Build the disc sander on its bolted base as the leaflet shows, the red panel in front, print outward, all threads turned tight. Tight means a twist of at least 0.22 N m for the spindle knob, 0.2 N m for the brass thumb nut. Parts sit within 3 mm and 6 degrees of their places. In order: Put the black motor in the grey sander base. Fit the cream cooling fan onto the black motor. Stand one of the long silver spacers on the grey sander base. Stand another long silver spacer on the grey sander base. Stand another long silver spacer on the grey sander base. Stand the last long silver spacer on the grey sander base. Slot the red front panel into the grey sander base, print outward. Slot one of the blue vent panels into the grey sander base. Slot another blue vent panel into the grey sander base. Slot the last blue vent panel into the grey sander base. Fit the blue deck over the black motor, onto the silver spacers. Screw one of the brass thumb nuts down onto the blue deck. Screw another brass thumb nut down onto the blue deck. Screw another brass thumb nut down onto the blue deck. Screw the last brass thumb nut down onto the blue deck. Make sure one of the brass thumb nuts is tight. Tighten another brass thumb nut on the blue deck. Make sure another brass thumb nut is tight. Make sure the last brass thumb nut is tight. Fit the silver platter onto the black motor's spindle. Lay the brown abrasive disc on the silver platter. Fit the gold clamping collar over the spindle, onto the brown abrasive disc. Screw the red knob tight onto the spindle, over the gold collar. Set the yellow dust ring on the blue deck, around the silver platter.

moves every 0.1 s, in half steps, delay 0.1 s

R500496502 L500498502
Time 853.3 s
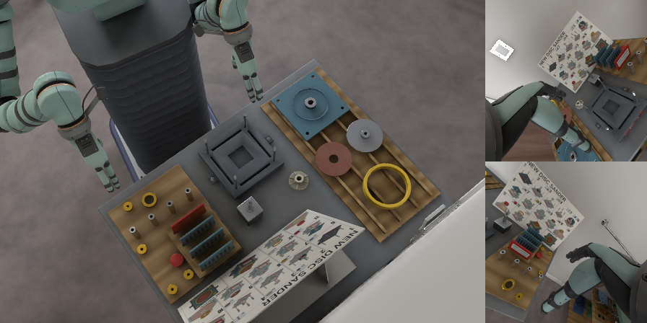C569 R419766352500600500545500411080t513490603i518589604m503590605e355770389 L495771407500600500455500589081t513510603i518411604m503410605e469785469

L500496500
L497488490496504498500
L492478475490510495500e540498495
L487470459486516493500e569494492
L479464449485524491500e589486486
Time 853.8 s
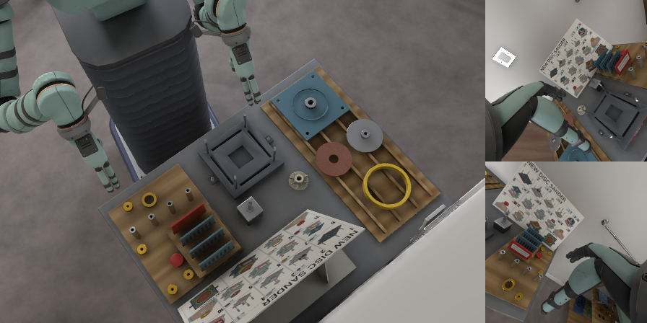C569 R419766352500600500545500411080t513490603i518589604m503590605e355770389 L493768402503600496460505591081t513510603i518411604m503410605e473784468

L474462444485528489500e609474481
L470464444487530489500e626458478
L473472450493528491500e638436479
L487482461500524494500e643414483
R500498504 L508492474506518494500e641392489
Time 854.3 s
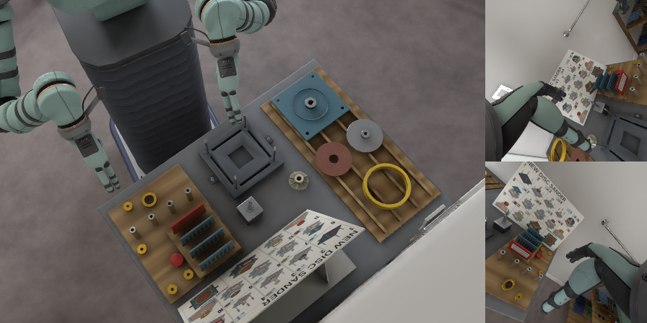C569 R420766352500600500545500411080t513490603i518589604m503590605e355770389 L487760387511598485485517597081t513510603i518411604m503410605e503774462

L531498484512508497500e630376501
L559496494514494501500e615362512
L582488503514482505500e598356527
L597480512514474507500e578360539
L605468519509466511500e557368550
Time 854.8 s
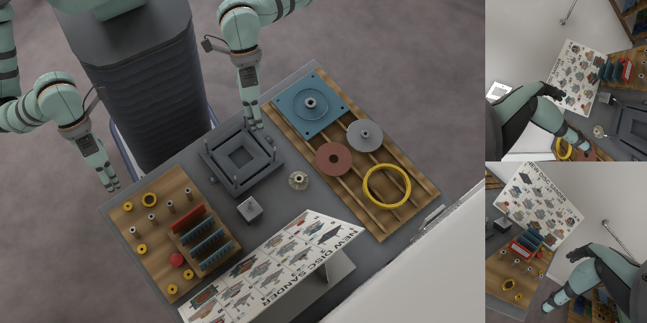C569 R420766352500600500545500411080t513490603i518589604m503590605e355770389 L502759384512599497482505598081t513510603i518411604m503410605e536740463

L601460523503462512500e537384551
L591458524499464512500e523404550
L577460523497468510500e513426545
L557464518497474508500e506448532
L533476512498484506500e503468522
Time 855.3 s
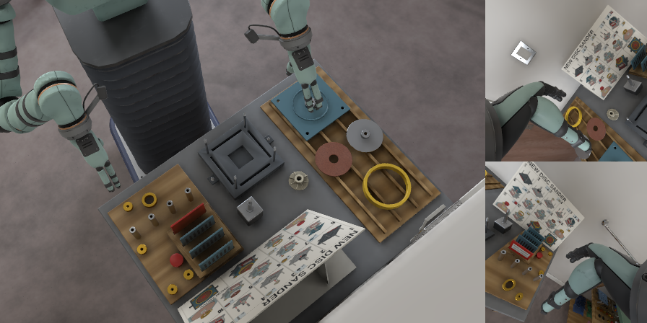C569 R420766353500600500545500411080t513490603i518589604m503590605e356771389 L526749390502600501451500587081t513510603i518411604m503410605e546710477

L514488507498494502500
L502496502500498500500
hold
hold
L498496502
hold
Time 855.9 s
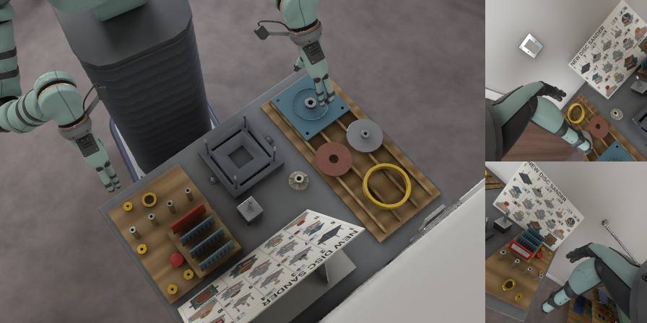C569 R420766352500600500545500411080t513490603i518589604m503590605e356770389 L530747391500600500446500584081t513510603i518411604m503410605e546706480

hold
L496494504
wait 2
L498496502
B495505506
B485513518
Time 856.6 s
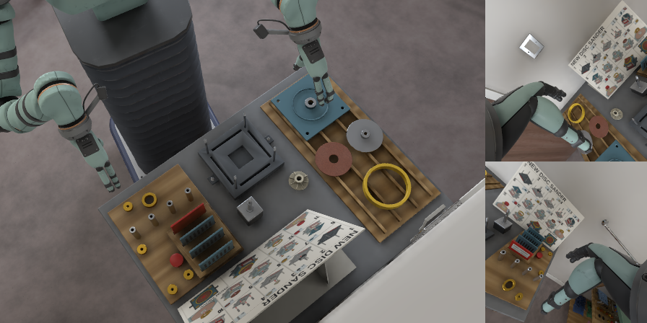C569 R420766352500600500545500411080t513490603i518589604m503590605e355770389 L530747391500600500446500584081t513510603i518411604m503410605e546706480

B478519527
B479519526
B486512516
hold
hold
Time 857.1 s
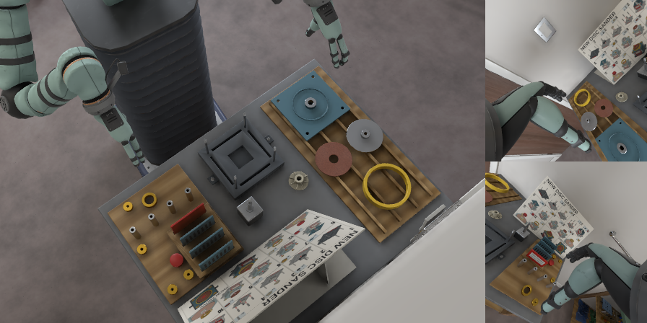C569 R432764368500600499552499414080t513490603i518589604m503590605e364770396 L539746415500600499440501580081t513510603i518411604m503410605e548705502

hold
hold
hold
hold
hold
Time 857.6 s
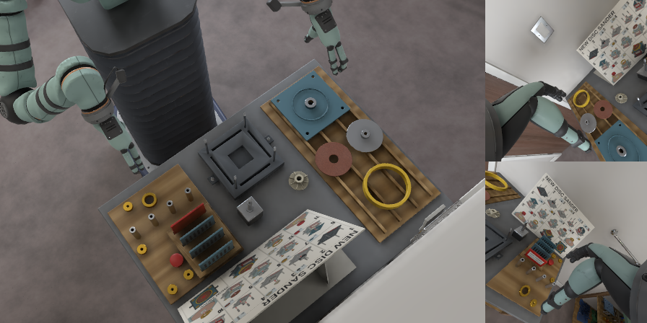C569 R431766363500600501552501414080t513490603i518589604m503590605e364770396 L537747410500600501440499580081t513510603i518411604m503410605e548706502

hold
hold
hold
R496504498e492500493 L496502498
R498514504e481500481 L498514504e502518500
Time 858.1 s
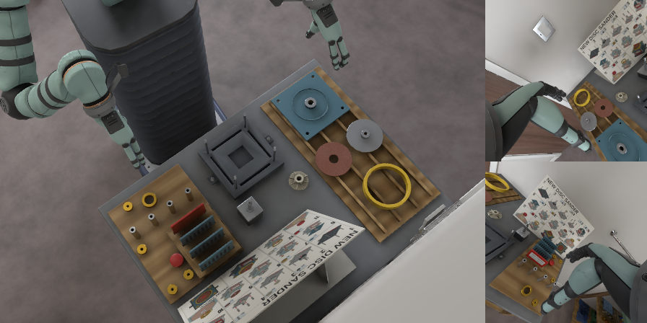C569 R431766365500600500552500414080t513490603i518589604m503590605e365770396 L538747412500600500440500580081t513510603i518411604m503410605e548706501

R498528506e474506470 L500528506e502534498
R498540504e470512468 L500540504e504546496
R498550500e468514470 L498550500e504550496
R498548498e474512470 L498548498e504546496
R498542500e480512471 L498542500e504544496
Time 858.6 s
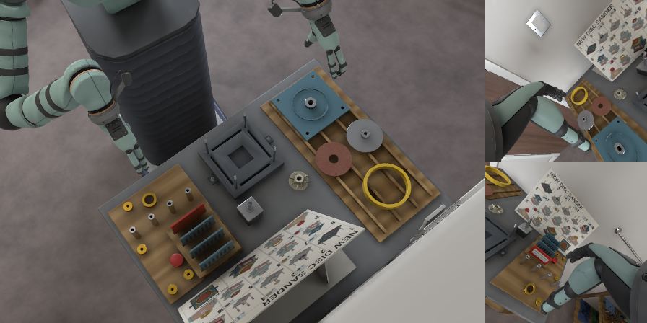C569 R431776365500600500552500414080t513490603i518589604m503590605e357773390 L538757412500600500440500580081t513510603i518411604m503410605e549715501

R498538502e482512471 L498538502e504544496
R498538502e482508471 L498538504e504544496
R498536502e482504469 L498536504e504542496
R498534502e482498467 L498534502e504540496
R498526502e486488463 L498526502e504536496
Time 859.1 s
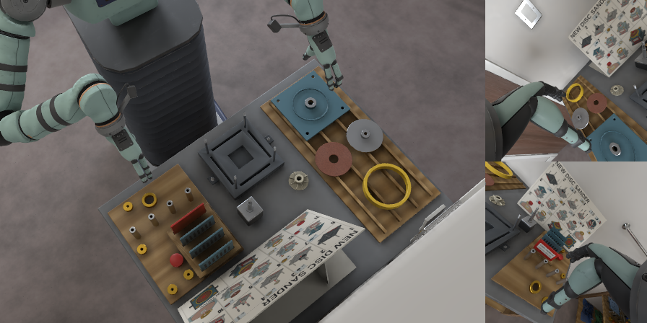C569 R431787365500600500552500414080t513490603i518589604m503590605e351775382 L538769412500600500440500580081t513510603i518411604m503410605e550727501

R498512502e488474465 L498512502e504524496
Re491470477
hold
R498496504 L496496504
hold
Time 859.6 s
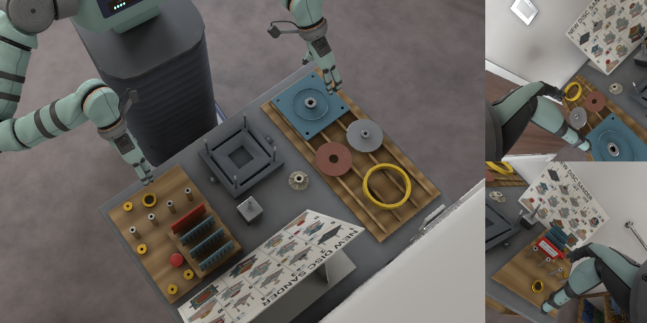C569 R431792365500600500552500414080t513490603i518589604m503590605e348770374 L538773412500600500440500580081t513510603i518411604m503410605e551732501

hold
R500498500 L500498500
hold
Re503504492 Le502508498
R498496502e505506486 L498496502e502512496
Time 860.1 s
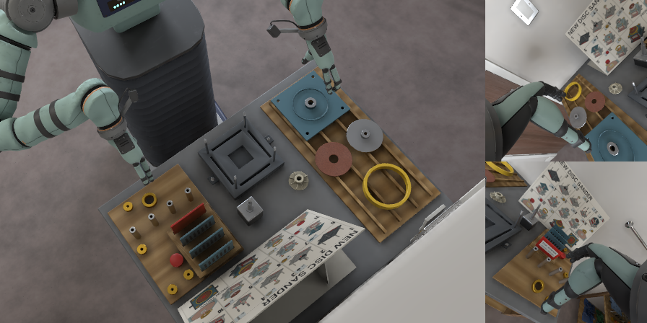C569 R431792365500600500552500414080t513490603i518589604m503590605e348770375 L538773412500600500440500580081t513510603i518411604m503410605e551732501

Re505506482 L498496502e502514496
Re507504482 Le502514496
Re507506478 Le504518496
Re508506476 Le504522494
Re510504475 Le504524494
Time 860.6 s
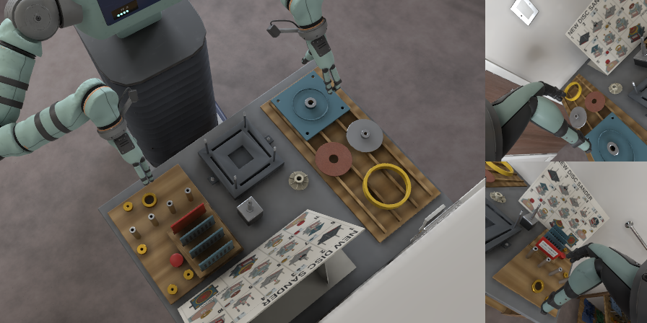C569 R431792365500600500552500414080t513490603i518589604m503590605e349772370 L538773412500600500440500580081t513510603i518411604m503410605e552736500

R498494502e508500474 L498494502e505524492
Re508500474 Le505524492
Re510500477 Le505526492
Re509502479 Le505528490
Re507502480 L500496502e505528490
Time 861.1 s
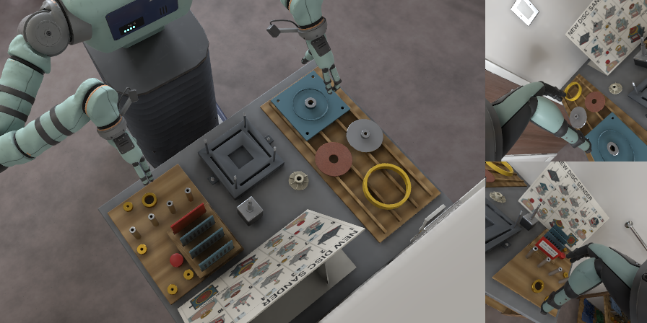C569 R431792365500600500552500414080t513490603i518589604m503590605e351772363 L538773412500600500440500580081t513510603i518411604m503410605e553742499

R500498502e507502480 Le505528488
Re507502482 L498498502e505526488
Re507504486 Le505524488
R498498502e505504490 L498498502e505520488
R498500502e505506492 Le503516490
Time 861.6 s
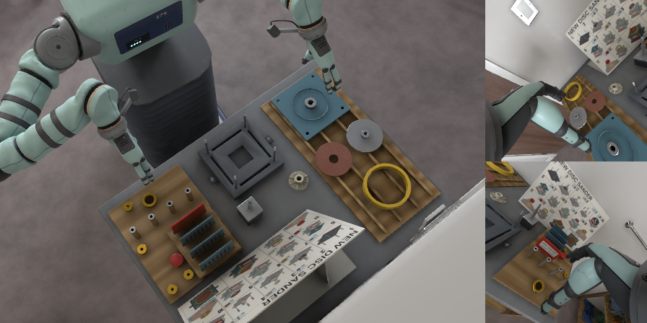C569 R431792365500600500552500414080t513490603i518589604m503590605e353771358 L538773412500600500440500580081t513510603i518411604m503410605e554749497

Re504506494 L498500502
hold
hold
hold
hold
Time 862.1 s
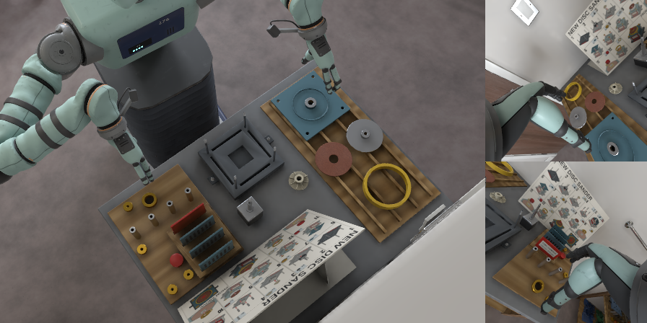C569 R431792365500600500552500414080t513490603i518589604m503590605e353771357 L538773412500600500440500580081t513510603i518411604m503410605e554751496

hold
L500498500
hold
Li501500500m501500500
Li502500500
Lm502500500
hold
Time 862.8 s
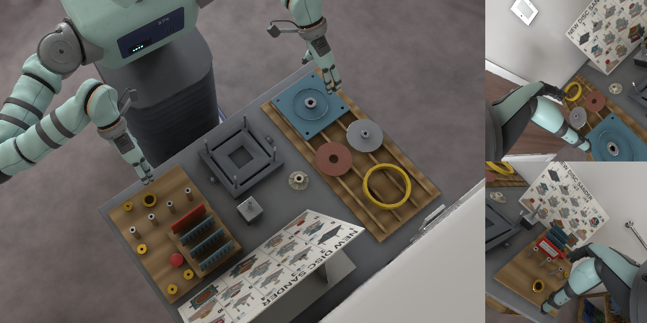C569 R431792365500600500552500414080t513490603i518589604m503590605e353771357 L538773412500600500440500580081t513510603i519411604m505410605e554751496

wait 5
Ri501500500m501500500
Ri502500500
Rm502500500
hold
hold
hold
hold
L491502489498500502500t500497501i500506501m500503500
L482510475498500504500t500496501i500508501m500505500
L467520450496500506500t500496501m500505500
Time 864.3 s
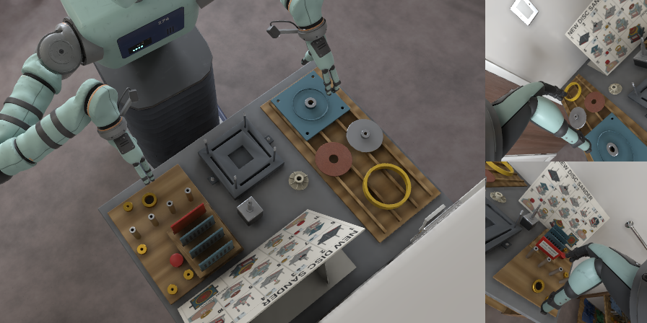C569 R431792365500600500552500414080t513490603i520589604m506590605e353772357 L537774411499600500440500580081t513510603i520413605m506411605e554752495

L453530429493500508500t500495501i500504500m500505500
L445534416491500509500t500494500m500505500
L442536410489500511500t500495501i500502500m500502500
L438538408489500511500t500486501i500507501m500507500
L438540408489500511500t500499500i500501500m500501500
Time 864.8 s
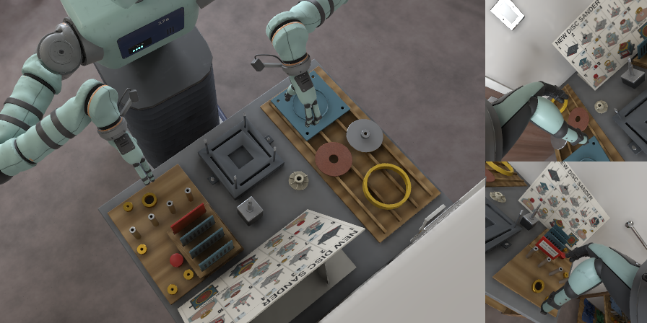C569 R431792365500600500552500414080t513490603i520589604m506590605e353772357 L525782391491599494440499580069t513502605i520421605m505419605e554758473

L440538410489500511500t500492500i500504500m500505500
L440538410487500513500t500506499i500496500m500499500e466552414
L440540408487498513500e459556417
L442538408489498511500
L445534418489500509500
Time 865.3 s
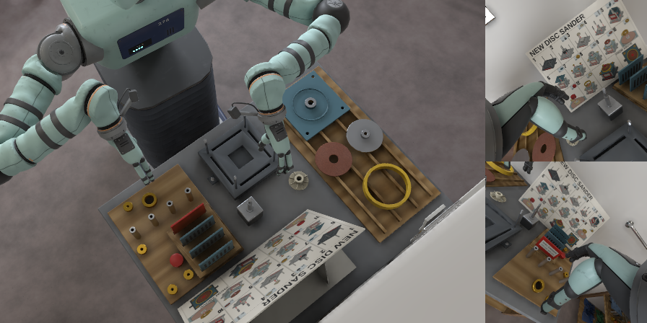C569 R431793365500600500552500414080t513490603i520589604m506590605e353772357 L508794364480597486439499579064t513499605i520421606m505422605e546770448

L452530431489500509500m500499500
L467520454492500505500
L484510475494500504500
L493502489
L498500498
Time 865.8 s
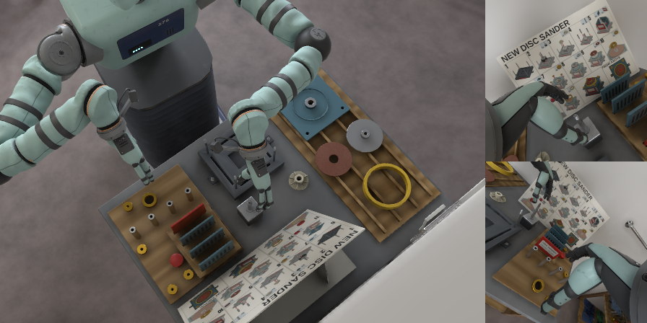C569 R431792365500600500552500414080t513490603i520589604m506590605e353771357 L497801347473594480439499579068t513501605i520420606m505420605e536777436

L498498500
hold
hold
hold
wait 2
L504498504
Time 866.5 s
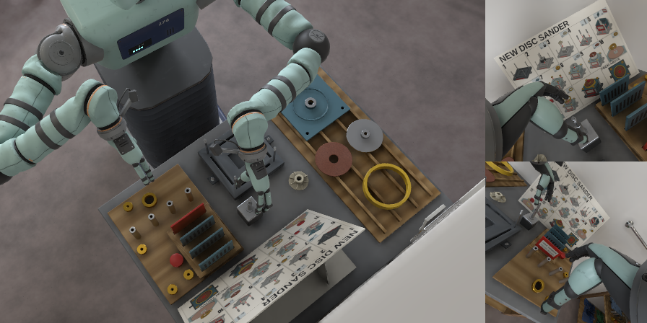C569 R431792365500600500552500414080t513490603i520589604m506590605e353771357 L496802346473594479439500579068t513501605i520420606m505420605e535777435

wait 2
L500496504
hold
L500498504
L500512502500498500500
L500530502500496500500
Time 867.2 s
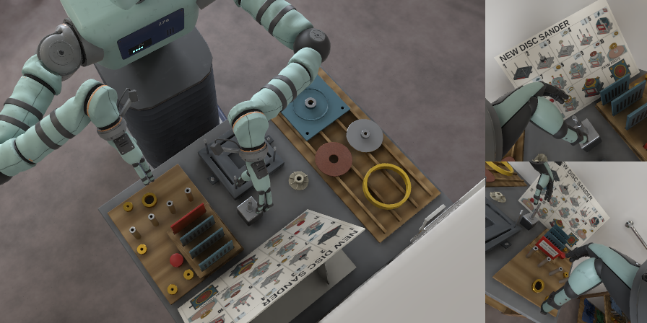C569 R431792365500600500552500414080t513490603i520589604m506590605e353771357 L497802347473594479439500579068t513501605i520420606m505420605e535777436

L500554504
L500576504
L500582502
L500574502
L500552504
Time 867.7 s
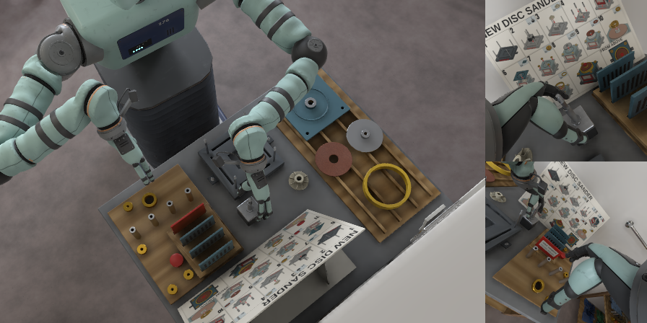C569 R431792365500600500552500414080t513490603i520589604m506590605e353772357 L497821346473594479438499578068t513501605i520420606m505420605e535787437

L500530504
L500512502
L500504502
hold
hold
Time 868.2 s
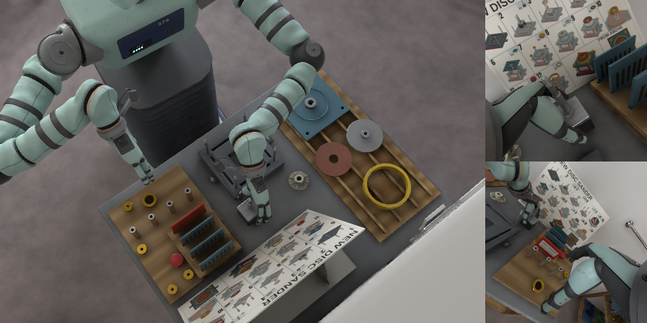C569 R431792365500600500552500414080t513490603i520589604m506590605e353771357 L497828347473594479438500578068t513501605i520420606m505420605e534792438

hold
Lt500496500i500503500m500505500
hold
Lm500505500
Lt500497500i500502500m500505500
Lt500497500i500502500m500505500
Lt500497500i500503500m500505500
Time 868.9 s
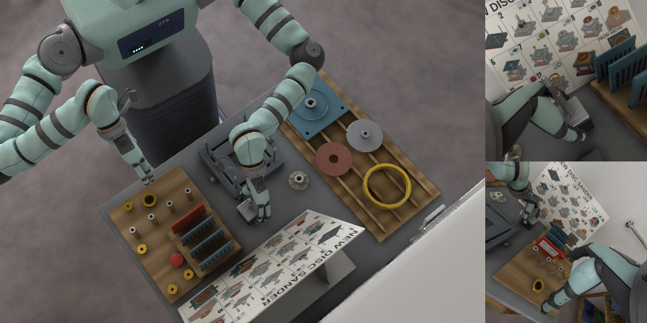C569 R431792365500600500552500414080t513490603i520589604m506590605e353771357 L497828346473594479438500578060t513497605i520423606m505426605e534792438

Lt500497500m500505500
Lt500497500i500502500m500505500
Lt500497500i500502500m500500499
Lt500497500i500502500m500499500
Lt500496500i501502500
Li501503499
Lt500501500
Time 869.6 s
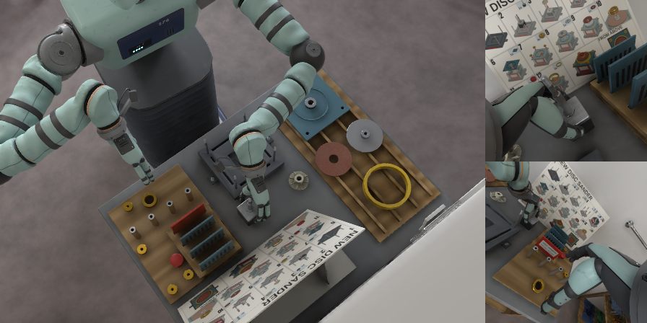C569 R431792365500600500552500414080t513490603i520589604m506590605e353771357 L497828347473594479438500578049t513491605i520429606m505430605e534792438

Li500504500
Li500506500
Li499500500
Lt500490499i499504500m500505499
Lt501479497i499509499m500510498
Lt502472494i499514498m500513497
hold
L500486502t502472493i499516497m499515496
L500470502
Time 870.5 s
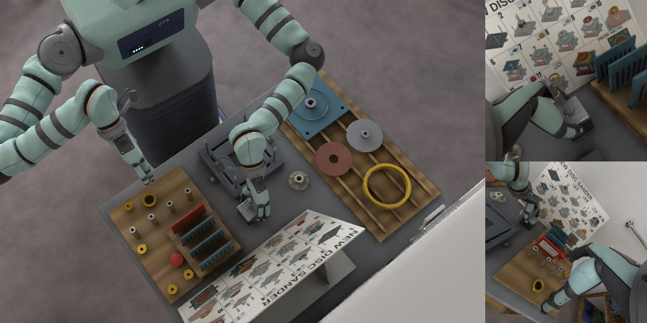C569 R431792365500600500552500414080t513490603i520589604m506590605e353771357 L497828347473594479438500578044t513489604i520432605m506432605e534792438

L500440504
L500406504
L499380514
L496374530e514428501
L492392558e525434518
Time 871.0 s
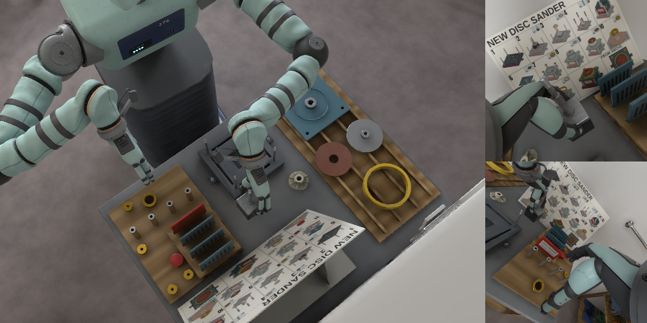C569 R431792365500600500552500414080t513490603i520589604m506590605e353771357 L497810347473594479438500578044t512489604i520433605m505432605e535783437

L488422591500502500500e536452538
L485458613e543470553
L482494621500502500500e542484559
L485530609502502500500e536506557
L488560587e527528548
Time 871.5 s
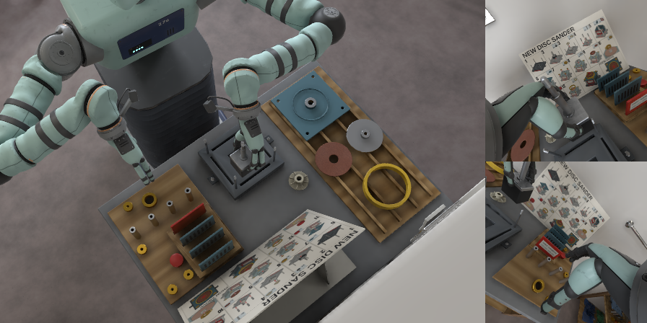C569 R431792365500600500552500414080t513490603i520589604m506590605e353772357 L493795372473594478439501579044t512489604i520433605m505432605e546771448

L490580559504502500500e516548535
L494586532e507560522
L497570514e501554514
L497544508e499536508
L498520506t504472494e500518504
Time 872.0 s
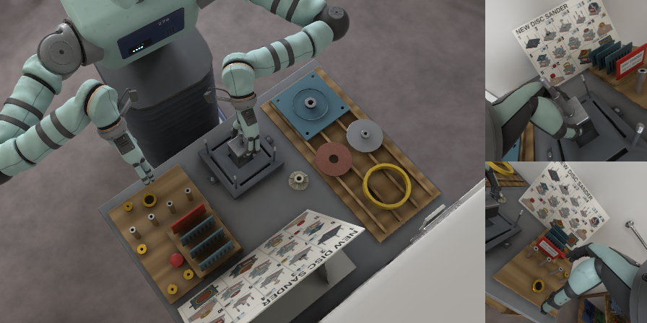C569 R431792365500600500552500414080t513490603i520589604m506590605e353772357 L491815385473594479440500580044t512489604i520433605m505432605e549783457

L498504504e500508502
L500498502e500504502
hold
hold
hold
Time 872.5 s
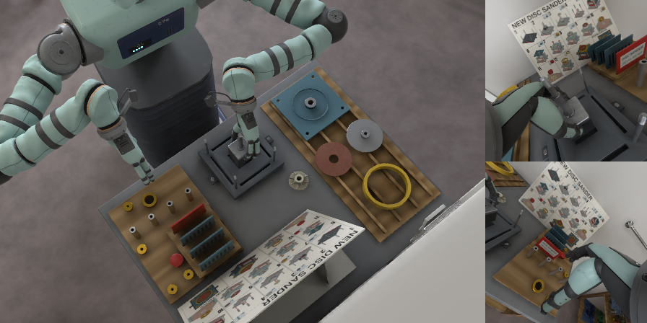C569 R431792365500600500552500414080t513490603i520589604m506590605e353771357 L491819386473594480440500580044t513490605i520433605m505433605e549786457

hold
L498492504
hold
L498492502
hold
hold
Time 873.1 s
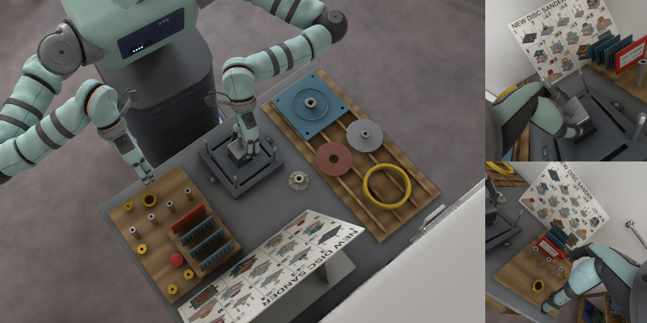C569 R431792365500600500552500414080t513490603i520589604m506590605e353771357 L491819386473594480440500580044t513490605i520433605m505433605e549786457

hold
L498500502
L498506502500500498500
L500510502
L500512504
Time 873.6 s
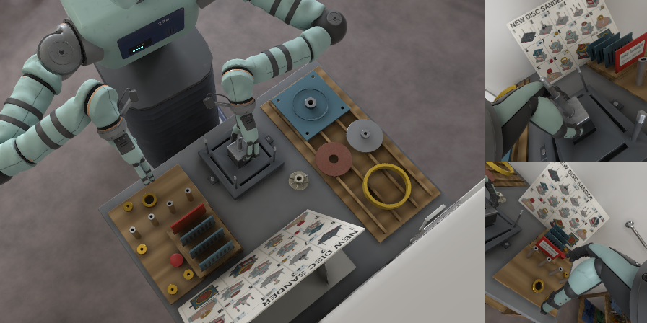C569 R431792365500600500552500414080t513490603i520589604m506590605e353771357 L491821385474594480440500580044t513490605i520433605m505433605e548787457

L500512504
L500510504
L500504502
L500500502
hold
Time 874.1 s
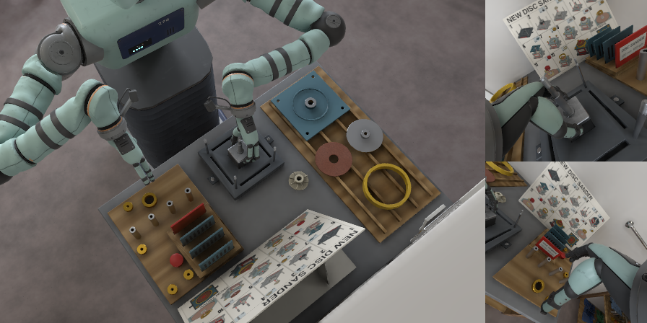C569 R431792365500600500552500414080t513490603i520589604m506590605e353771357 L491825385474594480440500580044t513490605i520433605m505433605e548790457

hold
L498496502t503478496i499511499m500510498
Lt501492500i500504500m500504500
Lt500501500i500499500m500499500
Lt500501500i500499500m500499500
Lt500502500i500498500m500498500
Lt500502500i500498500m500498500
Lt500506500i500495500m500495500
Lt500509500i500490500m500490500
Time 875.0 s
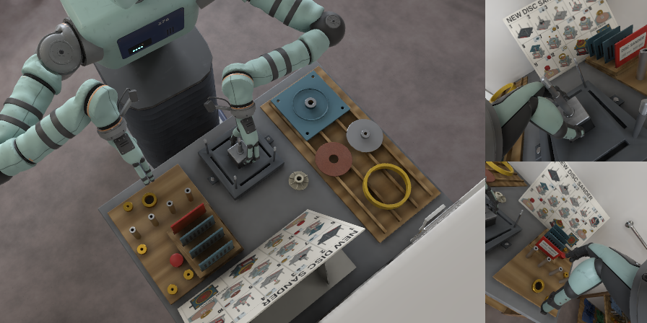C569 R431792365500600500552500414080t513490603i520589604m506590605e353772357 L491825385474594480440500580050t513493605i520430605m505430606e548790457

hold
Li500495500m500495500
L500494502
L500480502
L500460502
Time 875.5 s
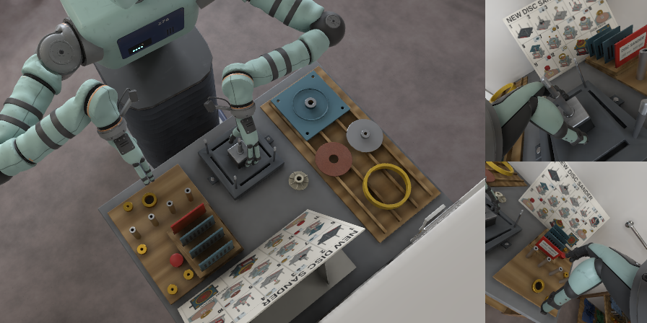C569 R431792365500600500552500414080t513490603i520589604m506590605e353772357 L491825385474594480440500580069t513502605i520420605m505420606e548790457

L500434504
L498414504
L498406502
L502404500
L514400495504500496500
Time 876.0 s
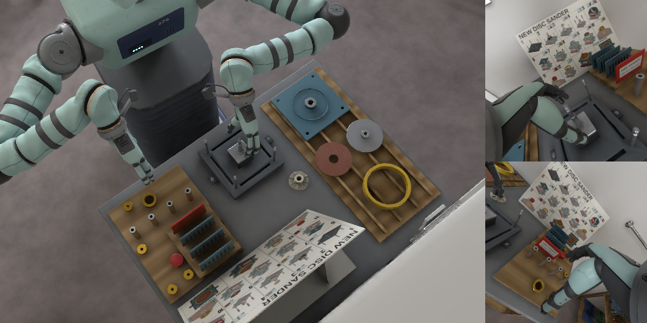C569 R431792365500600500552500414080t513490603i520589604m506590605e353772357 L491807385474594480440500580069t513502605i520420605m505420606e549777455

L533404488507500492500
L562448476509500489500
L589500464513500483500
L599532458515500479500
L597550458513500479500
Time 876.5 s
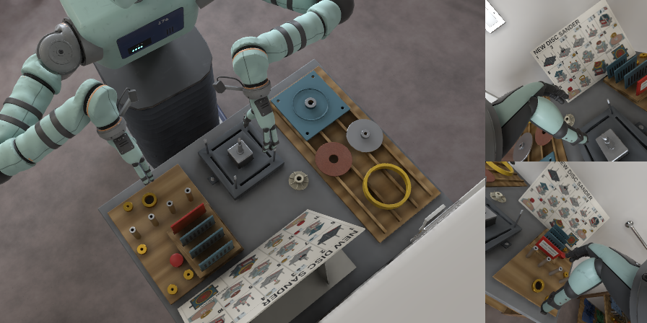C569 R431792365500600500552500414080t513490603i520589604m506590605e353772357 L504791380482598487440499580069t513502605i520420605m505420606e550765456

L589564462511500481500
L576576469509500483500
L553588479507500486500
L535592488505500490500
L516570495
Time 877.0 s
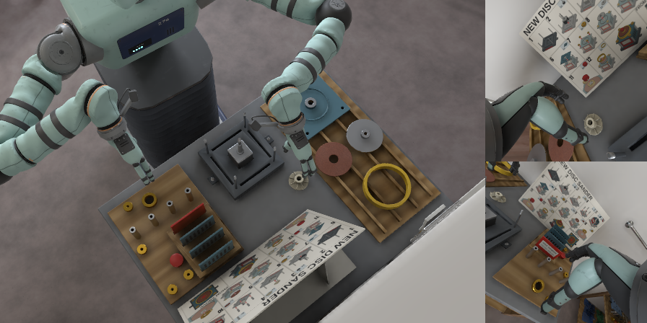C569 R431792365500600500552500414080t513490603i520589604m506590605e353771357 L527810370498600499440499580069t513502605i520420605m505420606e549776455

L504542500
L500520502
L498508502
hold
hold
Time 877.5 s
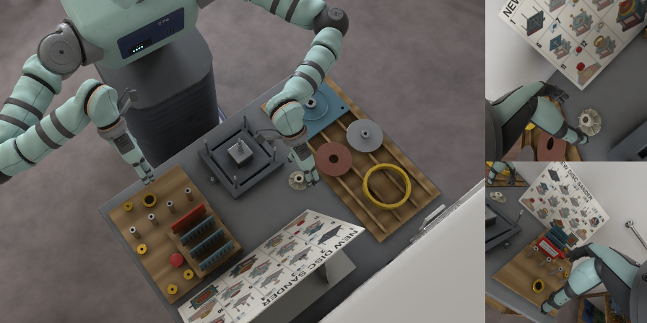C569 R431792365500600500552500414080t513490603i520589604m506590605e353771357 L529821369500600500440500580069t513502605i520420605m505420606e549782456

hold
L498510504t500496500i500505500m500505500
L498526504t500490500i500511500m500511500
L500540502t500490500i500512500m500512500
L500548502t500490500i500511500m500512500
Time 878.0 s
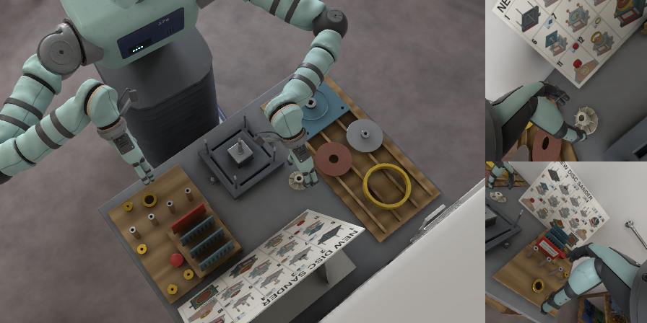C569 R431792365500600500552500414080t513490603i520589604m506590605e353772357 L529826369500600500440500580055t513496605i520428605m505428606e549784456

L500538502t500491500i500505500m500505500
L500522502t500502500i500501500m500501500
L498510502t500495499i500504499m500505498
L498502502t500500499i500502500m500502500
Lt500496500m500501500
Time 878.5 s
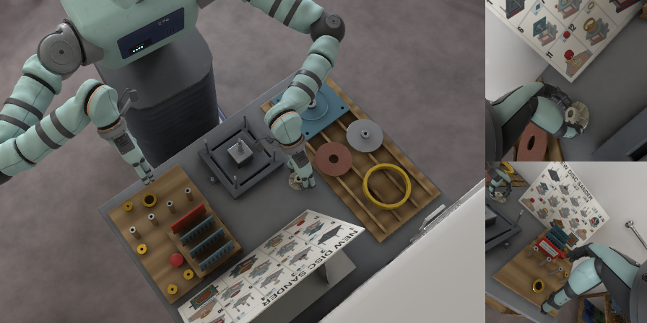C569 R431792365500600500552500414080t513490603i520589604m506590605e353771357 L529834369500600500440500580038t513488605i520436605m505437605e548789456

Lt500493499i500503500m500503500
Lt501484498i499508499m500507498
Lt500498500i500501500m500500499
Lt499501501i500501501m500501501
Lt499499501i500503500m500503501
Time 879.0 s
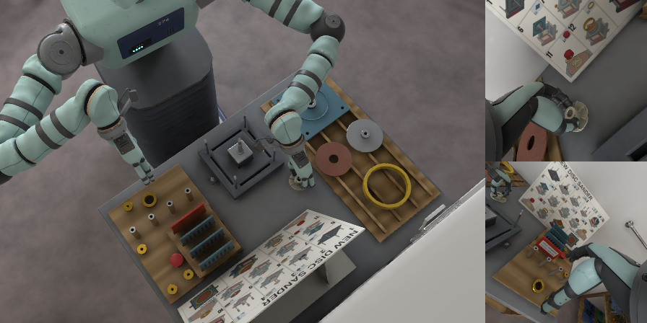C569 R431792365500600500552500414080t513490603i520589604m506590605e353772357 L529834369500600500440500580023t514477603i520442605m505442604e548789456

Lt500497500i500505500m500503501
Lt500495500i500506500m500505500
Lt500496500i500505500m500505500
Lt500501500m500505500
Lt500496499i500502499m500501499
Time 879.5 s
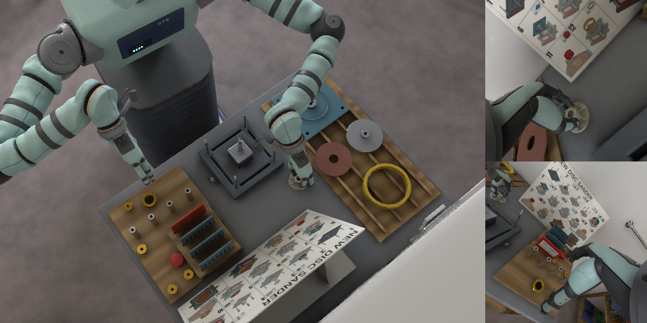C569 R431792365500600500552500414080t513490603i520589604m506590605e353772357 L529834369500600500440500580019t513477605i520446606m505445606e548789456

Lt501489497i499504499m500503498
Lt502482495i499506498m500505497
Li499507498
L500494502t501484495i499509497m500508497
L500482502
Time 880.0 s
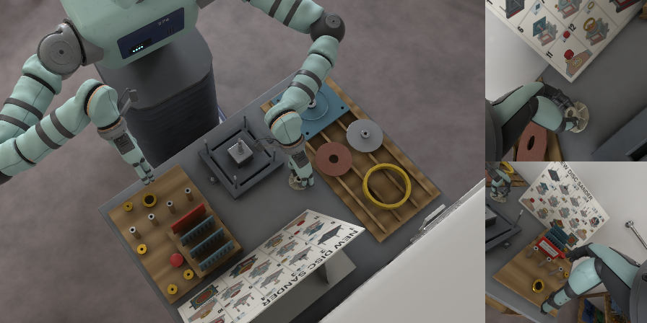C569 R431792365500600500552500414080t513490603i520589604m506590605e353772357 L529834369500600500440500580017t513475604i520446605m505445605e548789456

L498466504
L494436506
L486410507
L467398514
L446400523
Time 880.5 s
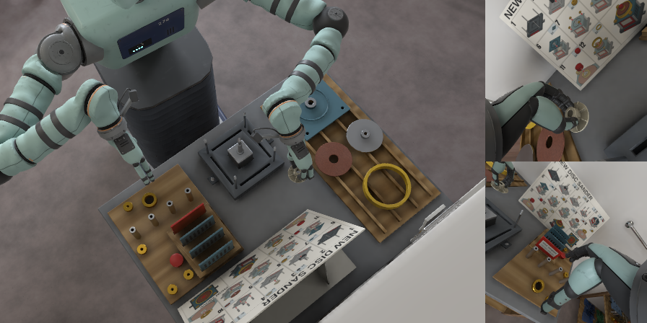C569 R431792365500600500552500414080t513490603i520589604m506590605e353771357 L527818370500600499440500580016t512475604i521447605m506446605e549783456

L426412531
L411428538
L401444542t503484495
L399454541
L409464538
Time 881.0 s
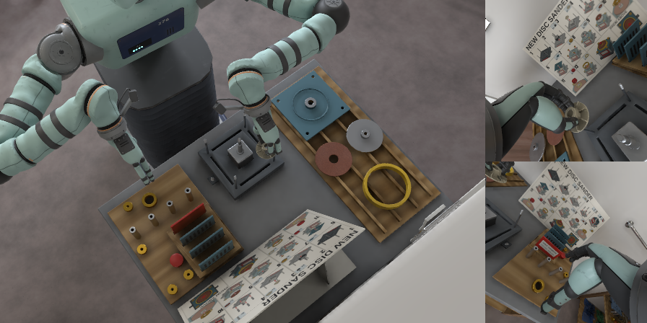C569 R431792365500600500552500414080t513490603i520589604m506590605e353772357 L504798379500600499440501580016t512475604i521447605m506446605e546766450

L426474531
L453490521
L479504511
L494506506
L500504504
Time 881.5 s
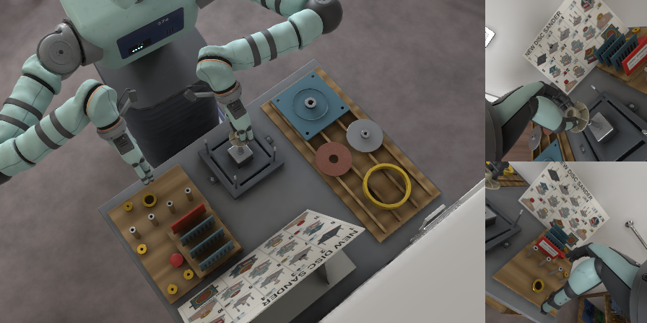C569 R431792365500600500552500414080t513490603i520589604m506590605e353772357 L491796385500600500440500580016t513475604i521447605m506446605e540755443

hold
hold
hold
L500500502498498498500
L500506502496498494500
L500512502
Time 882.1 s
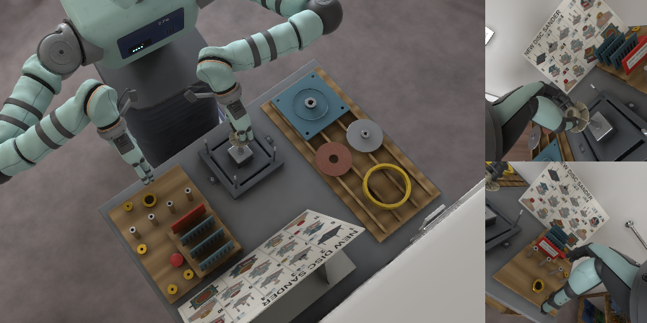C569 R431792365500600500552500414080t513490603i520589604m506590605e353772357 L491796385500600499439501579016t513475604i521447605m506446605e540756443

L500516504
L500526504e502534494
L500538502
L500546502
L500550504
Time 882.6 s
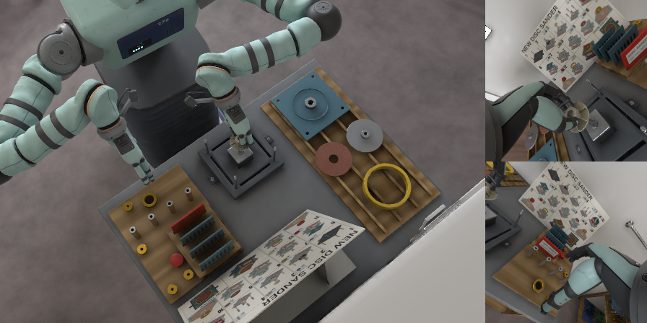C569 R431792365500600500552500414080t513490603i520589604m506590605e353772357 L491804385503600498439503579016t513475604i521447605m506446605e540761442

L500550504
L500568502
L504502494500500500500
Lt501485495
R498492506
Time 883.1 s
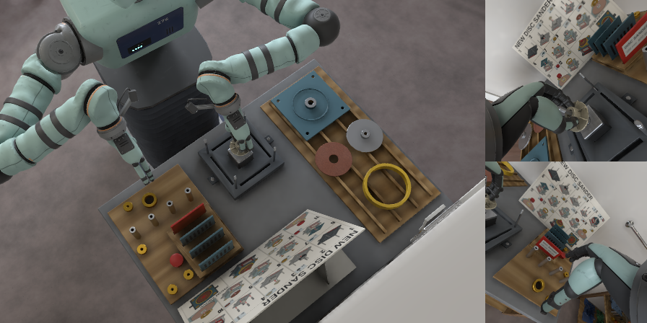C569 R431793365500600501552501414080t513490603i520589604m506590605e354772357 L491809384503600498439504579016t513475604i521447605m506446605e540765441

hold
hold
hold
hold
L500496502502500500500
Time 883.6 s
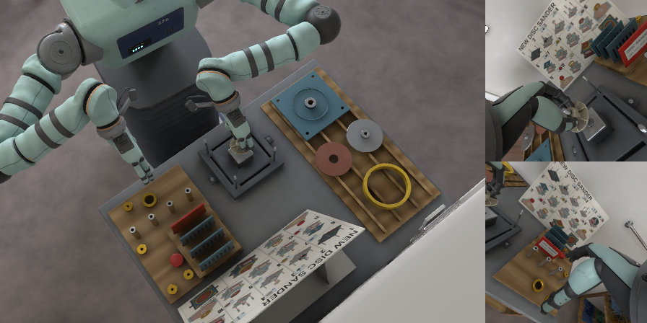C569 R431792365500600500552500414080t513490603i520589604m506590605e353771357 L491807385503600497439504579016t512475604i521447605m506446605e540764441

L500494504502500498500
L498494504502500498500
L498494502504500498500
L498494502504500498500
L498494502504500498500
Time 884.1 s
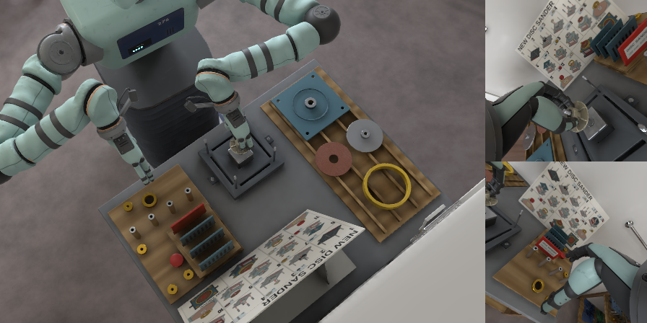C569 R431792365500600500552500414080t513490603i520589604m506590605e353771357 L491807385504600500439503579016t512475604i521447605m506446605e540762441

L500494502504500498500
L500494502504500498500
L498494504504502496500
L498494504
L498494504502500498500
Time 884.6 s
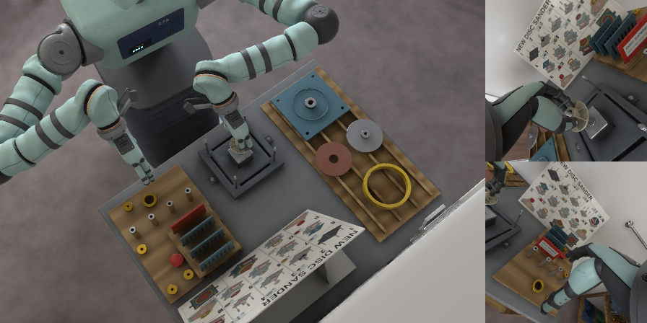C569 R431792365500600500552500414080t513490603i520589604m506590605e353771357 L490806385507600504440501580016t512475604i521447605m506446605e538760439

hold
hold
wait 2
Li498507498
hold
L502498502
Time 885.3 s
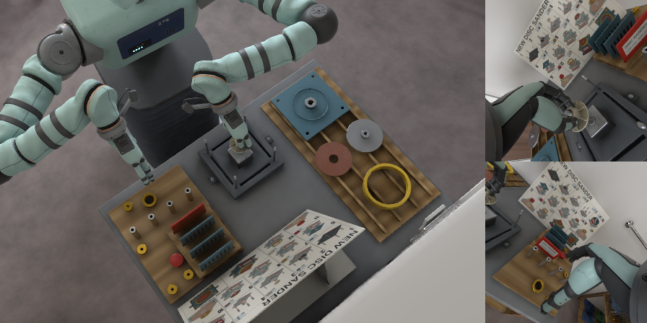C569 R431792365500600500552500414080t513490603i520589604m506590605e353771357 L490806385507600505440501580016t512475604i520447605m506446605e538759439

hold
hold
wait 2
L500498502502500502500
L500502502504500502500
L500506502
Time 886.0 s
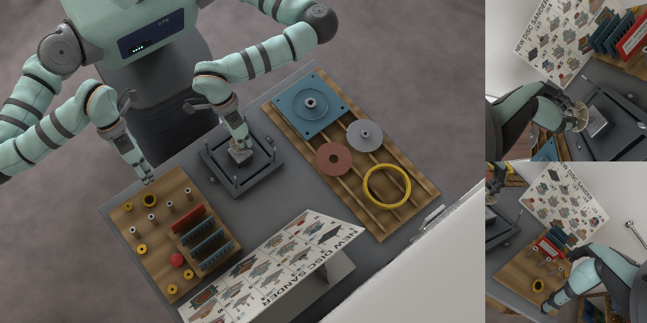C569 R431792365500600500552500414080t513490603i520589604m506590605e353771357 L490806385507600506440499580016t512475604i520447605m506446605e538759439

L498508502
L500508502
L500508502
L500508502
L500508502
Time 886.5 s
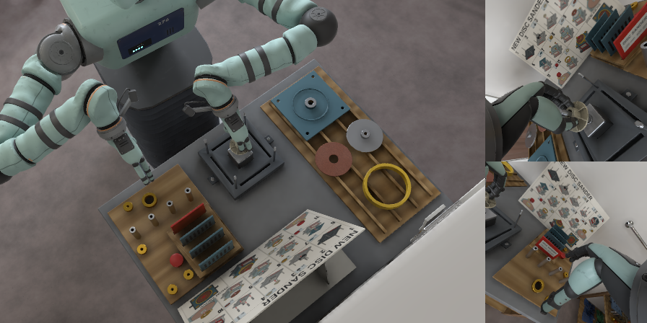C569 R431792365500600500552500414080t513490603i520589604m506590605e353771357 L490809385506600507440499580016t512475604i520447605m506446605e538761439

L500508502
L500510502
L500510502
L502508502
L502508502
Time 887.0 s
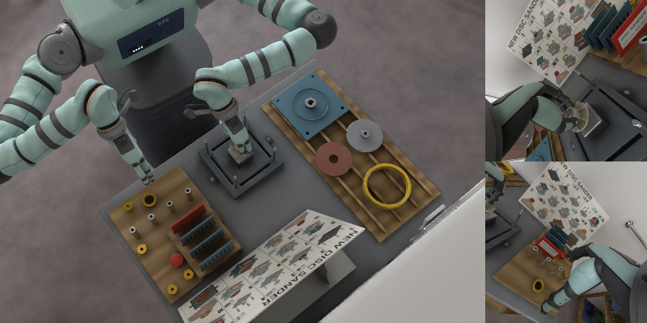C569 R431792365500600500552500414080t513490603i520589604m506590605e353771357 L490812385506600507440499580016t512475604i520447605m506446605e538764438

L500508502e500520500
L500508502
L500508502
L500510502
L502510502
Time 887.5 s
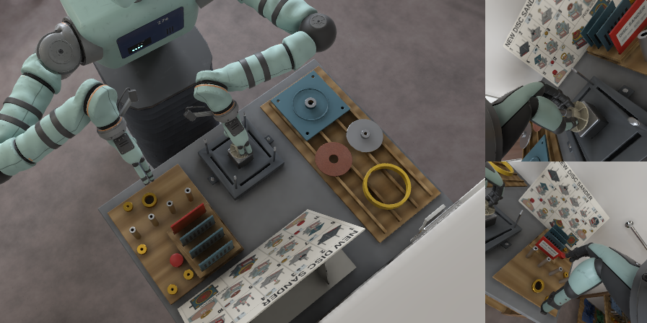C569 R431792365500600500552500414080t513490603i520589604m506590605e353771358 L490815385506600507440499580016t512475604i520447605m506446605e538767438

L500508502
L500506502
L500506502
L500504502
hold
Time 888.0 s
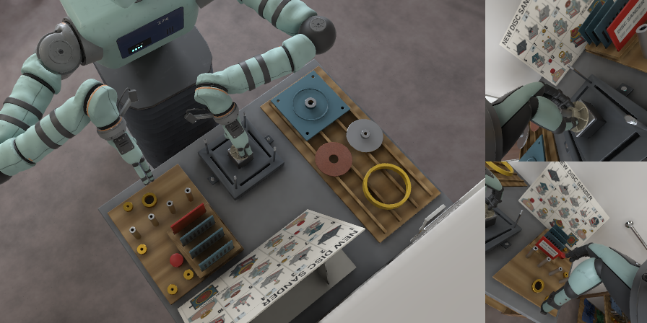C569 R431792365500600500552500414080t513490603i520589604m506590605e353771358 L490818385507600507440499580016t512475604i520447605m506446605e538769438

Lt501485495i499506498m499509496
hold
hold
Rt500504501i500493501m500496500 Lt500490497i499504499m500505498
Rt500509501i500487501m500490500 Lt500498500i500501500m500501500
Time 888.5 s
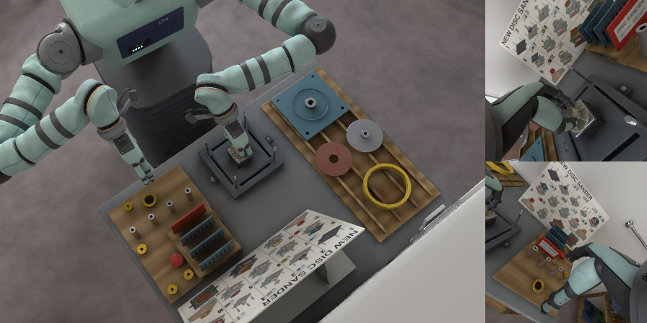C569 R431792365500600500552500414080t513490603i520589604m506590605e353771358 L490818385506600507440499580016t512475604i520447605m505446604e538769438

Rt500511501i500486501m500488500 Lt500501500i500499500m500499500
Rt500513500i500489500m500488500 Lt500501500i500498500m500498500
Rt500511500i500489500m500488500 Lt500502500i500498500m500498500
Rt500511500i500489500m500488500 L500498504t500502500i500497500m500497500
Rt500513500i500489500m500488500 Lt501507500i500492500m501493500
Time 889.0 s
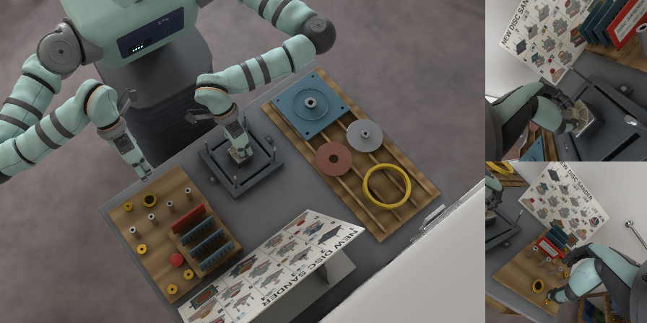C569 R431792365500600500552500414051t513507605i520569606m505572605e353771358 L490818385506600507440499580021t512478604i520445605m505444605e538769438

Rt500511500i500495500m500489500 Lt501508500m501492500
Rt500505500i500496500m500495500 Lt501508500
Rt500503500m500497500 Lt501503500m500498500
Ri500497500m500498500 L500498502t500499500
Rt500508499i500495499m500495499
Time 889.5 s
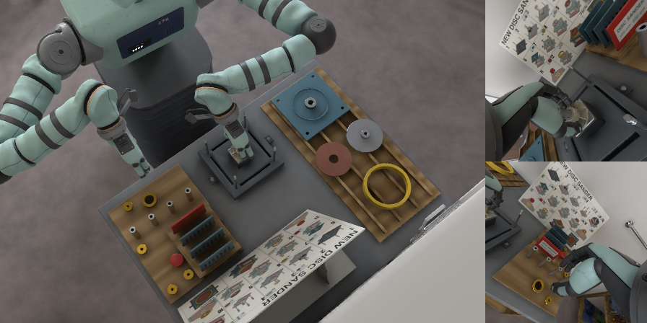C569 R431792365500600500552500414030t513518605i520560606m505560605e353771358 L490818385506600507440499580037t513486604i520437605m506436605e538769438

R506500502t500502500i500500499m500499500 L500490502
R518510497500498500500i500501500m500501500 L500474502
R539522491500496500500 L500452504
R565540482500492500500 L500428502
R584554477498490500500t500499500e581590489 L504412502e499446508
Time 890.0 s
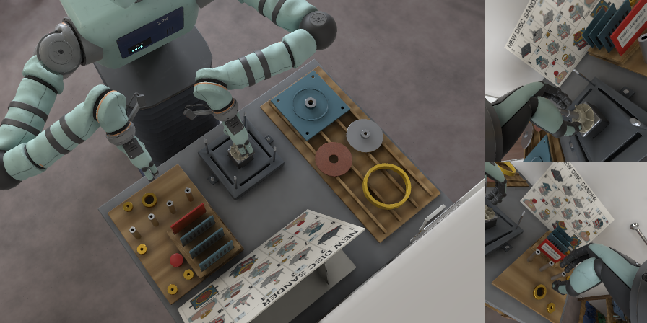C569 R437796363500600501554501416026t513520605i520559605m505559605e358775356 L490811385506600506440499580035t513484604i520437605m505436605e538765439

R588556476498490498500e582596501 L508406507e503448514
R575548481498492498500e568582508 L519424519500506502500
R549530489498494498500 L543472541498514502500
R526516496 L568516559498520502500
R514504501 L582536567498524504500
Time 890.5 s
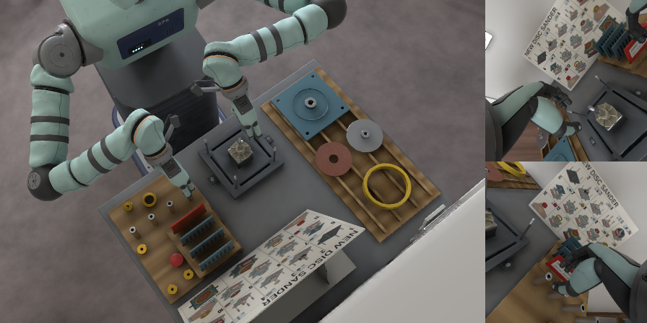C569 R456809357500600501560501420027t513520605i520559605m505559605e376794356 L497796391506600505446499584035t513484604i520437605m505436605e543755447

R506500502 L587542572498526504500
L587544572498526502500
L585544572498526502500e521540662
L583544572500526504500
L582544569500526504500
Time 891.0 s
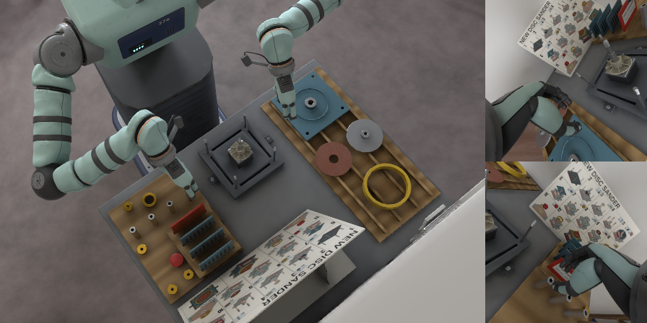C569 R457810357500600500560500420027t513520605i520559605m505559605e377796356 L519807408503600501466500594035t513484604i520437605m505436605e557771487

L578540563500524504500
L565532552500520504500
L542520535498514502500
L521508519500508500500
L507502511
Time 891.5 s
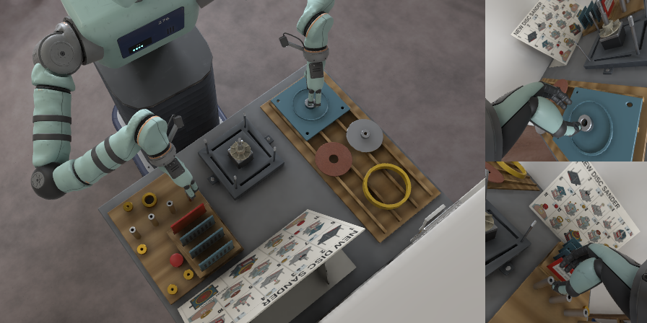C569 R457810357500600500560500420027t513520605i520559605m505559605e377796356 L539817424500600500487500599035t513484604i520437605m505436605e550756517

L502500506
hold
L498498502
hold
hold
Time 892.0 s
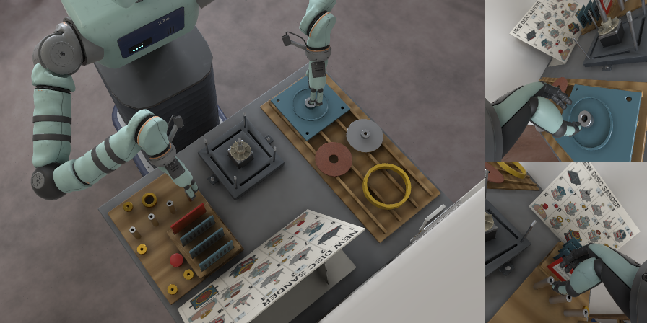C569 R457810357500600500560500420027t513520605i520559605m505559605e377796356 L540818424500600500487500599035t513484604i520437605m505436605e549754518

hold
hold
R496494502 L496496502
hold
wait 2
R498510502 L498496500
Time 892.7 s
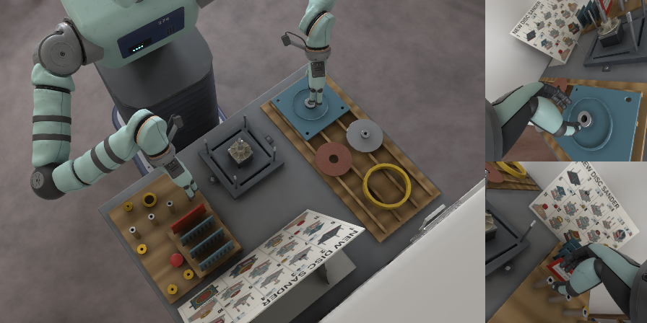C569 R457810357500600500560500420027t513520605i520559605m505559605e377796356 L539818424500600500487500599035t513484604i520437605m505436605e549754518

R498524500
R496536500
R496544500
R498534502
R498518502e499526512
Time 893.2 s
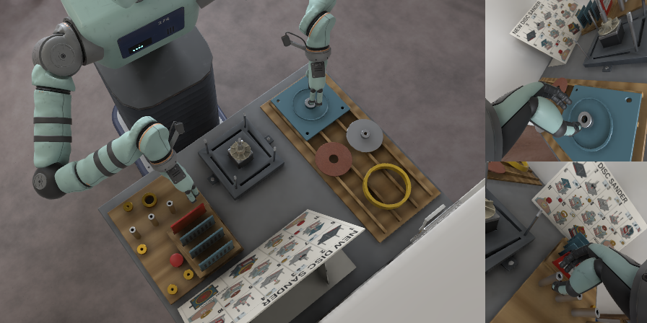C569 R457818357500600500560500420027t513519605i520559605m505559605e375802359 L539817424500600500487500599035t513484604i520437605m505436605e549754518

R498508502
hold
R498500500
R498498500
hold
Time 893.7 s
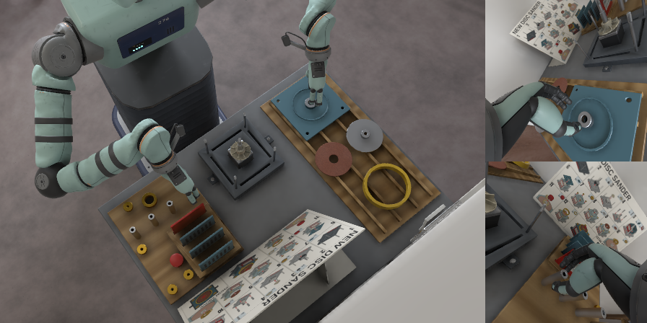C569 R457821357500600500560500420027t513519605i520559605m505559605e375806360 L539817424500600500487500599035t513484604i520437605m505436605e549754518

hold
Rt500506500i500495500m500495500
hold
R498496502500498500500i500494500m500495500
Rt500505500i500494500m500495500
Rt500505500i500494500m500495500
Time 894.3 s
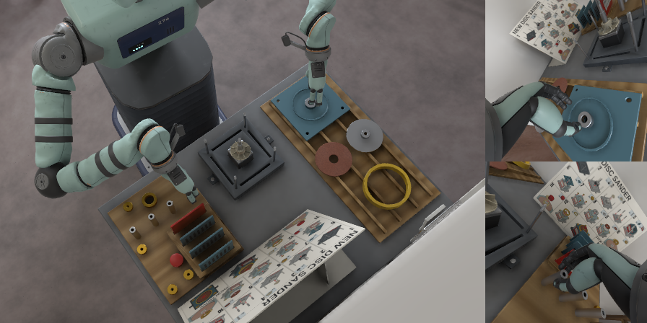C569 R457821357500600500561500421016t513525605i520553606m505554605e375806360 L539817424500600500487500599035t513484604i520437605m505436605e549754518

Rt500505500i500494500m500495500
Rt500501500i500494500m500495500
Rt500504499i500498499m500499499
Rt501509497i499497498m500498498
Rt501514496i499496498m500497498
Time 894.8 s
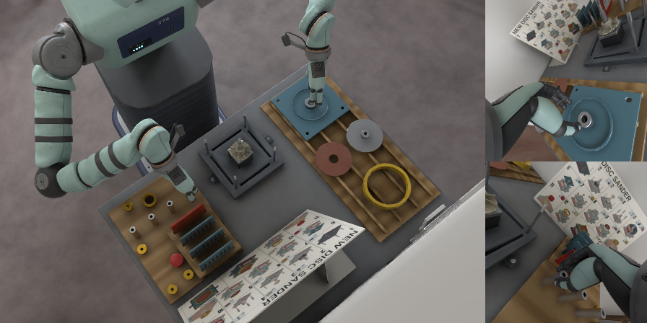C569 R457821357500600500561500421009t513526605i520548606m506549606e375806360 L539817424500600500487500599035t513484604i520437605m505436605e549754518

R498488502i499495498m500495498
R498470502i499494498
R506442504m499494498
R519414511
R548410525
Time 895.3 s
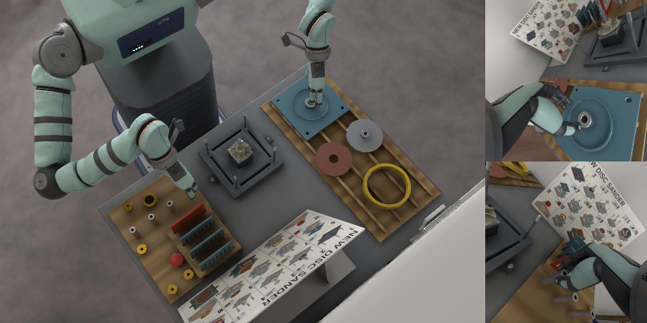C569 R458815357500600500561500421007t512529605i521549606m506550605e377800358 L539817424500600500487500599035t513484604i520437605m505436605e549754518

R585432542e605436491
R607452551e624454508
R615462556e625462522
R617468556e624468536
R615468556e617474550
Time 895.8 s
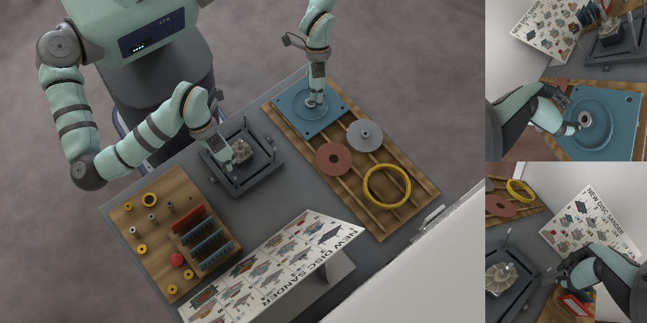C569 R482798368499600500561501420007t512530605i521549606m505550605e405782357 L540818424500600501487499599035t513484604i520437605m505436605e549754518

R609470555e606478559 L496496502
R601472553e596480564
R577484541e569488555
R543502523e534496530
R515510509e509498509
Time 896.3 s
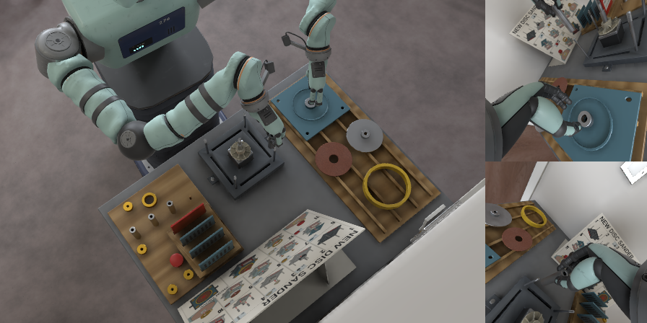C569 R512791382499600500561501420007t512530605i521549606m505550605e432774372 L540818424500600500487500599035t513484604i520437605m505436605e549754518

R502508502
R498502500
hold
hold
Rt502510496i498493497
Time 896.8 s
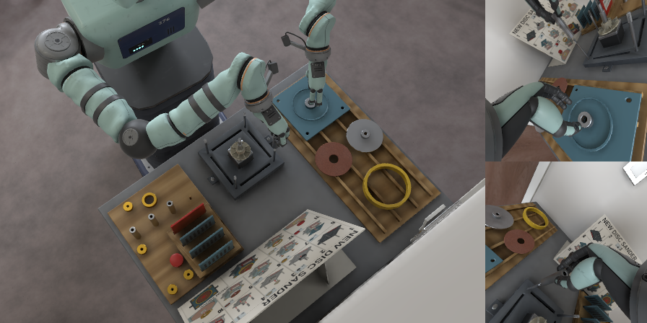C569 R513793382500600500561500421007t512530605i521549606m505550605e433774373 L539818424500600500487500599035t513484604i520437605m505436605e549754518

hold
R496500500498500500500
R496504502496500500500
R496510504496500500500
R496518502
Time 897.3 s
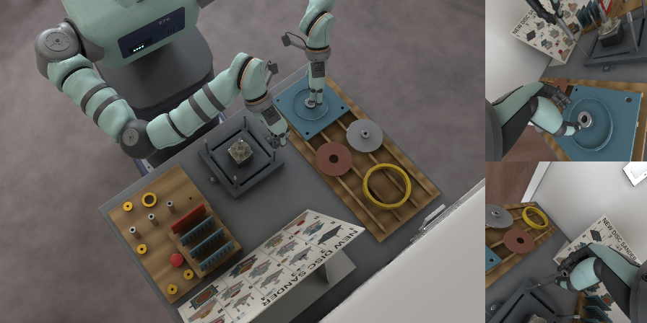C569 R513795382500600498561499421007t513529604i520548605m505549605e433774373 L539818424500600500487500599035t513484604i520437605m505436605e549754518

R496528502
R496540502
R496550500
R498554500
R498552502
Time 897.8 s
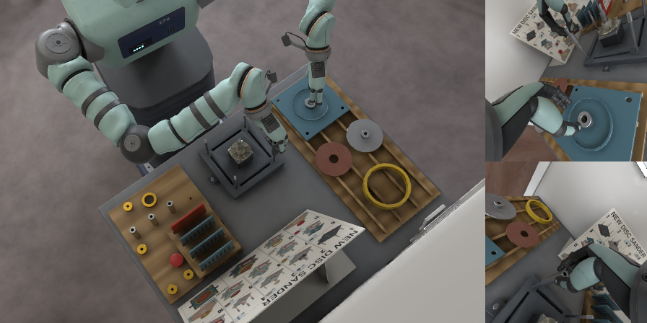C569 R513804382500600498561498421007t513529604i520548605m505549605e432781373 L539818424500600500487500599035t513484604i520437605m505436605e549754518

R496548502
R496540502
R496526502
R496514500
R498504500
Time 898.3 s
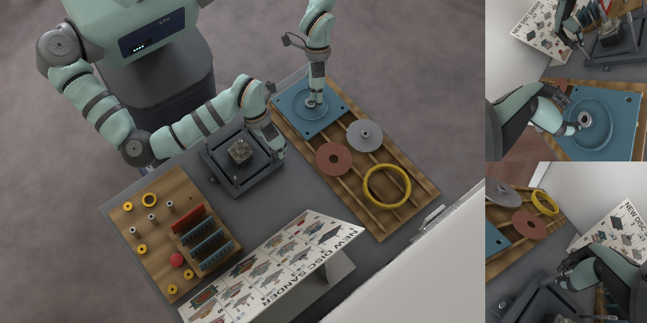C569 R513818383500600498561498421007t513529604i520548605m505549605e431789373 L539818424500600500487500599035t513484604i520437605m505436605e549754518

R498500502
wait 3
Rt501506499i499497499m500498499
Rt500501500i500500501m500500501
Rt500499500i500501500m500501500
Rt500499500i500501500m500502500
Rt500498499i500502499m500502499
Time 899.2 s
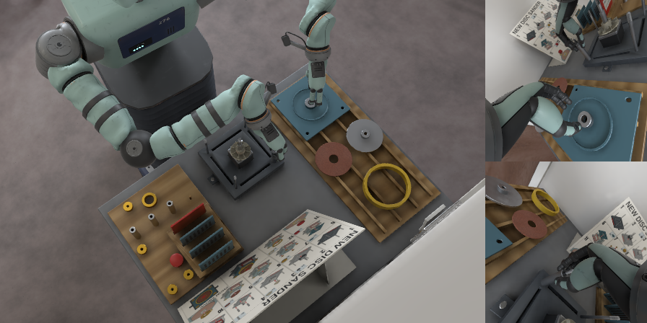C569 R513818383500600498561498421009t513528605i520549606m505550606e430789373 L539818424500600500487500599035t513484604i520437605m505436605e549754518

Rt500497500i500503500m500503500
Rt500492500i500510500m500508500
Rt500494500i500508500
hold
hold
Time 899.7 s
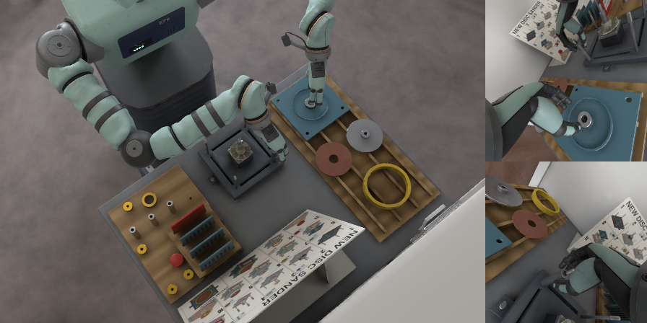C569 R513818383500600498561498421024t512521604i520557605m505557605e430789373 L539818424500600500487500599035t513484604i520437605m505436605e549754518

hold
hold
R496490500
R496474500
R496450502
R496426500
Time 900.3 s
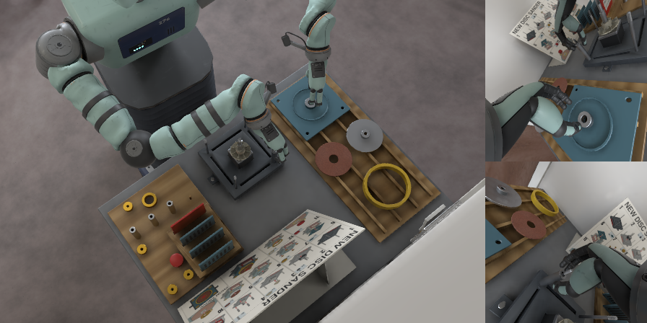C569 R513816382500600498561498421026t512520604i520559605m505559605e431788373 L539818424500600500487500599035t513484604i520437605m505436605e549754518

R479414491
R449414479
R422438463
R403478452
R391510447
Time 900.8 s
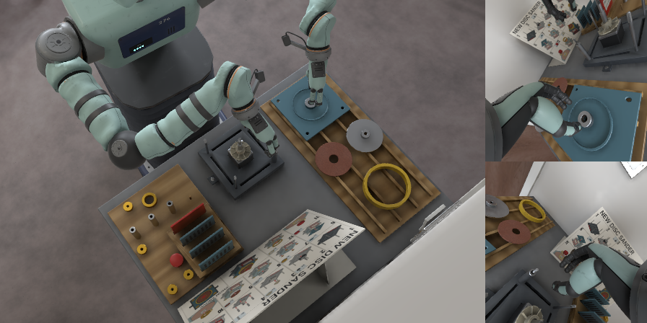C569 R503797378501600498561498421026t512520604i520559605m505559605e424777366 L540818424500600500487500599035t513484604i520437605m505436605e549754518

R389524445502502502500
R391526445
R391528447502500502500e387542477
R391528447e385546488
R391528445502500502500e382540498
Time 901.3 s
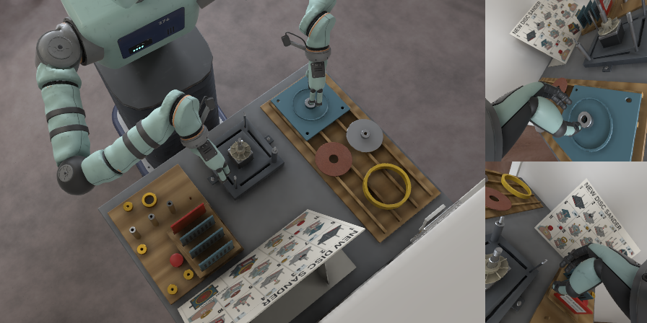C569 R474802363501600498561498421026t512520604i520559605m505559605e394784354 L539818424500600500487500599035t513484604i520437605m505436605e549754518

R397526449e387534509
R409524456e401528516
R430518465e425518515
R457512479e457510511
R479504491e480506507
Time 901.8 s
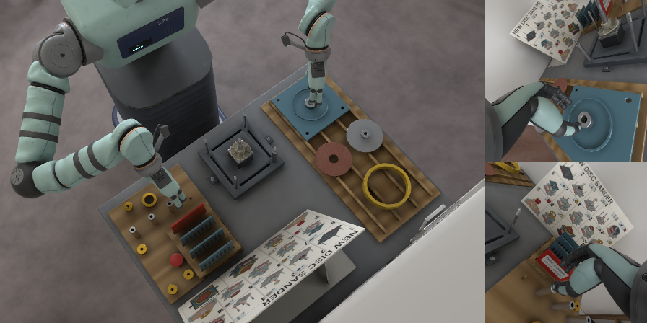C569 R449809350501600499561499421026t512520604i520559605m505559605e365793357 L539817424500600500487500599035t513484604i520437605m505436605e549754518

R488500497e494502504
hold
R498498500
hold
R498498502502500500500
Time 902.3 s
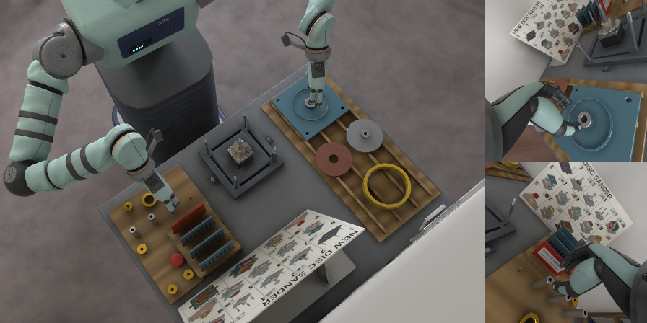C569 R446810348500600499561499421026t512520604i520559605m505559605e362793358 L539818424500600500487500599035t513484604i520437605m505436605e549754518

hold
hold
R498508502
R498522502
R498536502
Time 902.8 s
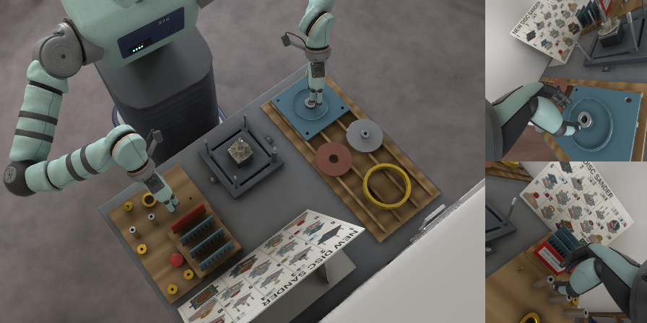C569 R446811348500600500561500421026t512520604i520559605m505559605e362794358 L539818424500600500487500599035t513484604i520437605m505436605e549754518

R498542502
R498532502
R498518502
R498508502
hold
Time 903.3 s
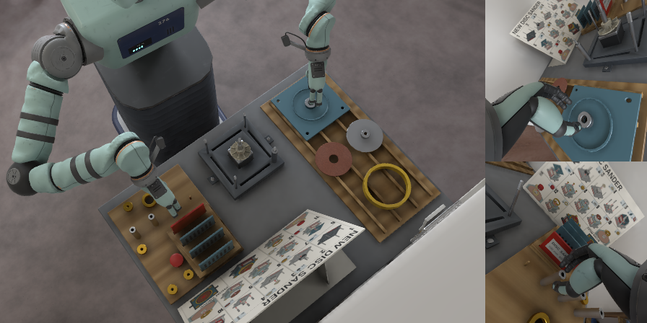C569 R446820348500600500561500421026t512520604i520559605m505559605e360800360 L539818424500600500487500599035t513484604i520437605m505436605e549754518

hold
R498498502
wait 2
Rt500502500i500498500m501497500
Rt500504500i500496500m501495500
Ri500496500m500495500
Rt500504500i500495500m500495500
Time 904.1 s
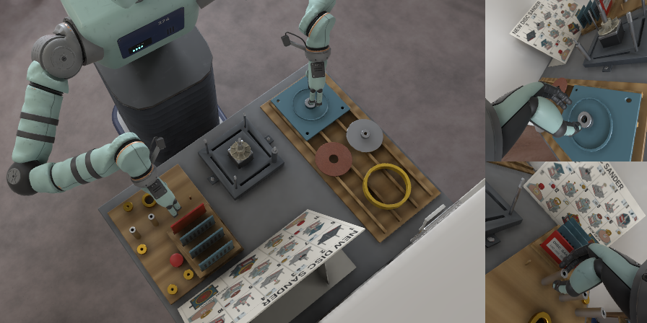C569 R446821348500600500561500421021t513522604i520557605m506556605e360800361 L539818424500600500487500599035t513484604i520437605m505436605e549754518

Rt500503500i500495500m500495500
Rt500503500i500495500m500495500
Rt500503500i500495500m500495500
Rt500503500i500495500m500495500
Rt500499500i500495500m500499500
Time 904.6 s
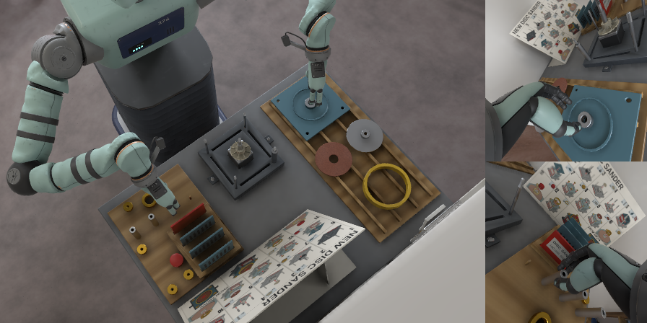C569 R446821348500600500561500421011t513526604i520550605m506549606e360800361 L539818424500600500487500599035t513484604i520437605m505436605e549754518

Rt500502499i499499499m500498499
Rt501507498i499498499m500497498
Rt501512497i499497499m499496498
R500494502i499496499m499496498
R500478502t501511497i499495498m499495498
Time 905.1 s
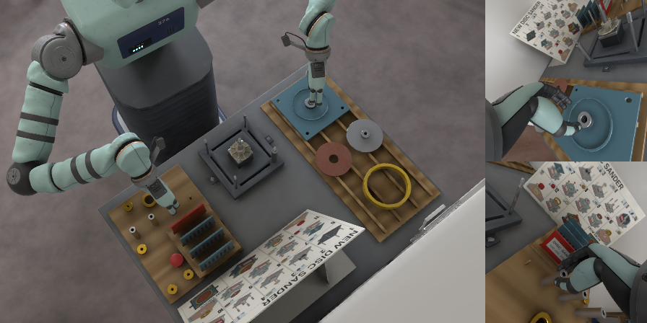C569 R446821348500600500561500421008t513527604i520549606m505548605e360800361 L539818424500600500487500599035t513484604i520437605m505436605e549754518

R500458504i499494497
R509428515i499494498m500494498e525456480
R522408530e546436471
R546422559e572432471
R568448587e600436476
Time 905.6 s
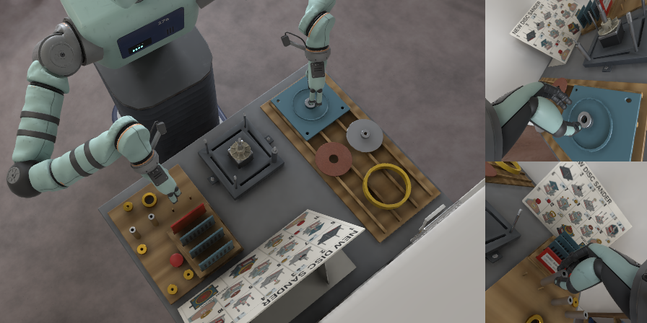C569 R450805353500600500561500420007t513528604i520548605m505547606e366790356 L539818424500600501487500599035t513484604i520437605m505436605e549754518

R578464599e615438488
R579472603e620438500
R579472603e621436512
R579472603e622438528
R579474603e622442542
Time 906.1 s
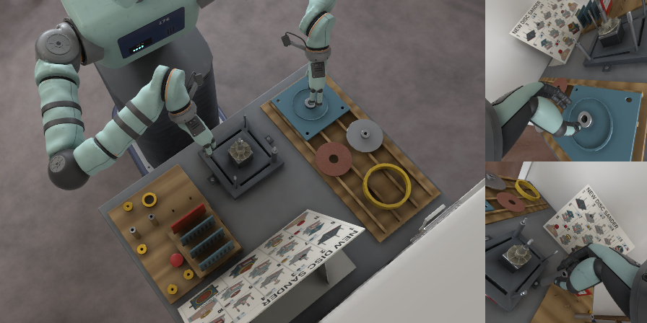C569 R470797378500600499560500420007t513528604i520548605m505547606e397771354 L539818424500600501487499599035t513484604i520437605m505436605e549754518

R577474603e615452554
R572476595e598458559
R565480582e582470560
R540494557t500510497e555496542
R518506527e527514518
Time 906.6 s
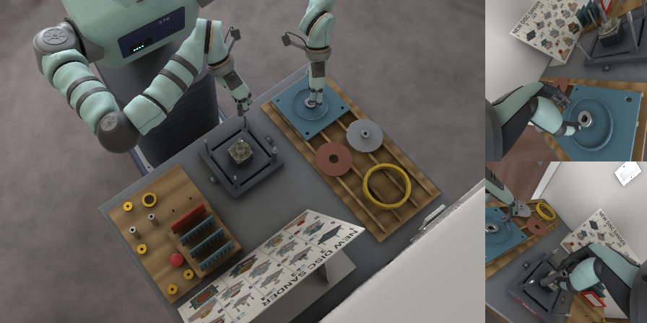C569 R492791406499600499560500420007t513528604i520548605m505547606e426755369 L540818424500600500487500599035t513484604i520437605m505436605e549754518

R503508508e510518505
R498504502
R498500502500500498500
hold
hold
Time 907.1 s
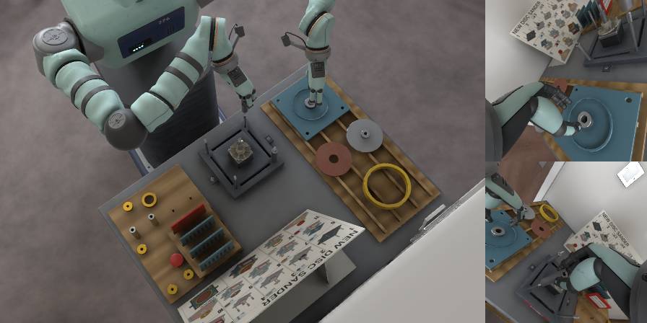C569 R494794408500600500560500420007t513528604i520548605m505547606e430757371 L539818424500600500487500599035t513484604i520437605m505436605e549754518

hold
R496502500498500500500
R494508500496500500500
R496514500
R498522500498500500500
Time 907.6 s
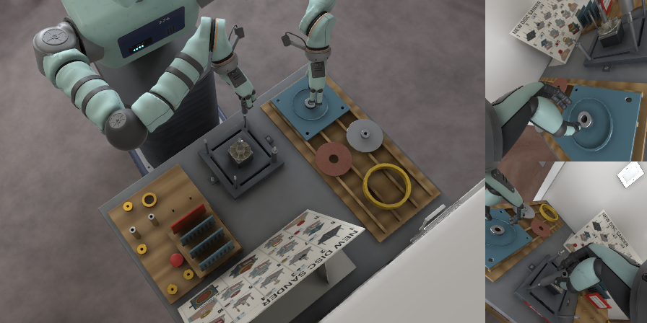C569 R494795408500600498560498420007t513528604i520548605m505547606e430757371 L539818424500600500487500599035t513484604i520437605m505436605e549754518

R498536502
R496546502e504548496
R496550500
R498552500
R498552502
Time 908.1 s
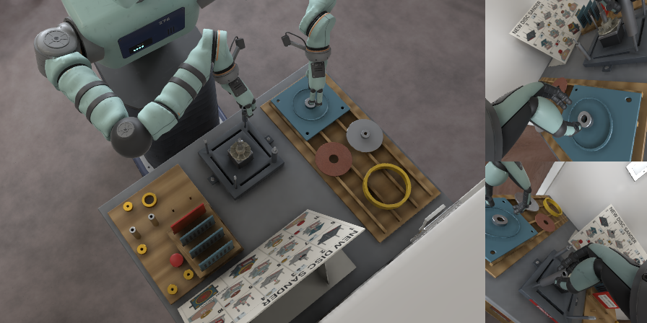C569 R494808407500600497560498420007t513528604i520548605m505547606e431766371 L539818424500600500487500599035t513484604i520437605m505436605e549754517

R496548502
R496534502e498540500
R498518500e498530502
R498508500
R496504502
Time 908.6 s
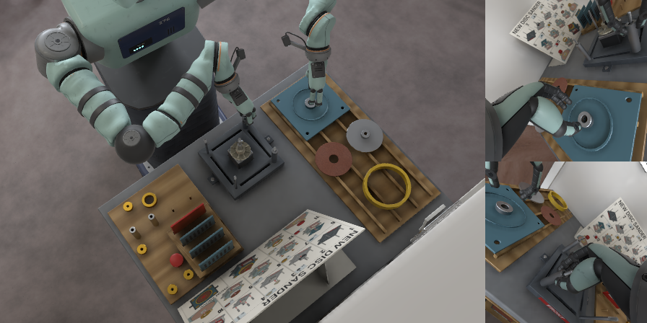C569 R494818407500600497560498420007t512527604i520548605m505547606e431776371 L539817424500600500487500599035t513484604i520437605m505436605e549754518

hold
hold
R498498500
hold
hold
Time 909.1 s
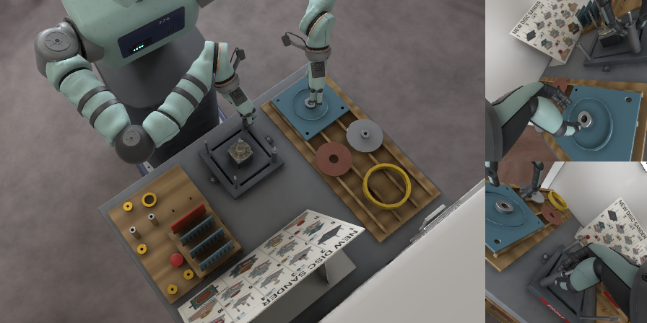C569 R494818408500600497560498420007t512528604i520548605m505547606e430777371 L539818424500600500487500599035t513484604i520437605m505436605e549754518

hold
Rt500509498m500496498
Rt500504499i499498499m500498499
Rt500499500i500501500m500501500
Rm500501500
Rt500498500i500502500m500502500
Rt500498500i500502500m500502500
Rt500496500i500505500m500505500
Rt500493500i500509500m500510500
Rt501495500
Rt501498500
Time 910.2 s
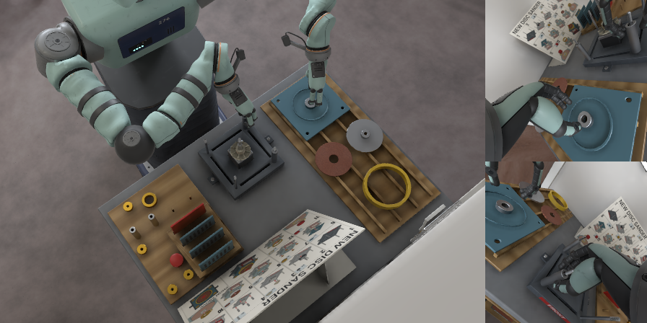C569 R494819407500600497560498420023t512521604i520556605m505556606e430777371 L539818424500600500487500599035t513484604i520437605m505436605e549754518

hold
hold
hold
R498484502
R498468502
R496444500
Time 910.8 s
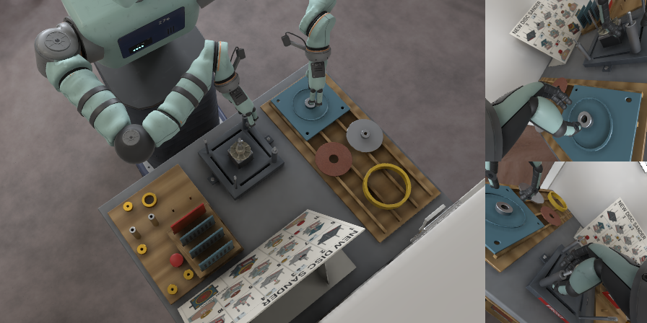C569 R494816408500600497561498420027t513520604i520559605m505559606e431776371 L539818424500600500487500599035t513484604i520437605m505436605e549754518

R492420495e496444496
R477410478e475442482
R457414455e450452467
R436448432
R423488415502502500500
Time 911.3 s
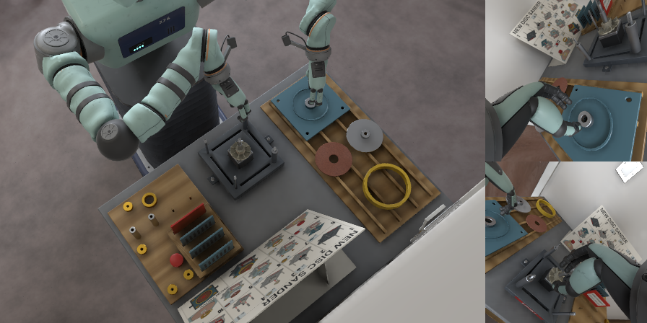C569 R488796400501600497561497421027t513520604i520559605m505559606e425761367 L540818424500600500487500599035t513484604i520437605m505436605e549754518

R420512409e393550445
R418522406e389568457
R418524408500500502500e384570468
R418524410e381568482
R418524408500500502500e380566496
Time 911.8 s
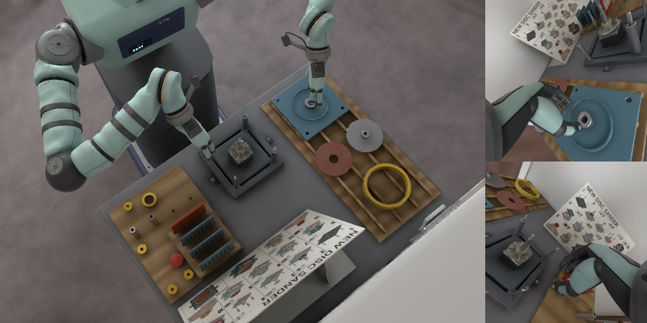C569 R466800375501600499561499420027t513520604i520559605m505559606e395773353 L539818424500600500487500599035t513484604i520437605m505436605e549754518

R418524408e383560508
R418524410e389554519
R418522410500502502500e396546525
R425520417
R436518430
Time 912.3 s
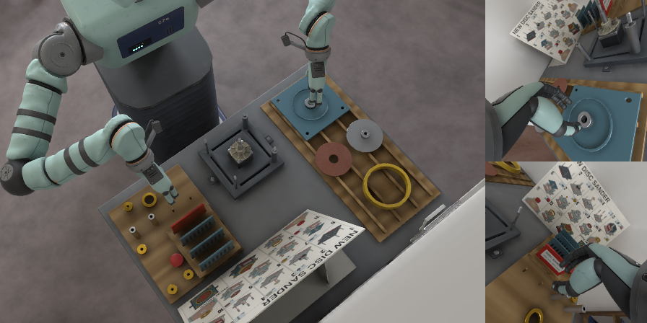C569 R444807350500600500560500420027t513520604i520559605m505559606e362788356 L539818424500600500487500599035t513484604i520437605m505436605e549754518

R455512451500500500500
R474506472
R487502487
R494498496
R496498500
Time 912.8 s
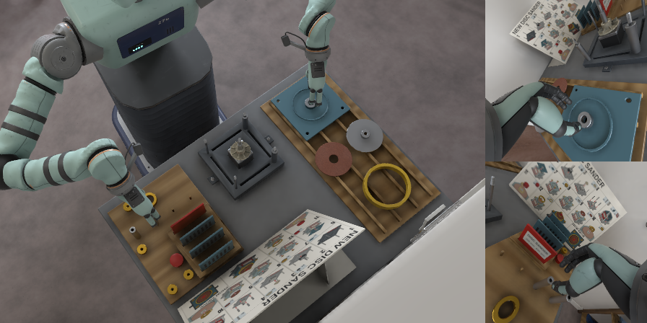C569 R435810340500600500560500420027t513520604i520559605m505559606e350791361 L539817424500600500487500599035t513484604i520437605m505436605e549754518

hold
hold
R498510502
R498524502
R498536502
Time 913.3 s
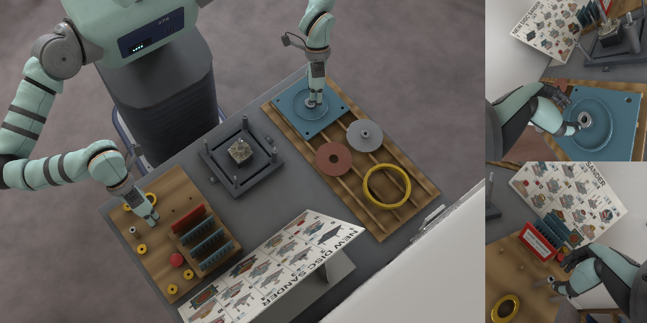C569 R434812340500600500560500420027t513520604i520559605m505559606e350792362 L539817424500600500487500599035t513484604i520437605m505436605e549754518

R498542502e501538512
R498532502
R500518502
R500508502
hold
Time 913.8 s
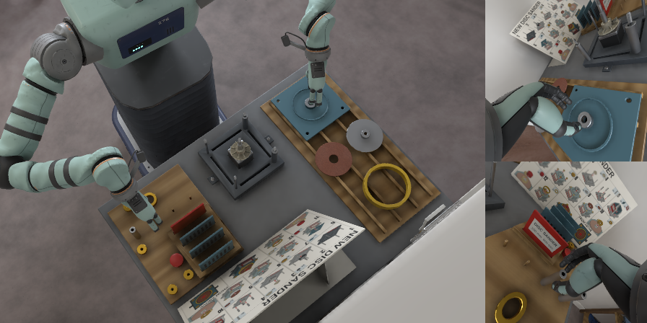C569 R435821340500600500560500420027t513520604i520559605m505559606e349799364 L539817424500600500487500599035t513484604i520437605m505436605e549754518

R498498502
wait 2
Rt500503500i500497500m500496500
Rt500505500i500495500m500494500
Rt500505500i500495500
Rt500504500i500494500m500494500
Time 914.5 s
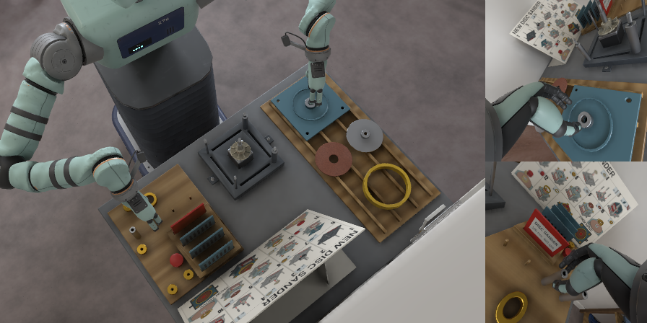C569 R434821340500600500560500420020t513523604i520556605m505555606e349799364 L539818424500600500487500599035t513484604i520437605m505436605e549754518

Rt500504500i500494500m500494500
Rt500504500i500494500m500494500
Rt500504500i500494500m500494499
Rt500499500i500498500
Rt500504499i499498499m500498499
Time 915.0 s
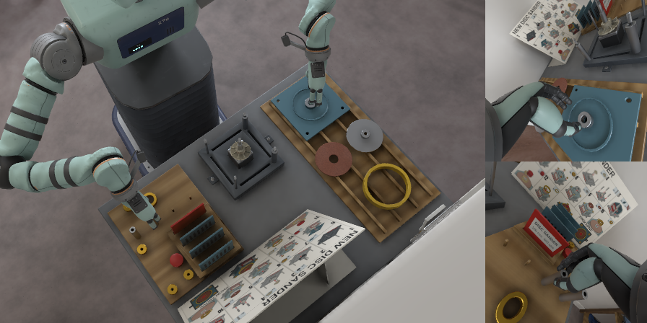C569 R435821340500600500560500420009t513526605i521549606m505548606e349799364 L539818424500600500487500599035t513484604i520437605m505436605e549754518

Rt500510497i499497498m500497498
R498494502t501513496i499496498m500496498
R498480502i499495498
R502458502i499494498m500495497
R514428507m500494497
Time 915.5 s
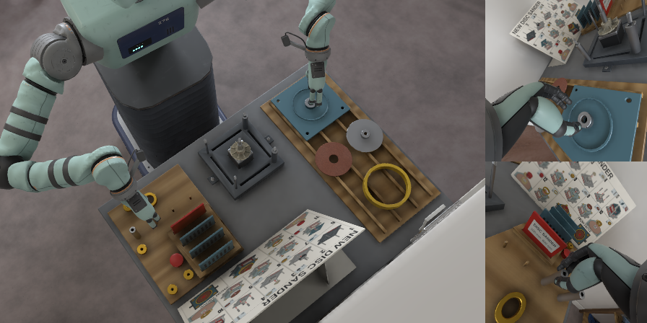C569 R435818340500600500560500420007t513528604i520549605m505548606e349798364 L539818424500600500487500599035t513484604i520437605m505436605e549754518

R531406516
R564416530
R595436544e613460461
R611450549e628468470
R615458552e629464484
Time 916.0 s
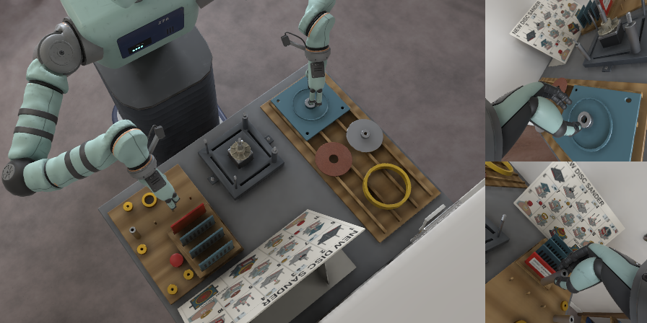C569 R452799347500600500560500420007t513528604i521548605m506548605e366784355 L539818424500600501487499599035t513484604i520437605m505436605e549754518

R615460554e629462496
R611462553e624466508
R601472551e611476519
R587486542e593488524
R552506525
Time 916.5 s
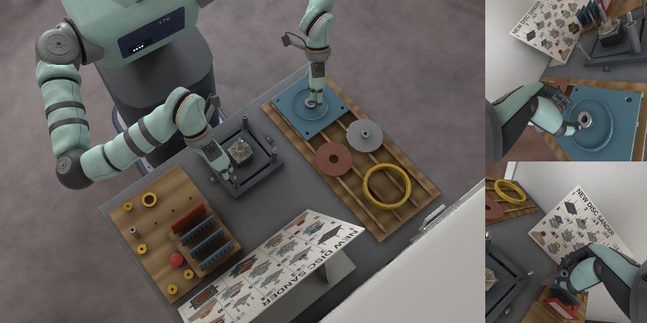C569 R483790361499600500560501420007t513528604i521548605m506548605e400773355 L540817424500600500487500599035t513484604i520437605m505436605e549754518

R519520511
R502514502
R496506500
hold
hold
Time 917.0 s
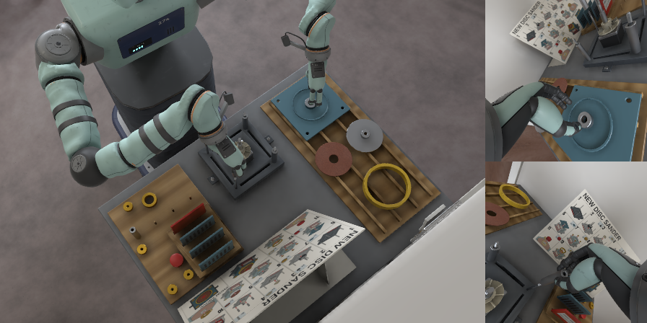C569 R488793363500600500560500420007t513528604i521548605m506548605e407775357 L539817424500600500487500599035t513484604i520437605m505436605e549754518

hold
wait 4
R496496502
hold
hold
R496502502496500500500
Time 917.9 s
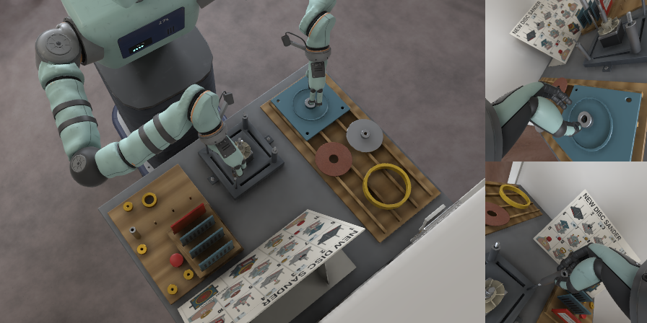C569 R488793363500600500560500420007t513528604i521548605m506548605e407775357 L539818424500600500487500599035t513484604i520437605m505436605e549754518

R494508502494500502500
R496514502
R498520500
R496534500
R496548502
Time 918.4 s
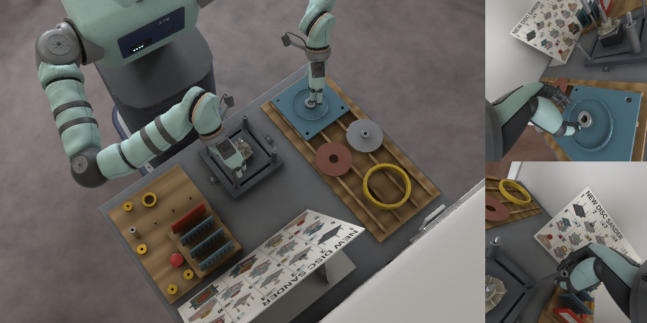C569 R487797363499600497560498420007t513528604i521548605m506548605e407777357 L539818424500600500487500599035t513484604i520437605m505436605e549754518

R498552502
R498552502e495550508
R496552502
R496548502
R498534502
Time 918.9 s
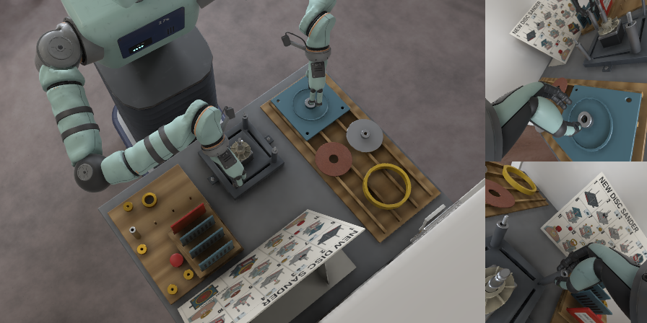C569 R487814363499600498560499420007t513528604i521548605m506548605e405788358 L539818424500600500487500599035t513484604i520437605m505436605e549754518

R498520502
R496510502t502511497i498494498m499495498
R496504502
R498500500
hold
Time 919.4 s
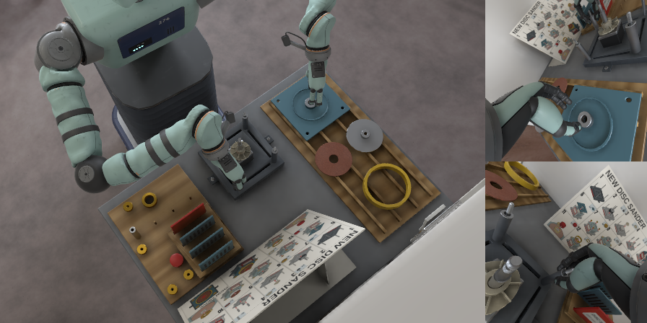C569 R487818363499600497560498420007t514528604i520549605m505548605e404793359 L539818424500600500487500599035t513484604i520437605m505436605e549754518

hold
Rt501508498i499495499m500496499
Rt500503499i500498499m500499499
Rt500499500i500501500m500501500
Rt500499500i500502500m500502500
Rt500499500i500502500m500502500
Rt500498500i500503500m500503500
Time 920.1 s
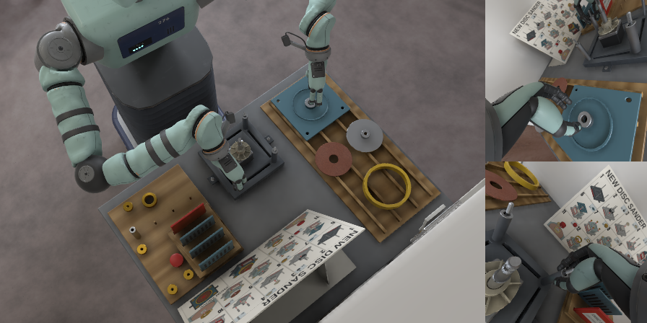C569 R487819363499600497560498420010t513527605i521550606m505549605e404793359 L539818424500600500487500599035t513484604i520437605m505436605e549754518

Rt500494500i500506500m500507500
Rt500492500i500508500m500509500
Rt500495500
hold
Rm501501500
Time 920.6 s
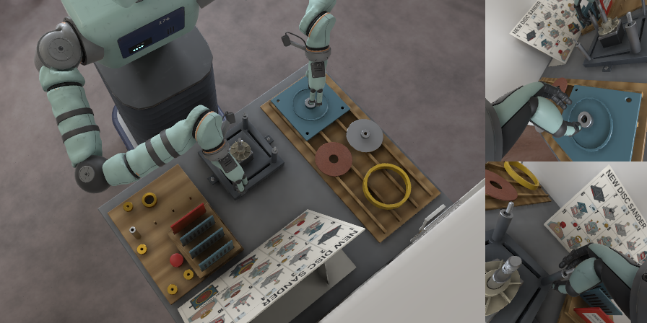C569 R487819363499600497560498420025t513520605i521558605m505558605e404793359 L539818424500600500487500599035t513484604i520437605m505436605e549754518

Ri499500500
R496494502
R496480502
R498460502
R496436500
R488424495
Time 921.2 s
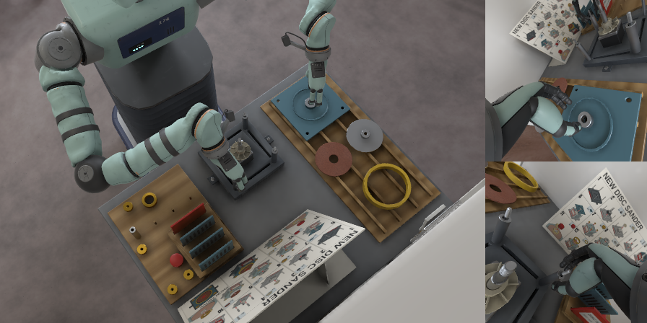C569 R487815363499600497560498420027t513519605i520559605m506559605e405790359 L539818424500600500487500599035t513484604i520437605m505436605e549754518

R455448481
R420482463
R397502449502500500500e395520483
R383508444e380526492
R380510442502500500500e374522502
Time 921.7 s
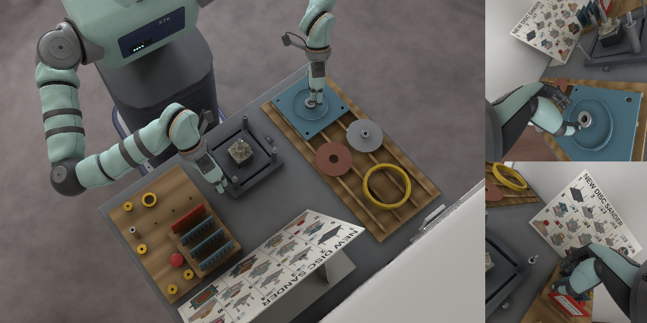C569 R472805355500600498560498420027t513519605i520559605m506559605e390785354 L539818424500600500487500599035t513484604i520437605m505436605e549754518

R382512442e373516514
R382512442e376510524
R381510444502500502500e381504534
R389510447e395500539
R403508454
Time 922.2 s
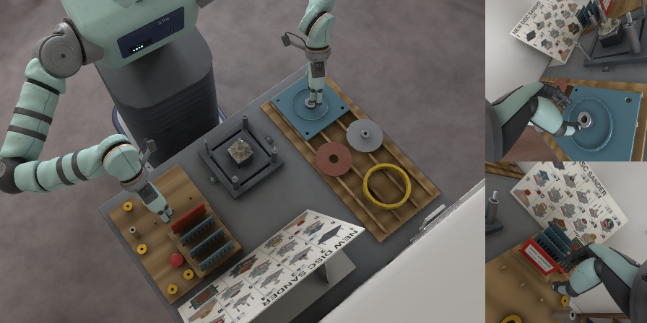C569 R440808339500600499561499421027t513519605i520559605m506559605e354788359 L539818424500600500487500599035t513484604i520437605m505436605e549754518

R432506467
R463502482
R482500493
R492498497
hold
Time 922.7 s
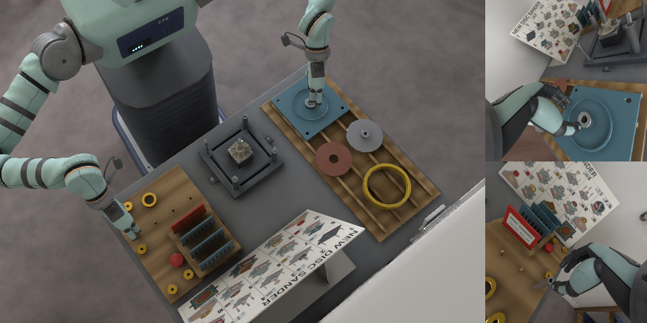C569 R424810331500600500561500421027t513519605i520559605m506559605e339787366 L539818424500600500487500599035t513484604i520437605m505436605e549754518

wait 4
R500498502
hold
hold
R500508504
R500524504
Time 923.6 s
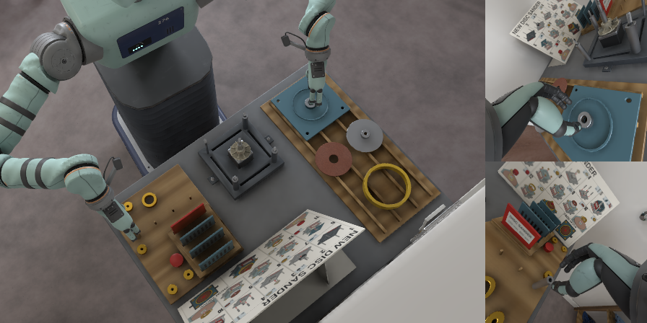C569 R424810331500600499561500420027t513519605i520559605m506559605e339787366 L539817424500600500487500599035t513484604i520437605m505436605e549754518

R500536502
R498542502
R498534502
R498518502
R500506502
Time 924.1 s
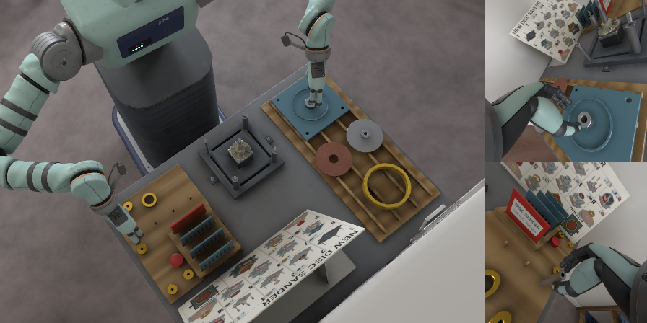C569 R424820331500600500561500420027t513519605i520559605m506559605e339792368 L539817424500600500487500599035t513484604i520437605m505436605e549754518

R500502502
hold
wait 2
Rt500505500i500495500m500495500
hold
Rt500505500i500494500m500494500
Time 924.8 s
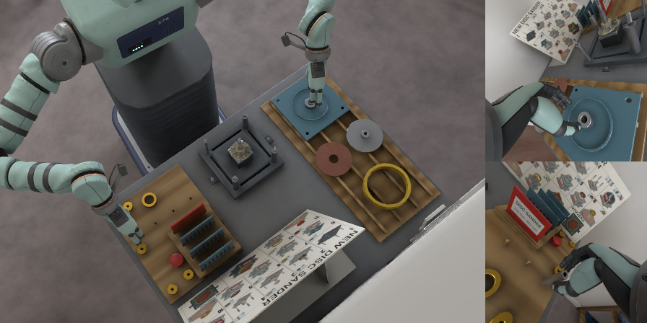C569 R424821331500600500561500420025t513520605i520558606m506558605e339793368 L539817424500600500487500599035t513484604i520437605m505436605e549754518

Rt500504500i500494500m500494500
Rt499504500i500494500m500494500
Rt499504500i500494500m500494500
Rt499500500i500494500m500499500
Ri500494499
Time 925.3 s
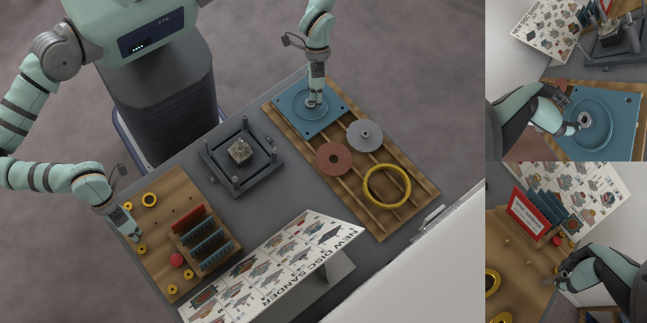C569 R424821331500600500561500420011t513526605i520549606m506550606e339793368 L539817424500600500487500599035t513484604i520437605m505436605e549754518

Rt500505499i500498499m499497499
Rt501510498i499498499m499494498
Ri499499499m500495498
Rt501510497i499497499
R498490502i499496498m500495498
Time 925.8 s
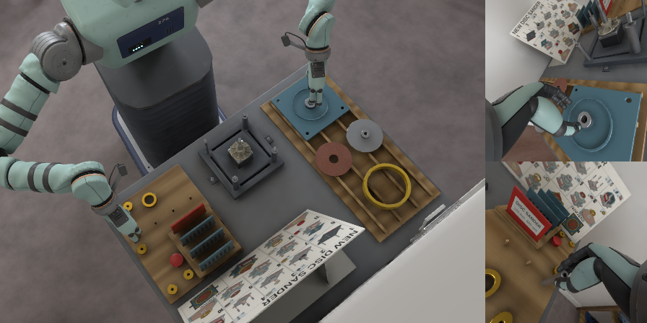C569 R424821331500600500561500420008t512527605i520547606m505549606e339793368 L539818424500600500487500599035t513484604i520437605m505436605e549754518

R498474502
R502448504e509480489
R503420508
R517408523502500500500
R535408546
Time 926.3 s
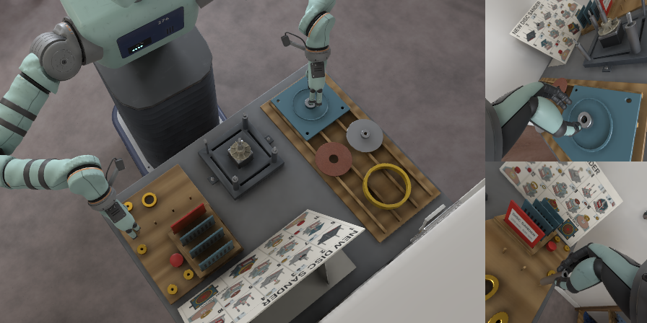C569 R424811332500600499561500420008t513527605i520547605m505549606e340787366 L539817424500600500487500599035t513484604i520437605m505436605e549754518

R552424570
R565450584t501510497m500494497
R570470593500500498500t501511497i499495499m500493497e582472465
R572478595t501512496i499494498e594470468
R572478595m499493497e604462473
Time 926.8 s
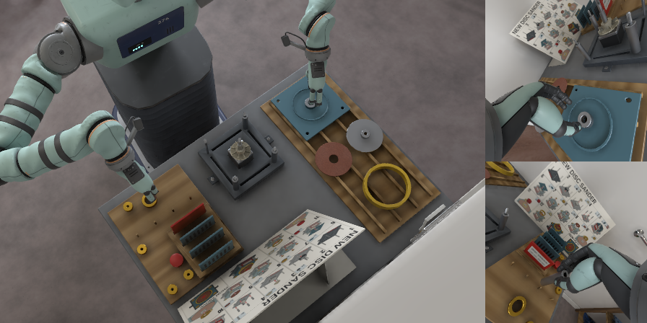C569 R439794351500600500560500420008t513527605i520547605m506549606e355774357 L539818424500600501487499599035t513484604i520437605m505436605e549754518

R572478597e611454481
R572478597e615448491
R572478597e616444504
R564486588e605452513
R551502572e589476518
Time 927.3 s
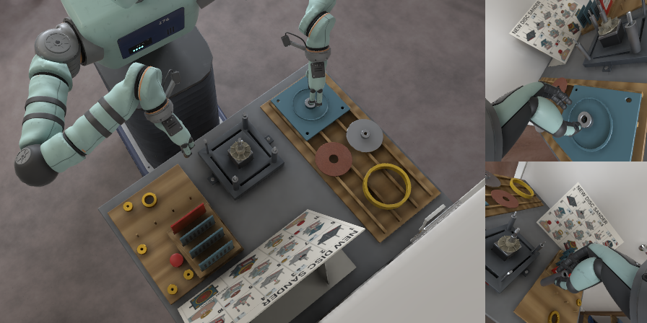C569 R458790375500600499560500420007t513528604i520546605m505549606e386759353 L539818424500600501487499599035t513484604i520437605m505436605e549754518

R533514548
R513516523
R502514506
R498508500t501510497i499496498m500494497
Rt501508498i499496499
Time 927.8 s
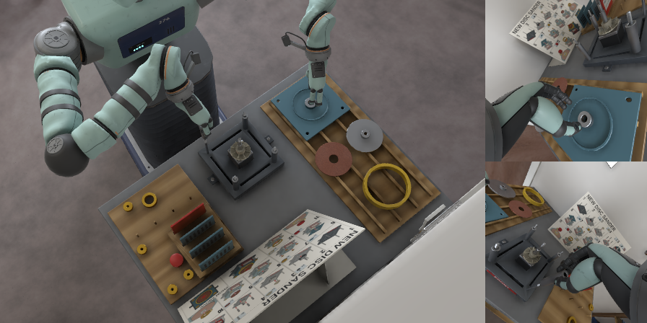C569 R468793389500600500560500420007t513528604i520546605m505548606e400756356 L539818424500600500487500599035t513484604i520437605m505436605e549754518

R498498502
hold
Rm499495498
hold
hold
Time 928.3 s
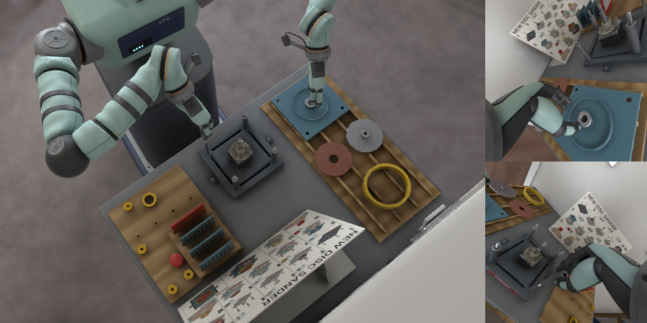C569 R469793389500600500560500420008t513527605i520546606m505548606e400757356 L539818424500600500487500599035t513484604i520437605m505436605e549754518

hold
R494496500
hold
hold
hold
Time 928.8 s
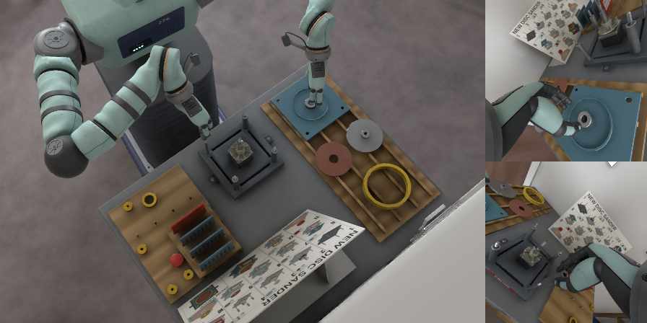C569 R468793388500600500560500420008t513527605i520546606m505548606e400757356 L539818424500600500487500599035t513484604i520437605m505436605e549754518

R498504502498500500500
R500512502
R500518502
R498524500500500498500
R496536500
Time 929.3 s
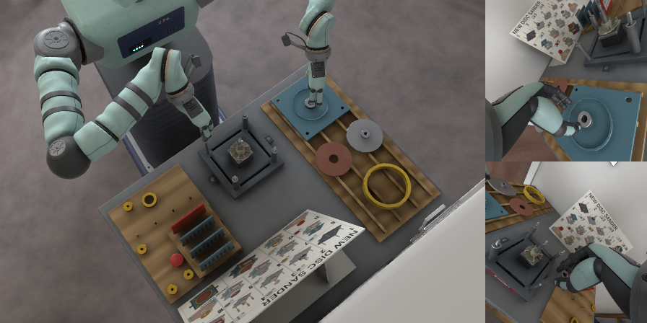C569 R469796388500600499560499420008t513527605i520546606m505548606e401759356 L539818424500600500487500599035t513484604i520437605m505436605e549754518

R496546502e502550496
R498552502e504556498
R498552502e500554498
R496550502t499509497e498552500
R496546500e498548502
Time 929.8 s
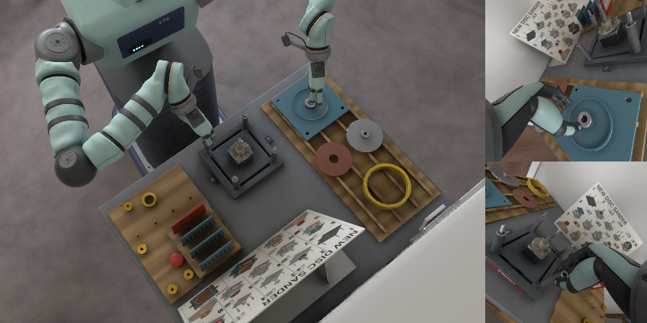C569 R469808388501600499561499420008t513527605i520546606m505548606e401771355 L539818424500600500487500599035t513484604i520437605m505436605e549754518

R498532500e498536502
R498518502e498524502
R496508502e498516502
R498504502
R498500500
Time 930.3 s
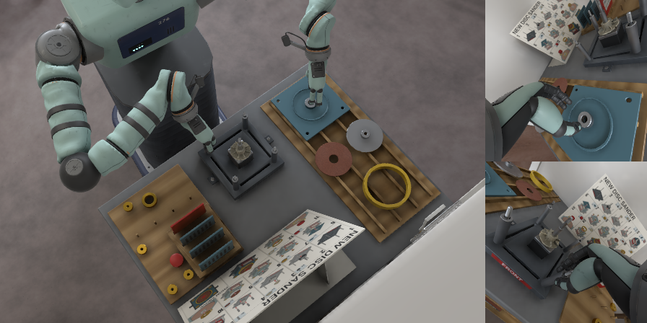C569 R468818388501600499560499420007t512527604i520546606m505548606e400779355 L539818424500600500487500599035t513484604i520437605m505436605e549754518

hold
hold
hold
Rt500504499i499498499m500498499
Rt500500501i500499500m500499500
Rt500499500i500501500m500501500
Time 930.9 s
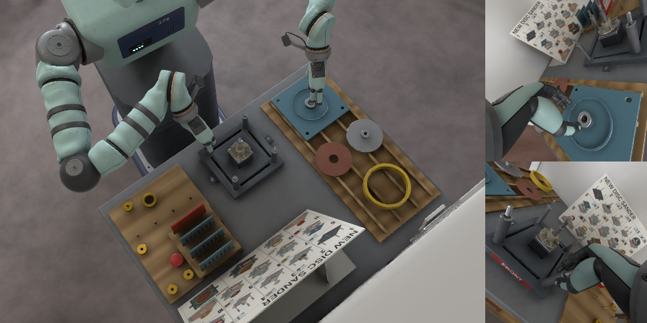C569 R468818388501600499560499420008t512526604i520546606m505549606e400779355 L539818424500600500487500599035t513484604i520437605m505436605e549754518

Rt500499500i500502500m500502500
Rt500499499i500503500m500503500
Rt500498500i500503500m500503500
Rt500492500i500511500m500509500
Rt501493500
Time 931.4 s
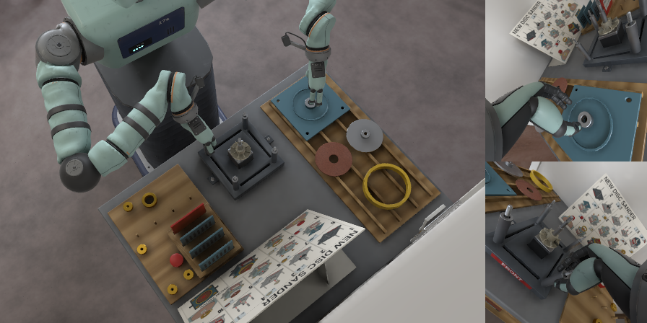C569 R468818388501600499560499420014t512524605i520550606m505552606e400779355 L539818424500600500487500599035t513484604i520437605m505436605e549754518

Rt501497500
hold
hold
hold
R498488502
R498474502
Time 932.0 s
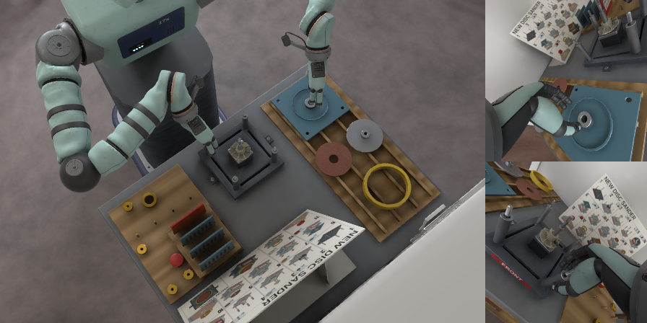C569 R468818388501600499560499420027t513519605i520559606m505559606e400779355 L539818424500600500487500599035t513484604i520437605m505436605e549754518

R498450500
R496422498
R491412479e480444497
R486420445e452474491
R478450414e433514488
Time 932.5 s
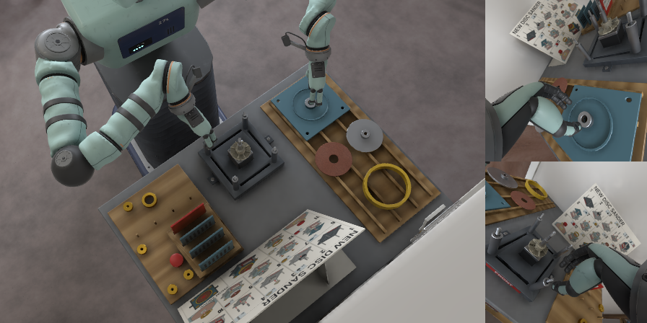C569 R468803386501600499560499420027t513519605i520559606m505559606e399766354 L539818424500600500487500599035t513484604i520437605m505436605e549754518

R473494394e428554491
R472524384e428574497
R472536384500500502500e432574502
R473536392e447562507
R476530406e459550509
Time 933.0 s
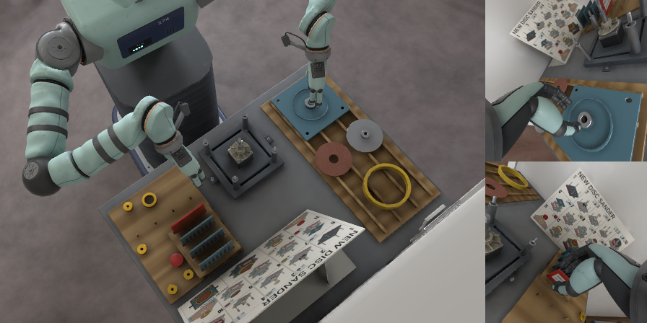C569 R462802357500600500561500421027t513519605i520559606m505559606e379778353 L539818424500600500487500599035t513484604i520437605m505436605e549754518

R481524427
R487516457
R493506480
R497500492
R498500498
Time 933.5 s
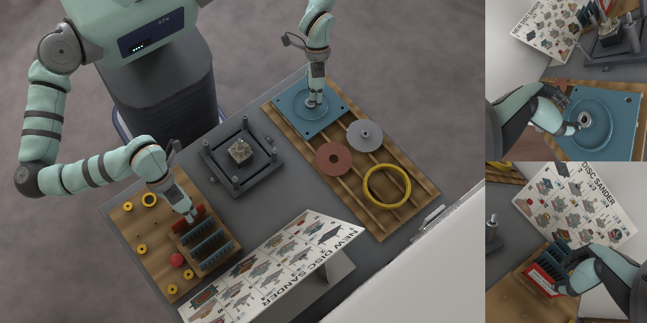C569 R458808340500600500561500421027t513519605i520559606m505559606e372786354 L539818424500600500487500599035t513484604i520437605m505436605e549754518

hold
hold
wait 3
R500496502
hold
hold
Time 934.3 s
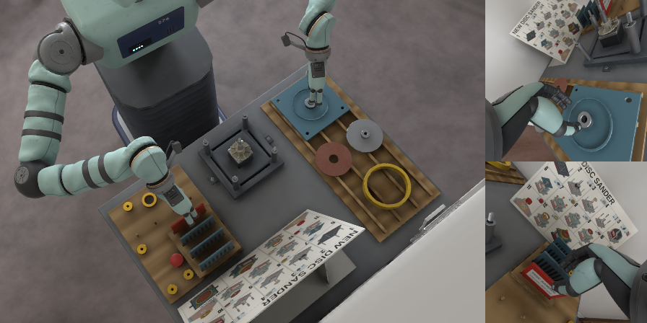C569 R458808340500600500561500420027t513519605i520559606m505559606e372786354 L539818424500600500487500599035t513484604i520437605m505436605e549754518

hold
R498510502t500503499i500498499m500498499
R498524504t500507499i499496499m500496499
R498536504t500502500i500499500m501499500
R498542502t500504499i500498500m500498499
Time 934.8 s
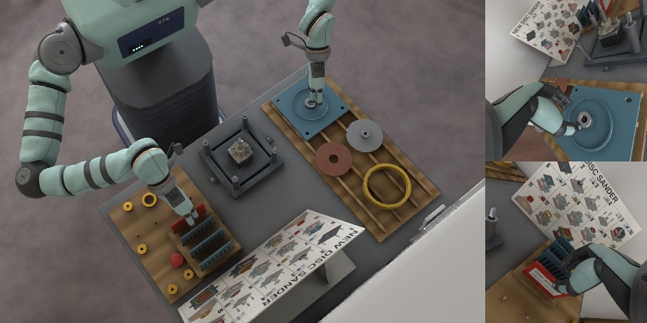C569 R458812340500600500561500420021t513523604i520556605m505557605e372788355 L539818424500600500487500599035t513484604i520437605m505436605e549754518

R498534500t501507498i500496499m500496498
R498518500t500499500i500501500m500499500
R498508502t500501500i500499500m500499500
Rt500504500i500498500m500498500
R498498502t501508498i499496499m500496499
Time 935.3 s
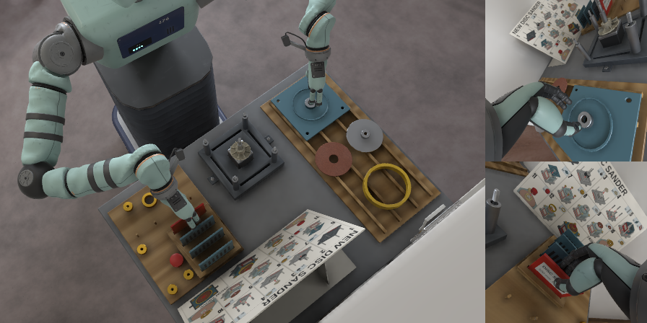C569 R458819340500600500561500420016t513526603i520555605m505555605e371793356 L539818424500600500487500599035t513484604i520437605m505436605e549754518

Rt500498501i500501501m500501501
Rt499494502
Rt499493502
hold
hold
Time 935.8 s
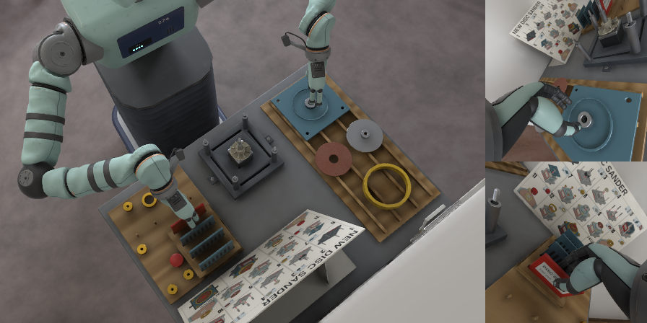C569 R458819340500600500561500420018t512524605i520555606m505555605e371793356 L539818424500600500487500599035t513484604i520437605m505436605e549754518

Rt500506500i500494500m500495500
hold
Rt500506500i500493500m500495500
Rt500505500i500493500m500495500
Rt500505500i500493500m500495500
Rt500505500i500494499m500495500
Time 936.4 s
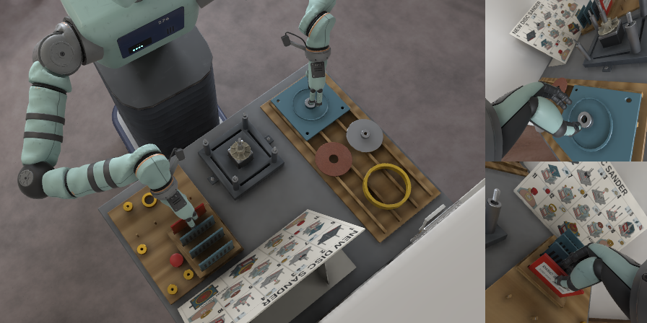C569 R458819340500600500561500420005t513530605i520548606m505549606e371793356 L539818424500600500487500599035t513484604i520437605m505436605e549754518

R498492502t500501500i500497499m500494500
R498478502t501507497i499494498m500498498
R500454502t502515494i498492497m500496497
R501424508t502522491i497489496m499494495
R507404522t502520492m499492496
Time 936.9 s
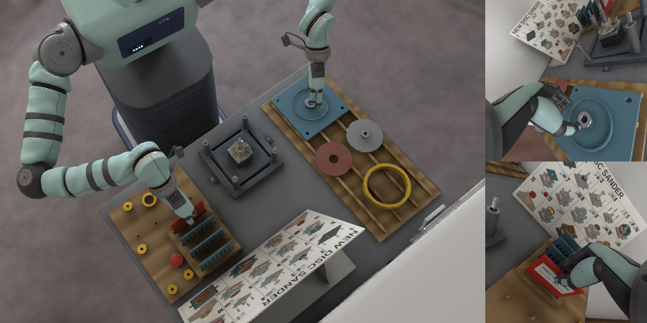C569 R458814340500600500561500420001t513532605i521544606m505546605e371790355 L539818424500600500487500599035t513484604i520437605m505436605e549754518

R515400545
R525410570
R534430590
R539448603e570438501
R541456607e578434509
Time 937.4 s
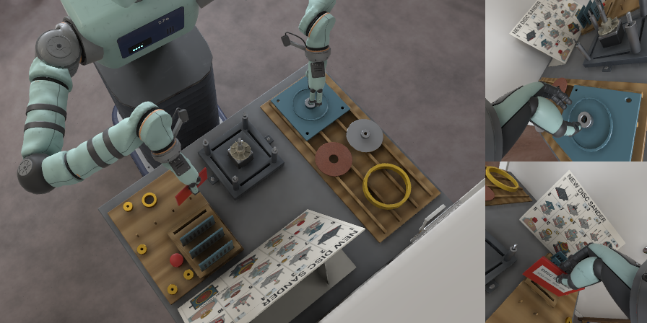C569 R464791355500600499561499420000t512533605i521543606m505546605e382770352 L539818424500600500487500599035t513484604i520437605m505436605e549754518

R541458609e579428517
R539458609e580428527
R539470607t504519492m500491495e578434533
R537494603e578452537
R532524586e572484533
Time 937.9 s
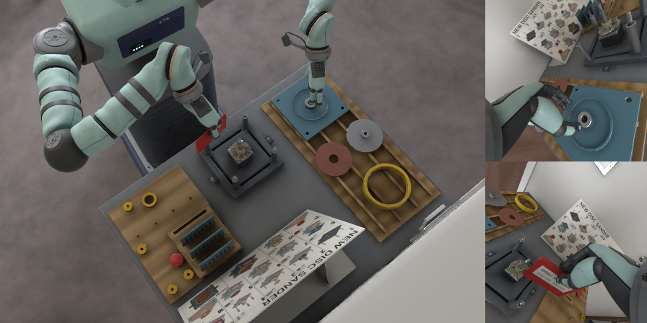C569 R476781385500600499560499420000t512533604i521543606m505546605e403750358 L539818424500600500487500599035t513484604i520437605m505436605e549754518

R519560553e551526515
R506582526e532556500
R499586510e518568493
R496580502e509568493
R496574502e506568494
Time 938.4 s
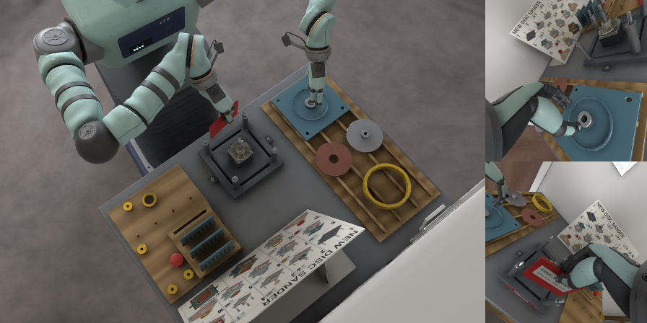C569 R481796398499600499560500420000t512533605i521543606m507546605e416756362 L540818424500600500487500599035t513484604i520437605m505436605e549754517

R498564504t505519492
R498542502
R496520500
R496508500
R498502500
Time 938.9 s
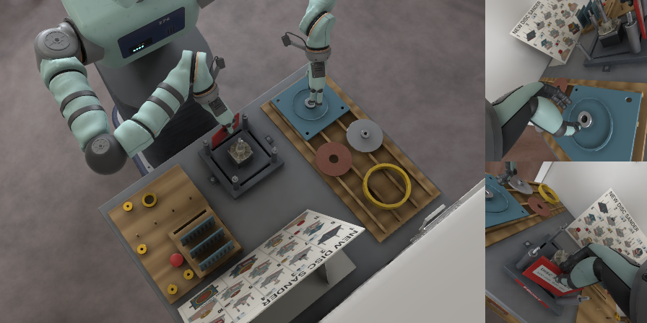C569 R481813398500600500561500420000t513533605i521544606m507546605e417768361 L540818424500600500487500599035t513484604i520437605m505436605e549754518

hold
hold
R496498502498504498500
R496498502498508496500
R496498502498510496500
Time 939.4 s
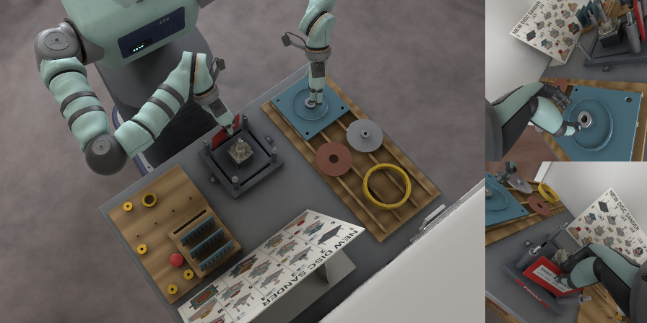C569 R481814398500600499560499420000t513533605i521544606m507546605e417768361 L539818424500600500487500599035t513484604i520437605m505436605e549754518

R496498502496510496500
R496498502496510496500
R496498502496512496500
R498498502496510496500
R498502502496508498500
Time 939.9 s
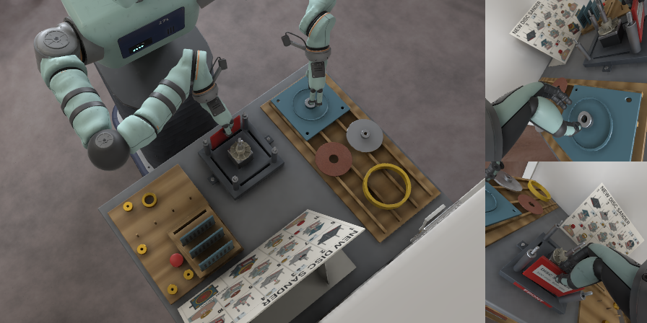C569 R481815398504600496551494414000t513533605i521544606m507546605e420764363 L539818424500600500487500599035t513484604i520437605m505436605e549754518

R496508500498506498500
R496512500
R496514502e500524498
R498512502
R498508502
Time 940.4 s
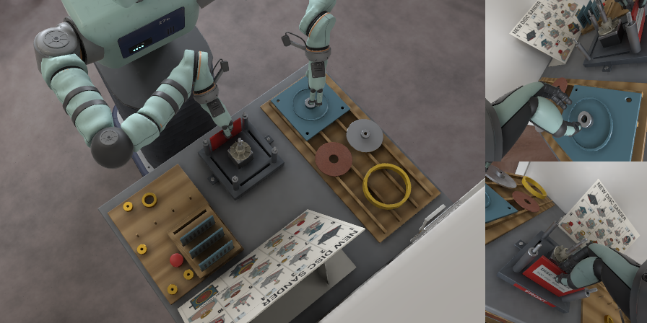C569 R481817398506600494547492412000t513533605i521544606m507546605e421765364 L539818424500600500487500599035t513484604i520437605m505436605e549754518

R498502502
hold
hold
R498500500t503510497i498495498m499495498
Rt499500500i500499500m500499500
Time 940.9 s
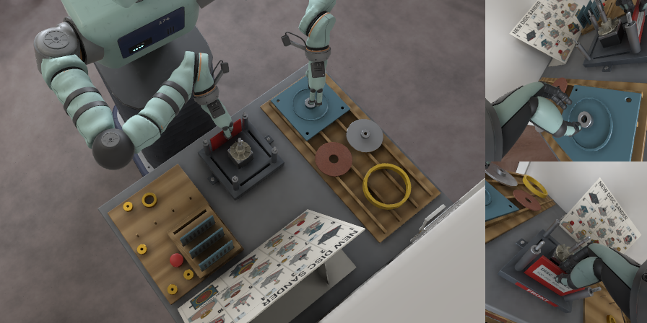C569 R481819398506600494547492412000t513533605i521544606m507546605e421767364 L539818424500600500487500599035t513484604i520437605m505436605e549754518

Rt500499500i500501500m500501500
Rt500499500i500502500m500502500
Rt501498500i500505501m500502500
Rt501498499i500505500m500503499
Rt501492499i500510498m500508500
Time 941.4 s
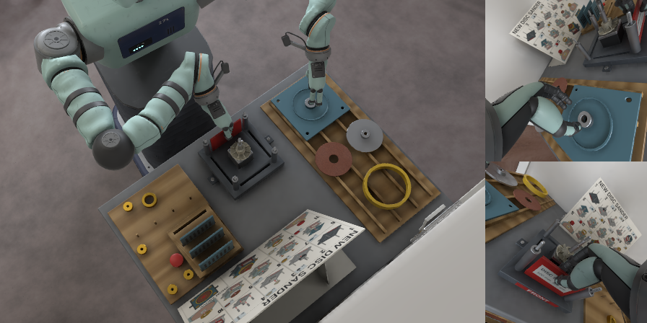C569 R481820398506600494547492412005t513529605i521545606m507548605e421767364 L539818424500600500487500599035t513484604i520437605m505436605e549754518

R496496502i500511499m499506500
Rt500496500i499508498
hold
R498488500
R498474500
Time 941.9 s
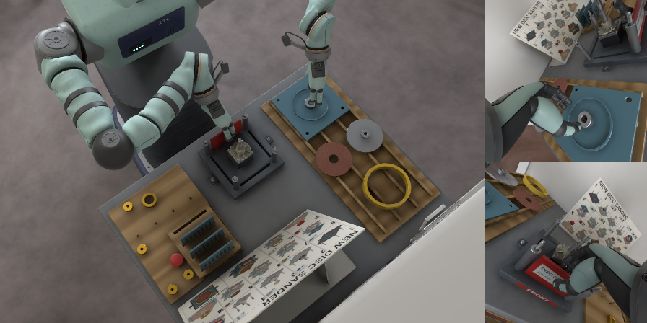C569 R481819398506600494547492412019t513523604i520555605m506555605e421767364 L539818424500600500487500599035t513484604i520437605m505436605e549754518

R496448496
R493418488e478448495
R487414461502498502500e453468479
R477434424502494502500e426510463
R471468396502492502500
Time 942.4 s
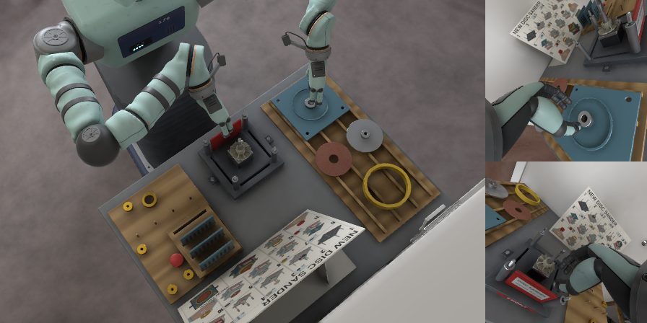C569 R480804394505600495548493413019t513524604i520555605m506555605e416757362 L540817424500600500487500599035t513484604i520437605m505436605e549754518

R468498384502494502500
R466514381502494502500
R467518386502492502500
R467518386502492504500
R466518383500492504500
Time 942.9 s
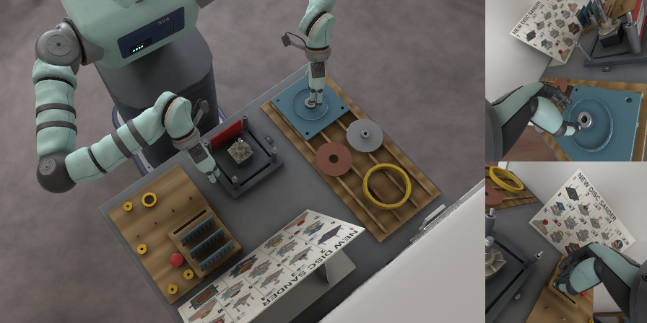C569 R471803360502600499555498417019t513524604i520555605m506555605e390772353 L539818424500600500487500599035t513484604i520437605m505436605e549754518

R467516390500494502500
R472514404500494500500
R479510428500494500500
R487506457
R493502480
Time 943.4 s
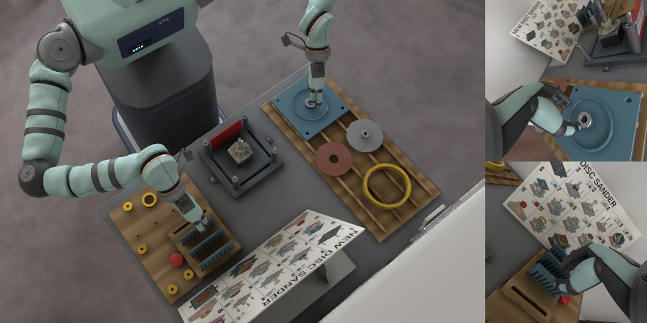C569 R464808334500600500560500420019t513524604i520555605m506555605e377781353 L539818424500600500487500599035t513484604i520437605m505436605e549754518

R497498492
R498498498500500500500
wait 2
R498496502
hold
R498502502
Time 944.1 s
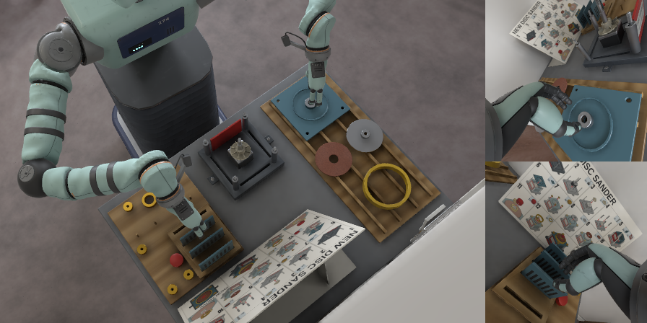C569 R464808332500600500560500420019t513524604i520555605m506555605e376781353 L539818424500600500487500599035t513484604i520437605m505436605e549754518

R498516502e504520502
R498530502
R498540502
R498538502
R498526502
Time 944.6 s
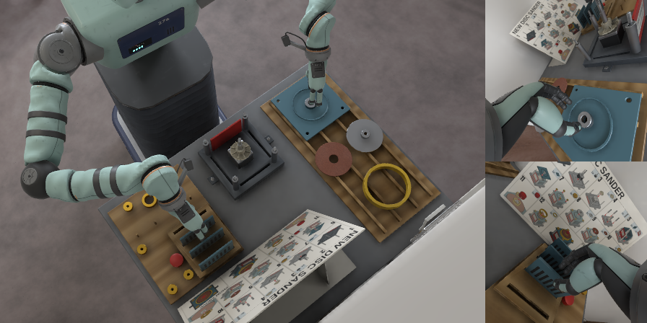C569 R464816332500600500560500420019t513524604i520555605m506555605e376786354 L539818424500600500487500599035t513484604i520437605m505436605e549754518

R498512502
R498504502
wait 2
Rt499503500i500499500m500497500
Rt499505500i500496500m500495500
Rm500495500
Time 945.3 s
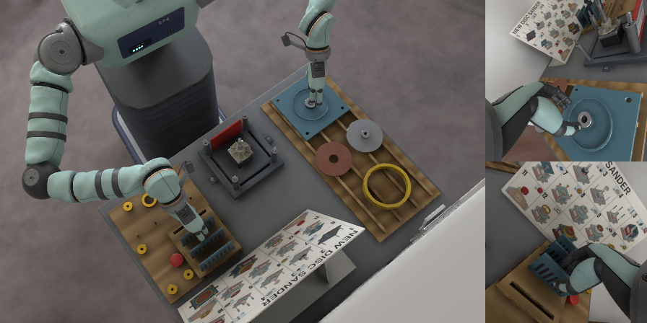C569 R464819332500600500560500420018t513524604i520555605m506554605e375788354 L539818424500600500487500599035t513484604i520437605m505436605e549754518

Rt500505500i500496500m500495500
Rt500504500i500496500m500495500
Rt500504500i500496500m500495500
Rt500504500i500496500m500495500
Rt500499500i500496500m500499500
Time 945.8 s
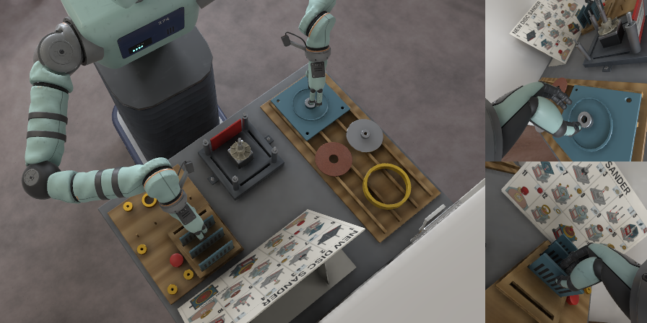C569 R464819332500600500560500420005t512531605i520549605m506547606e375788354 L539818424500600500487500599035t513484604i520437605m505436605e549754518

Ri500496500
Ri500495500
Rt500505499i500499500m499497499
Rt501513496i499497498m499494497
Rt502519493i498495497m499492496
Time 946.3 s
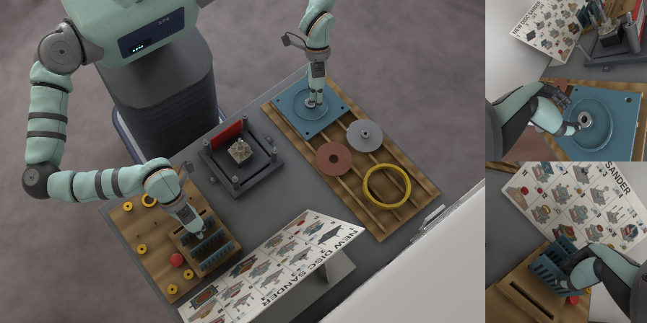C569 R464819332500600500560500420003t512529605i520544606m506545606e375788354 L539818424500600500487500599035t513484604i520437605m505436605e549754518

Rt502519492i498493496m499491495
R498494502t502517493
R498482502
R498462502
R500430504500498500500
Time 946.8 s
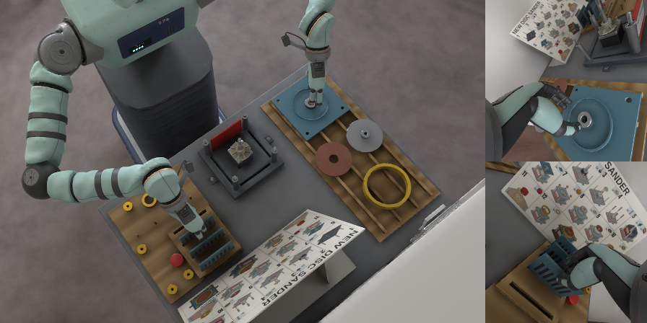C569 R464818332500600500560500420000t512532604i520545605m505545605e375788354 L539818424500600500487500599035t513484604i520437605m505436605e549754518

R502402506500496500500
R505388514500490500500
R512386525500484500500
R522402537500474500500
R529422550500466500500
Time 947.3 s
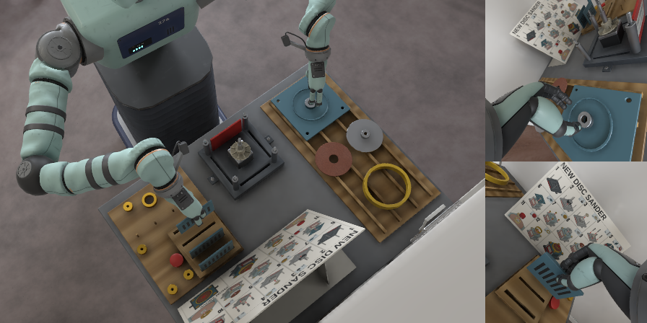C569 R465793335500600500566500425000t513533604i520545605m504545605e379773352 L539818424500600500487500599035t513484604i520437605m505436605e549754518

R534446558500460500500
R536468562500456500500
R538486565502454500500e542516503
R538496567502454500500
R538500567500454500500
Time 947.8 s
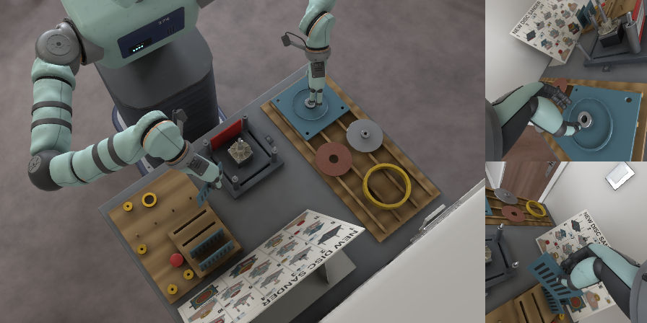C569 R476780351500600500590500456000t513533604i520545605m504545605e389769353 L539818424500600500487500599035t513484604i520437605m505436605e549754518

R540500567500452498500
R540500567502452498500t501516494m500491495
R538500565502454500500
R538498567500454500500
R538498567500454498500e559518522
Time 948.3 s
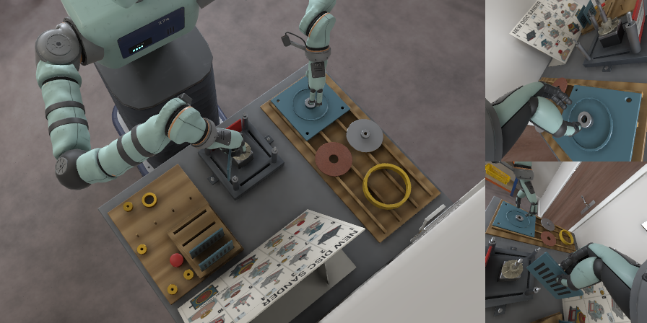C569 R487781369499600500600501500000t512532604i520545605m505545605e402773355 L539818424500600500487500599035t513484604i520437605m505436605e549754518

R538500565502454498500e561518524
R538502565502454500500e560512528
R536504564500454500500e560510532
R534510562500458498500e556514534
R527542550500468498500
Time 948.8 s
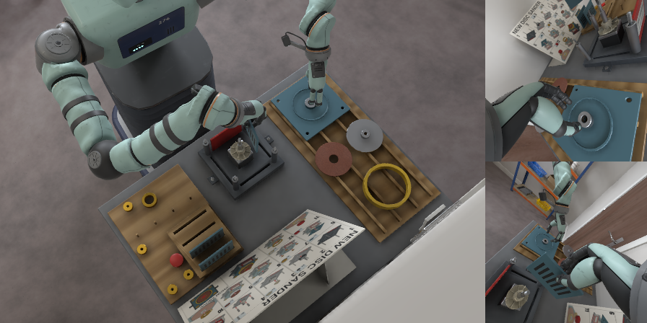C569 R499782387499600500590501544000t512532604i520545605m505545605e418776362 L539817424500600500487500599035t513484604i520437605m505436605e549754518

R516572531500478500500
R505582514500488500500
R498582504
R496578502
R496570502
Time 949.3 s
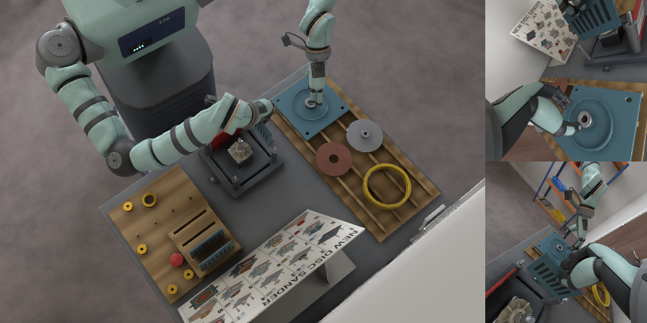C569 R503801395499600500580500560000t512532604i520545605m505545605e422789367 L539818424500600500487500599035t513484604i520437605m505436605e549754518

R498550502
R498530500e497530510
R496514500
hold
R498498502
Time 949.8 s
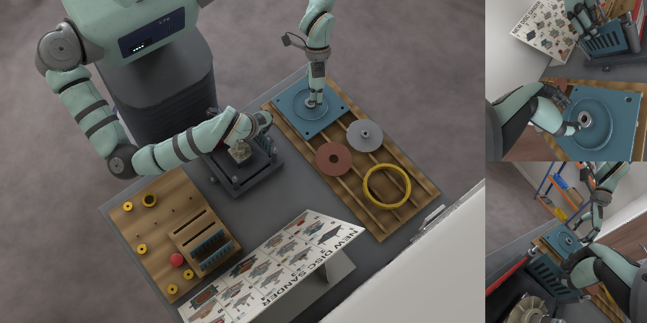C569 R503814395499600500580500560000t512532604i520545605m505545605e420799369 L539818424500600500487500599035t513484604i520437605m505436605e549754518

hold
hold
hold
R496496500500498498500
R496498502500494496500
R496502502498492496500
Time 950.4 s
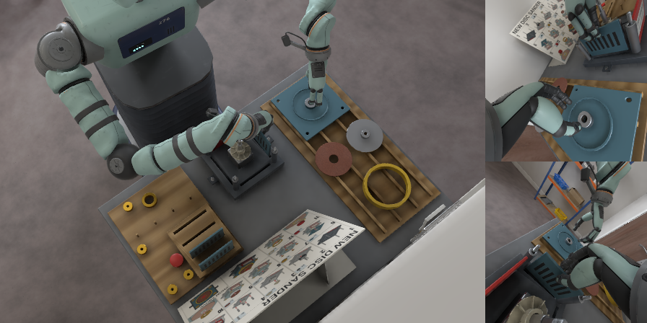C569 R503814395500600500580500560000t512532604i520545605m505545605e420799370 L539818424500600500487500599035t513484604i520437605m505436605e549754518

R498506502498492496500
R498510502
R496512500
R496512500
R498510500
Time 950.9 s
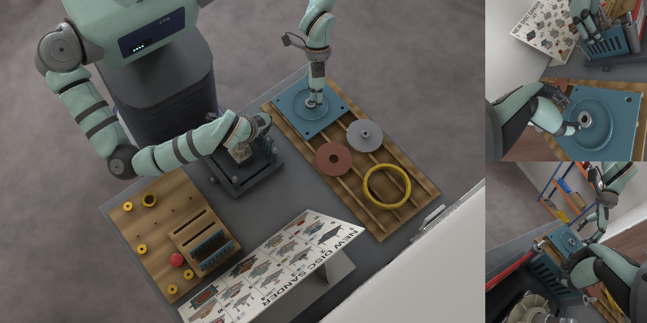C569 R503818395502600500577498564000t512532604i520545605m505545605e419802370 L539818424500600500487500599035t513484604i520437605m505436605e549754518

R498506500
hold
R496498502
hold
hold
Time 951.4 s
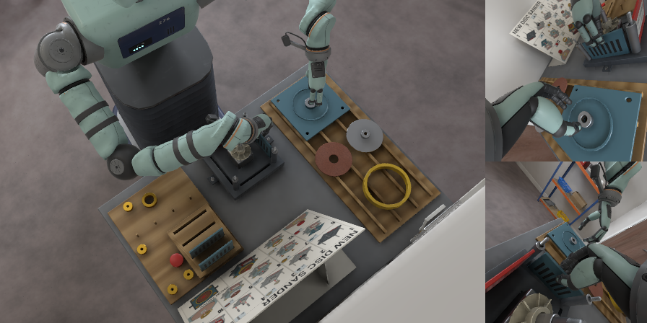C569 R503819395502600500577498564000t512532604i520545605m505544605e419803371 L539818424500600500487500599035t513484604i520437605m505436605e549754518

R498498500t500512495i499494498m499493496
Rt500504499i500498500m500498499
Rt500499500i500501500m500501500
Rt500499500i500501500m500501500
Rt500498500i500502500m500502500
Rt500498500i500503500m500502500
Rt500495500i500506500m500507500
Rt500494500i500506500m500508500
Ri500505500
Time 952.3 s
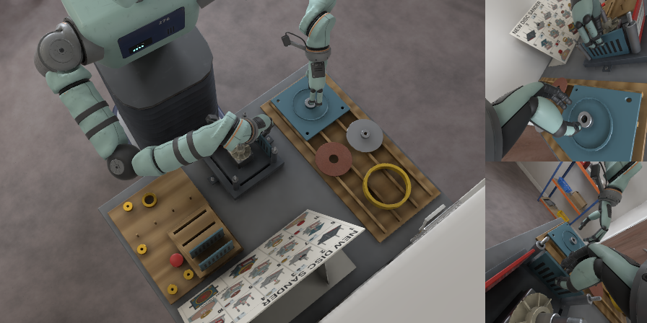C569 R503820395502600500577498564010t512527604i520551605m505550605e419803371 L539818424500600500487500599035t513484604i520437605m505436605e549754518

hold
Ri500502500
hold
R498494502
R498482502
R496462500
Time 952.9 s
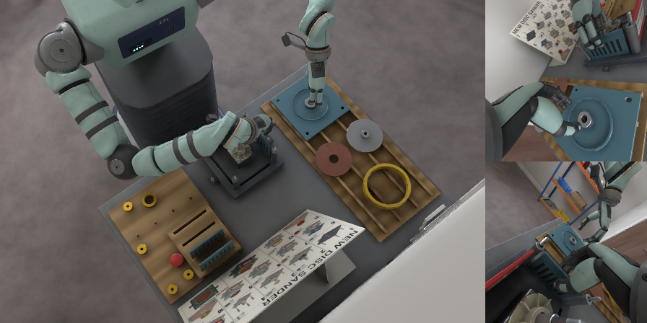C569 R503819395502600500577498564018t512524604i520555605m505555605e419803371 L539818424500600500487500599035t513484604i520437605m505436605e549754518

R494432494500504500500
R491410487500510500500
R482418469500522500500
R471442450502534500500
R466472438502540500500e460490475
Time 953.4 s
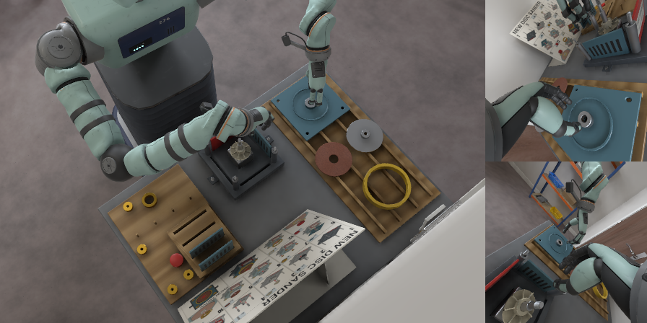C569 R501801390502600499584499554019t512524604i520555605m505555605e419791365 L540818424500600500487500599035t513484604i520437605m505436605e549754518

R464496432500544500500e455506479
R465508430500546502500
R466508432500546502500
R466508432500546500500
R464508432500544500500
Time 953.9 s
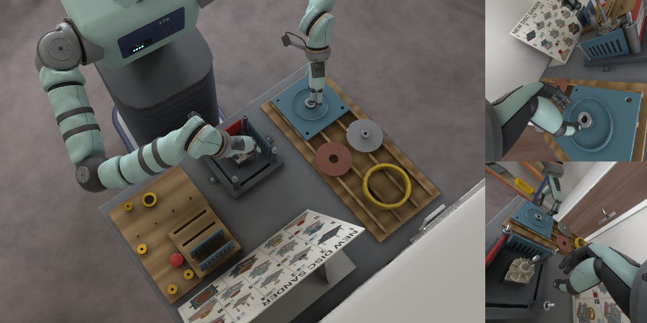C569 R492801371501600499599499513019t512524604i520555605m505555605e405790359 L539818424500600500487500599035t513484604i520437605m505436605e549754518

R462508431500544502500
R464508432500546502500
R466508432500546500500e468504496
R464508432500546500500e472506496
R464508434500546500500
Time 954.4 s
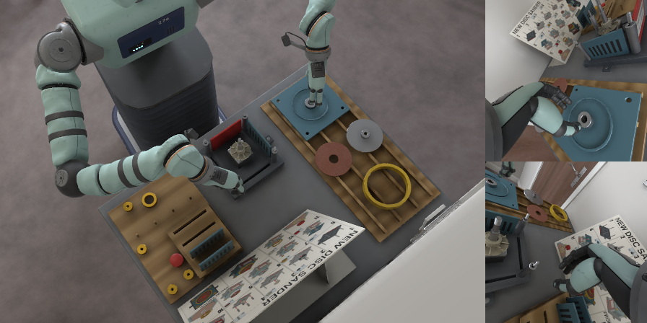C569 R483804351500600500595500470019t512524604i520555605m505555605e394790356 L539817424500600500487500599035t513484604i520437605m505436605e549754518

R464508432498546500500
R464508432498544500500
R466508434500544500500
R468506438500542502500
R471504446500536500500
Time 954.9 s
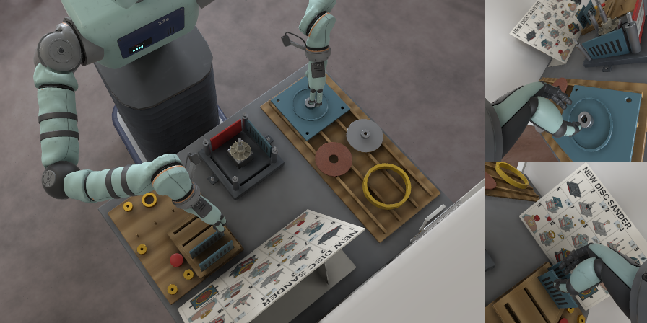C569 R473807332500600500573500432019t512524604i520555605m505555605e387789355 L539818424500600500487500599035t513484604i520437605m505436605e549754518

R480502463498526500500
R487500481498514500500
R493498491500508500500
R496498498
R498498500
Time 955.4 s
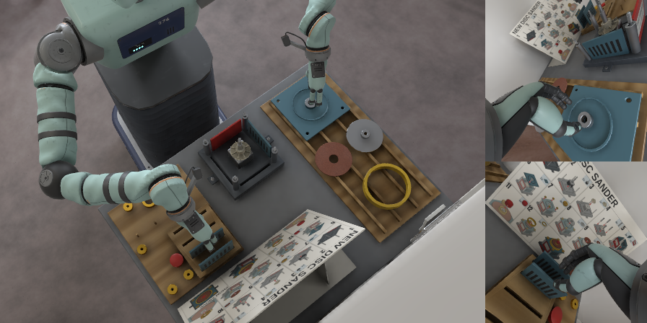C569 R470808324500600500560500420019t512524604i520555605m505555605e385788354 L539818424500600500487500599035t513484604i520437605m505436605e549754518

hold
hold
R498510502
R498524502
R498536502
R496542502
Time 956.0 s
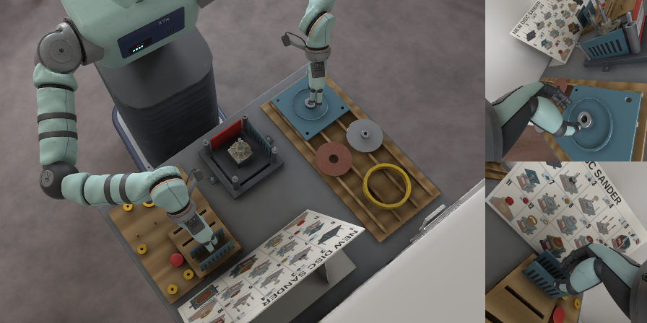C569 R470811324500600500560500420019t512524604i520555605m505555605e385790355 L539818424500600500487500599035t513484604i520437605m505436605e549754518

R496532502
R498518502
R498508502
hold
hold
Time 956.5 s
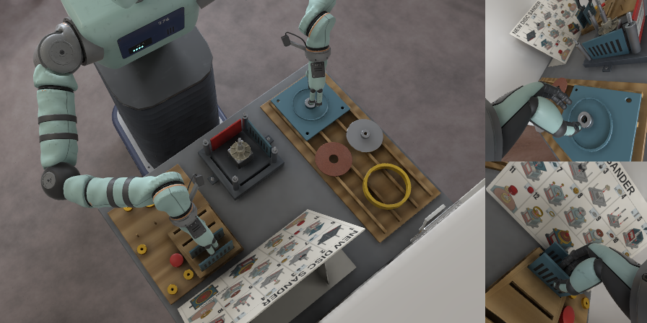C569 R470819324500600500560500420019t512524604i520555605m505555605e384794356 L539818424500600500487500599035t513484604i520437605m505436605e549754518

hold
Rt500505500i500496500m500495500
hold
Rt500505500i500496500m500495500
Rt500505500i500496500m500495500
Rt500504500i500496500m500495500
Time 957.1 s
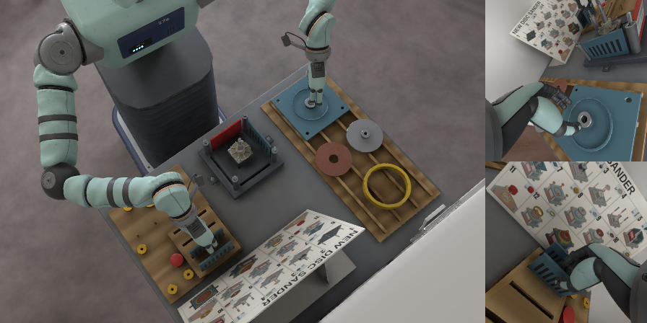C569 R470819324500600500560500420009t512529604i520551605m505550605e384794356 L539818424500600500487500599035t513484604i520437605m505436605e549754518

Rt500505500i500496500m500495500
Rt500505500i500495500m500494500
Rt500500499i500495500m500500499
R498498500t500499499i500495500
Rt501509497i499498499m499495498
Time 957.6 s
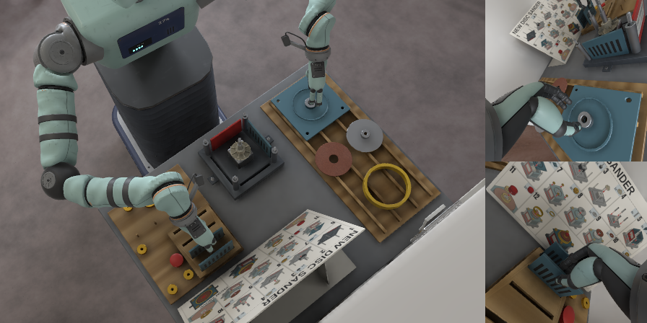C569 R470819324500600500560500420003t512530605i520545606m506546606e384794356 L539818424500600500487500599035t513484604i520437605m505436605e549754518

Rt502517495i498496498m499491497
Rt502522492i498494496m499490496
R498488502i498493496m499490495
R498472502i498492496
R498446506500496500500t502518493i498492497
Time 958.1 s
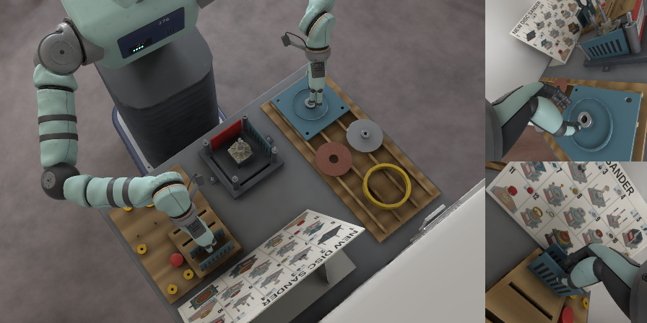C569 R470818324500600500560500420000t512533605i520546605m504545606e384794356 L539818424500600500487500599035t513484604i520437605m505436605e549754518

R499416512500492500500m500489494
R500414524500480500500
R503434542500464500500
R506454555500452500500
R506468559500448500500
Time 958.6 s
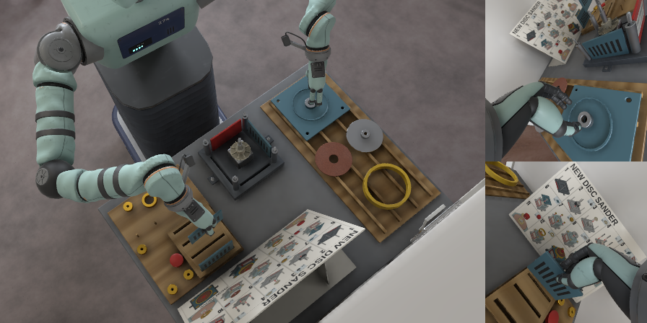C569 R470801329500600500573500431000t513533605i519546605m504545606e385785354 L539818424500600500487500599035t513484604i520437605m505436605e549754518

R508474561500448500500
R508474561502448500500e512506503
R506474561502448500500
R508476563502446500500
R508476563502446500500
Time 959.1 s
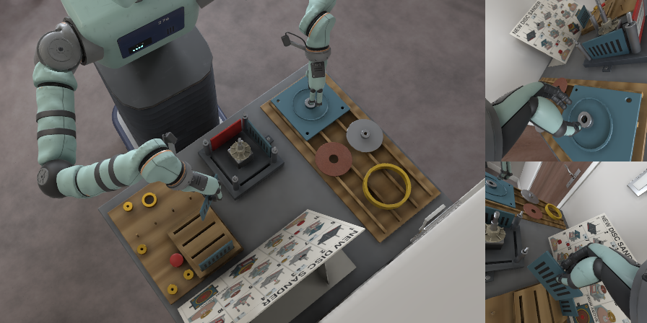C569 R473793347500600499598500479000t513533605i519546605m504545606e386784354 L539818424500600500487500599035t513484604i520437605m505436605e549754518

R508474561500448500500
R508474561500448500500t500518493
R508476563502446500500
R508476563502446500500e540498507
R508476561502448500500e544496507
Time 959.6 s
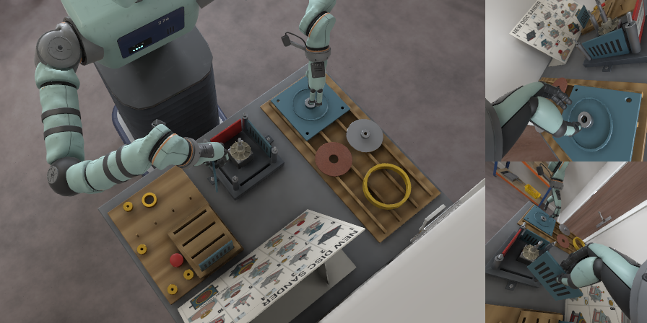C569 R476786364500600499595500530000t512533605i519546605m504545606e393782354 L539818424500600500487500599035t513484604i520437605m505436605e549754518

R506498555502454500500e536508508
R503538542500464500500
R500566526500476500500
R499580512
R498582504
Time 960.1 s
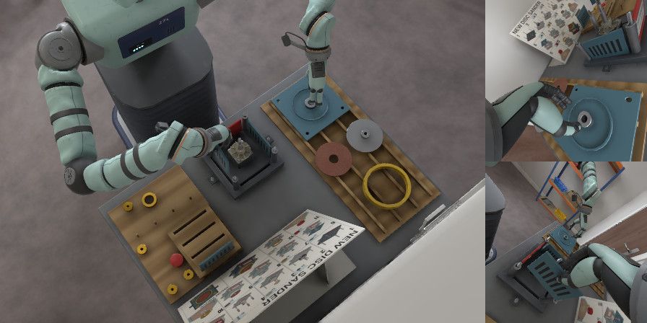C569 R478795376500600499580500560000t512533605i519546605m504545606e400788356 L539818424500600500487500599035t513484604i520437605m505436605e549754518

R496580500e491568521
R496566502
R498542502500500500500
R498522500
R498508500
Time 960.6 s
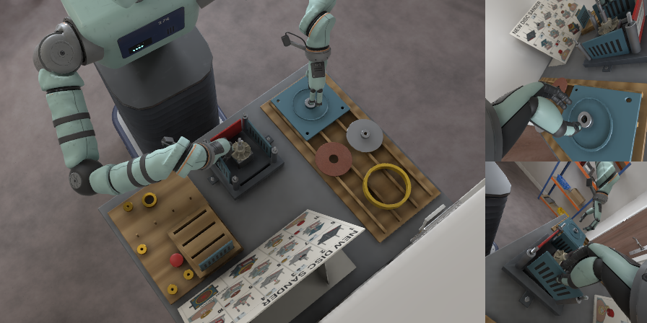C569 R478813376500600500580500560000t512533605i519546605m504545606e397803361 L539818424500600500487500599035t513484604i520437605m505436605e549754518

R498502500
hold
Rt499517493m500489494
hold
hold
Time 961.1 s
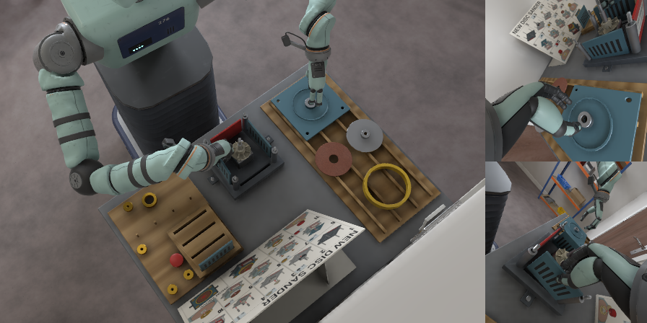C569 R478814376500600500580500560000t512533605i519546605m506545606e397804361 L539818424500600500487500599035t513484604i520437605m505436605e549754518

hold
R496496502500496498500
R496498502500490496500
R498498502500488496500
R498500502500488496500
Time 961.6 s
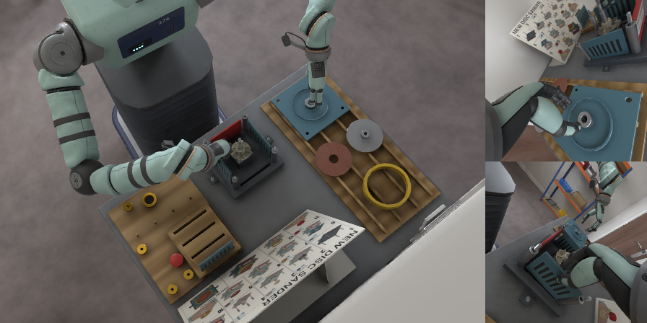C569 R478815376501600500577499564000t512533605i519546605m507544605e397805362 L539818424500600500487500599035t513484604i520437605m505436605e549754518

R498506502500492498500
R496512500500496500500
R496516500
R498516502
R498510502
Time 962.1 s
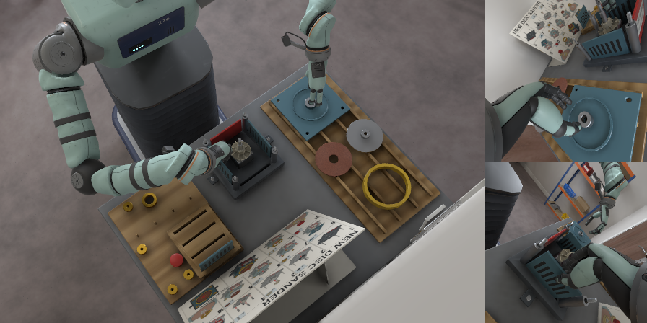C569 R478818376503600500573498568000t512533605i519546605m507544605e397807363 L539818424500600500487500599035t513484604i520437605m505436605e549754518

R498508500
hold
Rt500518493i499493497
hold
hold
R496506502498498498500
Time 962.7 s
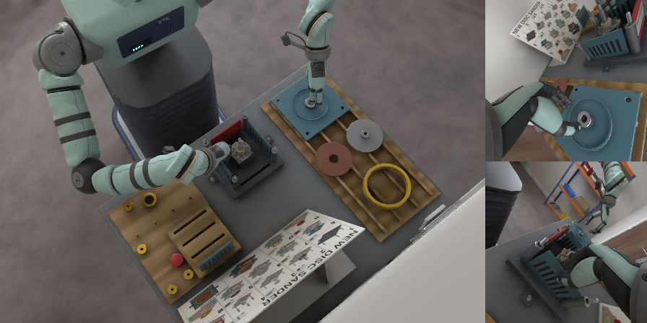C569 R478818376503600500574498568000t512533605i520545605m507544605e397807363 L539818424500600500487500599035t513484604i520437605m505436605e549754518

R496506502496500496500i499494498m498489493
R496506500496500496500
R496506500494500496500
hold
R498506500496502498500
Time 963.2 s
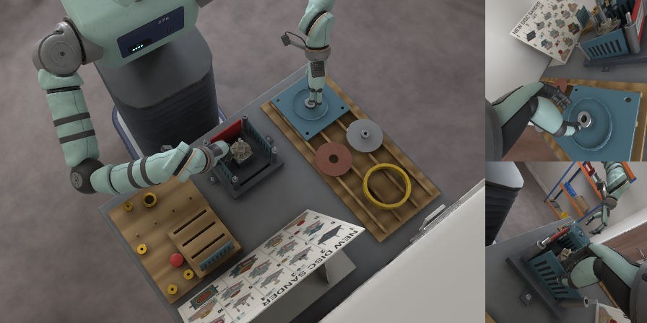C569 R478818376506600497573498568000t511533605i520546605m501544605e396808363 L539817424500600500487500599035t513484604i520437605m505436605e549754518

R498506500494502496500
R498506500494500496500
R498508500496500498500e501518510
R498512500498502498500e499520512
R498514498
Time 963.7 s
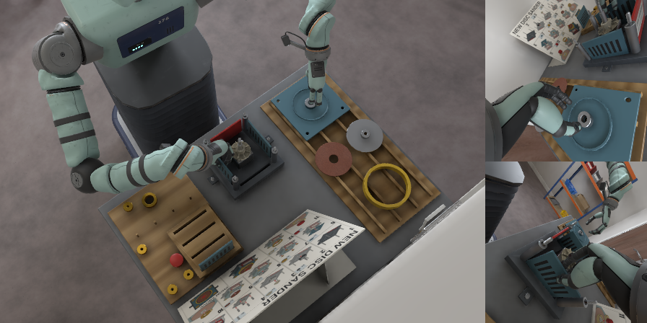C569 R478819376509599493574498568000t511533605i520546605m501544605e395810364 L539817424500600500487500599035t513484604i520437605m505436605e549754518

R498514498498500500500t501517493i498493497m503488493
R498514498
Rt504519492m502492497
hold
hold
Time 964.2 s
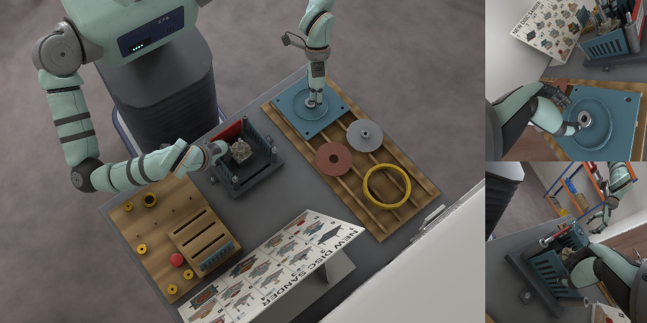C569 R478819376510599492574498567000t512533604i520545605m504544604e395811365 L539818424500600500487500599035t513484604i520437605m505436605e549755517

R498512500498500500500
R498512500496500498500
R496510500496500496500
R496510500496500496500
R498510500496500498500
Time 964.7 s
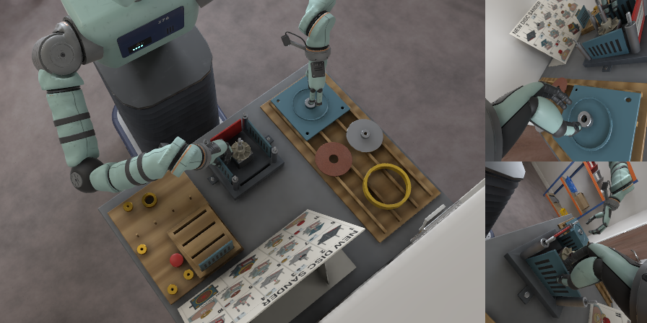C569 R478819376512599489574498567000t512533604i520546605m503544605e395812365 L539818424500600500487500599035t513484604i520437605m505436605e549755517

R498510500494500498500
R496510500494500498500
R496510500496502498500
R498512500496502498500
R498516500498500498500
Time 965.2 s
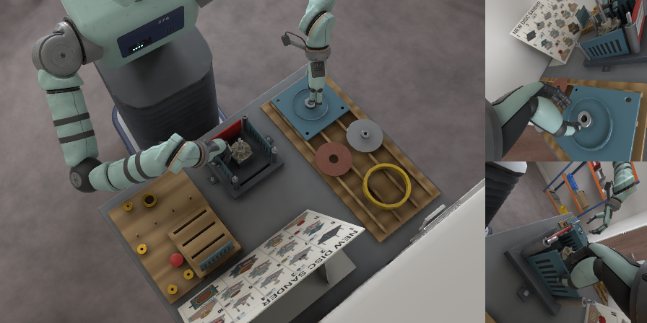C569 R478819376515598485574499567000t511533604i520546605m503545605e394813366 L539817424500600500487500599035t513484604i520437605m505436605e549754518

R498518500
R498518500500500500500
hold
hold
hold
R498506500
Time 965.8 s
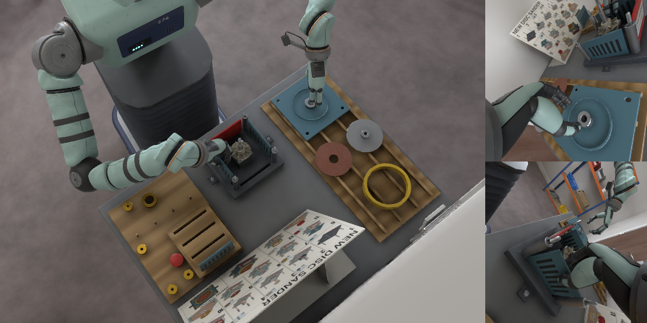C569 R478820376516597484574499567000t511533604i520546605m503545605e393815367 L539817424500600500487500599035t513484604i520437605m505436605e549755517

R498498500
R498492502498500500500
R496488504496500498500
R496488504494500494500
R496490502495500492500
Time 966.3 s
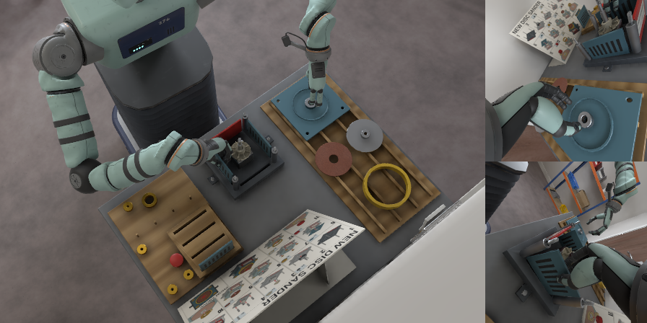C569 R478819376517597482574499567000t512533604i520546605m503545606e393814366 L540818424500600500487500599035t513484604i520437605m505436605e549754518

R496492502494500494500
R496492500494502494500
Rt502518493i498491497m501490495
R498496500498500498500
hold
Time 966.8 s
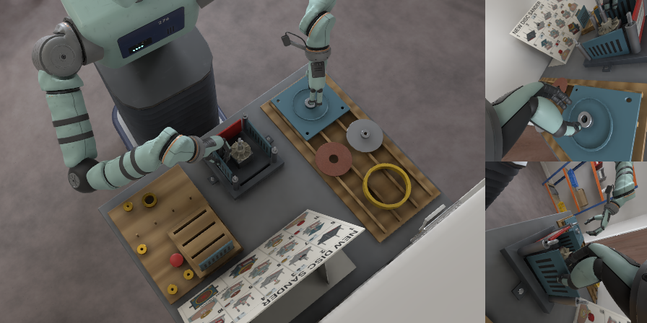C569 R478817376522595478575498567000t512533604i520546605m504545606e392815367 L539817424500600500487500599035t513484604i520437605m505436605e549754518

hold
R496498502
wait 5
R498498500
hold
hold
R496498500
R496498500500500498500
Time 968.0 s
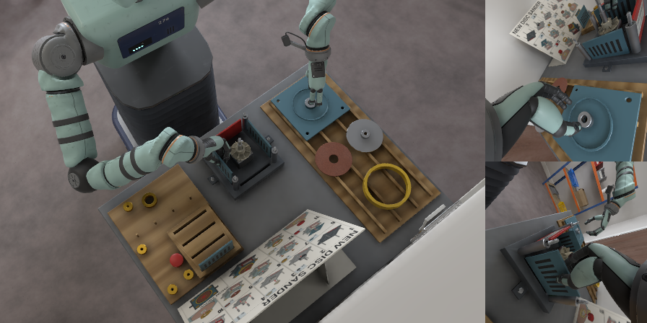C569 R478817376522595477574498567000t512533604i520546606m505545606e392815367 L539818424500600500487500599035t513484604i520437605m505436605e549754518

R498500500502500496500
R498502500
R498504500
R498506500
R498508500e501514510
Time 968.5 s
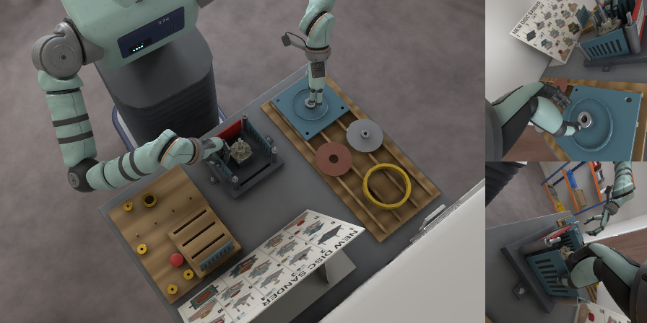C569 R478819376524595478574496567000t512533604i520546606m505545606e391817368 L539818424500600500487500599035t513484604i520437605m505436605e549754518

R498510502
R496506502
R496502500
hold
hold
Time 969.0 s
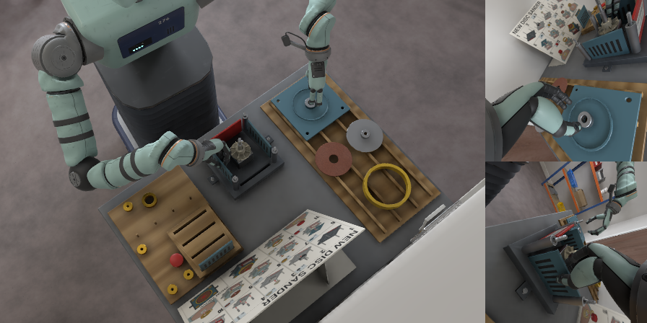C569 R478821376524595478574496567000t512533604i520546606m505545606e391819369 L539817424500600500487500599035t513484604i520437605m505436605e549754518

hold
Rt501509497i499496498m500494497
Rt500499500i500499500m500499500
Ri500501500m500501500
Rt500499500i500502500m500502500
Rt500499500i500503500m500503500
Rt500498500i500503500m500503500
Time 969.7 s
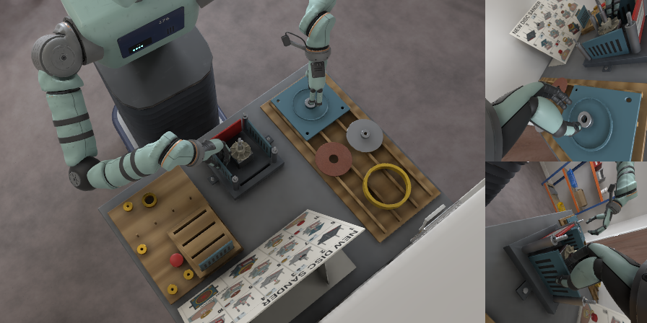C569 R477821376524595478574496567003t512531605i520547606m505546606e391819369 L539818424500600500487500599035t513484604i520437605m505436605e549754518

Rt501492500i500508500m500509500
Rt501493500i500506500
Rm500505500
Rm500501500
Rm500500499
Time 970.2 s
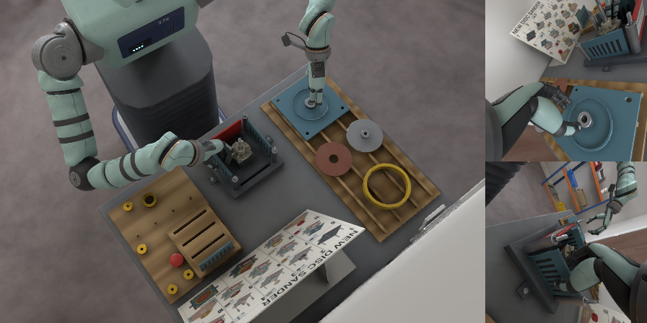C569 R478821376524595478574496567018t512524605i520555606m505555606e391819369 L539818424500600500487500599035t513484604i520437605m505436605e549754518

hold
R498488502
R498472502
R498446498500504500500
R499414492502508500500
R497410478504518502500e516434465
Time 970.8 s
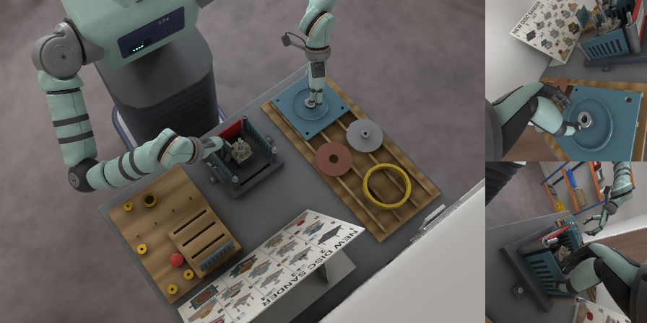C569 R478815376524595478575497566019t513523605i520555606m505555605e392814366 L539818424500600500487500599035t513484604i520437605m505436605e549754518

R497432458506534504500
R498462444506544504500
R498488438508548505500
R496502438508550505500
R496508436508552505500e496496498
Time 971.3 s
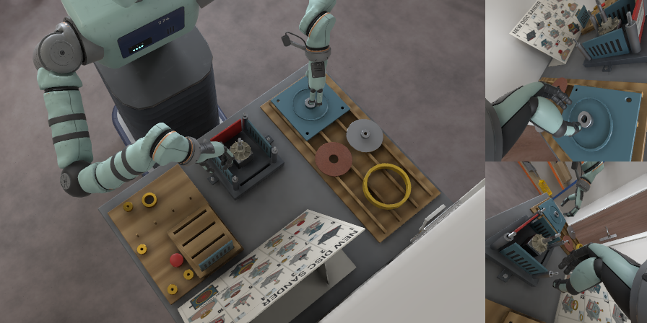C569 R477801363512597478593497538019t513523605i520555606m505555605e392800359 L539818424500600500487500599035t513484604i520437605m505436605e549754518

R496508436510552503500
R498508436510552501500
R496508434508552501500
R496508434508552499500
R496508436508552499500
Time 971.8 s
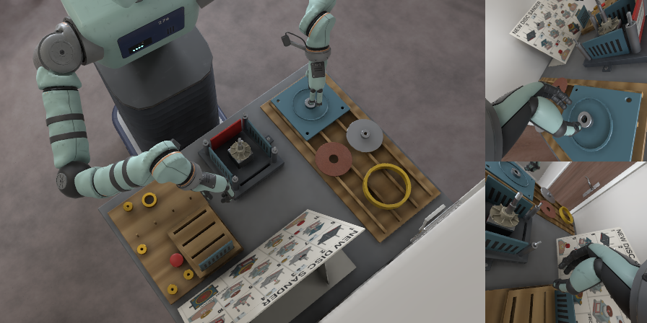C569 R477803345500599485599499489019t513523605i520555606m505555605e391798358 L539818424500600500487500599035t513484604i520437605m505436605e549754518

R494510435508552499500e514500501
R494510435506552496500
R496508436506552494500
R496508438506550494500
R496508444506546494500
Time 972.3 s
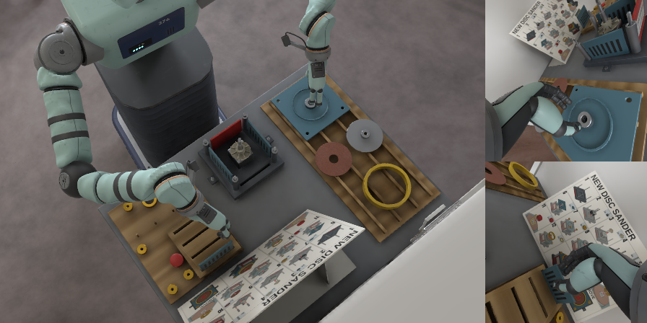C569 R476806327497600495582500442019t513523605i520555606m505555605e394796357 L539818424500600500487500599035t513484604i520437605m505436605e549754518

R495506456504536496500
R496504472502524498500
R497500486500512498500
R496498496498506498500
R496498500
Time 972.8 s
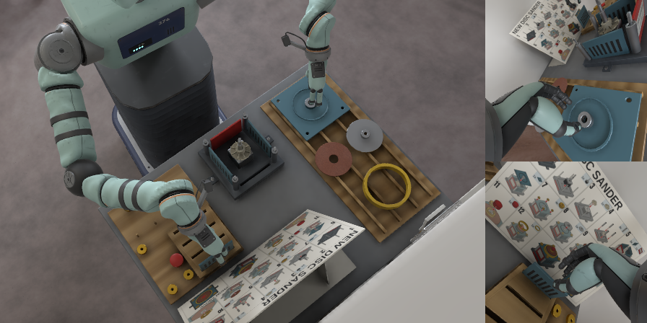C569 R476808316499600501561501421019t513523605i520555606m505555605e397794357 L539818424500600500487500599035t513484604i520437605m505436605e549754518

R498498500
hold
hold
hold
R496510502
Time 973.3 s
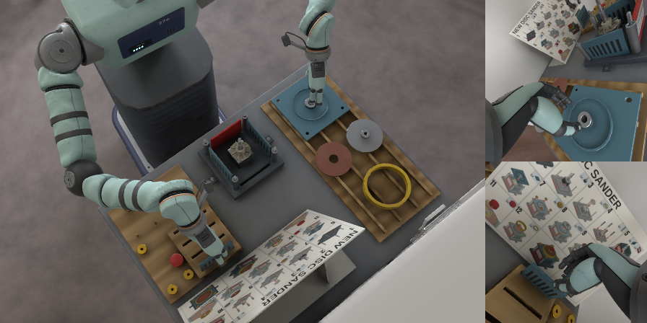C569 R476808316500600500560500420019t513523605i520555606m505555605e397794358 L539818424500600500487500599035t513484604i520437605m505436605e549754518

R496524502
R498536502
R498542502
R498532502
R496518502
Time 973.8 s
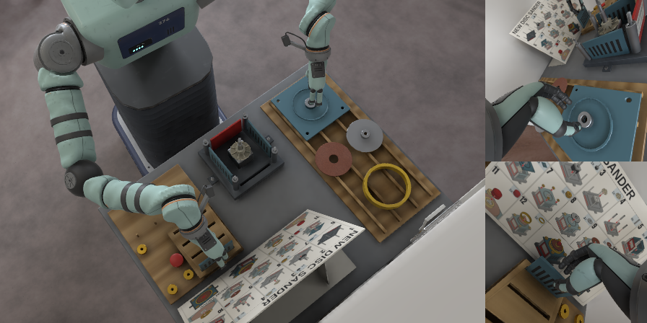C569 R476817316500600500560500420019t513523605i520555606m505555605e396798359 L539818424500600500487500599035t513484604i520437605m505436605e549754518

R498508502
hold
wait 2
Rt500506500i500494500m500495500
hold
Rt500506500i500493500m500495500
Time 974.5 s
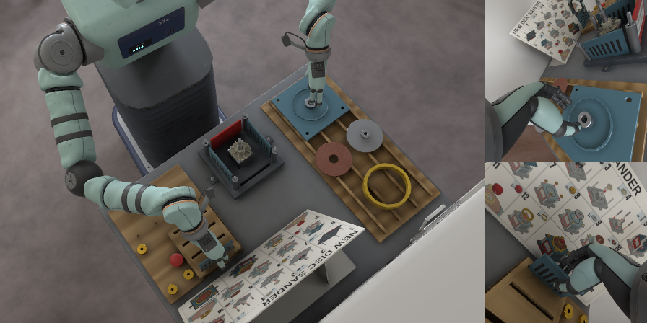C569 R476819316500600500560500420017t513524605i520554606m505554605e396800359 L539818424500600500487500599035t513484604i520437605m505436605e549754518

Rt500506500i500493500m500495500
Rt500506500i500493500m500495500
R496498500t500506499i500494499m500495500
R496488500t500501499i499498499m500495500
R498474502t500506498i499495498m500499499
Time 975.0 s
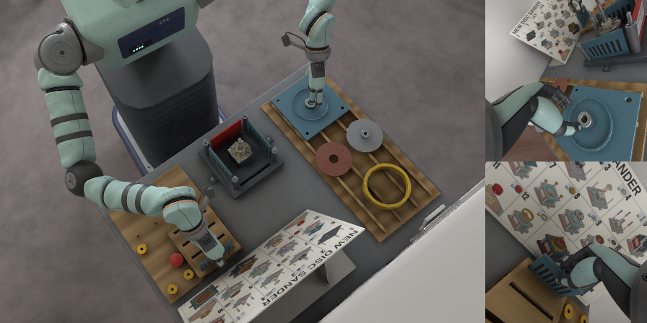C569 R476819316500600500560500420002t513531605i521545606m505546605e396800359 L539818424500600500487500599035t513484604i520437605m505436605e549754518

R500446506t501513496i498492498m500497498
R501412510t502520493i497490497m500495496
R508396527t503521492i497490496m500492495
R519396551i496489495m499491495
R529406574t503519492
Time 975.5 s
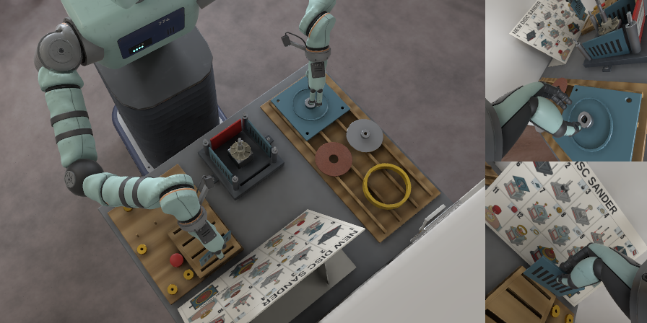C569 R477802319500600500560500420000t512533605i521544606m506547605e399791357 L539817424500600500487500599035t513484604i520437605m505436605e549754518

R536424593i497490496
R541438603
R543444607
R543448609
R543452609
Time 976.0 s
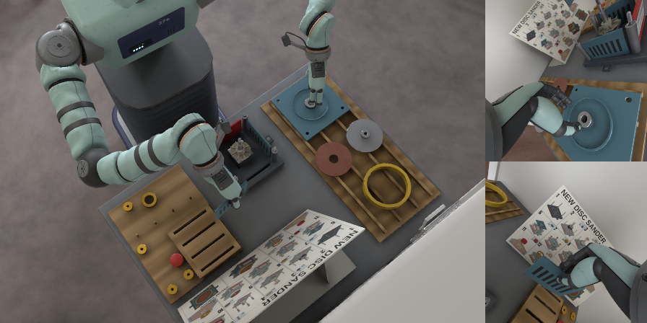C569 R488782344500600499560499420000t512533605i521544606m505547605e411779359 L539818424500600500487500599035t513484604i520437605m505436605e549754518

R541476603502502500500
R538514597e544490527
R527550574e533526522
R515578543e515556513
R505592520e502574506
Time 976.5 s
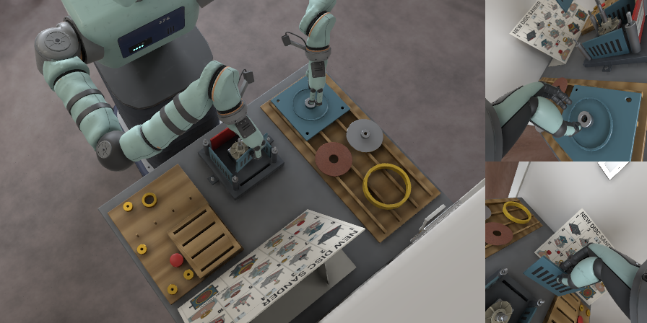C569 R499782370500600499559500420000t512533605i521544606m505547605e423772365 L540817424500600500487500599035t513484604i520437605m505436605e549754518

R497590508e494574506
R496582502t505519492e489568507
R496578502
R496564504
R498540502
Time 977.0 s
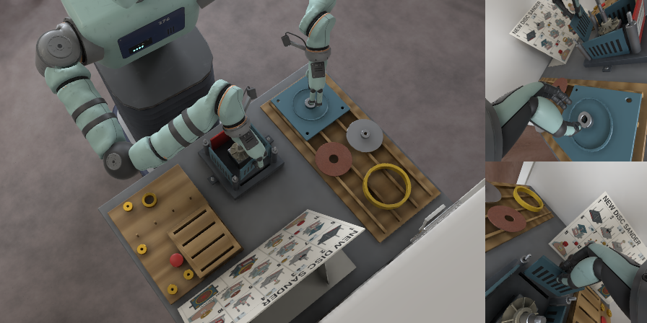C569 R500807373500600500560500420000t512533605i521544606m505546605e421790366 L539818424500600500487500599035t513484604i520437605m505436605e549754518

R498520500
R496508500
hold
hold
hold
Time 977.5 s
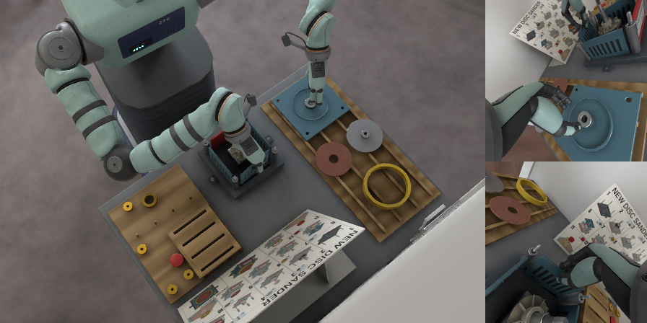C569 R500814373500600500560500420000t512533605i521544606m505546605e419795367 L539818424500600500487500599035t513484604i520437605m505436605e549754518

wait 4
R496496502498504498500
R496498502496508496500
R498498502496510496500
R498498502496510496500
R498500502496510496500
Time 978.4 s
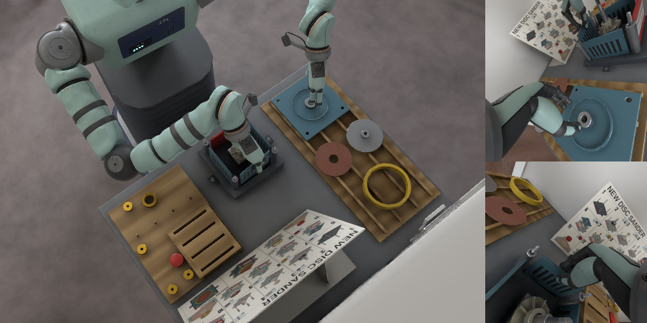C569 R500814373502600498556497417000t512533605i521544606m505546605e420795367 L539818424500600500487500599035t513484604i520437605m505436605e549754518

R498502502496510498500
R496506502
R496512502
R496514502
R498514502
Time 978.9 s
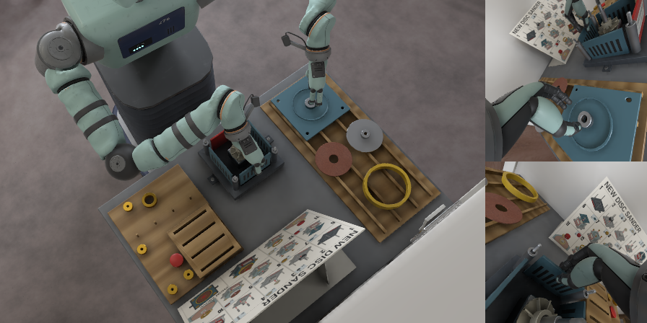C569 R500817373503600496550495414000t512533605i521544606m505546605e420796368 L539818424500600500487500599035t513484604i520437605m505436605e549754518

R498508502
R498502502i496489495
hold
hold
Rt502510497i499494498m500495498 Lt500505500i500495500m500496500
Rt501500500i501500500m500499500
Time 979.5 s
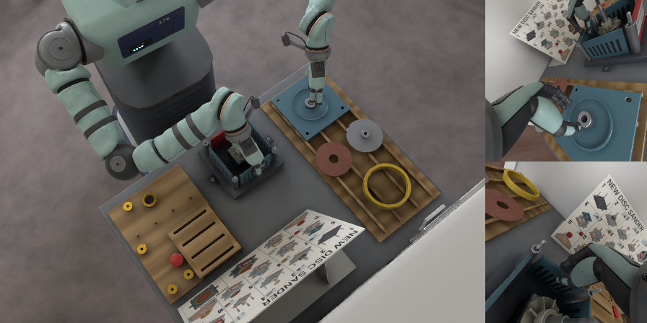C569 R500819373503600495550494414000t512533605i520544606m505546605e420798368 L539818424500600500487500599035t513484604i520437605m505436605e549754518

Rt500499500i500501500m500501500
Rt500499500i500502500m500502500
Rt500499500i500502500m500503500
Rt500498500i500503500m500503500
Rt501492500i499510500m500508500
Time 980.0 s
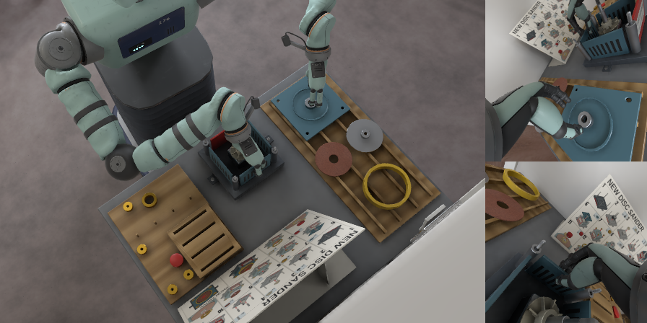C569 R500819373503600496550494414005t512530605i521547606m505549605e420798368 L539818424500600500487500599044t512489604i520432605m505432605e549754518

Rm500506500
Rt501495499i499506499m500503500
hold
hold
hold
R496488500 L498504502
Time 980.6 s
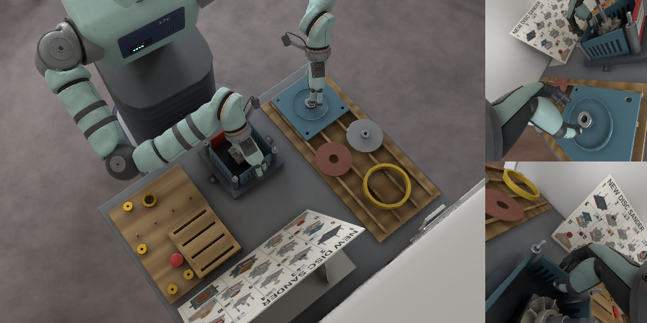C569 R500819373503600496550494414019t513524604i520555605m505555605e420798368 L539818424500600500487500599044t512489604i520432605m505432605e549754518

R496474500 L498516502498502500500
R494448498 L498530500
R491420489500502500500 L498546500
R476420466 L498544502
R454446435500504500500 L498528502500500500500
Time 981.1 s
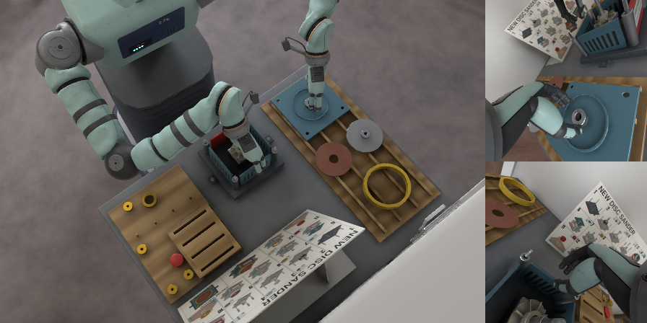C569 R499809371504600496550494413019t513523604i520555605m505555605e421792367 L540825424500600500488500599044t512489604i520432605m505432605e551759517

R438482412502506500500 L496512500
R434512403502506502500 L496504500
R434528401502506502500e433534484
R436532404502506502500
R436534406502506502500
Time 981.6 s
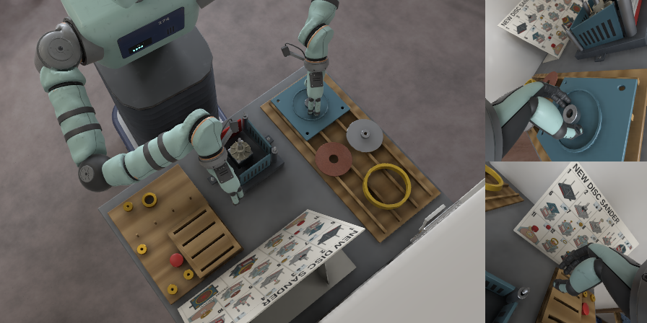C569 R484806348503600497546496411019t513523604i520555605m505555605e404793359 L539830424500600500488500599044t512489604i520432605m505432605e551763516

R436534404502506502500
R434532403500506500500
R434532403500506500500
R440532410500506502500
R447526420500506502500
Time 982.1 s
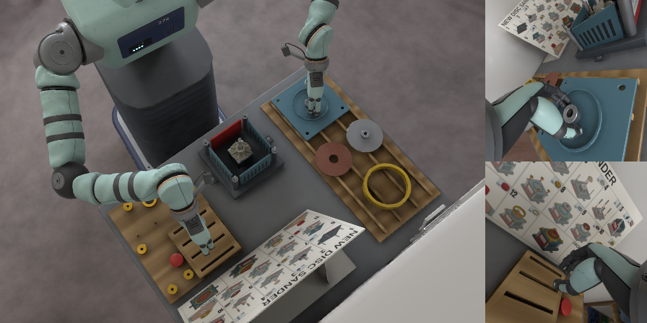C569 R467816321501600499541499409019t513523604i520555605m505555605e388797357 L540830424500600500488500599044t512489604i520432605m505432605e551763517

R458520441500504500500
R474510466
R487504483500502500500
R492500493
hold
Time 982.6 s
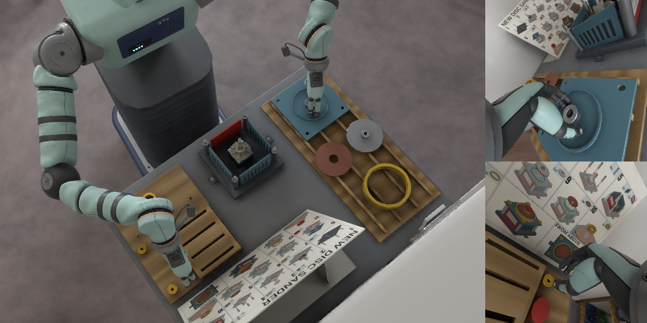C569 R458822306500600500538500407019t513523604i520555605m505555605e383798357 L539830424500600500488500599044t512489604i520432605m505432605e551763517

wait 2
R498498500
Lt500494500i500505500m500504500
hold
Li500505500m500504500
Lt500496500i500505500m500504500
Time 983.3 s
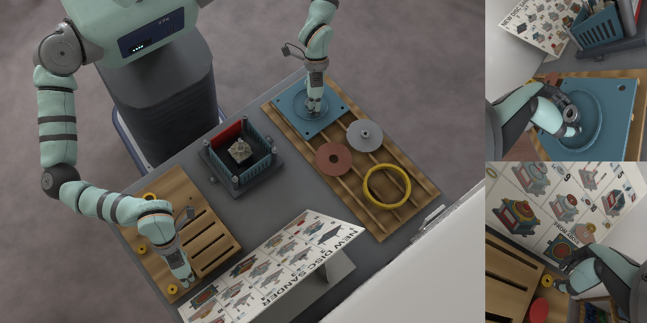C569 R457822306500600500538500407019t513523604i520555605m505555605e382798357 L540830424500600500488500599037t513485604i520436605m505435605e551763517

R498496502 Lt500496500i500506500m500504500
Li500506500m500504500
Lt500496500i500506500m500504501
Lt500501500i500501500m500504501
Lm500505500
Lt500495499i499505499m500501499
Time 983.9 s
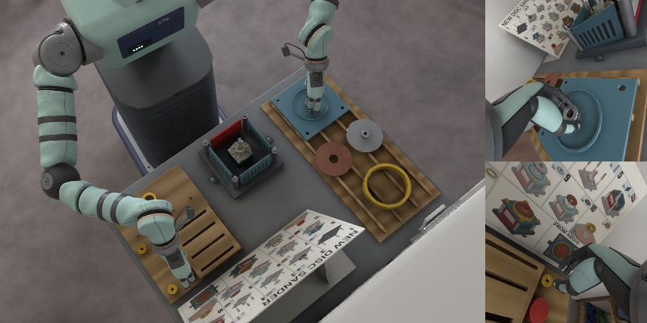C569 R457822306500600500538500407019t513523604i520555605m505555605e383798357 L540830424500600500488500599028t513482605i521442606m505442606e551763517

Lt501487497i499508498m500503498
Lt501485497i499508498m500504498
L498488502
L498472502
L492444497t502486497i498508498m500505498
L487412491t502485496i498509498m500506498
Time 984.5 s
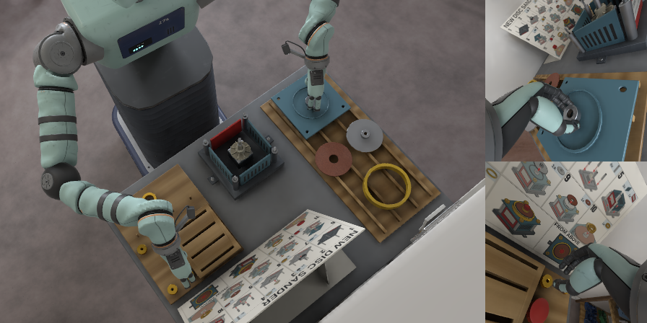C569 R458822306500600500538500407019t513523604i520555605m505555605e383798357 L539826424500600500488500599025t512480604i521443606m505442605e551761517

L471396480t502483496m500507498
L450396465t502482495i499511497
L433412450
L418434436i498511497
L409452428
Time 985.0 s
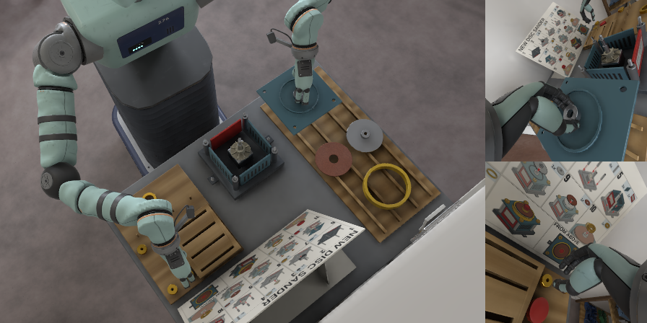C569 R457822306500600500538500407019t513523604i520555605m505555605e383798357 L527801414500600500488500599024t512480604i521444606m506442605e554762509

L403464423
L399468425
L399470427
L406478432
L420492441
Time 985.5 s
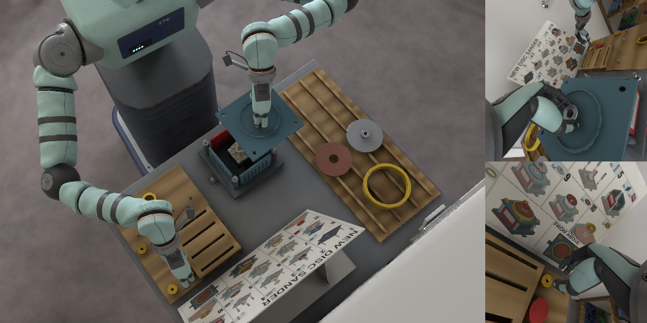C569 R457822306500600500538500407019t513523604i520555605m505555605e382798357 L500793393500600501488499599024t512480604i520443606m506442605e554767467

L445506458
L475516480
L494514498
L502508504498500502500
hold
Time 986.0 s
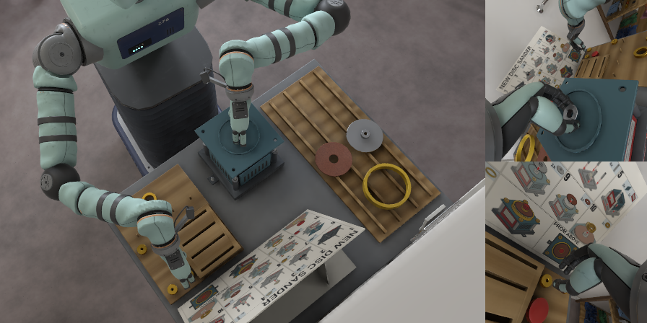C569 R457822306500600500538500407019t513523604i520555605m505555605e382798357 L490796385500600500488500599024t512480604i520443606m506442605e547768451

L500498502
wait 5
L500496502
hold
hold
L500502504498498502500
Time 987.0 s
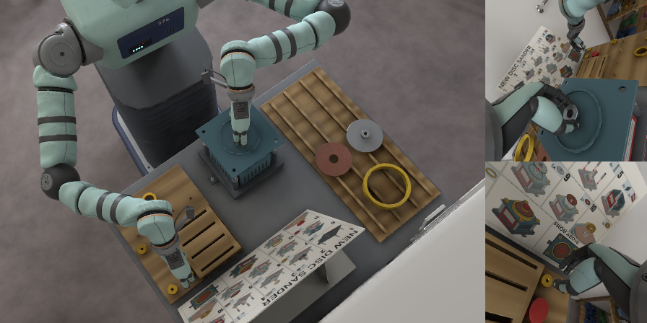C569 R457822306500600500538500407019t513523604i520555605m505555605e382798357 L491797385499600500488500599024t512480604i520443606m506442605e547769452

L500508504496498502500
L500518504
L500526502
L498526502
L498520504
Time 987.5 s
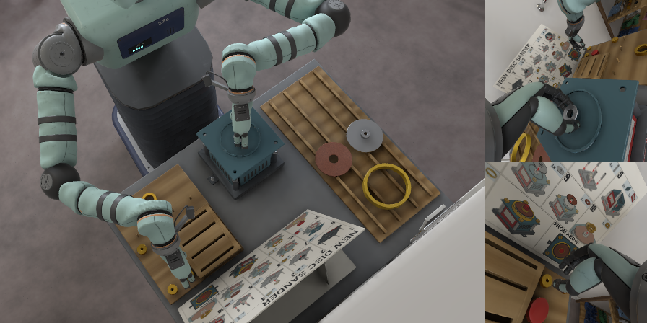C569 R457822306500600500538500407019t513523604i520555605m505555605e382798357 L491802385499600498487502599024t512480604i520443606m506442605e548772453

L498510502
L498502502
hold
hold
L500496502
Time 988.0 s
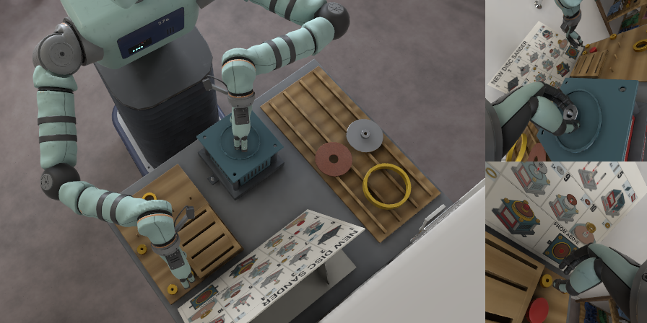C569 R457822306500600500538500407019t513523604i520555605m505555605e382798357 L491805385499600498487502599024t512480604i520443606m506442605e548775453

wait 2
L500500502
L498504502
L498506502e498518498
L500508502
L500508502
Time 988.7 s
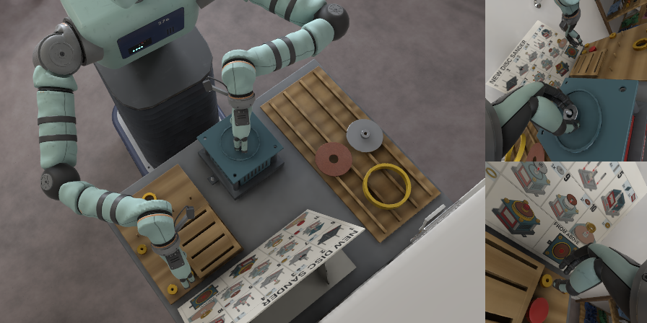C569 R457822306500600500538500407019t513523604i520555605m505555605e382798357 L491807385499600498487502599024t512480604i520443606m506442605e548777453

L498506502
L498506504
L500506504
L500506502
L498508502
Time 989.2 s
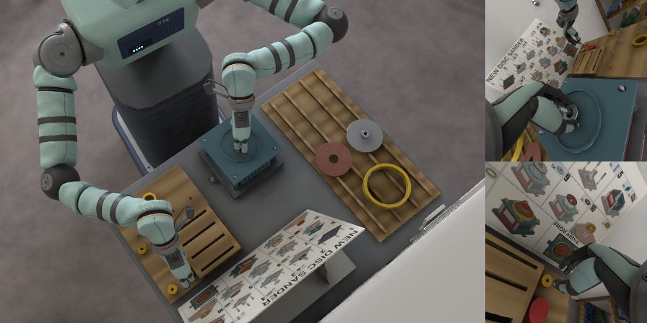C569 R457822306500600500538500407019t513523604i520555605m505555605e382798357 L491810385499600498487502599024t512480604i520443606m506442605e548779453

L498504502
L500500502
Lt503483495m499508497
hold
hold
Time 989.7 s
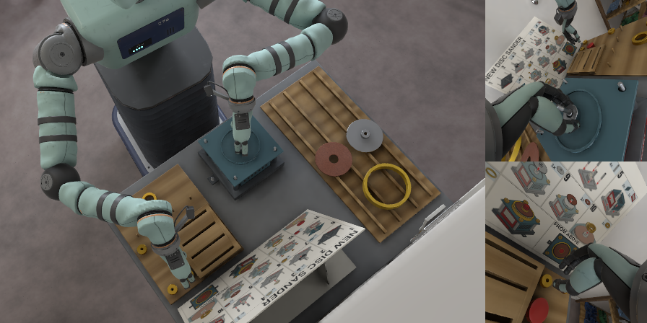C569 R457822306500600500538500407019t513523604i520555605m505555605e382798357 L491812385499600498487502599024t513480604i520443606m505443605e548781453

Rt500495500i500505500m500505500 L498498502t502490498i499507499m500504499
Rt500493500i500507500m500508500 Lt500498500i500501500m500501500
Lt500501500i500499500m500499500
Lt500501500i500498500m500498500
Lt500502500i500498500m500498500
Lt500502500i500498500m500497500
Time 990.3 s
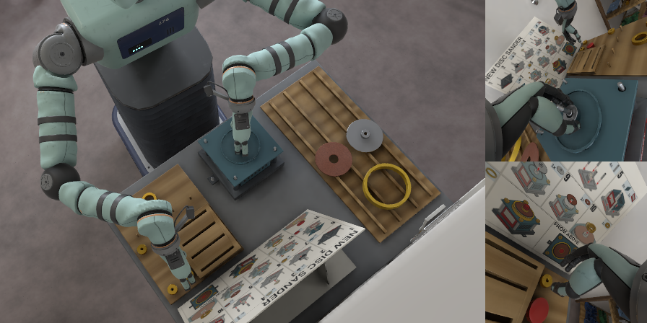C569 R457822306500600500538500407033t513517604i520562605m505563605e382798357 L491812385499600498487502599029t512482604i521441606m505440605e548781453

Lt500507500i500492499m500493500
Lt501510500i499491499m501492500
Lt501511500
Lt501508500
Lt500503500
Lt500498500
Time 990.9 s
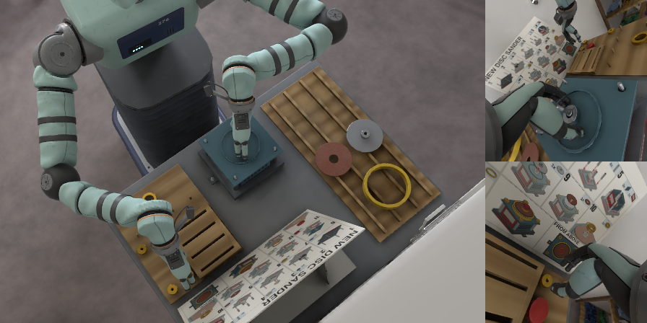C569 R457822306500600500538500407033t513517604i520562605m505563605e382798357 L491812385499600498487502599049t513493605i520432605m506432605e548781453

R500502504 L500490502
R500514504 L500474502
R500528502 L500454502t500497500
R500542502 L500430502
R500546504 L514420505500496500500
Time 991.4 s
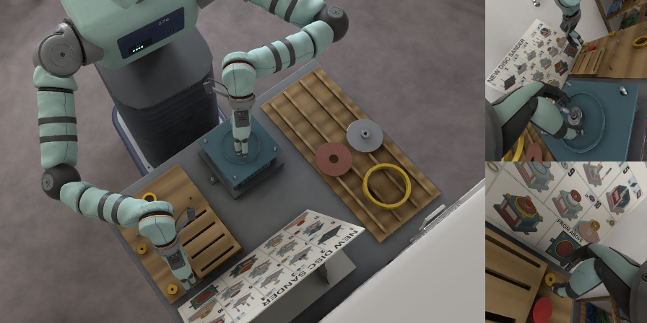C569 R457826306500600500538500407033t513517604i520562605m505563605e382799357 L491807385499600498487502599047t513491605i520431605m506432605e548777453

R500532504 L543434511500492500500
R500516502 L575460515500488500500
R500506502 L597498520502482500500
L609524521502480500500e525526574
R500498502 L611532519500480498500e521532574
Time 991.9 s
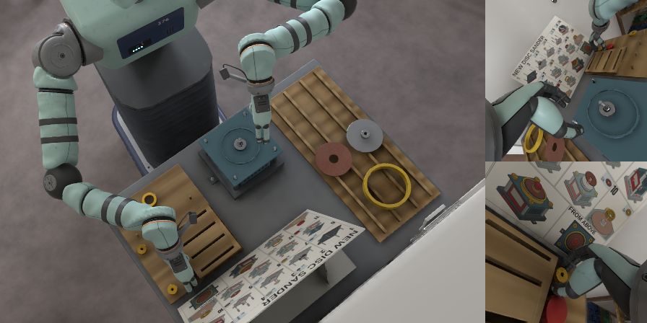C569 R458834306500600500538500407033t513517604i520562605m505563605e382803359 L506795388499600498478501597046t513490605i520431605m506432605e553768464

L611534521500480498500
L609534521502480498500
L609534521502480498500
R498496502 L609534519500480498500
L611534521500480498500
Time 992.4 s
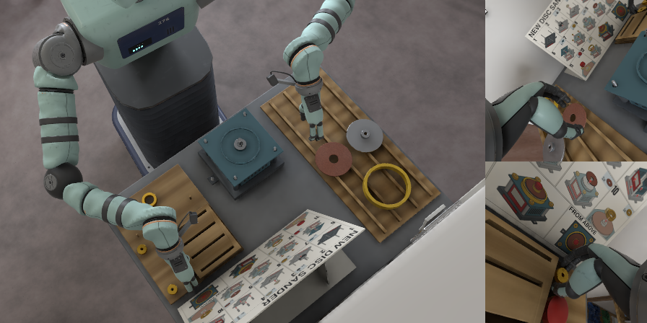C569 R458834306500600500538500407033t513517604i520562605m505563605e382803359 L537805393499600499460500592045t513490605i520431605m506432605e557773484

L611532521500480498500
L605530519500480498500
L595528518500482498500
L579524515500486498500
L549514509500490498500
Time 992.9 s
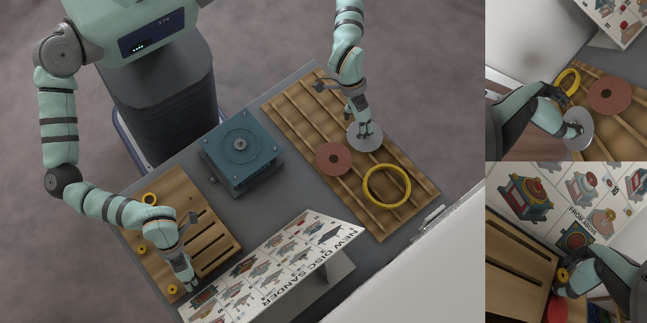C569 R458834306500600500538500407033t513517604i520562605m505563605e382803359 L565814398499600500445500583045t513490605i520431605m506432605e557775493

L526504506
L510500503500498500500
L502498500500498500500
hold
hold
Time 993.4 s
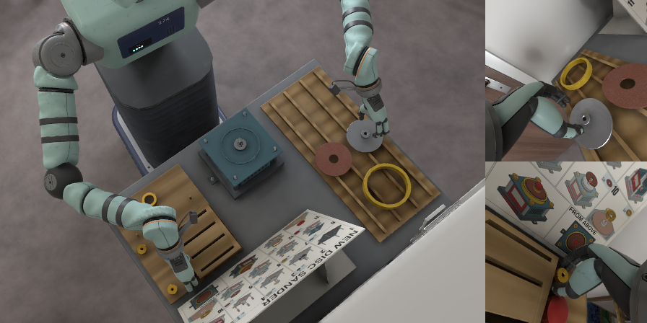C569 R458834306500600500538500407033t513517604i520562605m505563605e382803359 L576817400499600500440500580045t513490605i520431605m506432605e557776493

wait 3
L496496500
hold
hold
Rt500501500i500499500m500498500
Rt500505500i500496500m500495500
hold
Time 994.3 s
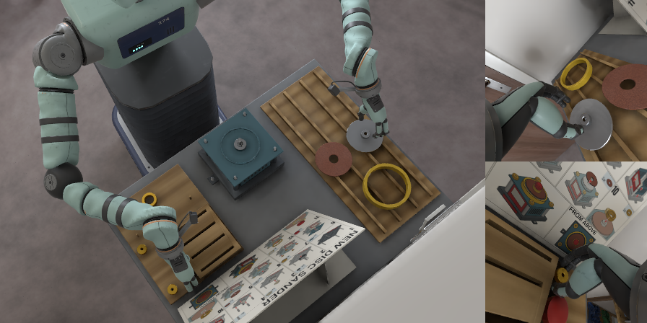C569 R458834306500600500538500407033t513517604i520562605m505562605e382803359 L576817400500600500439500580045t513490605i520431605m506432605e557776493

Ri500496500m500495500
Rt500503500i500496500m500495500
Rt500503500i500496500m500495500
Rt500503500i500496500m500495500
Rt500498500i500496500m500500499
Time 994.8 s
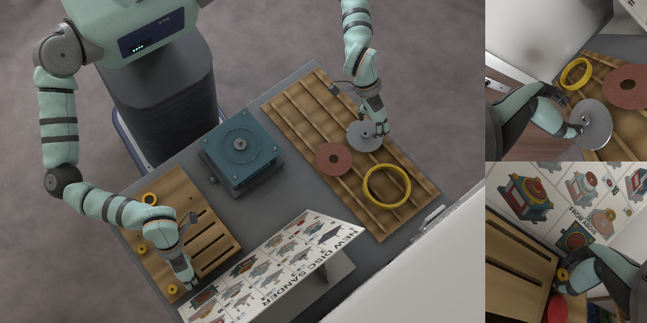C569 R458834306500600500538500407021t513522604i520556605m505555606e382803359 L576817400500600500439500580045t513490605i520431605m506432605e557776493

Ri500495500
Rt500503500i500499500m500497499
Rt500509498i500499499m500495499
hold
R498496502t500509498
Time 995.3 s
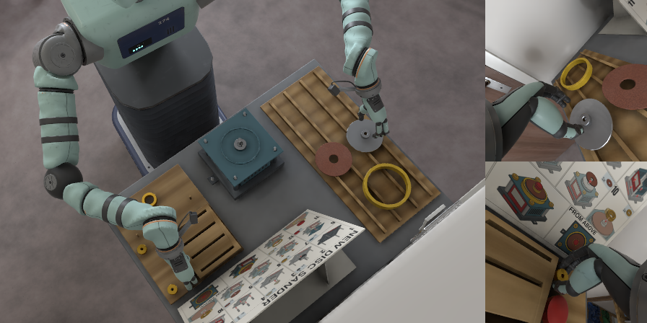C569 R458834306500600500538500407020t513521605i520553605m505554605e382803359 L576817400500600500439500580045t513490605i520431605m506432605e557776493

R498484502i499498499m500495498
R498466502
R505440510500496498500
R513416523500490498500t500508498
R527418542500480500500i500497500
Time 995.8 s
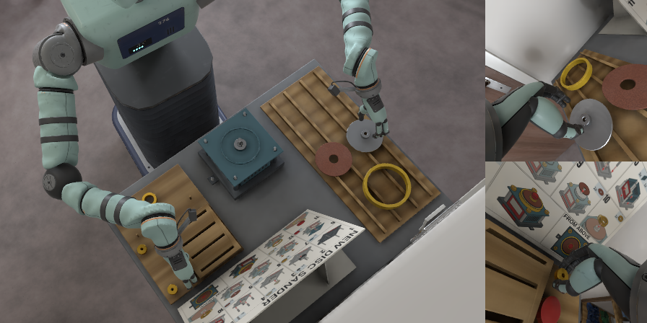C569 R458827307500600500539500408019t513522604i520554605m505554605e382801358 L576817400500600500439500580045t513490605i520431605m506432605e557776493

R540434561500470500500t500510498m500494498
R549456571500466500500i500496499
R553474576500464500500t500511498m500493498
R553480578502462500500
R553482578502462500500m500493497
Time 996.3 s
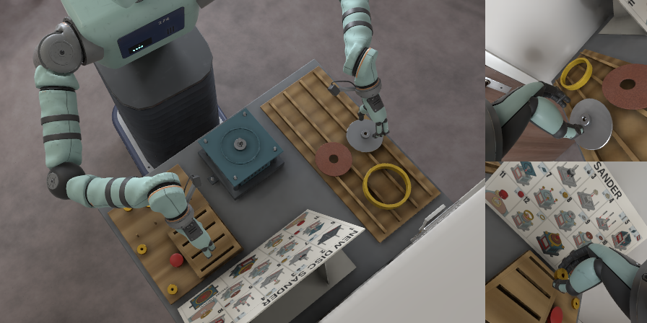C569 R470812323500600499562499422018t513523604i520553605m505554605e387796357 L576818400500600500439500580045t513490605i520431605m506432605e557776493

R553482580500462500500
R553480580500462500500
R553482578502462500500 L496496502
R553480576502462498500
R551480576500462498500
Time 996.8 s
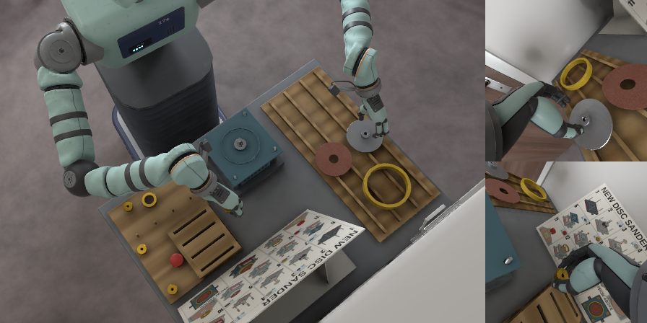C569 R485808344500600499586500449018t513522605i520553605m506554605e398795358 L575817400500600500439500580045t513490605i520431605m506432605e557776493

R551482578500462500500
R553482578502462500500
R553482578502462498500
R551480578500462498500
R549482575500464500500
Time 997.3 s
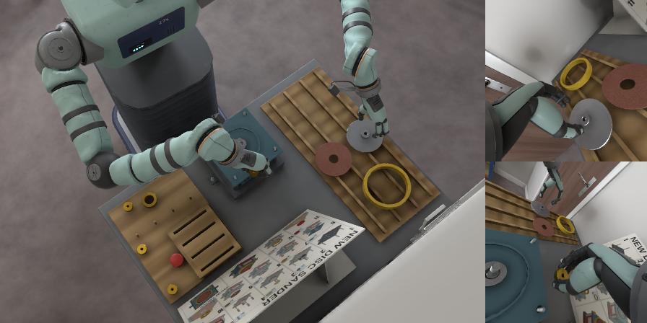C569 R501804366500600500599500484018t513522605i520553605m506554605e412792362 L575818400500600500439500580045t513490605i520431605m506432605e557776493

R544492567500468500500
R536506557500472498500e544510531
R522516535500482498500
R507518514
R498512504
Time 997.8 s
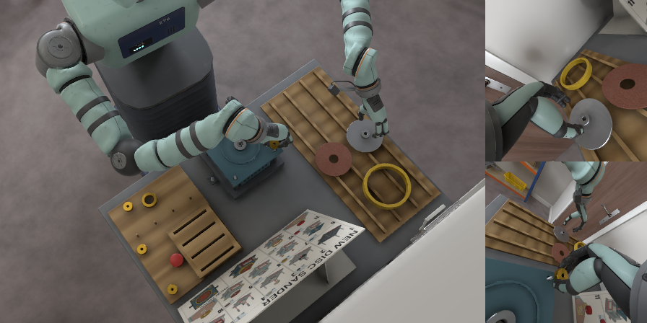C569 R513804382500600499599501512018t513522605i520553605m506554605e424792369 L576818400500600500439500580045t513490605i520431605m506432605e557776493

R496504502
Rt501511497i499498500
R498498500
hold
hold
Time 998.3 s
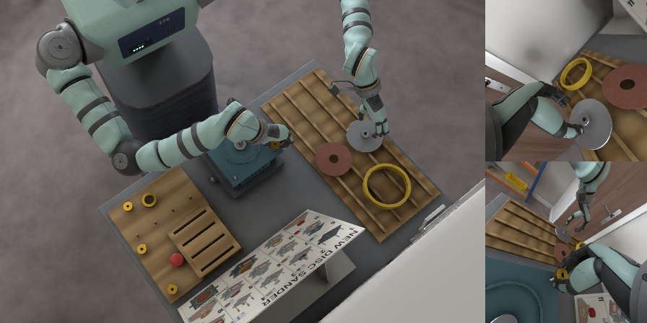C569 R513806383500600500599500512018t514523605i520553605m506554605e424793370 L575817400500600500440500580045t513490605i520431605m506432605e557776493

R496504502
R496512502498498500500
R496514502
R498514502
R498510502
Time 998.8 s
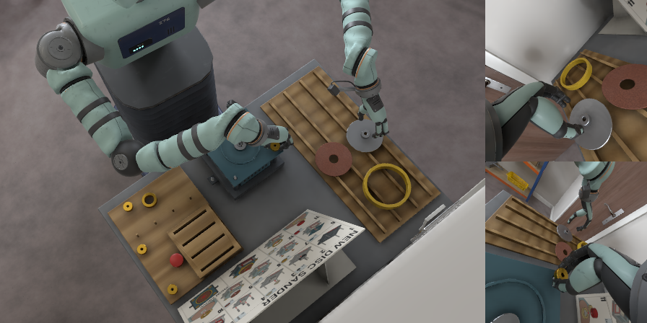C569 R513809382500600499599500513018t514523605i520554605m506554605e424795370 L575817400500600500439500580045t513490605i520431605m506432605e557776493

R496504502
R498500502
R498498502
hold
hold
R486498499t500505499i500498500m500496499
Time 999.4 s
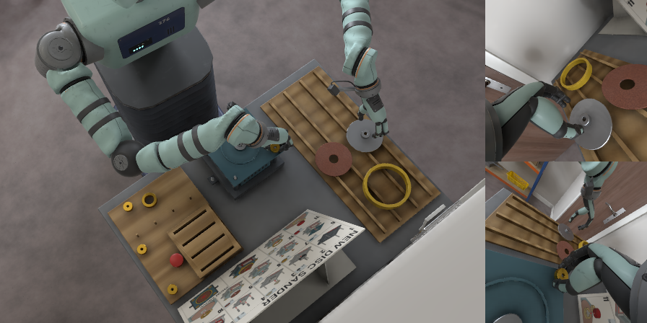C569 R513811382500600499599500513018t514523605i520553605m505553605e424796370 L575817400500600500439500580045t513490605i520431605m506432605e557776493

R476496494502500500500t500501500i500500501m500500501
R478496474t500497500i500500499m500499499
R487498457i499498499m500497499
R516500469500502500500t500495500i498495498m500498498
R542500495t500497500m500501499
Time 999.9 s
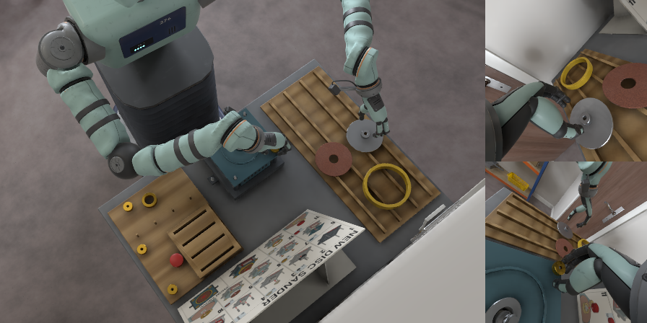C569 R511811378500600500599500513024t514522604i521563607m506556606e421796369 L576818400500600500439500580045t513490605i520431605m506432605e557776493

R528496526i500500499m500502499
R499496548m500502500
R490496553t500501500
R492494556e504500504 L496494502
R472496534t508509500e481496485
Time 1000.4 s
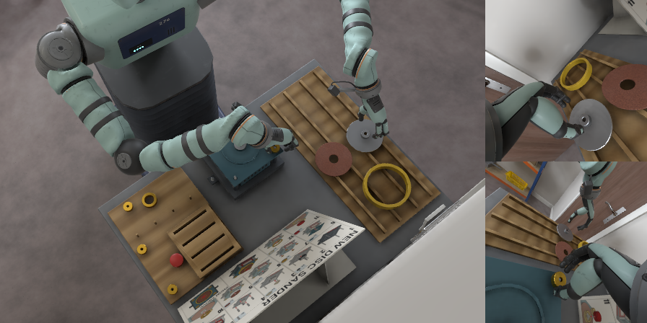C569 R516811382500600499599500512031t507514604i520558605m506558605e425795372 L576818399500600500440500580045t513490605i520431605m506432605e557776493

R450498503t503506500e458502471
R466498474t500502500
R495498454t499500500
R504498442t499499500
R502500442m498492499
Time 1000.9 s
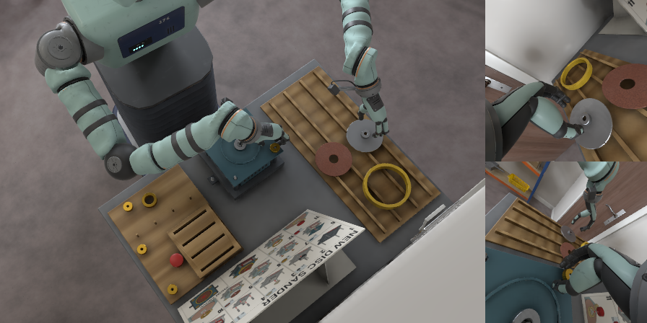C569 R510811384500600500599500513028t513521605i520558605m507565606e420795368 L576817400500600500439500580045t513490605i520431605m506432605e557776493

R520498463i499495500m498492499
R542496495i498492500m499498500
R526496528i499497500
R497496548i500499500m501501500
R490496553m501501500
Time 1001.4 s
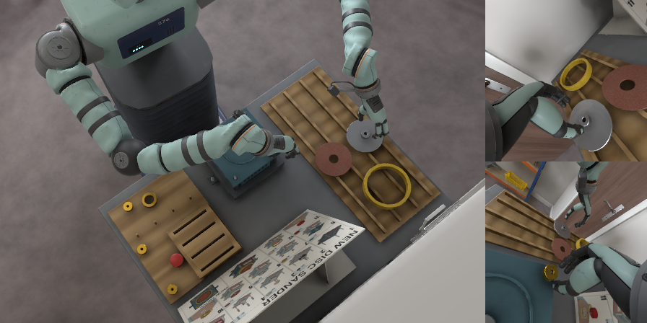C569 R516811379500600500599500513024t512521605i520557606m505557605e425792370 L575818399500600500440500580045t513490605i520431605m506432605e557776493

R494496556t506503500
R474496534t508508500i500501500
R450496503
R466498472t501502500
R495498454t499500500
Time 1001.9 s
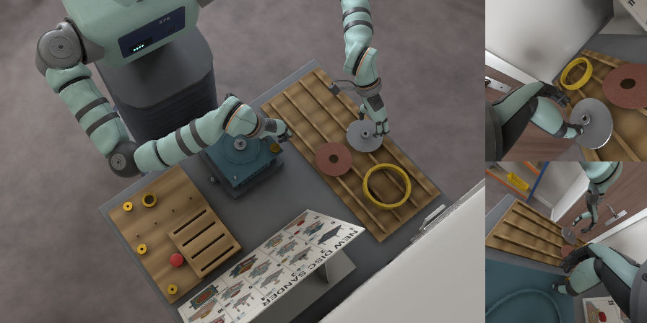C569 R510811388500600499599500512025t514521605i520558606m506558605e421795368 L576818400500600500439500580045t513490605i520431605m506432605e557776493

R502498442
R500500442m498492498
R520500463i499494499m498492498
R542498495i499491499m499498500
R526494528i500497499m500501500
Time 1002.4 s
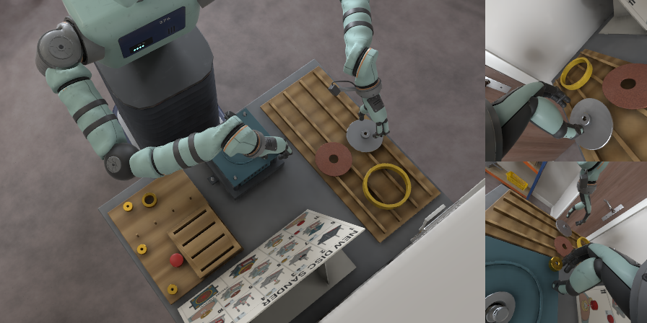C569 R513812376500600500599500513025t513521605i520560606m505557605e421793368 L576818399500600500439500580045t513490605i520431605m506432605e557776493

R499494548
R492496554i500501500
R492496554t507503500e509514511
R472496534t509509499
R452498503t504506499
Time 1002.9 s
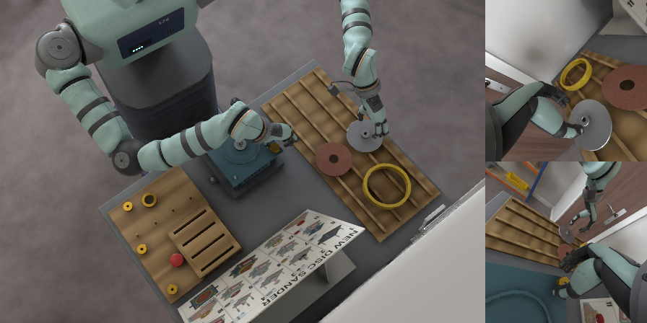C569 R515811387500600500599500512029t510516605i520558605m505558605e425793371 L575817399500600500440500580045t513490605i520431605m506432605e557776493

R468498472t500502500
R495498454t499500500
R502498442
R500500444m498492499
R520500463m499492498
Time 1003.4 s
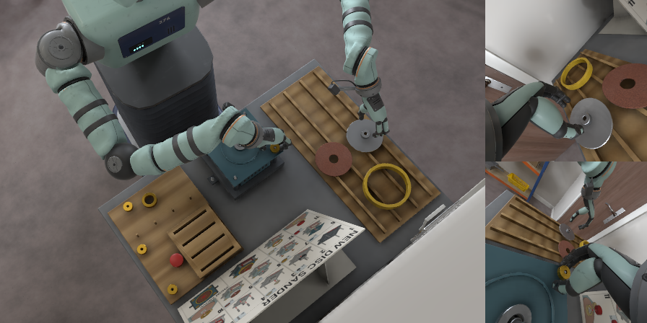C569 R511811381500600500599500513029t513521604i522563606m506563606e420795367 L576817400500600500439500580045t513490605i520431605m506432605e557777493

R542498495i498492499m500498500
R526494528
R499496548i500499500
R492496554i500501500m500501500
R492496556
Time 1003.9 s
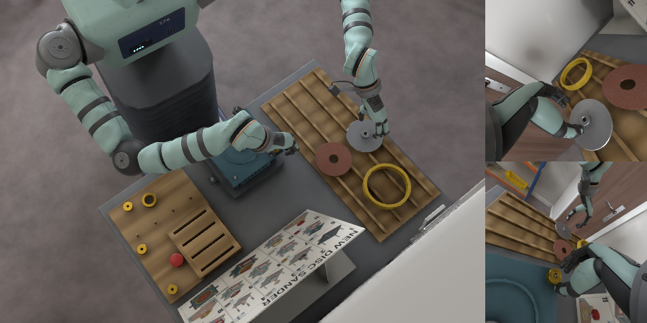C569 R516812381500600499599500512026t507518604i520557605m505557605e424793370 L576818400500600500440500580045t513490605i520431605m506432605e557776493

R472496536t509508500
R452498505t504506500
R468498472t501502500
R495498452t499500500
R502498442
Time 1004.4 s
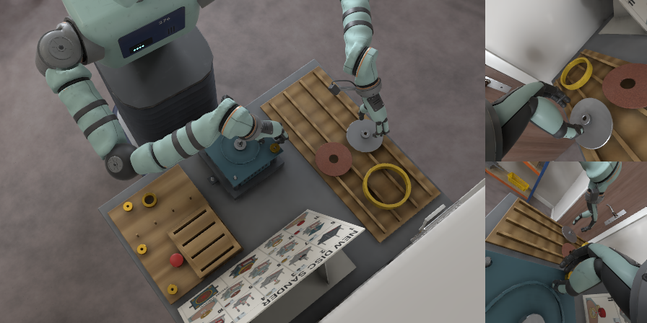C569 R510812387500600500599500513025t514521604i520558605m506560606e420795367 L576817400500600500439500580045t513490605i520431605m506432605e557776493

R500500442m498492498
R520500463i499494499m499493498
R542496495i499492499m500498500
R526494528i500497500m500501500
R499496548i500500501
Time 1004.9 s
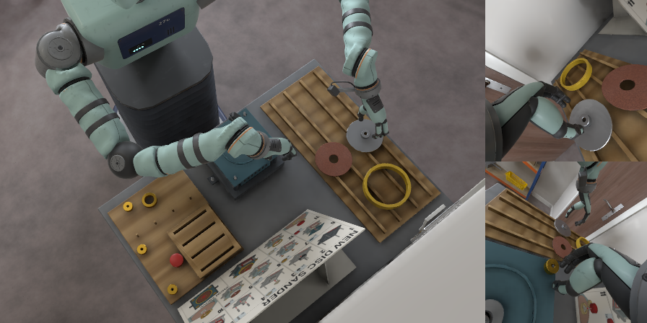C569 R514812376500600500599500513024t513521604i520559605m505557605e424792369 L575817399500600500439500580045t513490605i520431605m506432605e557776493

R492496554i500501500m500501500
R492496556t507503500e509512513
R472496534t509509500
R452498503
R468498474t500502500
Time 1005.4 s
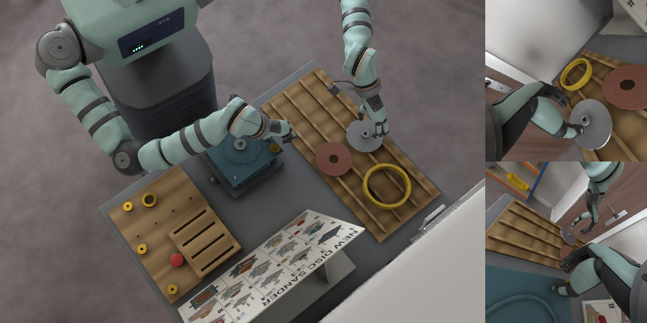C569 R513812388500600499599500512026t513519605i520558605m505558605e423795370 L576817400500600500440500580045t513490605i520431605m506432605e557776493

R495498454t499500500
R502498442t499499500
R500500442m499492499
R520498463i498494500m499492499
R542498495i498492499m500498500
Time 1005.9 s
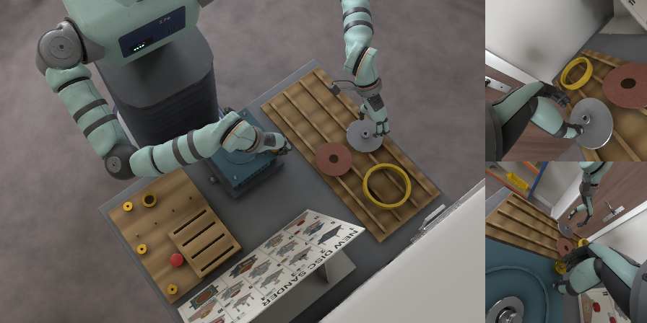C569 R511812378500600500599500513028t513521605i521565606m505559605e420794367 L576818400500600500439500580045t513490605i520431605m506432605e557776493

R526496528
R499496548i500499500m500502500
R492496554i501501500m500501500
R492496556t506503500
R472496536t508509500i500501500
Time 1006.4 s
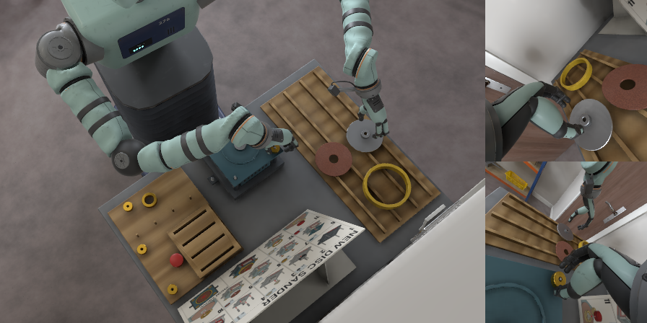C569 R515812384500600499599500512032t506513605i520557605m505558605e424793370 L575817399500600500440500580045t513490605i520431605m506432605e557776493

R452498505
R468498472t501502500
R495498452t499500500
R502498442t499499500
R500500442m498492498
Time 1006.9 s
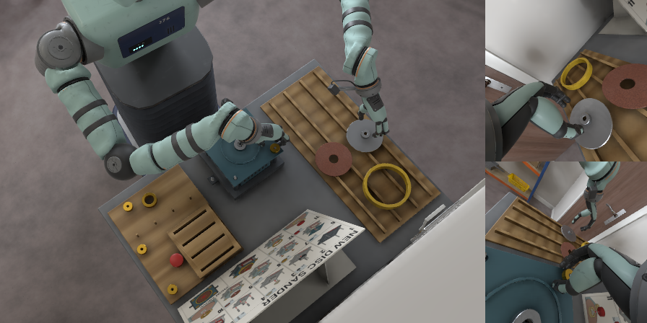C569 R510812384500600500599500513027t514521605i520558605m507565607e420795368 L576817400500600500439500580045t513490605i520431605m506432605e557776493

R520500463i499494499m499493498
R545496491i499491499m500498500
R536494506i500497500
Rm500501500
R500496502i500501500m500501500
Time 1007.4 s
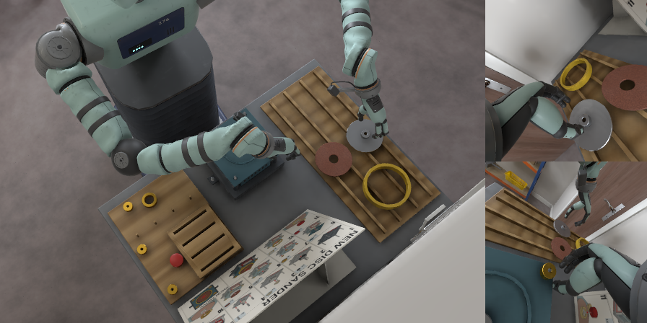C569 R517812377500600500599500513024t513521605i520557605m505557605e425792370 L575817399500600500440500580045t513490605i520431605m506432605e557776493

hold
R496498502
R489498521
R483496543e496516504
R488496553
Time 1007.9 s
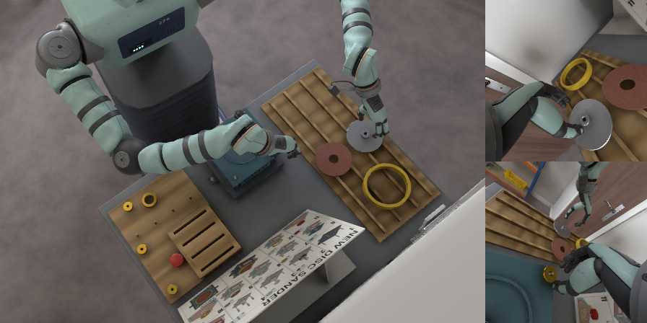C569 R517812378500600500599500512024t513521605i520558605m505558605e425792370 L575817400500600500440500580045t513490605i520431605m506432605e557776493

R494496556
R474496536t510507500
R450496505t506507499
R466498474t501502500
R497498452
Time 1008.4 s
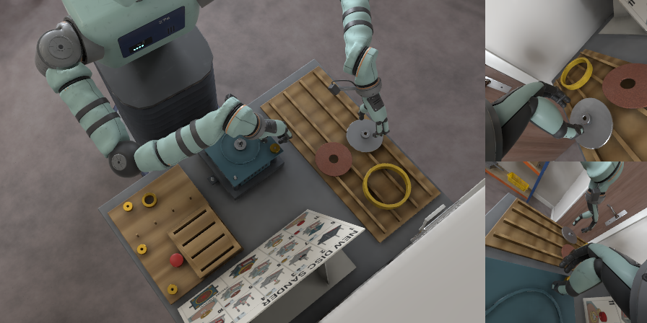C569 R510812388500600499599500512025t514520605i520558605m505558605e421796368 L576817400500600500439500580045t513490605i520431605m506432605e557776493

R504498442
R500500442t499500500m498492498
R521500459m499492498
R543498491i497491499m500498500
R526496526i499497500
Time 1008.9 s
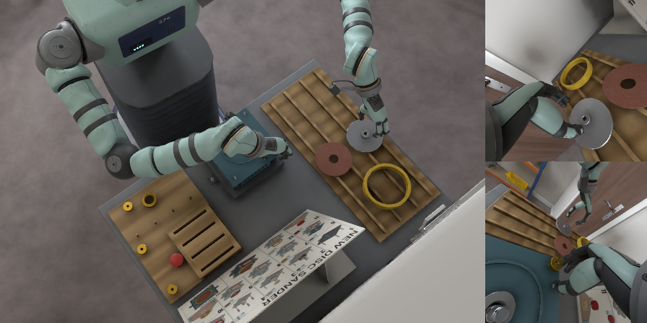C569 R512812377500600500599500513027t513521605i521562606m505558605e421794368 L576818400500600500439500580045t513490605i520431605m506432605e557776493

R497496550m500501500
R490494555i500501500m500501500
R494496556t506502500
R471496538t513506500
R451496507t510509499
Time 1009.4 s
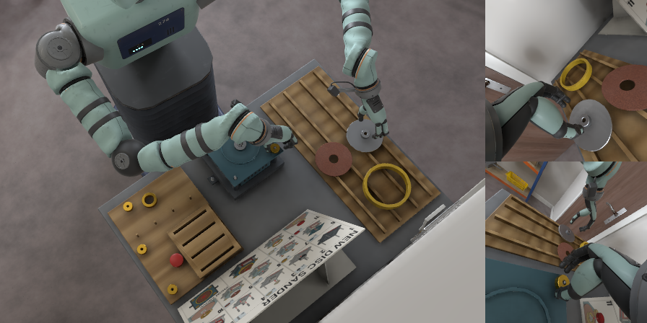C569 R515812386500600500599500512032t507513605i520558605m505558605e425794371 L575817399500600500440500580045t513490605i520431605m506432605e557776493

R468498474t502503500
R497498456t499500500
R506498462
R502498474t498499500m498493498
R505498492i500499500m499492498
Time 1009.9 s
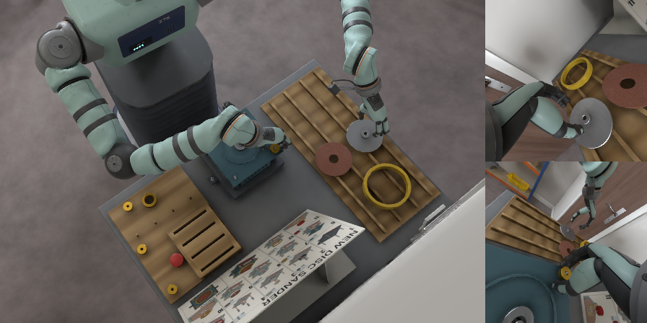C569 R511812383500600500599500513028t514521604i520559605m506564607e420795368 L576817400500600500439500580045t513490605i520431605m506432605e557776493

R510498501i499497500m499492498
R508496503m500494498
Rm500496499
R498496502m500499500
Rm500501501
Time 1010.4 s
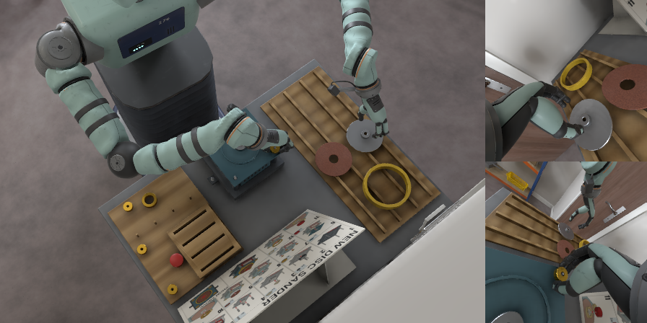C569 R513812382500600500599500512023t513520604i520558606m505555604e422794369 L575817400500600500440500580045t513490605i520431605m506432605e557776493

Rt500498500i500503500m500505501
Rt500496500i500505500m500508501
Rm500506500
hold
hold
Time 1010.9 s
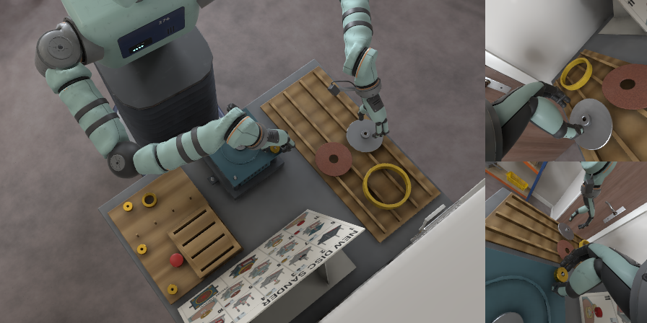C569 R513812382500600500599500512033t512517604i520562606m505563605e422794369 L576817400500600500439500580045t513490605i520431605m506432605e557776493

hold
R496494502e506506504
R496480502
R494462500
R474442492500504500500
R449436485500508500500
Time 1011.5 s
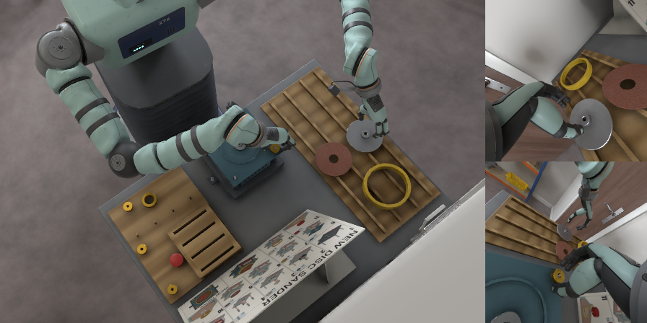C569 R513808382500600500599500512033t512516604i520562606m505563605e423792368 L576817400500600500439500580045t513490605i520431605m506432605e557776493

R417466477500512500500
R392504467502516500500
R382520462502516500500
R382526462502516502500e389532477
R382528464500518502500e387530487
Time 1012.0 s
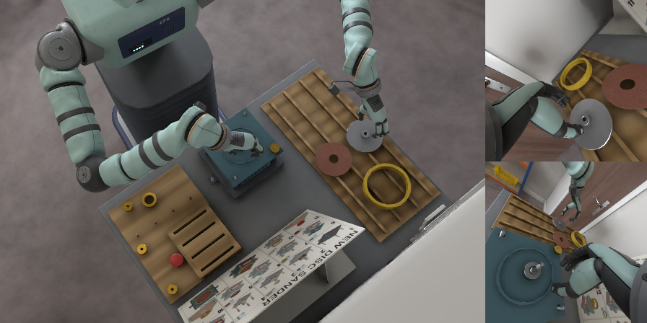C569 R493802376501600500600499502033t512516604i520562606m505563605e402792358 L575817400500600500440500580045t513490605i520431605m506432605e557776493

R384528464500518502500e382522494
R382528464502518502500e379518504
R380528462502518502500e377514514
R382528462502518504500e376510526
R382528464500518504500e379504538
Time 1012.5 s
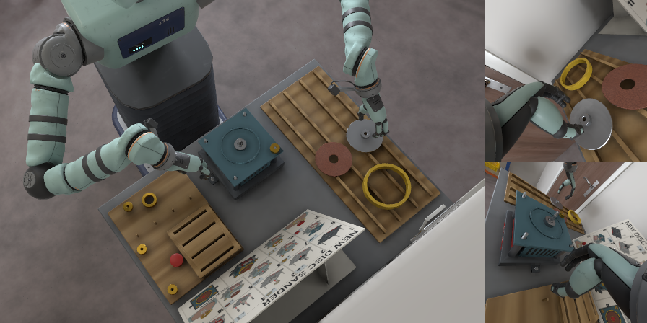C569 R458811364502600500599498483033t512516604i520562606m505563605e368798358 L575817400500600500440500580045t513490605i520431605m506432605e557777493

R382528464500518502500e379500548
R384528464502518502500e384496557
R392526467500516502500e400494562
R404522472500514502500e418494561
R429516479500510502500
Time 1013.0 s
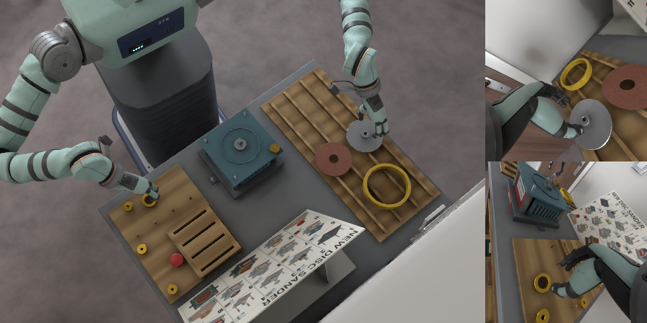C569 R427819354501600500594499467033t512516604i520562606m505563605e335798373 L575817400500600500440500580045t513490605i520431605m506432605e557776493

R459510487500506502500
R478504495500504502500
R490500497
R496498500
hold
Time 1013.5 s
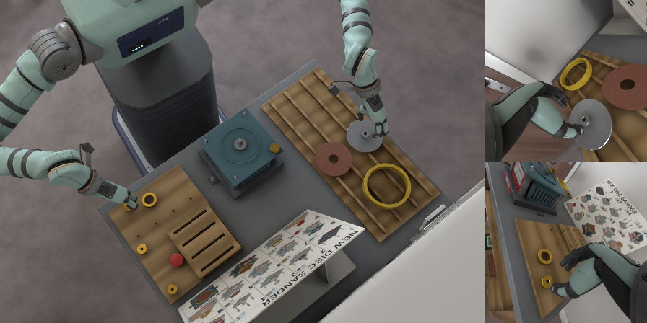C569 R416822351501600500592499462033t512516604i520562606m505563605e327798380 L575817400500600500439500580045t513490605i520431605m506432605e557776493

R498498502
R498498502
R498500502
R498510502
R498524502
R498540504
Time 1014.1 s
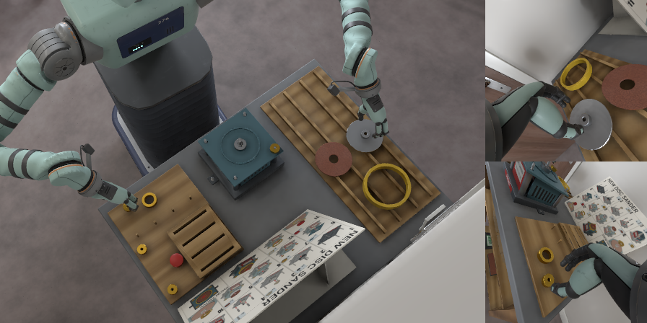C569 R416824351500600500592500462033t512516604i520562606m505563605e326798381 L575817400500600500439500580045t513490605i520431605m506432605e557776493

R498548504
R498538502e507534512
R500520502e508524507
R500508502
R498502502
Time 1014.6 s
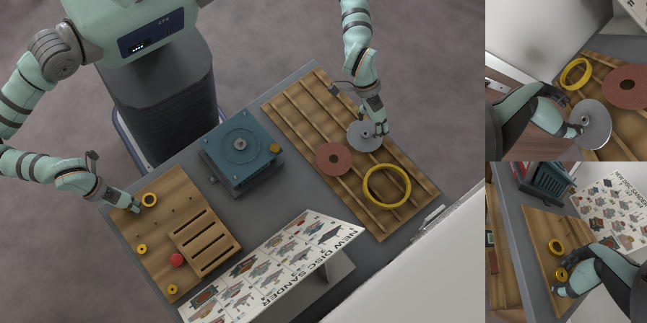C569 R416833351500600500592500462033t512516604i520562606m505563605e327806384 L575817400500600500439500580045t513490605i520431605m506432605e557777493

R498500502
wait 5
R500498502
hold
hold
Rt500503500i500496500m500498500
Rt500506500i500494500m500495500
Ri500494500
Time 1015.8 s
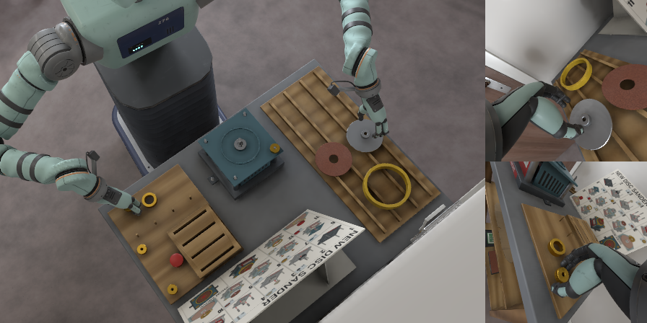C569 R416834351500600500592500462033t512516604i520562606m505563605e327807385 L575817400500600500439500580045t513490605i520431605m506432605e557777493

Rt500505500i500494500m500495500
Rt500504500i500494500m500495500
Rt500499500i500493499m500495500
Rt500500499i500497499m501500500
Rt501505499i500497499m500499499
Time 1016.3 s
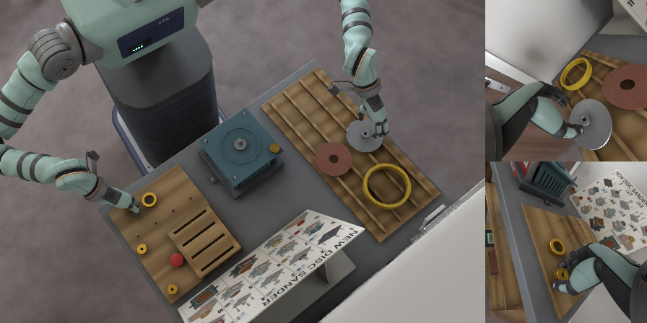C569 R416834351500600500592500462021t513522605i520555606m505556605e327807385 L575817400500600500439500580045t513490605i520431605m506432605e557777493

Rt501511498i499497499m500498499
Rt501508498m500498499
R500494502t501506499i499497499
R500480502t501506499
R504458504t501508499i500495499m500497499
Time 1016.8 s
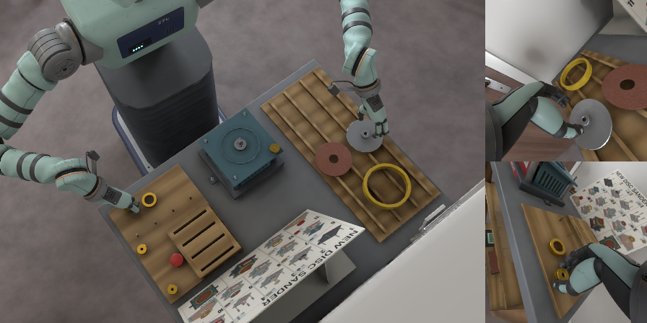C569 R416834351500600500592500462019t513523604i520554606m506555605e327807384 L575817400500600500439500580045t513490605i520431605m506432605e557777493

R517428513500498500500
R534406526500494500500e525442448
R559416546500488500500t500508498e550454437
R580436561500484500500t501509498e575472431
R594454570500482500500t501510497i498494498m500496499e597490430
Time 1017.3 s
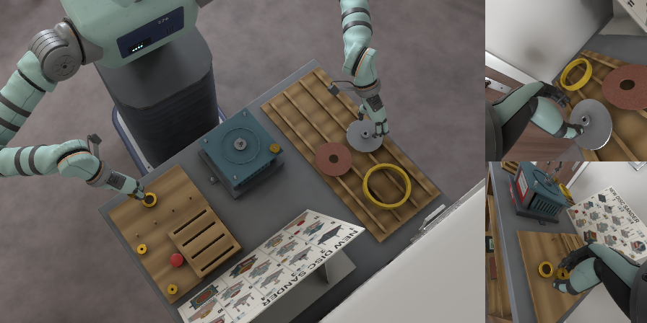C569 R424816357500600500594500466019t513523605i521554606m506555605e333794373 L575817400500600500439500580045t513490605i520431605m506432605e557776493

R599466575502480498500t501511497e614500435
R599470575502480498500e624500446
R599470575500480498500t501510497e631498456
R599470577500480498500e636492469
R601472579500480498500e638490481
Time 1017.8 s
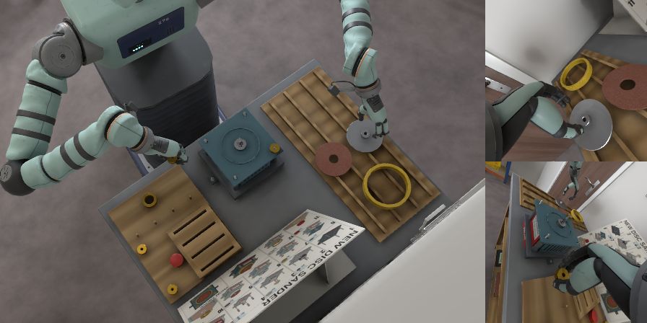C569 R451807376499600500599501483018t513523604i520554606m506555605e364791357 L575817399500600500439500580045t513490605i520431605m506432605e557776493

R601470577500480498500e636488497
R599470577502480498500e632488511
R599470577502480496500e625488522
R597476575500480496500e616492532
R582504564500482498500e594512538
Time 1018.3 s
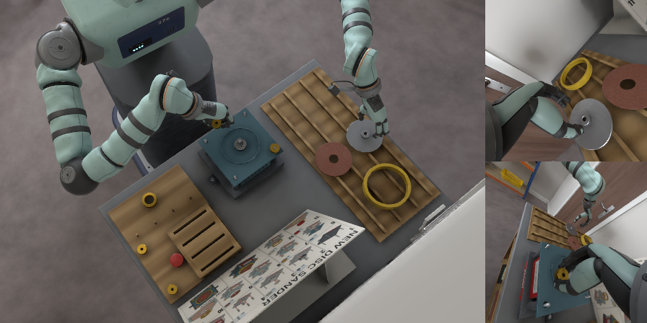C569 R479799397499600500600501502019t513523604i520554606m506555605e401786357 L576818400500600500439500580045t513490605i520431605m506432605e557776493

R563530550500486496500e564536536
R536536530500492496500e532542526
R511530513
R500518504t501508498i499495499
R498506502t500507499i500496499m500497499
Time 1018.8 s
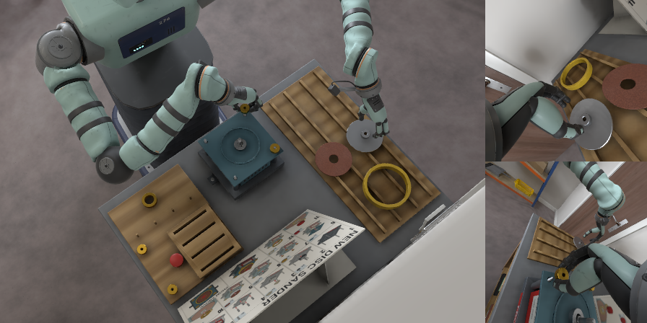C569 R494805407499600500599501512019t513523604i520554606m506555605e416791364 L576818400500600500439500580045t513490605i520431605m506432605e557776493

R498500502
hold
Rt501507498i499496499
hold
hold
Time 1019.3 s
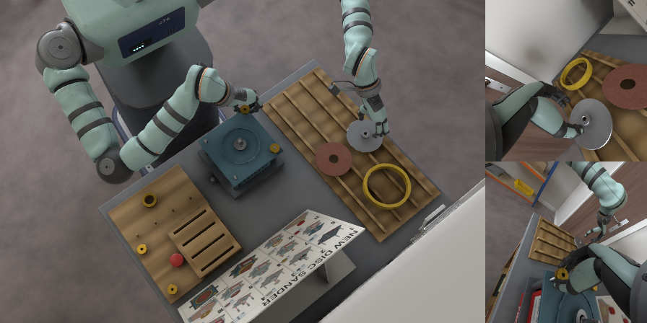C569 R494807408500600500599500512019t512523605i521554606m506555605e416792364 L576817400500600500439500580045t513490605i520431605m506432605e557776493

hold
hold
R496496500
hold
hold
hold
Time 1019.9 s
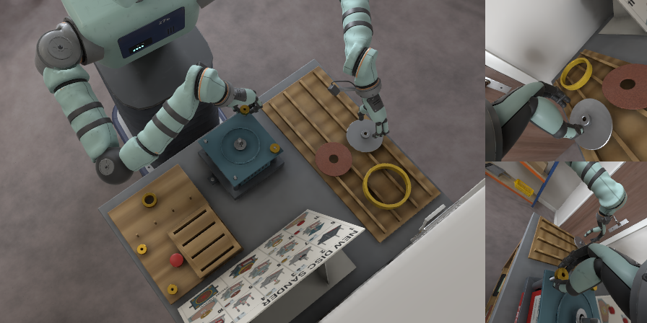C569 R494807408500600500599500512019t513523604i520554606m506555605e416792364 L576817400500600500439500580045t513490605i520431605m506432605e557776493

R496504504502500500500
R496512504
R496516502
R496516500
R498510502
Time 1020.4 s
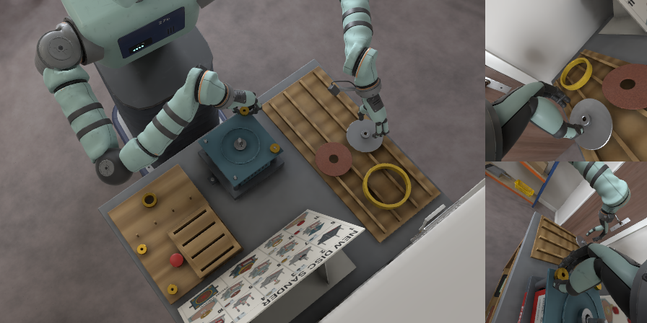C569 R494810408500600501599500512019t513523604i520554606m506555605e415794364 L576817400500600500439500580045t513490605i520431605m506432605e557776493

R498504502
hold
hold
R488498499t501506499i499497499
R478496495498500500500t500502500i500499500m500499500
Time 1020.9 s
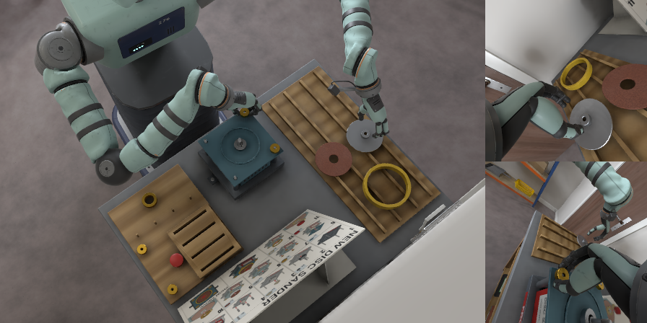C569 R493811408500600501599500512019t513523604i520554606m506556605e415796365 L576817400500600500439500580045t513490605i520431605m506432605e557776493

R480496475t500498501i500499500m500499500
R487496457t500495500i499497499m500498499
R516498469t500495500i498494499m500499499
R542498497t500498500i498493499e541502521
R528498528t500499500i500501499
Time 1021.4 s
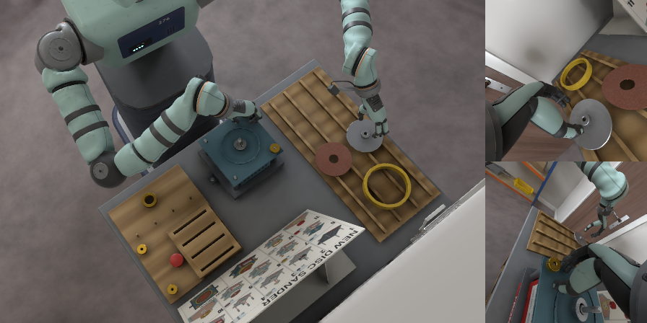C569 R495811402500600501599500512023t513521604i520557606m506558605e412796363 L575817399500600500440500580045t513490605i520431605m506432605e557776493

R501498548i500502499
R492494554
R492494558
R472496536t511509500
R452498505t505507499
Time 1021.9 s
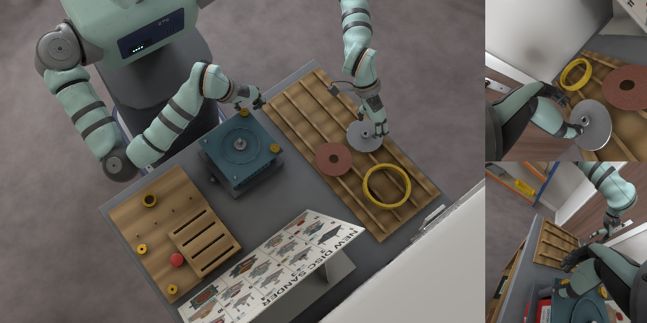C569 R495811414500600500599500512028t511517605i520559605m506558605e419794367 L575817400500600500440500580045t513490605i520431605m506432605e557776493

R468498474t501502500
R495498454t499500500i500499500e476512492
R502498442e478512495
R500500442m498492498e478508493
R522500465m498492498e508502505
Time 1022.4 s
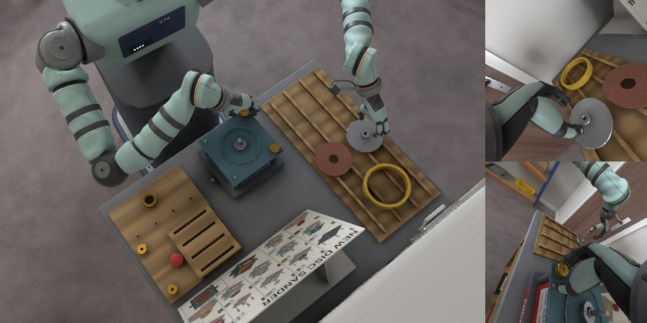C569 R491811405500600500599500513030t513521604i522565606m506561606e412796364 L576818400500600500439500580045t513490605i520431605m506432605e557777493

R544498497i498491499m499498499e539498519
R528496528i499497500m500500501e535496518
R499496548i499500500e519498511
R492494556i500501500e519500511
R492496558
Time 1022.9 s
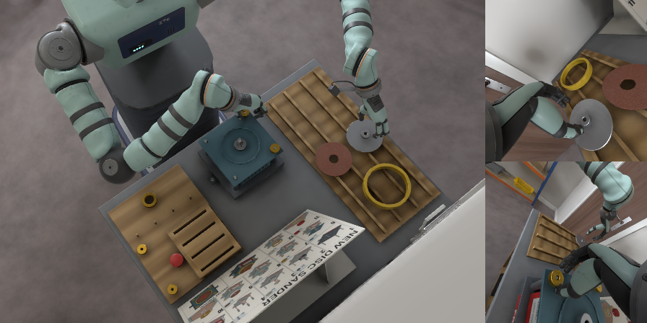C569 R496812408500600500599500512030t505515604i520557605m505558606e417795366 L576818399500600500440500580045t513490605i520431605m506432605e557776493

R472496534t510509500
R450498503t504507499
R466498474t501502500
R497498454t499500500
R504498442
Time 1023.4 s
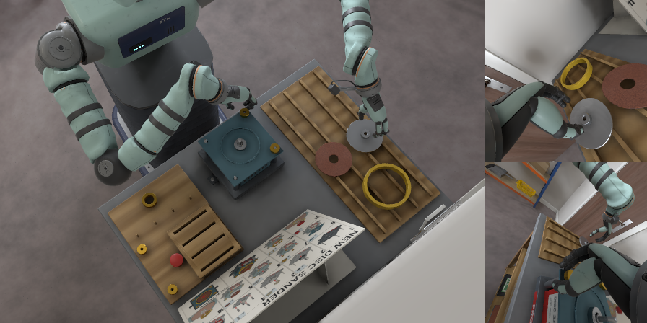C569 R490811412501600500599499513025t514521604i520558605m507560606e414795364 L576817400500600500439500580045t513490605i520431605m506432605e557776493

R500498442m498492497
R522500465m498493497e508506507
R544498497i498491499m500498499e541504521
R526496528i500497500m500501501e537500518
R499496548
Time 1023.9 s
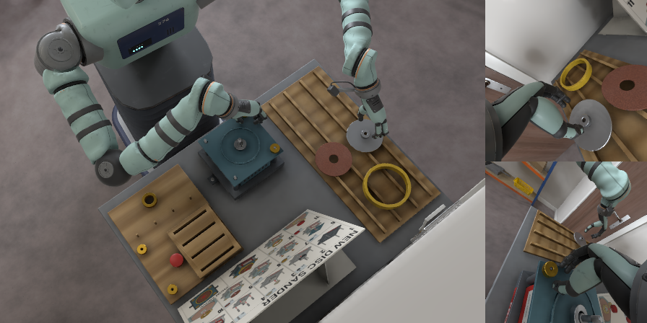C569 R497812403500600501599500513024t513521604i520557605m505557605e415796365 L575817399500600500440500580045t513490605i520431605m506432605e557776493

R492496554i500501500
R492496556i500501500
R472496536t509509500
R452498505
R468498474t501502500
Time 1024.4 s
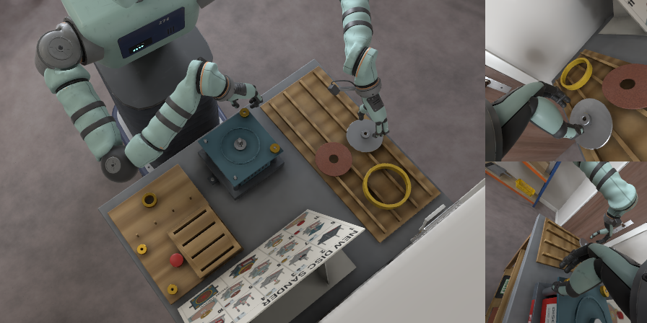C569 R492812414500600500599500512025t513520604i520558605m505558606e418795366 L576817400500600500439500580045t513490605i520431605m506432605e557776493

R495496454
R504498442m499497499e478510495
R502500442m498491498e478512495
R522500465i498494499m499492498e508504505
R542498497i498492499m500498499e539498519
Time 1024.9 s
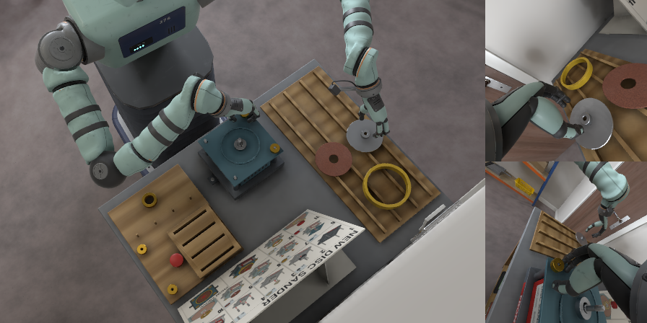C569 R492812402500600500599500513026t513521604i521562606m505558605e411797363 L576818400500600500439500580045t513490605i520431605m506432605e557777493

R526496528m500501500
R499496548i500499500
R492496554i500501500
R492496556
R472496536t509509500
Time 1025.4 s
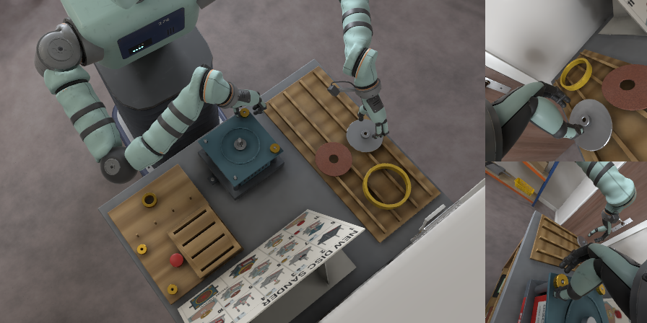C569 R496812411500600500599500513032t508513605i520558605m505558605e418795366 L575817399500600500440500580045t513490605i520431605m506432605e557776493

R452498505
R468498472t501502500e465512486
R495496452t499500500e476512492
R504498442e478508493
R500500444t499499500m499491498
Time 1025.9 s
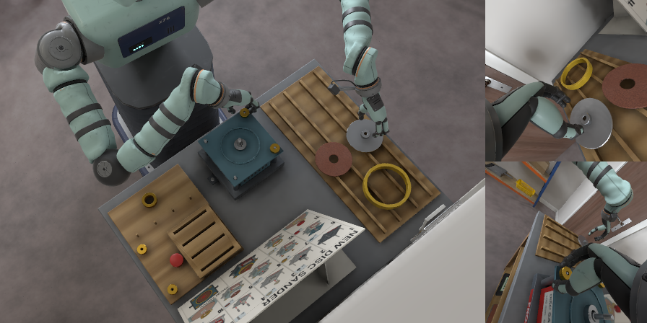C569 R491811408500600501599500513029t513521605i520561606m506565607e413796364 L576817400500600500439500580045t513490605i520431605m506432605e557776493

R520500465i499494499m500493498
R544498497i499492499m500498500
R528496528i500497500m500501500
R499496548i500499500
R492496554i500501500m500501500
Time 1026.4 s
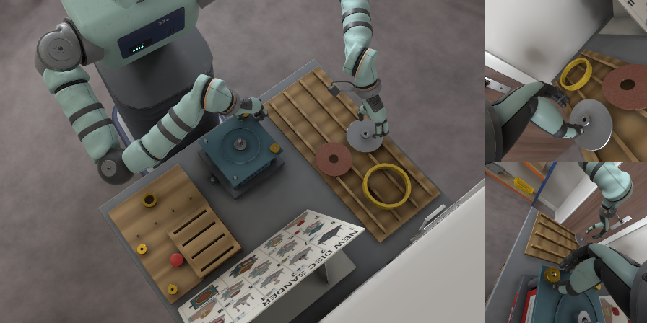C569 R497812405500600500599500512025t509520604i520557605m505558605e416796365 L576818400500600500440500580045t513490605i520431605m506432605e557776493

R492496556t507503500
R472496536t510509500e498506502
R452498505t505507499e467512486
R468498474t501502500e465510484
R495496454t499500500e477508490
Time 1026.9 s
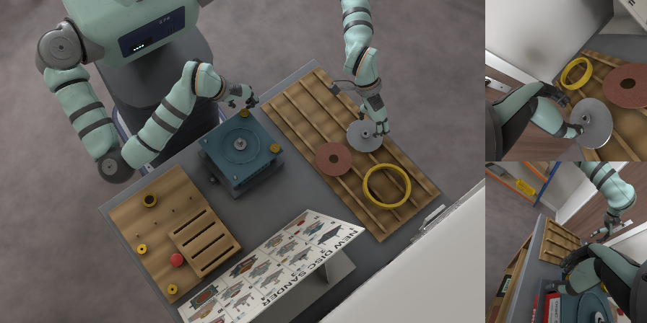C569 R490812413501600500599499512024t514521604i520558605m505558605e416796365 L576817400500600500439500580045t513490605i520431605m506432605e557776493

R502498442
R500500442m498492498
R522500463i499494499m499492498
R544498497i499491499m500498500
R528496528i500497500
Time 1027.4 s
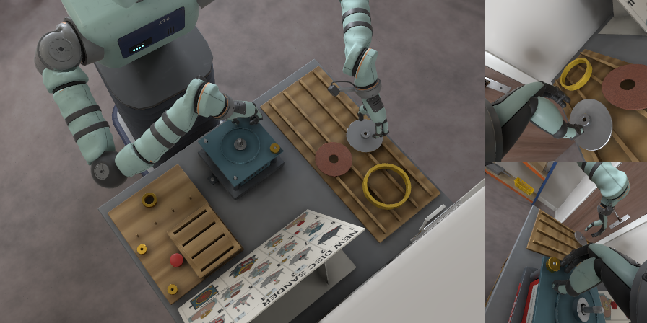C569 R495812402500600501599500513024t513521604i520559605m505557605e412797364 L575817399500600500439500580045t513490605i520431605m506432605e557776493

R499496548
R490496555i500501500m500501500
R492496558
R472496534t510509500e498506502
R452498503e467512486
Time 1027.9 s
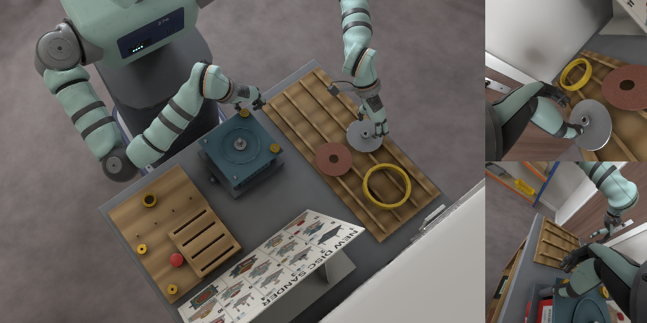C569 R495812414500600500599500513027t511518605i520558605m505558605e419795367 L575817400500600500440500580045t513490605i520431605m506432605e557776493

R468498474t501502500e467510484
R495498454t499500500e479506491
R504498442e477506490
R500498444m498491499e478506493
R520498465m499492499
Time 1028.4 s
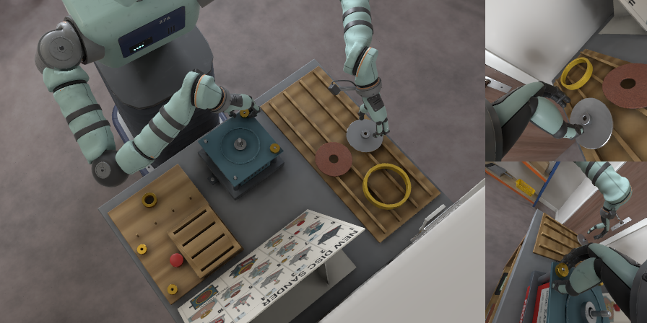C569 R491812405500600500599500513029t513521605i522565606m506561606e412797364 L576818400500600500439500580045t513490605i520431605m506432605e557776493

R545498493i498491499m500498500
R536496504i499497500m500501500
R514496505
Ri500501500
hold
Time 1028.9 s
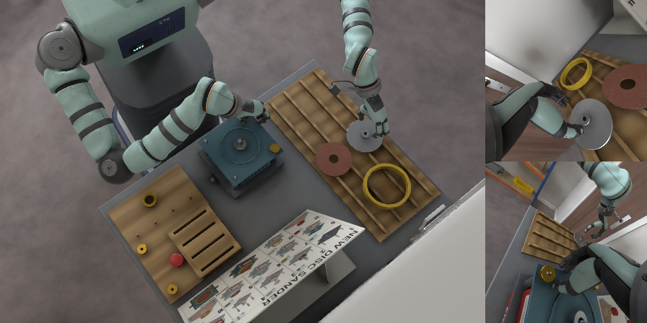C569 R498812403500600500599500512024t513521605i520557605m505558605e416796366 L576818400500600500439500580045t513490605i520431605m506432605e557776493

hold
hold
R490498523
R483496545
R488496555
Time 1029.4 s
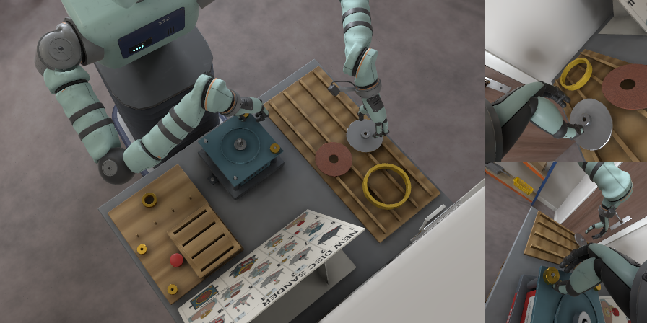C569 R497812405500600500599500512024t509521604i520558605m505558605e416796366 L576818400500600500439500580045t513490605i520431605m506432605e557776493

R492496558t507501500
R471494538t512508500
R451498507e469508486
R468498472t501502500e467514486
R497498452
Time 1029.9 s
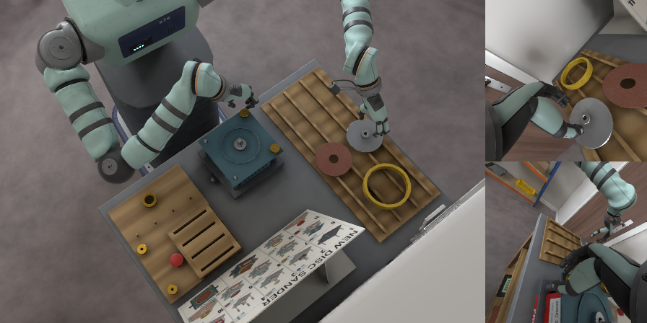C569 R490812413501600500599500513025t515521604i520558605m505558605e416796365 L576817400500600500439500580045t513490605i520431605m506432605e557776493

R504498442t498500500
R502498440m498492498
R523498461m499491498
R542498495i498492499m500497499
R526496528i500497500m500501500
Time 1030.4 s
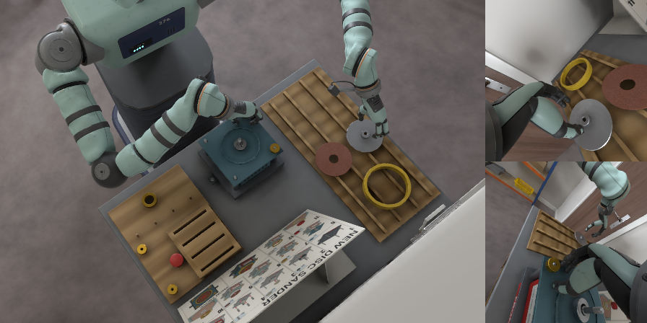C569 R495812402500600501599500513024t513521604i520559605m505557605e412797364 L575817399500600500439500580045t513490605i520431605m506432605e557777493

R499496548i500499500
R492496556i500501500
R492496558t508501500i500501500e523502518
R469494542t515504501e498506504
R447494519t522509502e471506486
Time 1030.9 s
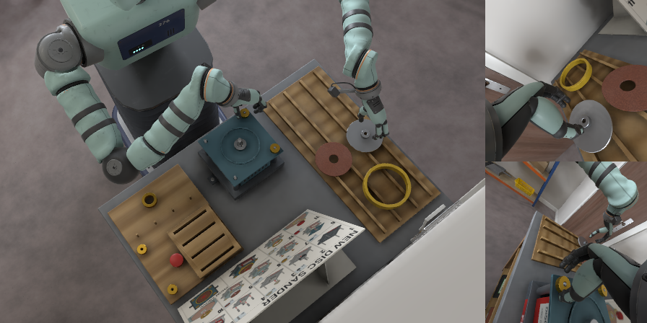C569 R495812412500600500599500513032t503513604i520558605m505558605e418796367 L575818399500600500440500580045t513490605i520431605m506432605e557776493

R467498480t507505500e467508484
R499500456t501501500e479508491
R509498460t497500500m500499500e490504497
R506498472m498494499
R507498492m498492498
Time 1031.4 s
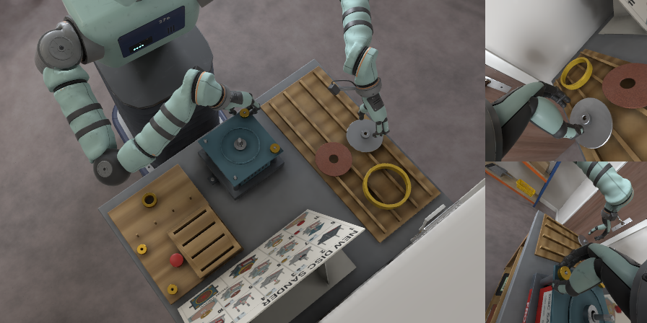C569 R492812408500600501599500513028t514521604i521559605m506564606e413797364 L576818400500600500439500580045t513490605i520431605m506432605e557777493

R510498501i499498500m499492498
R508496505i499497500m499495499
R502496504i500499500m500499500
Rm500502501
hold
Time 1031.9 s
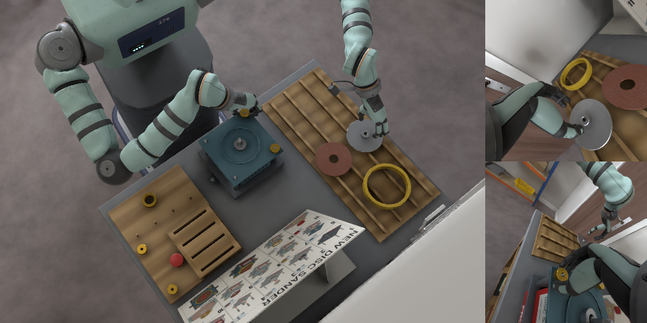C569 R494812408500600500599500512023t512521604i520558605m505556605e415796365 L575817400500600500440500580045t513490605i520431605m506432605e557776493

Rt500497500i500503500m500504500
Rt500494500i500505500m500506500
Rt500495500
Rt500498500
R498494502
R498480500
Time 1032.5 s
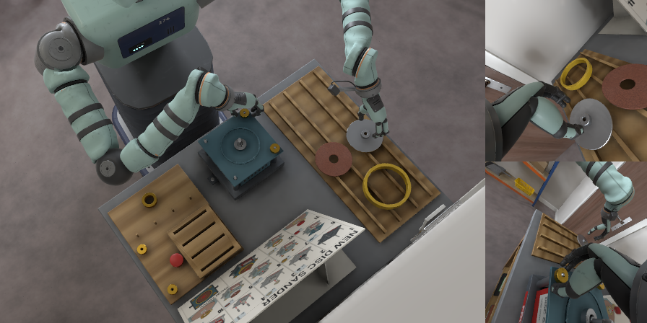C569 R494812408500600500599500512034t512516604i520563605m505563605e415797365 L576817400500600500439500580045t513490605i520431605m506432605e557776493

R496462498
R491432487500502500500
R484414471500506500500
R472436440500514500500e468460474
R460470409500518500500e442494472
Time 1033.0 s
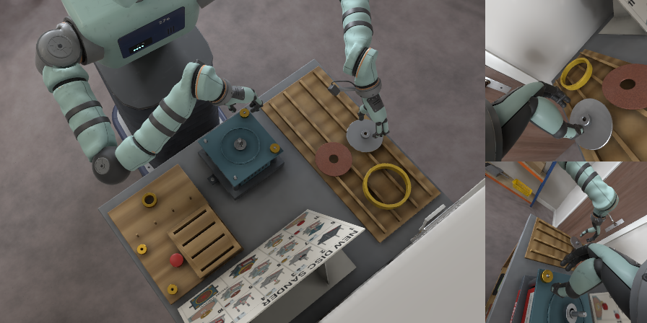C569 R492799404500600500599500510034t512516604i520563605m505563605e415785362 L576817400500600500439500580045t513490605i520431605m506432605e557776493

R455502397500520500500e427516475
R453520395500522500500e425526481
R453526397500522500500e429528487
R455526397498522502500e432526494
R455526397498522502500e438524498
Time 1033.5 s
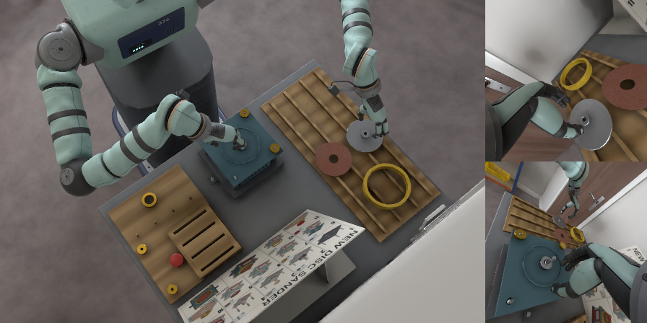C569 R481800377501600501600500491034t512516604i520563605m505563605e395789356 L575818400500600500440500580045t513490605i520431605m506432605e557777493

R455526397500522500500
R455526395500522500500
R455526395498522500500
R455528397498522500500
R455526399498522500500
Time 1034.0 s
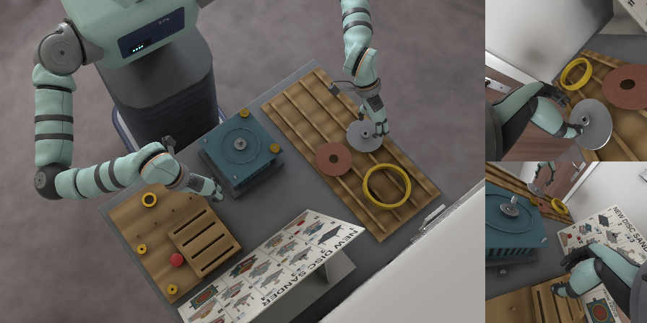C569 R469808347500600501595500470034t512516604i520563605m505563605e379794356 L575817400500600500440500580045t513490605i520431605m506432605e557776493

R455526397498522500500e482516507
R455526397498522500500e490516505
R457526397498522500500
R457526397498522502500
R458524405498520500500
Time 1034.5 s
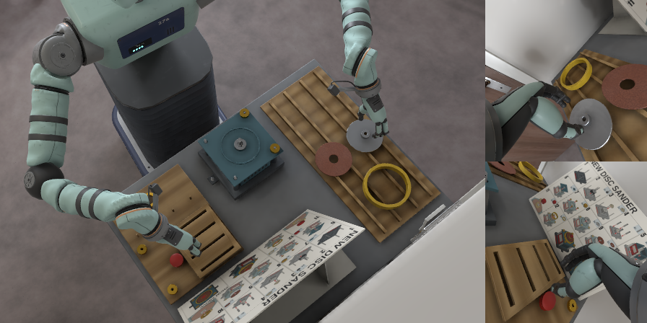C569 R456816318500600501587500451034t512516604i520563605m505563605e373797357 L575817400500600500439500580045t513490605i520431605m506432605e557777493

R463520417498518500500
R476514442498512500500
R486506467498508500500
R493500484
R496498494
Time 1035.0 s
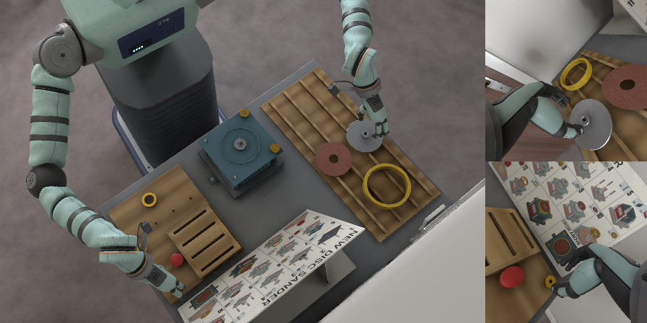C569 R448821298500600501579501439034t512516604i520563605m505563605e375796357 L575817400500600500439500580045t513490605i520431605m506432605e557776493

hold
hold
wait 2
R500496504
R502496504
hold
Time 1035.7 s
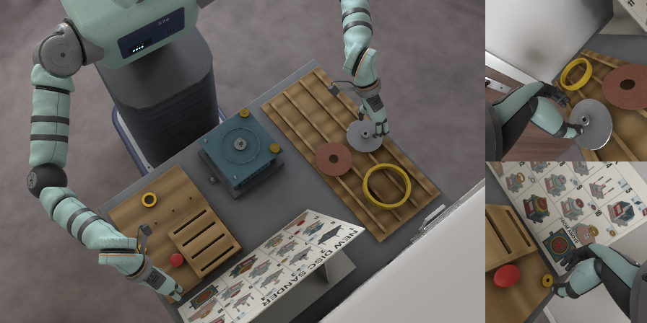C569 R448822297500600500579500439034t512516604i520563605m505563605e375796356 L575817400500600500439500580045t513490605i520431605m506432605e557776493

hold
R498498502
hold
R498504502
R498516502
R498532502
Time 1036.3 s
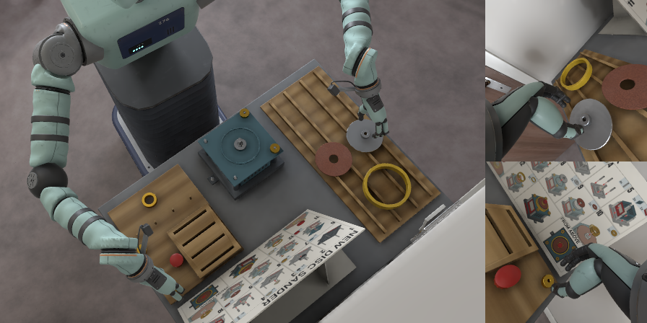C569 R448823297500600500579500439034t512516604i520563605m505563605e375796357 L575817400500600500439500580045t513490605i520431605m506432605e557776493

R498546502
R498546502
R498530502
R498514502
R498504502
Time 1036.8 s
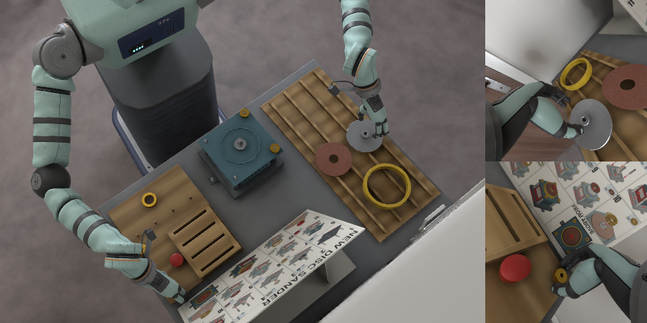C569 R448834297500600500579500439034t512516604i520563605m505563605e375802358 L575817400500600500439500580045t513490605i520431605m506432605e557776493

hold
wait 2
Rt500506500i500495500m500495500
hold
Ri500494500m500495500
Rt500505500i500494500m500495500
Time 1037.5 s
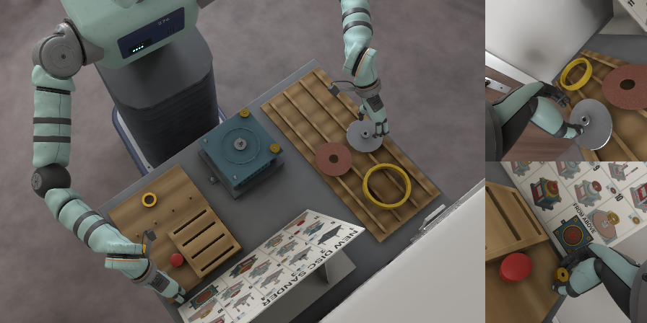C569 R448834297500600500579500439027t512520605i520559606m505560605e375802359 L575817400500600500439500580045t513490605i520431605m506432605e557776493

Ri500494500m500495500
Rt500499500i500494500m500495500
Rt501502499i499498499m500499499
R498498502t501508498i499498499m500498499
Rt501513496i499497498m500498498
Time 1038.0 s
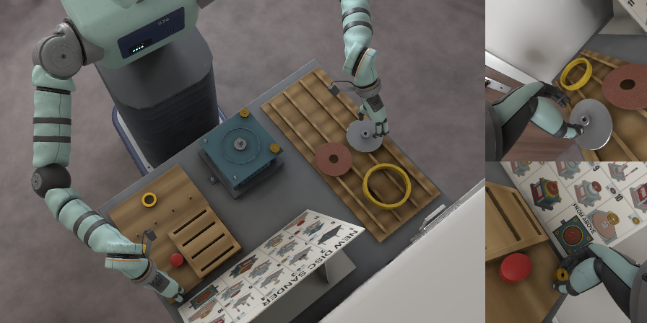C569 R448834297500600500579500439020t512521605i520553606m505554606e375802359 L575817400500600500439500580045t513490605i520431605m506432605e557776493

Rt501513497i499495499m500497499
R500488502m500495498
R500472504t501510498i499494498
R509458521500494500500i499493498
R525450546500486500500
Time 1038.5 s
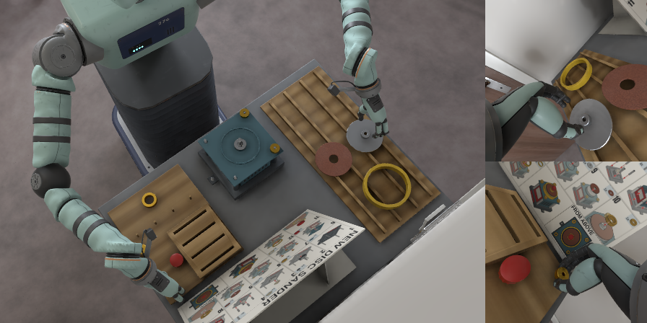C569 R448832297500600500579500439018t513524604i520555606m505556605e375801358 L575817400500600500439500580045t513490605i520431605m506432605e557776493

R538450567500478500500
R547458581500472500500
R552464590500470500500
R552464592502470498500
R550466591502468500500
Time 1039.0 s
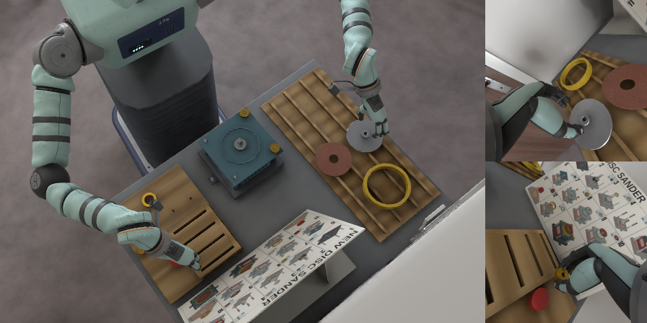C569 R459820315500600499590500457018t512523604i520554605m505555605e376799357 L575817400500600500439500580045t513490605i520431605m506432605e557776493

R552466592502468500500
R552466590502468500500
R552464590502470498500
R552464592502470498500e554494502
R552464592502468500500e560492504
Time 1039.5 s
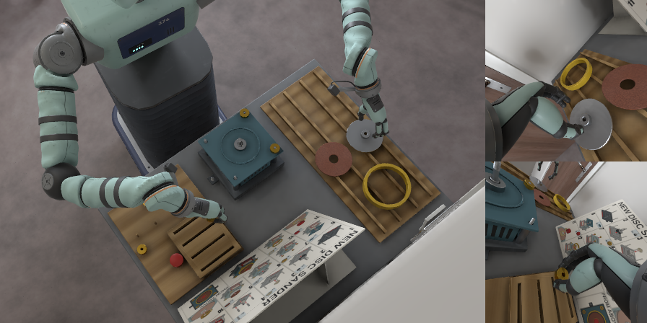C569 R474812340500600500599500485018t512523604i520554605m505555605e385796356 L575817400500600500439500580045t513490605i520431605m506432605e557776493

R549468585500470500500
R543472577500474500500
R530482558502480500500
R516498531502490498500
R503508512
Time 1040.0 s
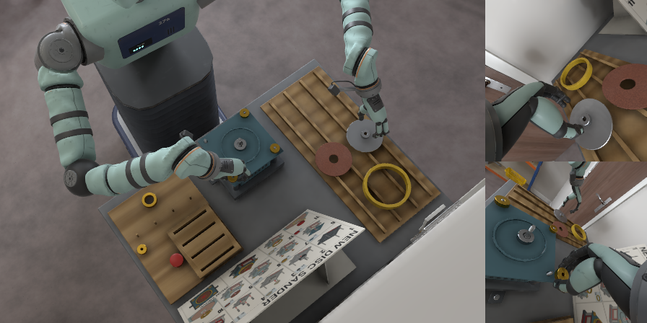C569 R487805362499600500599501511018t512523604i520554605m505555605e398793357 L576817400500600500439500580045t513490605i520431605m506432605e557776493

R498506504
R498502502500498500500
hold
hold
hold
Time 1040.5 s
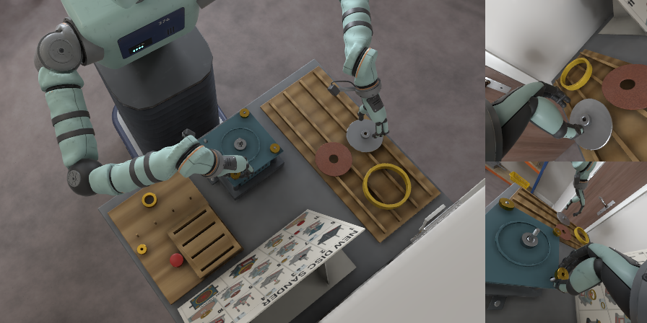C569 R488807363500600500599500513018t512523604i520554605m505555605e399794358 L576817400500600500440500580045t513490605i520431605m506432605e557776493

hold
hold
R496496500
R494496498
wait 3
R496500502502500500500
R496504504506500500500
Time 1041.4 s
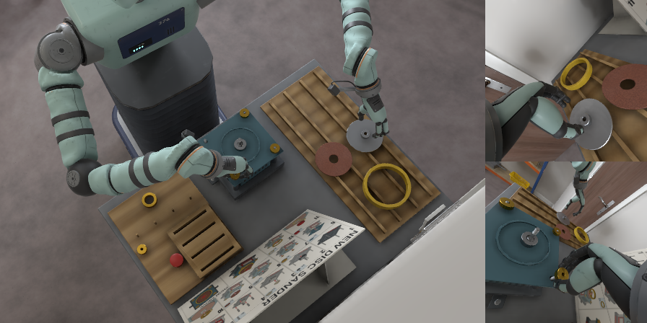C569 R487807363500600500599500513018t512523604i520554605m505555605e399794358 L576817400500600500439500580045t513490605i520431605m506432605e557776493

R496508504
R498512502
R498512500
R496512502
R496508502
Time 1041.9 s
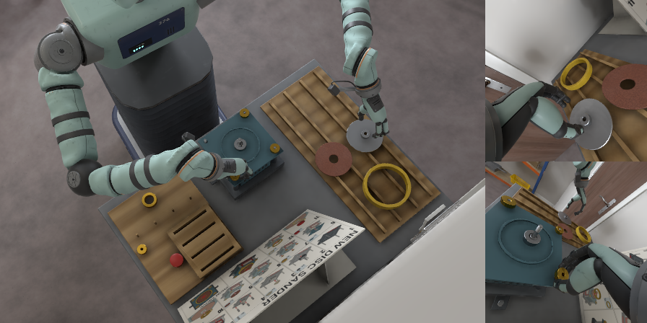C569 R487810363499600503599500513018t512523604i520554605m505555605e398796358 L576817400500600500439500580045t513490605i520431605m506432605e557776493

hold
hold
R488498499496500500500t500508498i500496499m500497499
R480496495494500500500t500503500i500499500m500499500
R480496475t500498500i500499500m500499500
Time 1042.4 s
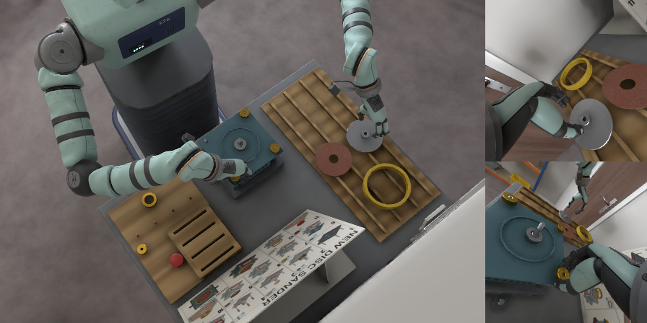C569 R487811363500600502599500513018t512525604i520555606m505557605e397797359 L576818400500600500439500580045t513490605i520431605m506432605e557776493

R487498457498502500500t500496500i499498499m500498499
R516500469t500495500i498495499m500499499
R542498497
R528496526t500498500i500500499e533504512
R499496546
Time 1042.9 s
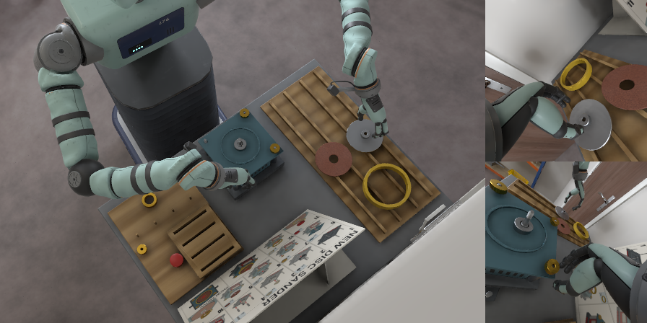C569 R490811357500600501599500512023t512522604i520557606m505557605e401796359 L575817399500600500440500580045t513490605i520431605m506432605e557776493

R490496555
R492496556t507502501
R472496536t511508500
R452498505
R470498474t501502500
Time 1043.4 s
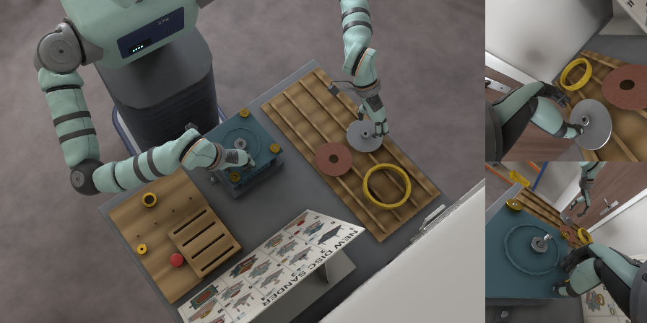C569 R487811369500600499599500512026t512519605i520558605m505558605e398798359 L575817400500600500440500580045t513490605i520431605m506432605e557776493

R497498452t499500500
R502498442500500500500
R500498444
R520498465i498494500m499494499
R542498497t499500500i498492500m500498500
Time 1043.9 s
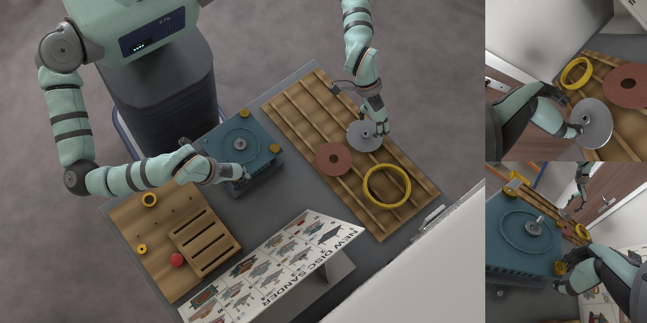C569 R486811359500600500599500513028t513521604i522565606m505559605e396797358 L576818400500600500439500580045t513490605i520431605m506432605e557776493

R526496528i499497500m501500500
R499496546m500501500e504512504
R492494554i500501500e502514504
R494496556t507503500
R474496534t509508500
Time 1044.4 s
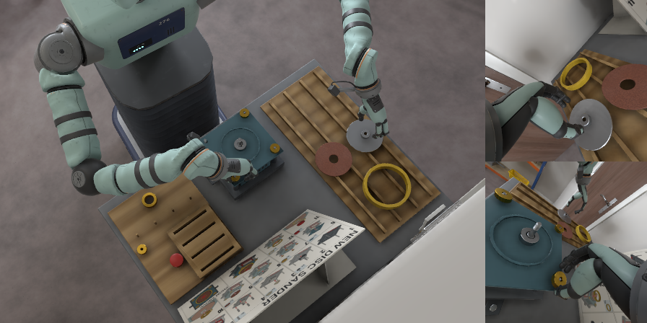C569 R490812365500600500599500512031t506513605i520557605m505558605e401797359 L575818399500600500440500580045t513490605i520431605m506432605e557776493

R450498505t504506500
R466498474t500502500
R497498454t499500500
R504498442
R500500442m498492498
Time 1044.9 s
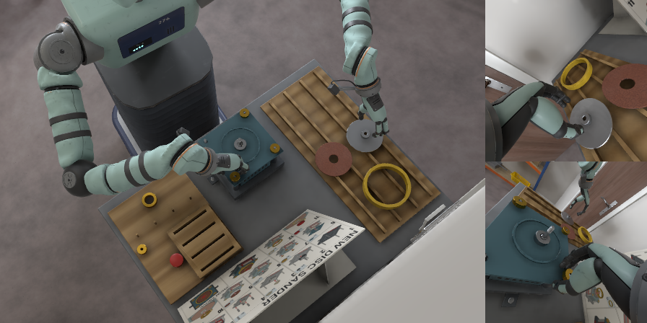C569 R484811366500600500599500513027t514521605i520558606m507563606e395798358 L575817400500600500439500580045t513490605i520431605m506432605e557777493

R520498463m499493498
R542496497i499492499m500498500
R526496528i500497499m500501500
R499496548i500499500
R492496554i500501500e500512506
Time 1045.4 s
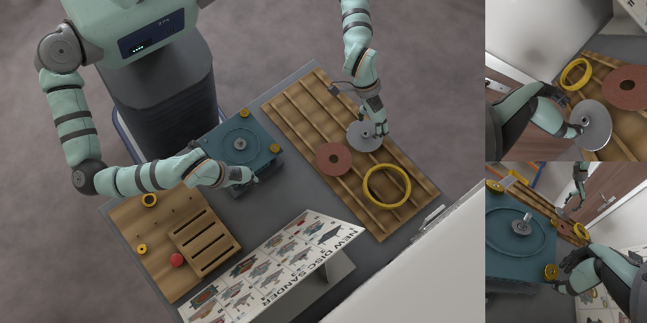C569 R491812359500600500599500512024t512521605i520557605m505557605e401796359 L575818399500600500440500580045t513490605i520431605m506432605e557776493

R494496556e506512506
R472496534t508509500e482510499
R450498503
R468498474t501502500
R497498454t499500500
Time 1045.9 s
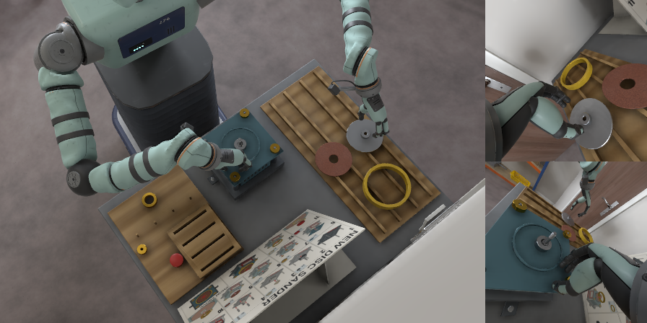C569 R486811369500600499599500512025t513520605i520558605m505558605e396799359 L576817400500600500440500580045t513490605i520431605m506432605e557776493

R502498442t499499500m500497500
R500500442m499492499
R520498463i499494499m500493499
R542496497i499492499m500498500
R526496528i500497500m500501500
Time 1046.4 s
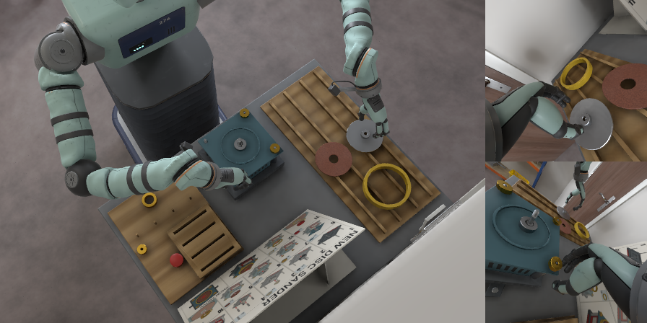C569 R487812357500600501599500512025t513521605i520560606m505557605e398797359 L576818399500600500439500580045t513490605i520431605m506432605e557777493

R499496548i499500500
R492496554i500501500
R494496554t507503500e506512506
R472496534t509509499
R450498505t504506499
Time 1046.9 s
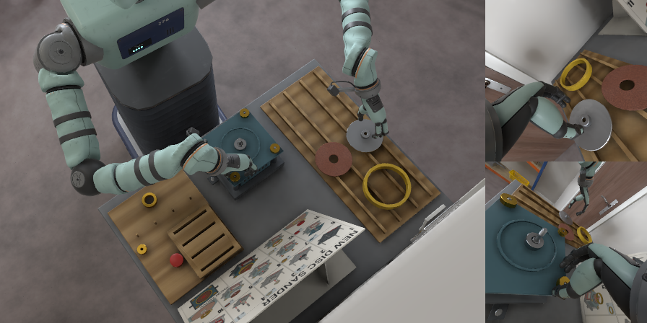C569 R490812368500600500599500512029t510516605i520558605m505558605e400798360 L575817399500600500440500580045t513490605i520431605m506432605e557776493

R468498474t500502500
R497498454t499500500
R502498442
R500498442m498492498
R520498463m499493498
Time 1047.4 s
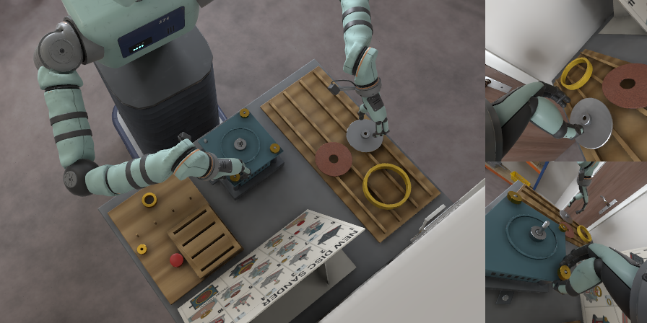C569 R485812363500600500599500513028t513521604i521560606m507565607e396798359 L576817400500600500439500580045t513490605i520431605m506432605e557776493

R542498497i498492499m500498500
R526496528i499497499
R499496548i500499500m500501500
R492496556i500501500m500501500e502514506
R494496556
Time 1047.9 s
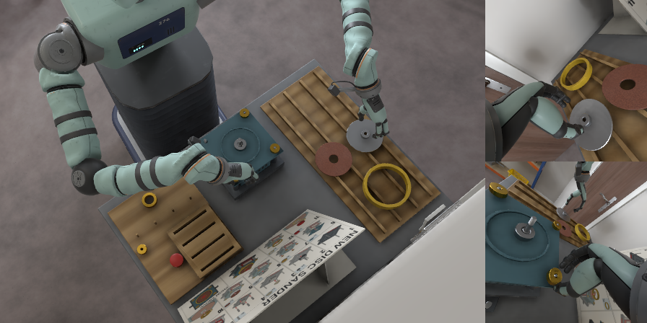C569 R490812362500600500599500512027t507518604i520557605m505557605e400797359 L576818399500600500440500580045t513490605i520431605m506432605e557776493

R474496534t508508500
R450498503
R468498472t501501500
R497498452t499500500
R502498442
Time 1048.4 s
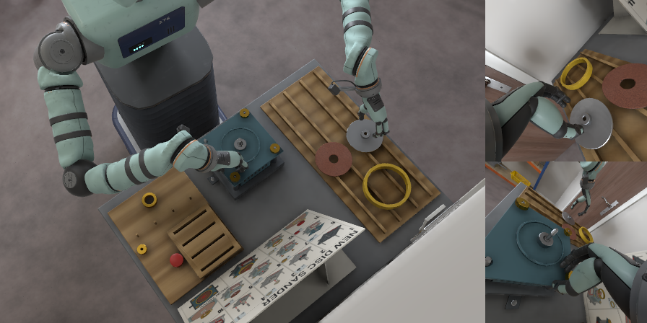C569 R484812367500600500599500512026t514521604i520558605m506560606e395799359 L576817400500600500439500580045t513490605i520431605m506432605e557776493

R500500444m498492498
R520498465i499494499m499493498
R542496497i499492499m500498500
R526496528i500497500m500501500
R499496548i500500501
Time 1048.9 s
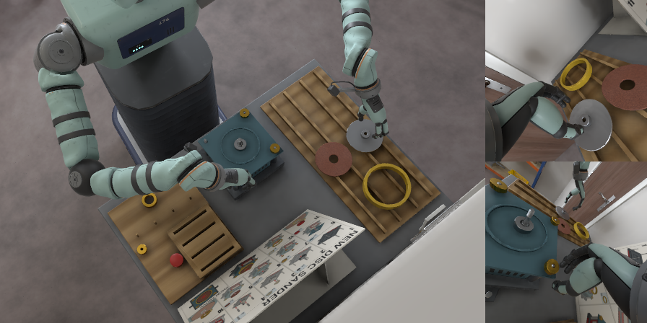C569 R490812357500600501599500512024t513521604i520558605m505557605e401796359 L575817399500600500440500580045t513490605i520431605m506432605e557776493

R492496554i500501500m500501500e500514504
R494496554t507503500
R472496534t509509500
R450498505
R468498474t500502500
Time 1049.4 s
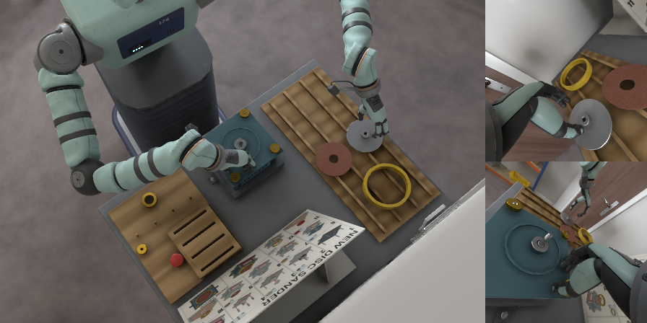C569 R488812369500600499599500512026t513519605i520558605m505558605e398798359 L576817400500600500439500580045t513490605i520431605m506432605e557776493

R497498452t499500500
R502498442
R500500444t499499500m499492499
R520500465m499493499
R545498493i498492500m500498500
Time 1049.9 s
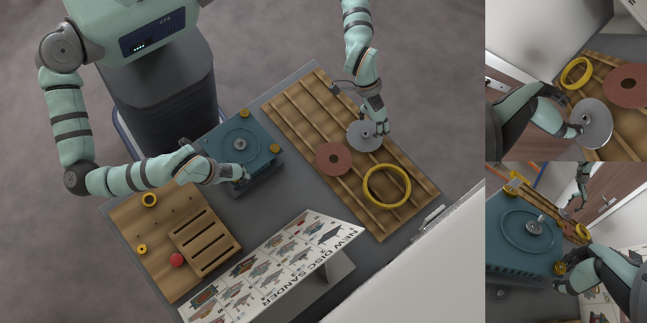C569 R485812359500600500599500513028t513521605i521565606m505559605e396797358 L576818400500600500439500580045t513490605i520431605m506432605e557777493

R536494504
Ri500499500m500501500
R500496502m500501500
hold
R496498504i500501500
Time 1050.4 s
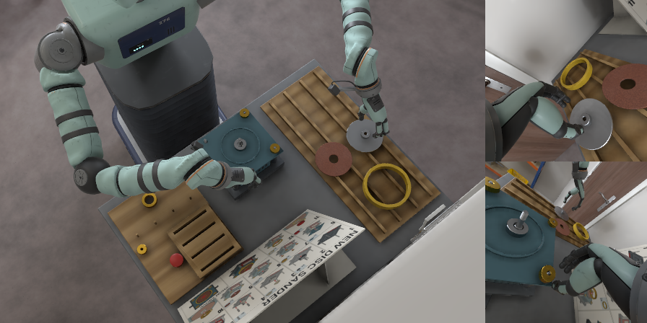C569 R492812358500600500599500512024t513521605i520557605m505558605e402796360 L576817400500600500439500580045t513490605i520431605m506432605e557776493

R488498523e498512504
R483496543
R490496553
R494496556t507502500
R472496536t510508500
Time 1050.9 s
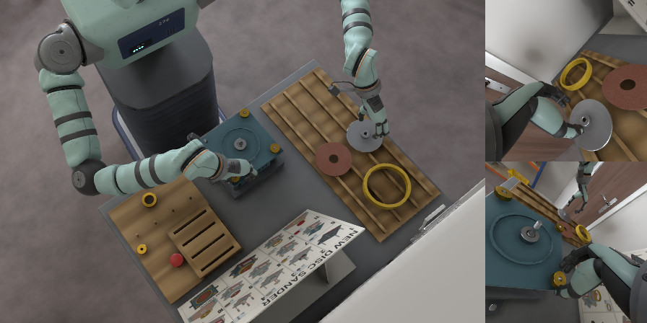C569 R490812364500600499599500512032t505513605i520558605m505558605e400798360 L575817399500600500440500580045t513490605i520431605m506432605e557776493

R452498505
R468498474t501502500
R497498454t499500500
R504498442
R500500440m498492498
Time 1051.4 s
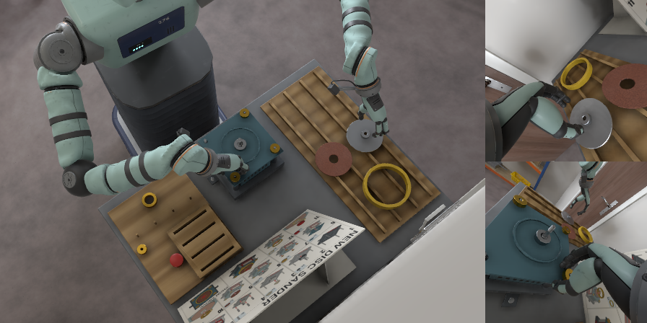C569 R485812365500600500599500513028t514521605i520558605m507565607e395798359 L576817400500600500439500580045t513490605i520431605m506432605e557776493

R521498461t499500500m499492498
R542496495i499492499m500498500
R528496530e533504510
R499496550i500499500m500502500e504514506
R492496556i500501500m500501500
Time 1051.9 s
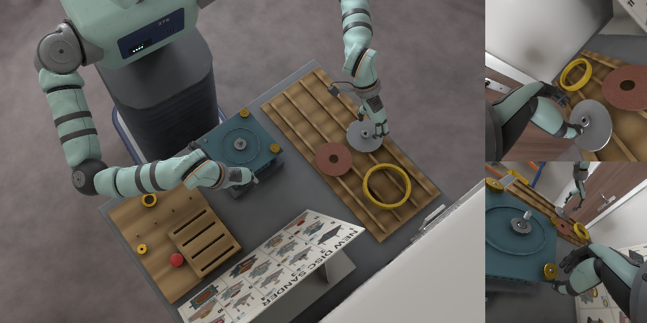C569 R491812359500600500599500512024t513520605i520557605m505557605e401797360 L575818399500600500440500580045t513490605i520431605m506432605e557776493

R492496556t508501500
R469496540
R451496513t517510500
R469496478t505503500
R499498456t500501500
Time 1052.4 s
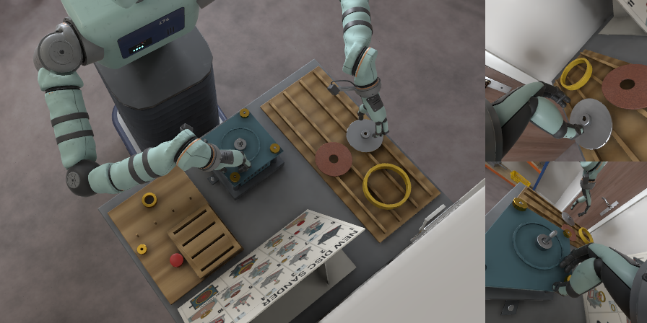C569 R485812369500600499599500512025t513520604i520558605m505558605e395799359 L575817400500600500439500580045t513490605i520431605m506432605e557776494

R507500460
R504500470
R507500490m498492498
R510498501i499498500
R506496504i499497500m499495499
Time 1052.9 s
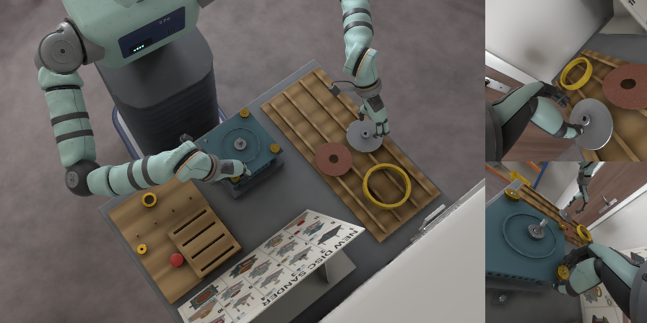C569 R486812362500600500599500513026t513521604i521560606m506560606e397798359 L576818400500600500439500580045t513490605i520431605m506432605e557777493

Rm500499500
Rm500501500
Rm501502500
Rt499497500i500503500m500504500
Rt499495500i500505499m500506500
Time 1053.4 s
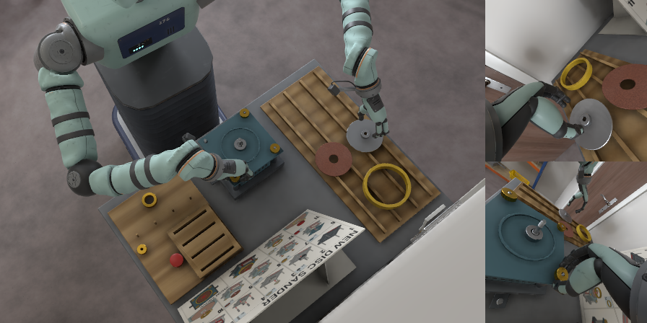C569 R487812363500600500599500512024t513521604i520558606m505557605e398798359 L576817400500600500439500580045t513490605i520431605m506432605e557776493

Ri500504499
Ri500503500
R498494502
R498480502
R494462500
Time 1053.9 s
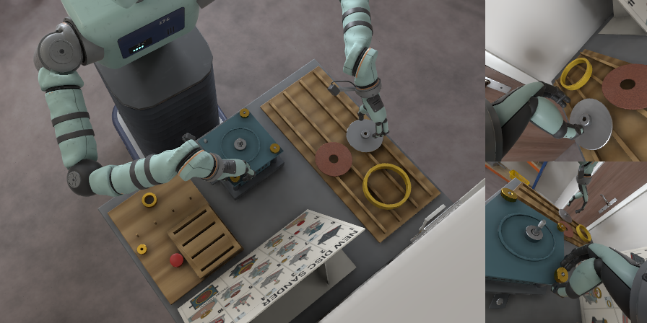C569 R487812363500600500599500512034t512516604i520563605m505563605e398797359 L576817400500600500439500580045t513490605i520431605m506432605e557776493

R477444486500504500500
R454440471500510500500e471470484
R429474455500518500500e441496488
R410514442500522500500e414518494
R402532435500524500500e406524504
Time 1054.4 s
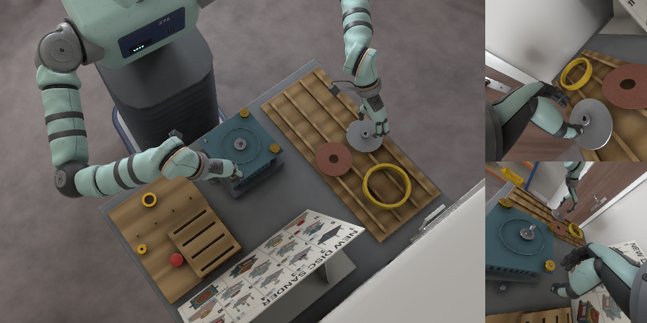C569 R478802357500600500600500504034t512516604i520563605m505563605e390792356 L576818400500600500440500580045t513490605i520431605m506432605e557776493

R400536435500524500500e405524510
R402536437500524500500e411522516
R402538435500524502500e416520521
R402538435500524502500e422516525
R404536438500524502500e428514525
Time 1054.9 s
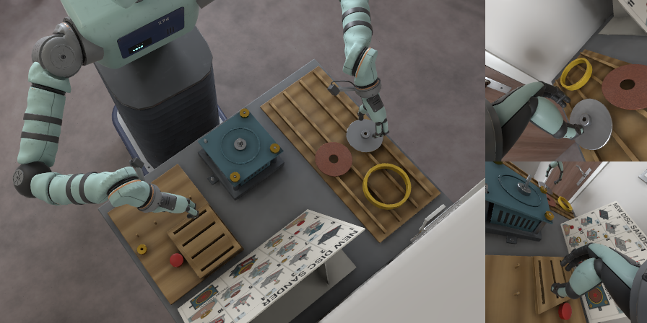C569 R451812338501600500598499481034t512516604i520563605m505563605e364798359 L575817400500600500440500580045t513490605i520431605m506432605e557776493

R410532442500522500500e440510526
R421530449500520500500e452508525
R444520464500514502500e471506516
R467512482500508502500
R485504491
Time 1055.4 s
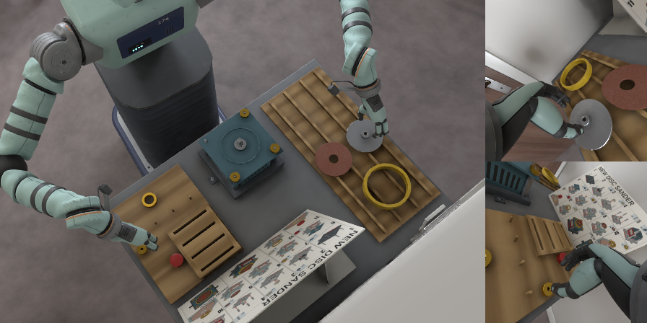C569 R429821324501600500593500463034t512516604i520563605m505563605e347800366 L575817400500600500439500580045t513490605i520431605m506432605e557776493

R494498496
hold
hold
hold
R498498502
R498504502
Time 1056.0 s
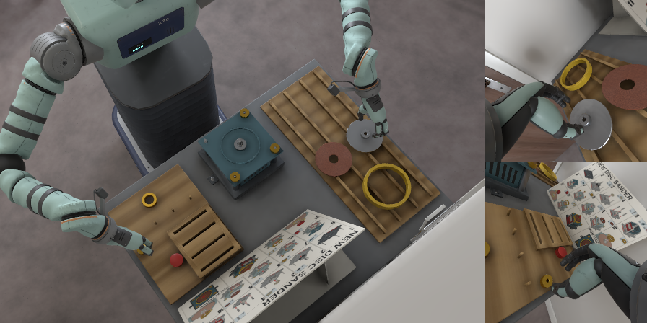C569 R427822322500600500592500462034t512516604i520563605m505563605e346800366 L575817400500600500439500580045t513490605i520431605m506432605e557776493

R498516504
R498532504
R500548502
R500546500498502500500
R498530502
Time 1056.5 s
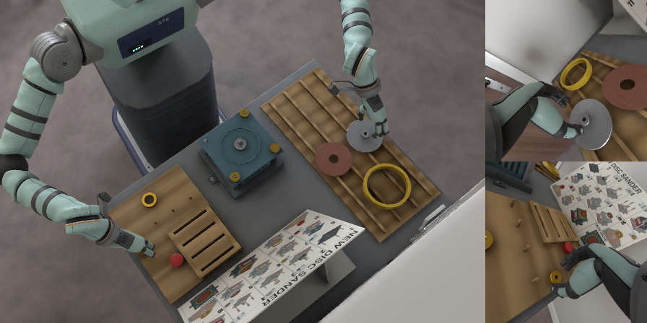C569 R427831322500600500592500461034t512516604i520563605m505563605e346805368 L575817400500600500439500580045t513490605i520431605m506432605e557776493

R498514502
R500504502
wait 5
R500498502
hold
R500496502
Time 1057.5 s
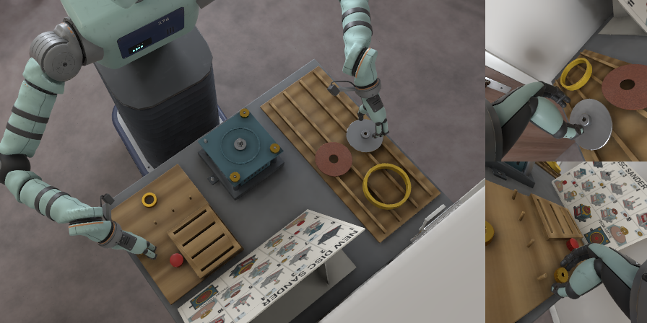C569 R427834322500600500592500461034t512516604i520563605m505563605e346807370 L575817400500600500439500580045t513490605i520431605m506432605e557776493

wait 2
Rt500503500i500497500m500498500
Rt500505500i500495500m500496500
Ri500495500m500496500
Rt500504500i500495500m500496500
Rt500503500i500495500m500496500
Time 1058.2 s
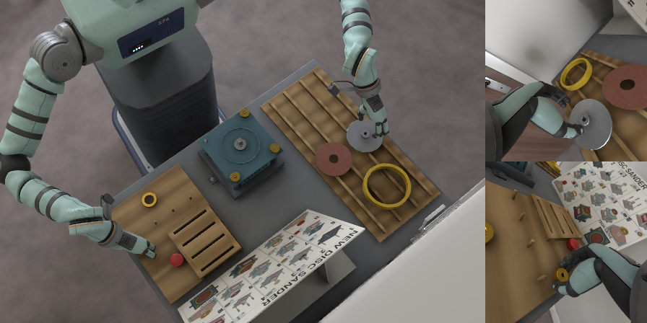C569 R427834322500600500592500461026t513520604i520559605m505560605e346807370 L575817400500600500439500580045t513490605i520431605m506432605e557777493

Rt500503500i500495500m500496500
Rt500504500i500495500m500496500
Rt500499500i500500499m500496500
Rt500502499i500498499m500500499
Rt501507498i499496499m500499499
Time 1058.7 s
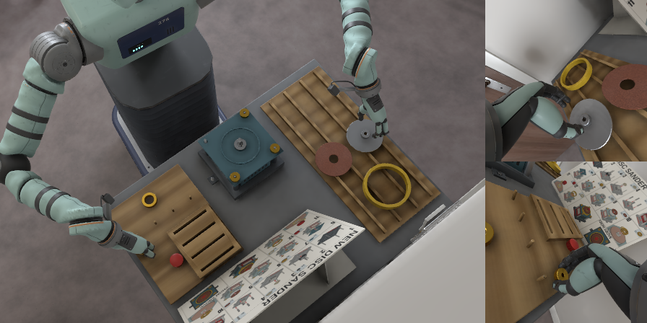C569 R427834322500600500592500461021t512521605i520554605m505555605e346807370 L575817400500600500439500580045t513490605i520431605m506432605e557776493

Rt501511498i499495499m500498499
Rt501508498i499496499
R498494502m500497499
R500482504
R503468508500498500500
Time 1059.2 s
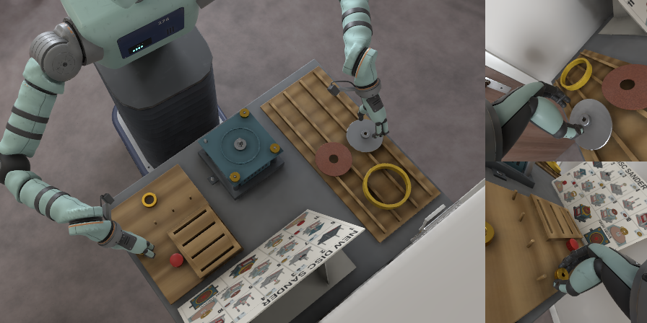C569 R427833322500600500592500461019t513523604i520554605m505556605e346807370 L575817400500600500439500580045t513490605i520431605m506432605e557777493

R516456529500492500500
R530448556500488500500i500495499
R545452577500484500500t500508499m500496499e519488485
R552460588500480500500t500509498e529496484
R556464592502478500500t501510498
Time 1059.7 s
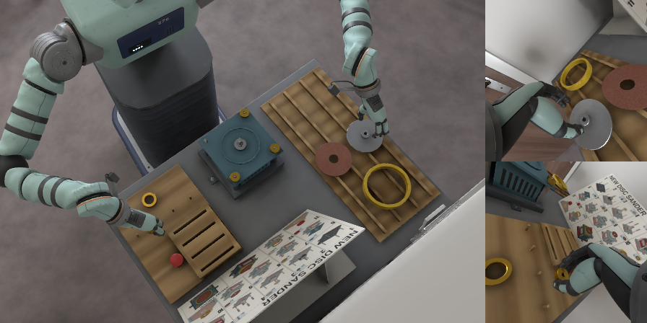C569 R435822336500600499596500471018t513523604i521553605m505555605e348802367 L575817400500600500439500580045t513490605i520431605m506432605e557776493

R556466594502478500500t501511497i499494498m500495498
R554464594502478498500m500494498
R554464594502478498500e558492478
R556464594500478500500e570492477
R556464594500480500500e576488479
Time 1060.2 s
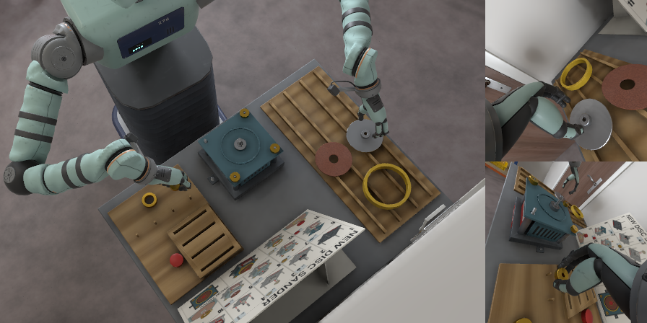C569 R451813361500600499600500491018t512523604i521553605m506555605e359799361 L575817400500600500439500580045t513490605i520431605m506432605e557776493

R556464594502480498500e579484481
R554466592502478498500e583482485
R547472581502480498500e579486491
R538478567502484498500e566490496
R521492539e540500501
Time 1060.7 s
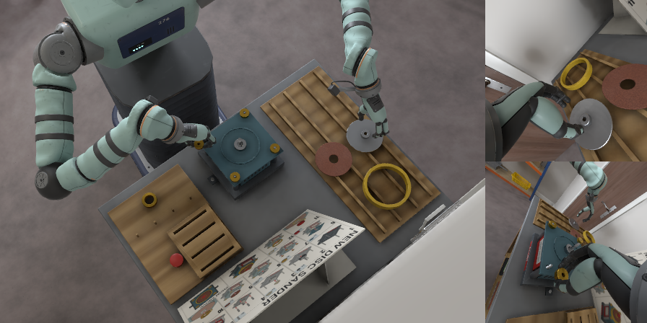C569 R466805385500600499600500510018t512523604i521553605m506555605e381794356 L576818400500600500439500580045t513490605i520431605m506432605e557776493

R507504516500496500500e516512505
R500508506e504514506
Re500510504
R498500502
hold
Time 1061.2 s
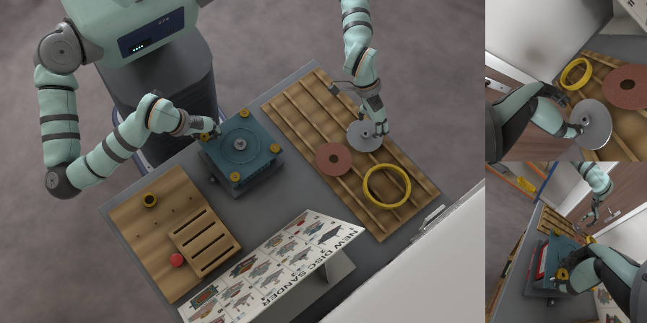C569 R468806389500600499599500513018t512523604i521553605m506555605e386795356 L575817400500600500440500580045t513490605i520431605m506432605e557776493

hold
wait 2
Rt502511497
R496496500
hold
hold
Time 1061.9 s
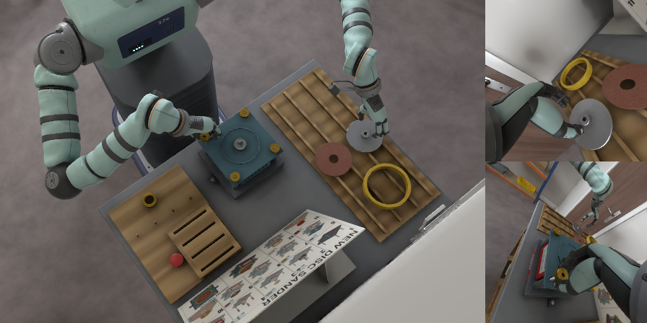C569 R468807389500600499599500513018t513523604i521553605m506555605e386795356 L576817400500600500439500580045t513490605i520431605m506432605e557776493

hold
R496502502502500498500
R496506502504500498500
R498510502
R498512502
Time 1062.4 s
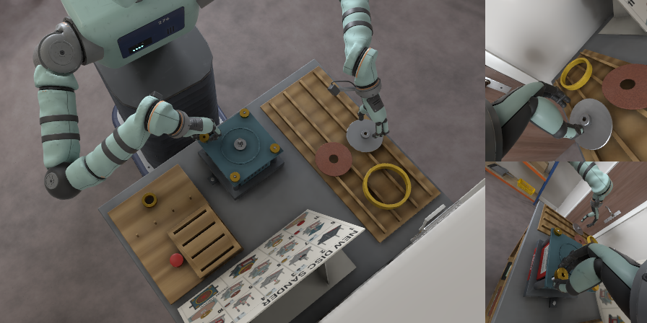C569 R468808389501600501599499513018t513523604i521553605m506555605e385796357 L576817400500600500439500580045t513490605i520431605m506432605e557776493

R498512502
R498510502
R498506502
hold
hold
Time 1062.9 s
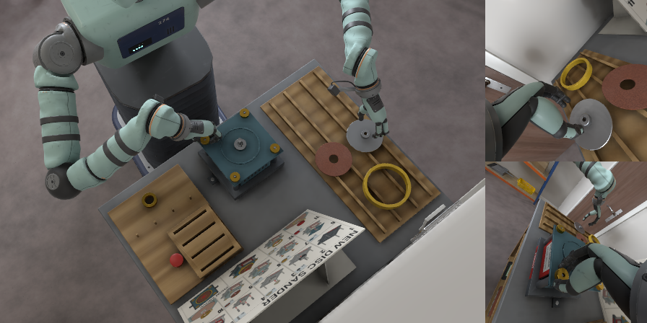C569 R468811389501600501599499513017t513523604i521553605m506555605e384799358 L575817400500600500440500580045t513490605i520431605m506432605e557776493

R488498499t501508498i499496499m500496499
R478498495498500502500t500503500i500499500m500499500
R479498477t500498500i500499499m500499499
R487498457t500495501i499498499m500498499
R516500467i498495499m500498499
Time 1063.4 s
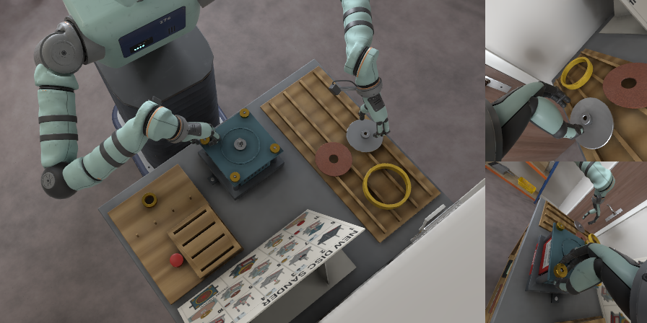C569 R466811386500600501599500513022t513525604i523563606m506558605e382799357 L576818400499600500439500580045t513490605i520431605m506432605e557776493

R542500495t500497500
R528498526i499499499m500501500
R499496548e518504503
R490496555i500502500
R492496558
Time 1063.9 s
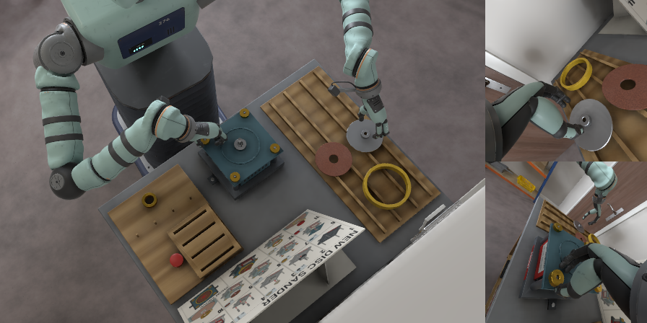C569 R471811387500600500599500512026t507519604i520557605m506557605e387798357 L576818399500600500440500580045t513490605i520431605m506432605e557776493

R472494536t509509500
R452496505
R470498474t501501500
R497500454t499500500
R504498442t499499500e486512503
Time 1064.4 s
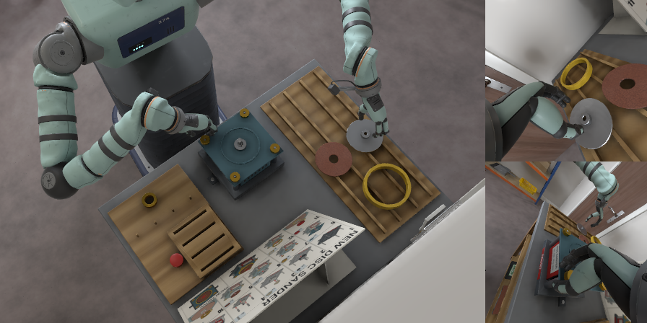C569 R465811392500600501599500513026t514521604i521558605m507563606e383798357 L575817400500600500439500580045t513490605i520431605m506432605e557776493

R500500442
R520500465i498494499m498493498
R542498497i497491499m499498500
R528496528i499497499
R499496548i499500500m500501500
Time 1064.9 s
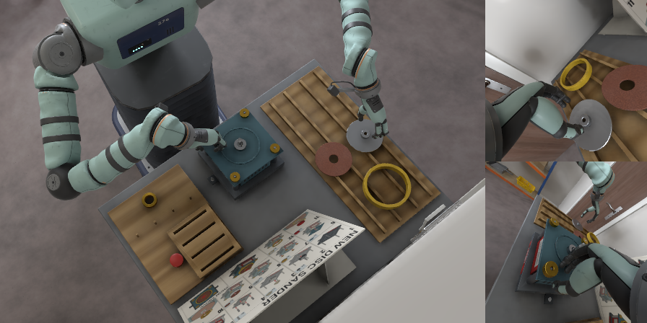C569 R471812384499600501599500513024t513521604i520557605m505557605e385799357 L575817399500600500440500580045t513490605i520431605m506432605e557776493

R492496556i500501500
R494496556e520504503
R472496534t508509500e490508501
R450498503
R468498474t501502500
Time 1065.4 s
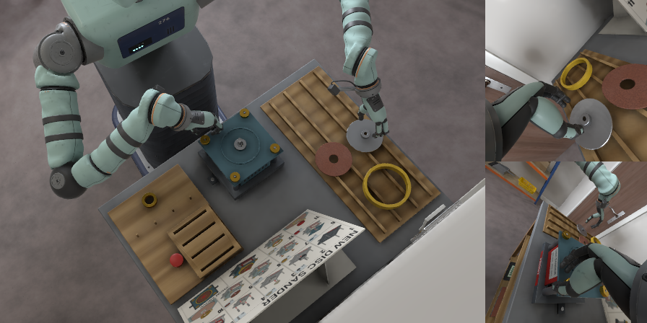C569 R467811395500600500599500513025t513520604i520558605m505558605e387798357 L576818400500600500440500580045t513490605i520431605m506432605e557776493

R497498456t499500500
R504500442t499499500m499497500
R502500442m499491499
R522500465m499492499
R542498497i499492499m500498499
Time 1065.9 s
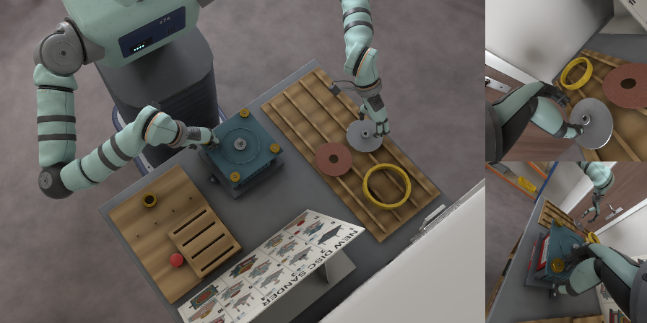C569 R467812383500600501599500513027t513521604i520562606m505558605e380799357 L576818400500600500439500580045t513490605i520431605m506432605e557777493

R526496528i500497500m500501500e540506505
R499496548i500499500
R492496556i500501500
R494496556t506503500
R474496534t508509500
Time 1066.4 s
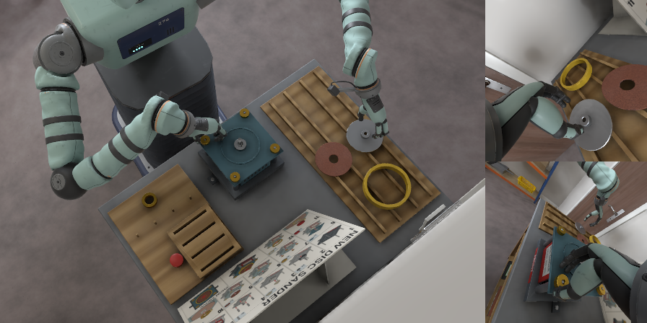C569 R470812392500600500599500513031t508514605i520558605m505558605e388798357 L575817399500600500440500580045t513490605i520431605m506432605e557776493

R450498503
R468498474t501502500
R497498456t499500500e484512505
R504498442t499499500
R500500444m498492498
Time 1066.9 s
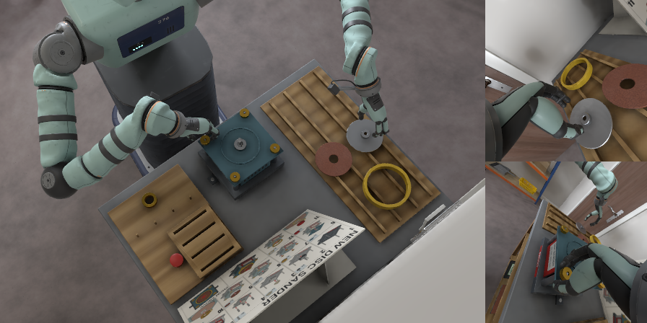C569 R466811389500600501599500513029t513521605i520560605m506565607e382798357 L576817400500600500439500580045t513490605i520431605m506432605e557776493

R520500465i498494500m499492498
R544498497i498491499m500498499
R528496528i500496500
R499496548i500499500m500502501
R492496556i500501500e516506503
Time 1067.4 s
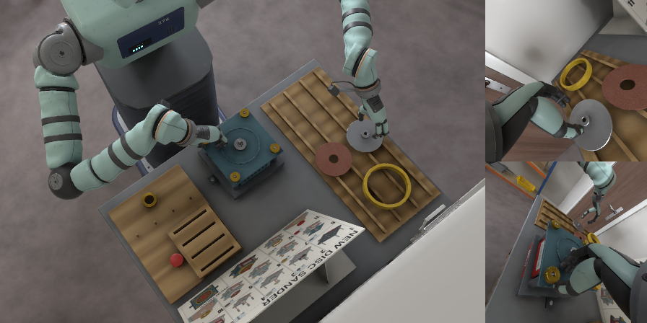C569 R471812386500600500599500512025t509520604i520557605m505557605e387798357 L576818399500600500440500580045t513490605i520431605m506432605e557776493

R492496556t507503500i500501500
R472498534t509509500
R452498503
R468498474t500502500
R497498456t499500500
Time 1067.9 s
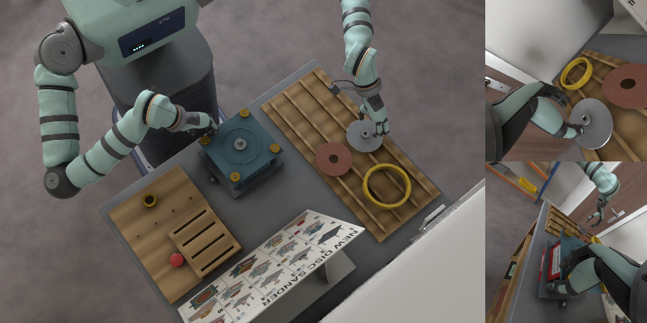C569 R465812393500600500599500513024t514521605i520558605m505559606e384798357 L576817400500600500439500580045t513490605i520431605m506432605e557776493

R504498442m499497499
R502500444m499491498e488510503
R522500465m499492498
R544498497i498491499m500498499
R528496528i500497499
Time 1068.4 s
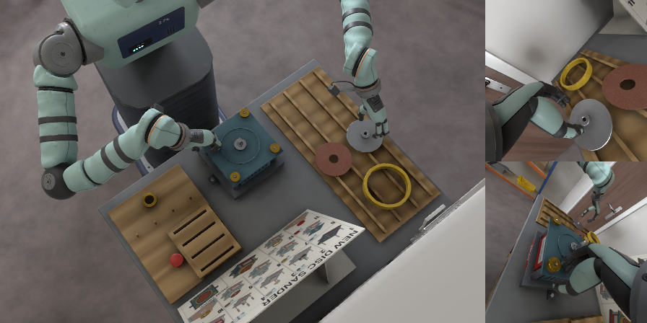C569 R469812383500600501599500513024t513521605i520559606m505557605e382799358 L575817399500600500439500580045t513490605i520431605m506432605e557777493

R499496548m500501500
R492496556i500501500
R492496556t507503500
R472496534t509509500e490506501
R452498505t504506499
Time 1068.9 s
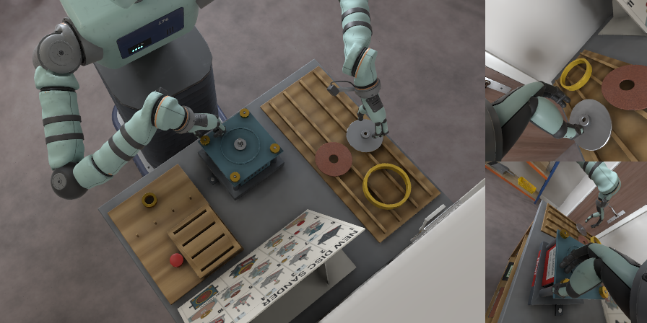C569 R469812394500600500599500513027t512518605i520558605m505558605e389798357 L575817400500600500439500580045t513490605i520431605m506432605e557776493

R470498476t500502499
R497498454t499500500
R504500442
R502500442
R522500465m499492498
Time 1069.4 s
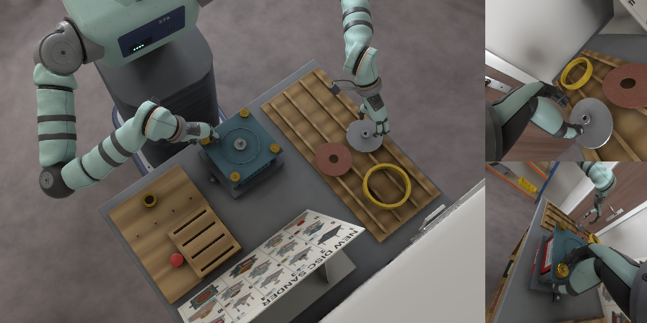C569 R466812386500600501599500513029t513521604i521565606m505561606e381799357 L576818400500600500439500580045t513490605i520431605m506432605e557776493

R542498497i499492499m500498500e552508503
R526496528i500497500
R499496548i500499500m500501501
R492496556i500501500m500501500
R492496556
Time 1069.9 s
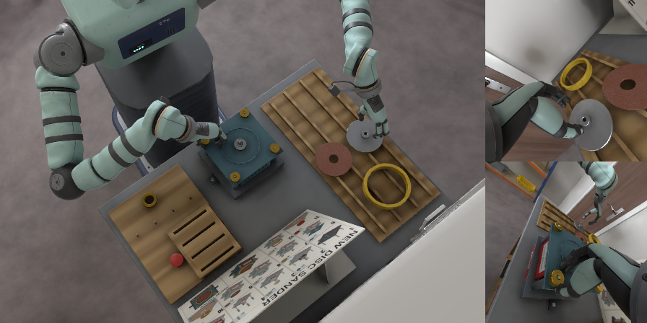C569 R471812389500600500599500512030t506515605i520557605m505558605e387799357 L576818399500600500440500580045t513490605i520431605m506432605e557776493

R474496534t509509500
R452498505
R468498474t501501500e460510501
R497498454t499500500
R504500442
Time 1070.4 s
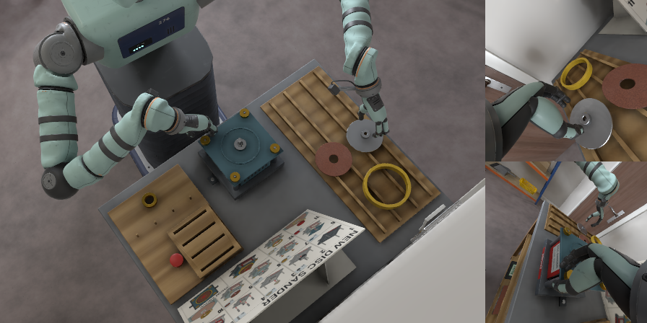C569 R465812392500600501599500513027t514521605i520558605m507564606e382799357 L575817400500600500439500580045t513490605i520431605m506432605e557777493

R500500444m498492498
R522500465i498494499m499492498
R545498493i498491499m500498500
R536496506i500497500
Rm500502501
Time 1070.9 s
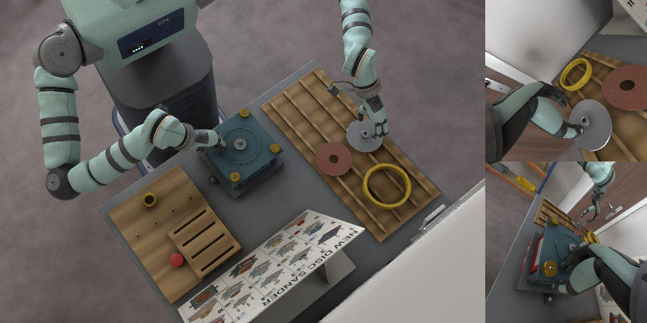C569 R472812383500600501599500513023t513521605i520558605m505557605e385799357 L575817399500600500440500580045t513490605i520431605m506432605e557777493

Ri500501500m500501500
hold
R498498504
R491498521
R485496543e502506504
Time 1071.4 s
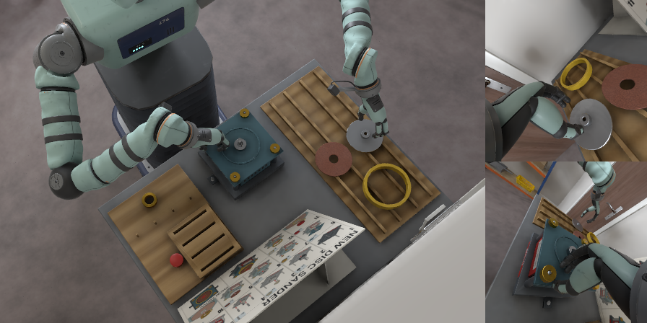C569 R472812384500600500599500513024t513521605i520558605m505558605e387799357 L575817400500600500440500580045t513490605i520431605m506432605e557777493

R490496553t501499500e514506505
R492496558
R471496538t511508500
R452496505t506507499
R470498474t501502499
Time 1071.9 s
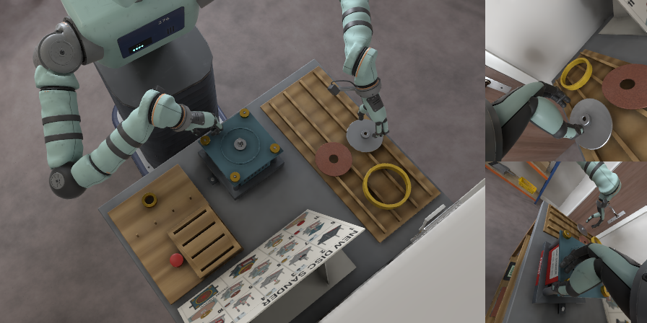C569 R467812395500600500599500513026t513520605i520558605m505558605e387798357 L576817400500600500439500580045t513490605i520431605m506432605e557776493

R497498454t499500500
R504500442
R502500442m498492498e486510503
R523498459m499491498e518510503
R545500493i498491499m500497500
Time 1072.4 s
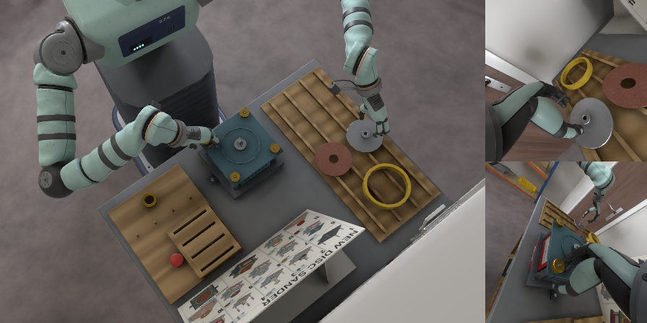C569 R467812383500600501599500513028t513520605i521562606m505559605e380799358 L576818400500600500439500580045t513490605i520431605m506432605e557777493

R528496526i500497500m501500500
R499496548m500501500
R490496557498500498500i500501500
R492496556t506503500
R471496538t514507500
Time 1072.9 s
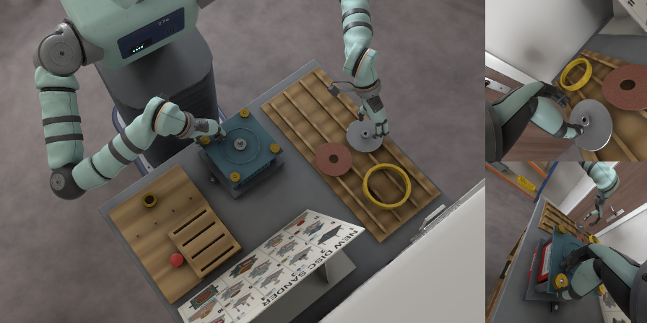C569 R470812391500600500599500513032t503513604i520558605m505558605e387798358 L575817399500600500440500580045t513490605i520431605m506432605e557776493

R451496507t509509499
R470498476t502503500e462508500
R499498458t499500500e488512503
R508498462
R504500474m498493499
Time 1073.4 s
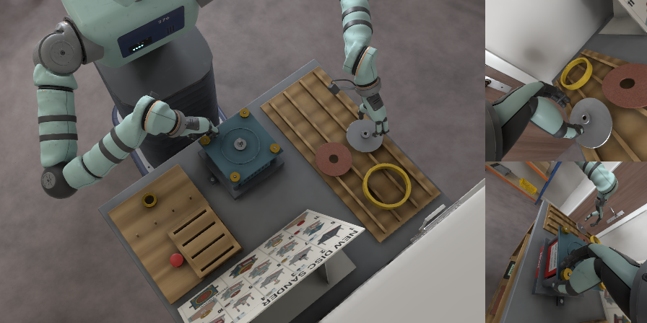C569 R466812390501600500599499513027t514521604i520558605m507564606e382799357 L576817400500600500439500580045t513490605i520431605m506432605e557777493

R507500492m499492498
R510498503i499497500m499492498
R508496505m500494499
Rm500496499
hold
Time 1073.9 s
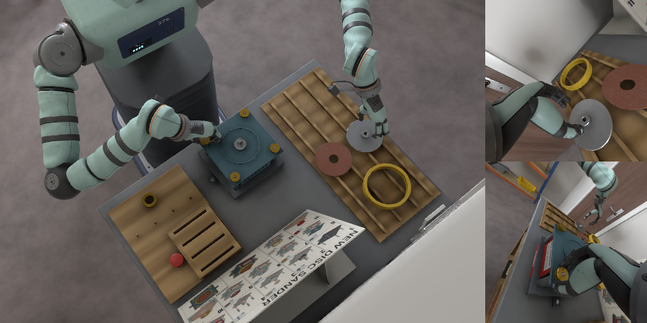C569 R468812388500600500599500513023t513521604i520558605m505556605e384799357 L575817399500600500440500580045t513490605i520431605m506432605e557776493

Rm500499500
Rt499497500i500503500m500503500 Lt499497500i500503500m500503500
Rt499495500i500505500m500506500 Lt499495500i500505500m500505500
Rm500507500 Li500505500m500505500
Lt500498500i500501500m500501500
Lt501492499i500503500m500504499
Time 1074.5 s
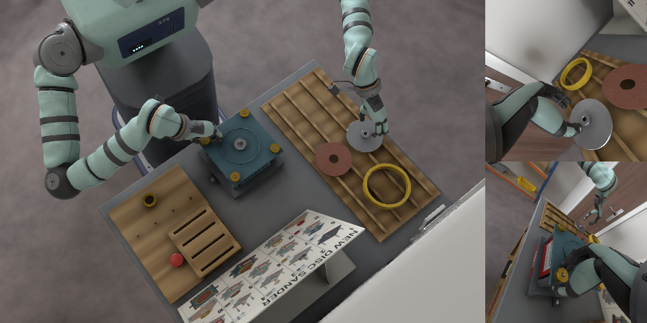C569 R468812389500600500599500513031t513517604i520561605m505561605e384799357 L575817400500600500439500580038t512486605i520436605m506436605e557776493

Lt500499500i500501500m500501500
R498494500 L494496500t500493499i500504500m500505499
R498480500 L480492497500502500500t500502500i501500500m500499500
R494464500500502500500 L462486492500506500500
R481448489500506500500 L431480481500512500500i500499500
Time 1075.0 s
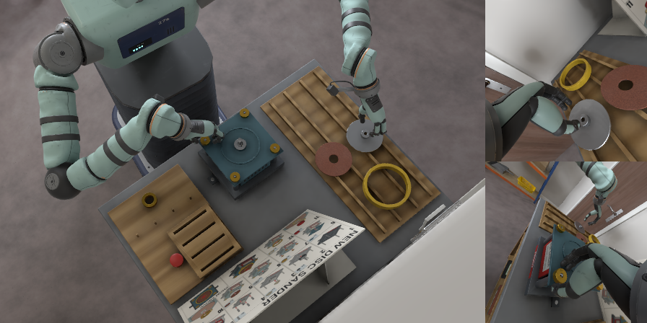C569 R468810388500600500599500513034t512516604i520562605m505563605e385797357 L574817399500600500440500580029t513480604i520439605m506439605e557776493

R466444474500512500500 L402474473500516500500
R445480456500520500500e436486498 L386470470500518500500
R428522441500528500500e407520512 L382468468500518500500
R420542435500530500500e396530521 L380468466500520500500
R420546435500530500500e396528531 L380468468500520500500
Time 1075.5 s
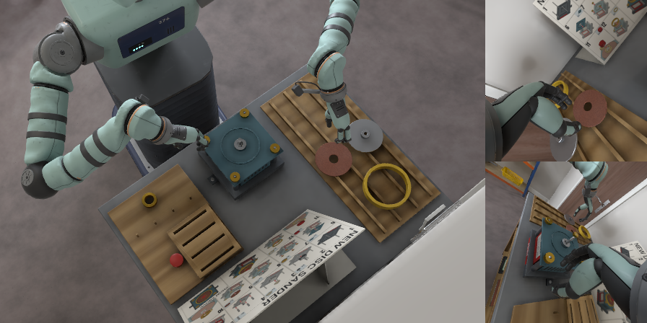C569 R457805379500600500600500497034t512516604i520562605m505563605e371791356 L548811392500600500452500588034t513484604i520437605m506437605e557776484

R422546437500530500500e401522540 L380468468500520500500
R424544439500530502500e409516544 L386474470500518502500
R430544443500528502500e423514543 L405498478500514502500
R439538450498524502500e437510538 L433522484500512500500
R460524467498516502500 L464530492
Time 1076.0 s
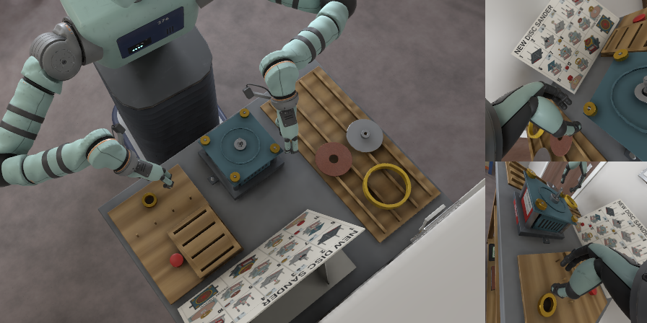C569 R436818361501600501595500469034t512516604i520562605m505563605e344797367 L517806383501600500468500595034t513484604i520437605m506437605e553776465

R479510483500508500500 L490526499
R490504493500504500500 L500518504500500502500
R496500498 L502506504
hold
R498498502 L500498502
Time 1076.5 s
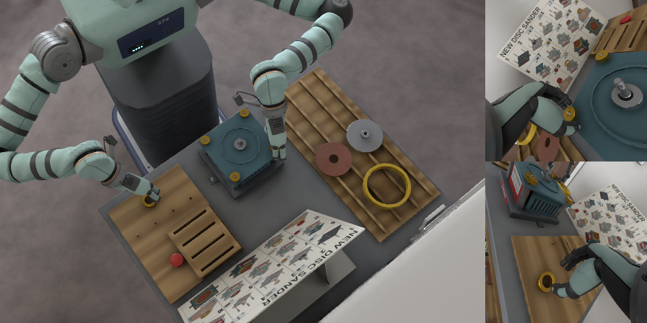C569 R430822355501600500592500462034t512516604i520562605m505563605e337798371 L513812382500600500471500596034t513484604i520437605m506437605e552780463

hold
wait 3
R502496504
L502498502
hold
hold
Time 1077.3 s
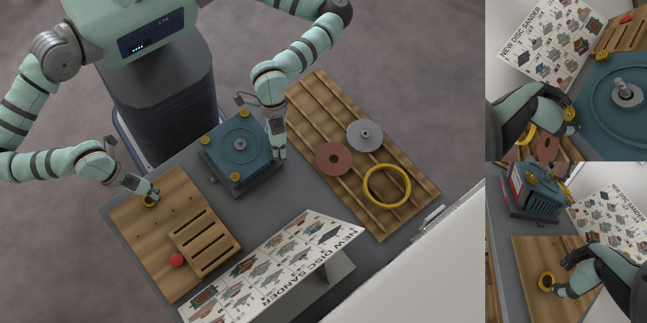C569 R430822356500600500592500462034t512516604i520562605m505563605e337797371 L513812382500600500471500596034t513484604i520437605m506437605e552781463

R500498502 L500496504
hold
Lt500495500i500505500m500504500
R500496502
Li500505500m500505500
Lt500497500i500505500m500504500
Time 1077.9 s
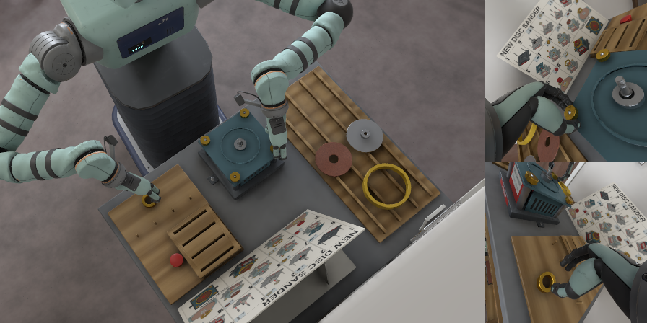C569 R430822356500600500592500462034t512516604i520562605m505563605e337798371 L513812382500600500471500596026t513480604i520442605m506441605e552781463

Lt500497500i500505500m500504500
Lt500497500i500501500m500505500
L500496502t500496500m500505500
Lt499500500i500502499m499500500
Lt501490497i499508498m499504498
Lt502480494i498512497m499508496
Lt503474490i498515496m500512495
Li498514495m500510495
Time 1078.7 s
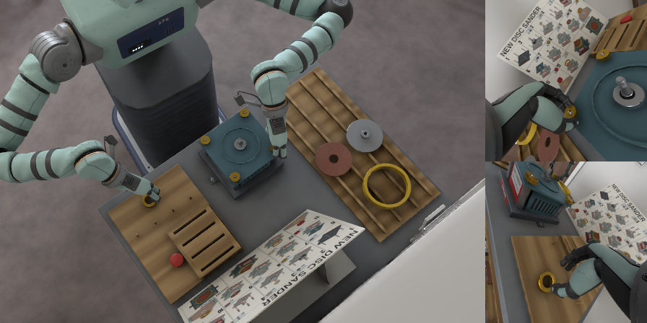C569 R430822356500600500592500462034t512516604i520562605m505563605e337798371 L513812382500600500471500596017t513476604i520445605m505447604e552781463

Lt503475490i498516495m500511496
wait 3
L498498502500508500500
L498498502500522500500
L498496502500530500500
L498496502500532500500
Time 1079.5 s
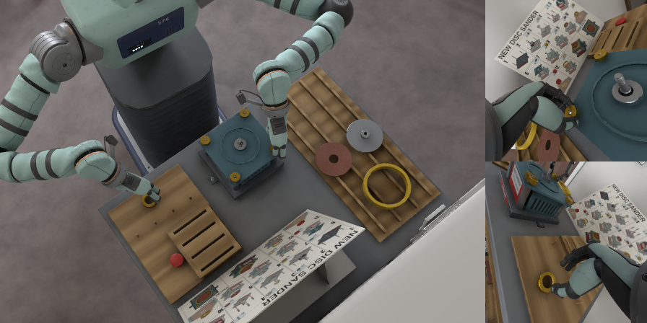C569 R430822356500600500592500462034t512516604i520562605m505563605e337798371 L513812382500600500478500598016t514476604i521446606m505448605e552781464

L498498502500534500500
L496498502500534500500
L496498504500534500500t498474489i497516494m500508496
L496496502500534500500
L496496502500534500500t496475490
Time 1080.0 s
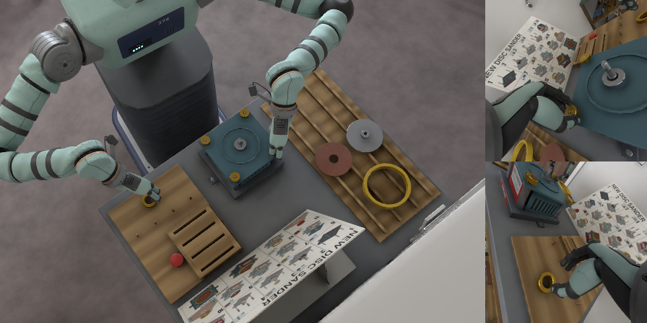C569 R430822356500600500592500462034t512516604i520562605m505563605e337798371 L514812382500600500509500600015t518475604i521445606m505449605e553784468

L496496504500534500500
L496496504500534500500t494476490
L496496504500534500500
L494496504500534500500
L494496504500534500500
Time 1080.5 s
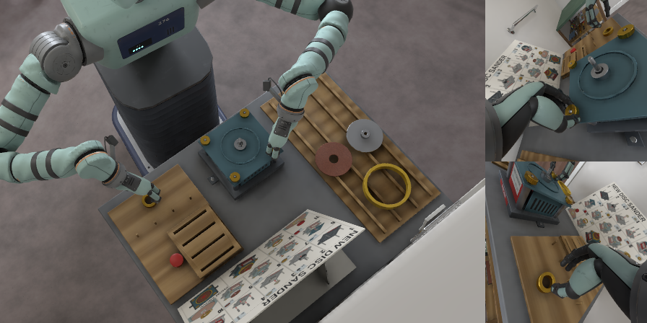C569 R430822356500600500592500462034t512516604i520562605m505563605e337797371 L514812382500600500540500592015t519475604i521445606m505449604e553785468

L496496504500534500500t492476490i497517494
L496496504500534500500
L494496506500528500500
Lt490476490
hold
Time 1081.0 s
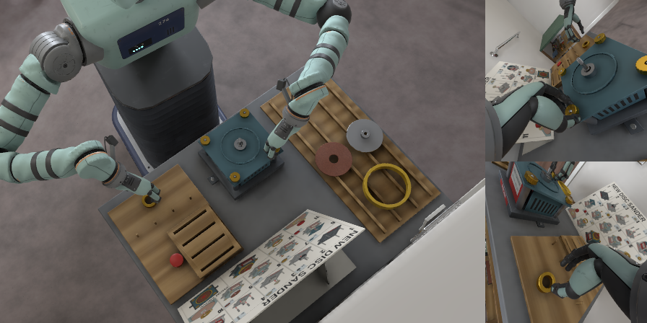C569 R430822356500600500592500462034t512516604i520562605m505563605e337797371 L514812382500600499564500577015t519474604i521445606m504449604e552787466

hold
L498496504500500500500t488476490m501507497
hold
hold
hold
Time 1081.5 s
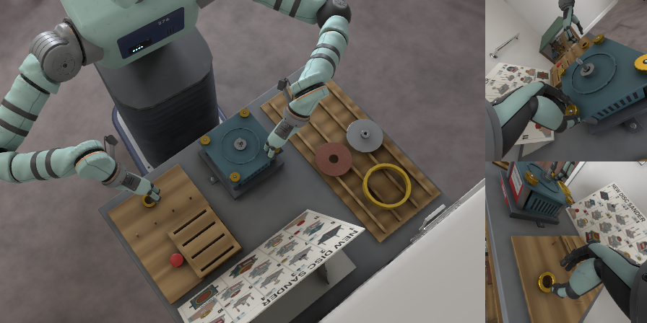C569 R430822356500600500592500462034t512516604i520562605m505563605e337797371 L514812382500600499564501577015t518475604i521445606m504449604e552787466

L500496502500500500500t488476489
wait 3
Lt491482493i497512496m500504498
Lt497495498i499504499m500501499
Lt500501500i500499500m500499500
Lt500502500m500499500
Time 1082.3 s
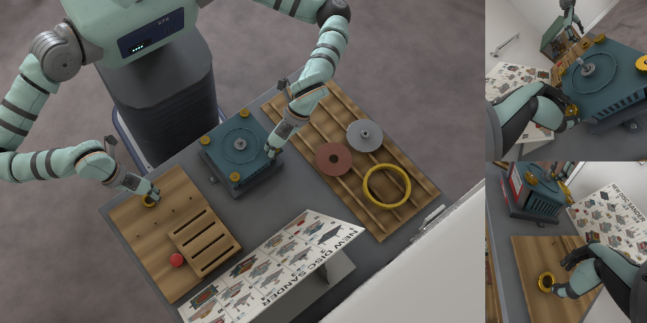C569 R430822356500600500592500462034t512516604i520562605m505563605e337798371 L514812382500600499563501578016t518475604i521444606m504449604e552787466

Lt499502500i500499500m500498500
Lt499502500i500498500m500497500
Lt498506500i500494499m501492500
Lt496507500i499494499m501488500
Lt496505500i499496499
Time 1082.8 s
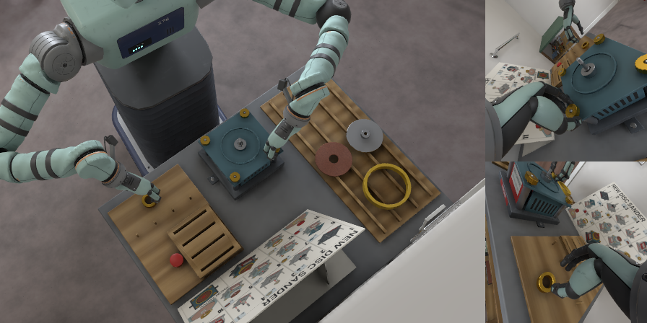C569 R430822356500600500592500462034t512516604i520562605m505563605e337798371 L514812382500600499564501577024t518479604i522440606m504445604e552787466

Lt497502500i499499500m501496501
L498494502t498500500i499501500
L496480504502504500500
L492466503502502500500m500501500
L484454495500488500500
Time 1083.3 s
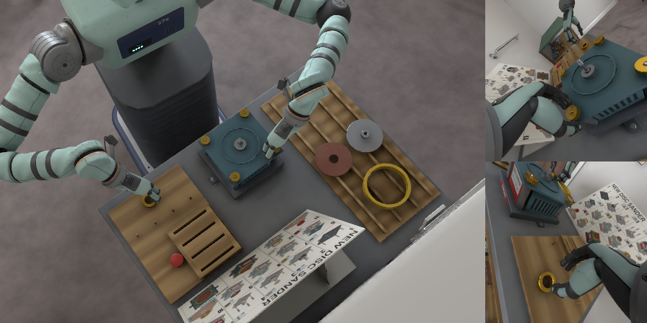C569 R430822356500600500592500462034t512516604i520562605m505563605e337798371 L513810382500600500565500576034t513484604i520437605m506437605e552786465

L475454486500474500500
L464470476500460500500
L456488469500450500500
R500498502500502500500 L454496467498448500500
L452496467498448500500
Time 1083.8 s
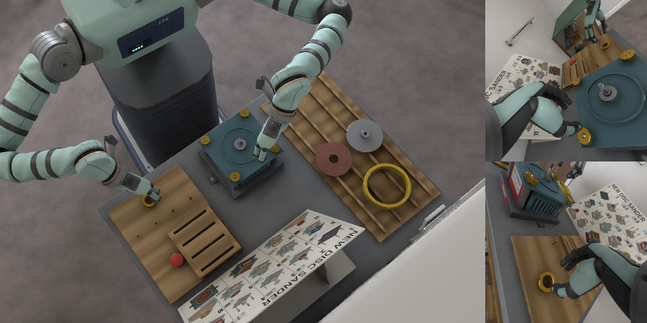C569 R430822356500600500592500462034t512516604i520562605m505563605e337798371 L506802377500600501540499592034t513484604i520437605m506437605e550778459

R500496502 L452496467498448500500
L452498469498448500500
L452498469498446500500
L456502469498450500500
L467524478500464500500
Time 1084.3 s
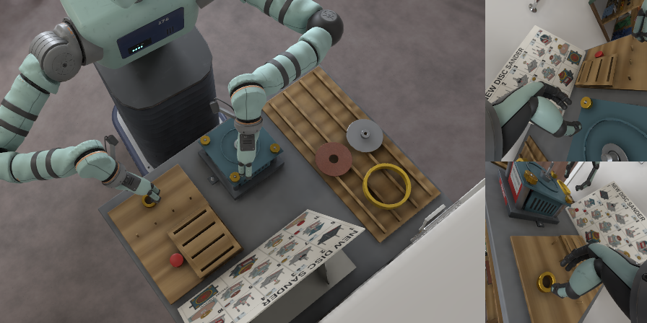C569 R430822356500600500592500461034t512516604i520562605m505563605e337797371 L493802367500600500490500600034t513484604i520437605m506437605e542771443

L479542489500476500500
L490538497498488500500
L498524502
L502512504
L500504502
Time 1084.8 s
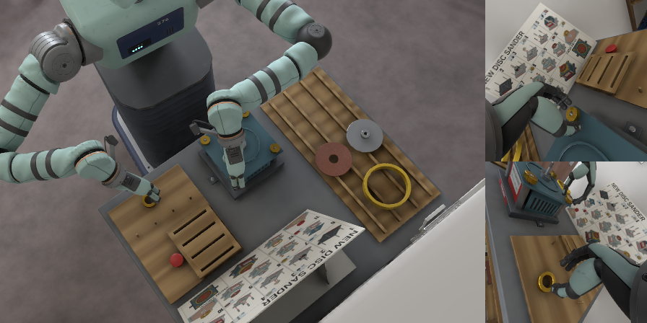C569 R430822356500600500592500461034t512516604i520562605m505563605e337797371 L487811363500600500470500596034t513484604i520437605m506437605e536773436

L500500502
hold
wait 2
L502496502t500496500i500505500m500505500
hold
Lt499496500i500505500m500505500
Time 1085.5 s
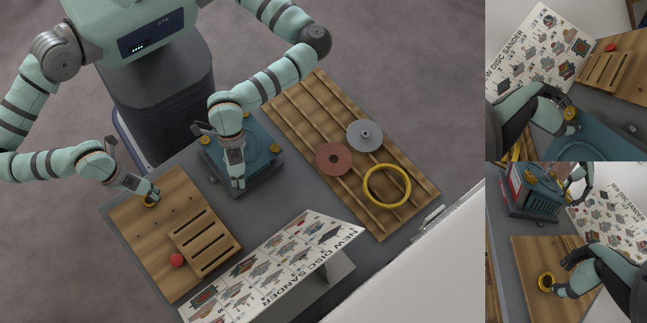C569 R430822356500600500592500461034t512516604i520562605m505563605e337797371 L488812363500600500471500596032t513483604i520438605m506438605e536773436

Lt499497500i500505500m500505500
Lt500497500i500505500m500505500
L500496504500502500500t500497500i500505500m500505500
L500496504500514500500t500496500i500501500m500501500
L500496504500526500500t500495499i499504499m500503499
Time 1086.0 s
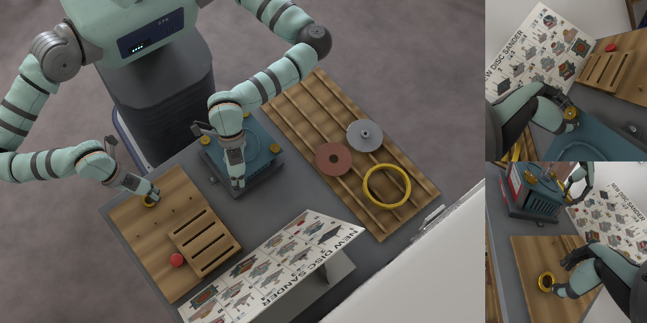C569 R430822356500600500592500461034t512516604i520562605m505563605e337797371 L488812363500600500471500596021t513479604i520445606m506445606e536773436

L500496504500532500500t501486496i499509497m499508496
L500498502500534500500t502477491i498514495m499513494
L500496502500532502500t501479493m499512495
L500496504500532502500t499484495i498509497m500508497
L500496504500534500500t498482493i498511496m501509496
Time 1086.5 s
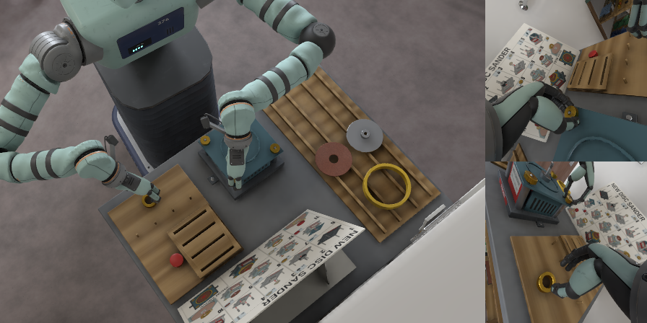C569 R430822356500600500592500461034t512516604i520562605m505563605e337797371 L488812363500600500500500600017t515476604i520446605m504447605e539777440

L500496504500534500500t498479492i498512496m501510496
L500496504498532500500t497477491i499513496m500511495
L500496504498532500500
L500496504500532500500t496477491e498520502
L500496502500534500500i498513495
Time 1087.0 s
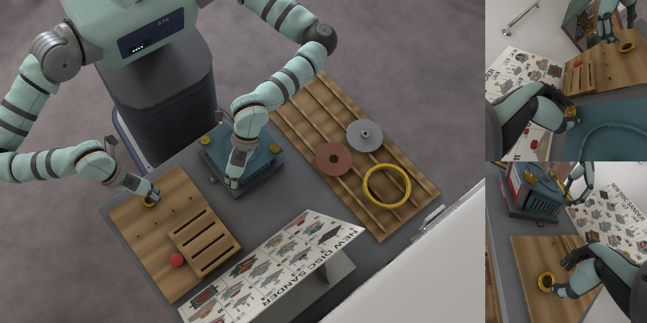C569 R430822356500600500592500461034t512516604i520562605m505563605e337797371 L488812363500600500531500595016t517476604i520446605m505447605e541780442

L500496502500534500500
L500496504500532500500t494478491
L500496504500534500500
L500496504500532500500
L500496504500520500500t492478491
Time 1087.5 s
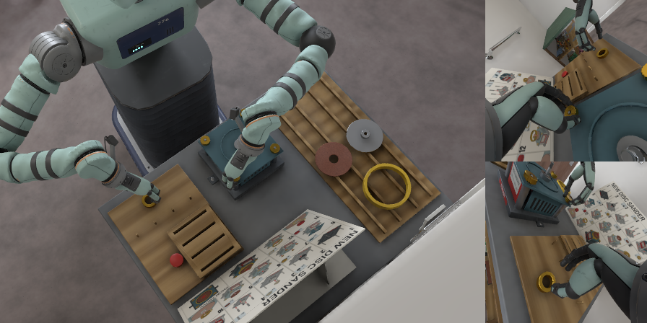C569 R430822356500600500592500461034t512516604i520562605m505563605e337797371 L488812363500600500559500581016t518475604i520446605m504448605e540784442

hold
Lt490478491
hold
L500496504500502500500
L502496502500512500500t489478491
L502496502500524500500
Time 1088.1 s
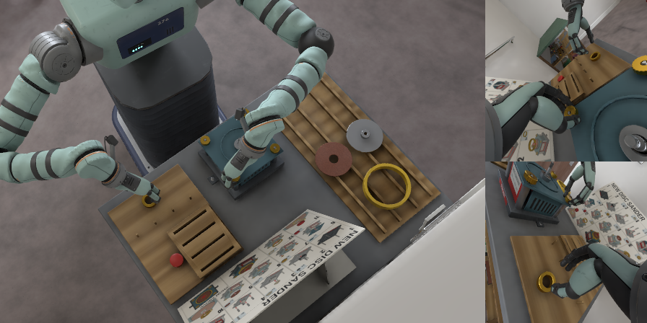C569 R430822356500600500592500461034t512516604i520562605m505563605e337797371 L488812363500600500566500575016t518475604i520446605m504448605e539784441

L502496502500528500500
L502496502500528500500t487478491
L502496502500518500500
hold
hold
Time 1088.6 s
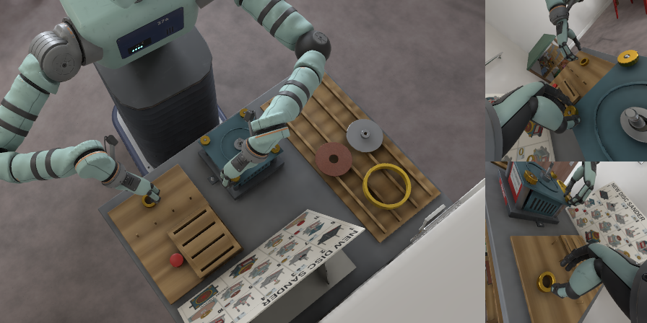C569 R430822356500600500592500461034t512516604i520562605m505563605e337797371 L488812363500600500579500561016t518475604i520446605m504448605e537785439

L502496502500514500500
L502496502500524500500
L502496502500528500500
L502496502500528500500
L500496502500518500500
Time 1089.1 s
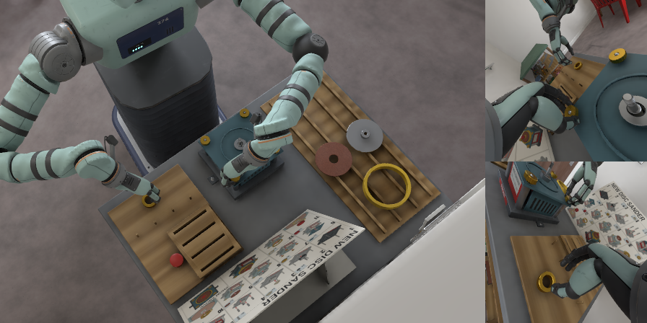C569 R430822355500600500592500461034t512516604i520562605m505563605e337797371 L488812362500600500588500547015t510475604i520445605m504449604e535785438

Lt497480492i498515495m501508496
Lt505486496i497517495m500509497
Lt513490497m500509496
L505494510t511492498i498514496
L505484510t509499500i499508497m500503498
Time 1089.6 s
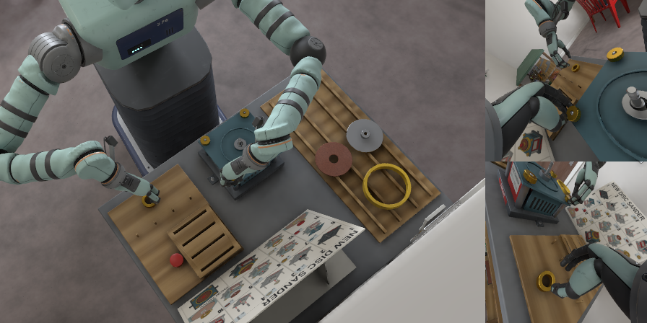C569 R430822355500600501592500461034t512516604i520562605m505563605e337797371 L487812361500600500591500542000t502459598i519448605m505453604e534785436

L503474512t506513504i500498499m500493500
L501468512t508524507i500491500m500486501
L501472510t508525506i500490500m500486501
L502484504t505515503i501492500
hold
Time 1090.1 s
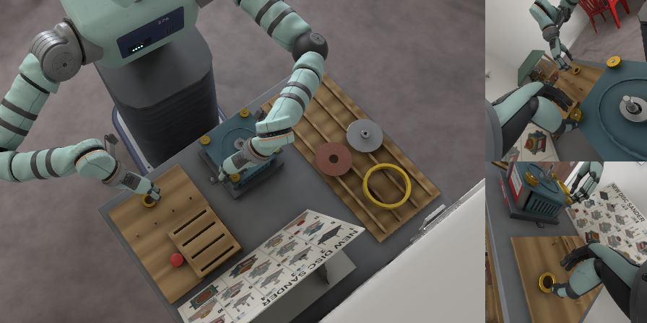C569 R430822356500600500592500461034t512516604i520562605m505563605e337797371 L488807363500600500591500543025t510478604i520440606m506441605e535782436

L500498498m500499500
L500496502
hold
hold
hold
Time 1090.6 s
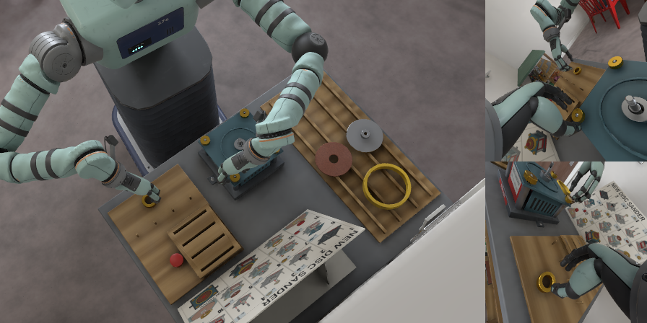C569 R430822356500600500592500461034t512516604i520562605m505563605e337797371 L488807363500600500591500542034t512484604i520437605m506437605e535782436

L500494502
L500480502
L498462504500498500500
L491456513500484500500
L484460525498468500500
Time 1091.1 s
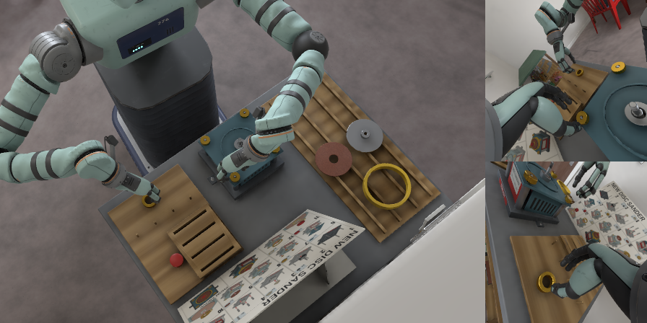C569 R430822356500600500592500461034t512516604i520562605m505563605e337797371 L487801363500600501589500545034t512484605i520437605m506437605e535779435

L480478535498454500500
L475496538500444502500
L473504540500440502500
L473504540500442502500
L471504538500442502500
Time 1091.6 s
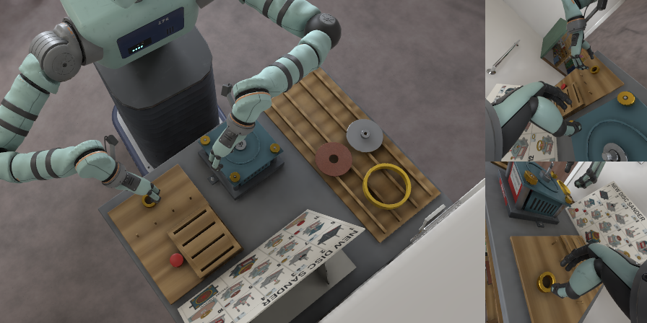C569 R430822356500600500592500461034t512516604i520562605m505563605e337797371 L481799372501600499557500582034t512484605i520437605m506437605e542773443

L471504538502440500500
L471504540502440500500e489466487
L471504540500442502500
L471504538500440502500
L472508536500442500500
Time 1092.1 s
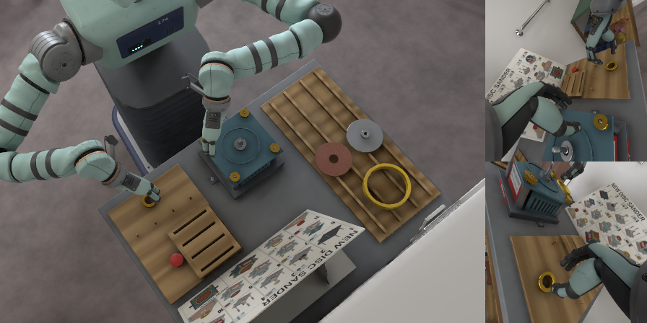C569 R430822356500600500592500461034t512516604i520562605m505563605e337797371 L474801382500600500510500599034t512484605i520437605m506437605e541763442

L476524532500452500500
L482542525502464500500
L491540515502480500500
L498530506
L502516504
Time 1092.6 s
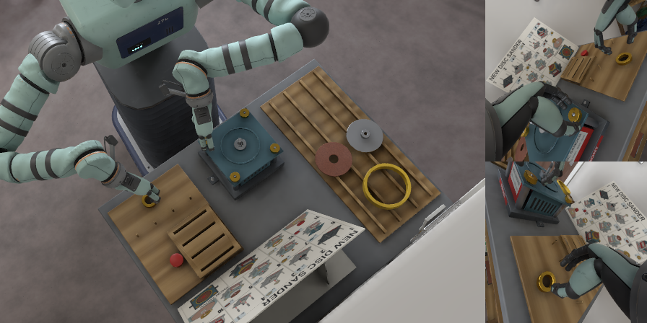C569 R430822356500600500592500461034t512516604i520562605m505563605e337797371 L468809388500600500471500596034t512484605i520437605m506437605e532755434

L502506504
hold
hold
hold
L500498502t500494500i500504500m500505500
L500498500
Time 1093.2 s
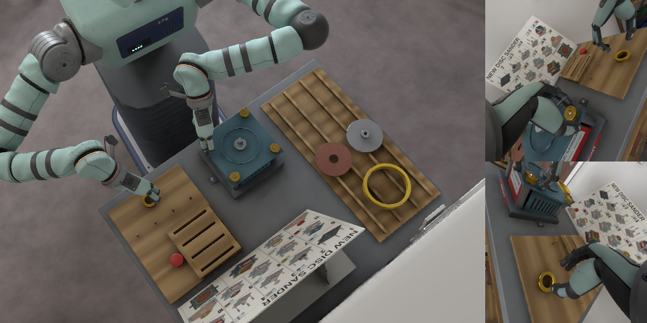C569 R430822356500600500592500461034t512516604i520562605m505563605e337797371 L468812388500600500471500596034t512484605i520437605m506437605e532757434

Li500504500m500505500
Lt500495500i500504500m500505500
Lt500501500i500504500m500505500
Lt500501500i500504500m500505500
L502496502500514500500i500504500m500501500
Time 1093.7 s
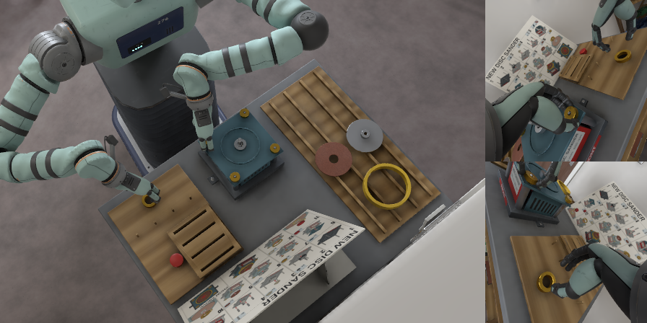C569 R430822356500600500592500461034t512516604i520562605m505563605e337797371 L468812388500600500471500596022t512479605i520444605m506445605e532757434

L502496504500528500500i500504500
L500498504498532500500t501498500i499500500m500502500
L500498504498532502500t501488497i499505498m500506497
L500496504500532502500t502478493i498510496m499511495
L500496504500532500500t502473490i498513496m499514494
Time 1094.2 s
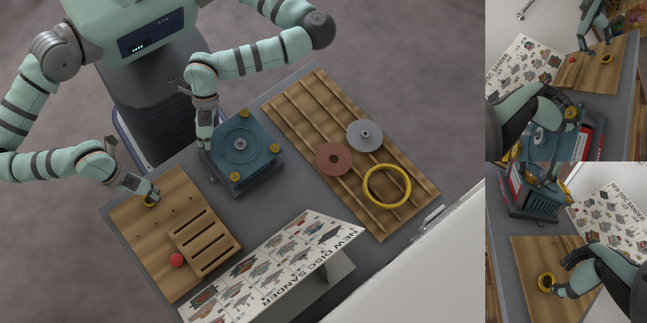C569 R430822356500600500592500461034t512516604i520562605m505563605e337797371 L468812388500600500497500600019t513477604i520446605m506446605e537763438

L500496504500532500500t502475490
L500496502500532500500t500475491i498513496
L500496502500534500500t499479492i498511496m500512495
L500496502500534500500t497477491i498512496
L500496504500532500500t496475490i498513495
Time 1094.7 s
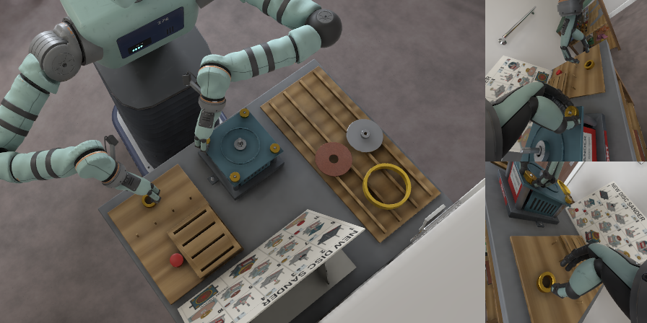C569 R430822356500600500592500461034t512516604i520562605m505563605e337797371 L468812388500600500528500596016t517476604i519446605m505448605e542769443

L498496504500532500500m500511495
L498496504500534502500t494476490
L500496504500534502500
L500496504500534500500t493476490
L498496504498532500500
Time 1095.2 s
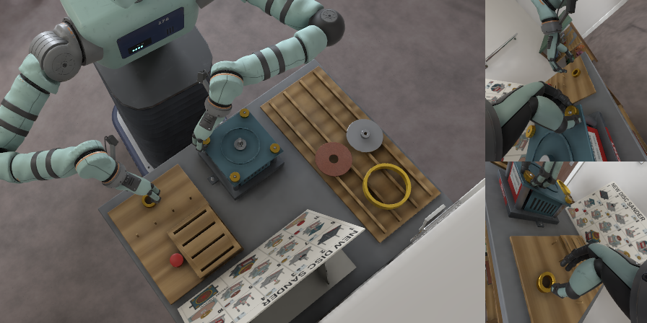C569 R430822356500600500592500461034t512516604i520562605m505563605e337797371 L468812388500600500556500583016t519476604i519446605m505448605e544772446

L498496504498520500500t490476491
hold
hold
L500496502500512500500t489476490i500513496
L502496502500524500500
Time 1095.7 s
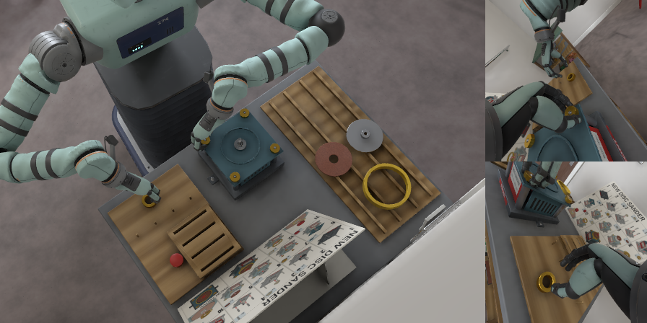C569 R430822356500600500592500461034t512516604i520562605m505563605e337797371 L468812388500600499566500575016t519476604i519446605m505449605e544774447

L502496502500528500500t487476489
L500498502500528500500
L498498504500518500500
Lt502483494i497514495
Lt513485495i497514495m499510495
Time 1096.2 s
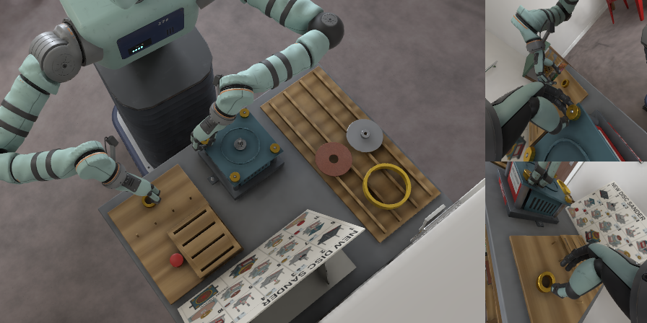C569 R430822355500600501592500461034t512516604i520562605m505563605e337797371 L468812387500600500579501561000t502461597i521447605m505453603e544776447

Lt512492498i497514496m499509496
L501494512t510492498i498513496
L501486512t508500501i498508497m500503498
L499476512t505514505i499498499m501493500
L499472510t503525507i500491500m501486501
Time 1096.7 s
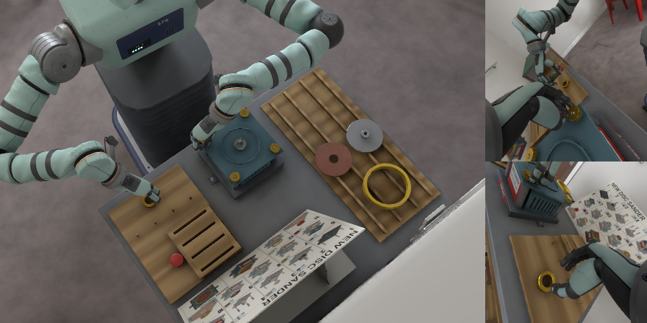C569 R430822355500600501592500461034t512516604i520562605m505563605e337797371 L468811387500600499580500560000t504458598i520447605m505453604e544775447

L501474510t509526506i500490500m500484501
L502484504t506516503m500490501
Li500497500
Lt501502500
hold
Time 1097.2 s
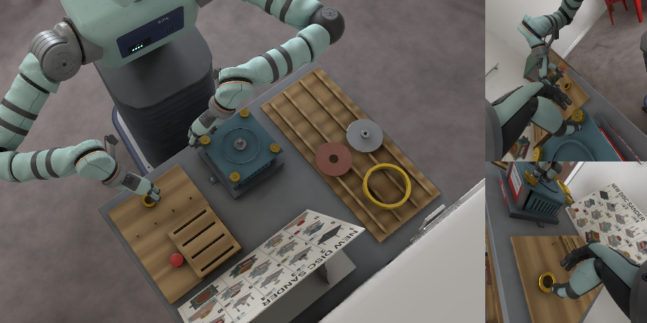C569 R430822356500600500592500461034t512516604i520562605m505563605e337797371 L468807388500600500580500560034t513484605i520437605m505437605e544772447

hold
hold
hold
L502494502
L502478502
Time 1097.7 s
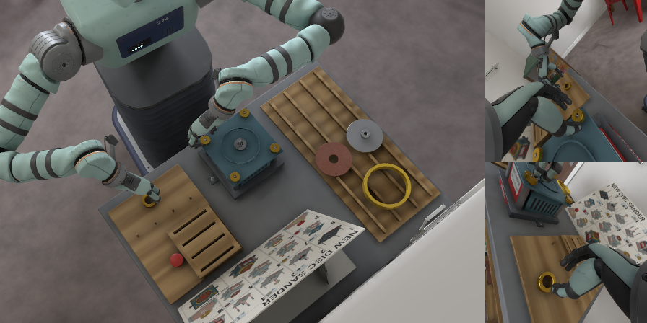C569 R430822356500600500592500461034t512516604i520562605m505563605e337797371 L468807388500600500580500560034t513484604i520437605m505437605e544772447

L502462504500498500500
L513458515500486500500
L528462526500470500500e520472533
L544480537500458500500
L551500541500450500500
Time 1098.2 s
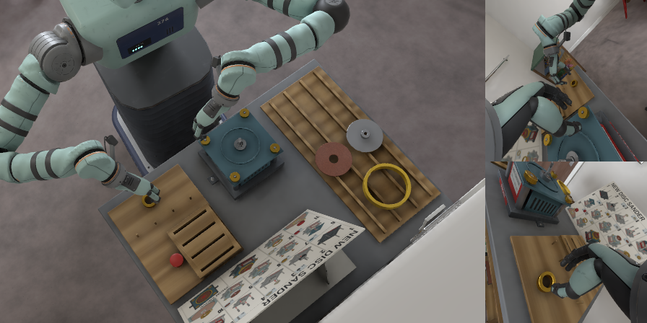C569 R430822356500600500592500461034t512516604i520562605m505563605e337798371 L473798392500600499569500573034t513484604i520437605m505437605e547766451

L553508544502448500500
L555508544502448500500
L553508544500446500500
L551512543500448500500
L542530537502458500500
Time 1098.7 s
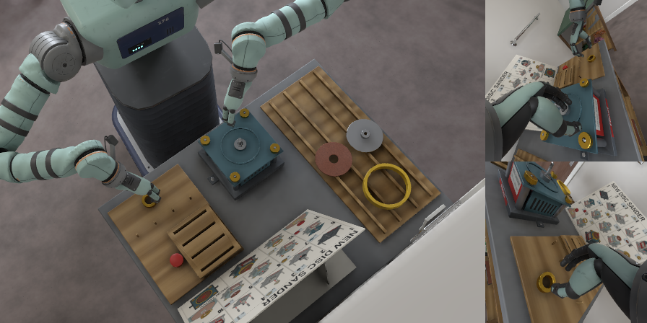C569 R430822356500600500592500461034t512516604i520562605m505563605e337798371 L488801403500600499525501597034t513484604i520437605m505437605e554759469

L530546526502468500500e507528520
L517542513500482498500e508552505
L506530504e504560496
L500518502e500544494
L498506502e500524496
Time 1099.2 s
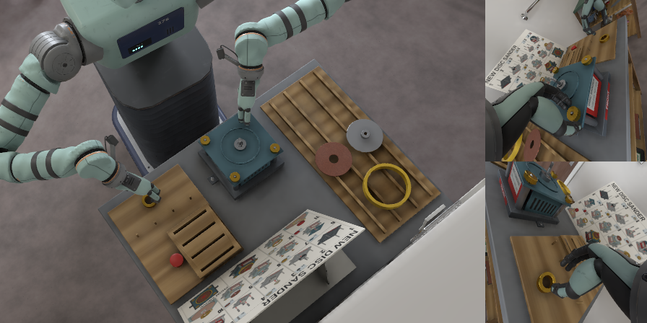C569 R430822356500600500592500461034t512516604i520562605m505563605e337798371 L494811408500600500505500600034t513484604i520437605m505437605e556768475

hold
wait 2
L498498502t500495500i500505500m500505500
hold
Lt500495500i500505500m500505500
Lt500496500i500505500m500505500
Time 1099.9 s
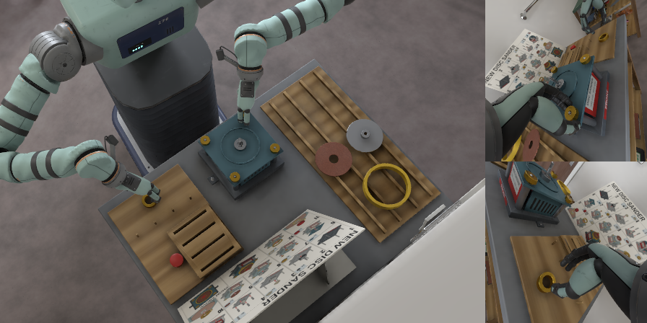C569 R430822356500600500592500461034t512516604i520562605m505563605e337798371 L494812408500600500505500600028t513481604i520441605m505440605e556770475

L500498502t500496500i500505500m500505500
L500498502500502500500t500501500i500505500m500505500
L500498502500514500500i500501500m500505500
L500498502500526500500t500490497i499505498m500504498
L500498504500532500500t502479494i499510497m500508496
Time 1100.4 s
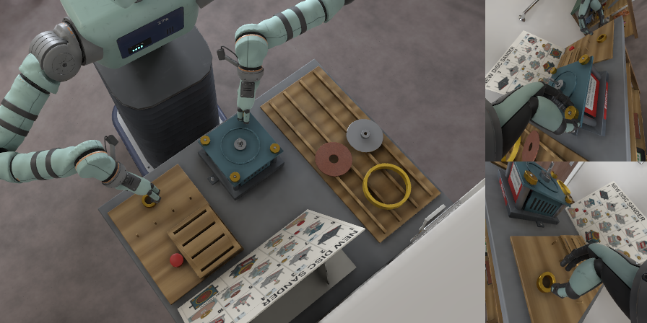C569 R430822356500600500592500461034t512516604i520562605m505563605e337798371 L494812408500600500510500600021t513480605i520445606m505446606e556771476

L500496504500532500500t503472490i498514495m499511494
L498496502500532500500t501482494i499510496m499508496
L498496502500534502500t500484495m500507497
L498496502500534502500t499483494i498512496
L496496504500532500500t498480493i498513496m500508497
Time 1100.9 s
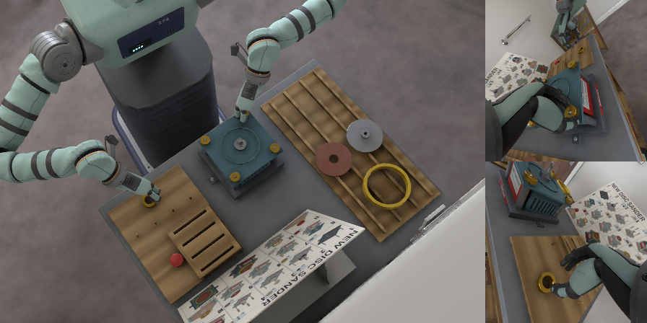C569 R430822356500600500592500461034t512516604i520562605m505563605e337798371 L494812408500600500540500592017t515476604i520445605m504448604e557772480

L496496504500532500500t498477491i498515495m500509496
L496496504500534500500t498477491
L496496504500534500500t497477491
L496496506500534500500
L496496506500534500500
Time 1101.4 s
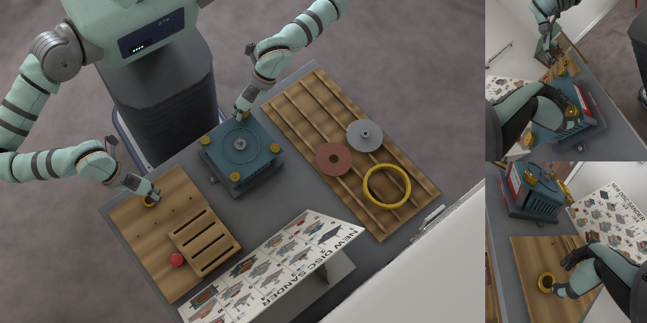C569 R430822356500600500592500461034t512516604i520562605m505563605e337797371 L494812407500600500564500577016t517475604i519445605m505449604e557774480

L496496506500534500500
L496496506500534500500t495477491i499516495
L496496506500532500500
L495496508500520500500t493477491m500507497
hold
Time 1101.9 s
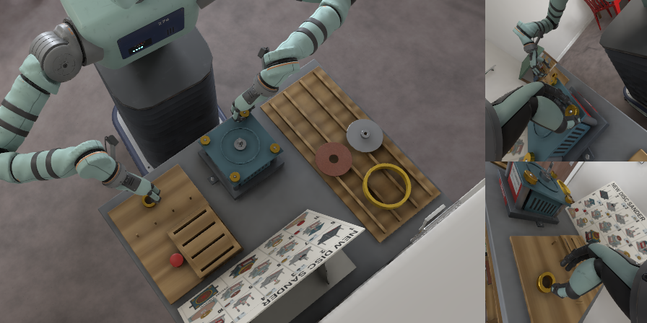C569 R430822356500600500592500461034t512516604i520562605m505563605e337797371 L494812407499600500586501552015t518475604i521445605m505450604e556777477

hold
L496496506500514498500t492477491
L498496506500526498500
L498496506500530500500
L496496506502528500500t490478490
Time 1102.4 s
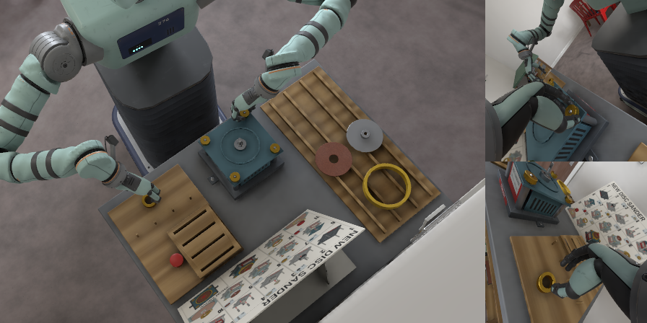C569 R430822356500600500592500461034t512516604i520562605m505563605e337797371 L494812407500600499591500542015t518475604i521445606m504450604e556777475

L495496508500518498500
hold
hold
L498496504500500500500t489478490
hold
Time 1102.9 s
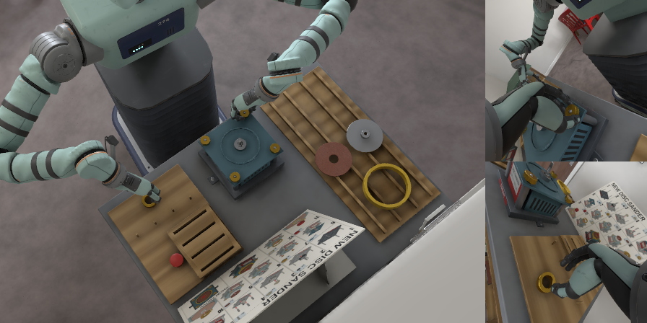C569 R430822355500600500592500461034t512516604i520562605m505563605e337797371 L494812407500600499595500530015t517475604i521445606m504450604e555778473

hold
hold
L498498502500500500500t489477490m501506497
hold
hold
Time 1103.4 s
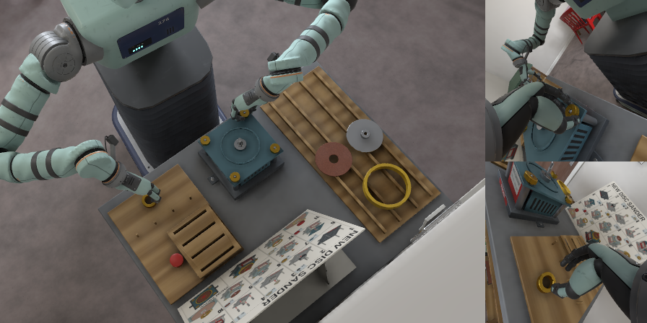C569 R430822356500600500592500461034t512516604i520562605m505563605e337797371 L494812407499600499595501532015t517475604i521445606m504450604e555779473

hold
Lt492478491
L500496506t505494499i498507498m500501499
Lt511511505i500498500m499497501
Lt511512504i500497500m499496501
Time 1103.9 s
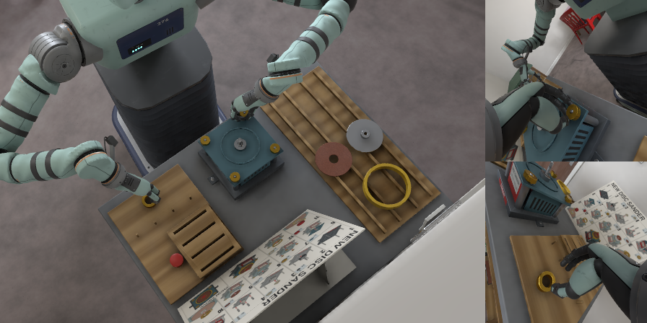C569 R430822355500600500592500461034t512516604i520562605m505563605e337797371 L494812406499600499595501532003t502465600i522446605m505452603e555779473

Lt510511503i500497500m500496501
Lt508507502i500498500m500496501
Lt506505501i500497500m500496500
Lt502508501i499494500m500489501
Lt500506501i499496500m501487501
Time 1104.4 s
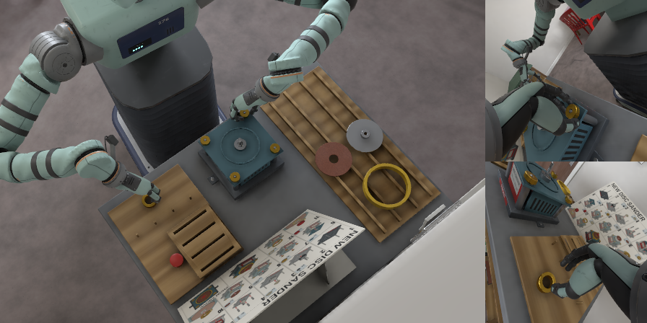C569 R430822356500600500592500461034t512516604i520562605m505563605e337797371 L494812407499600499595501531023t514479604i522441606m504446604e555779473

Lm501491500
Lt499501500i499500500m501498500
hold
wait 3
L498494502
L498480504502504498500
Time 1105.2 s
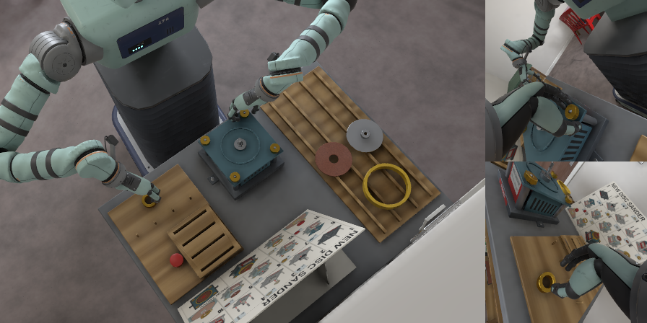C569 R430822356500600500592500461034t512516604i520562605m505563605e337798371 L494812407499600499595501531034t513484604i520437606m505437605e555779473

L500460506
L514440503500490500500
L532434500500476500500
L552460497500464500500
L568494496500454500500
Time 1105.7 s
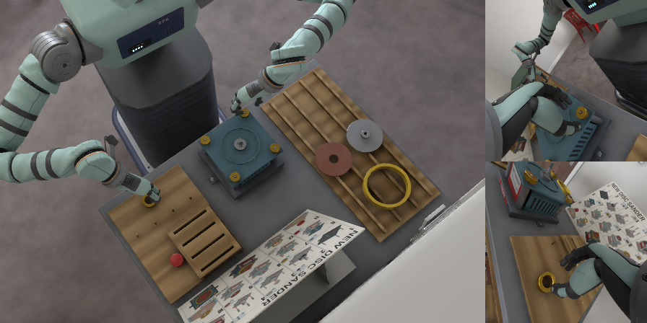C569 R430822356500600500592500461034t512516604i520562605m505563605e337798371 L497801407500600500592500538034t513484604i520437606m505437605e556771475

L574512495500450500500
L574516495500450500500
L574516495500450500500
L574516495500450498500
L573516495498450498500
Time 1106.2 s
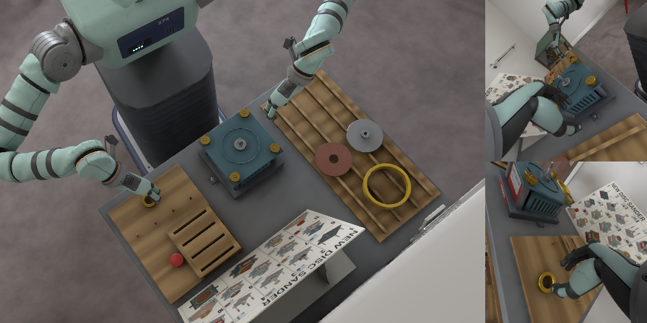C569 R430822356500600500592500461034t512516604i520562605m505563605e337798371 L518803405499600501565500576034t513484604i520437606m505437605e557767490

L573514495498450498500
L574514495500450498500
L574516495500450498500
L573516495500450498500
L573516493500448500500
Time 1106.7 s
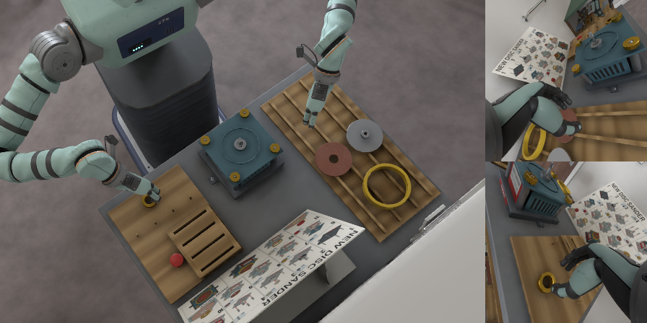C569 R430822356500600500592500461034t512516604i520562605m505563605e337798371 L539808403500600501522500597034t513484604i520437606m505437605e556765498

L573516493500448498500
L573514495498450498500
L573514495498450498500
L571516495500450498500
L569516492500450498500
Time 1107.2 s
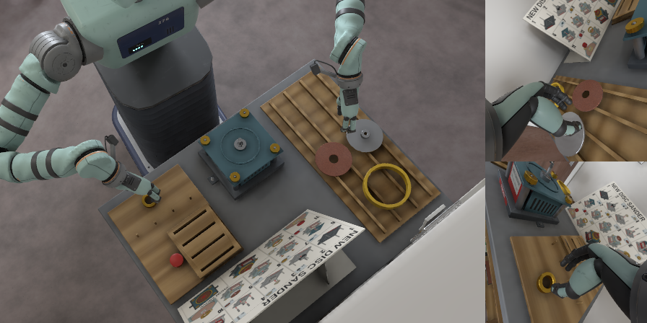C569 R430822356500600500592500461034t512516604i520562605m505563605e337798371 L558813402499600500478500598034t513484604i520437606m505437605e556766498

L563514494500454498500
L544508495500468498500
L526504498500482498500
L512500499500490498500
L502498500
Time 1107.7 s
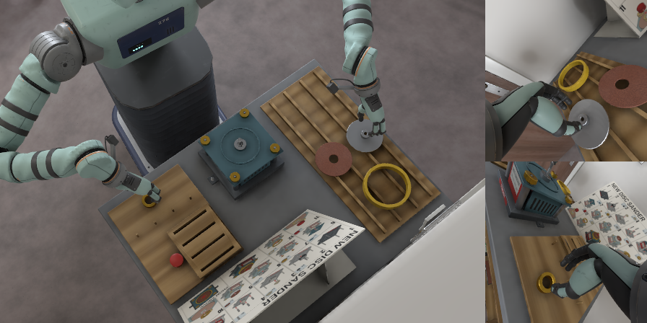C569 R430822356500600500592500461034t512516604i520562605m505563605e337798371 L575817400499600501442499581034t513484604i520437606m505437605e557769493

L500496500500498498500
hold
hold
L498498502
hold
hold
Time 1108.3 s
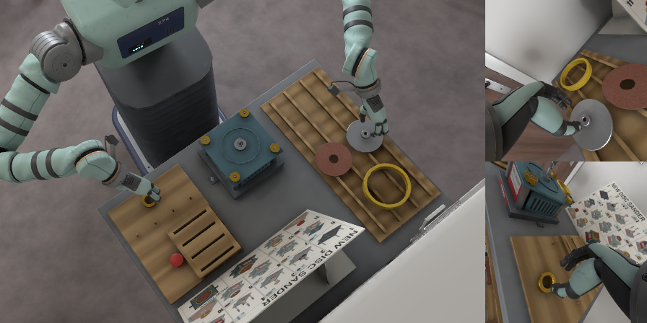C569 R430822356500600500592500461034t512516604i520562605m505563605e337798371 L575817399500600501440500580034t513484604i520437606m505437605e557769493

L498496502
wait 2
L498510502t500501500
L498526502
L498540502
L500548502
L500538502
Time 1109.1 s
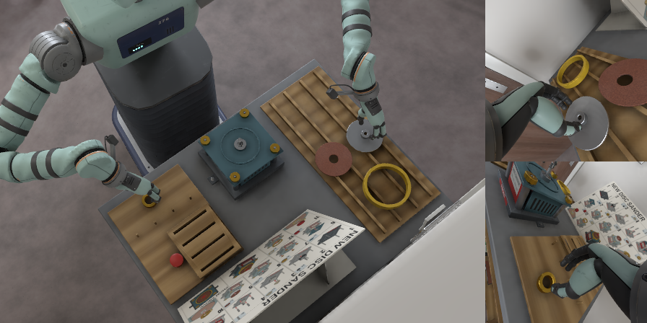C569 R430822356500600500592500461034t512516604i520562605m505563605e337798371 L575823400500600501440500580035t513484604i520437606m505437605e557771493

L498522502
L498508502498500500500
L498502502
hold
hold
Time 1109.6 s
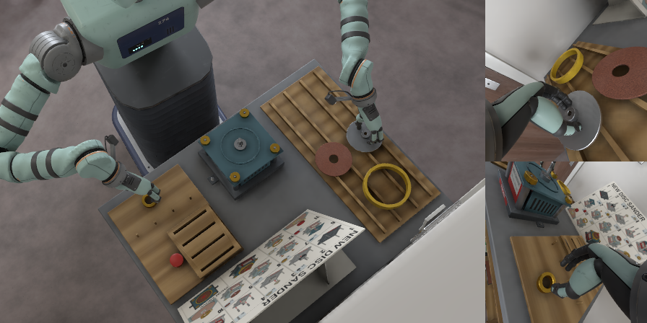C569 R430822356500600500592500461034t512516604i520562605m505563605e337797371 L575830400500600500440500580035t513485604i520437606m505437605e557774492

Lt500497500i500504500m500503500
Lt500495500i500506500m500505500
Lt500495500i500506500
Lt500495500i500506500m500505500
Lt500496500i500506500m500505500
Lt500496500i500506500m500505500
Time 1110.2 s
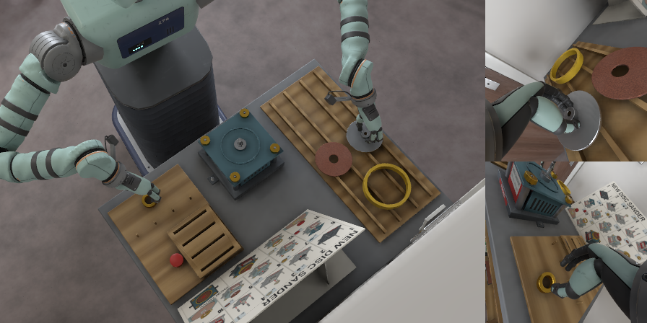C569 R430822356500600500592500461034t512516604i520562605m505563605e337798371 L575830399500600500440500580024t513479605i520444606m505442605e557774492

Lt499496500i500507500m500505500
Lt500498499i499503499m500501499
Lt500492498i499504498m500503498
L500498502t501485495i498506497m500506497
L500494502t502483495i499507497m500507497
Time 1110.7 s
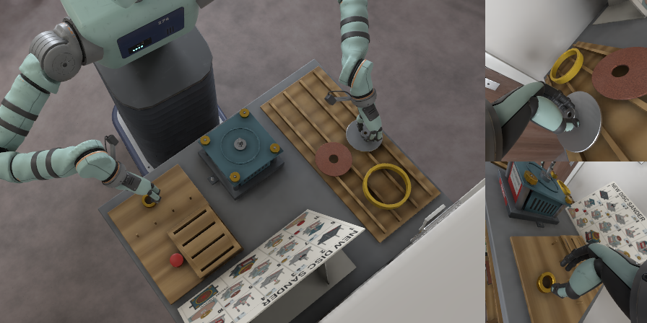C569 R430822356500600500592500461034t512516604i520562605m505563605e337798371 L575830399500600500440500580017t513477604i520449606m505446605e557775492

L498480502i499508497m500508497
L492460499
L472434498e500470494
L444416492e499460488
L413426486e499474480
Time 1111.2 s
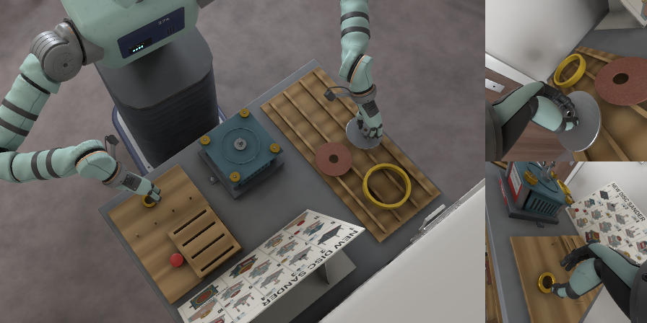C569 R430822356500600500592500461034t512516604i520562605m505563605e337798371 L573822399500600500440500580015t513476604i521449605m505446605e557770493

L389444483
L379456480
L377456478
L377458480
L375458482
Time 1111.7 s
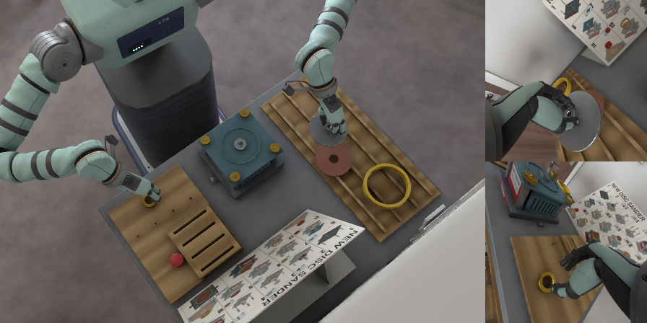C569 R430822356500600500592500461034t512516604i520562605m505563605e337797371 L544807394501600500440501580015t514476604i521450605m505446605e557765484

L375458482
L375458482
L377458480
L379462480
L391474485
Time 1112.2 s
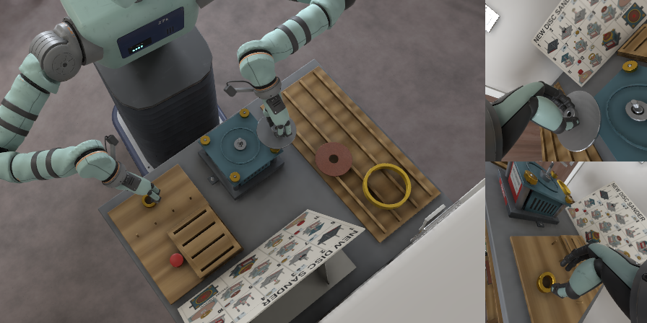C569 R430822356500600500592500461034t512516604i520562605m505563605e337797371 L510797388501600500440501580015t514476604i521450605m505446605e550757459

L410488490
L446504494
L480514499
L498512502
L502506504
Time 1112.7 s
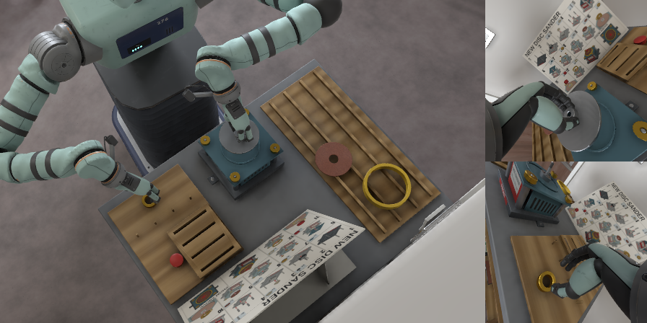C569 R430822356500600500592500461034t512516604i520562605m505563605e337797371 L490796385501600500440501580015t514476604i521450605m505446605e539750444

hold
hold
hold
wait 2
L502496504
L502496504
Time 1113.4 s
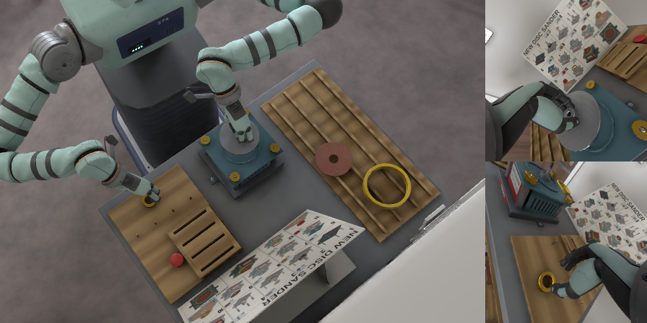C569 R430822356500600500592500461034t512516604i520562605m505563605e337797371 L490797385500600500440500580015t514476604i521450605m505446605e540751444

hold
hold
L500498502
L500502500502498498500
L500504500504498498500
L500506502502500498500
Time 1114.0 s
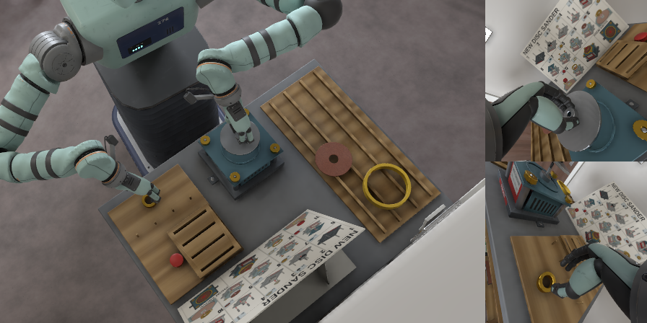C569 R430822356500600500592500461034t512516604i520562605m505563605e337797371 L491798385501600501439500580015t514476604i521450605m505446605e539751444

L500508502
L500508502
L500508504
L500508504
L502508502
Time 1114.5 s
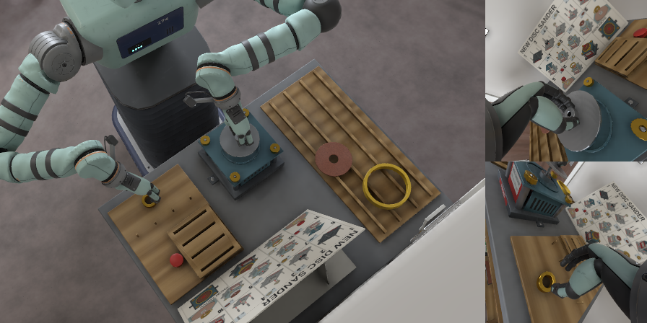C569 R430822356500600500592500461034t512516604i520562605m505563605e337797371 L490801385502600502440500580015t514476604i521450605m505447605e539753443

L502508504
L500508504
L500508504
L502506504
L502506502t499484495i498507498
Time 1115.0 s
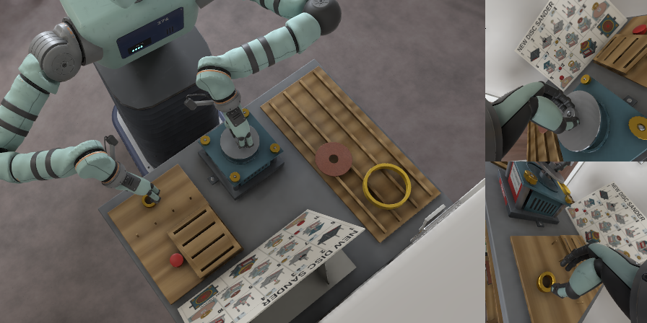C569 R430822356500600500592500461034t512516604i520562605m505563605e337797371 L490804385502600502440500580015t514476604i521450605m505447605e539755442

L500508502
L500508504
L502508504
L502506504
L502502504
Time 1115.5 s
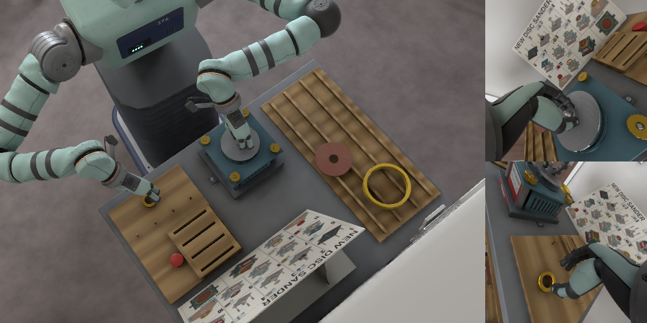C569 R430822356500600500592500461034t512516604i520562605m505563605e337797371 L490807385502600502440500580015t513476604i520449605m505446605e539757442

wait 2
L500500502t500490498i499504499m500504499
Lt500498500i500501500m500501500
Lt500501500i500499500m500499500
Lt500501500i500498500m500499500
Lt500502500i500497500m500498500
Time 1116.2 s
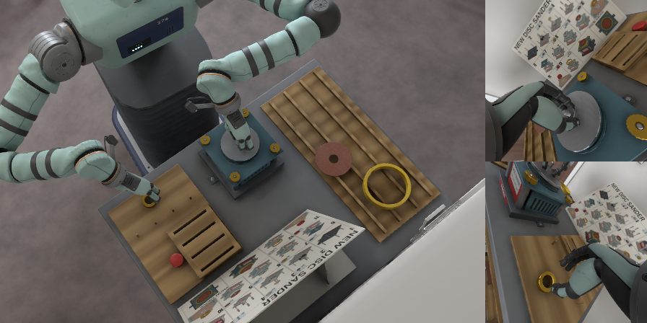C569 R430822356500600500592500461034t512516604i520562605m505563605e337798371 L490807385502600502440500580018t513477605i520448605m505445605e539757442

Lt500502500i500497500m500497500
Lt500508500i500489500m500493500
Lt499510500i500487500
Lt499510500i500487500m500495500
Lt499508500i499491500
Li499494500m500498500
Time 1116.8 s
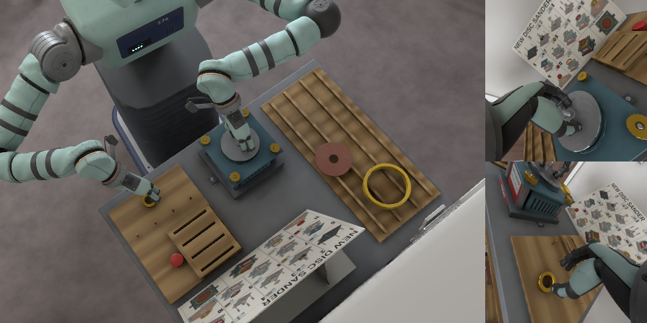C569 R430822356500600500592500461034t512516604i520562605m505563605e337798371 L490807385502600502440500580036t513486604i520436605m506438605e539757442

Li500497500
L502492504t500498500i500502500
L502476504t501492499m500502499
L500454502t501485498i500506500m500506499e498478504
L502428502t500499500i501500500m500500501e499466510
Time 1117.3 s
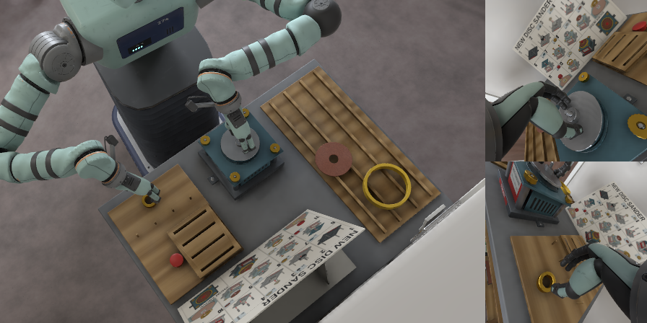C569 R430822356500600500592500461034t512516604i520562605m505563605e337798371 L491805385502600502440500580039t512487604i519433605m506437605e539756442

L518428501t500502501i501502500m500498501
L550468501i500501500
L582512499
L604540499500500502500
L612552497498500502500
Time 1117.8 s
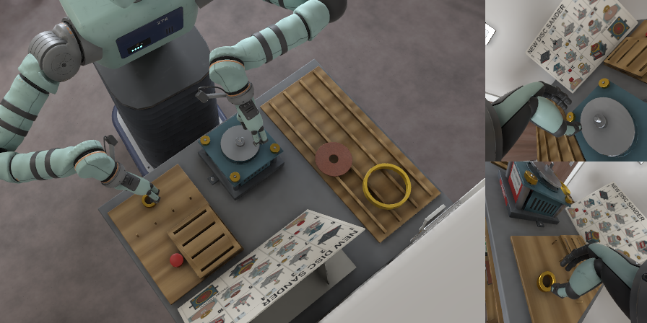C569 R430822356501600500592500461034t512516604i520562605m505563605e337798371 L501796384502600502440499580035t513484605i520436605m506437605e544754450

L614554499
L614554499
L614552497498500500500
L610552497
L600548499
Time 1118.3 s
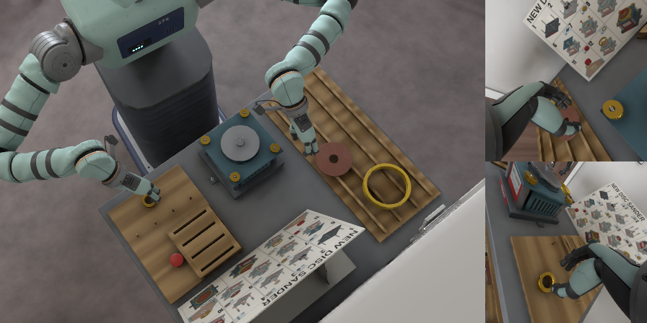C569 R430822356500600500592500461034t512516604i520562605m505563605e337797371 L533811383500600501440499580035t513484605i520437605m506437605e554769468

L582538499498500500500
L554524500
L526512500
L510504501
L504500500
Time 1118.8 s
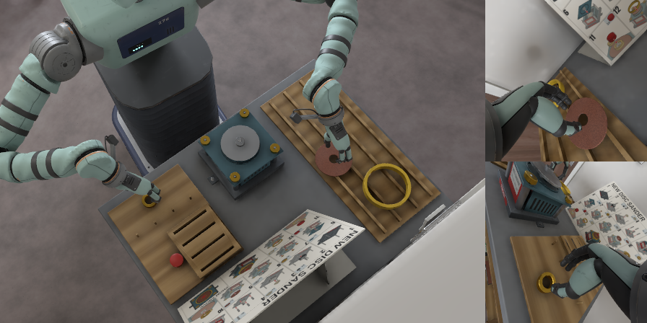C569 R430822356500600500592500461034t512516604i520562605m505563605e337797371 L552821383500600501440499580035t513484605i520437605m506437605e556774474

hold
hold
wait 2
L496496502
hold
hold
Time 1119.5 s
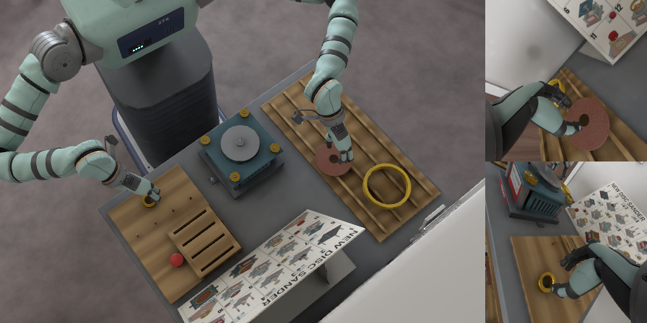C569 R430822356500600500592500461034t512516604i520562605m505563605e337797371 L553821382500600501440500580035t513484605i520437605m506437605e556775474

Lt503504500i498496500m498495500
Lt504515500i498490500m498491501
Lt505513501i498490500m499490501
Lt504515500i500490500m500490501
Lt502514498i501490499m500490500
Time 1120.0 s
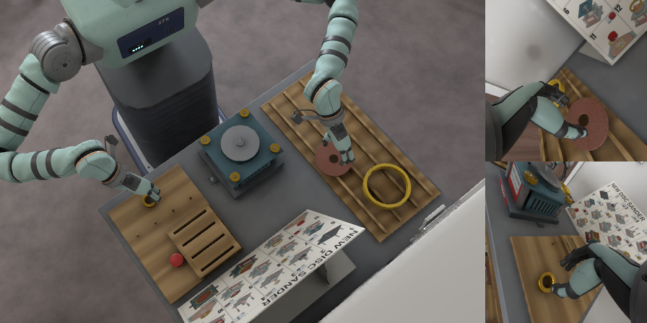C569 R430822356500600500592500461034t512516604i520562605m505563605e337797371 L553821382500600501440500580057t517497605i518427605m504428606e556775474

Lt500514497i501490499m500490500
Lt499513496i501490498m500490499
Lt499510497i500490498m500490499
Lt499509497i500490497m500490498
Lt500506498i500490497m499490498
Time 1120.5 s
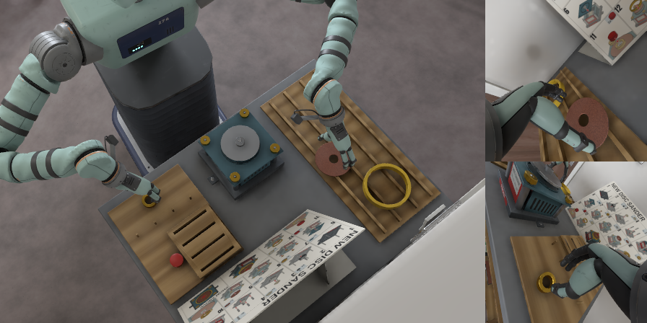C569 R430822356500600500592500461034t512516604i520562605m505563605e337797371 L553821382500600501440500580081t517516601i519412603m504412606e556775474

Lt500505498i501490496m499491498
Li501491496
L498498502i501491495m500496499
L500510502i501493496
L500526502498500500500i500495497
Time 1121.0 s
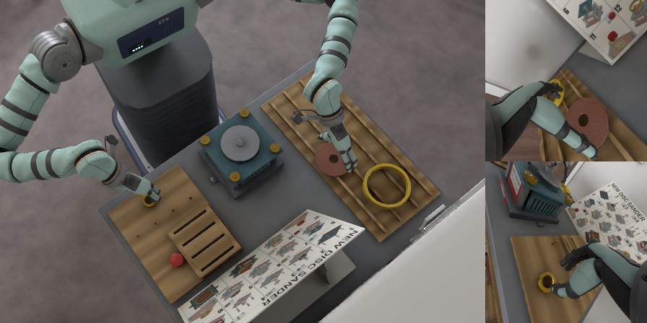C569 R430822356500600500592500461034t512516604i520562605m505563605e337797371 L552821382500600501440500580081t517520600i520397597m503401604e556775474

L500544500i500497498
L500554502
L500542502
L500524502
L498510502
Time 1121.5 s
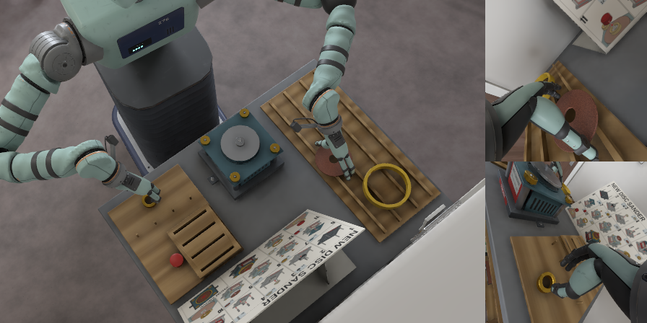C569 R430822356500600500592500461034t512516604i520562605m505563605e337798371 L553833382500600500440500580081t517521599i520393594m503400603e555781474

L498502502
hold
L500498502
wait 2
Lt499495502m500508502
Lt499486505m500510503
Lt498489504m500510502
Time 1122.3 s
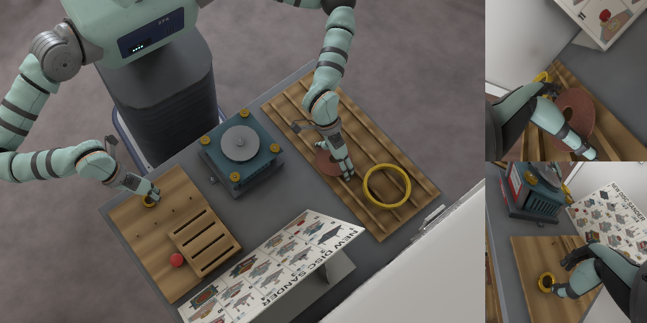C569 R430822356500600500592500461034t512516604i520562605m505563605e337797371 L553835382500600500440500580081t517521599i520393594m503402604e555782474

Lt498493502m500509501
Lt501498501m500510502
Lm500510502
Lt503497501m501510501
Lt504496501
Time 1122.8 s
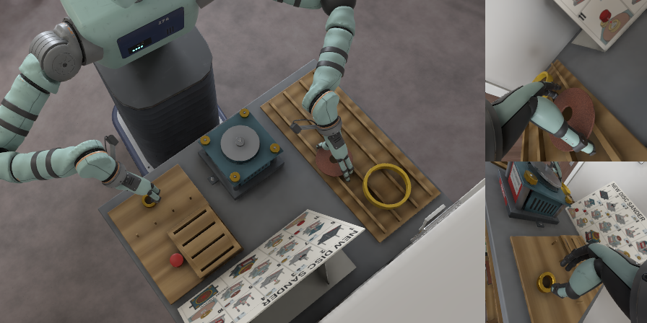C569 R430822356500600500592500461034t512516604i520562605m505563605e337797371 L553834382500600500440500580081t517515602i520393594m503409606e555782474

hold
Lt499495501
hold
hold
L498488502
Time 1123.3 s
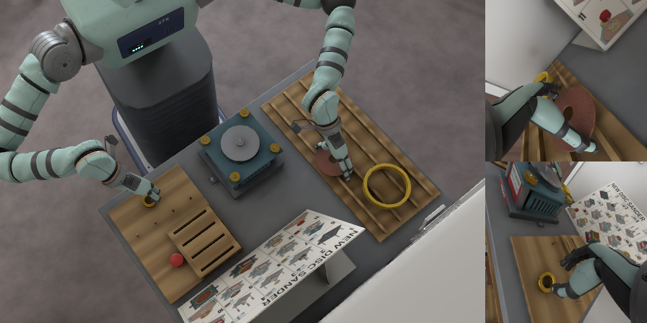C569 R430822356500600500592500461034t512516604i520562605m505563605e337798371 L553834382500600500440500580081t520515601i520393594m503412605e555782474

L498480502
L500474502
L500468502
L496452502
L490438501
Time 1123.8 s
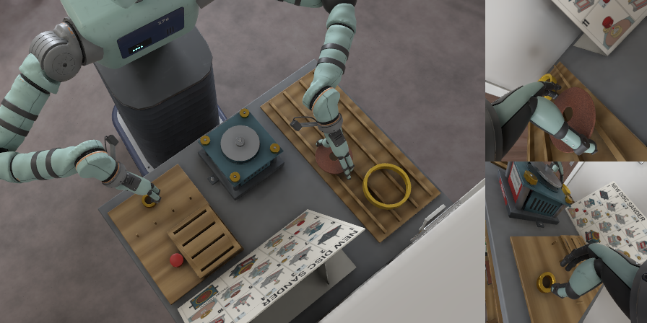C569 R430822356500600500592500461034t512516604i520562605m505563605e337797371 L553830382500600500440500580081t519515600i520393594m504412606e555779474

L476426502
L458422503
L440432504
L426446503
L416458504
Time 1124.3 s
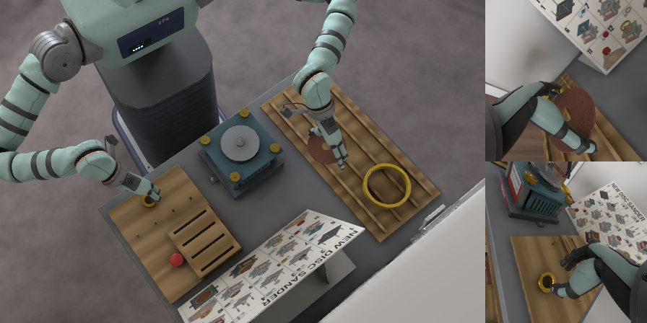C569 R430822356500600500592500461034t512516604i520562605m505563605e337797371 L544812383500600499440501580081t519515600i520392594m504413606e555771472

L412468504
L410472504
L409472506
L411472506
L411474506
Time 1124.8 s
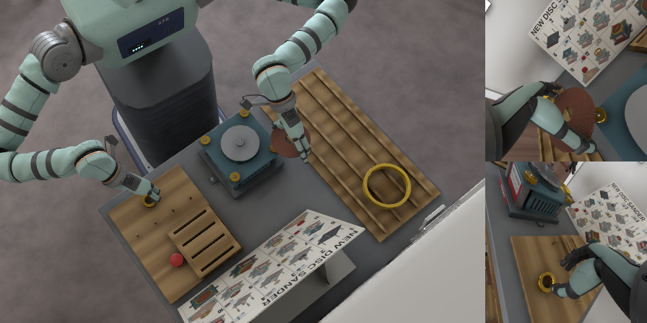C569 R430822356500600500592500461034t512516604i520562605m505563605e337797371 L520803383500600499440501580081t519515600i520392594m504413606e552764462

L410472504
L412474504
L420488505
L431502506
L460510505
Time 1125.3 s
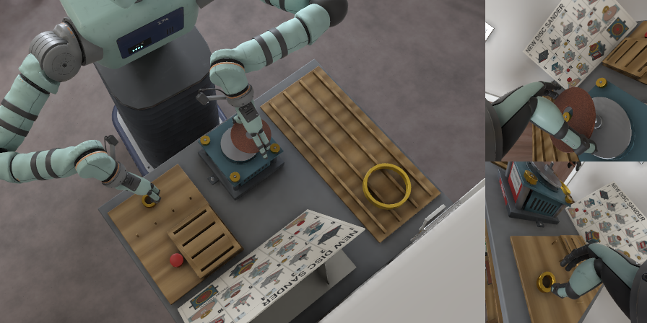C569 R430822356500600500592500461034t512516604i520562605m505563605e337797371 L498798384500600500440501580081t519515600i520392594m504413606e542754447

L486514503
L498512504500500502500
L502504504
hold
hold
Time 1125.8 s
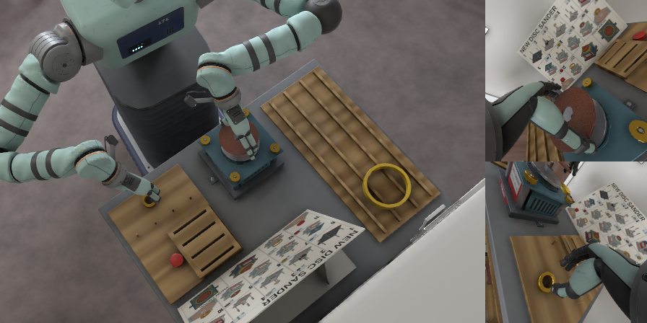C569 R430822356500600500592500461034t512516604i520562605m505563605e337798371 L490801385500600500440500580081t519515600i520392594m504413606e540755443

hold
L500498502
L500500502500500498500
L502506502502500496500
L504514504502500494500
L502522504
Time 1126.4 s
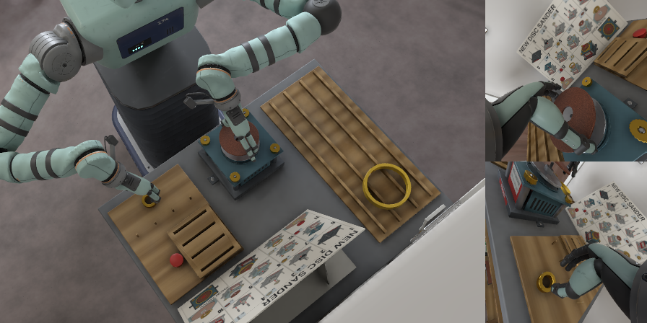C569 R430822356500600500592500461034t512516604i520562605m505563605e337797371 L490803384502600501440500580081t519515600i520392594m504413606e539755442

L500524502500500498500
L500522502
L502514504
L500506504
hold
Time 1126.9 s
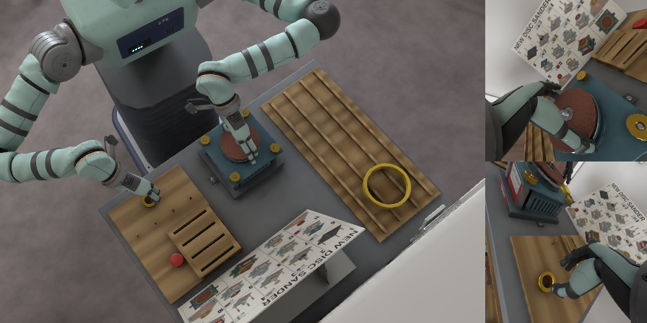C569 R430822356500600500592500461034t512516604i520562605m505563605e337798371 L491809385503600501440501580081t519515600i520392594m504413605e539758441

hold
hold
hold
L502498504
L502500504
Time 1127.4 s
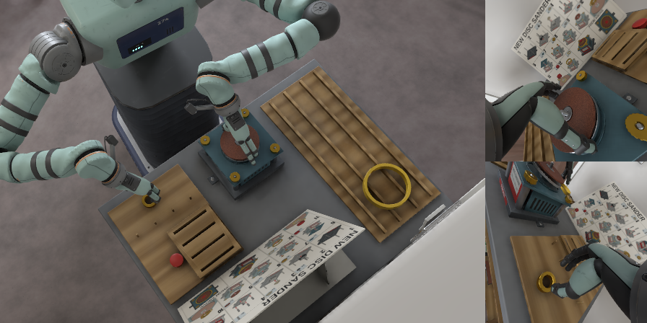C569 R430822356500600500592500461034t512516604i520562605m505563605e337798371 L490809385504600501440501580081t519515600i520392594m504412605e539758441

hold
hold
Lt500495502
Lt500498501m500504500
Lt499505498i499499498m500496497
Lt496511494i498498497m500486492
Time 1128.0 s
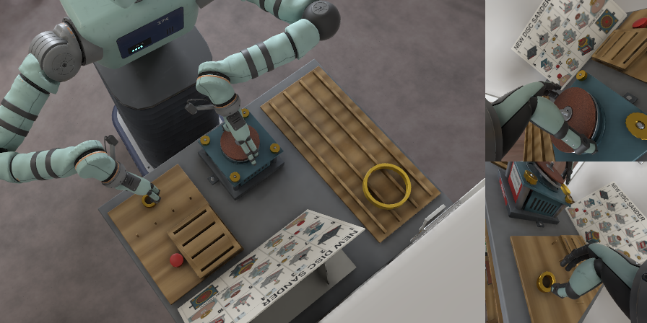C569 R430822356500600500592500461034t512516604i520562605m505563605e337798371 L491809385504600501440501580081t520516600i520392594m504412605e539759441

Lt495514490i498496495m500482490
Lt494511491i499498497m500482489
hold
Lt498502497
Lm500498498
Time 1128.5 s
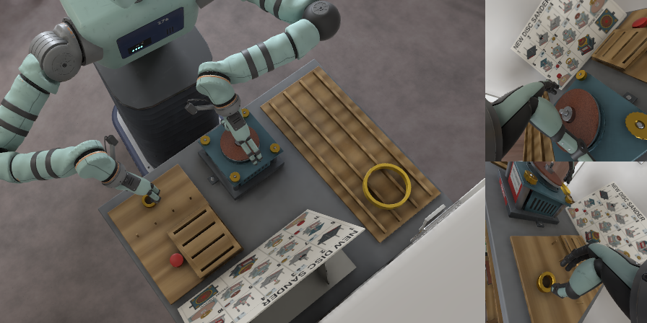C569 R430822356500600500592500461034t512516604i520562605m505563605e337797371 L491809385503600501440501580081t514530591i518390590m504393594e539759441

R500498502t500497500i500503500m500503500 L502494502
R500510502t500492500i500508500m500508500 L502480502
R498524502498498502500m500507500 L500462502
R498540502 L500438504e496468506
R500548502 L506420502e499464512
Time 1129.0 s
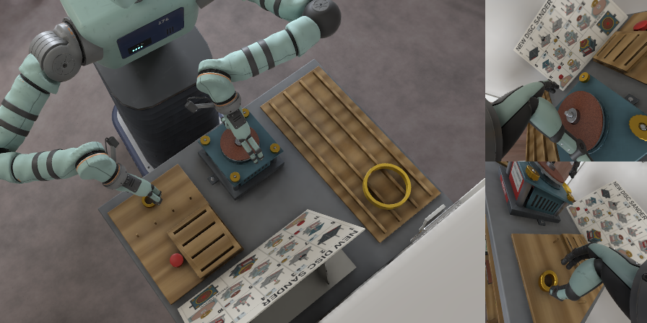C569 R430824355500600500592500461043t512511604i520567606m505568605e337799372 L491807385503600501440501580081t513531589i518390590m503389591e539756442

R500536502 L532438498
R500520502 L563472494
R502508502 L593504492500500502500
R502502502 L611526489
L617536488
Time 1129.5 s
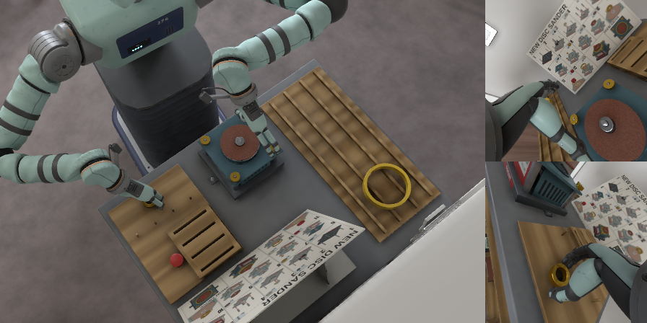C569 R429834355500600500592500462049t512508604i520570605m505571605e337805375 L504794383502600502440500580081t513531589i518390590m503389591e545755451

L617536490
L617534490498500500500
L617534488
L617536488498498500500
R500498502 L615536488498498502500
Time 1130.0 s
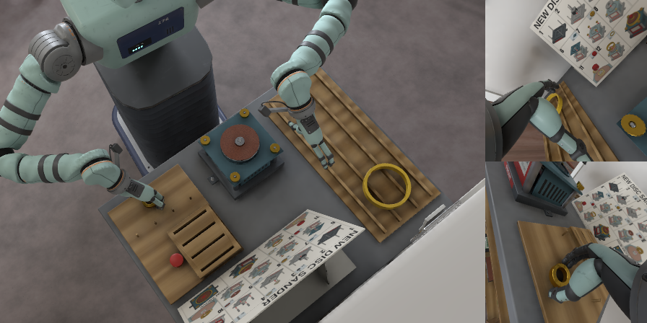C569 R430834355500600500592500462049t512508604i520570605m505571605e337806375 L536805379501600502440499580081t513531589i518390590m503389591e553768465

L615534488
L613534487
L605532487496500500500
L589526490
L561518494
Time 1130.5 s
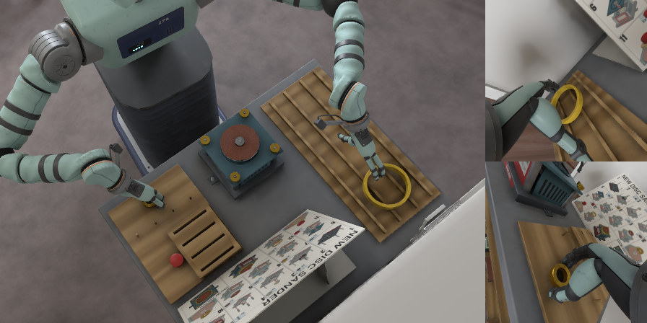C569 R430834355500600500592500462049t512508604i520570605m505571605e337806375 L568815375499600501440499580081t513531589i518390590m503389591e554775468

L532508496
L514502499
L504498500
L500498500
hold
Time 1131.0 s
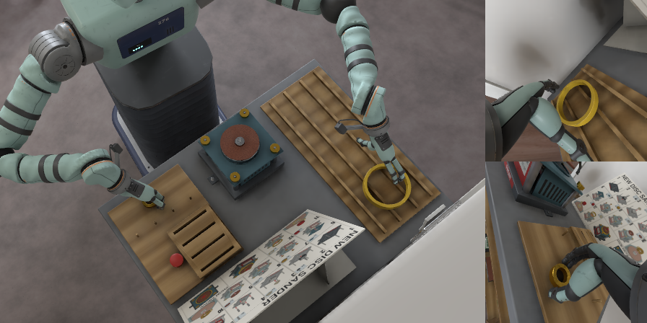C569 R430834355500600500592500462049t512508604i520570605m505571605e337806375 L578818374500600500439500580081t513531589i518390590m503389591e553777467

hold
L498496502
hold
hold
L498496502
L496494502
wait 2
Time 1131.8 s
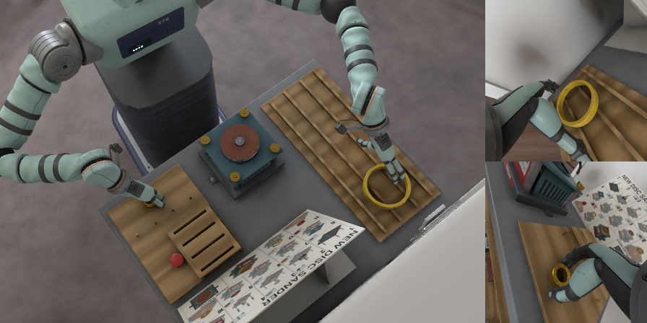C569 R430834355500600500592500462049t512508604i520570605m505571605e337806375 L578818374500600500439500580081t513531589i518390590m503389591e553777467

hold
Rt500506500i500495500m500495500
hold
Ri500495500m500495500
Rt500504500i500495500m500495500
Rt500504500i500495500m500495500
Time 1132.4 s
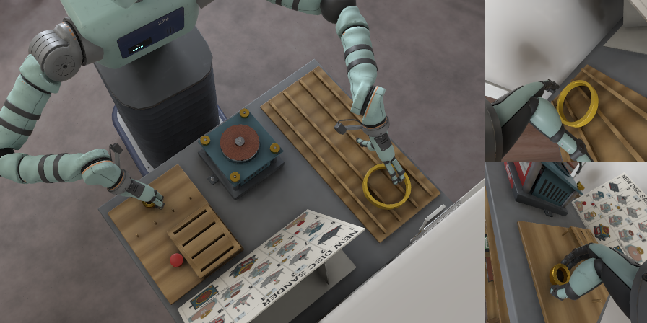C569 R430834355500600500592500462039t512513604i520565606m505565605e337806375 L578818374500600500439500580081t513531589i518390590m503389591e553777467

Rt500504500i500495500m500496500
Rt501500500i500499500m501500500
Rt501505499i500498499m500499499
Rt501509499i500496499m500497499
Rt501511498i499495499m500495499
R500488502
R502472504t500510498i499493499m500495499
R517456511
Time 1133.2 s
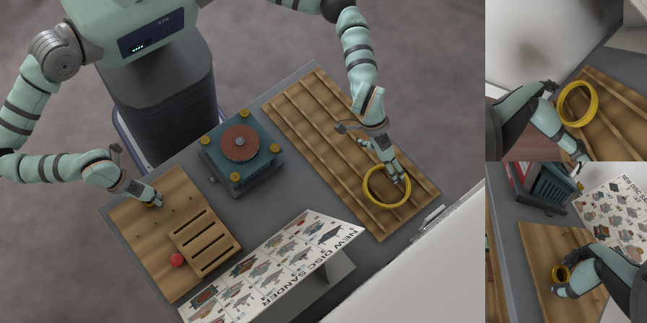C569 R430834355499600499592500462034t513516604i520563605m505562605e337805375 L578818374500600500439500580081t513531589i518390590m503389591e553777467

R544438525
R572432537e584484443 L500498502
R589436546e608486441
R597440550e622478446
R599440551e627470456
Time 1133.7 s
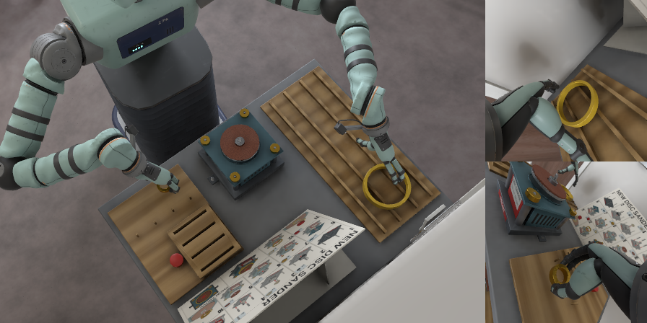C569 R444819363499600499592501461033t512516604i520562605m505562605e354799362 L578818374500600500439500580081t513531589i518390590m503389591e553777467

R599440553e630462466
R597440552e628456480
R599440551e625454492
R599438551e622452506
R589450550e607462515
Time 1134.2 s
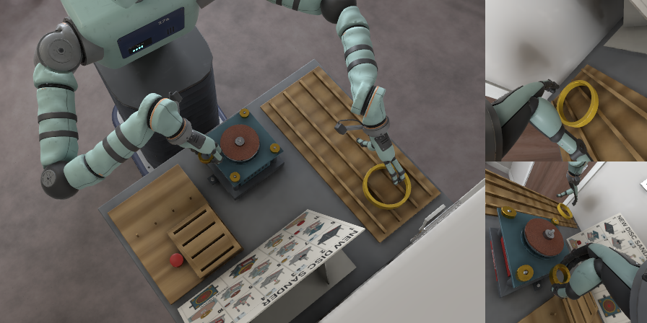C569 R473803376499600499592501461033t512516604i520562605m505562605e390787354 L578818374500600500439500580081t513531589i518390590m503389591e553777467

R575468543e587476522
R552490529
R523506512
R504512502
R498508500t502511499i499494499
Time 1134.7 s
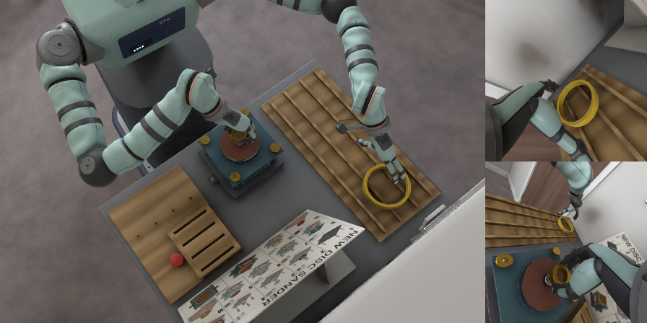C569 R491798386499600499592501461033t512516604i520562605m505562605e410780359 L578818374500600500439500580081t513531589i518390590m503389591e554777467

hold
R498498502
hold
hold
hold
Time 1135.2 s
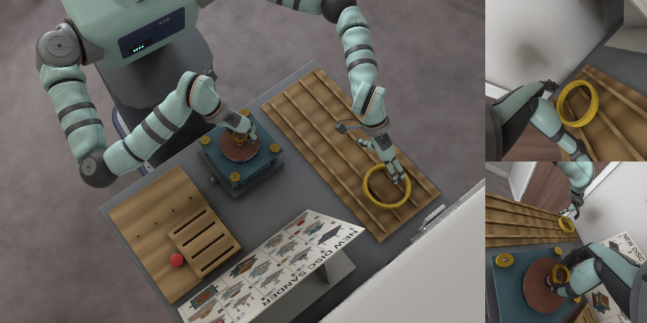C569 R491799386499600499592500462033t513516605i520562605m505562605e410782359 L578818374500600500439500580081t513531589i518390590m503389591e554777467

hold
R496498500
R494496500
R494496500
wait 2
R498502500
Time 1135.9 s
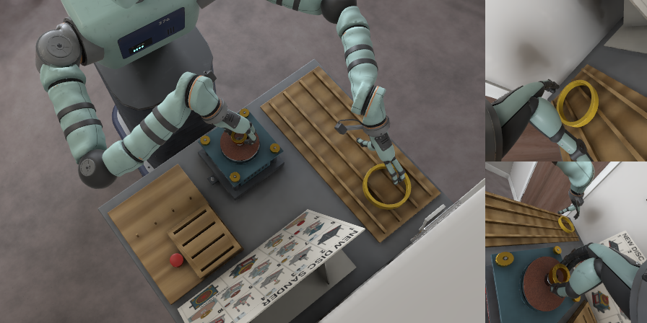C569 R490799385499600500592500462033t513516605i520562605m505562605e409782359 L578818374500600500439500580081t513531589i518390590m503389591e554777467

R498508500500500502500
R498510500t500511498
R498512500
R498514502
R496514502
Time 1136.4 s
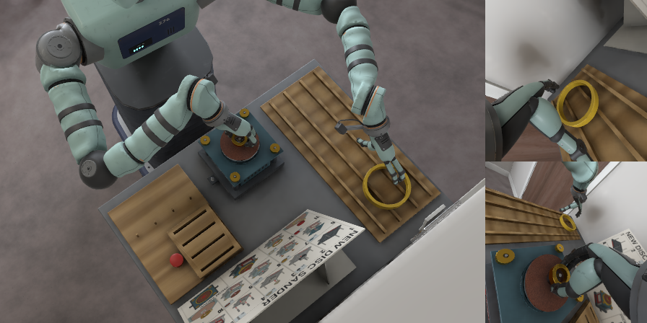C569 R491803385498600499592501462033t513516605i520562605m505562605e409784359 L578818374500600500439500580081t513531589i518390590m503389591e554777467

R496512502
R498510500
R498506500
hold
R496498502
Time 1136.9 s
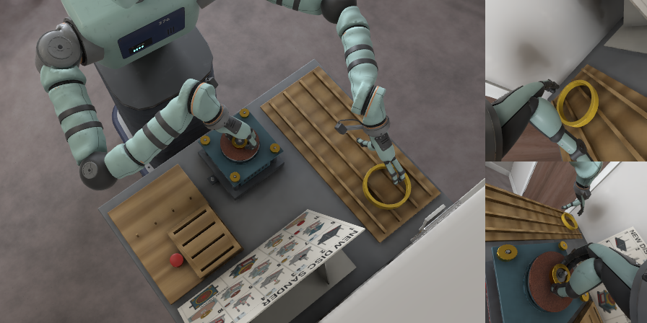C569 R491806385498600499592501462033t513516605i520562605m505562605e409787359 L578818374500600500439500580081t513531589i518390590m503389591e554777467

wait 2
Rt500508498i500496499m500496499
Rt500503500i500499500m500499500
Rt500499500i500501500m500501500
Rt500499500i500501500m500501500
Rt500498500i500502500m500502500
Rt500498500i500503500m500503500
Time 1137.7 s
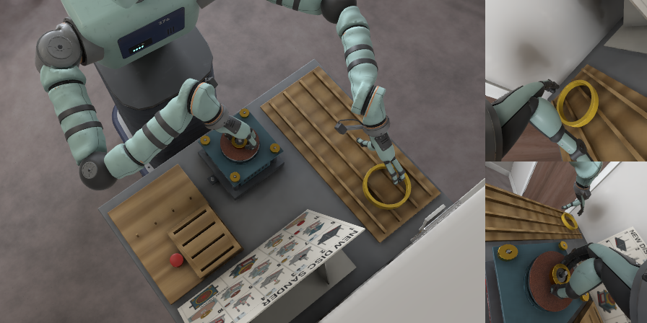C569 R490806385499600499592501462037t512514604i520563605m505563605e408787359 L578818374500600500439500580081t513531589i518390590m503389591e554777467

Rt500495500i500507500m500506500
Rt500494500i499509500m500506500
Ri499508500
hold
R498496502t500499500m500502500
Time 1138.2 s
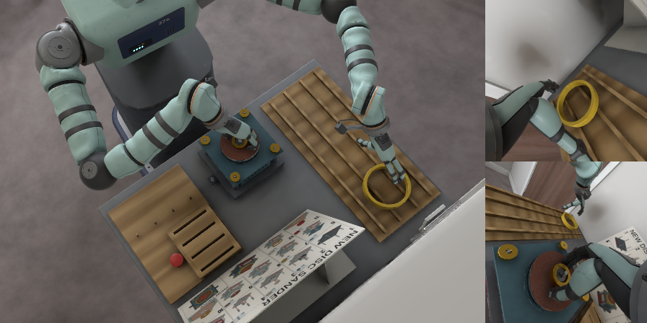C569 R490806385498600499592501462050t512508605i519572605m505570605e408787359 L578818374500600500439500580081t513531589i518390590m503389591e554778467

R498482502i501499500
R496464500i501498500
R492436493500502500500i500497500m500500501e504462496
R487416481500506500500i500498500m500499500
R471436456500512500500m500499500
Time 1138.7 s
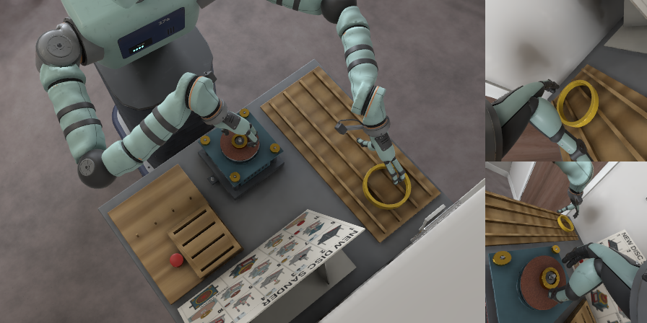C569 R490796384498600499592501460051t512508604i520571605m505571606e409781358 L578818374500600500439500580081t513531589i518390590m503389591e554777467

R454472431500518498500
R445508414500522498500
R446532410500522500500e435540488
R447542414500522500500e438548494
R447544414500522500500e438542498
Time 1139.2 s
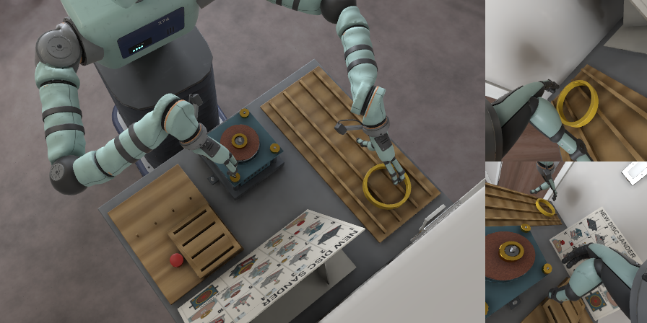C569 R478796363499600500583501444050t512508604i520571605m505571605e395779354 L578818374500600500439500580081t513531589i518390590m503389591e553777467

R445544414498522500500e440538500
R445544414498522500500e444536504
R447544414500522500500
R447544414500522500500
R447544414498522500500
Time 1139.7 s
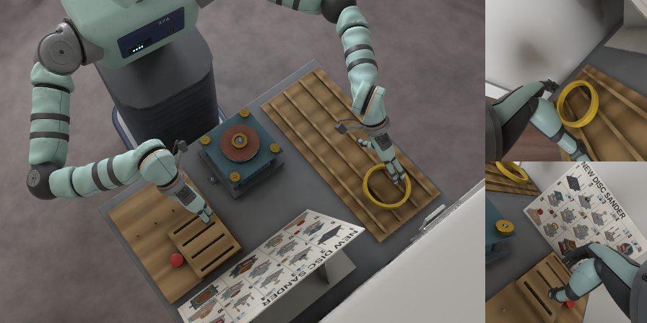C569 R465807341500600501571501430050t512508604i520571605m505571605e378789354 L578818374500600500439500580081t513531589i518390590m503389591e554777467

R447542416498522500500
R453538425498520500500
R460532437498518500500
R473522456498512500500
R485510477498506500500
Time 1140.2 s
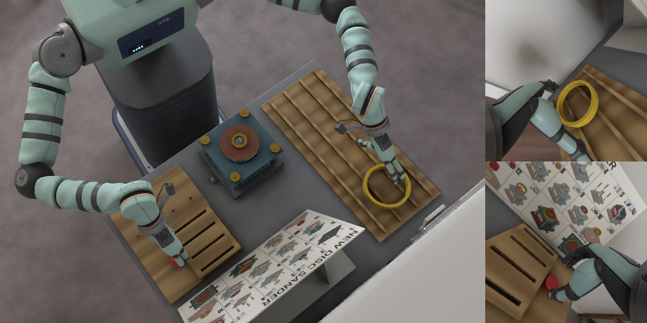C569 R451820317500600501555501417050t512508604i520571605m505571605e368794357 L578818374500600500439500580081t513531589i518390590m503389591e553777467

R493502491
R496498498498502500500
hold
hold
hold
hold
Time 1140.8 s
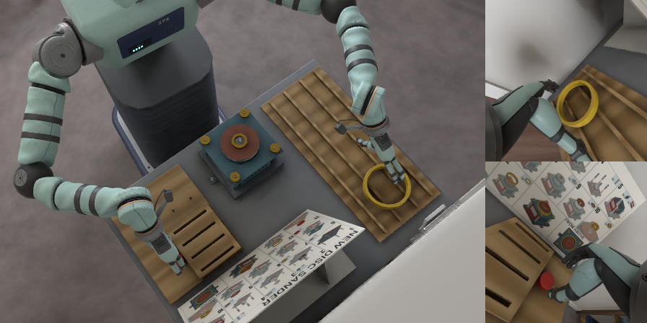C569 R449821315500600500553500415050t512508604i520571605m505571605e367795357 L578818374500600500439500580081t513531589i518390590m503389591e553777467

R502496502
R502496504
hold
hold
hold
R498510502t501501500i500499500m500499500
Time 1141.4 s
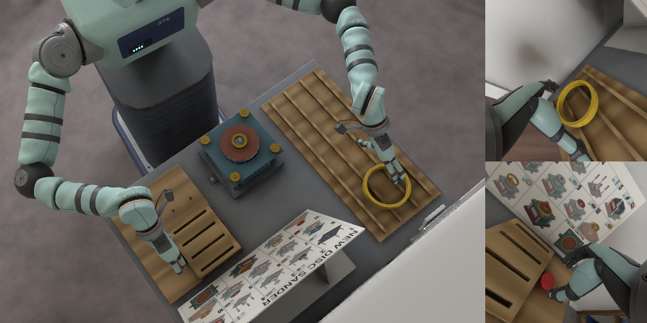C569 R450821315500600500553500415050t512508604i520571605m505571605e368795357 L578818374500600500439500580081t513531589i518390590m503389591e553777467

R498526502t501506500i500497500m500497500
R500540502t500502500i500498500m500498500
R500548502t500503500i500498500m500498500
R498538502t500499500
R498522502t500499500
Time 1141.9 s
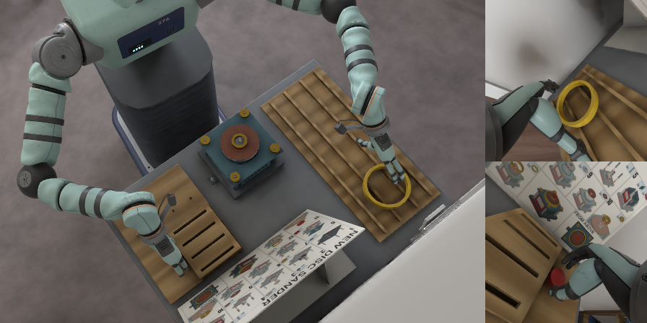C569 R450831315500600500553500415044t513511605i520568605m505568605e367799359 L578818374500600500439500580081t513531589i518390590m503389591e553777467

R498508502t500499500
R498502502
hold
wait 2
Rt500505500i500495500m500495500
hold
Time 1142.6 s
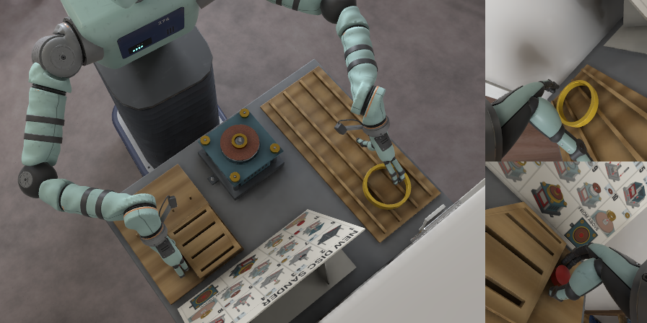C569 R450834315500600500553500415045t513510605i520568605m505568605e367801359 L578818374500600500439500580081t513531589i518390590m503389591e553777467

Rt500505500i500495500m500495500
Rt500504500i500495500m500495500
Rt500504500i500495500m500495500
Rt500504500i500495500m500495500
Rt500501500i500495500m500495500
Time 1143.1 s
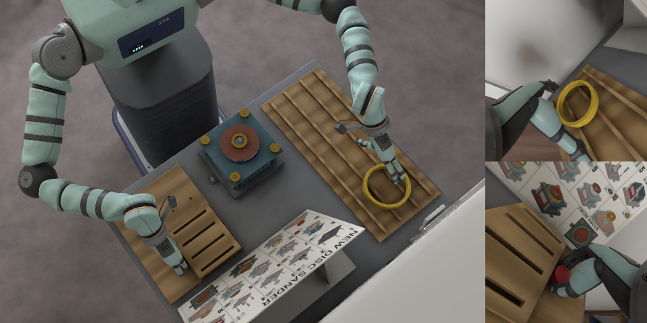C569 R450834315500600500553500415031t513516605i520560605m505560605e367801359 L578818374500600500439500580081t513531589i518390590m503389591e553777467

Rt500503499i500499499m500499499
Rt500507498i499498499m500498498
Rt501513498i499497499m500497498
R500488502i499495499m500495499
R500470502
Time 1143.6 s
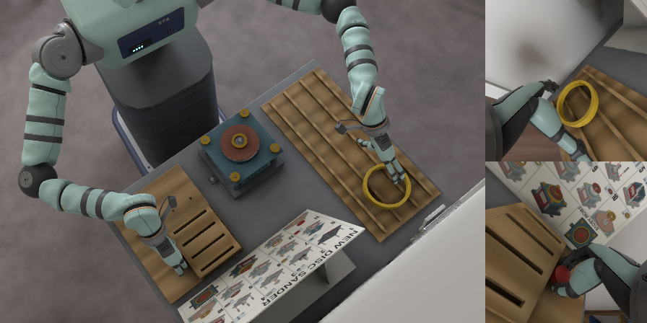C569 R450834315500600500553500415028t513518604i520559605m505559605e367801359 L578818374500600500439500580081t513531589i518390590m503389591e553777467

R503442510500496500500
R511412523500490500500
R521410543500480500500
R534426564500470500500
R543446579502464500500
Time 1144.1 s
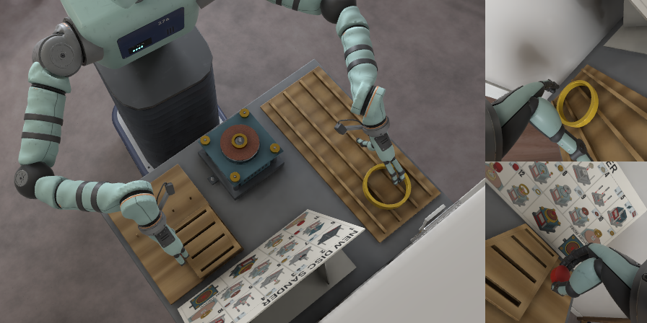C569 R453817320500600499560499420028t513518605i520559605m505559605e368793357 L578818374500600500439500580081t513531589i518390590m503389591e553777467

R549462585502462500500
R550470587500460500500
R550472589500458500500e544504497
R548474589502460500500
R548472587502460500500
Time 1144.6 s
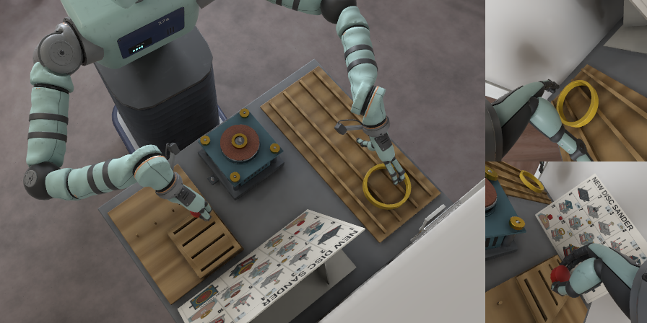C569 R466807343500600499585500447028t513518605i520559605m505559605e377790355 L578818374500600500439500580081t513531589i518390590m503389591e554777467

R550472587502458498500
R550472589500458498500
R548472589500460500500
R548472587502460500500e567498510
R547474583502462498500e567500514
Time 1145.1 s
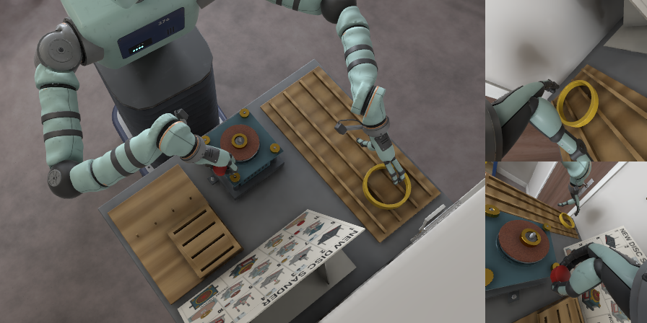C569 R480800367500600499599500483028t513518605i520559605m505559605e392787355 L578818374500600500439500580081t513531589i518390590m503389591e554777467

R541476577502464498500e563496516
R530486560500472500500e549500515
R516500535500484498500
R505508514
R498506504
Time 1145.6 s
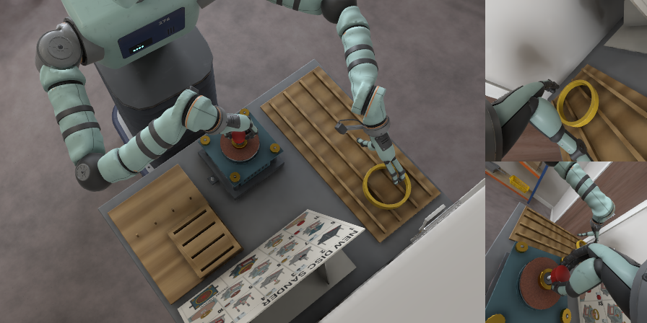C569 R491797385500600500599500512028t513518605i520559605m505559605e407787358 L578818374500600500439500580081t513531589i518390590m503389591e554777467

R496502502500500500500
hold
hold
hold
hold
R496498498
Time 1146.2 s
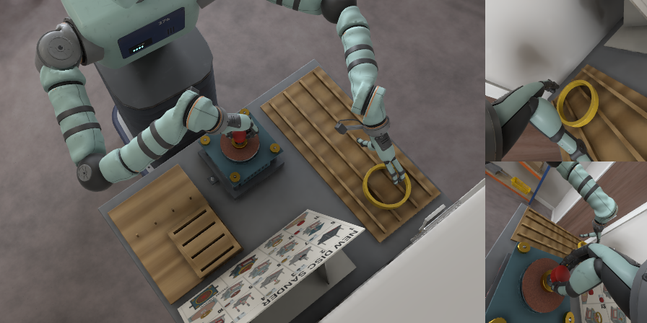C569 R491798386500600500599500513028t513518605i520559605m505559605e407788359 L578818374500600500439500580081t513531589i518390590m503389591e554777467

hold
R496496500
hold
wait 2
R498502502498500500500
R498508504
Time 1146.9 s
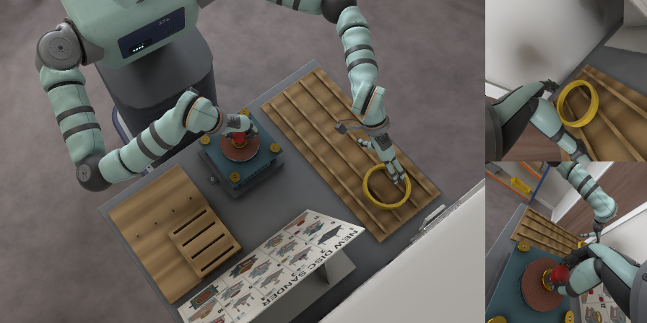C569 R490798385500600500599500512028t513518605i520559605m505559605e406788359 L578818374500600500439500580081t513531589i518390590m503389591e554777467

R496512504498500500500
R496512502
R498506500
R498502500
R496500502
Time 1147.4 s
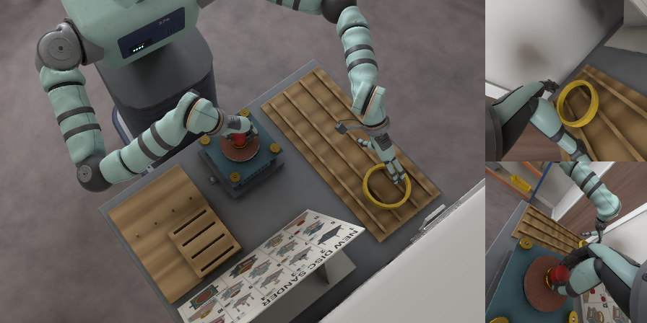C569 R491801385500600498599500512028t513518605i520559605m505559605e406790359 L578818374500600500439500580081t513531589i518390590m503389591e554777467

R496498502t500510498m500494498
hold
hold
R486498499502500500500t500507498i500496499m500496498
R476498492504500500500t500502500i500499500m500498500
R474500466t500499500i500499500m500499500
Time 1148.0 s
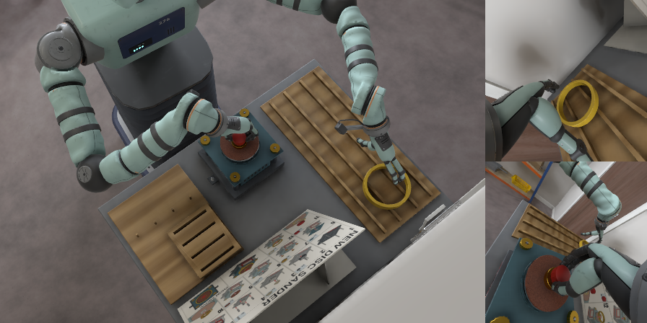C569 R490802385500600499599500512027t513519604i520559605m505559605e405790359 L578818374500600500439500580081t513531589i518390590m503389591e554777467

R480500443t500496501i499498500m500498500
R521500459t500495500i498494499m500499499
R560498498t500495500i499495499m500503500e565498522
R540496537t500497500
R496496562t500499500m500502500
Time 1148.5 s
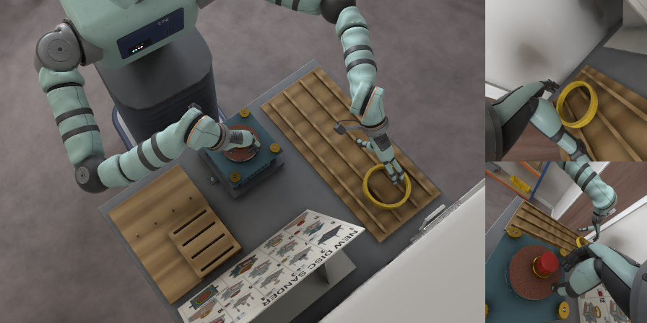C569 R494802378500600501599500512032t513516604i520562605m506561605e407790360 L577818373500600500439500580081t513531589i518390590m503389591e553777467

R487496571
R495496574t506502500
R465496544t508508500
R432498504e445512482
R458498465t500502500e459514489
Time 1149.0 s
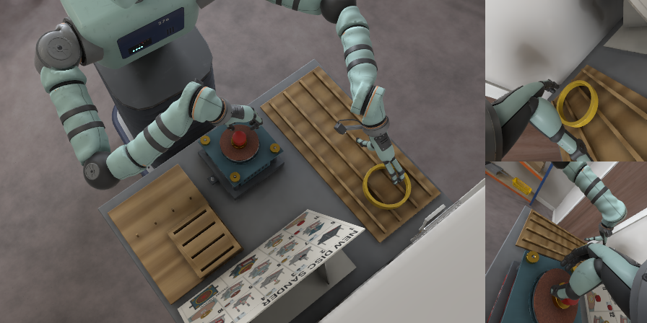C569 R491802393500600500599500512036t513514604i520563605m506563606e408789360 L578818374500600500439500580081t513531589i518390590m503389591e553777467

R502498438t499500500e490508499
R507498424e490506499
R497500424m497491498
R527500452i498492500m498491498
R560498496i499491499m499498499
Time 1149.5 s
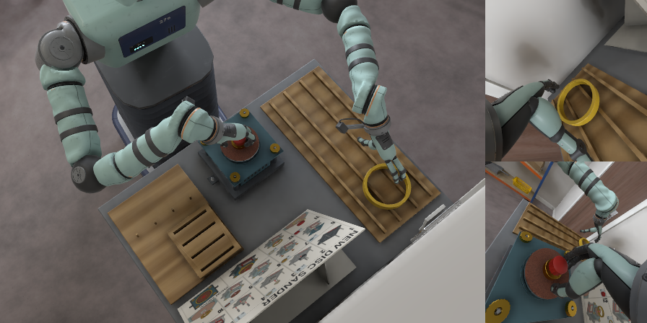C569 R488802379500600500599500513039t513516604i521570605m506565606e401792358 L579818374500600500439500579081t513531589i518390590m503389591e553777467

R536494538i500498500
R494496564
R489496571e514506507
R497496572t506502501m500501501
R465498542t508508501
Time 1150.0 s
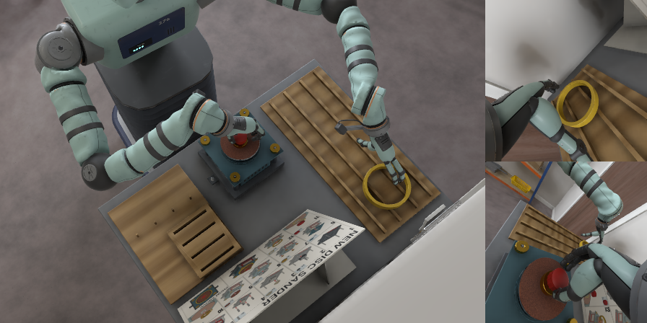C569 R493802388500600500599500512041t506508604i520563605m505563605e409790360 L578818374500600500439500580081t513531589i518390590m503389591e554777467

R432498502
R458498465t500501500
R502498440
R507498424e490510499
R497500424m498491498e484510499
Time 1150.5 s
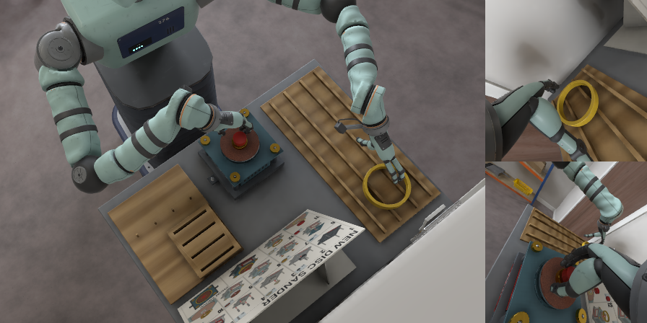C569 R487802388501600500599499513038t513516605i520563605m508571607e403791358 L578817374500600500439500580081t513531589i518390590m503389591e554777467

R525500452m499491498e522502507
R561496494i498491499m500497499
R536496536i499498500m500500501
R494496564m500501501
R489496573i500501500m500501500
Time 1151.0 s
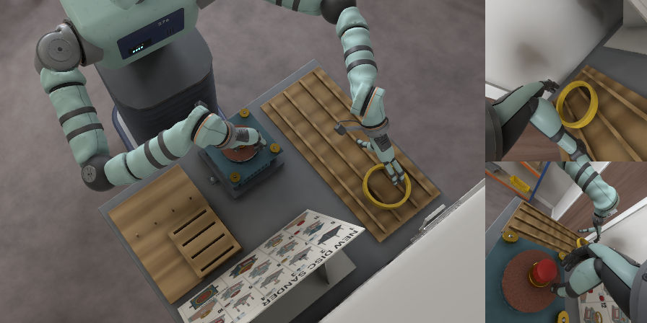C569 R495802380500600501599500512034t513515605i520562605m505562605e409790360 L578818373500600500439500580081t513531589i518390590m503389591e554777467

R497496572t506502500
R465496542t508508500e488506497 L498496502
R432498502e445512482
R458498465t500501500e457512487
R502498440e488508499
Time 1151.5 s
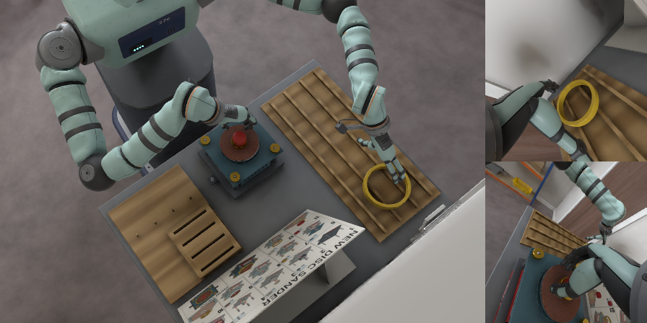C569 R487802393501600500599500512035t513516604i520563605m505563605e405791359 L579818374500600500439500580081t513531589i518390590m503389591e554777467

R507498426m499499500e488506499
R497500422m498491499e482506497
R527500450i498492500m498491499
R561498494i499491500m499498500
R536496538i500498500
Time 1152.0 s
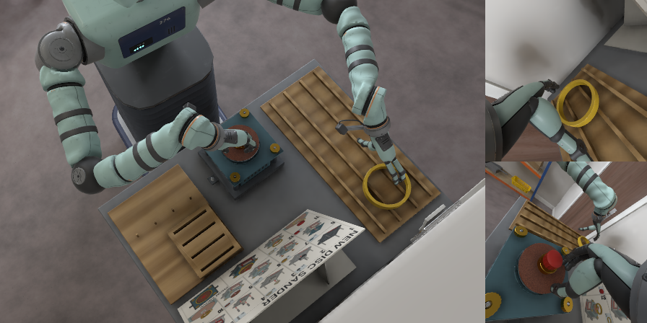C569 R490802377500600501599500513035t513515605i520565605m506563605e404792359 L578818373500600500439500580081t513531589i518390590m503389591e553777466

R494496564m500501500
R489496571
R495496572t506502500i500501500
R465496544t508508500e488508497
R432498502e447514482
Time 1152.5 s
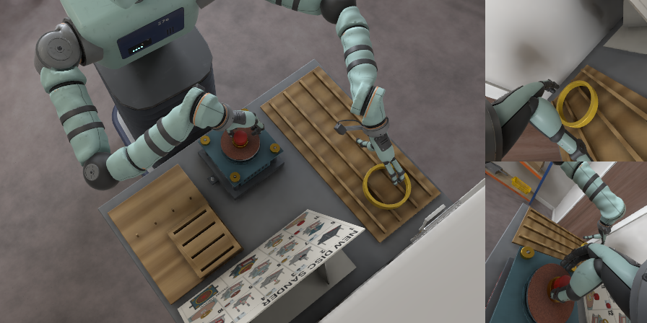C569 R493802392500600500599500512038t511512605i520563605m505563605e410790361 L578818374500600500439500580081t513531589i518390590m503389591e553777467

R458498463t500501500e459512487
R502498440
R509498424
R499500422m498491499
R525500452i498492499m499491498
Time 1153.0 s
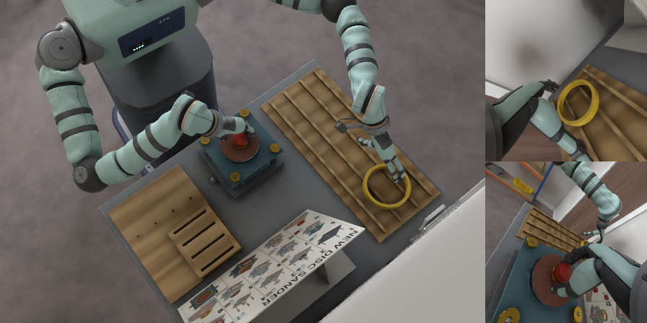C569 R488802386500600501599499513040t513515604i521566606m507571606e403792358 L578818374500600500439500579081t513531589i518390590m503389591e554778467

R558498496i499491499m500498499
R538496537i500498500
R496496562e512506507
R489496571e513506509
R495496572t506502500e521500509
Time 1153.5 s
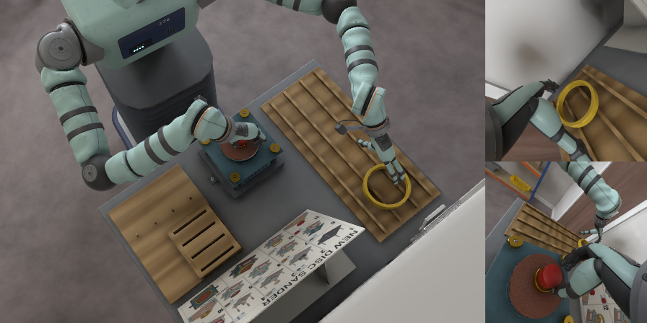C569 R494803384500600500599500512036t507514604i520562605m505562605e408791360 L578818374500600500439500580081t513531589i518390590m503389591e554777467

R465496544t509509501m500501501e486502495
R432498504t503505500e445508480
R458498463t500501500
R502498438
R507498426
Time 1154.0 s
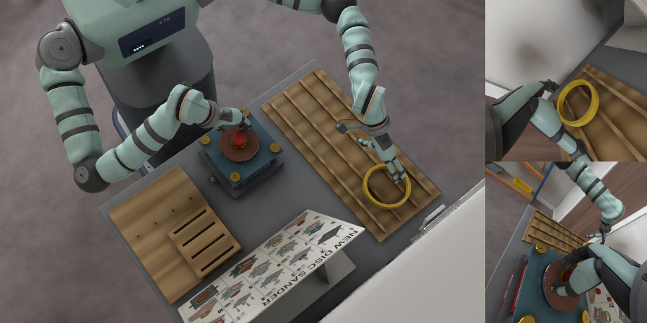C569 R486802391501600500599499513035t514516605i520563605m506565606e403792358 L578818374500600500439500580081t513531589i518390590m503389591e554778467

R497500424m497491498
R527500452m498490498
R561498494i498490499m499497499e565498522
R536496536i499498500m500501500
R494496564
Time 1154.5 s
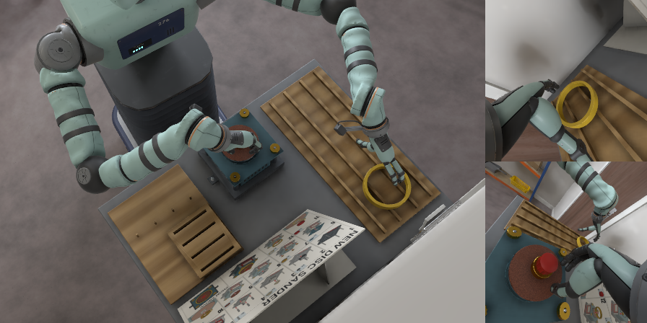C569 R494803378500600501599500513034t513516604i520563605m505562605e408791360 L578818373500600500439500580081t513531589i518390590m503389591e554777466

R489496571i500501500
R497496570t506502500
R465496542t508508500
R432498504e445512482
R458498465t500501500e459514489
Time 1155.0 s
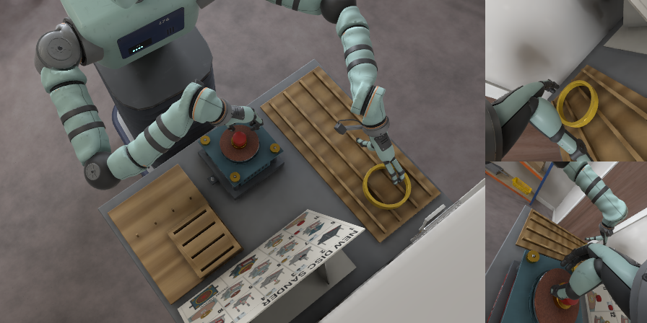C569 R491803393500600500599500512036t513514604i520563605m505563605e408790360 L578818374500600500439500580081t513531589i518390590m503389591e554777467

R502498438e488508499
R507498426e490506499
R497500424m498491499
R527500452m498490499
R563496490i499491500m500497500
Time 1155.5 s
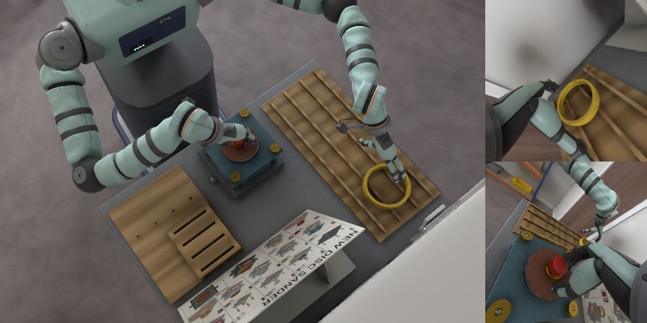C569 R488803382500600500599500513041t513515604i521571606m506567605e401793358 L579818374500600500439500579081t513531589i518390590m503389591e553777466

R552496507i500498500m500501500
R520496507m500502500
R502496502i500501500m500501500
hold
hold
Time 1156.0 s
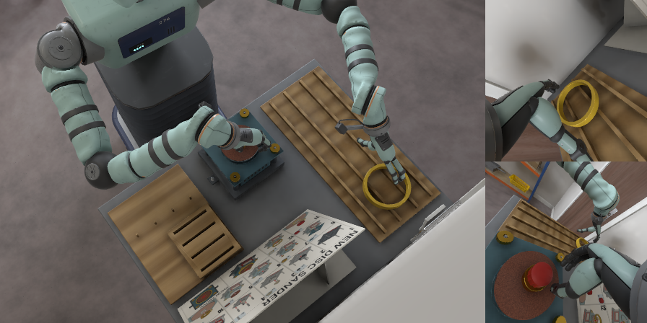C569 R497803378500600500599500513035t513515604i520563605m505563605e410791361 L578818374500600500439500580081t513531589i518390590m503389591e553777467

hold
R482496531
R470496560
R483496571e510504505
R497496574t506501501e525502512
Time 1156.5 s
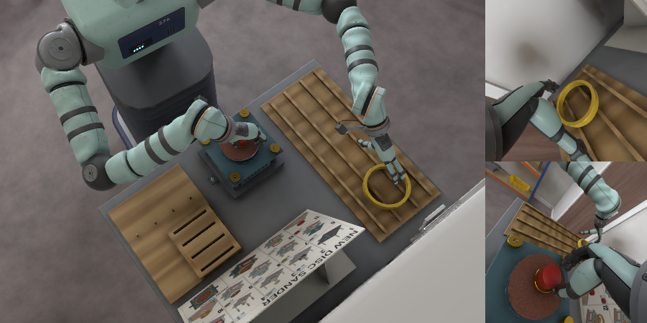C569 R494803384500600500599500512036t507514604i520563605m505563605e408791360 L578818374500600500439500580081t513531589i518390590m503389591e554777467

R467496546t509508501e488504497
R432498504e445508480
R456498465t501502500e457510485
R502498438t499500500e490506499
R509498424e490504499
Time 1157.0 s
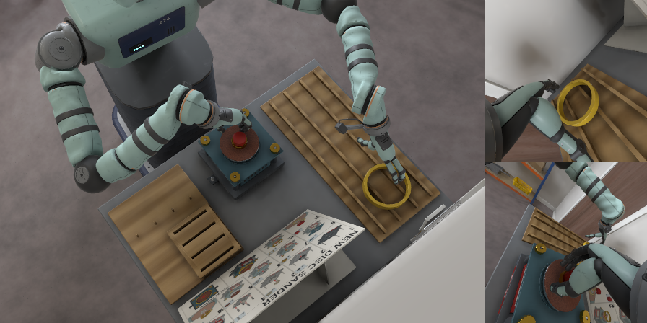C569 R486803391501600500599499513035t514516605i520563605m506565605e403792359 L578818374500600500439500580081t513531589i518390590m503389591e554778467

R497500426m497491499e482504497
R525500454i498492500m498491499e522500505
R561496494i499491499m500498499e563494520
R538496537i500498500
R494496564m500501500
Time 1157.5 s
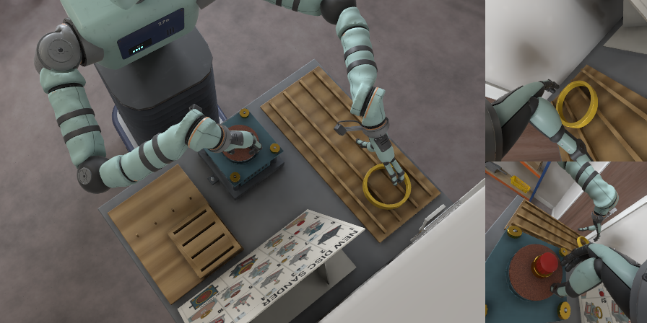C569 R494803378500600501599500513034t513516605i520563605m505562605e408792360 L578818373500600500439500580081t513531589i518390590m503389591e553778466

R487496573
R495496574i500501500
R465496550t515505501
R433496508t511508500
R460498467t503503500e459514489
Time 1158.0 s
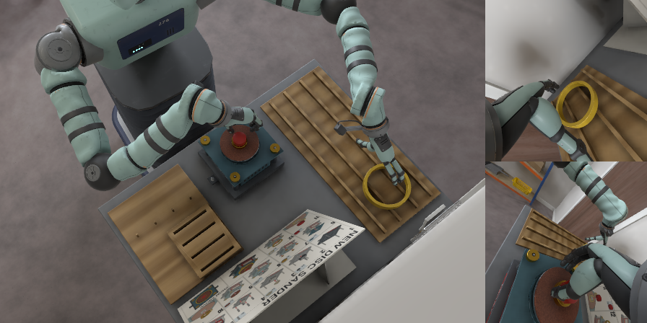C569 R491803393500600500599500512037t511513605i520563605m505563605e408791360 L578818374500600500439500580081t513531589i518390590m503389591e554777467

R504500438t500501500e492514501
R507500424t498500500e490508499
R500500412e482504495
R530500440t499499500m497489499e520498505
R561498490i497490499m499496499e561492520
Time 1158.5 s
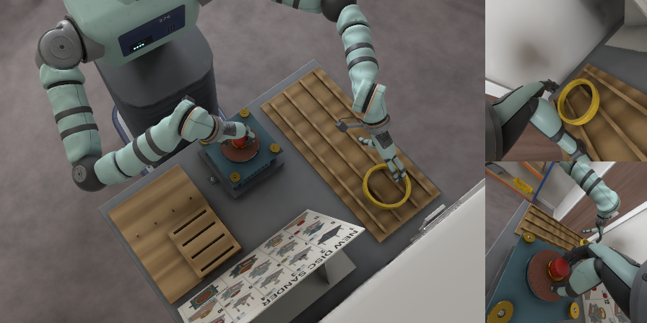C569 R488803383500600500599500514042t513516605i524571606m507570606e402793359 L579818375500600500439500579081t513531589i518390590m503389591e553778466

R534494538i499497500m500499500
R492494566m500501500
R489496573i500501500
R497496572
R465496546t512508501
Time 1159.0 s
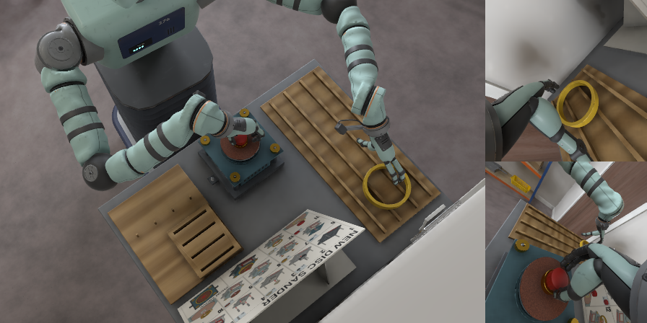C569 R494803387500600500599500512042t503508604i520563605m505563605e409791361 L578818374500600500439500580081t513531589i518390590m503389591e554777467

R432498504t506507500e447512482
R458496465t501502500
R506498444
R517498455
R510498469m497494499
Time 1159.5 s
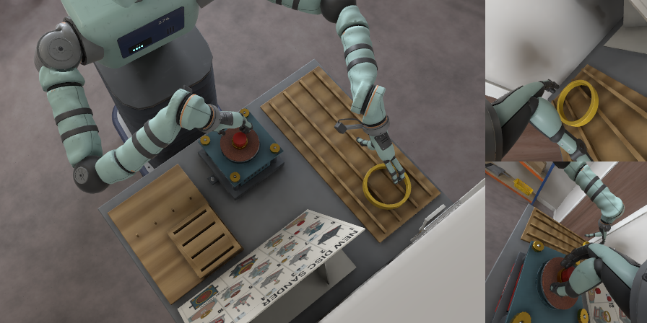C569 R487803389501600501599499514037t514516605i520563605m509568606e404792359 L578817374500600500439500580081t513531589i518390590m503389591e554777467

R507498488m498492499
R510496503i500498500m499493499
Ri500497500
R502496504m500499500
Ri500499500m500501500
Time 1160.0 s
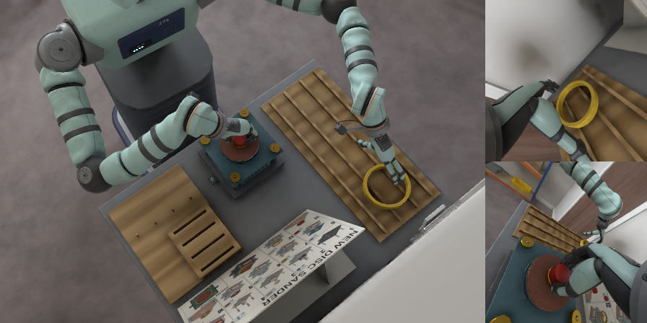C569 R490803385500600500599500512034t513516605i520563605m505561605e406792359 L578818374500600500439500580081t513531589i518390590m503389591e554777466

Ri500501500m500502500
Rt499503500i500497500m500497500
R496498500t499505500i500495500m500495500
Rt500506500
R498496500t500501500i500499500m501500500
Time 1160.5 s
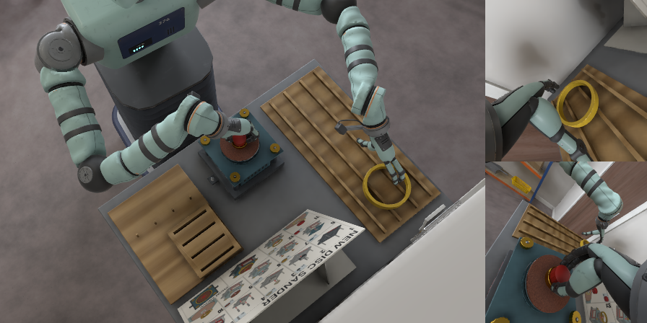C569 R491803385500600500599500512030t513517605i520560605m505560605e406792359 L578818374500600500439500580081t513531589i518390590m503389591e554777467

Rt501511497i499495499m500495498
Rt501521494i498490498m500491497
R496498500500502500500t502528490i498487496m499487495
R498496500500516500500
R498496500500530500500t503527491i498486496m500487495
R498496500500534500500e504492500
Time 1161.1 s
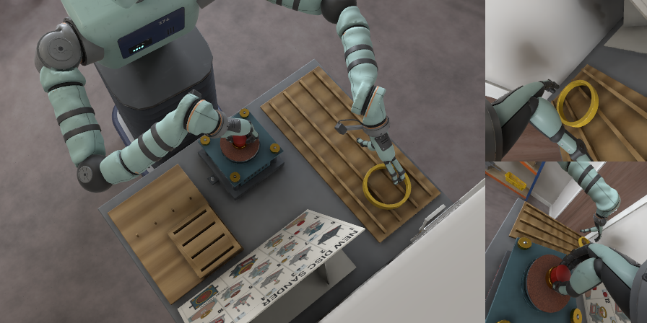C569 R491803385500600500600500504025t511520604i520559605m505558605e406791359 L578818374500600500439500580081t513531589i518390590m503389591e554777467

R498496500500536500500
R496496500498538500500
R496496500498538500500t509527491m498486495
R496496500500536500500t512527491
R496496498500536500500
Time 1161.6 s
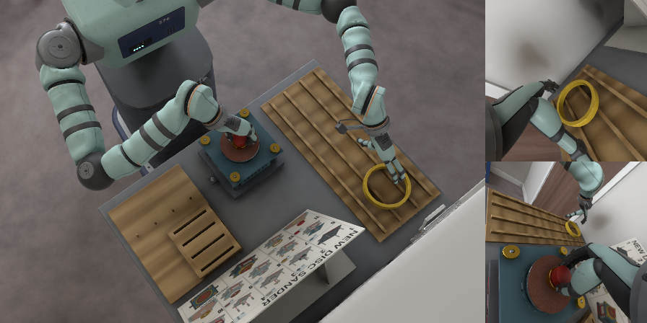C569 R491803385500600500595500470025t505521604i521557605m506559605e407786359 L578818374500600500439500580081t513531589i518390590m503389591e553777467

R496496498500538500500t515527490m499485494
R496496500500538500500
R496496502500538500500
R498496502500536500500t516527490i497487496m500488495e520476505
R498496502500522500500
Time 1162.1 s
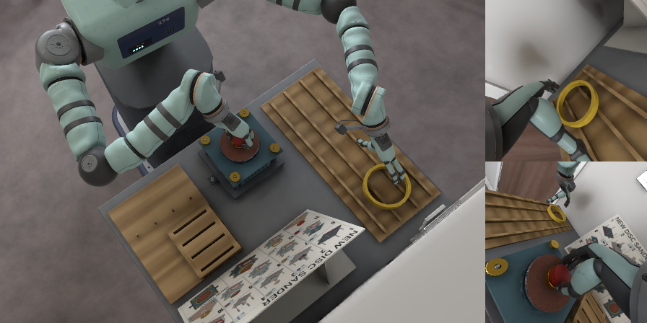C569 R490803385500600500580500440023t506522604i521558605m505556604e410778359 L578818374500600500439500580081t513531589i518390590m503389591e553777467

R498496504500508500500i497485495m500490496
hold
hold
R500496506500512500500t515525490i497483495m500492497
R500496504500524500500
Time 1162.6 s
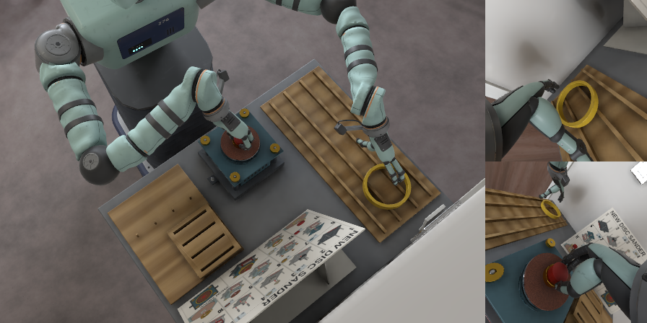C569 R490803384500600500575500434021t509523603i521559605m505554604e412776359 L578818374500600500439500580081t513531589i518390590m503389591e553777467

R500496504500528500500
R500496506500526500500
R501496508502516500500
Rt516524490m499496498
hold
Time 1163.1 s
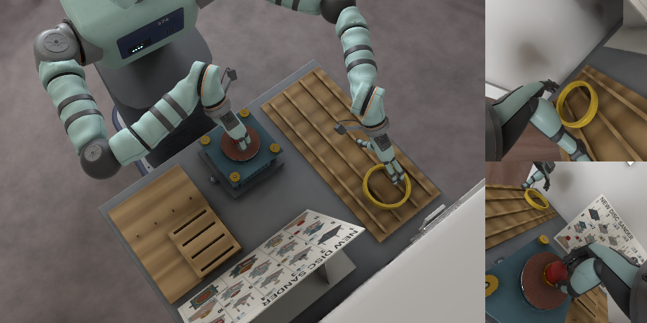C569 R489803384500600500561500420017t509524603i521558605m505550603e415769360 L578818373500600500439500580081t513531589i518390590m503389591e553777467

Ri496483494m500498499
Rt511518494i497487496m500499500
R500496504t505506499i499495499m501500500
R496496500t500499500i501500500m500501500
Rt500498500i501501500m500502500
Rt500498500i501502500m500502500
Rt501498500i501503500m500503500
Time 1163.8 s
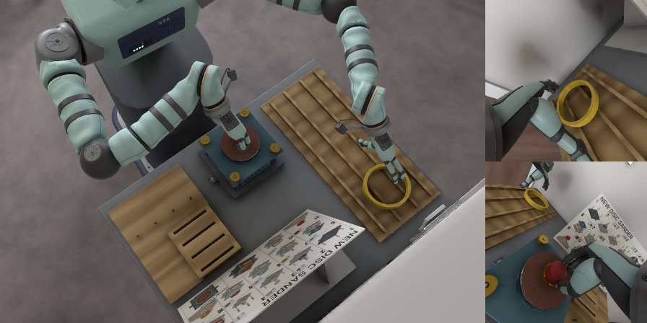C569 R489803384500600500561500420019t509523603i521559605m505550602e414769360 L578818374500600500439500580081t513531589i518390590m503389591e554777467

Rt502494500i500506500m500508501
Rt504488501i499509500m500516502
Rt505488501i499506500m500517502
Rt503494501i499502500m500509502
Rt501499500
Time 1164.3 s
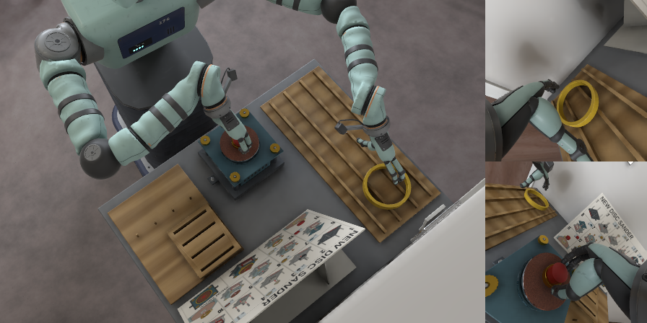C569 R489803384500600500561500420043t512511604i521568605m505566604e414769360 L578818374500600500439500580081t513531589i518390590m503389591e554777467

R496496502500492500500
R498496502500482500500t500501500
R500498502500468500500e486548495
R500498504500452500500m501500500
R502498504500442500500
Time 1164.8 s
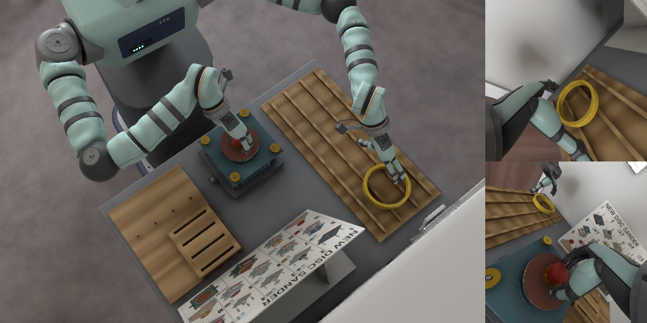C569 R489803384500600500571500430045t513510604i520568605m505568605e412774359 L578818374500600500439500580081t513531589i518390590m503389591e554777467

R502496506500438498500
R500496506500442498500
R500498504500452500500
R500498502500468500500e496528506
R500496502500482500500
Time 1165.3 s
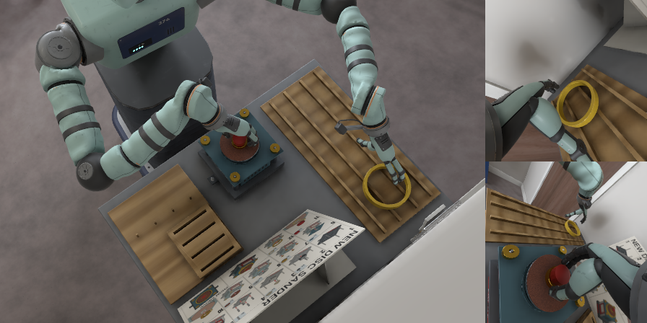C569 R490803385500600500597500476045t513510604i520568605m506568605e407787358 L578818374500600500439500580081t513531589i518390590m503389591e554777467

R498498502
R498498502500498500500
hold
hold
R496496500t500503500i500497500m500497500
R494496500498500498500t500505500i500495500m500495500
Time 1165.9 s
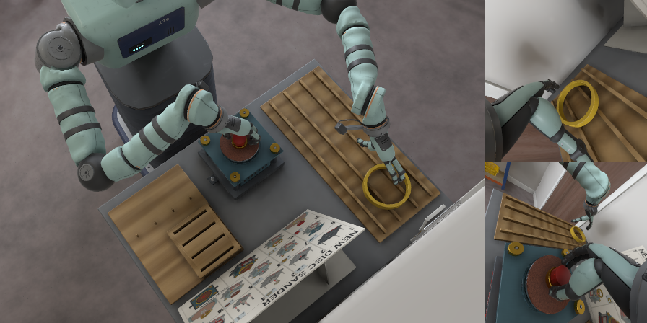C569 R491803385499600500599501485045t513511604i520568605m506568605e407789359 L578818374500600500439500580081t513531589i518390590m503389591e553777467

Rt500505500i500495500m500495500
R496496502500500500500t500504500i500495500m500494500
Rt500504500i500495500m500495500
R498498500500502500500t500504500i500495500m500494500
R498498500500512500500t500504500i500495500m500497500
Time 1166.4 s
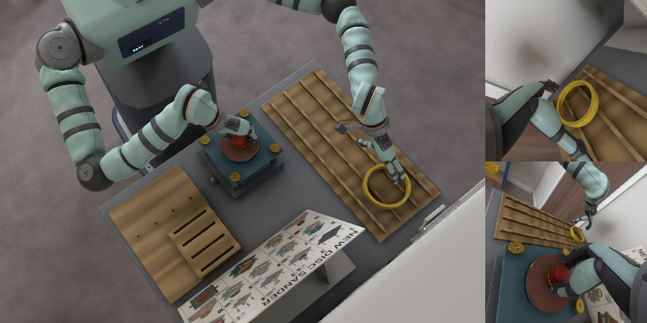C569 R490803385500600500599500485032t513516604i520561605m506561606e406789359 L578818374500600500439500580081t513531589i518390590m503389591e553777467

R496496502500524500500t500501500i500499500
R496496502500528500500t501511498i499495499m499495498
R496498500500530498500t502521494i498490497m499490496
R496496500500530498500t503526491i498487496m499486494
R496496500500530500500t503522493i498489497m499488495
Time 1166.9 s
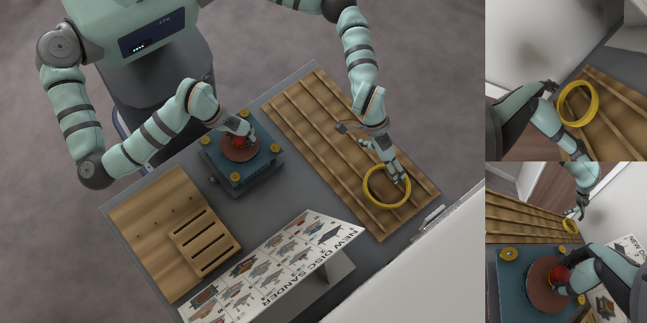C569 R491803385500600500594500465027t512519604i520558605m505559605e408785359 L578818374500600500439500580081t513531589i518390590m503389591e553777467

R496496500500530500500t505524492i498488497m499486495
R496496498500528500500
R496496498500518500500t508524492m499485494
Rt509524492
hold
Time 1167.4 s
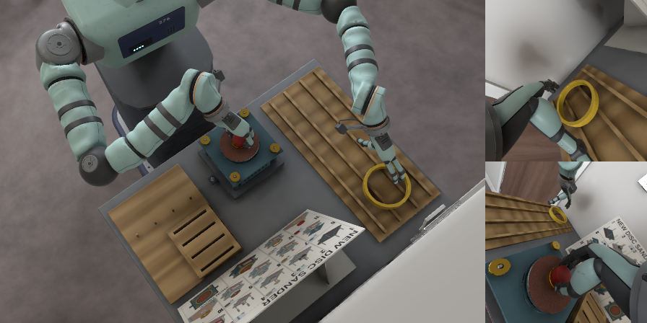C569 R491803386501600500582500443025t508520604i521557605m505559605e410779359 L578818374500600500439500580081t513531589i518390590m503389591e553777467

hold
Rt511524492i497489496m500486495 Li500501501
Lt500496504i500505505m500503503
Lt502489509i501512510m501508507
Lt501484512i502516512m502516512
Lt500484510i502516509m502517511
Rt512525492 Lt500489506i501510505
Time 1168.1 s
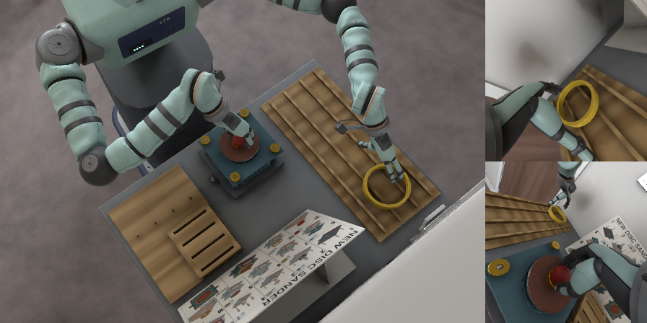C569 R491803386501600500582500443025t509520604i521557605m505559605e411779359 L578818374500600500439500580081t514522597i519400599m504397598e553777467

Lt499494502i500505502m500507503
Li500502501
hold
hold
Rt512525491i497488497
Rt509518495i498491498m500490497 Lt500491501i500506501m500504500
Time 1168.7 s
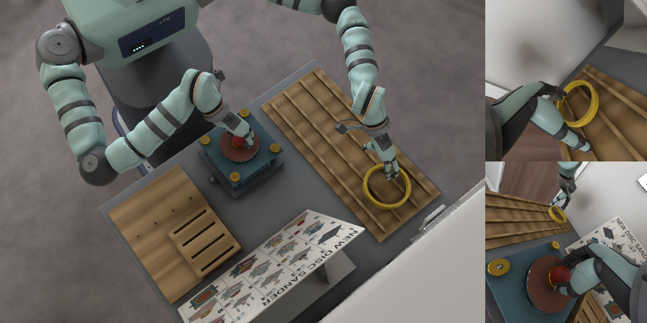C569 R491803386501600500582500443025t510520604i521557605m505559605e411779359 L578818374500600500439500580081t513510603i520411604m505410605e553777467

Rt503505499i499498499m500497499 Lt500486501i500512501m500510500
Rt500499500i500501500m500501500 Lt500484501i500514500m500513500
R496496500t500499500i500501500 Lt500486500i500512500m500513500
Rt500499500i500501500m500502500 Lt500487500i500512500m500513500
Rt500498500i500502500m500503500 Lt500487500i500513500m500512500
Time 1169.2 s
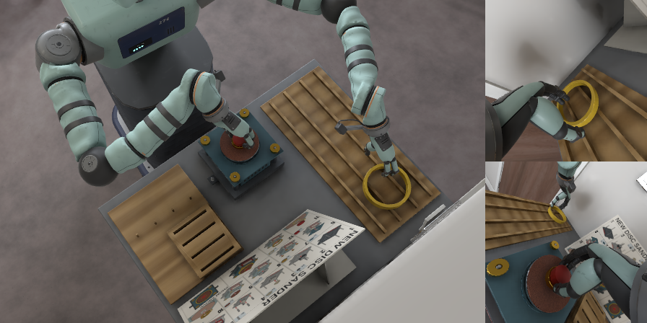C569 R490803385501600500582500443029t509518604i521559605m505561605e410779359 L578818374500600500439500580053t513492604i520428605m505425605e553777467

Rt501493500i499506500m500506500 Lt500488500i500512500m500512500
Rt502492500i499510500m500507500 Li500507500m500512500
Rt503494500i499507500m500505500 Lt500498500i500505500m500505500
Rt502498500i499503500m500502500 Lt500498500i500503500m500505500
Lm500501500
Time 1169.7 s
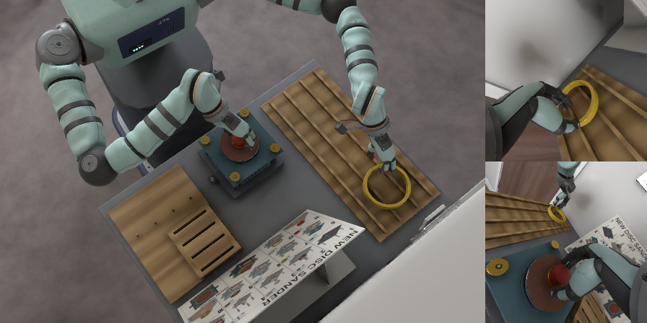C569 R490803385500600500582500443045t511510604i520568605m506568605e411779359 L578818374500600500439500580026t513480604i520442605m505441605e553777467

Rt501500500 Lt500492498i500504499m500504499
Lt500499500i500501500m500501500
Lt500494498i500504499m500504499
R496492502e502508502 L496498502t500503501i500498501m500499501
R496476502 L496510500i500499501m500499501
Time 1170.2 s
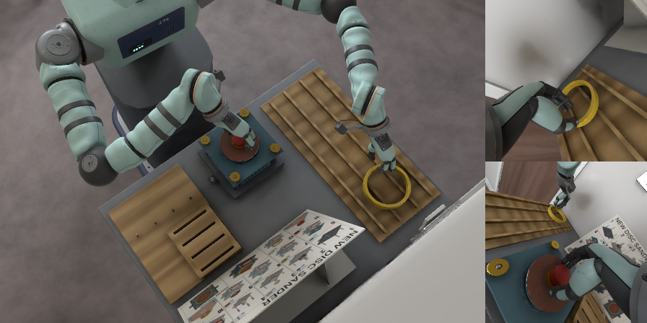C569 R490803385500600500582500443045t512510604i520568605m506568605e411779359 L578818374500600500439500580017t513474603i520446605m505445604e553777467

R494456500 L498522500
R485424491500502500500 L498536500
R467406482500506500500 L496542500
R434424464500512500500e443446480 L496530502
R403456448500516500500e413474476 L496516502
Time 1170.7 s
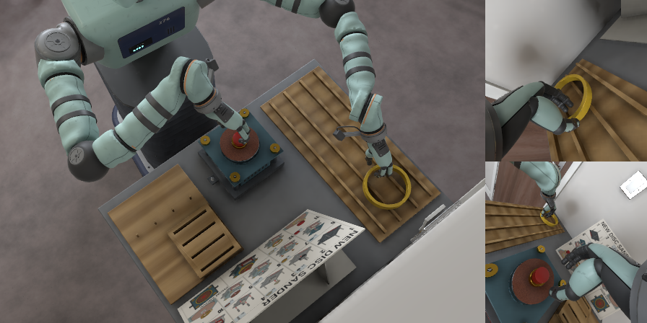C569 R485786382501600500580499440045t512510604i520568605m506568605e408767357 L578827373500600500439500580022t513478604i520444606m505443606e553781466

R390484439500518502500e391494477 L494504500
R388502439500518502500e385504484 L496498500
R388510439500518502500e380512494
R392512439500520502500e379514504
R398508443500518502500e387512515
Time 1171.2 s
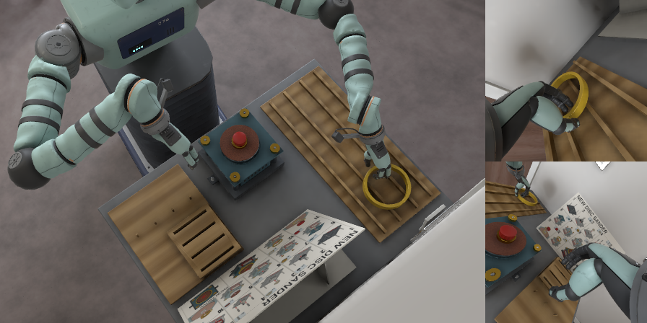C569 R456784365501600500569499427045t512510604i520568605m506568605e378764353 L578829373500600500439500580022t513478604i520444606m505443606e553783466

R409508450500516502500e402510522
R438506466500512502500e437506518
R465502482e469508510
R485500491500502502500e488506503 L500500502
R494500498
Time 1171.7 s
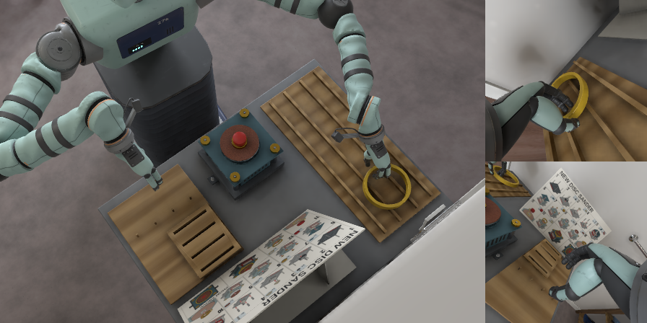C569 R438786355501600500561500421045t512510604i520568605m506568605e355766357 L578829373500600500439500580022t513478604i520444606m505443606e553783466

R496498500
hold
hold
hold
hold
hold
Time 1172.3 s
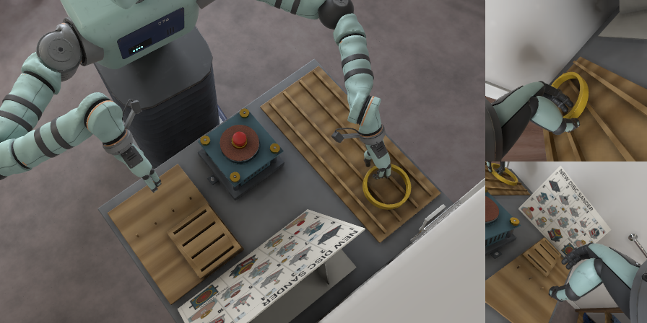C569 R438786355500600500561500420045t512510604i520568605m506568605e354766357 L578829373500600500439500580022t513478604i520444606m505443606e553783466

R500498504
R502498504
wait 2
R498496502 Lt500499500i500502500m500501500
Lt500495500i500507500m500506500
hold
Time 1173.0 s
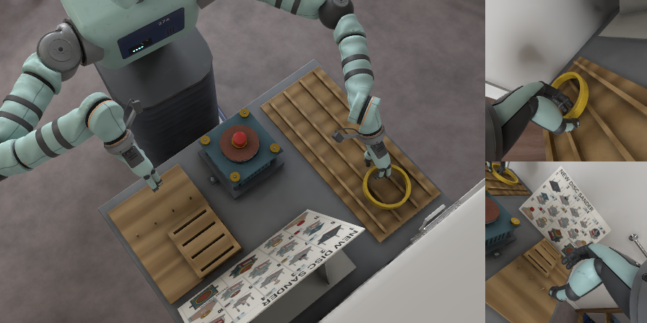C569 R438787355500600500561500421045t512510604i520568605m506568605e355766357 L578829373500600500439500580022t513478604i520444606m505443606e553783466

Lt500495500i500507499m500506499
Lt500496500i500507499m500506499
Lt500496500i500506500m500505500
Lt500496500i500505500m500504500
Lt500495500i500501500m500505500
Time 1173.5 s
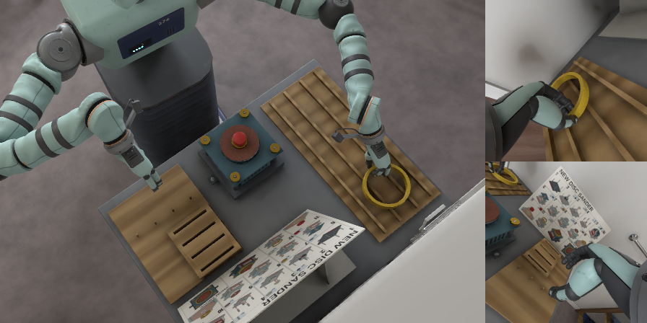C569 R438786355500600500561500421045t512510604i520568605m506568605e355766357 L578829373500600500439500580005t513471605i520454606m505452605e553783466

Lt500501500m500505500
Lt500492497i498506498m500502498
Lt501485494i497510496m500505496
Lt502479492i497511496m499506496
Lt502481492m499507496
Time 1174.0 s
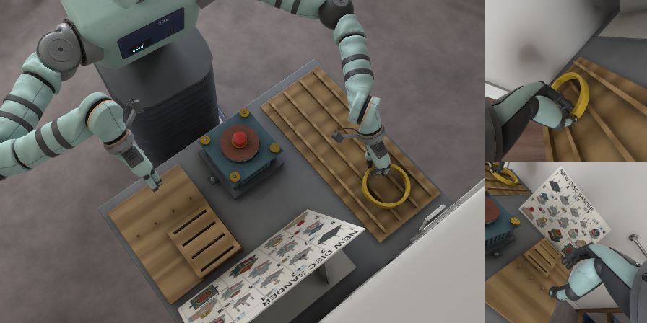C569 R438786355500600500561500421045t512510604i520568605m506568605e355766357 L578829373500600500439500580002t513470604i520456606m506455605e553783466

L498490502
L498482502
L498474502i498511495
L498470502
L498466502
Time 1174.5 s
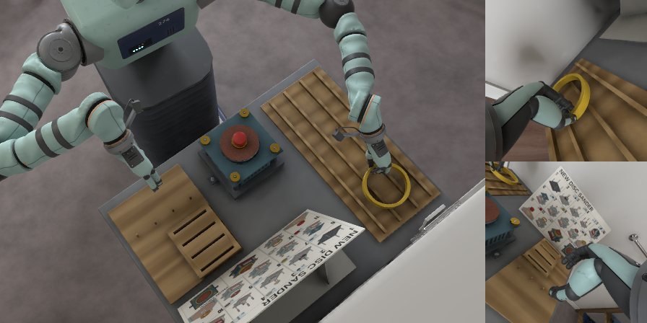C569 R438786355500600500561500421045t512510604i520568605m506568605e355766357 L578826373500600500439500580001t513469604i520456606m505455605e553782466

L496458504
L482446507
L461432509i496509496m499510495
L441436516498502500500
L422454521498502498500
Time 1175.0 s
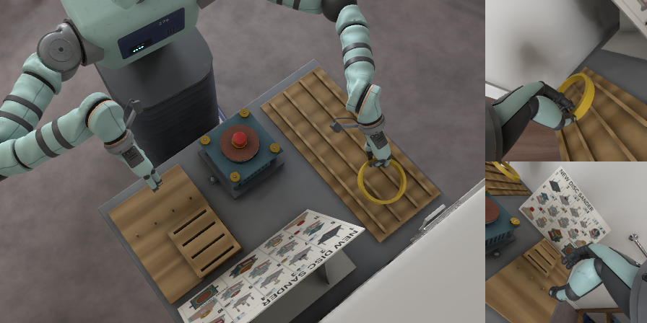C569 R438786355500600500561500421045t512510604i520568605m506568605e355766357 L574814374500600500439500580000t512468604i522457605m505454605e554776468

L412466522
L408472522498500500500t504483493i496510496
L406474522
L408474524500500500500e498476496
L408474524500500500500i497512495
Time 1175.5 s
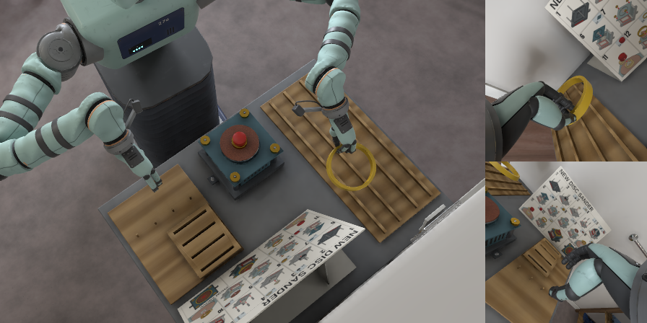C569 R438786355500600500561500421045t512510604i520568605m506568605e355766357 L550805380502600497440503580001t512468604i520456606m504454605e555770472

L406474524500500500500
L406474524500500500500
L406476522498500500500
L406476522
L406474524
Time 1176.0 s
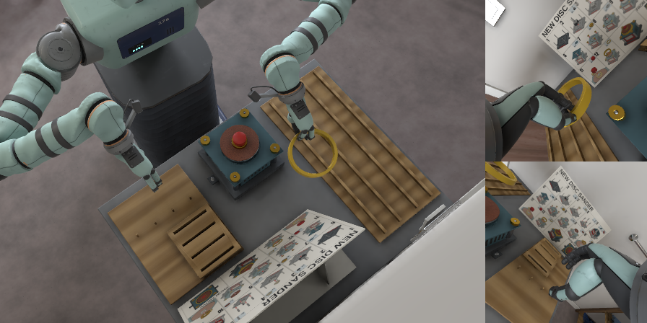C569 R438786355500600500561500421045t512510604i520568605m506568605e355766357 L525798386503600496440505580001t513468604i520455606m504455605e554763468

L408472524500500500500
L406474522
L406474524498500500500
L408474524498502498500
L412482522
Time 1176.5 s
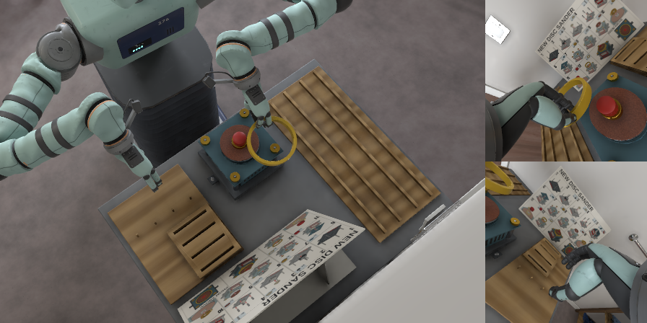C569 R438787355500600500561500421045t512510604i520568605m506568605e355766357 L500792392504600494440507579001t513468604i520455606m504455605e546751455

L418494521500500500500
L443506516
L473516510t502484494
L492516505
L500508502
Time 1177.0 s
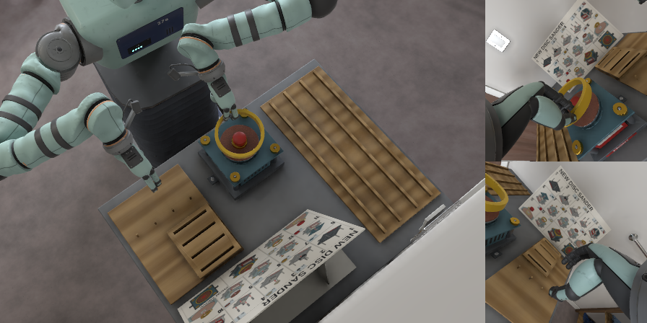C569 R438787355500600500561500421045t512510604i520568605m506568605e355766357 L483792396505600494440508580001t513468604i520455606m504455605e536741444

hold
hold
L500498504498500500500
L500500504494500498500
L500504504490500497500
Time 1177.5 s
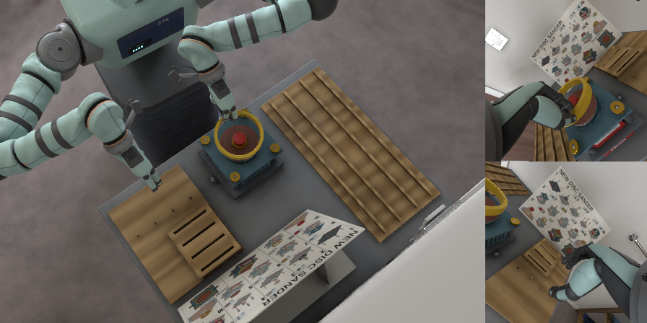C569 R438786355500600500561500421045t512510604i520568605m506568605e355766357 L482794396505600493440508580001t512468604i520456606m504455605e536742443

L500508504490500497500e502516494
L502514504490500497500e501522492
L502524502
L500532504
L500532504
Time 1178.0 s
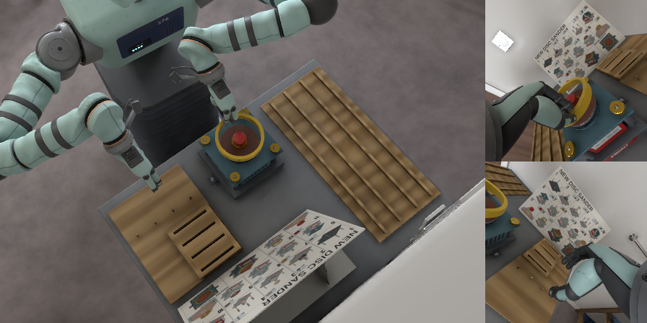C569 R438786355500600500561500420045t512510604i520568605m506568605e354766357 L483798396507599486440516579001t512468604i520456606m504455605e536745442

L500528502
L500522502
L500516504
L498508504
L498504502
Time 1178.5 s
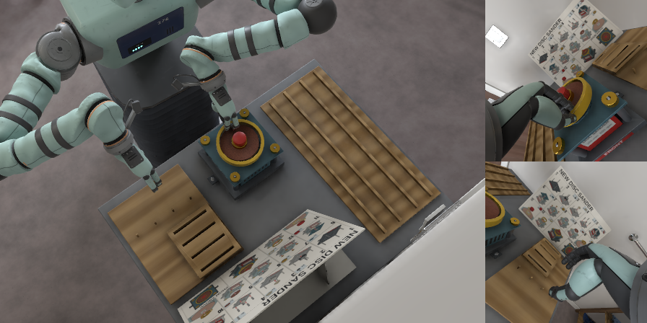C569 R438787355500600500561500421045t512510604i520568605m506568605e354766357 L483806396507599486440515579001t512468604i520456606m504455605e536750440

L500500502
hold
hold
Lt502487495i498509496m500507496
Lt500496499i500503499m500502499
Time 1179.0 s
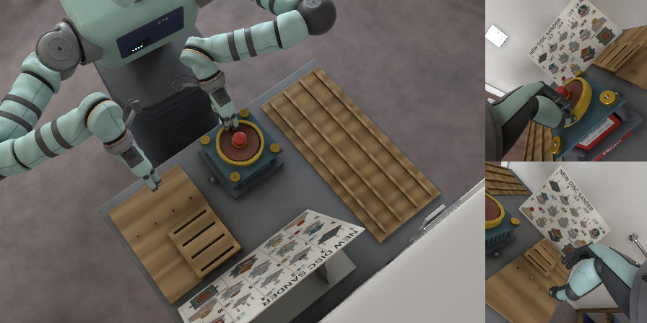C569 R438787355500600500561500421045t512510604i520568605m506568605e355766357 L483807396507599486440516579001t512469604i520456606m504455605e536751439

Lt500501500i500499500m500499500
Lt500501500i500498500m500498500
Lt500501500i500498500m500498500
Lt500502500i500497500m500497500
Lt500505500i500492500m500494500
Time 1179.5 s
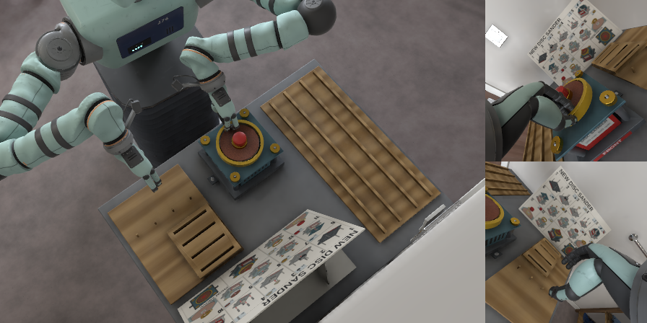C569 R438786355500600500561500421045t512510604i520568605m506568605e355766357 L483807396507599486440516579005t512471604i520454606m504453605e536751439

Lt501507500i500488500m500492501
Lt501504500i500488499m501494500
Lt501501500i500494499m501497500
Lt500499500i500501500
hold
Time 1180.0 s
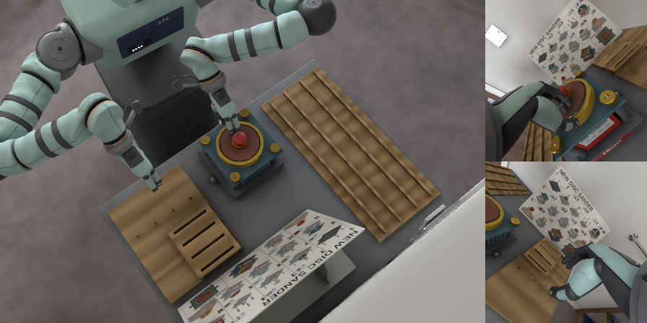C569 R438787355500600500561500421045t512510604i520568605m506568605e355766357 L483807396507599486440515579020t513477604i520442605m505445605e536751439

hold
hold
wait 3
L502498504
hold
hold
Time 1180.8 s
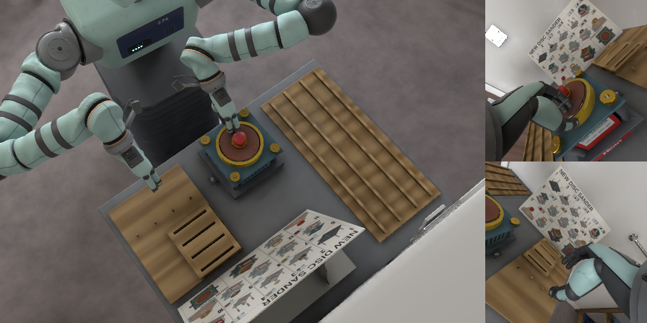C569 R438786355500600500561500421045t512510604i520568605m506568605e354766357 L483807396507599486440516579018t513476604i520445605m505445605e536751440

hold
Lt500502500i500498500m500497501
hold
L500488502m501497501
L500472502
L504444506e505474518
L513410511m500501499e513454539
L538406527502500500500e533458570
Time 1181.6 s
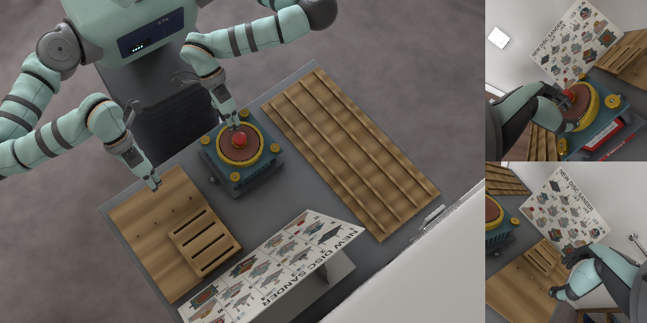C569 R438787355500600500561500421045t512510604i520568605m506568605e355766357 L483801396507599486440516579023t512478604i520443605m506442606e536747442

L573426547506500502500e559486606
L598456561508500505500e568518629
L610486567510498505500
L612500567510498503500e549552645
L612504567510500503500e528552654
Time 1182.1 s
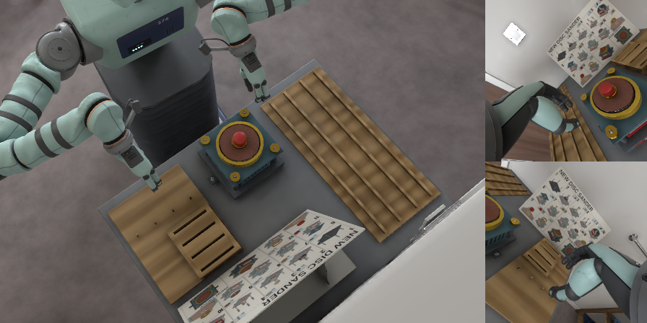C569 R438786355500600500561500421045t512510604i520568605m506568605e354766357 L504785409504600491440510579022t512478604i520443605m506444605e551745472

L606506565510500503500
L596504562510498503500
L575500549
L546498529504500500500
L523498514
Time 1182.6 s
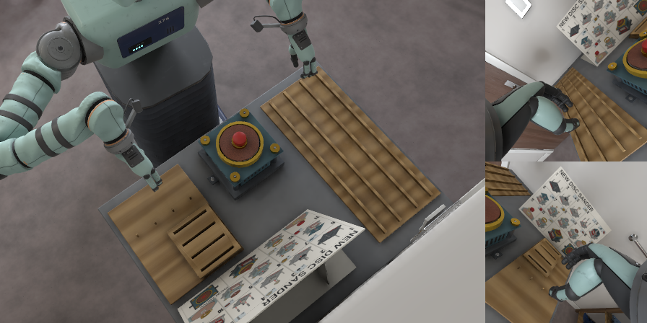C569 R438786355500600500561500421045t512510604i520568605m506568605e354766357 L531786426500600498439502580022t512478604i520443605m506444605e549748512

L510498507502500500500
hold
L500498502
hold
hold
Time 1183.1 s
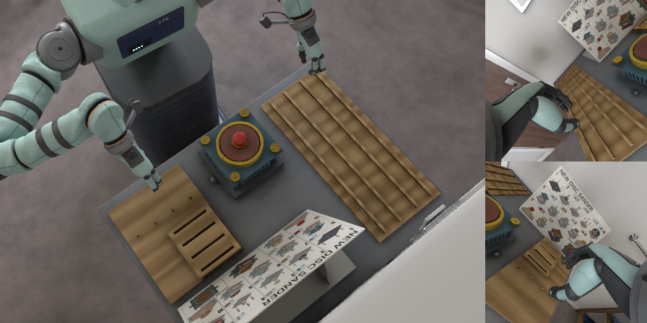C569 R438786355500600500561500421045t512510604i520568605m506568605e355766357 L534787427500600500440500580022t512478604i520443605m506444605e547747517

hold
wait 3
L496496502
hold
hold
hold
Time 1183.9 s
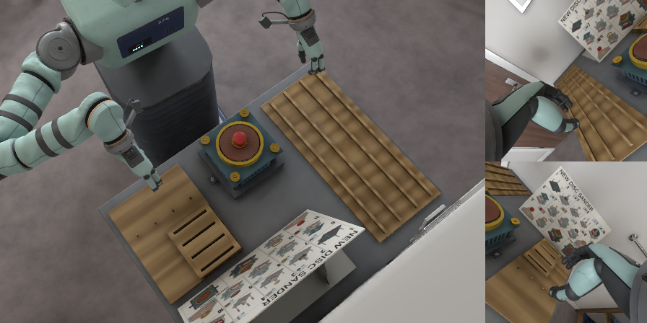C569 R438786355500600500561500421045t512510604i520568605m506568605e355766357 L534786427500600500440500580022t512478604i520443605m506444605e547747516

hold
hold
hold
hold
hold
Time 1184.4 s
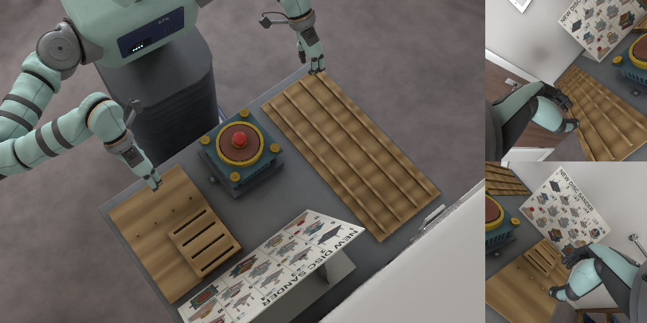C569 R438786355500600500561500421045t512510604i520568605m506568605e355766357 L534786427500600500440500580022t512478604i520443605m506444605e547747516

done
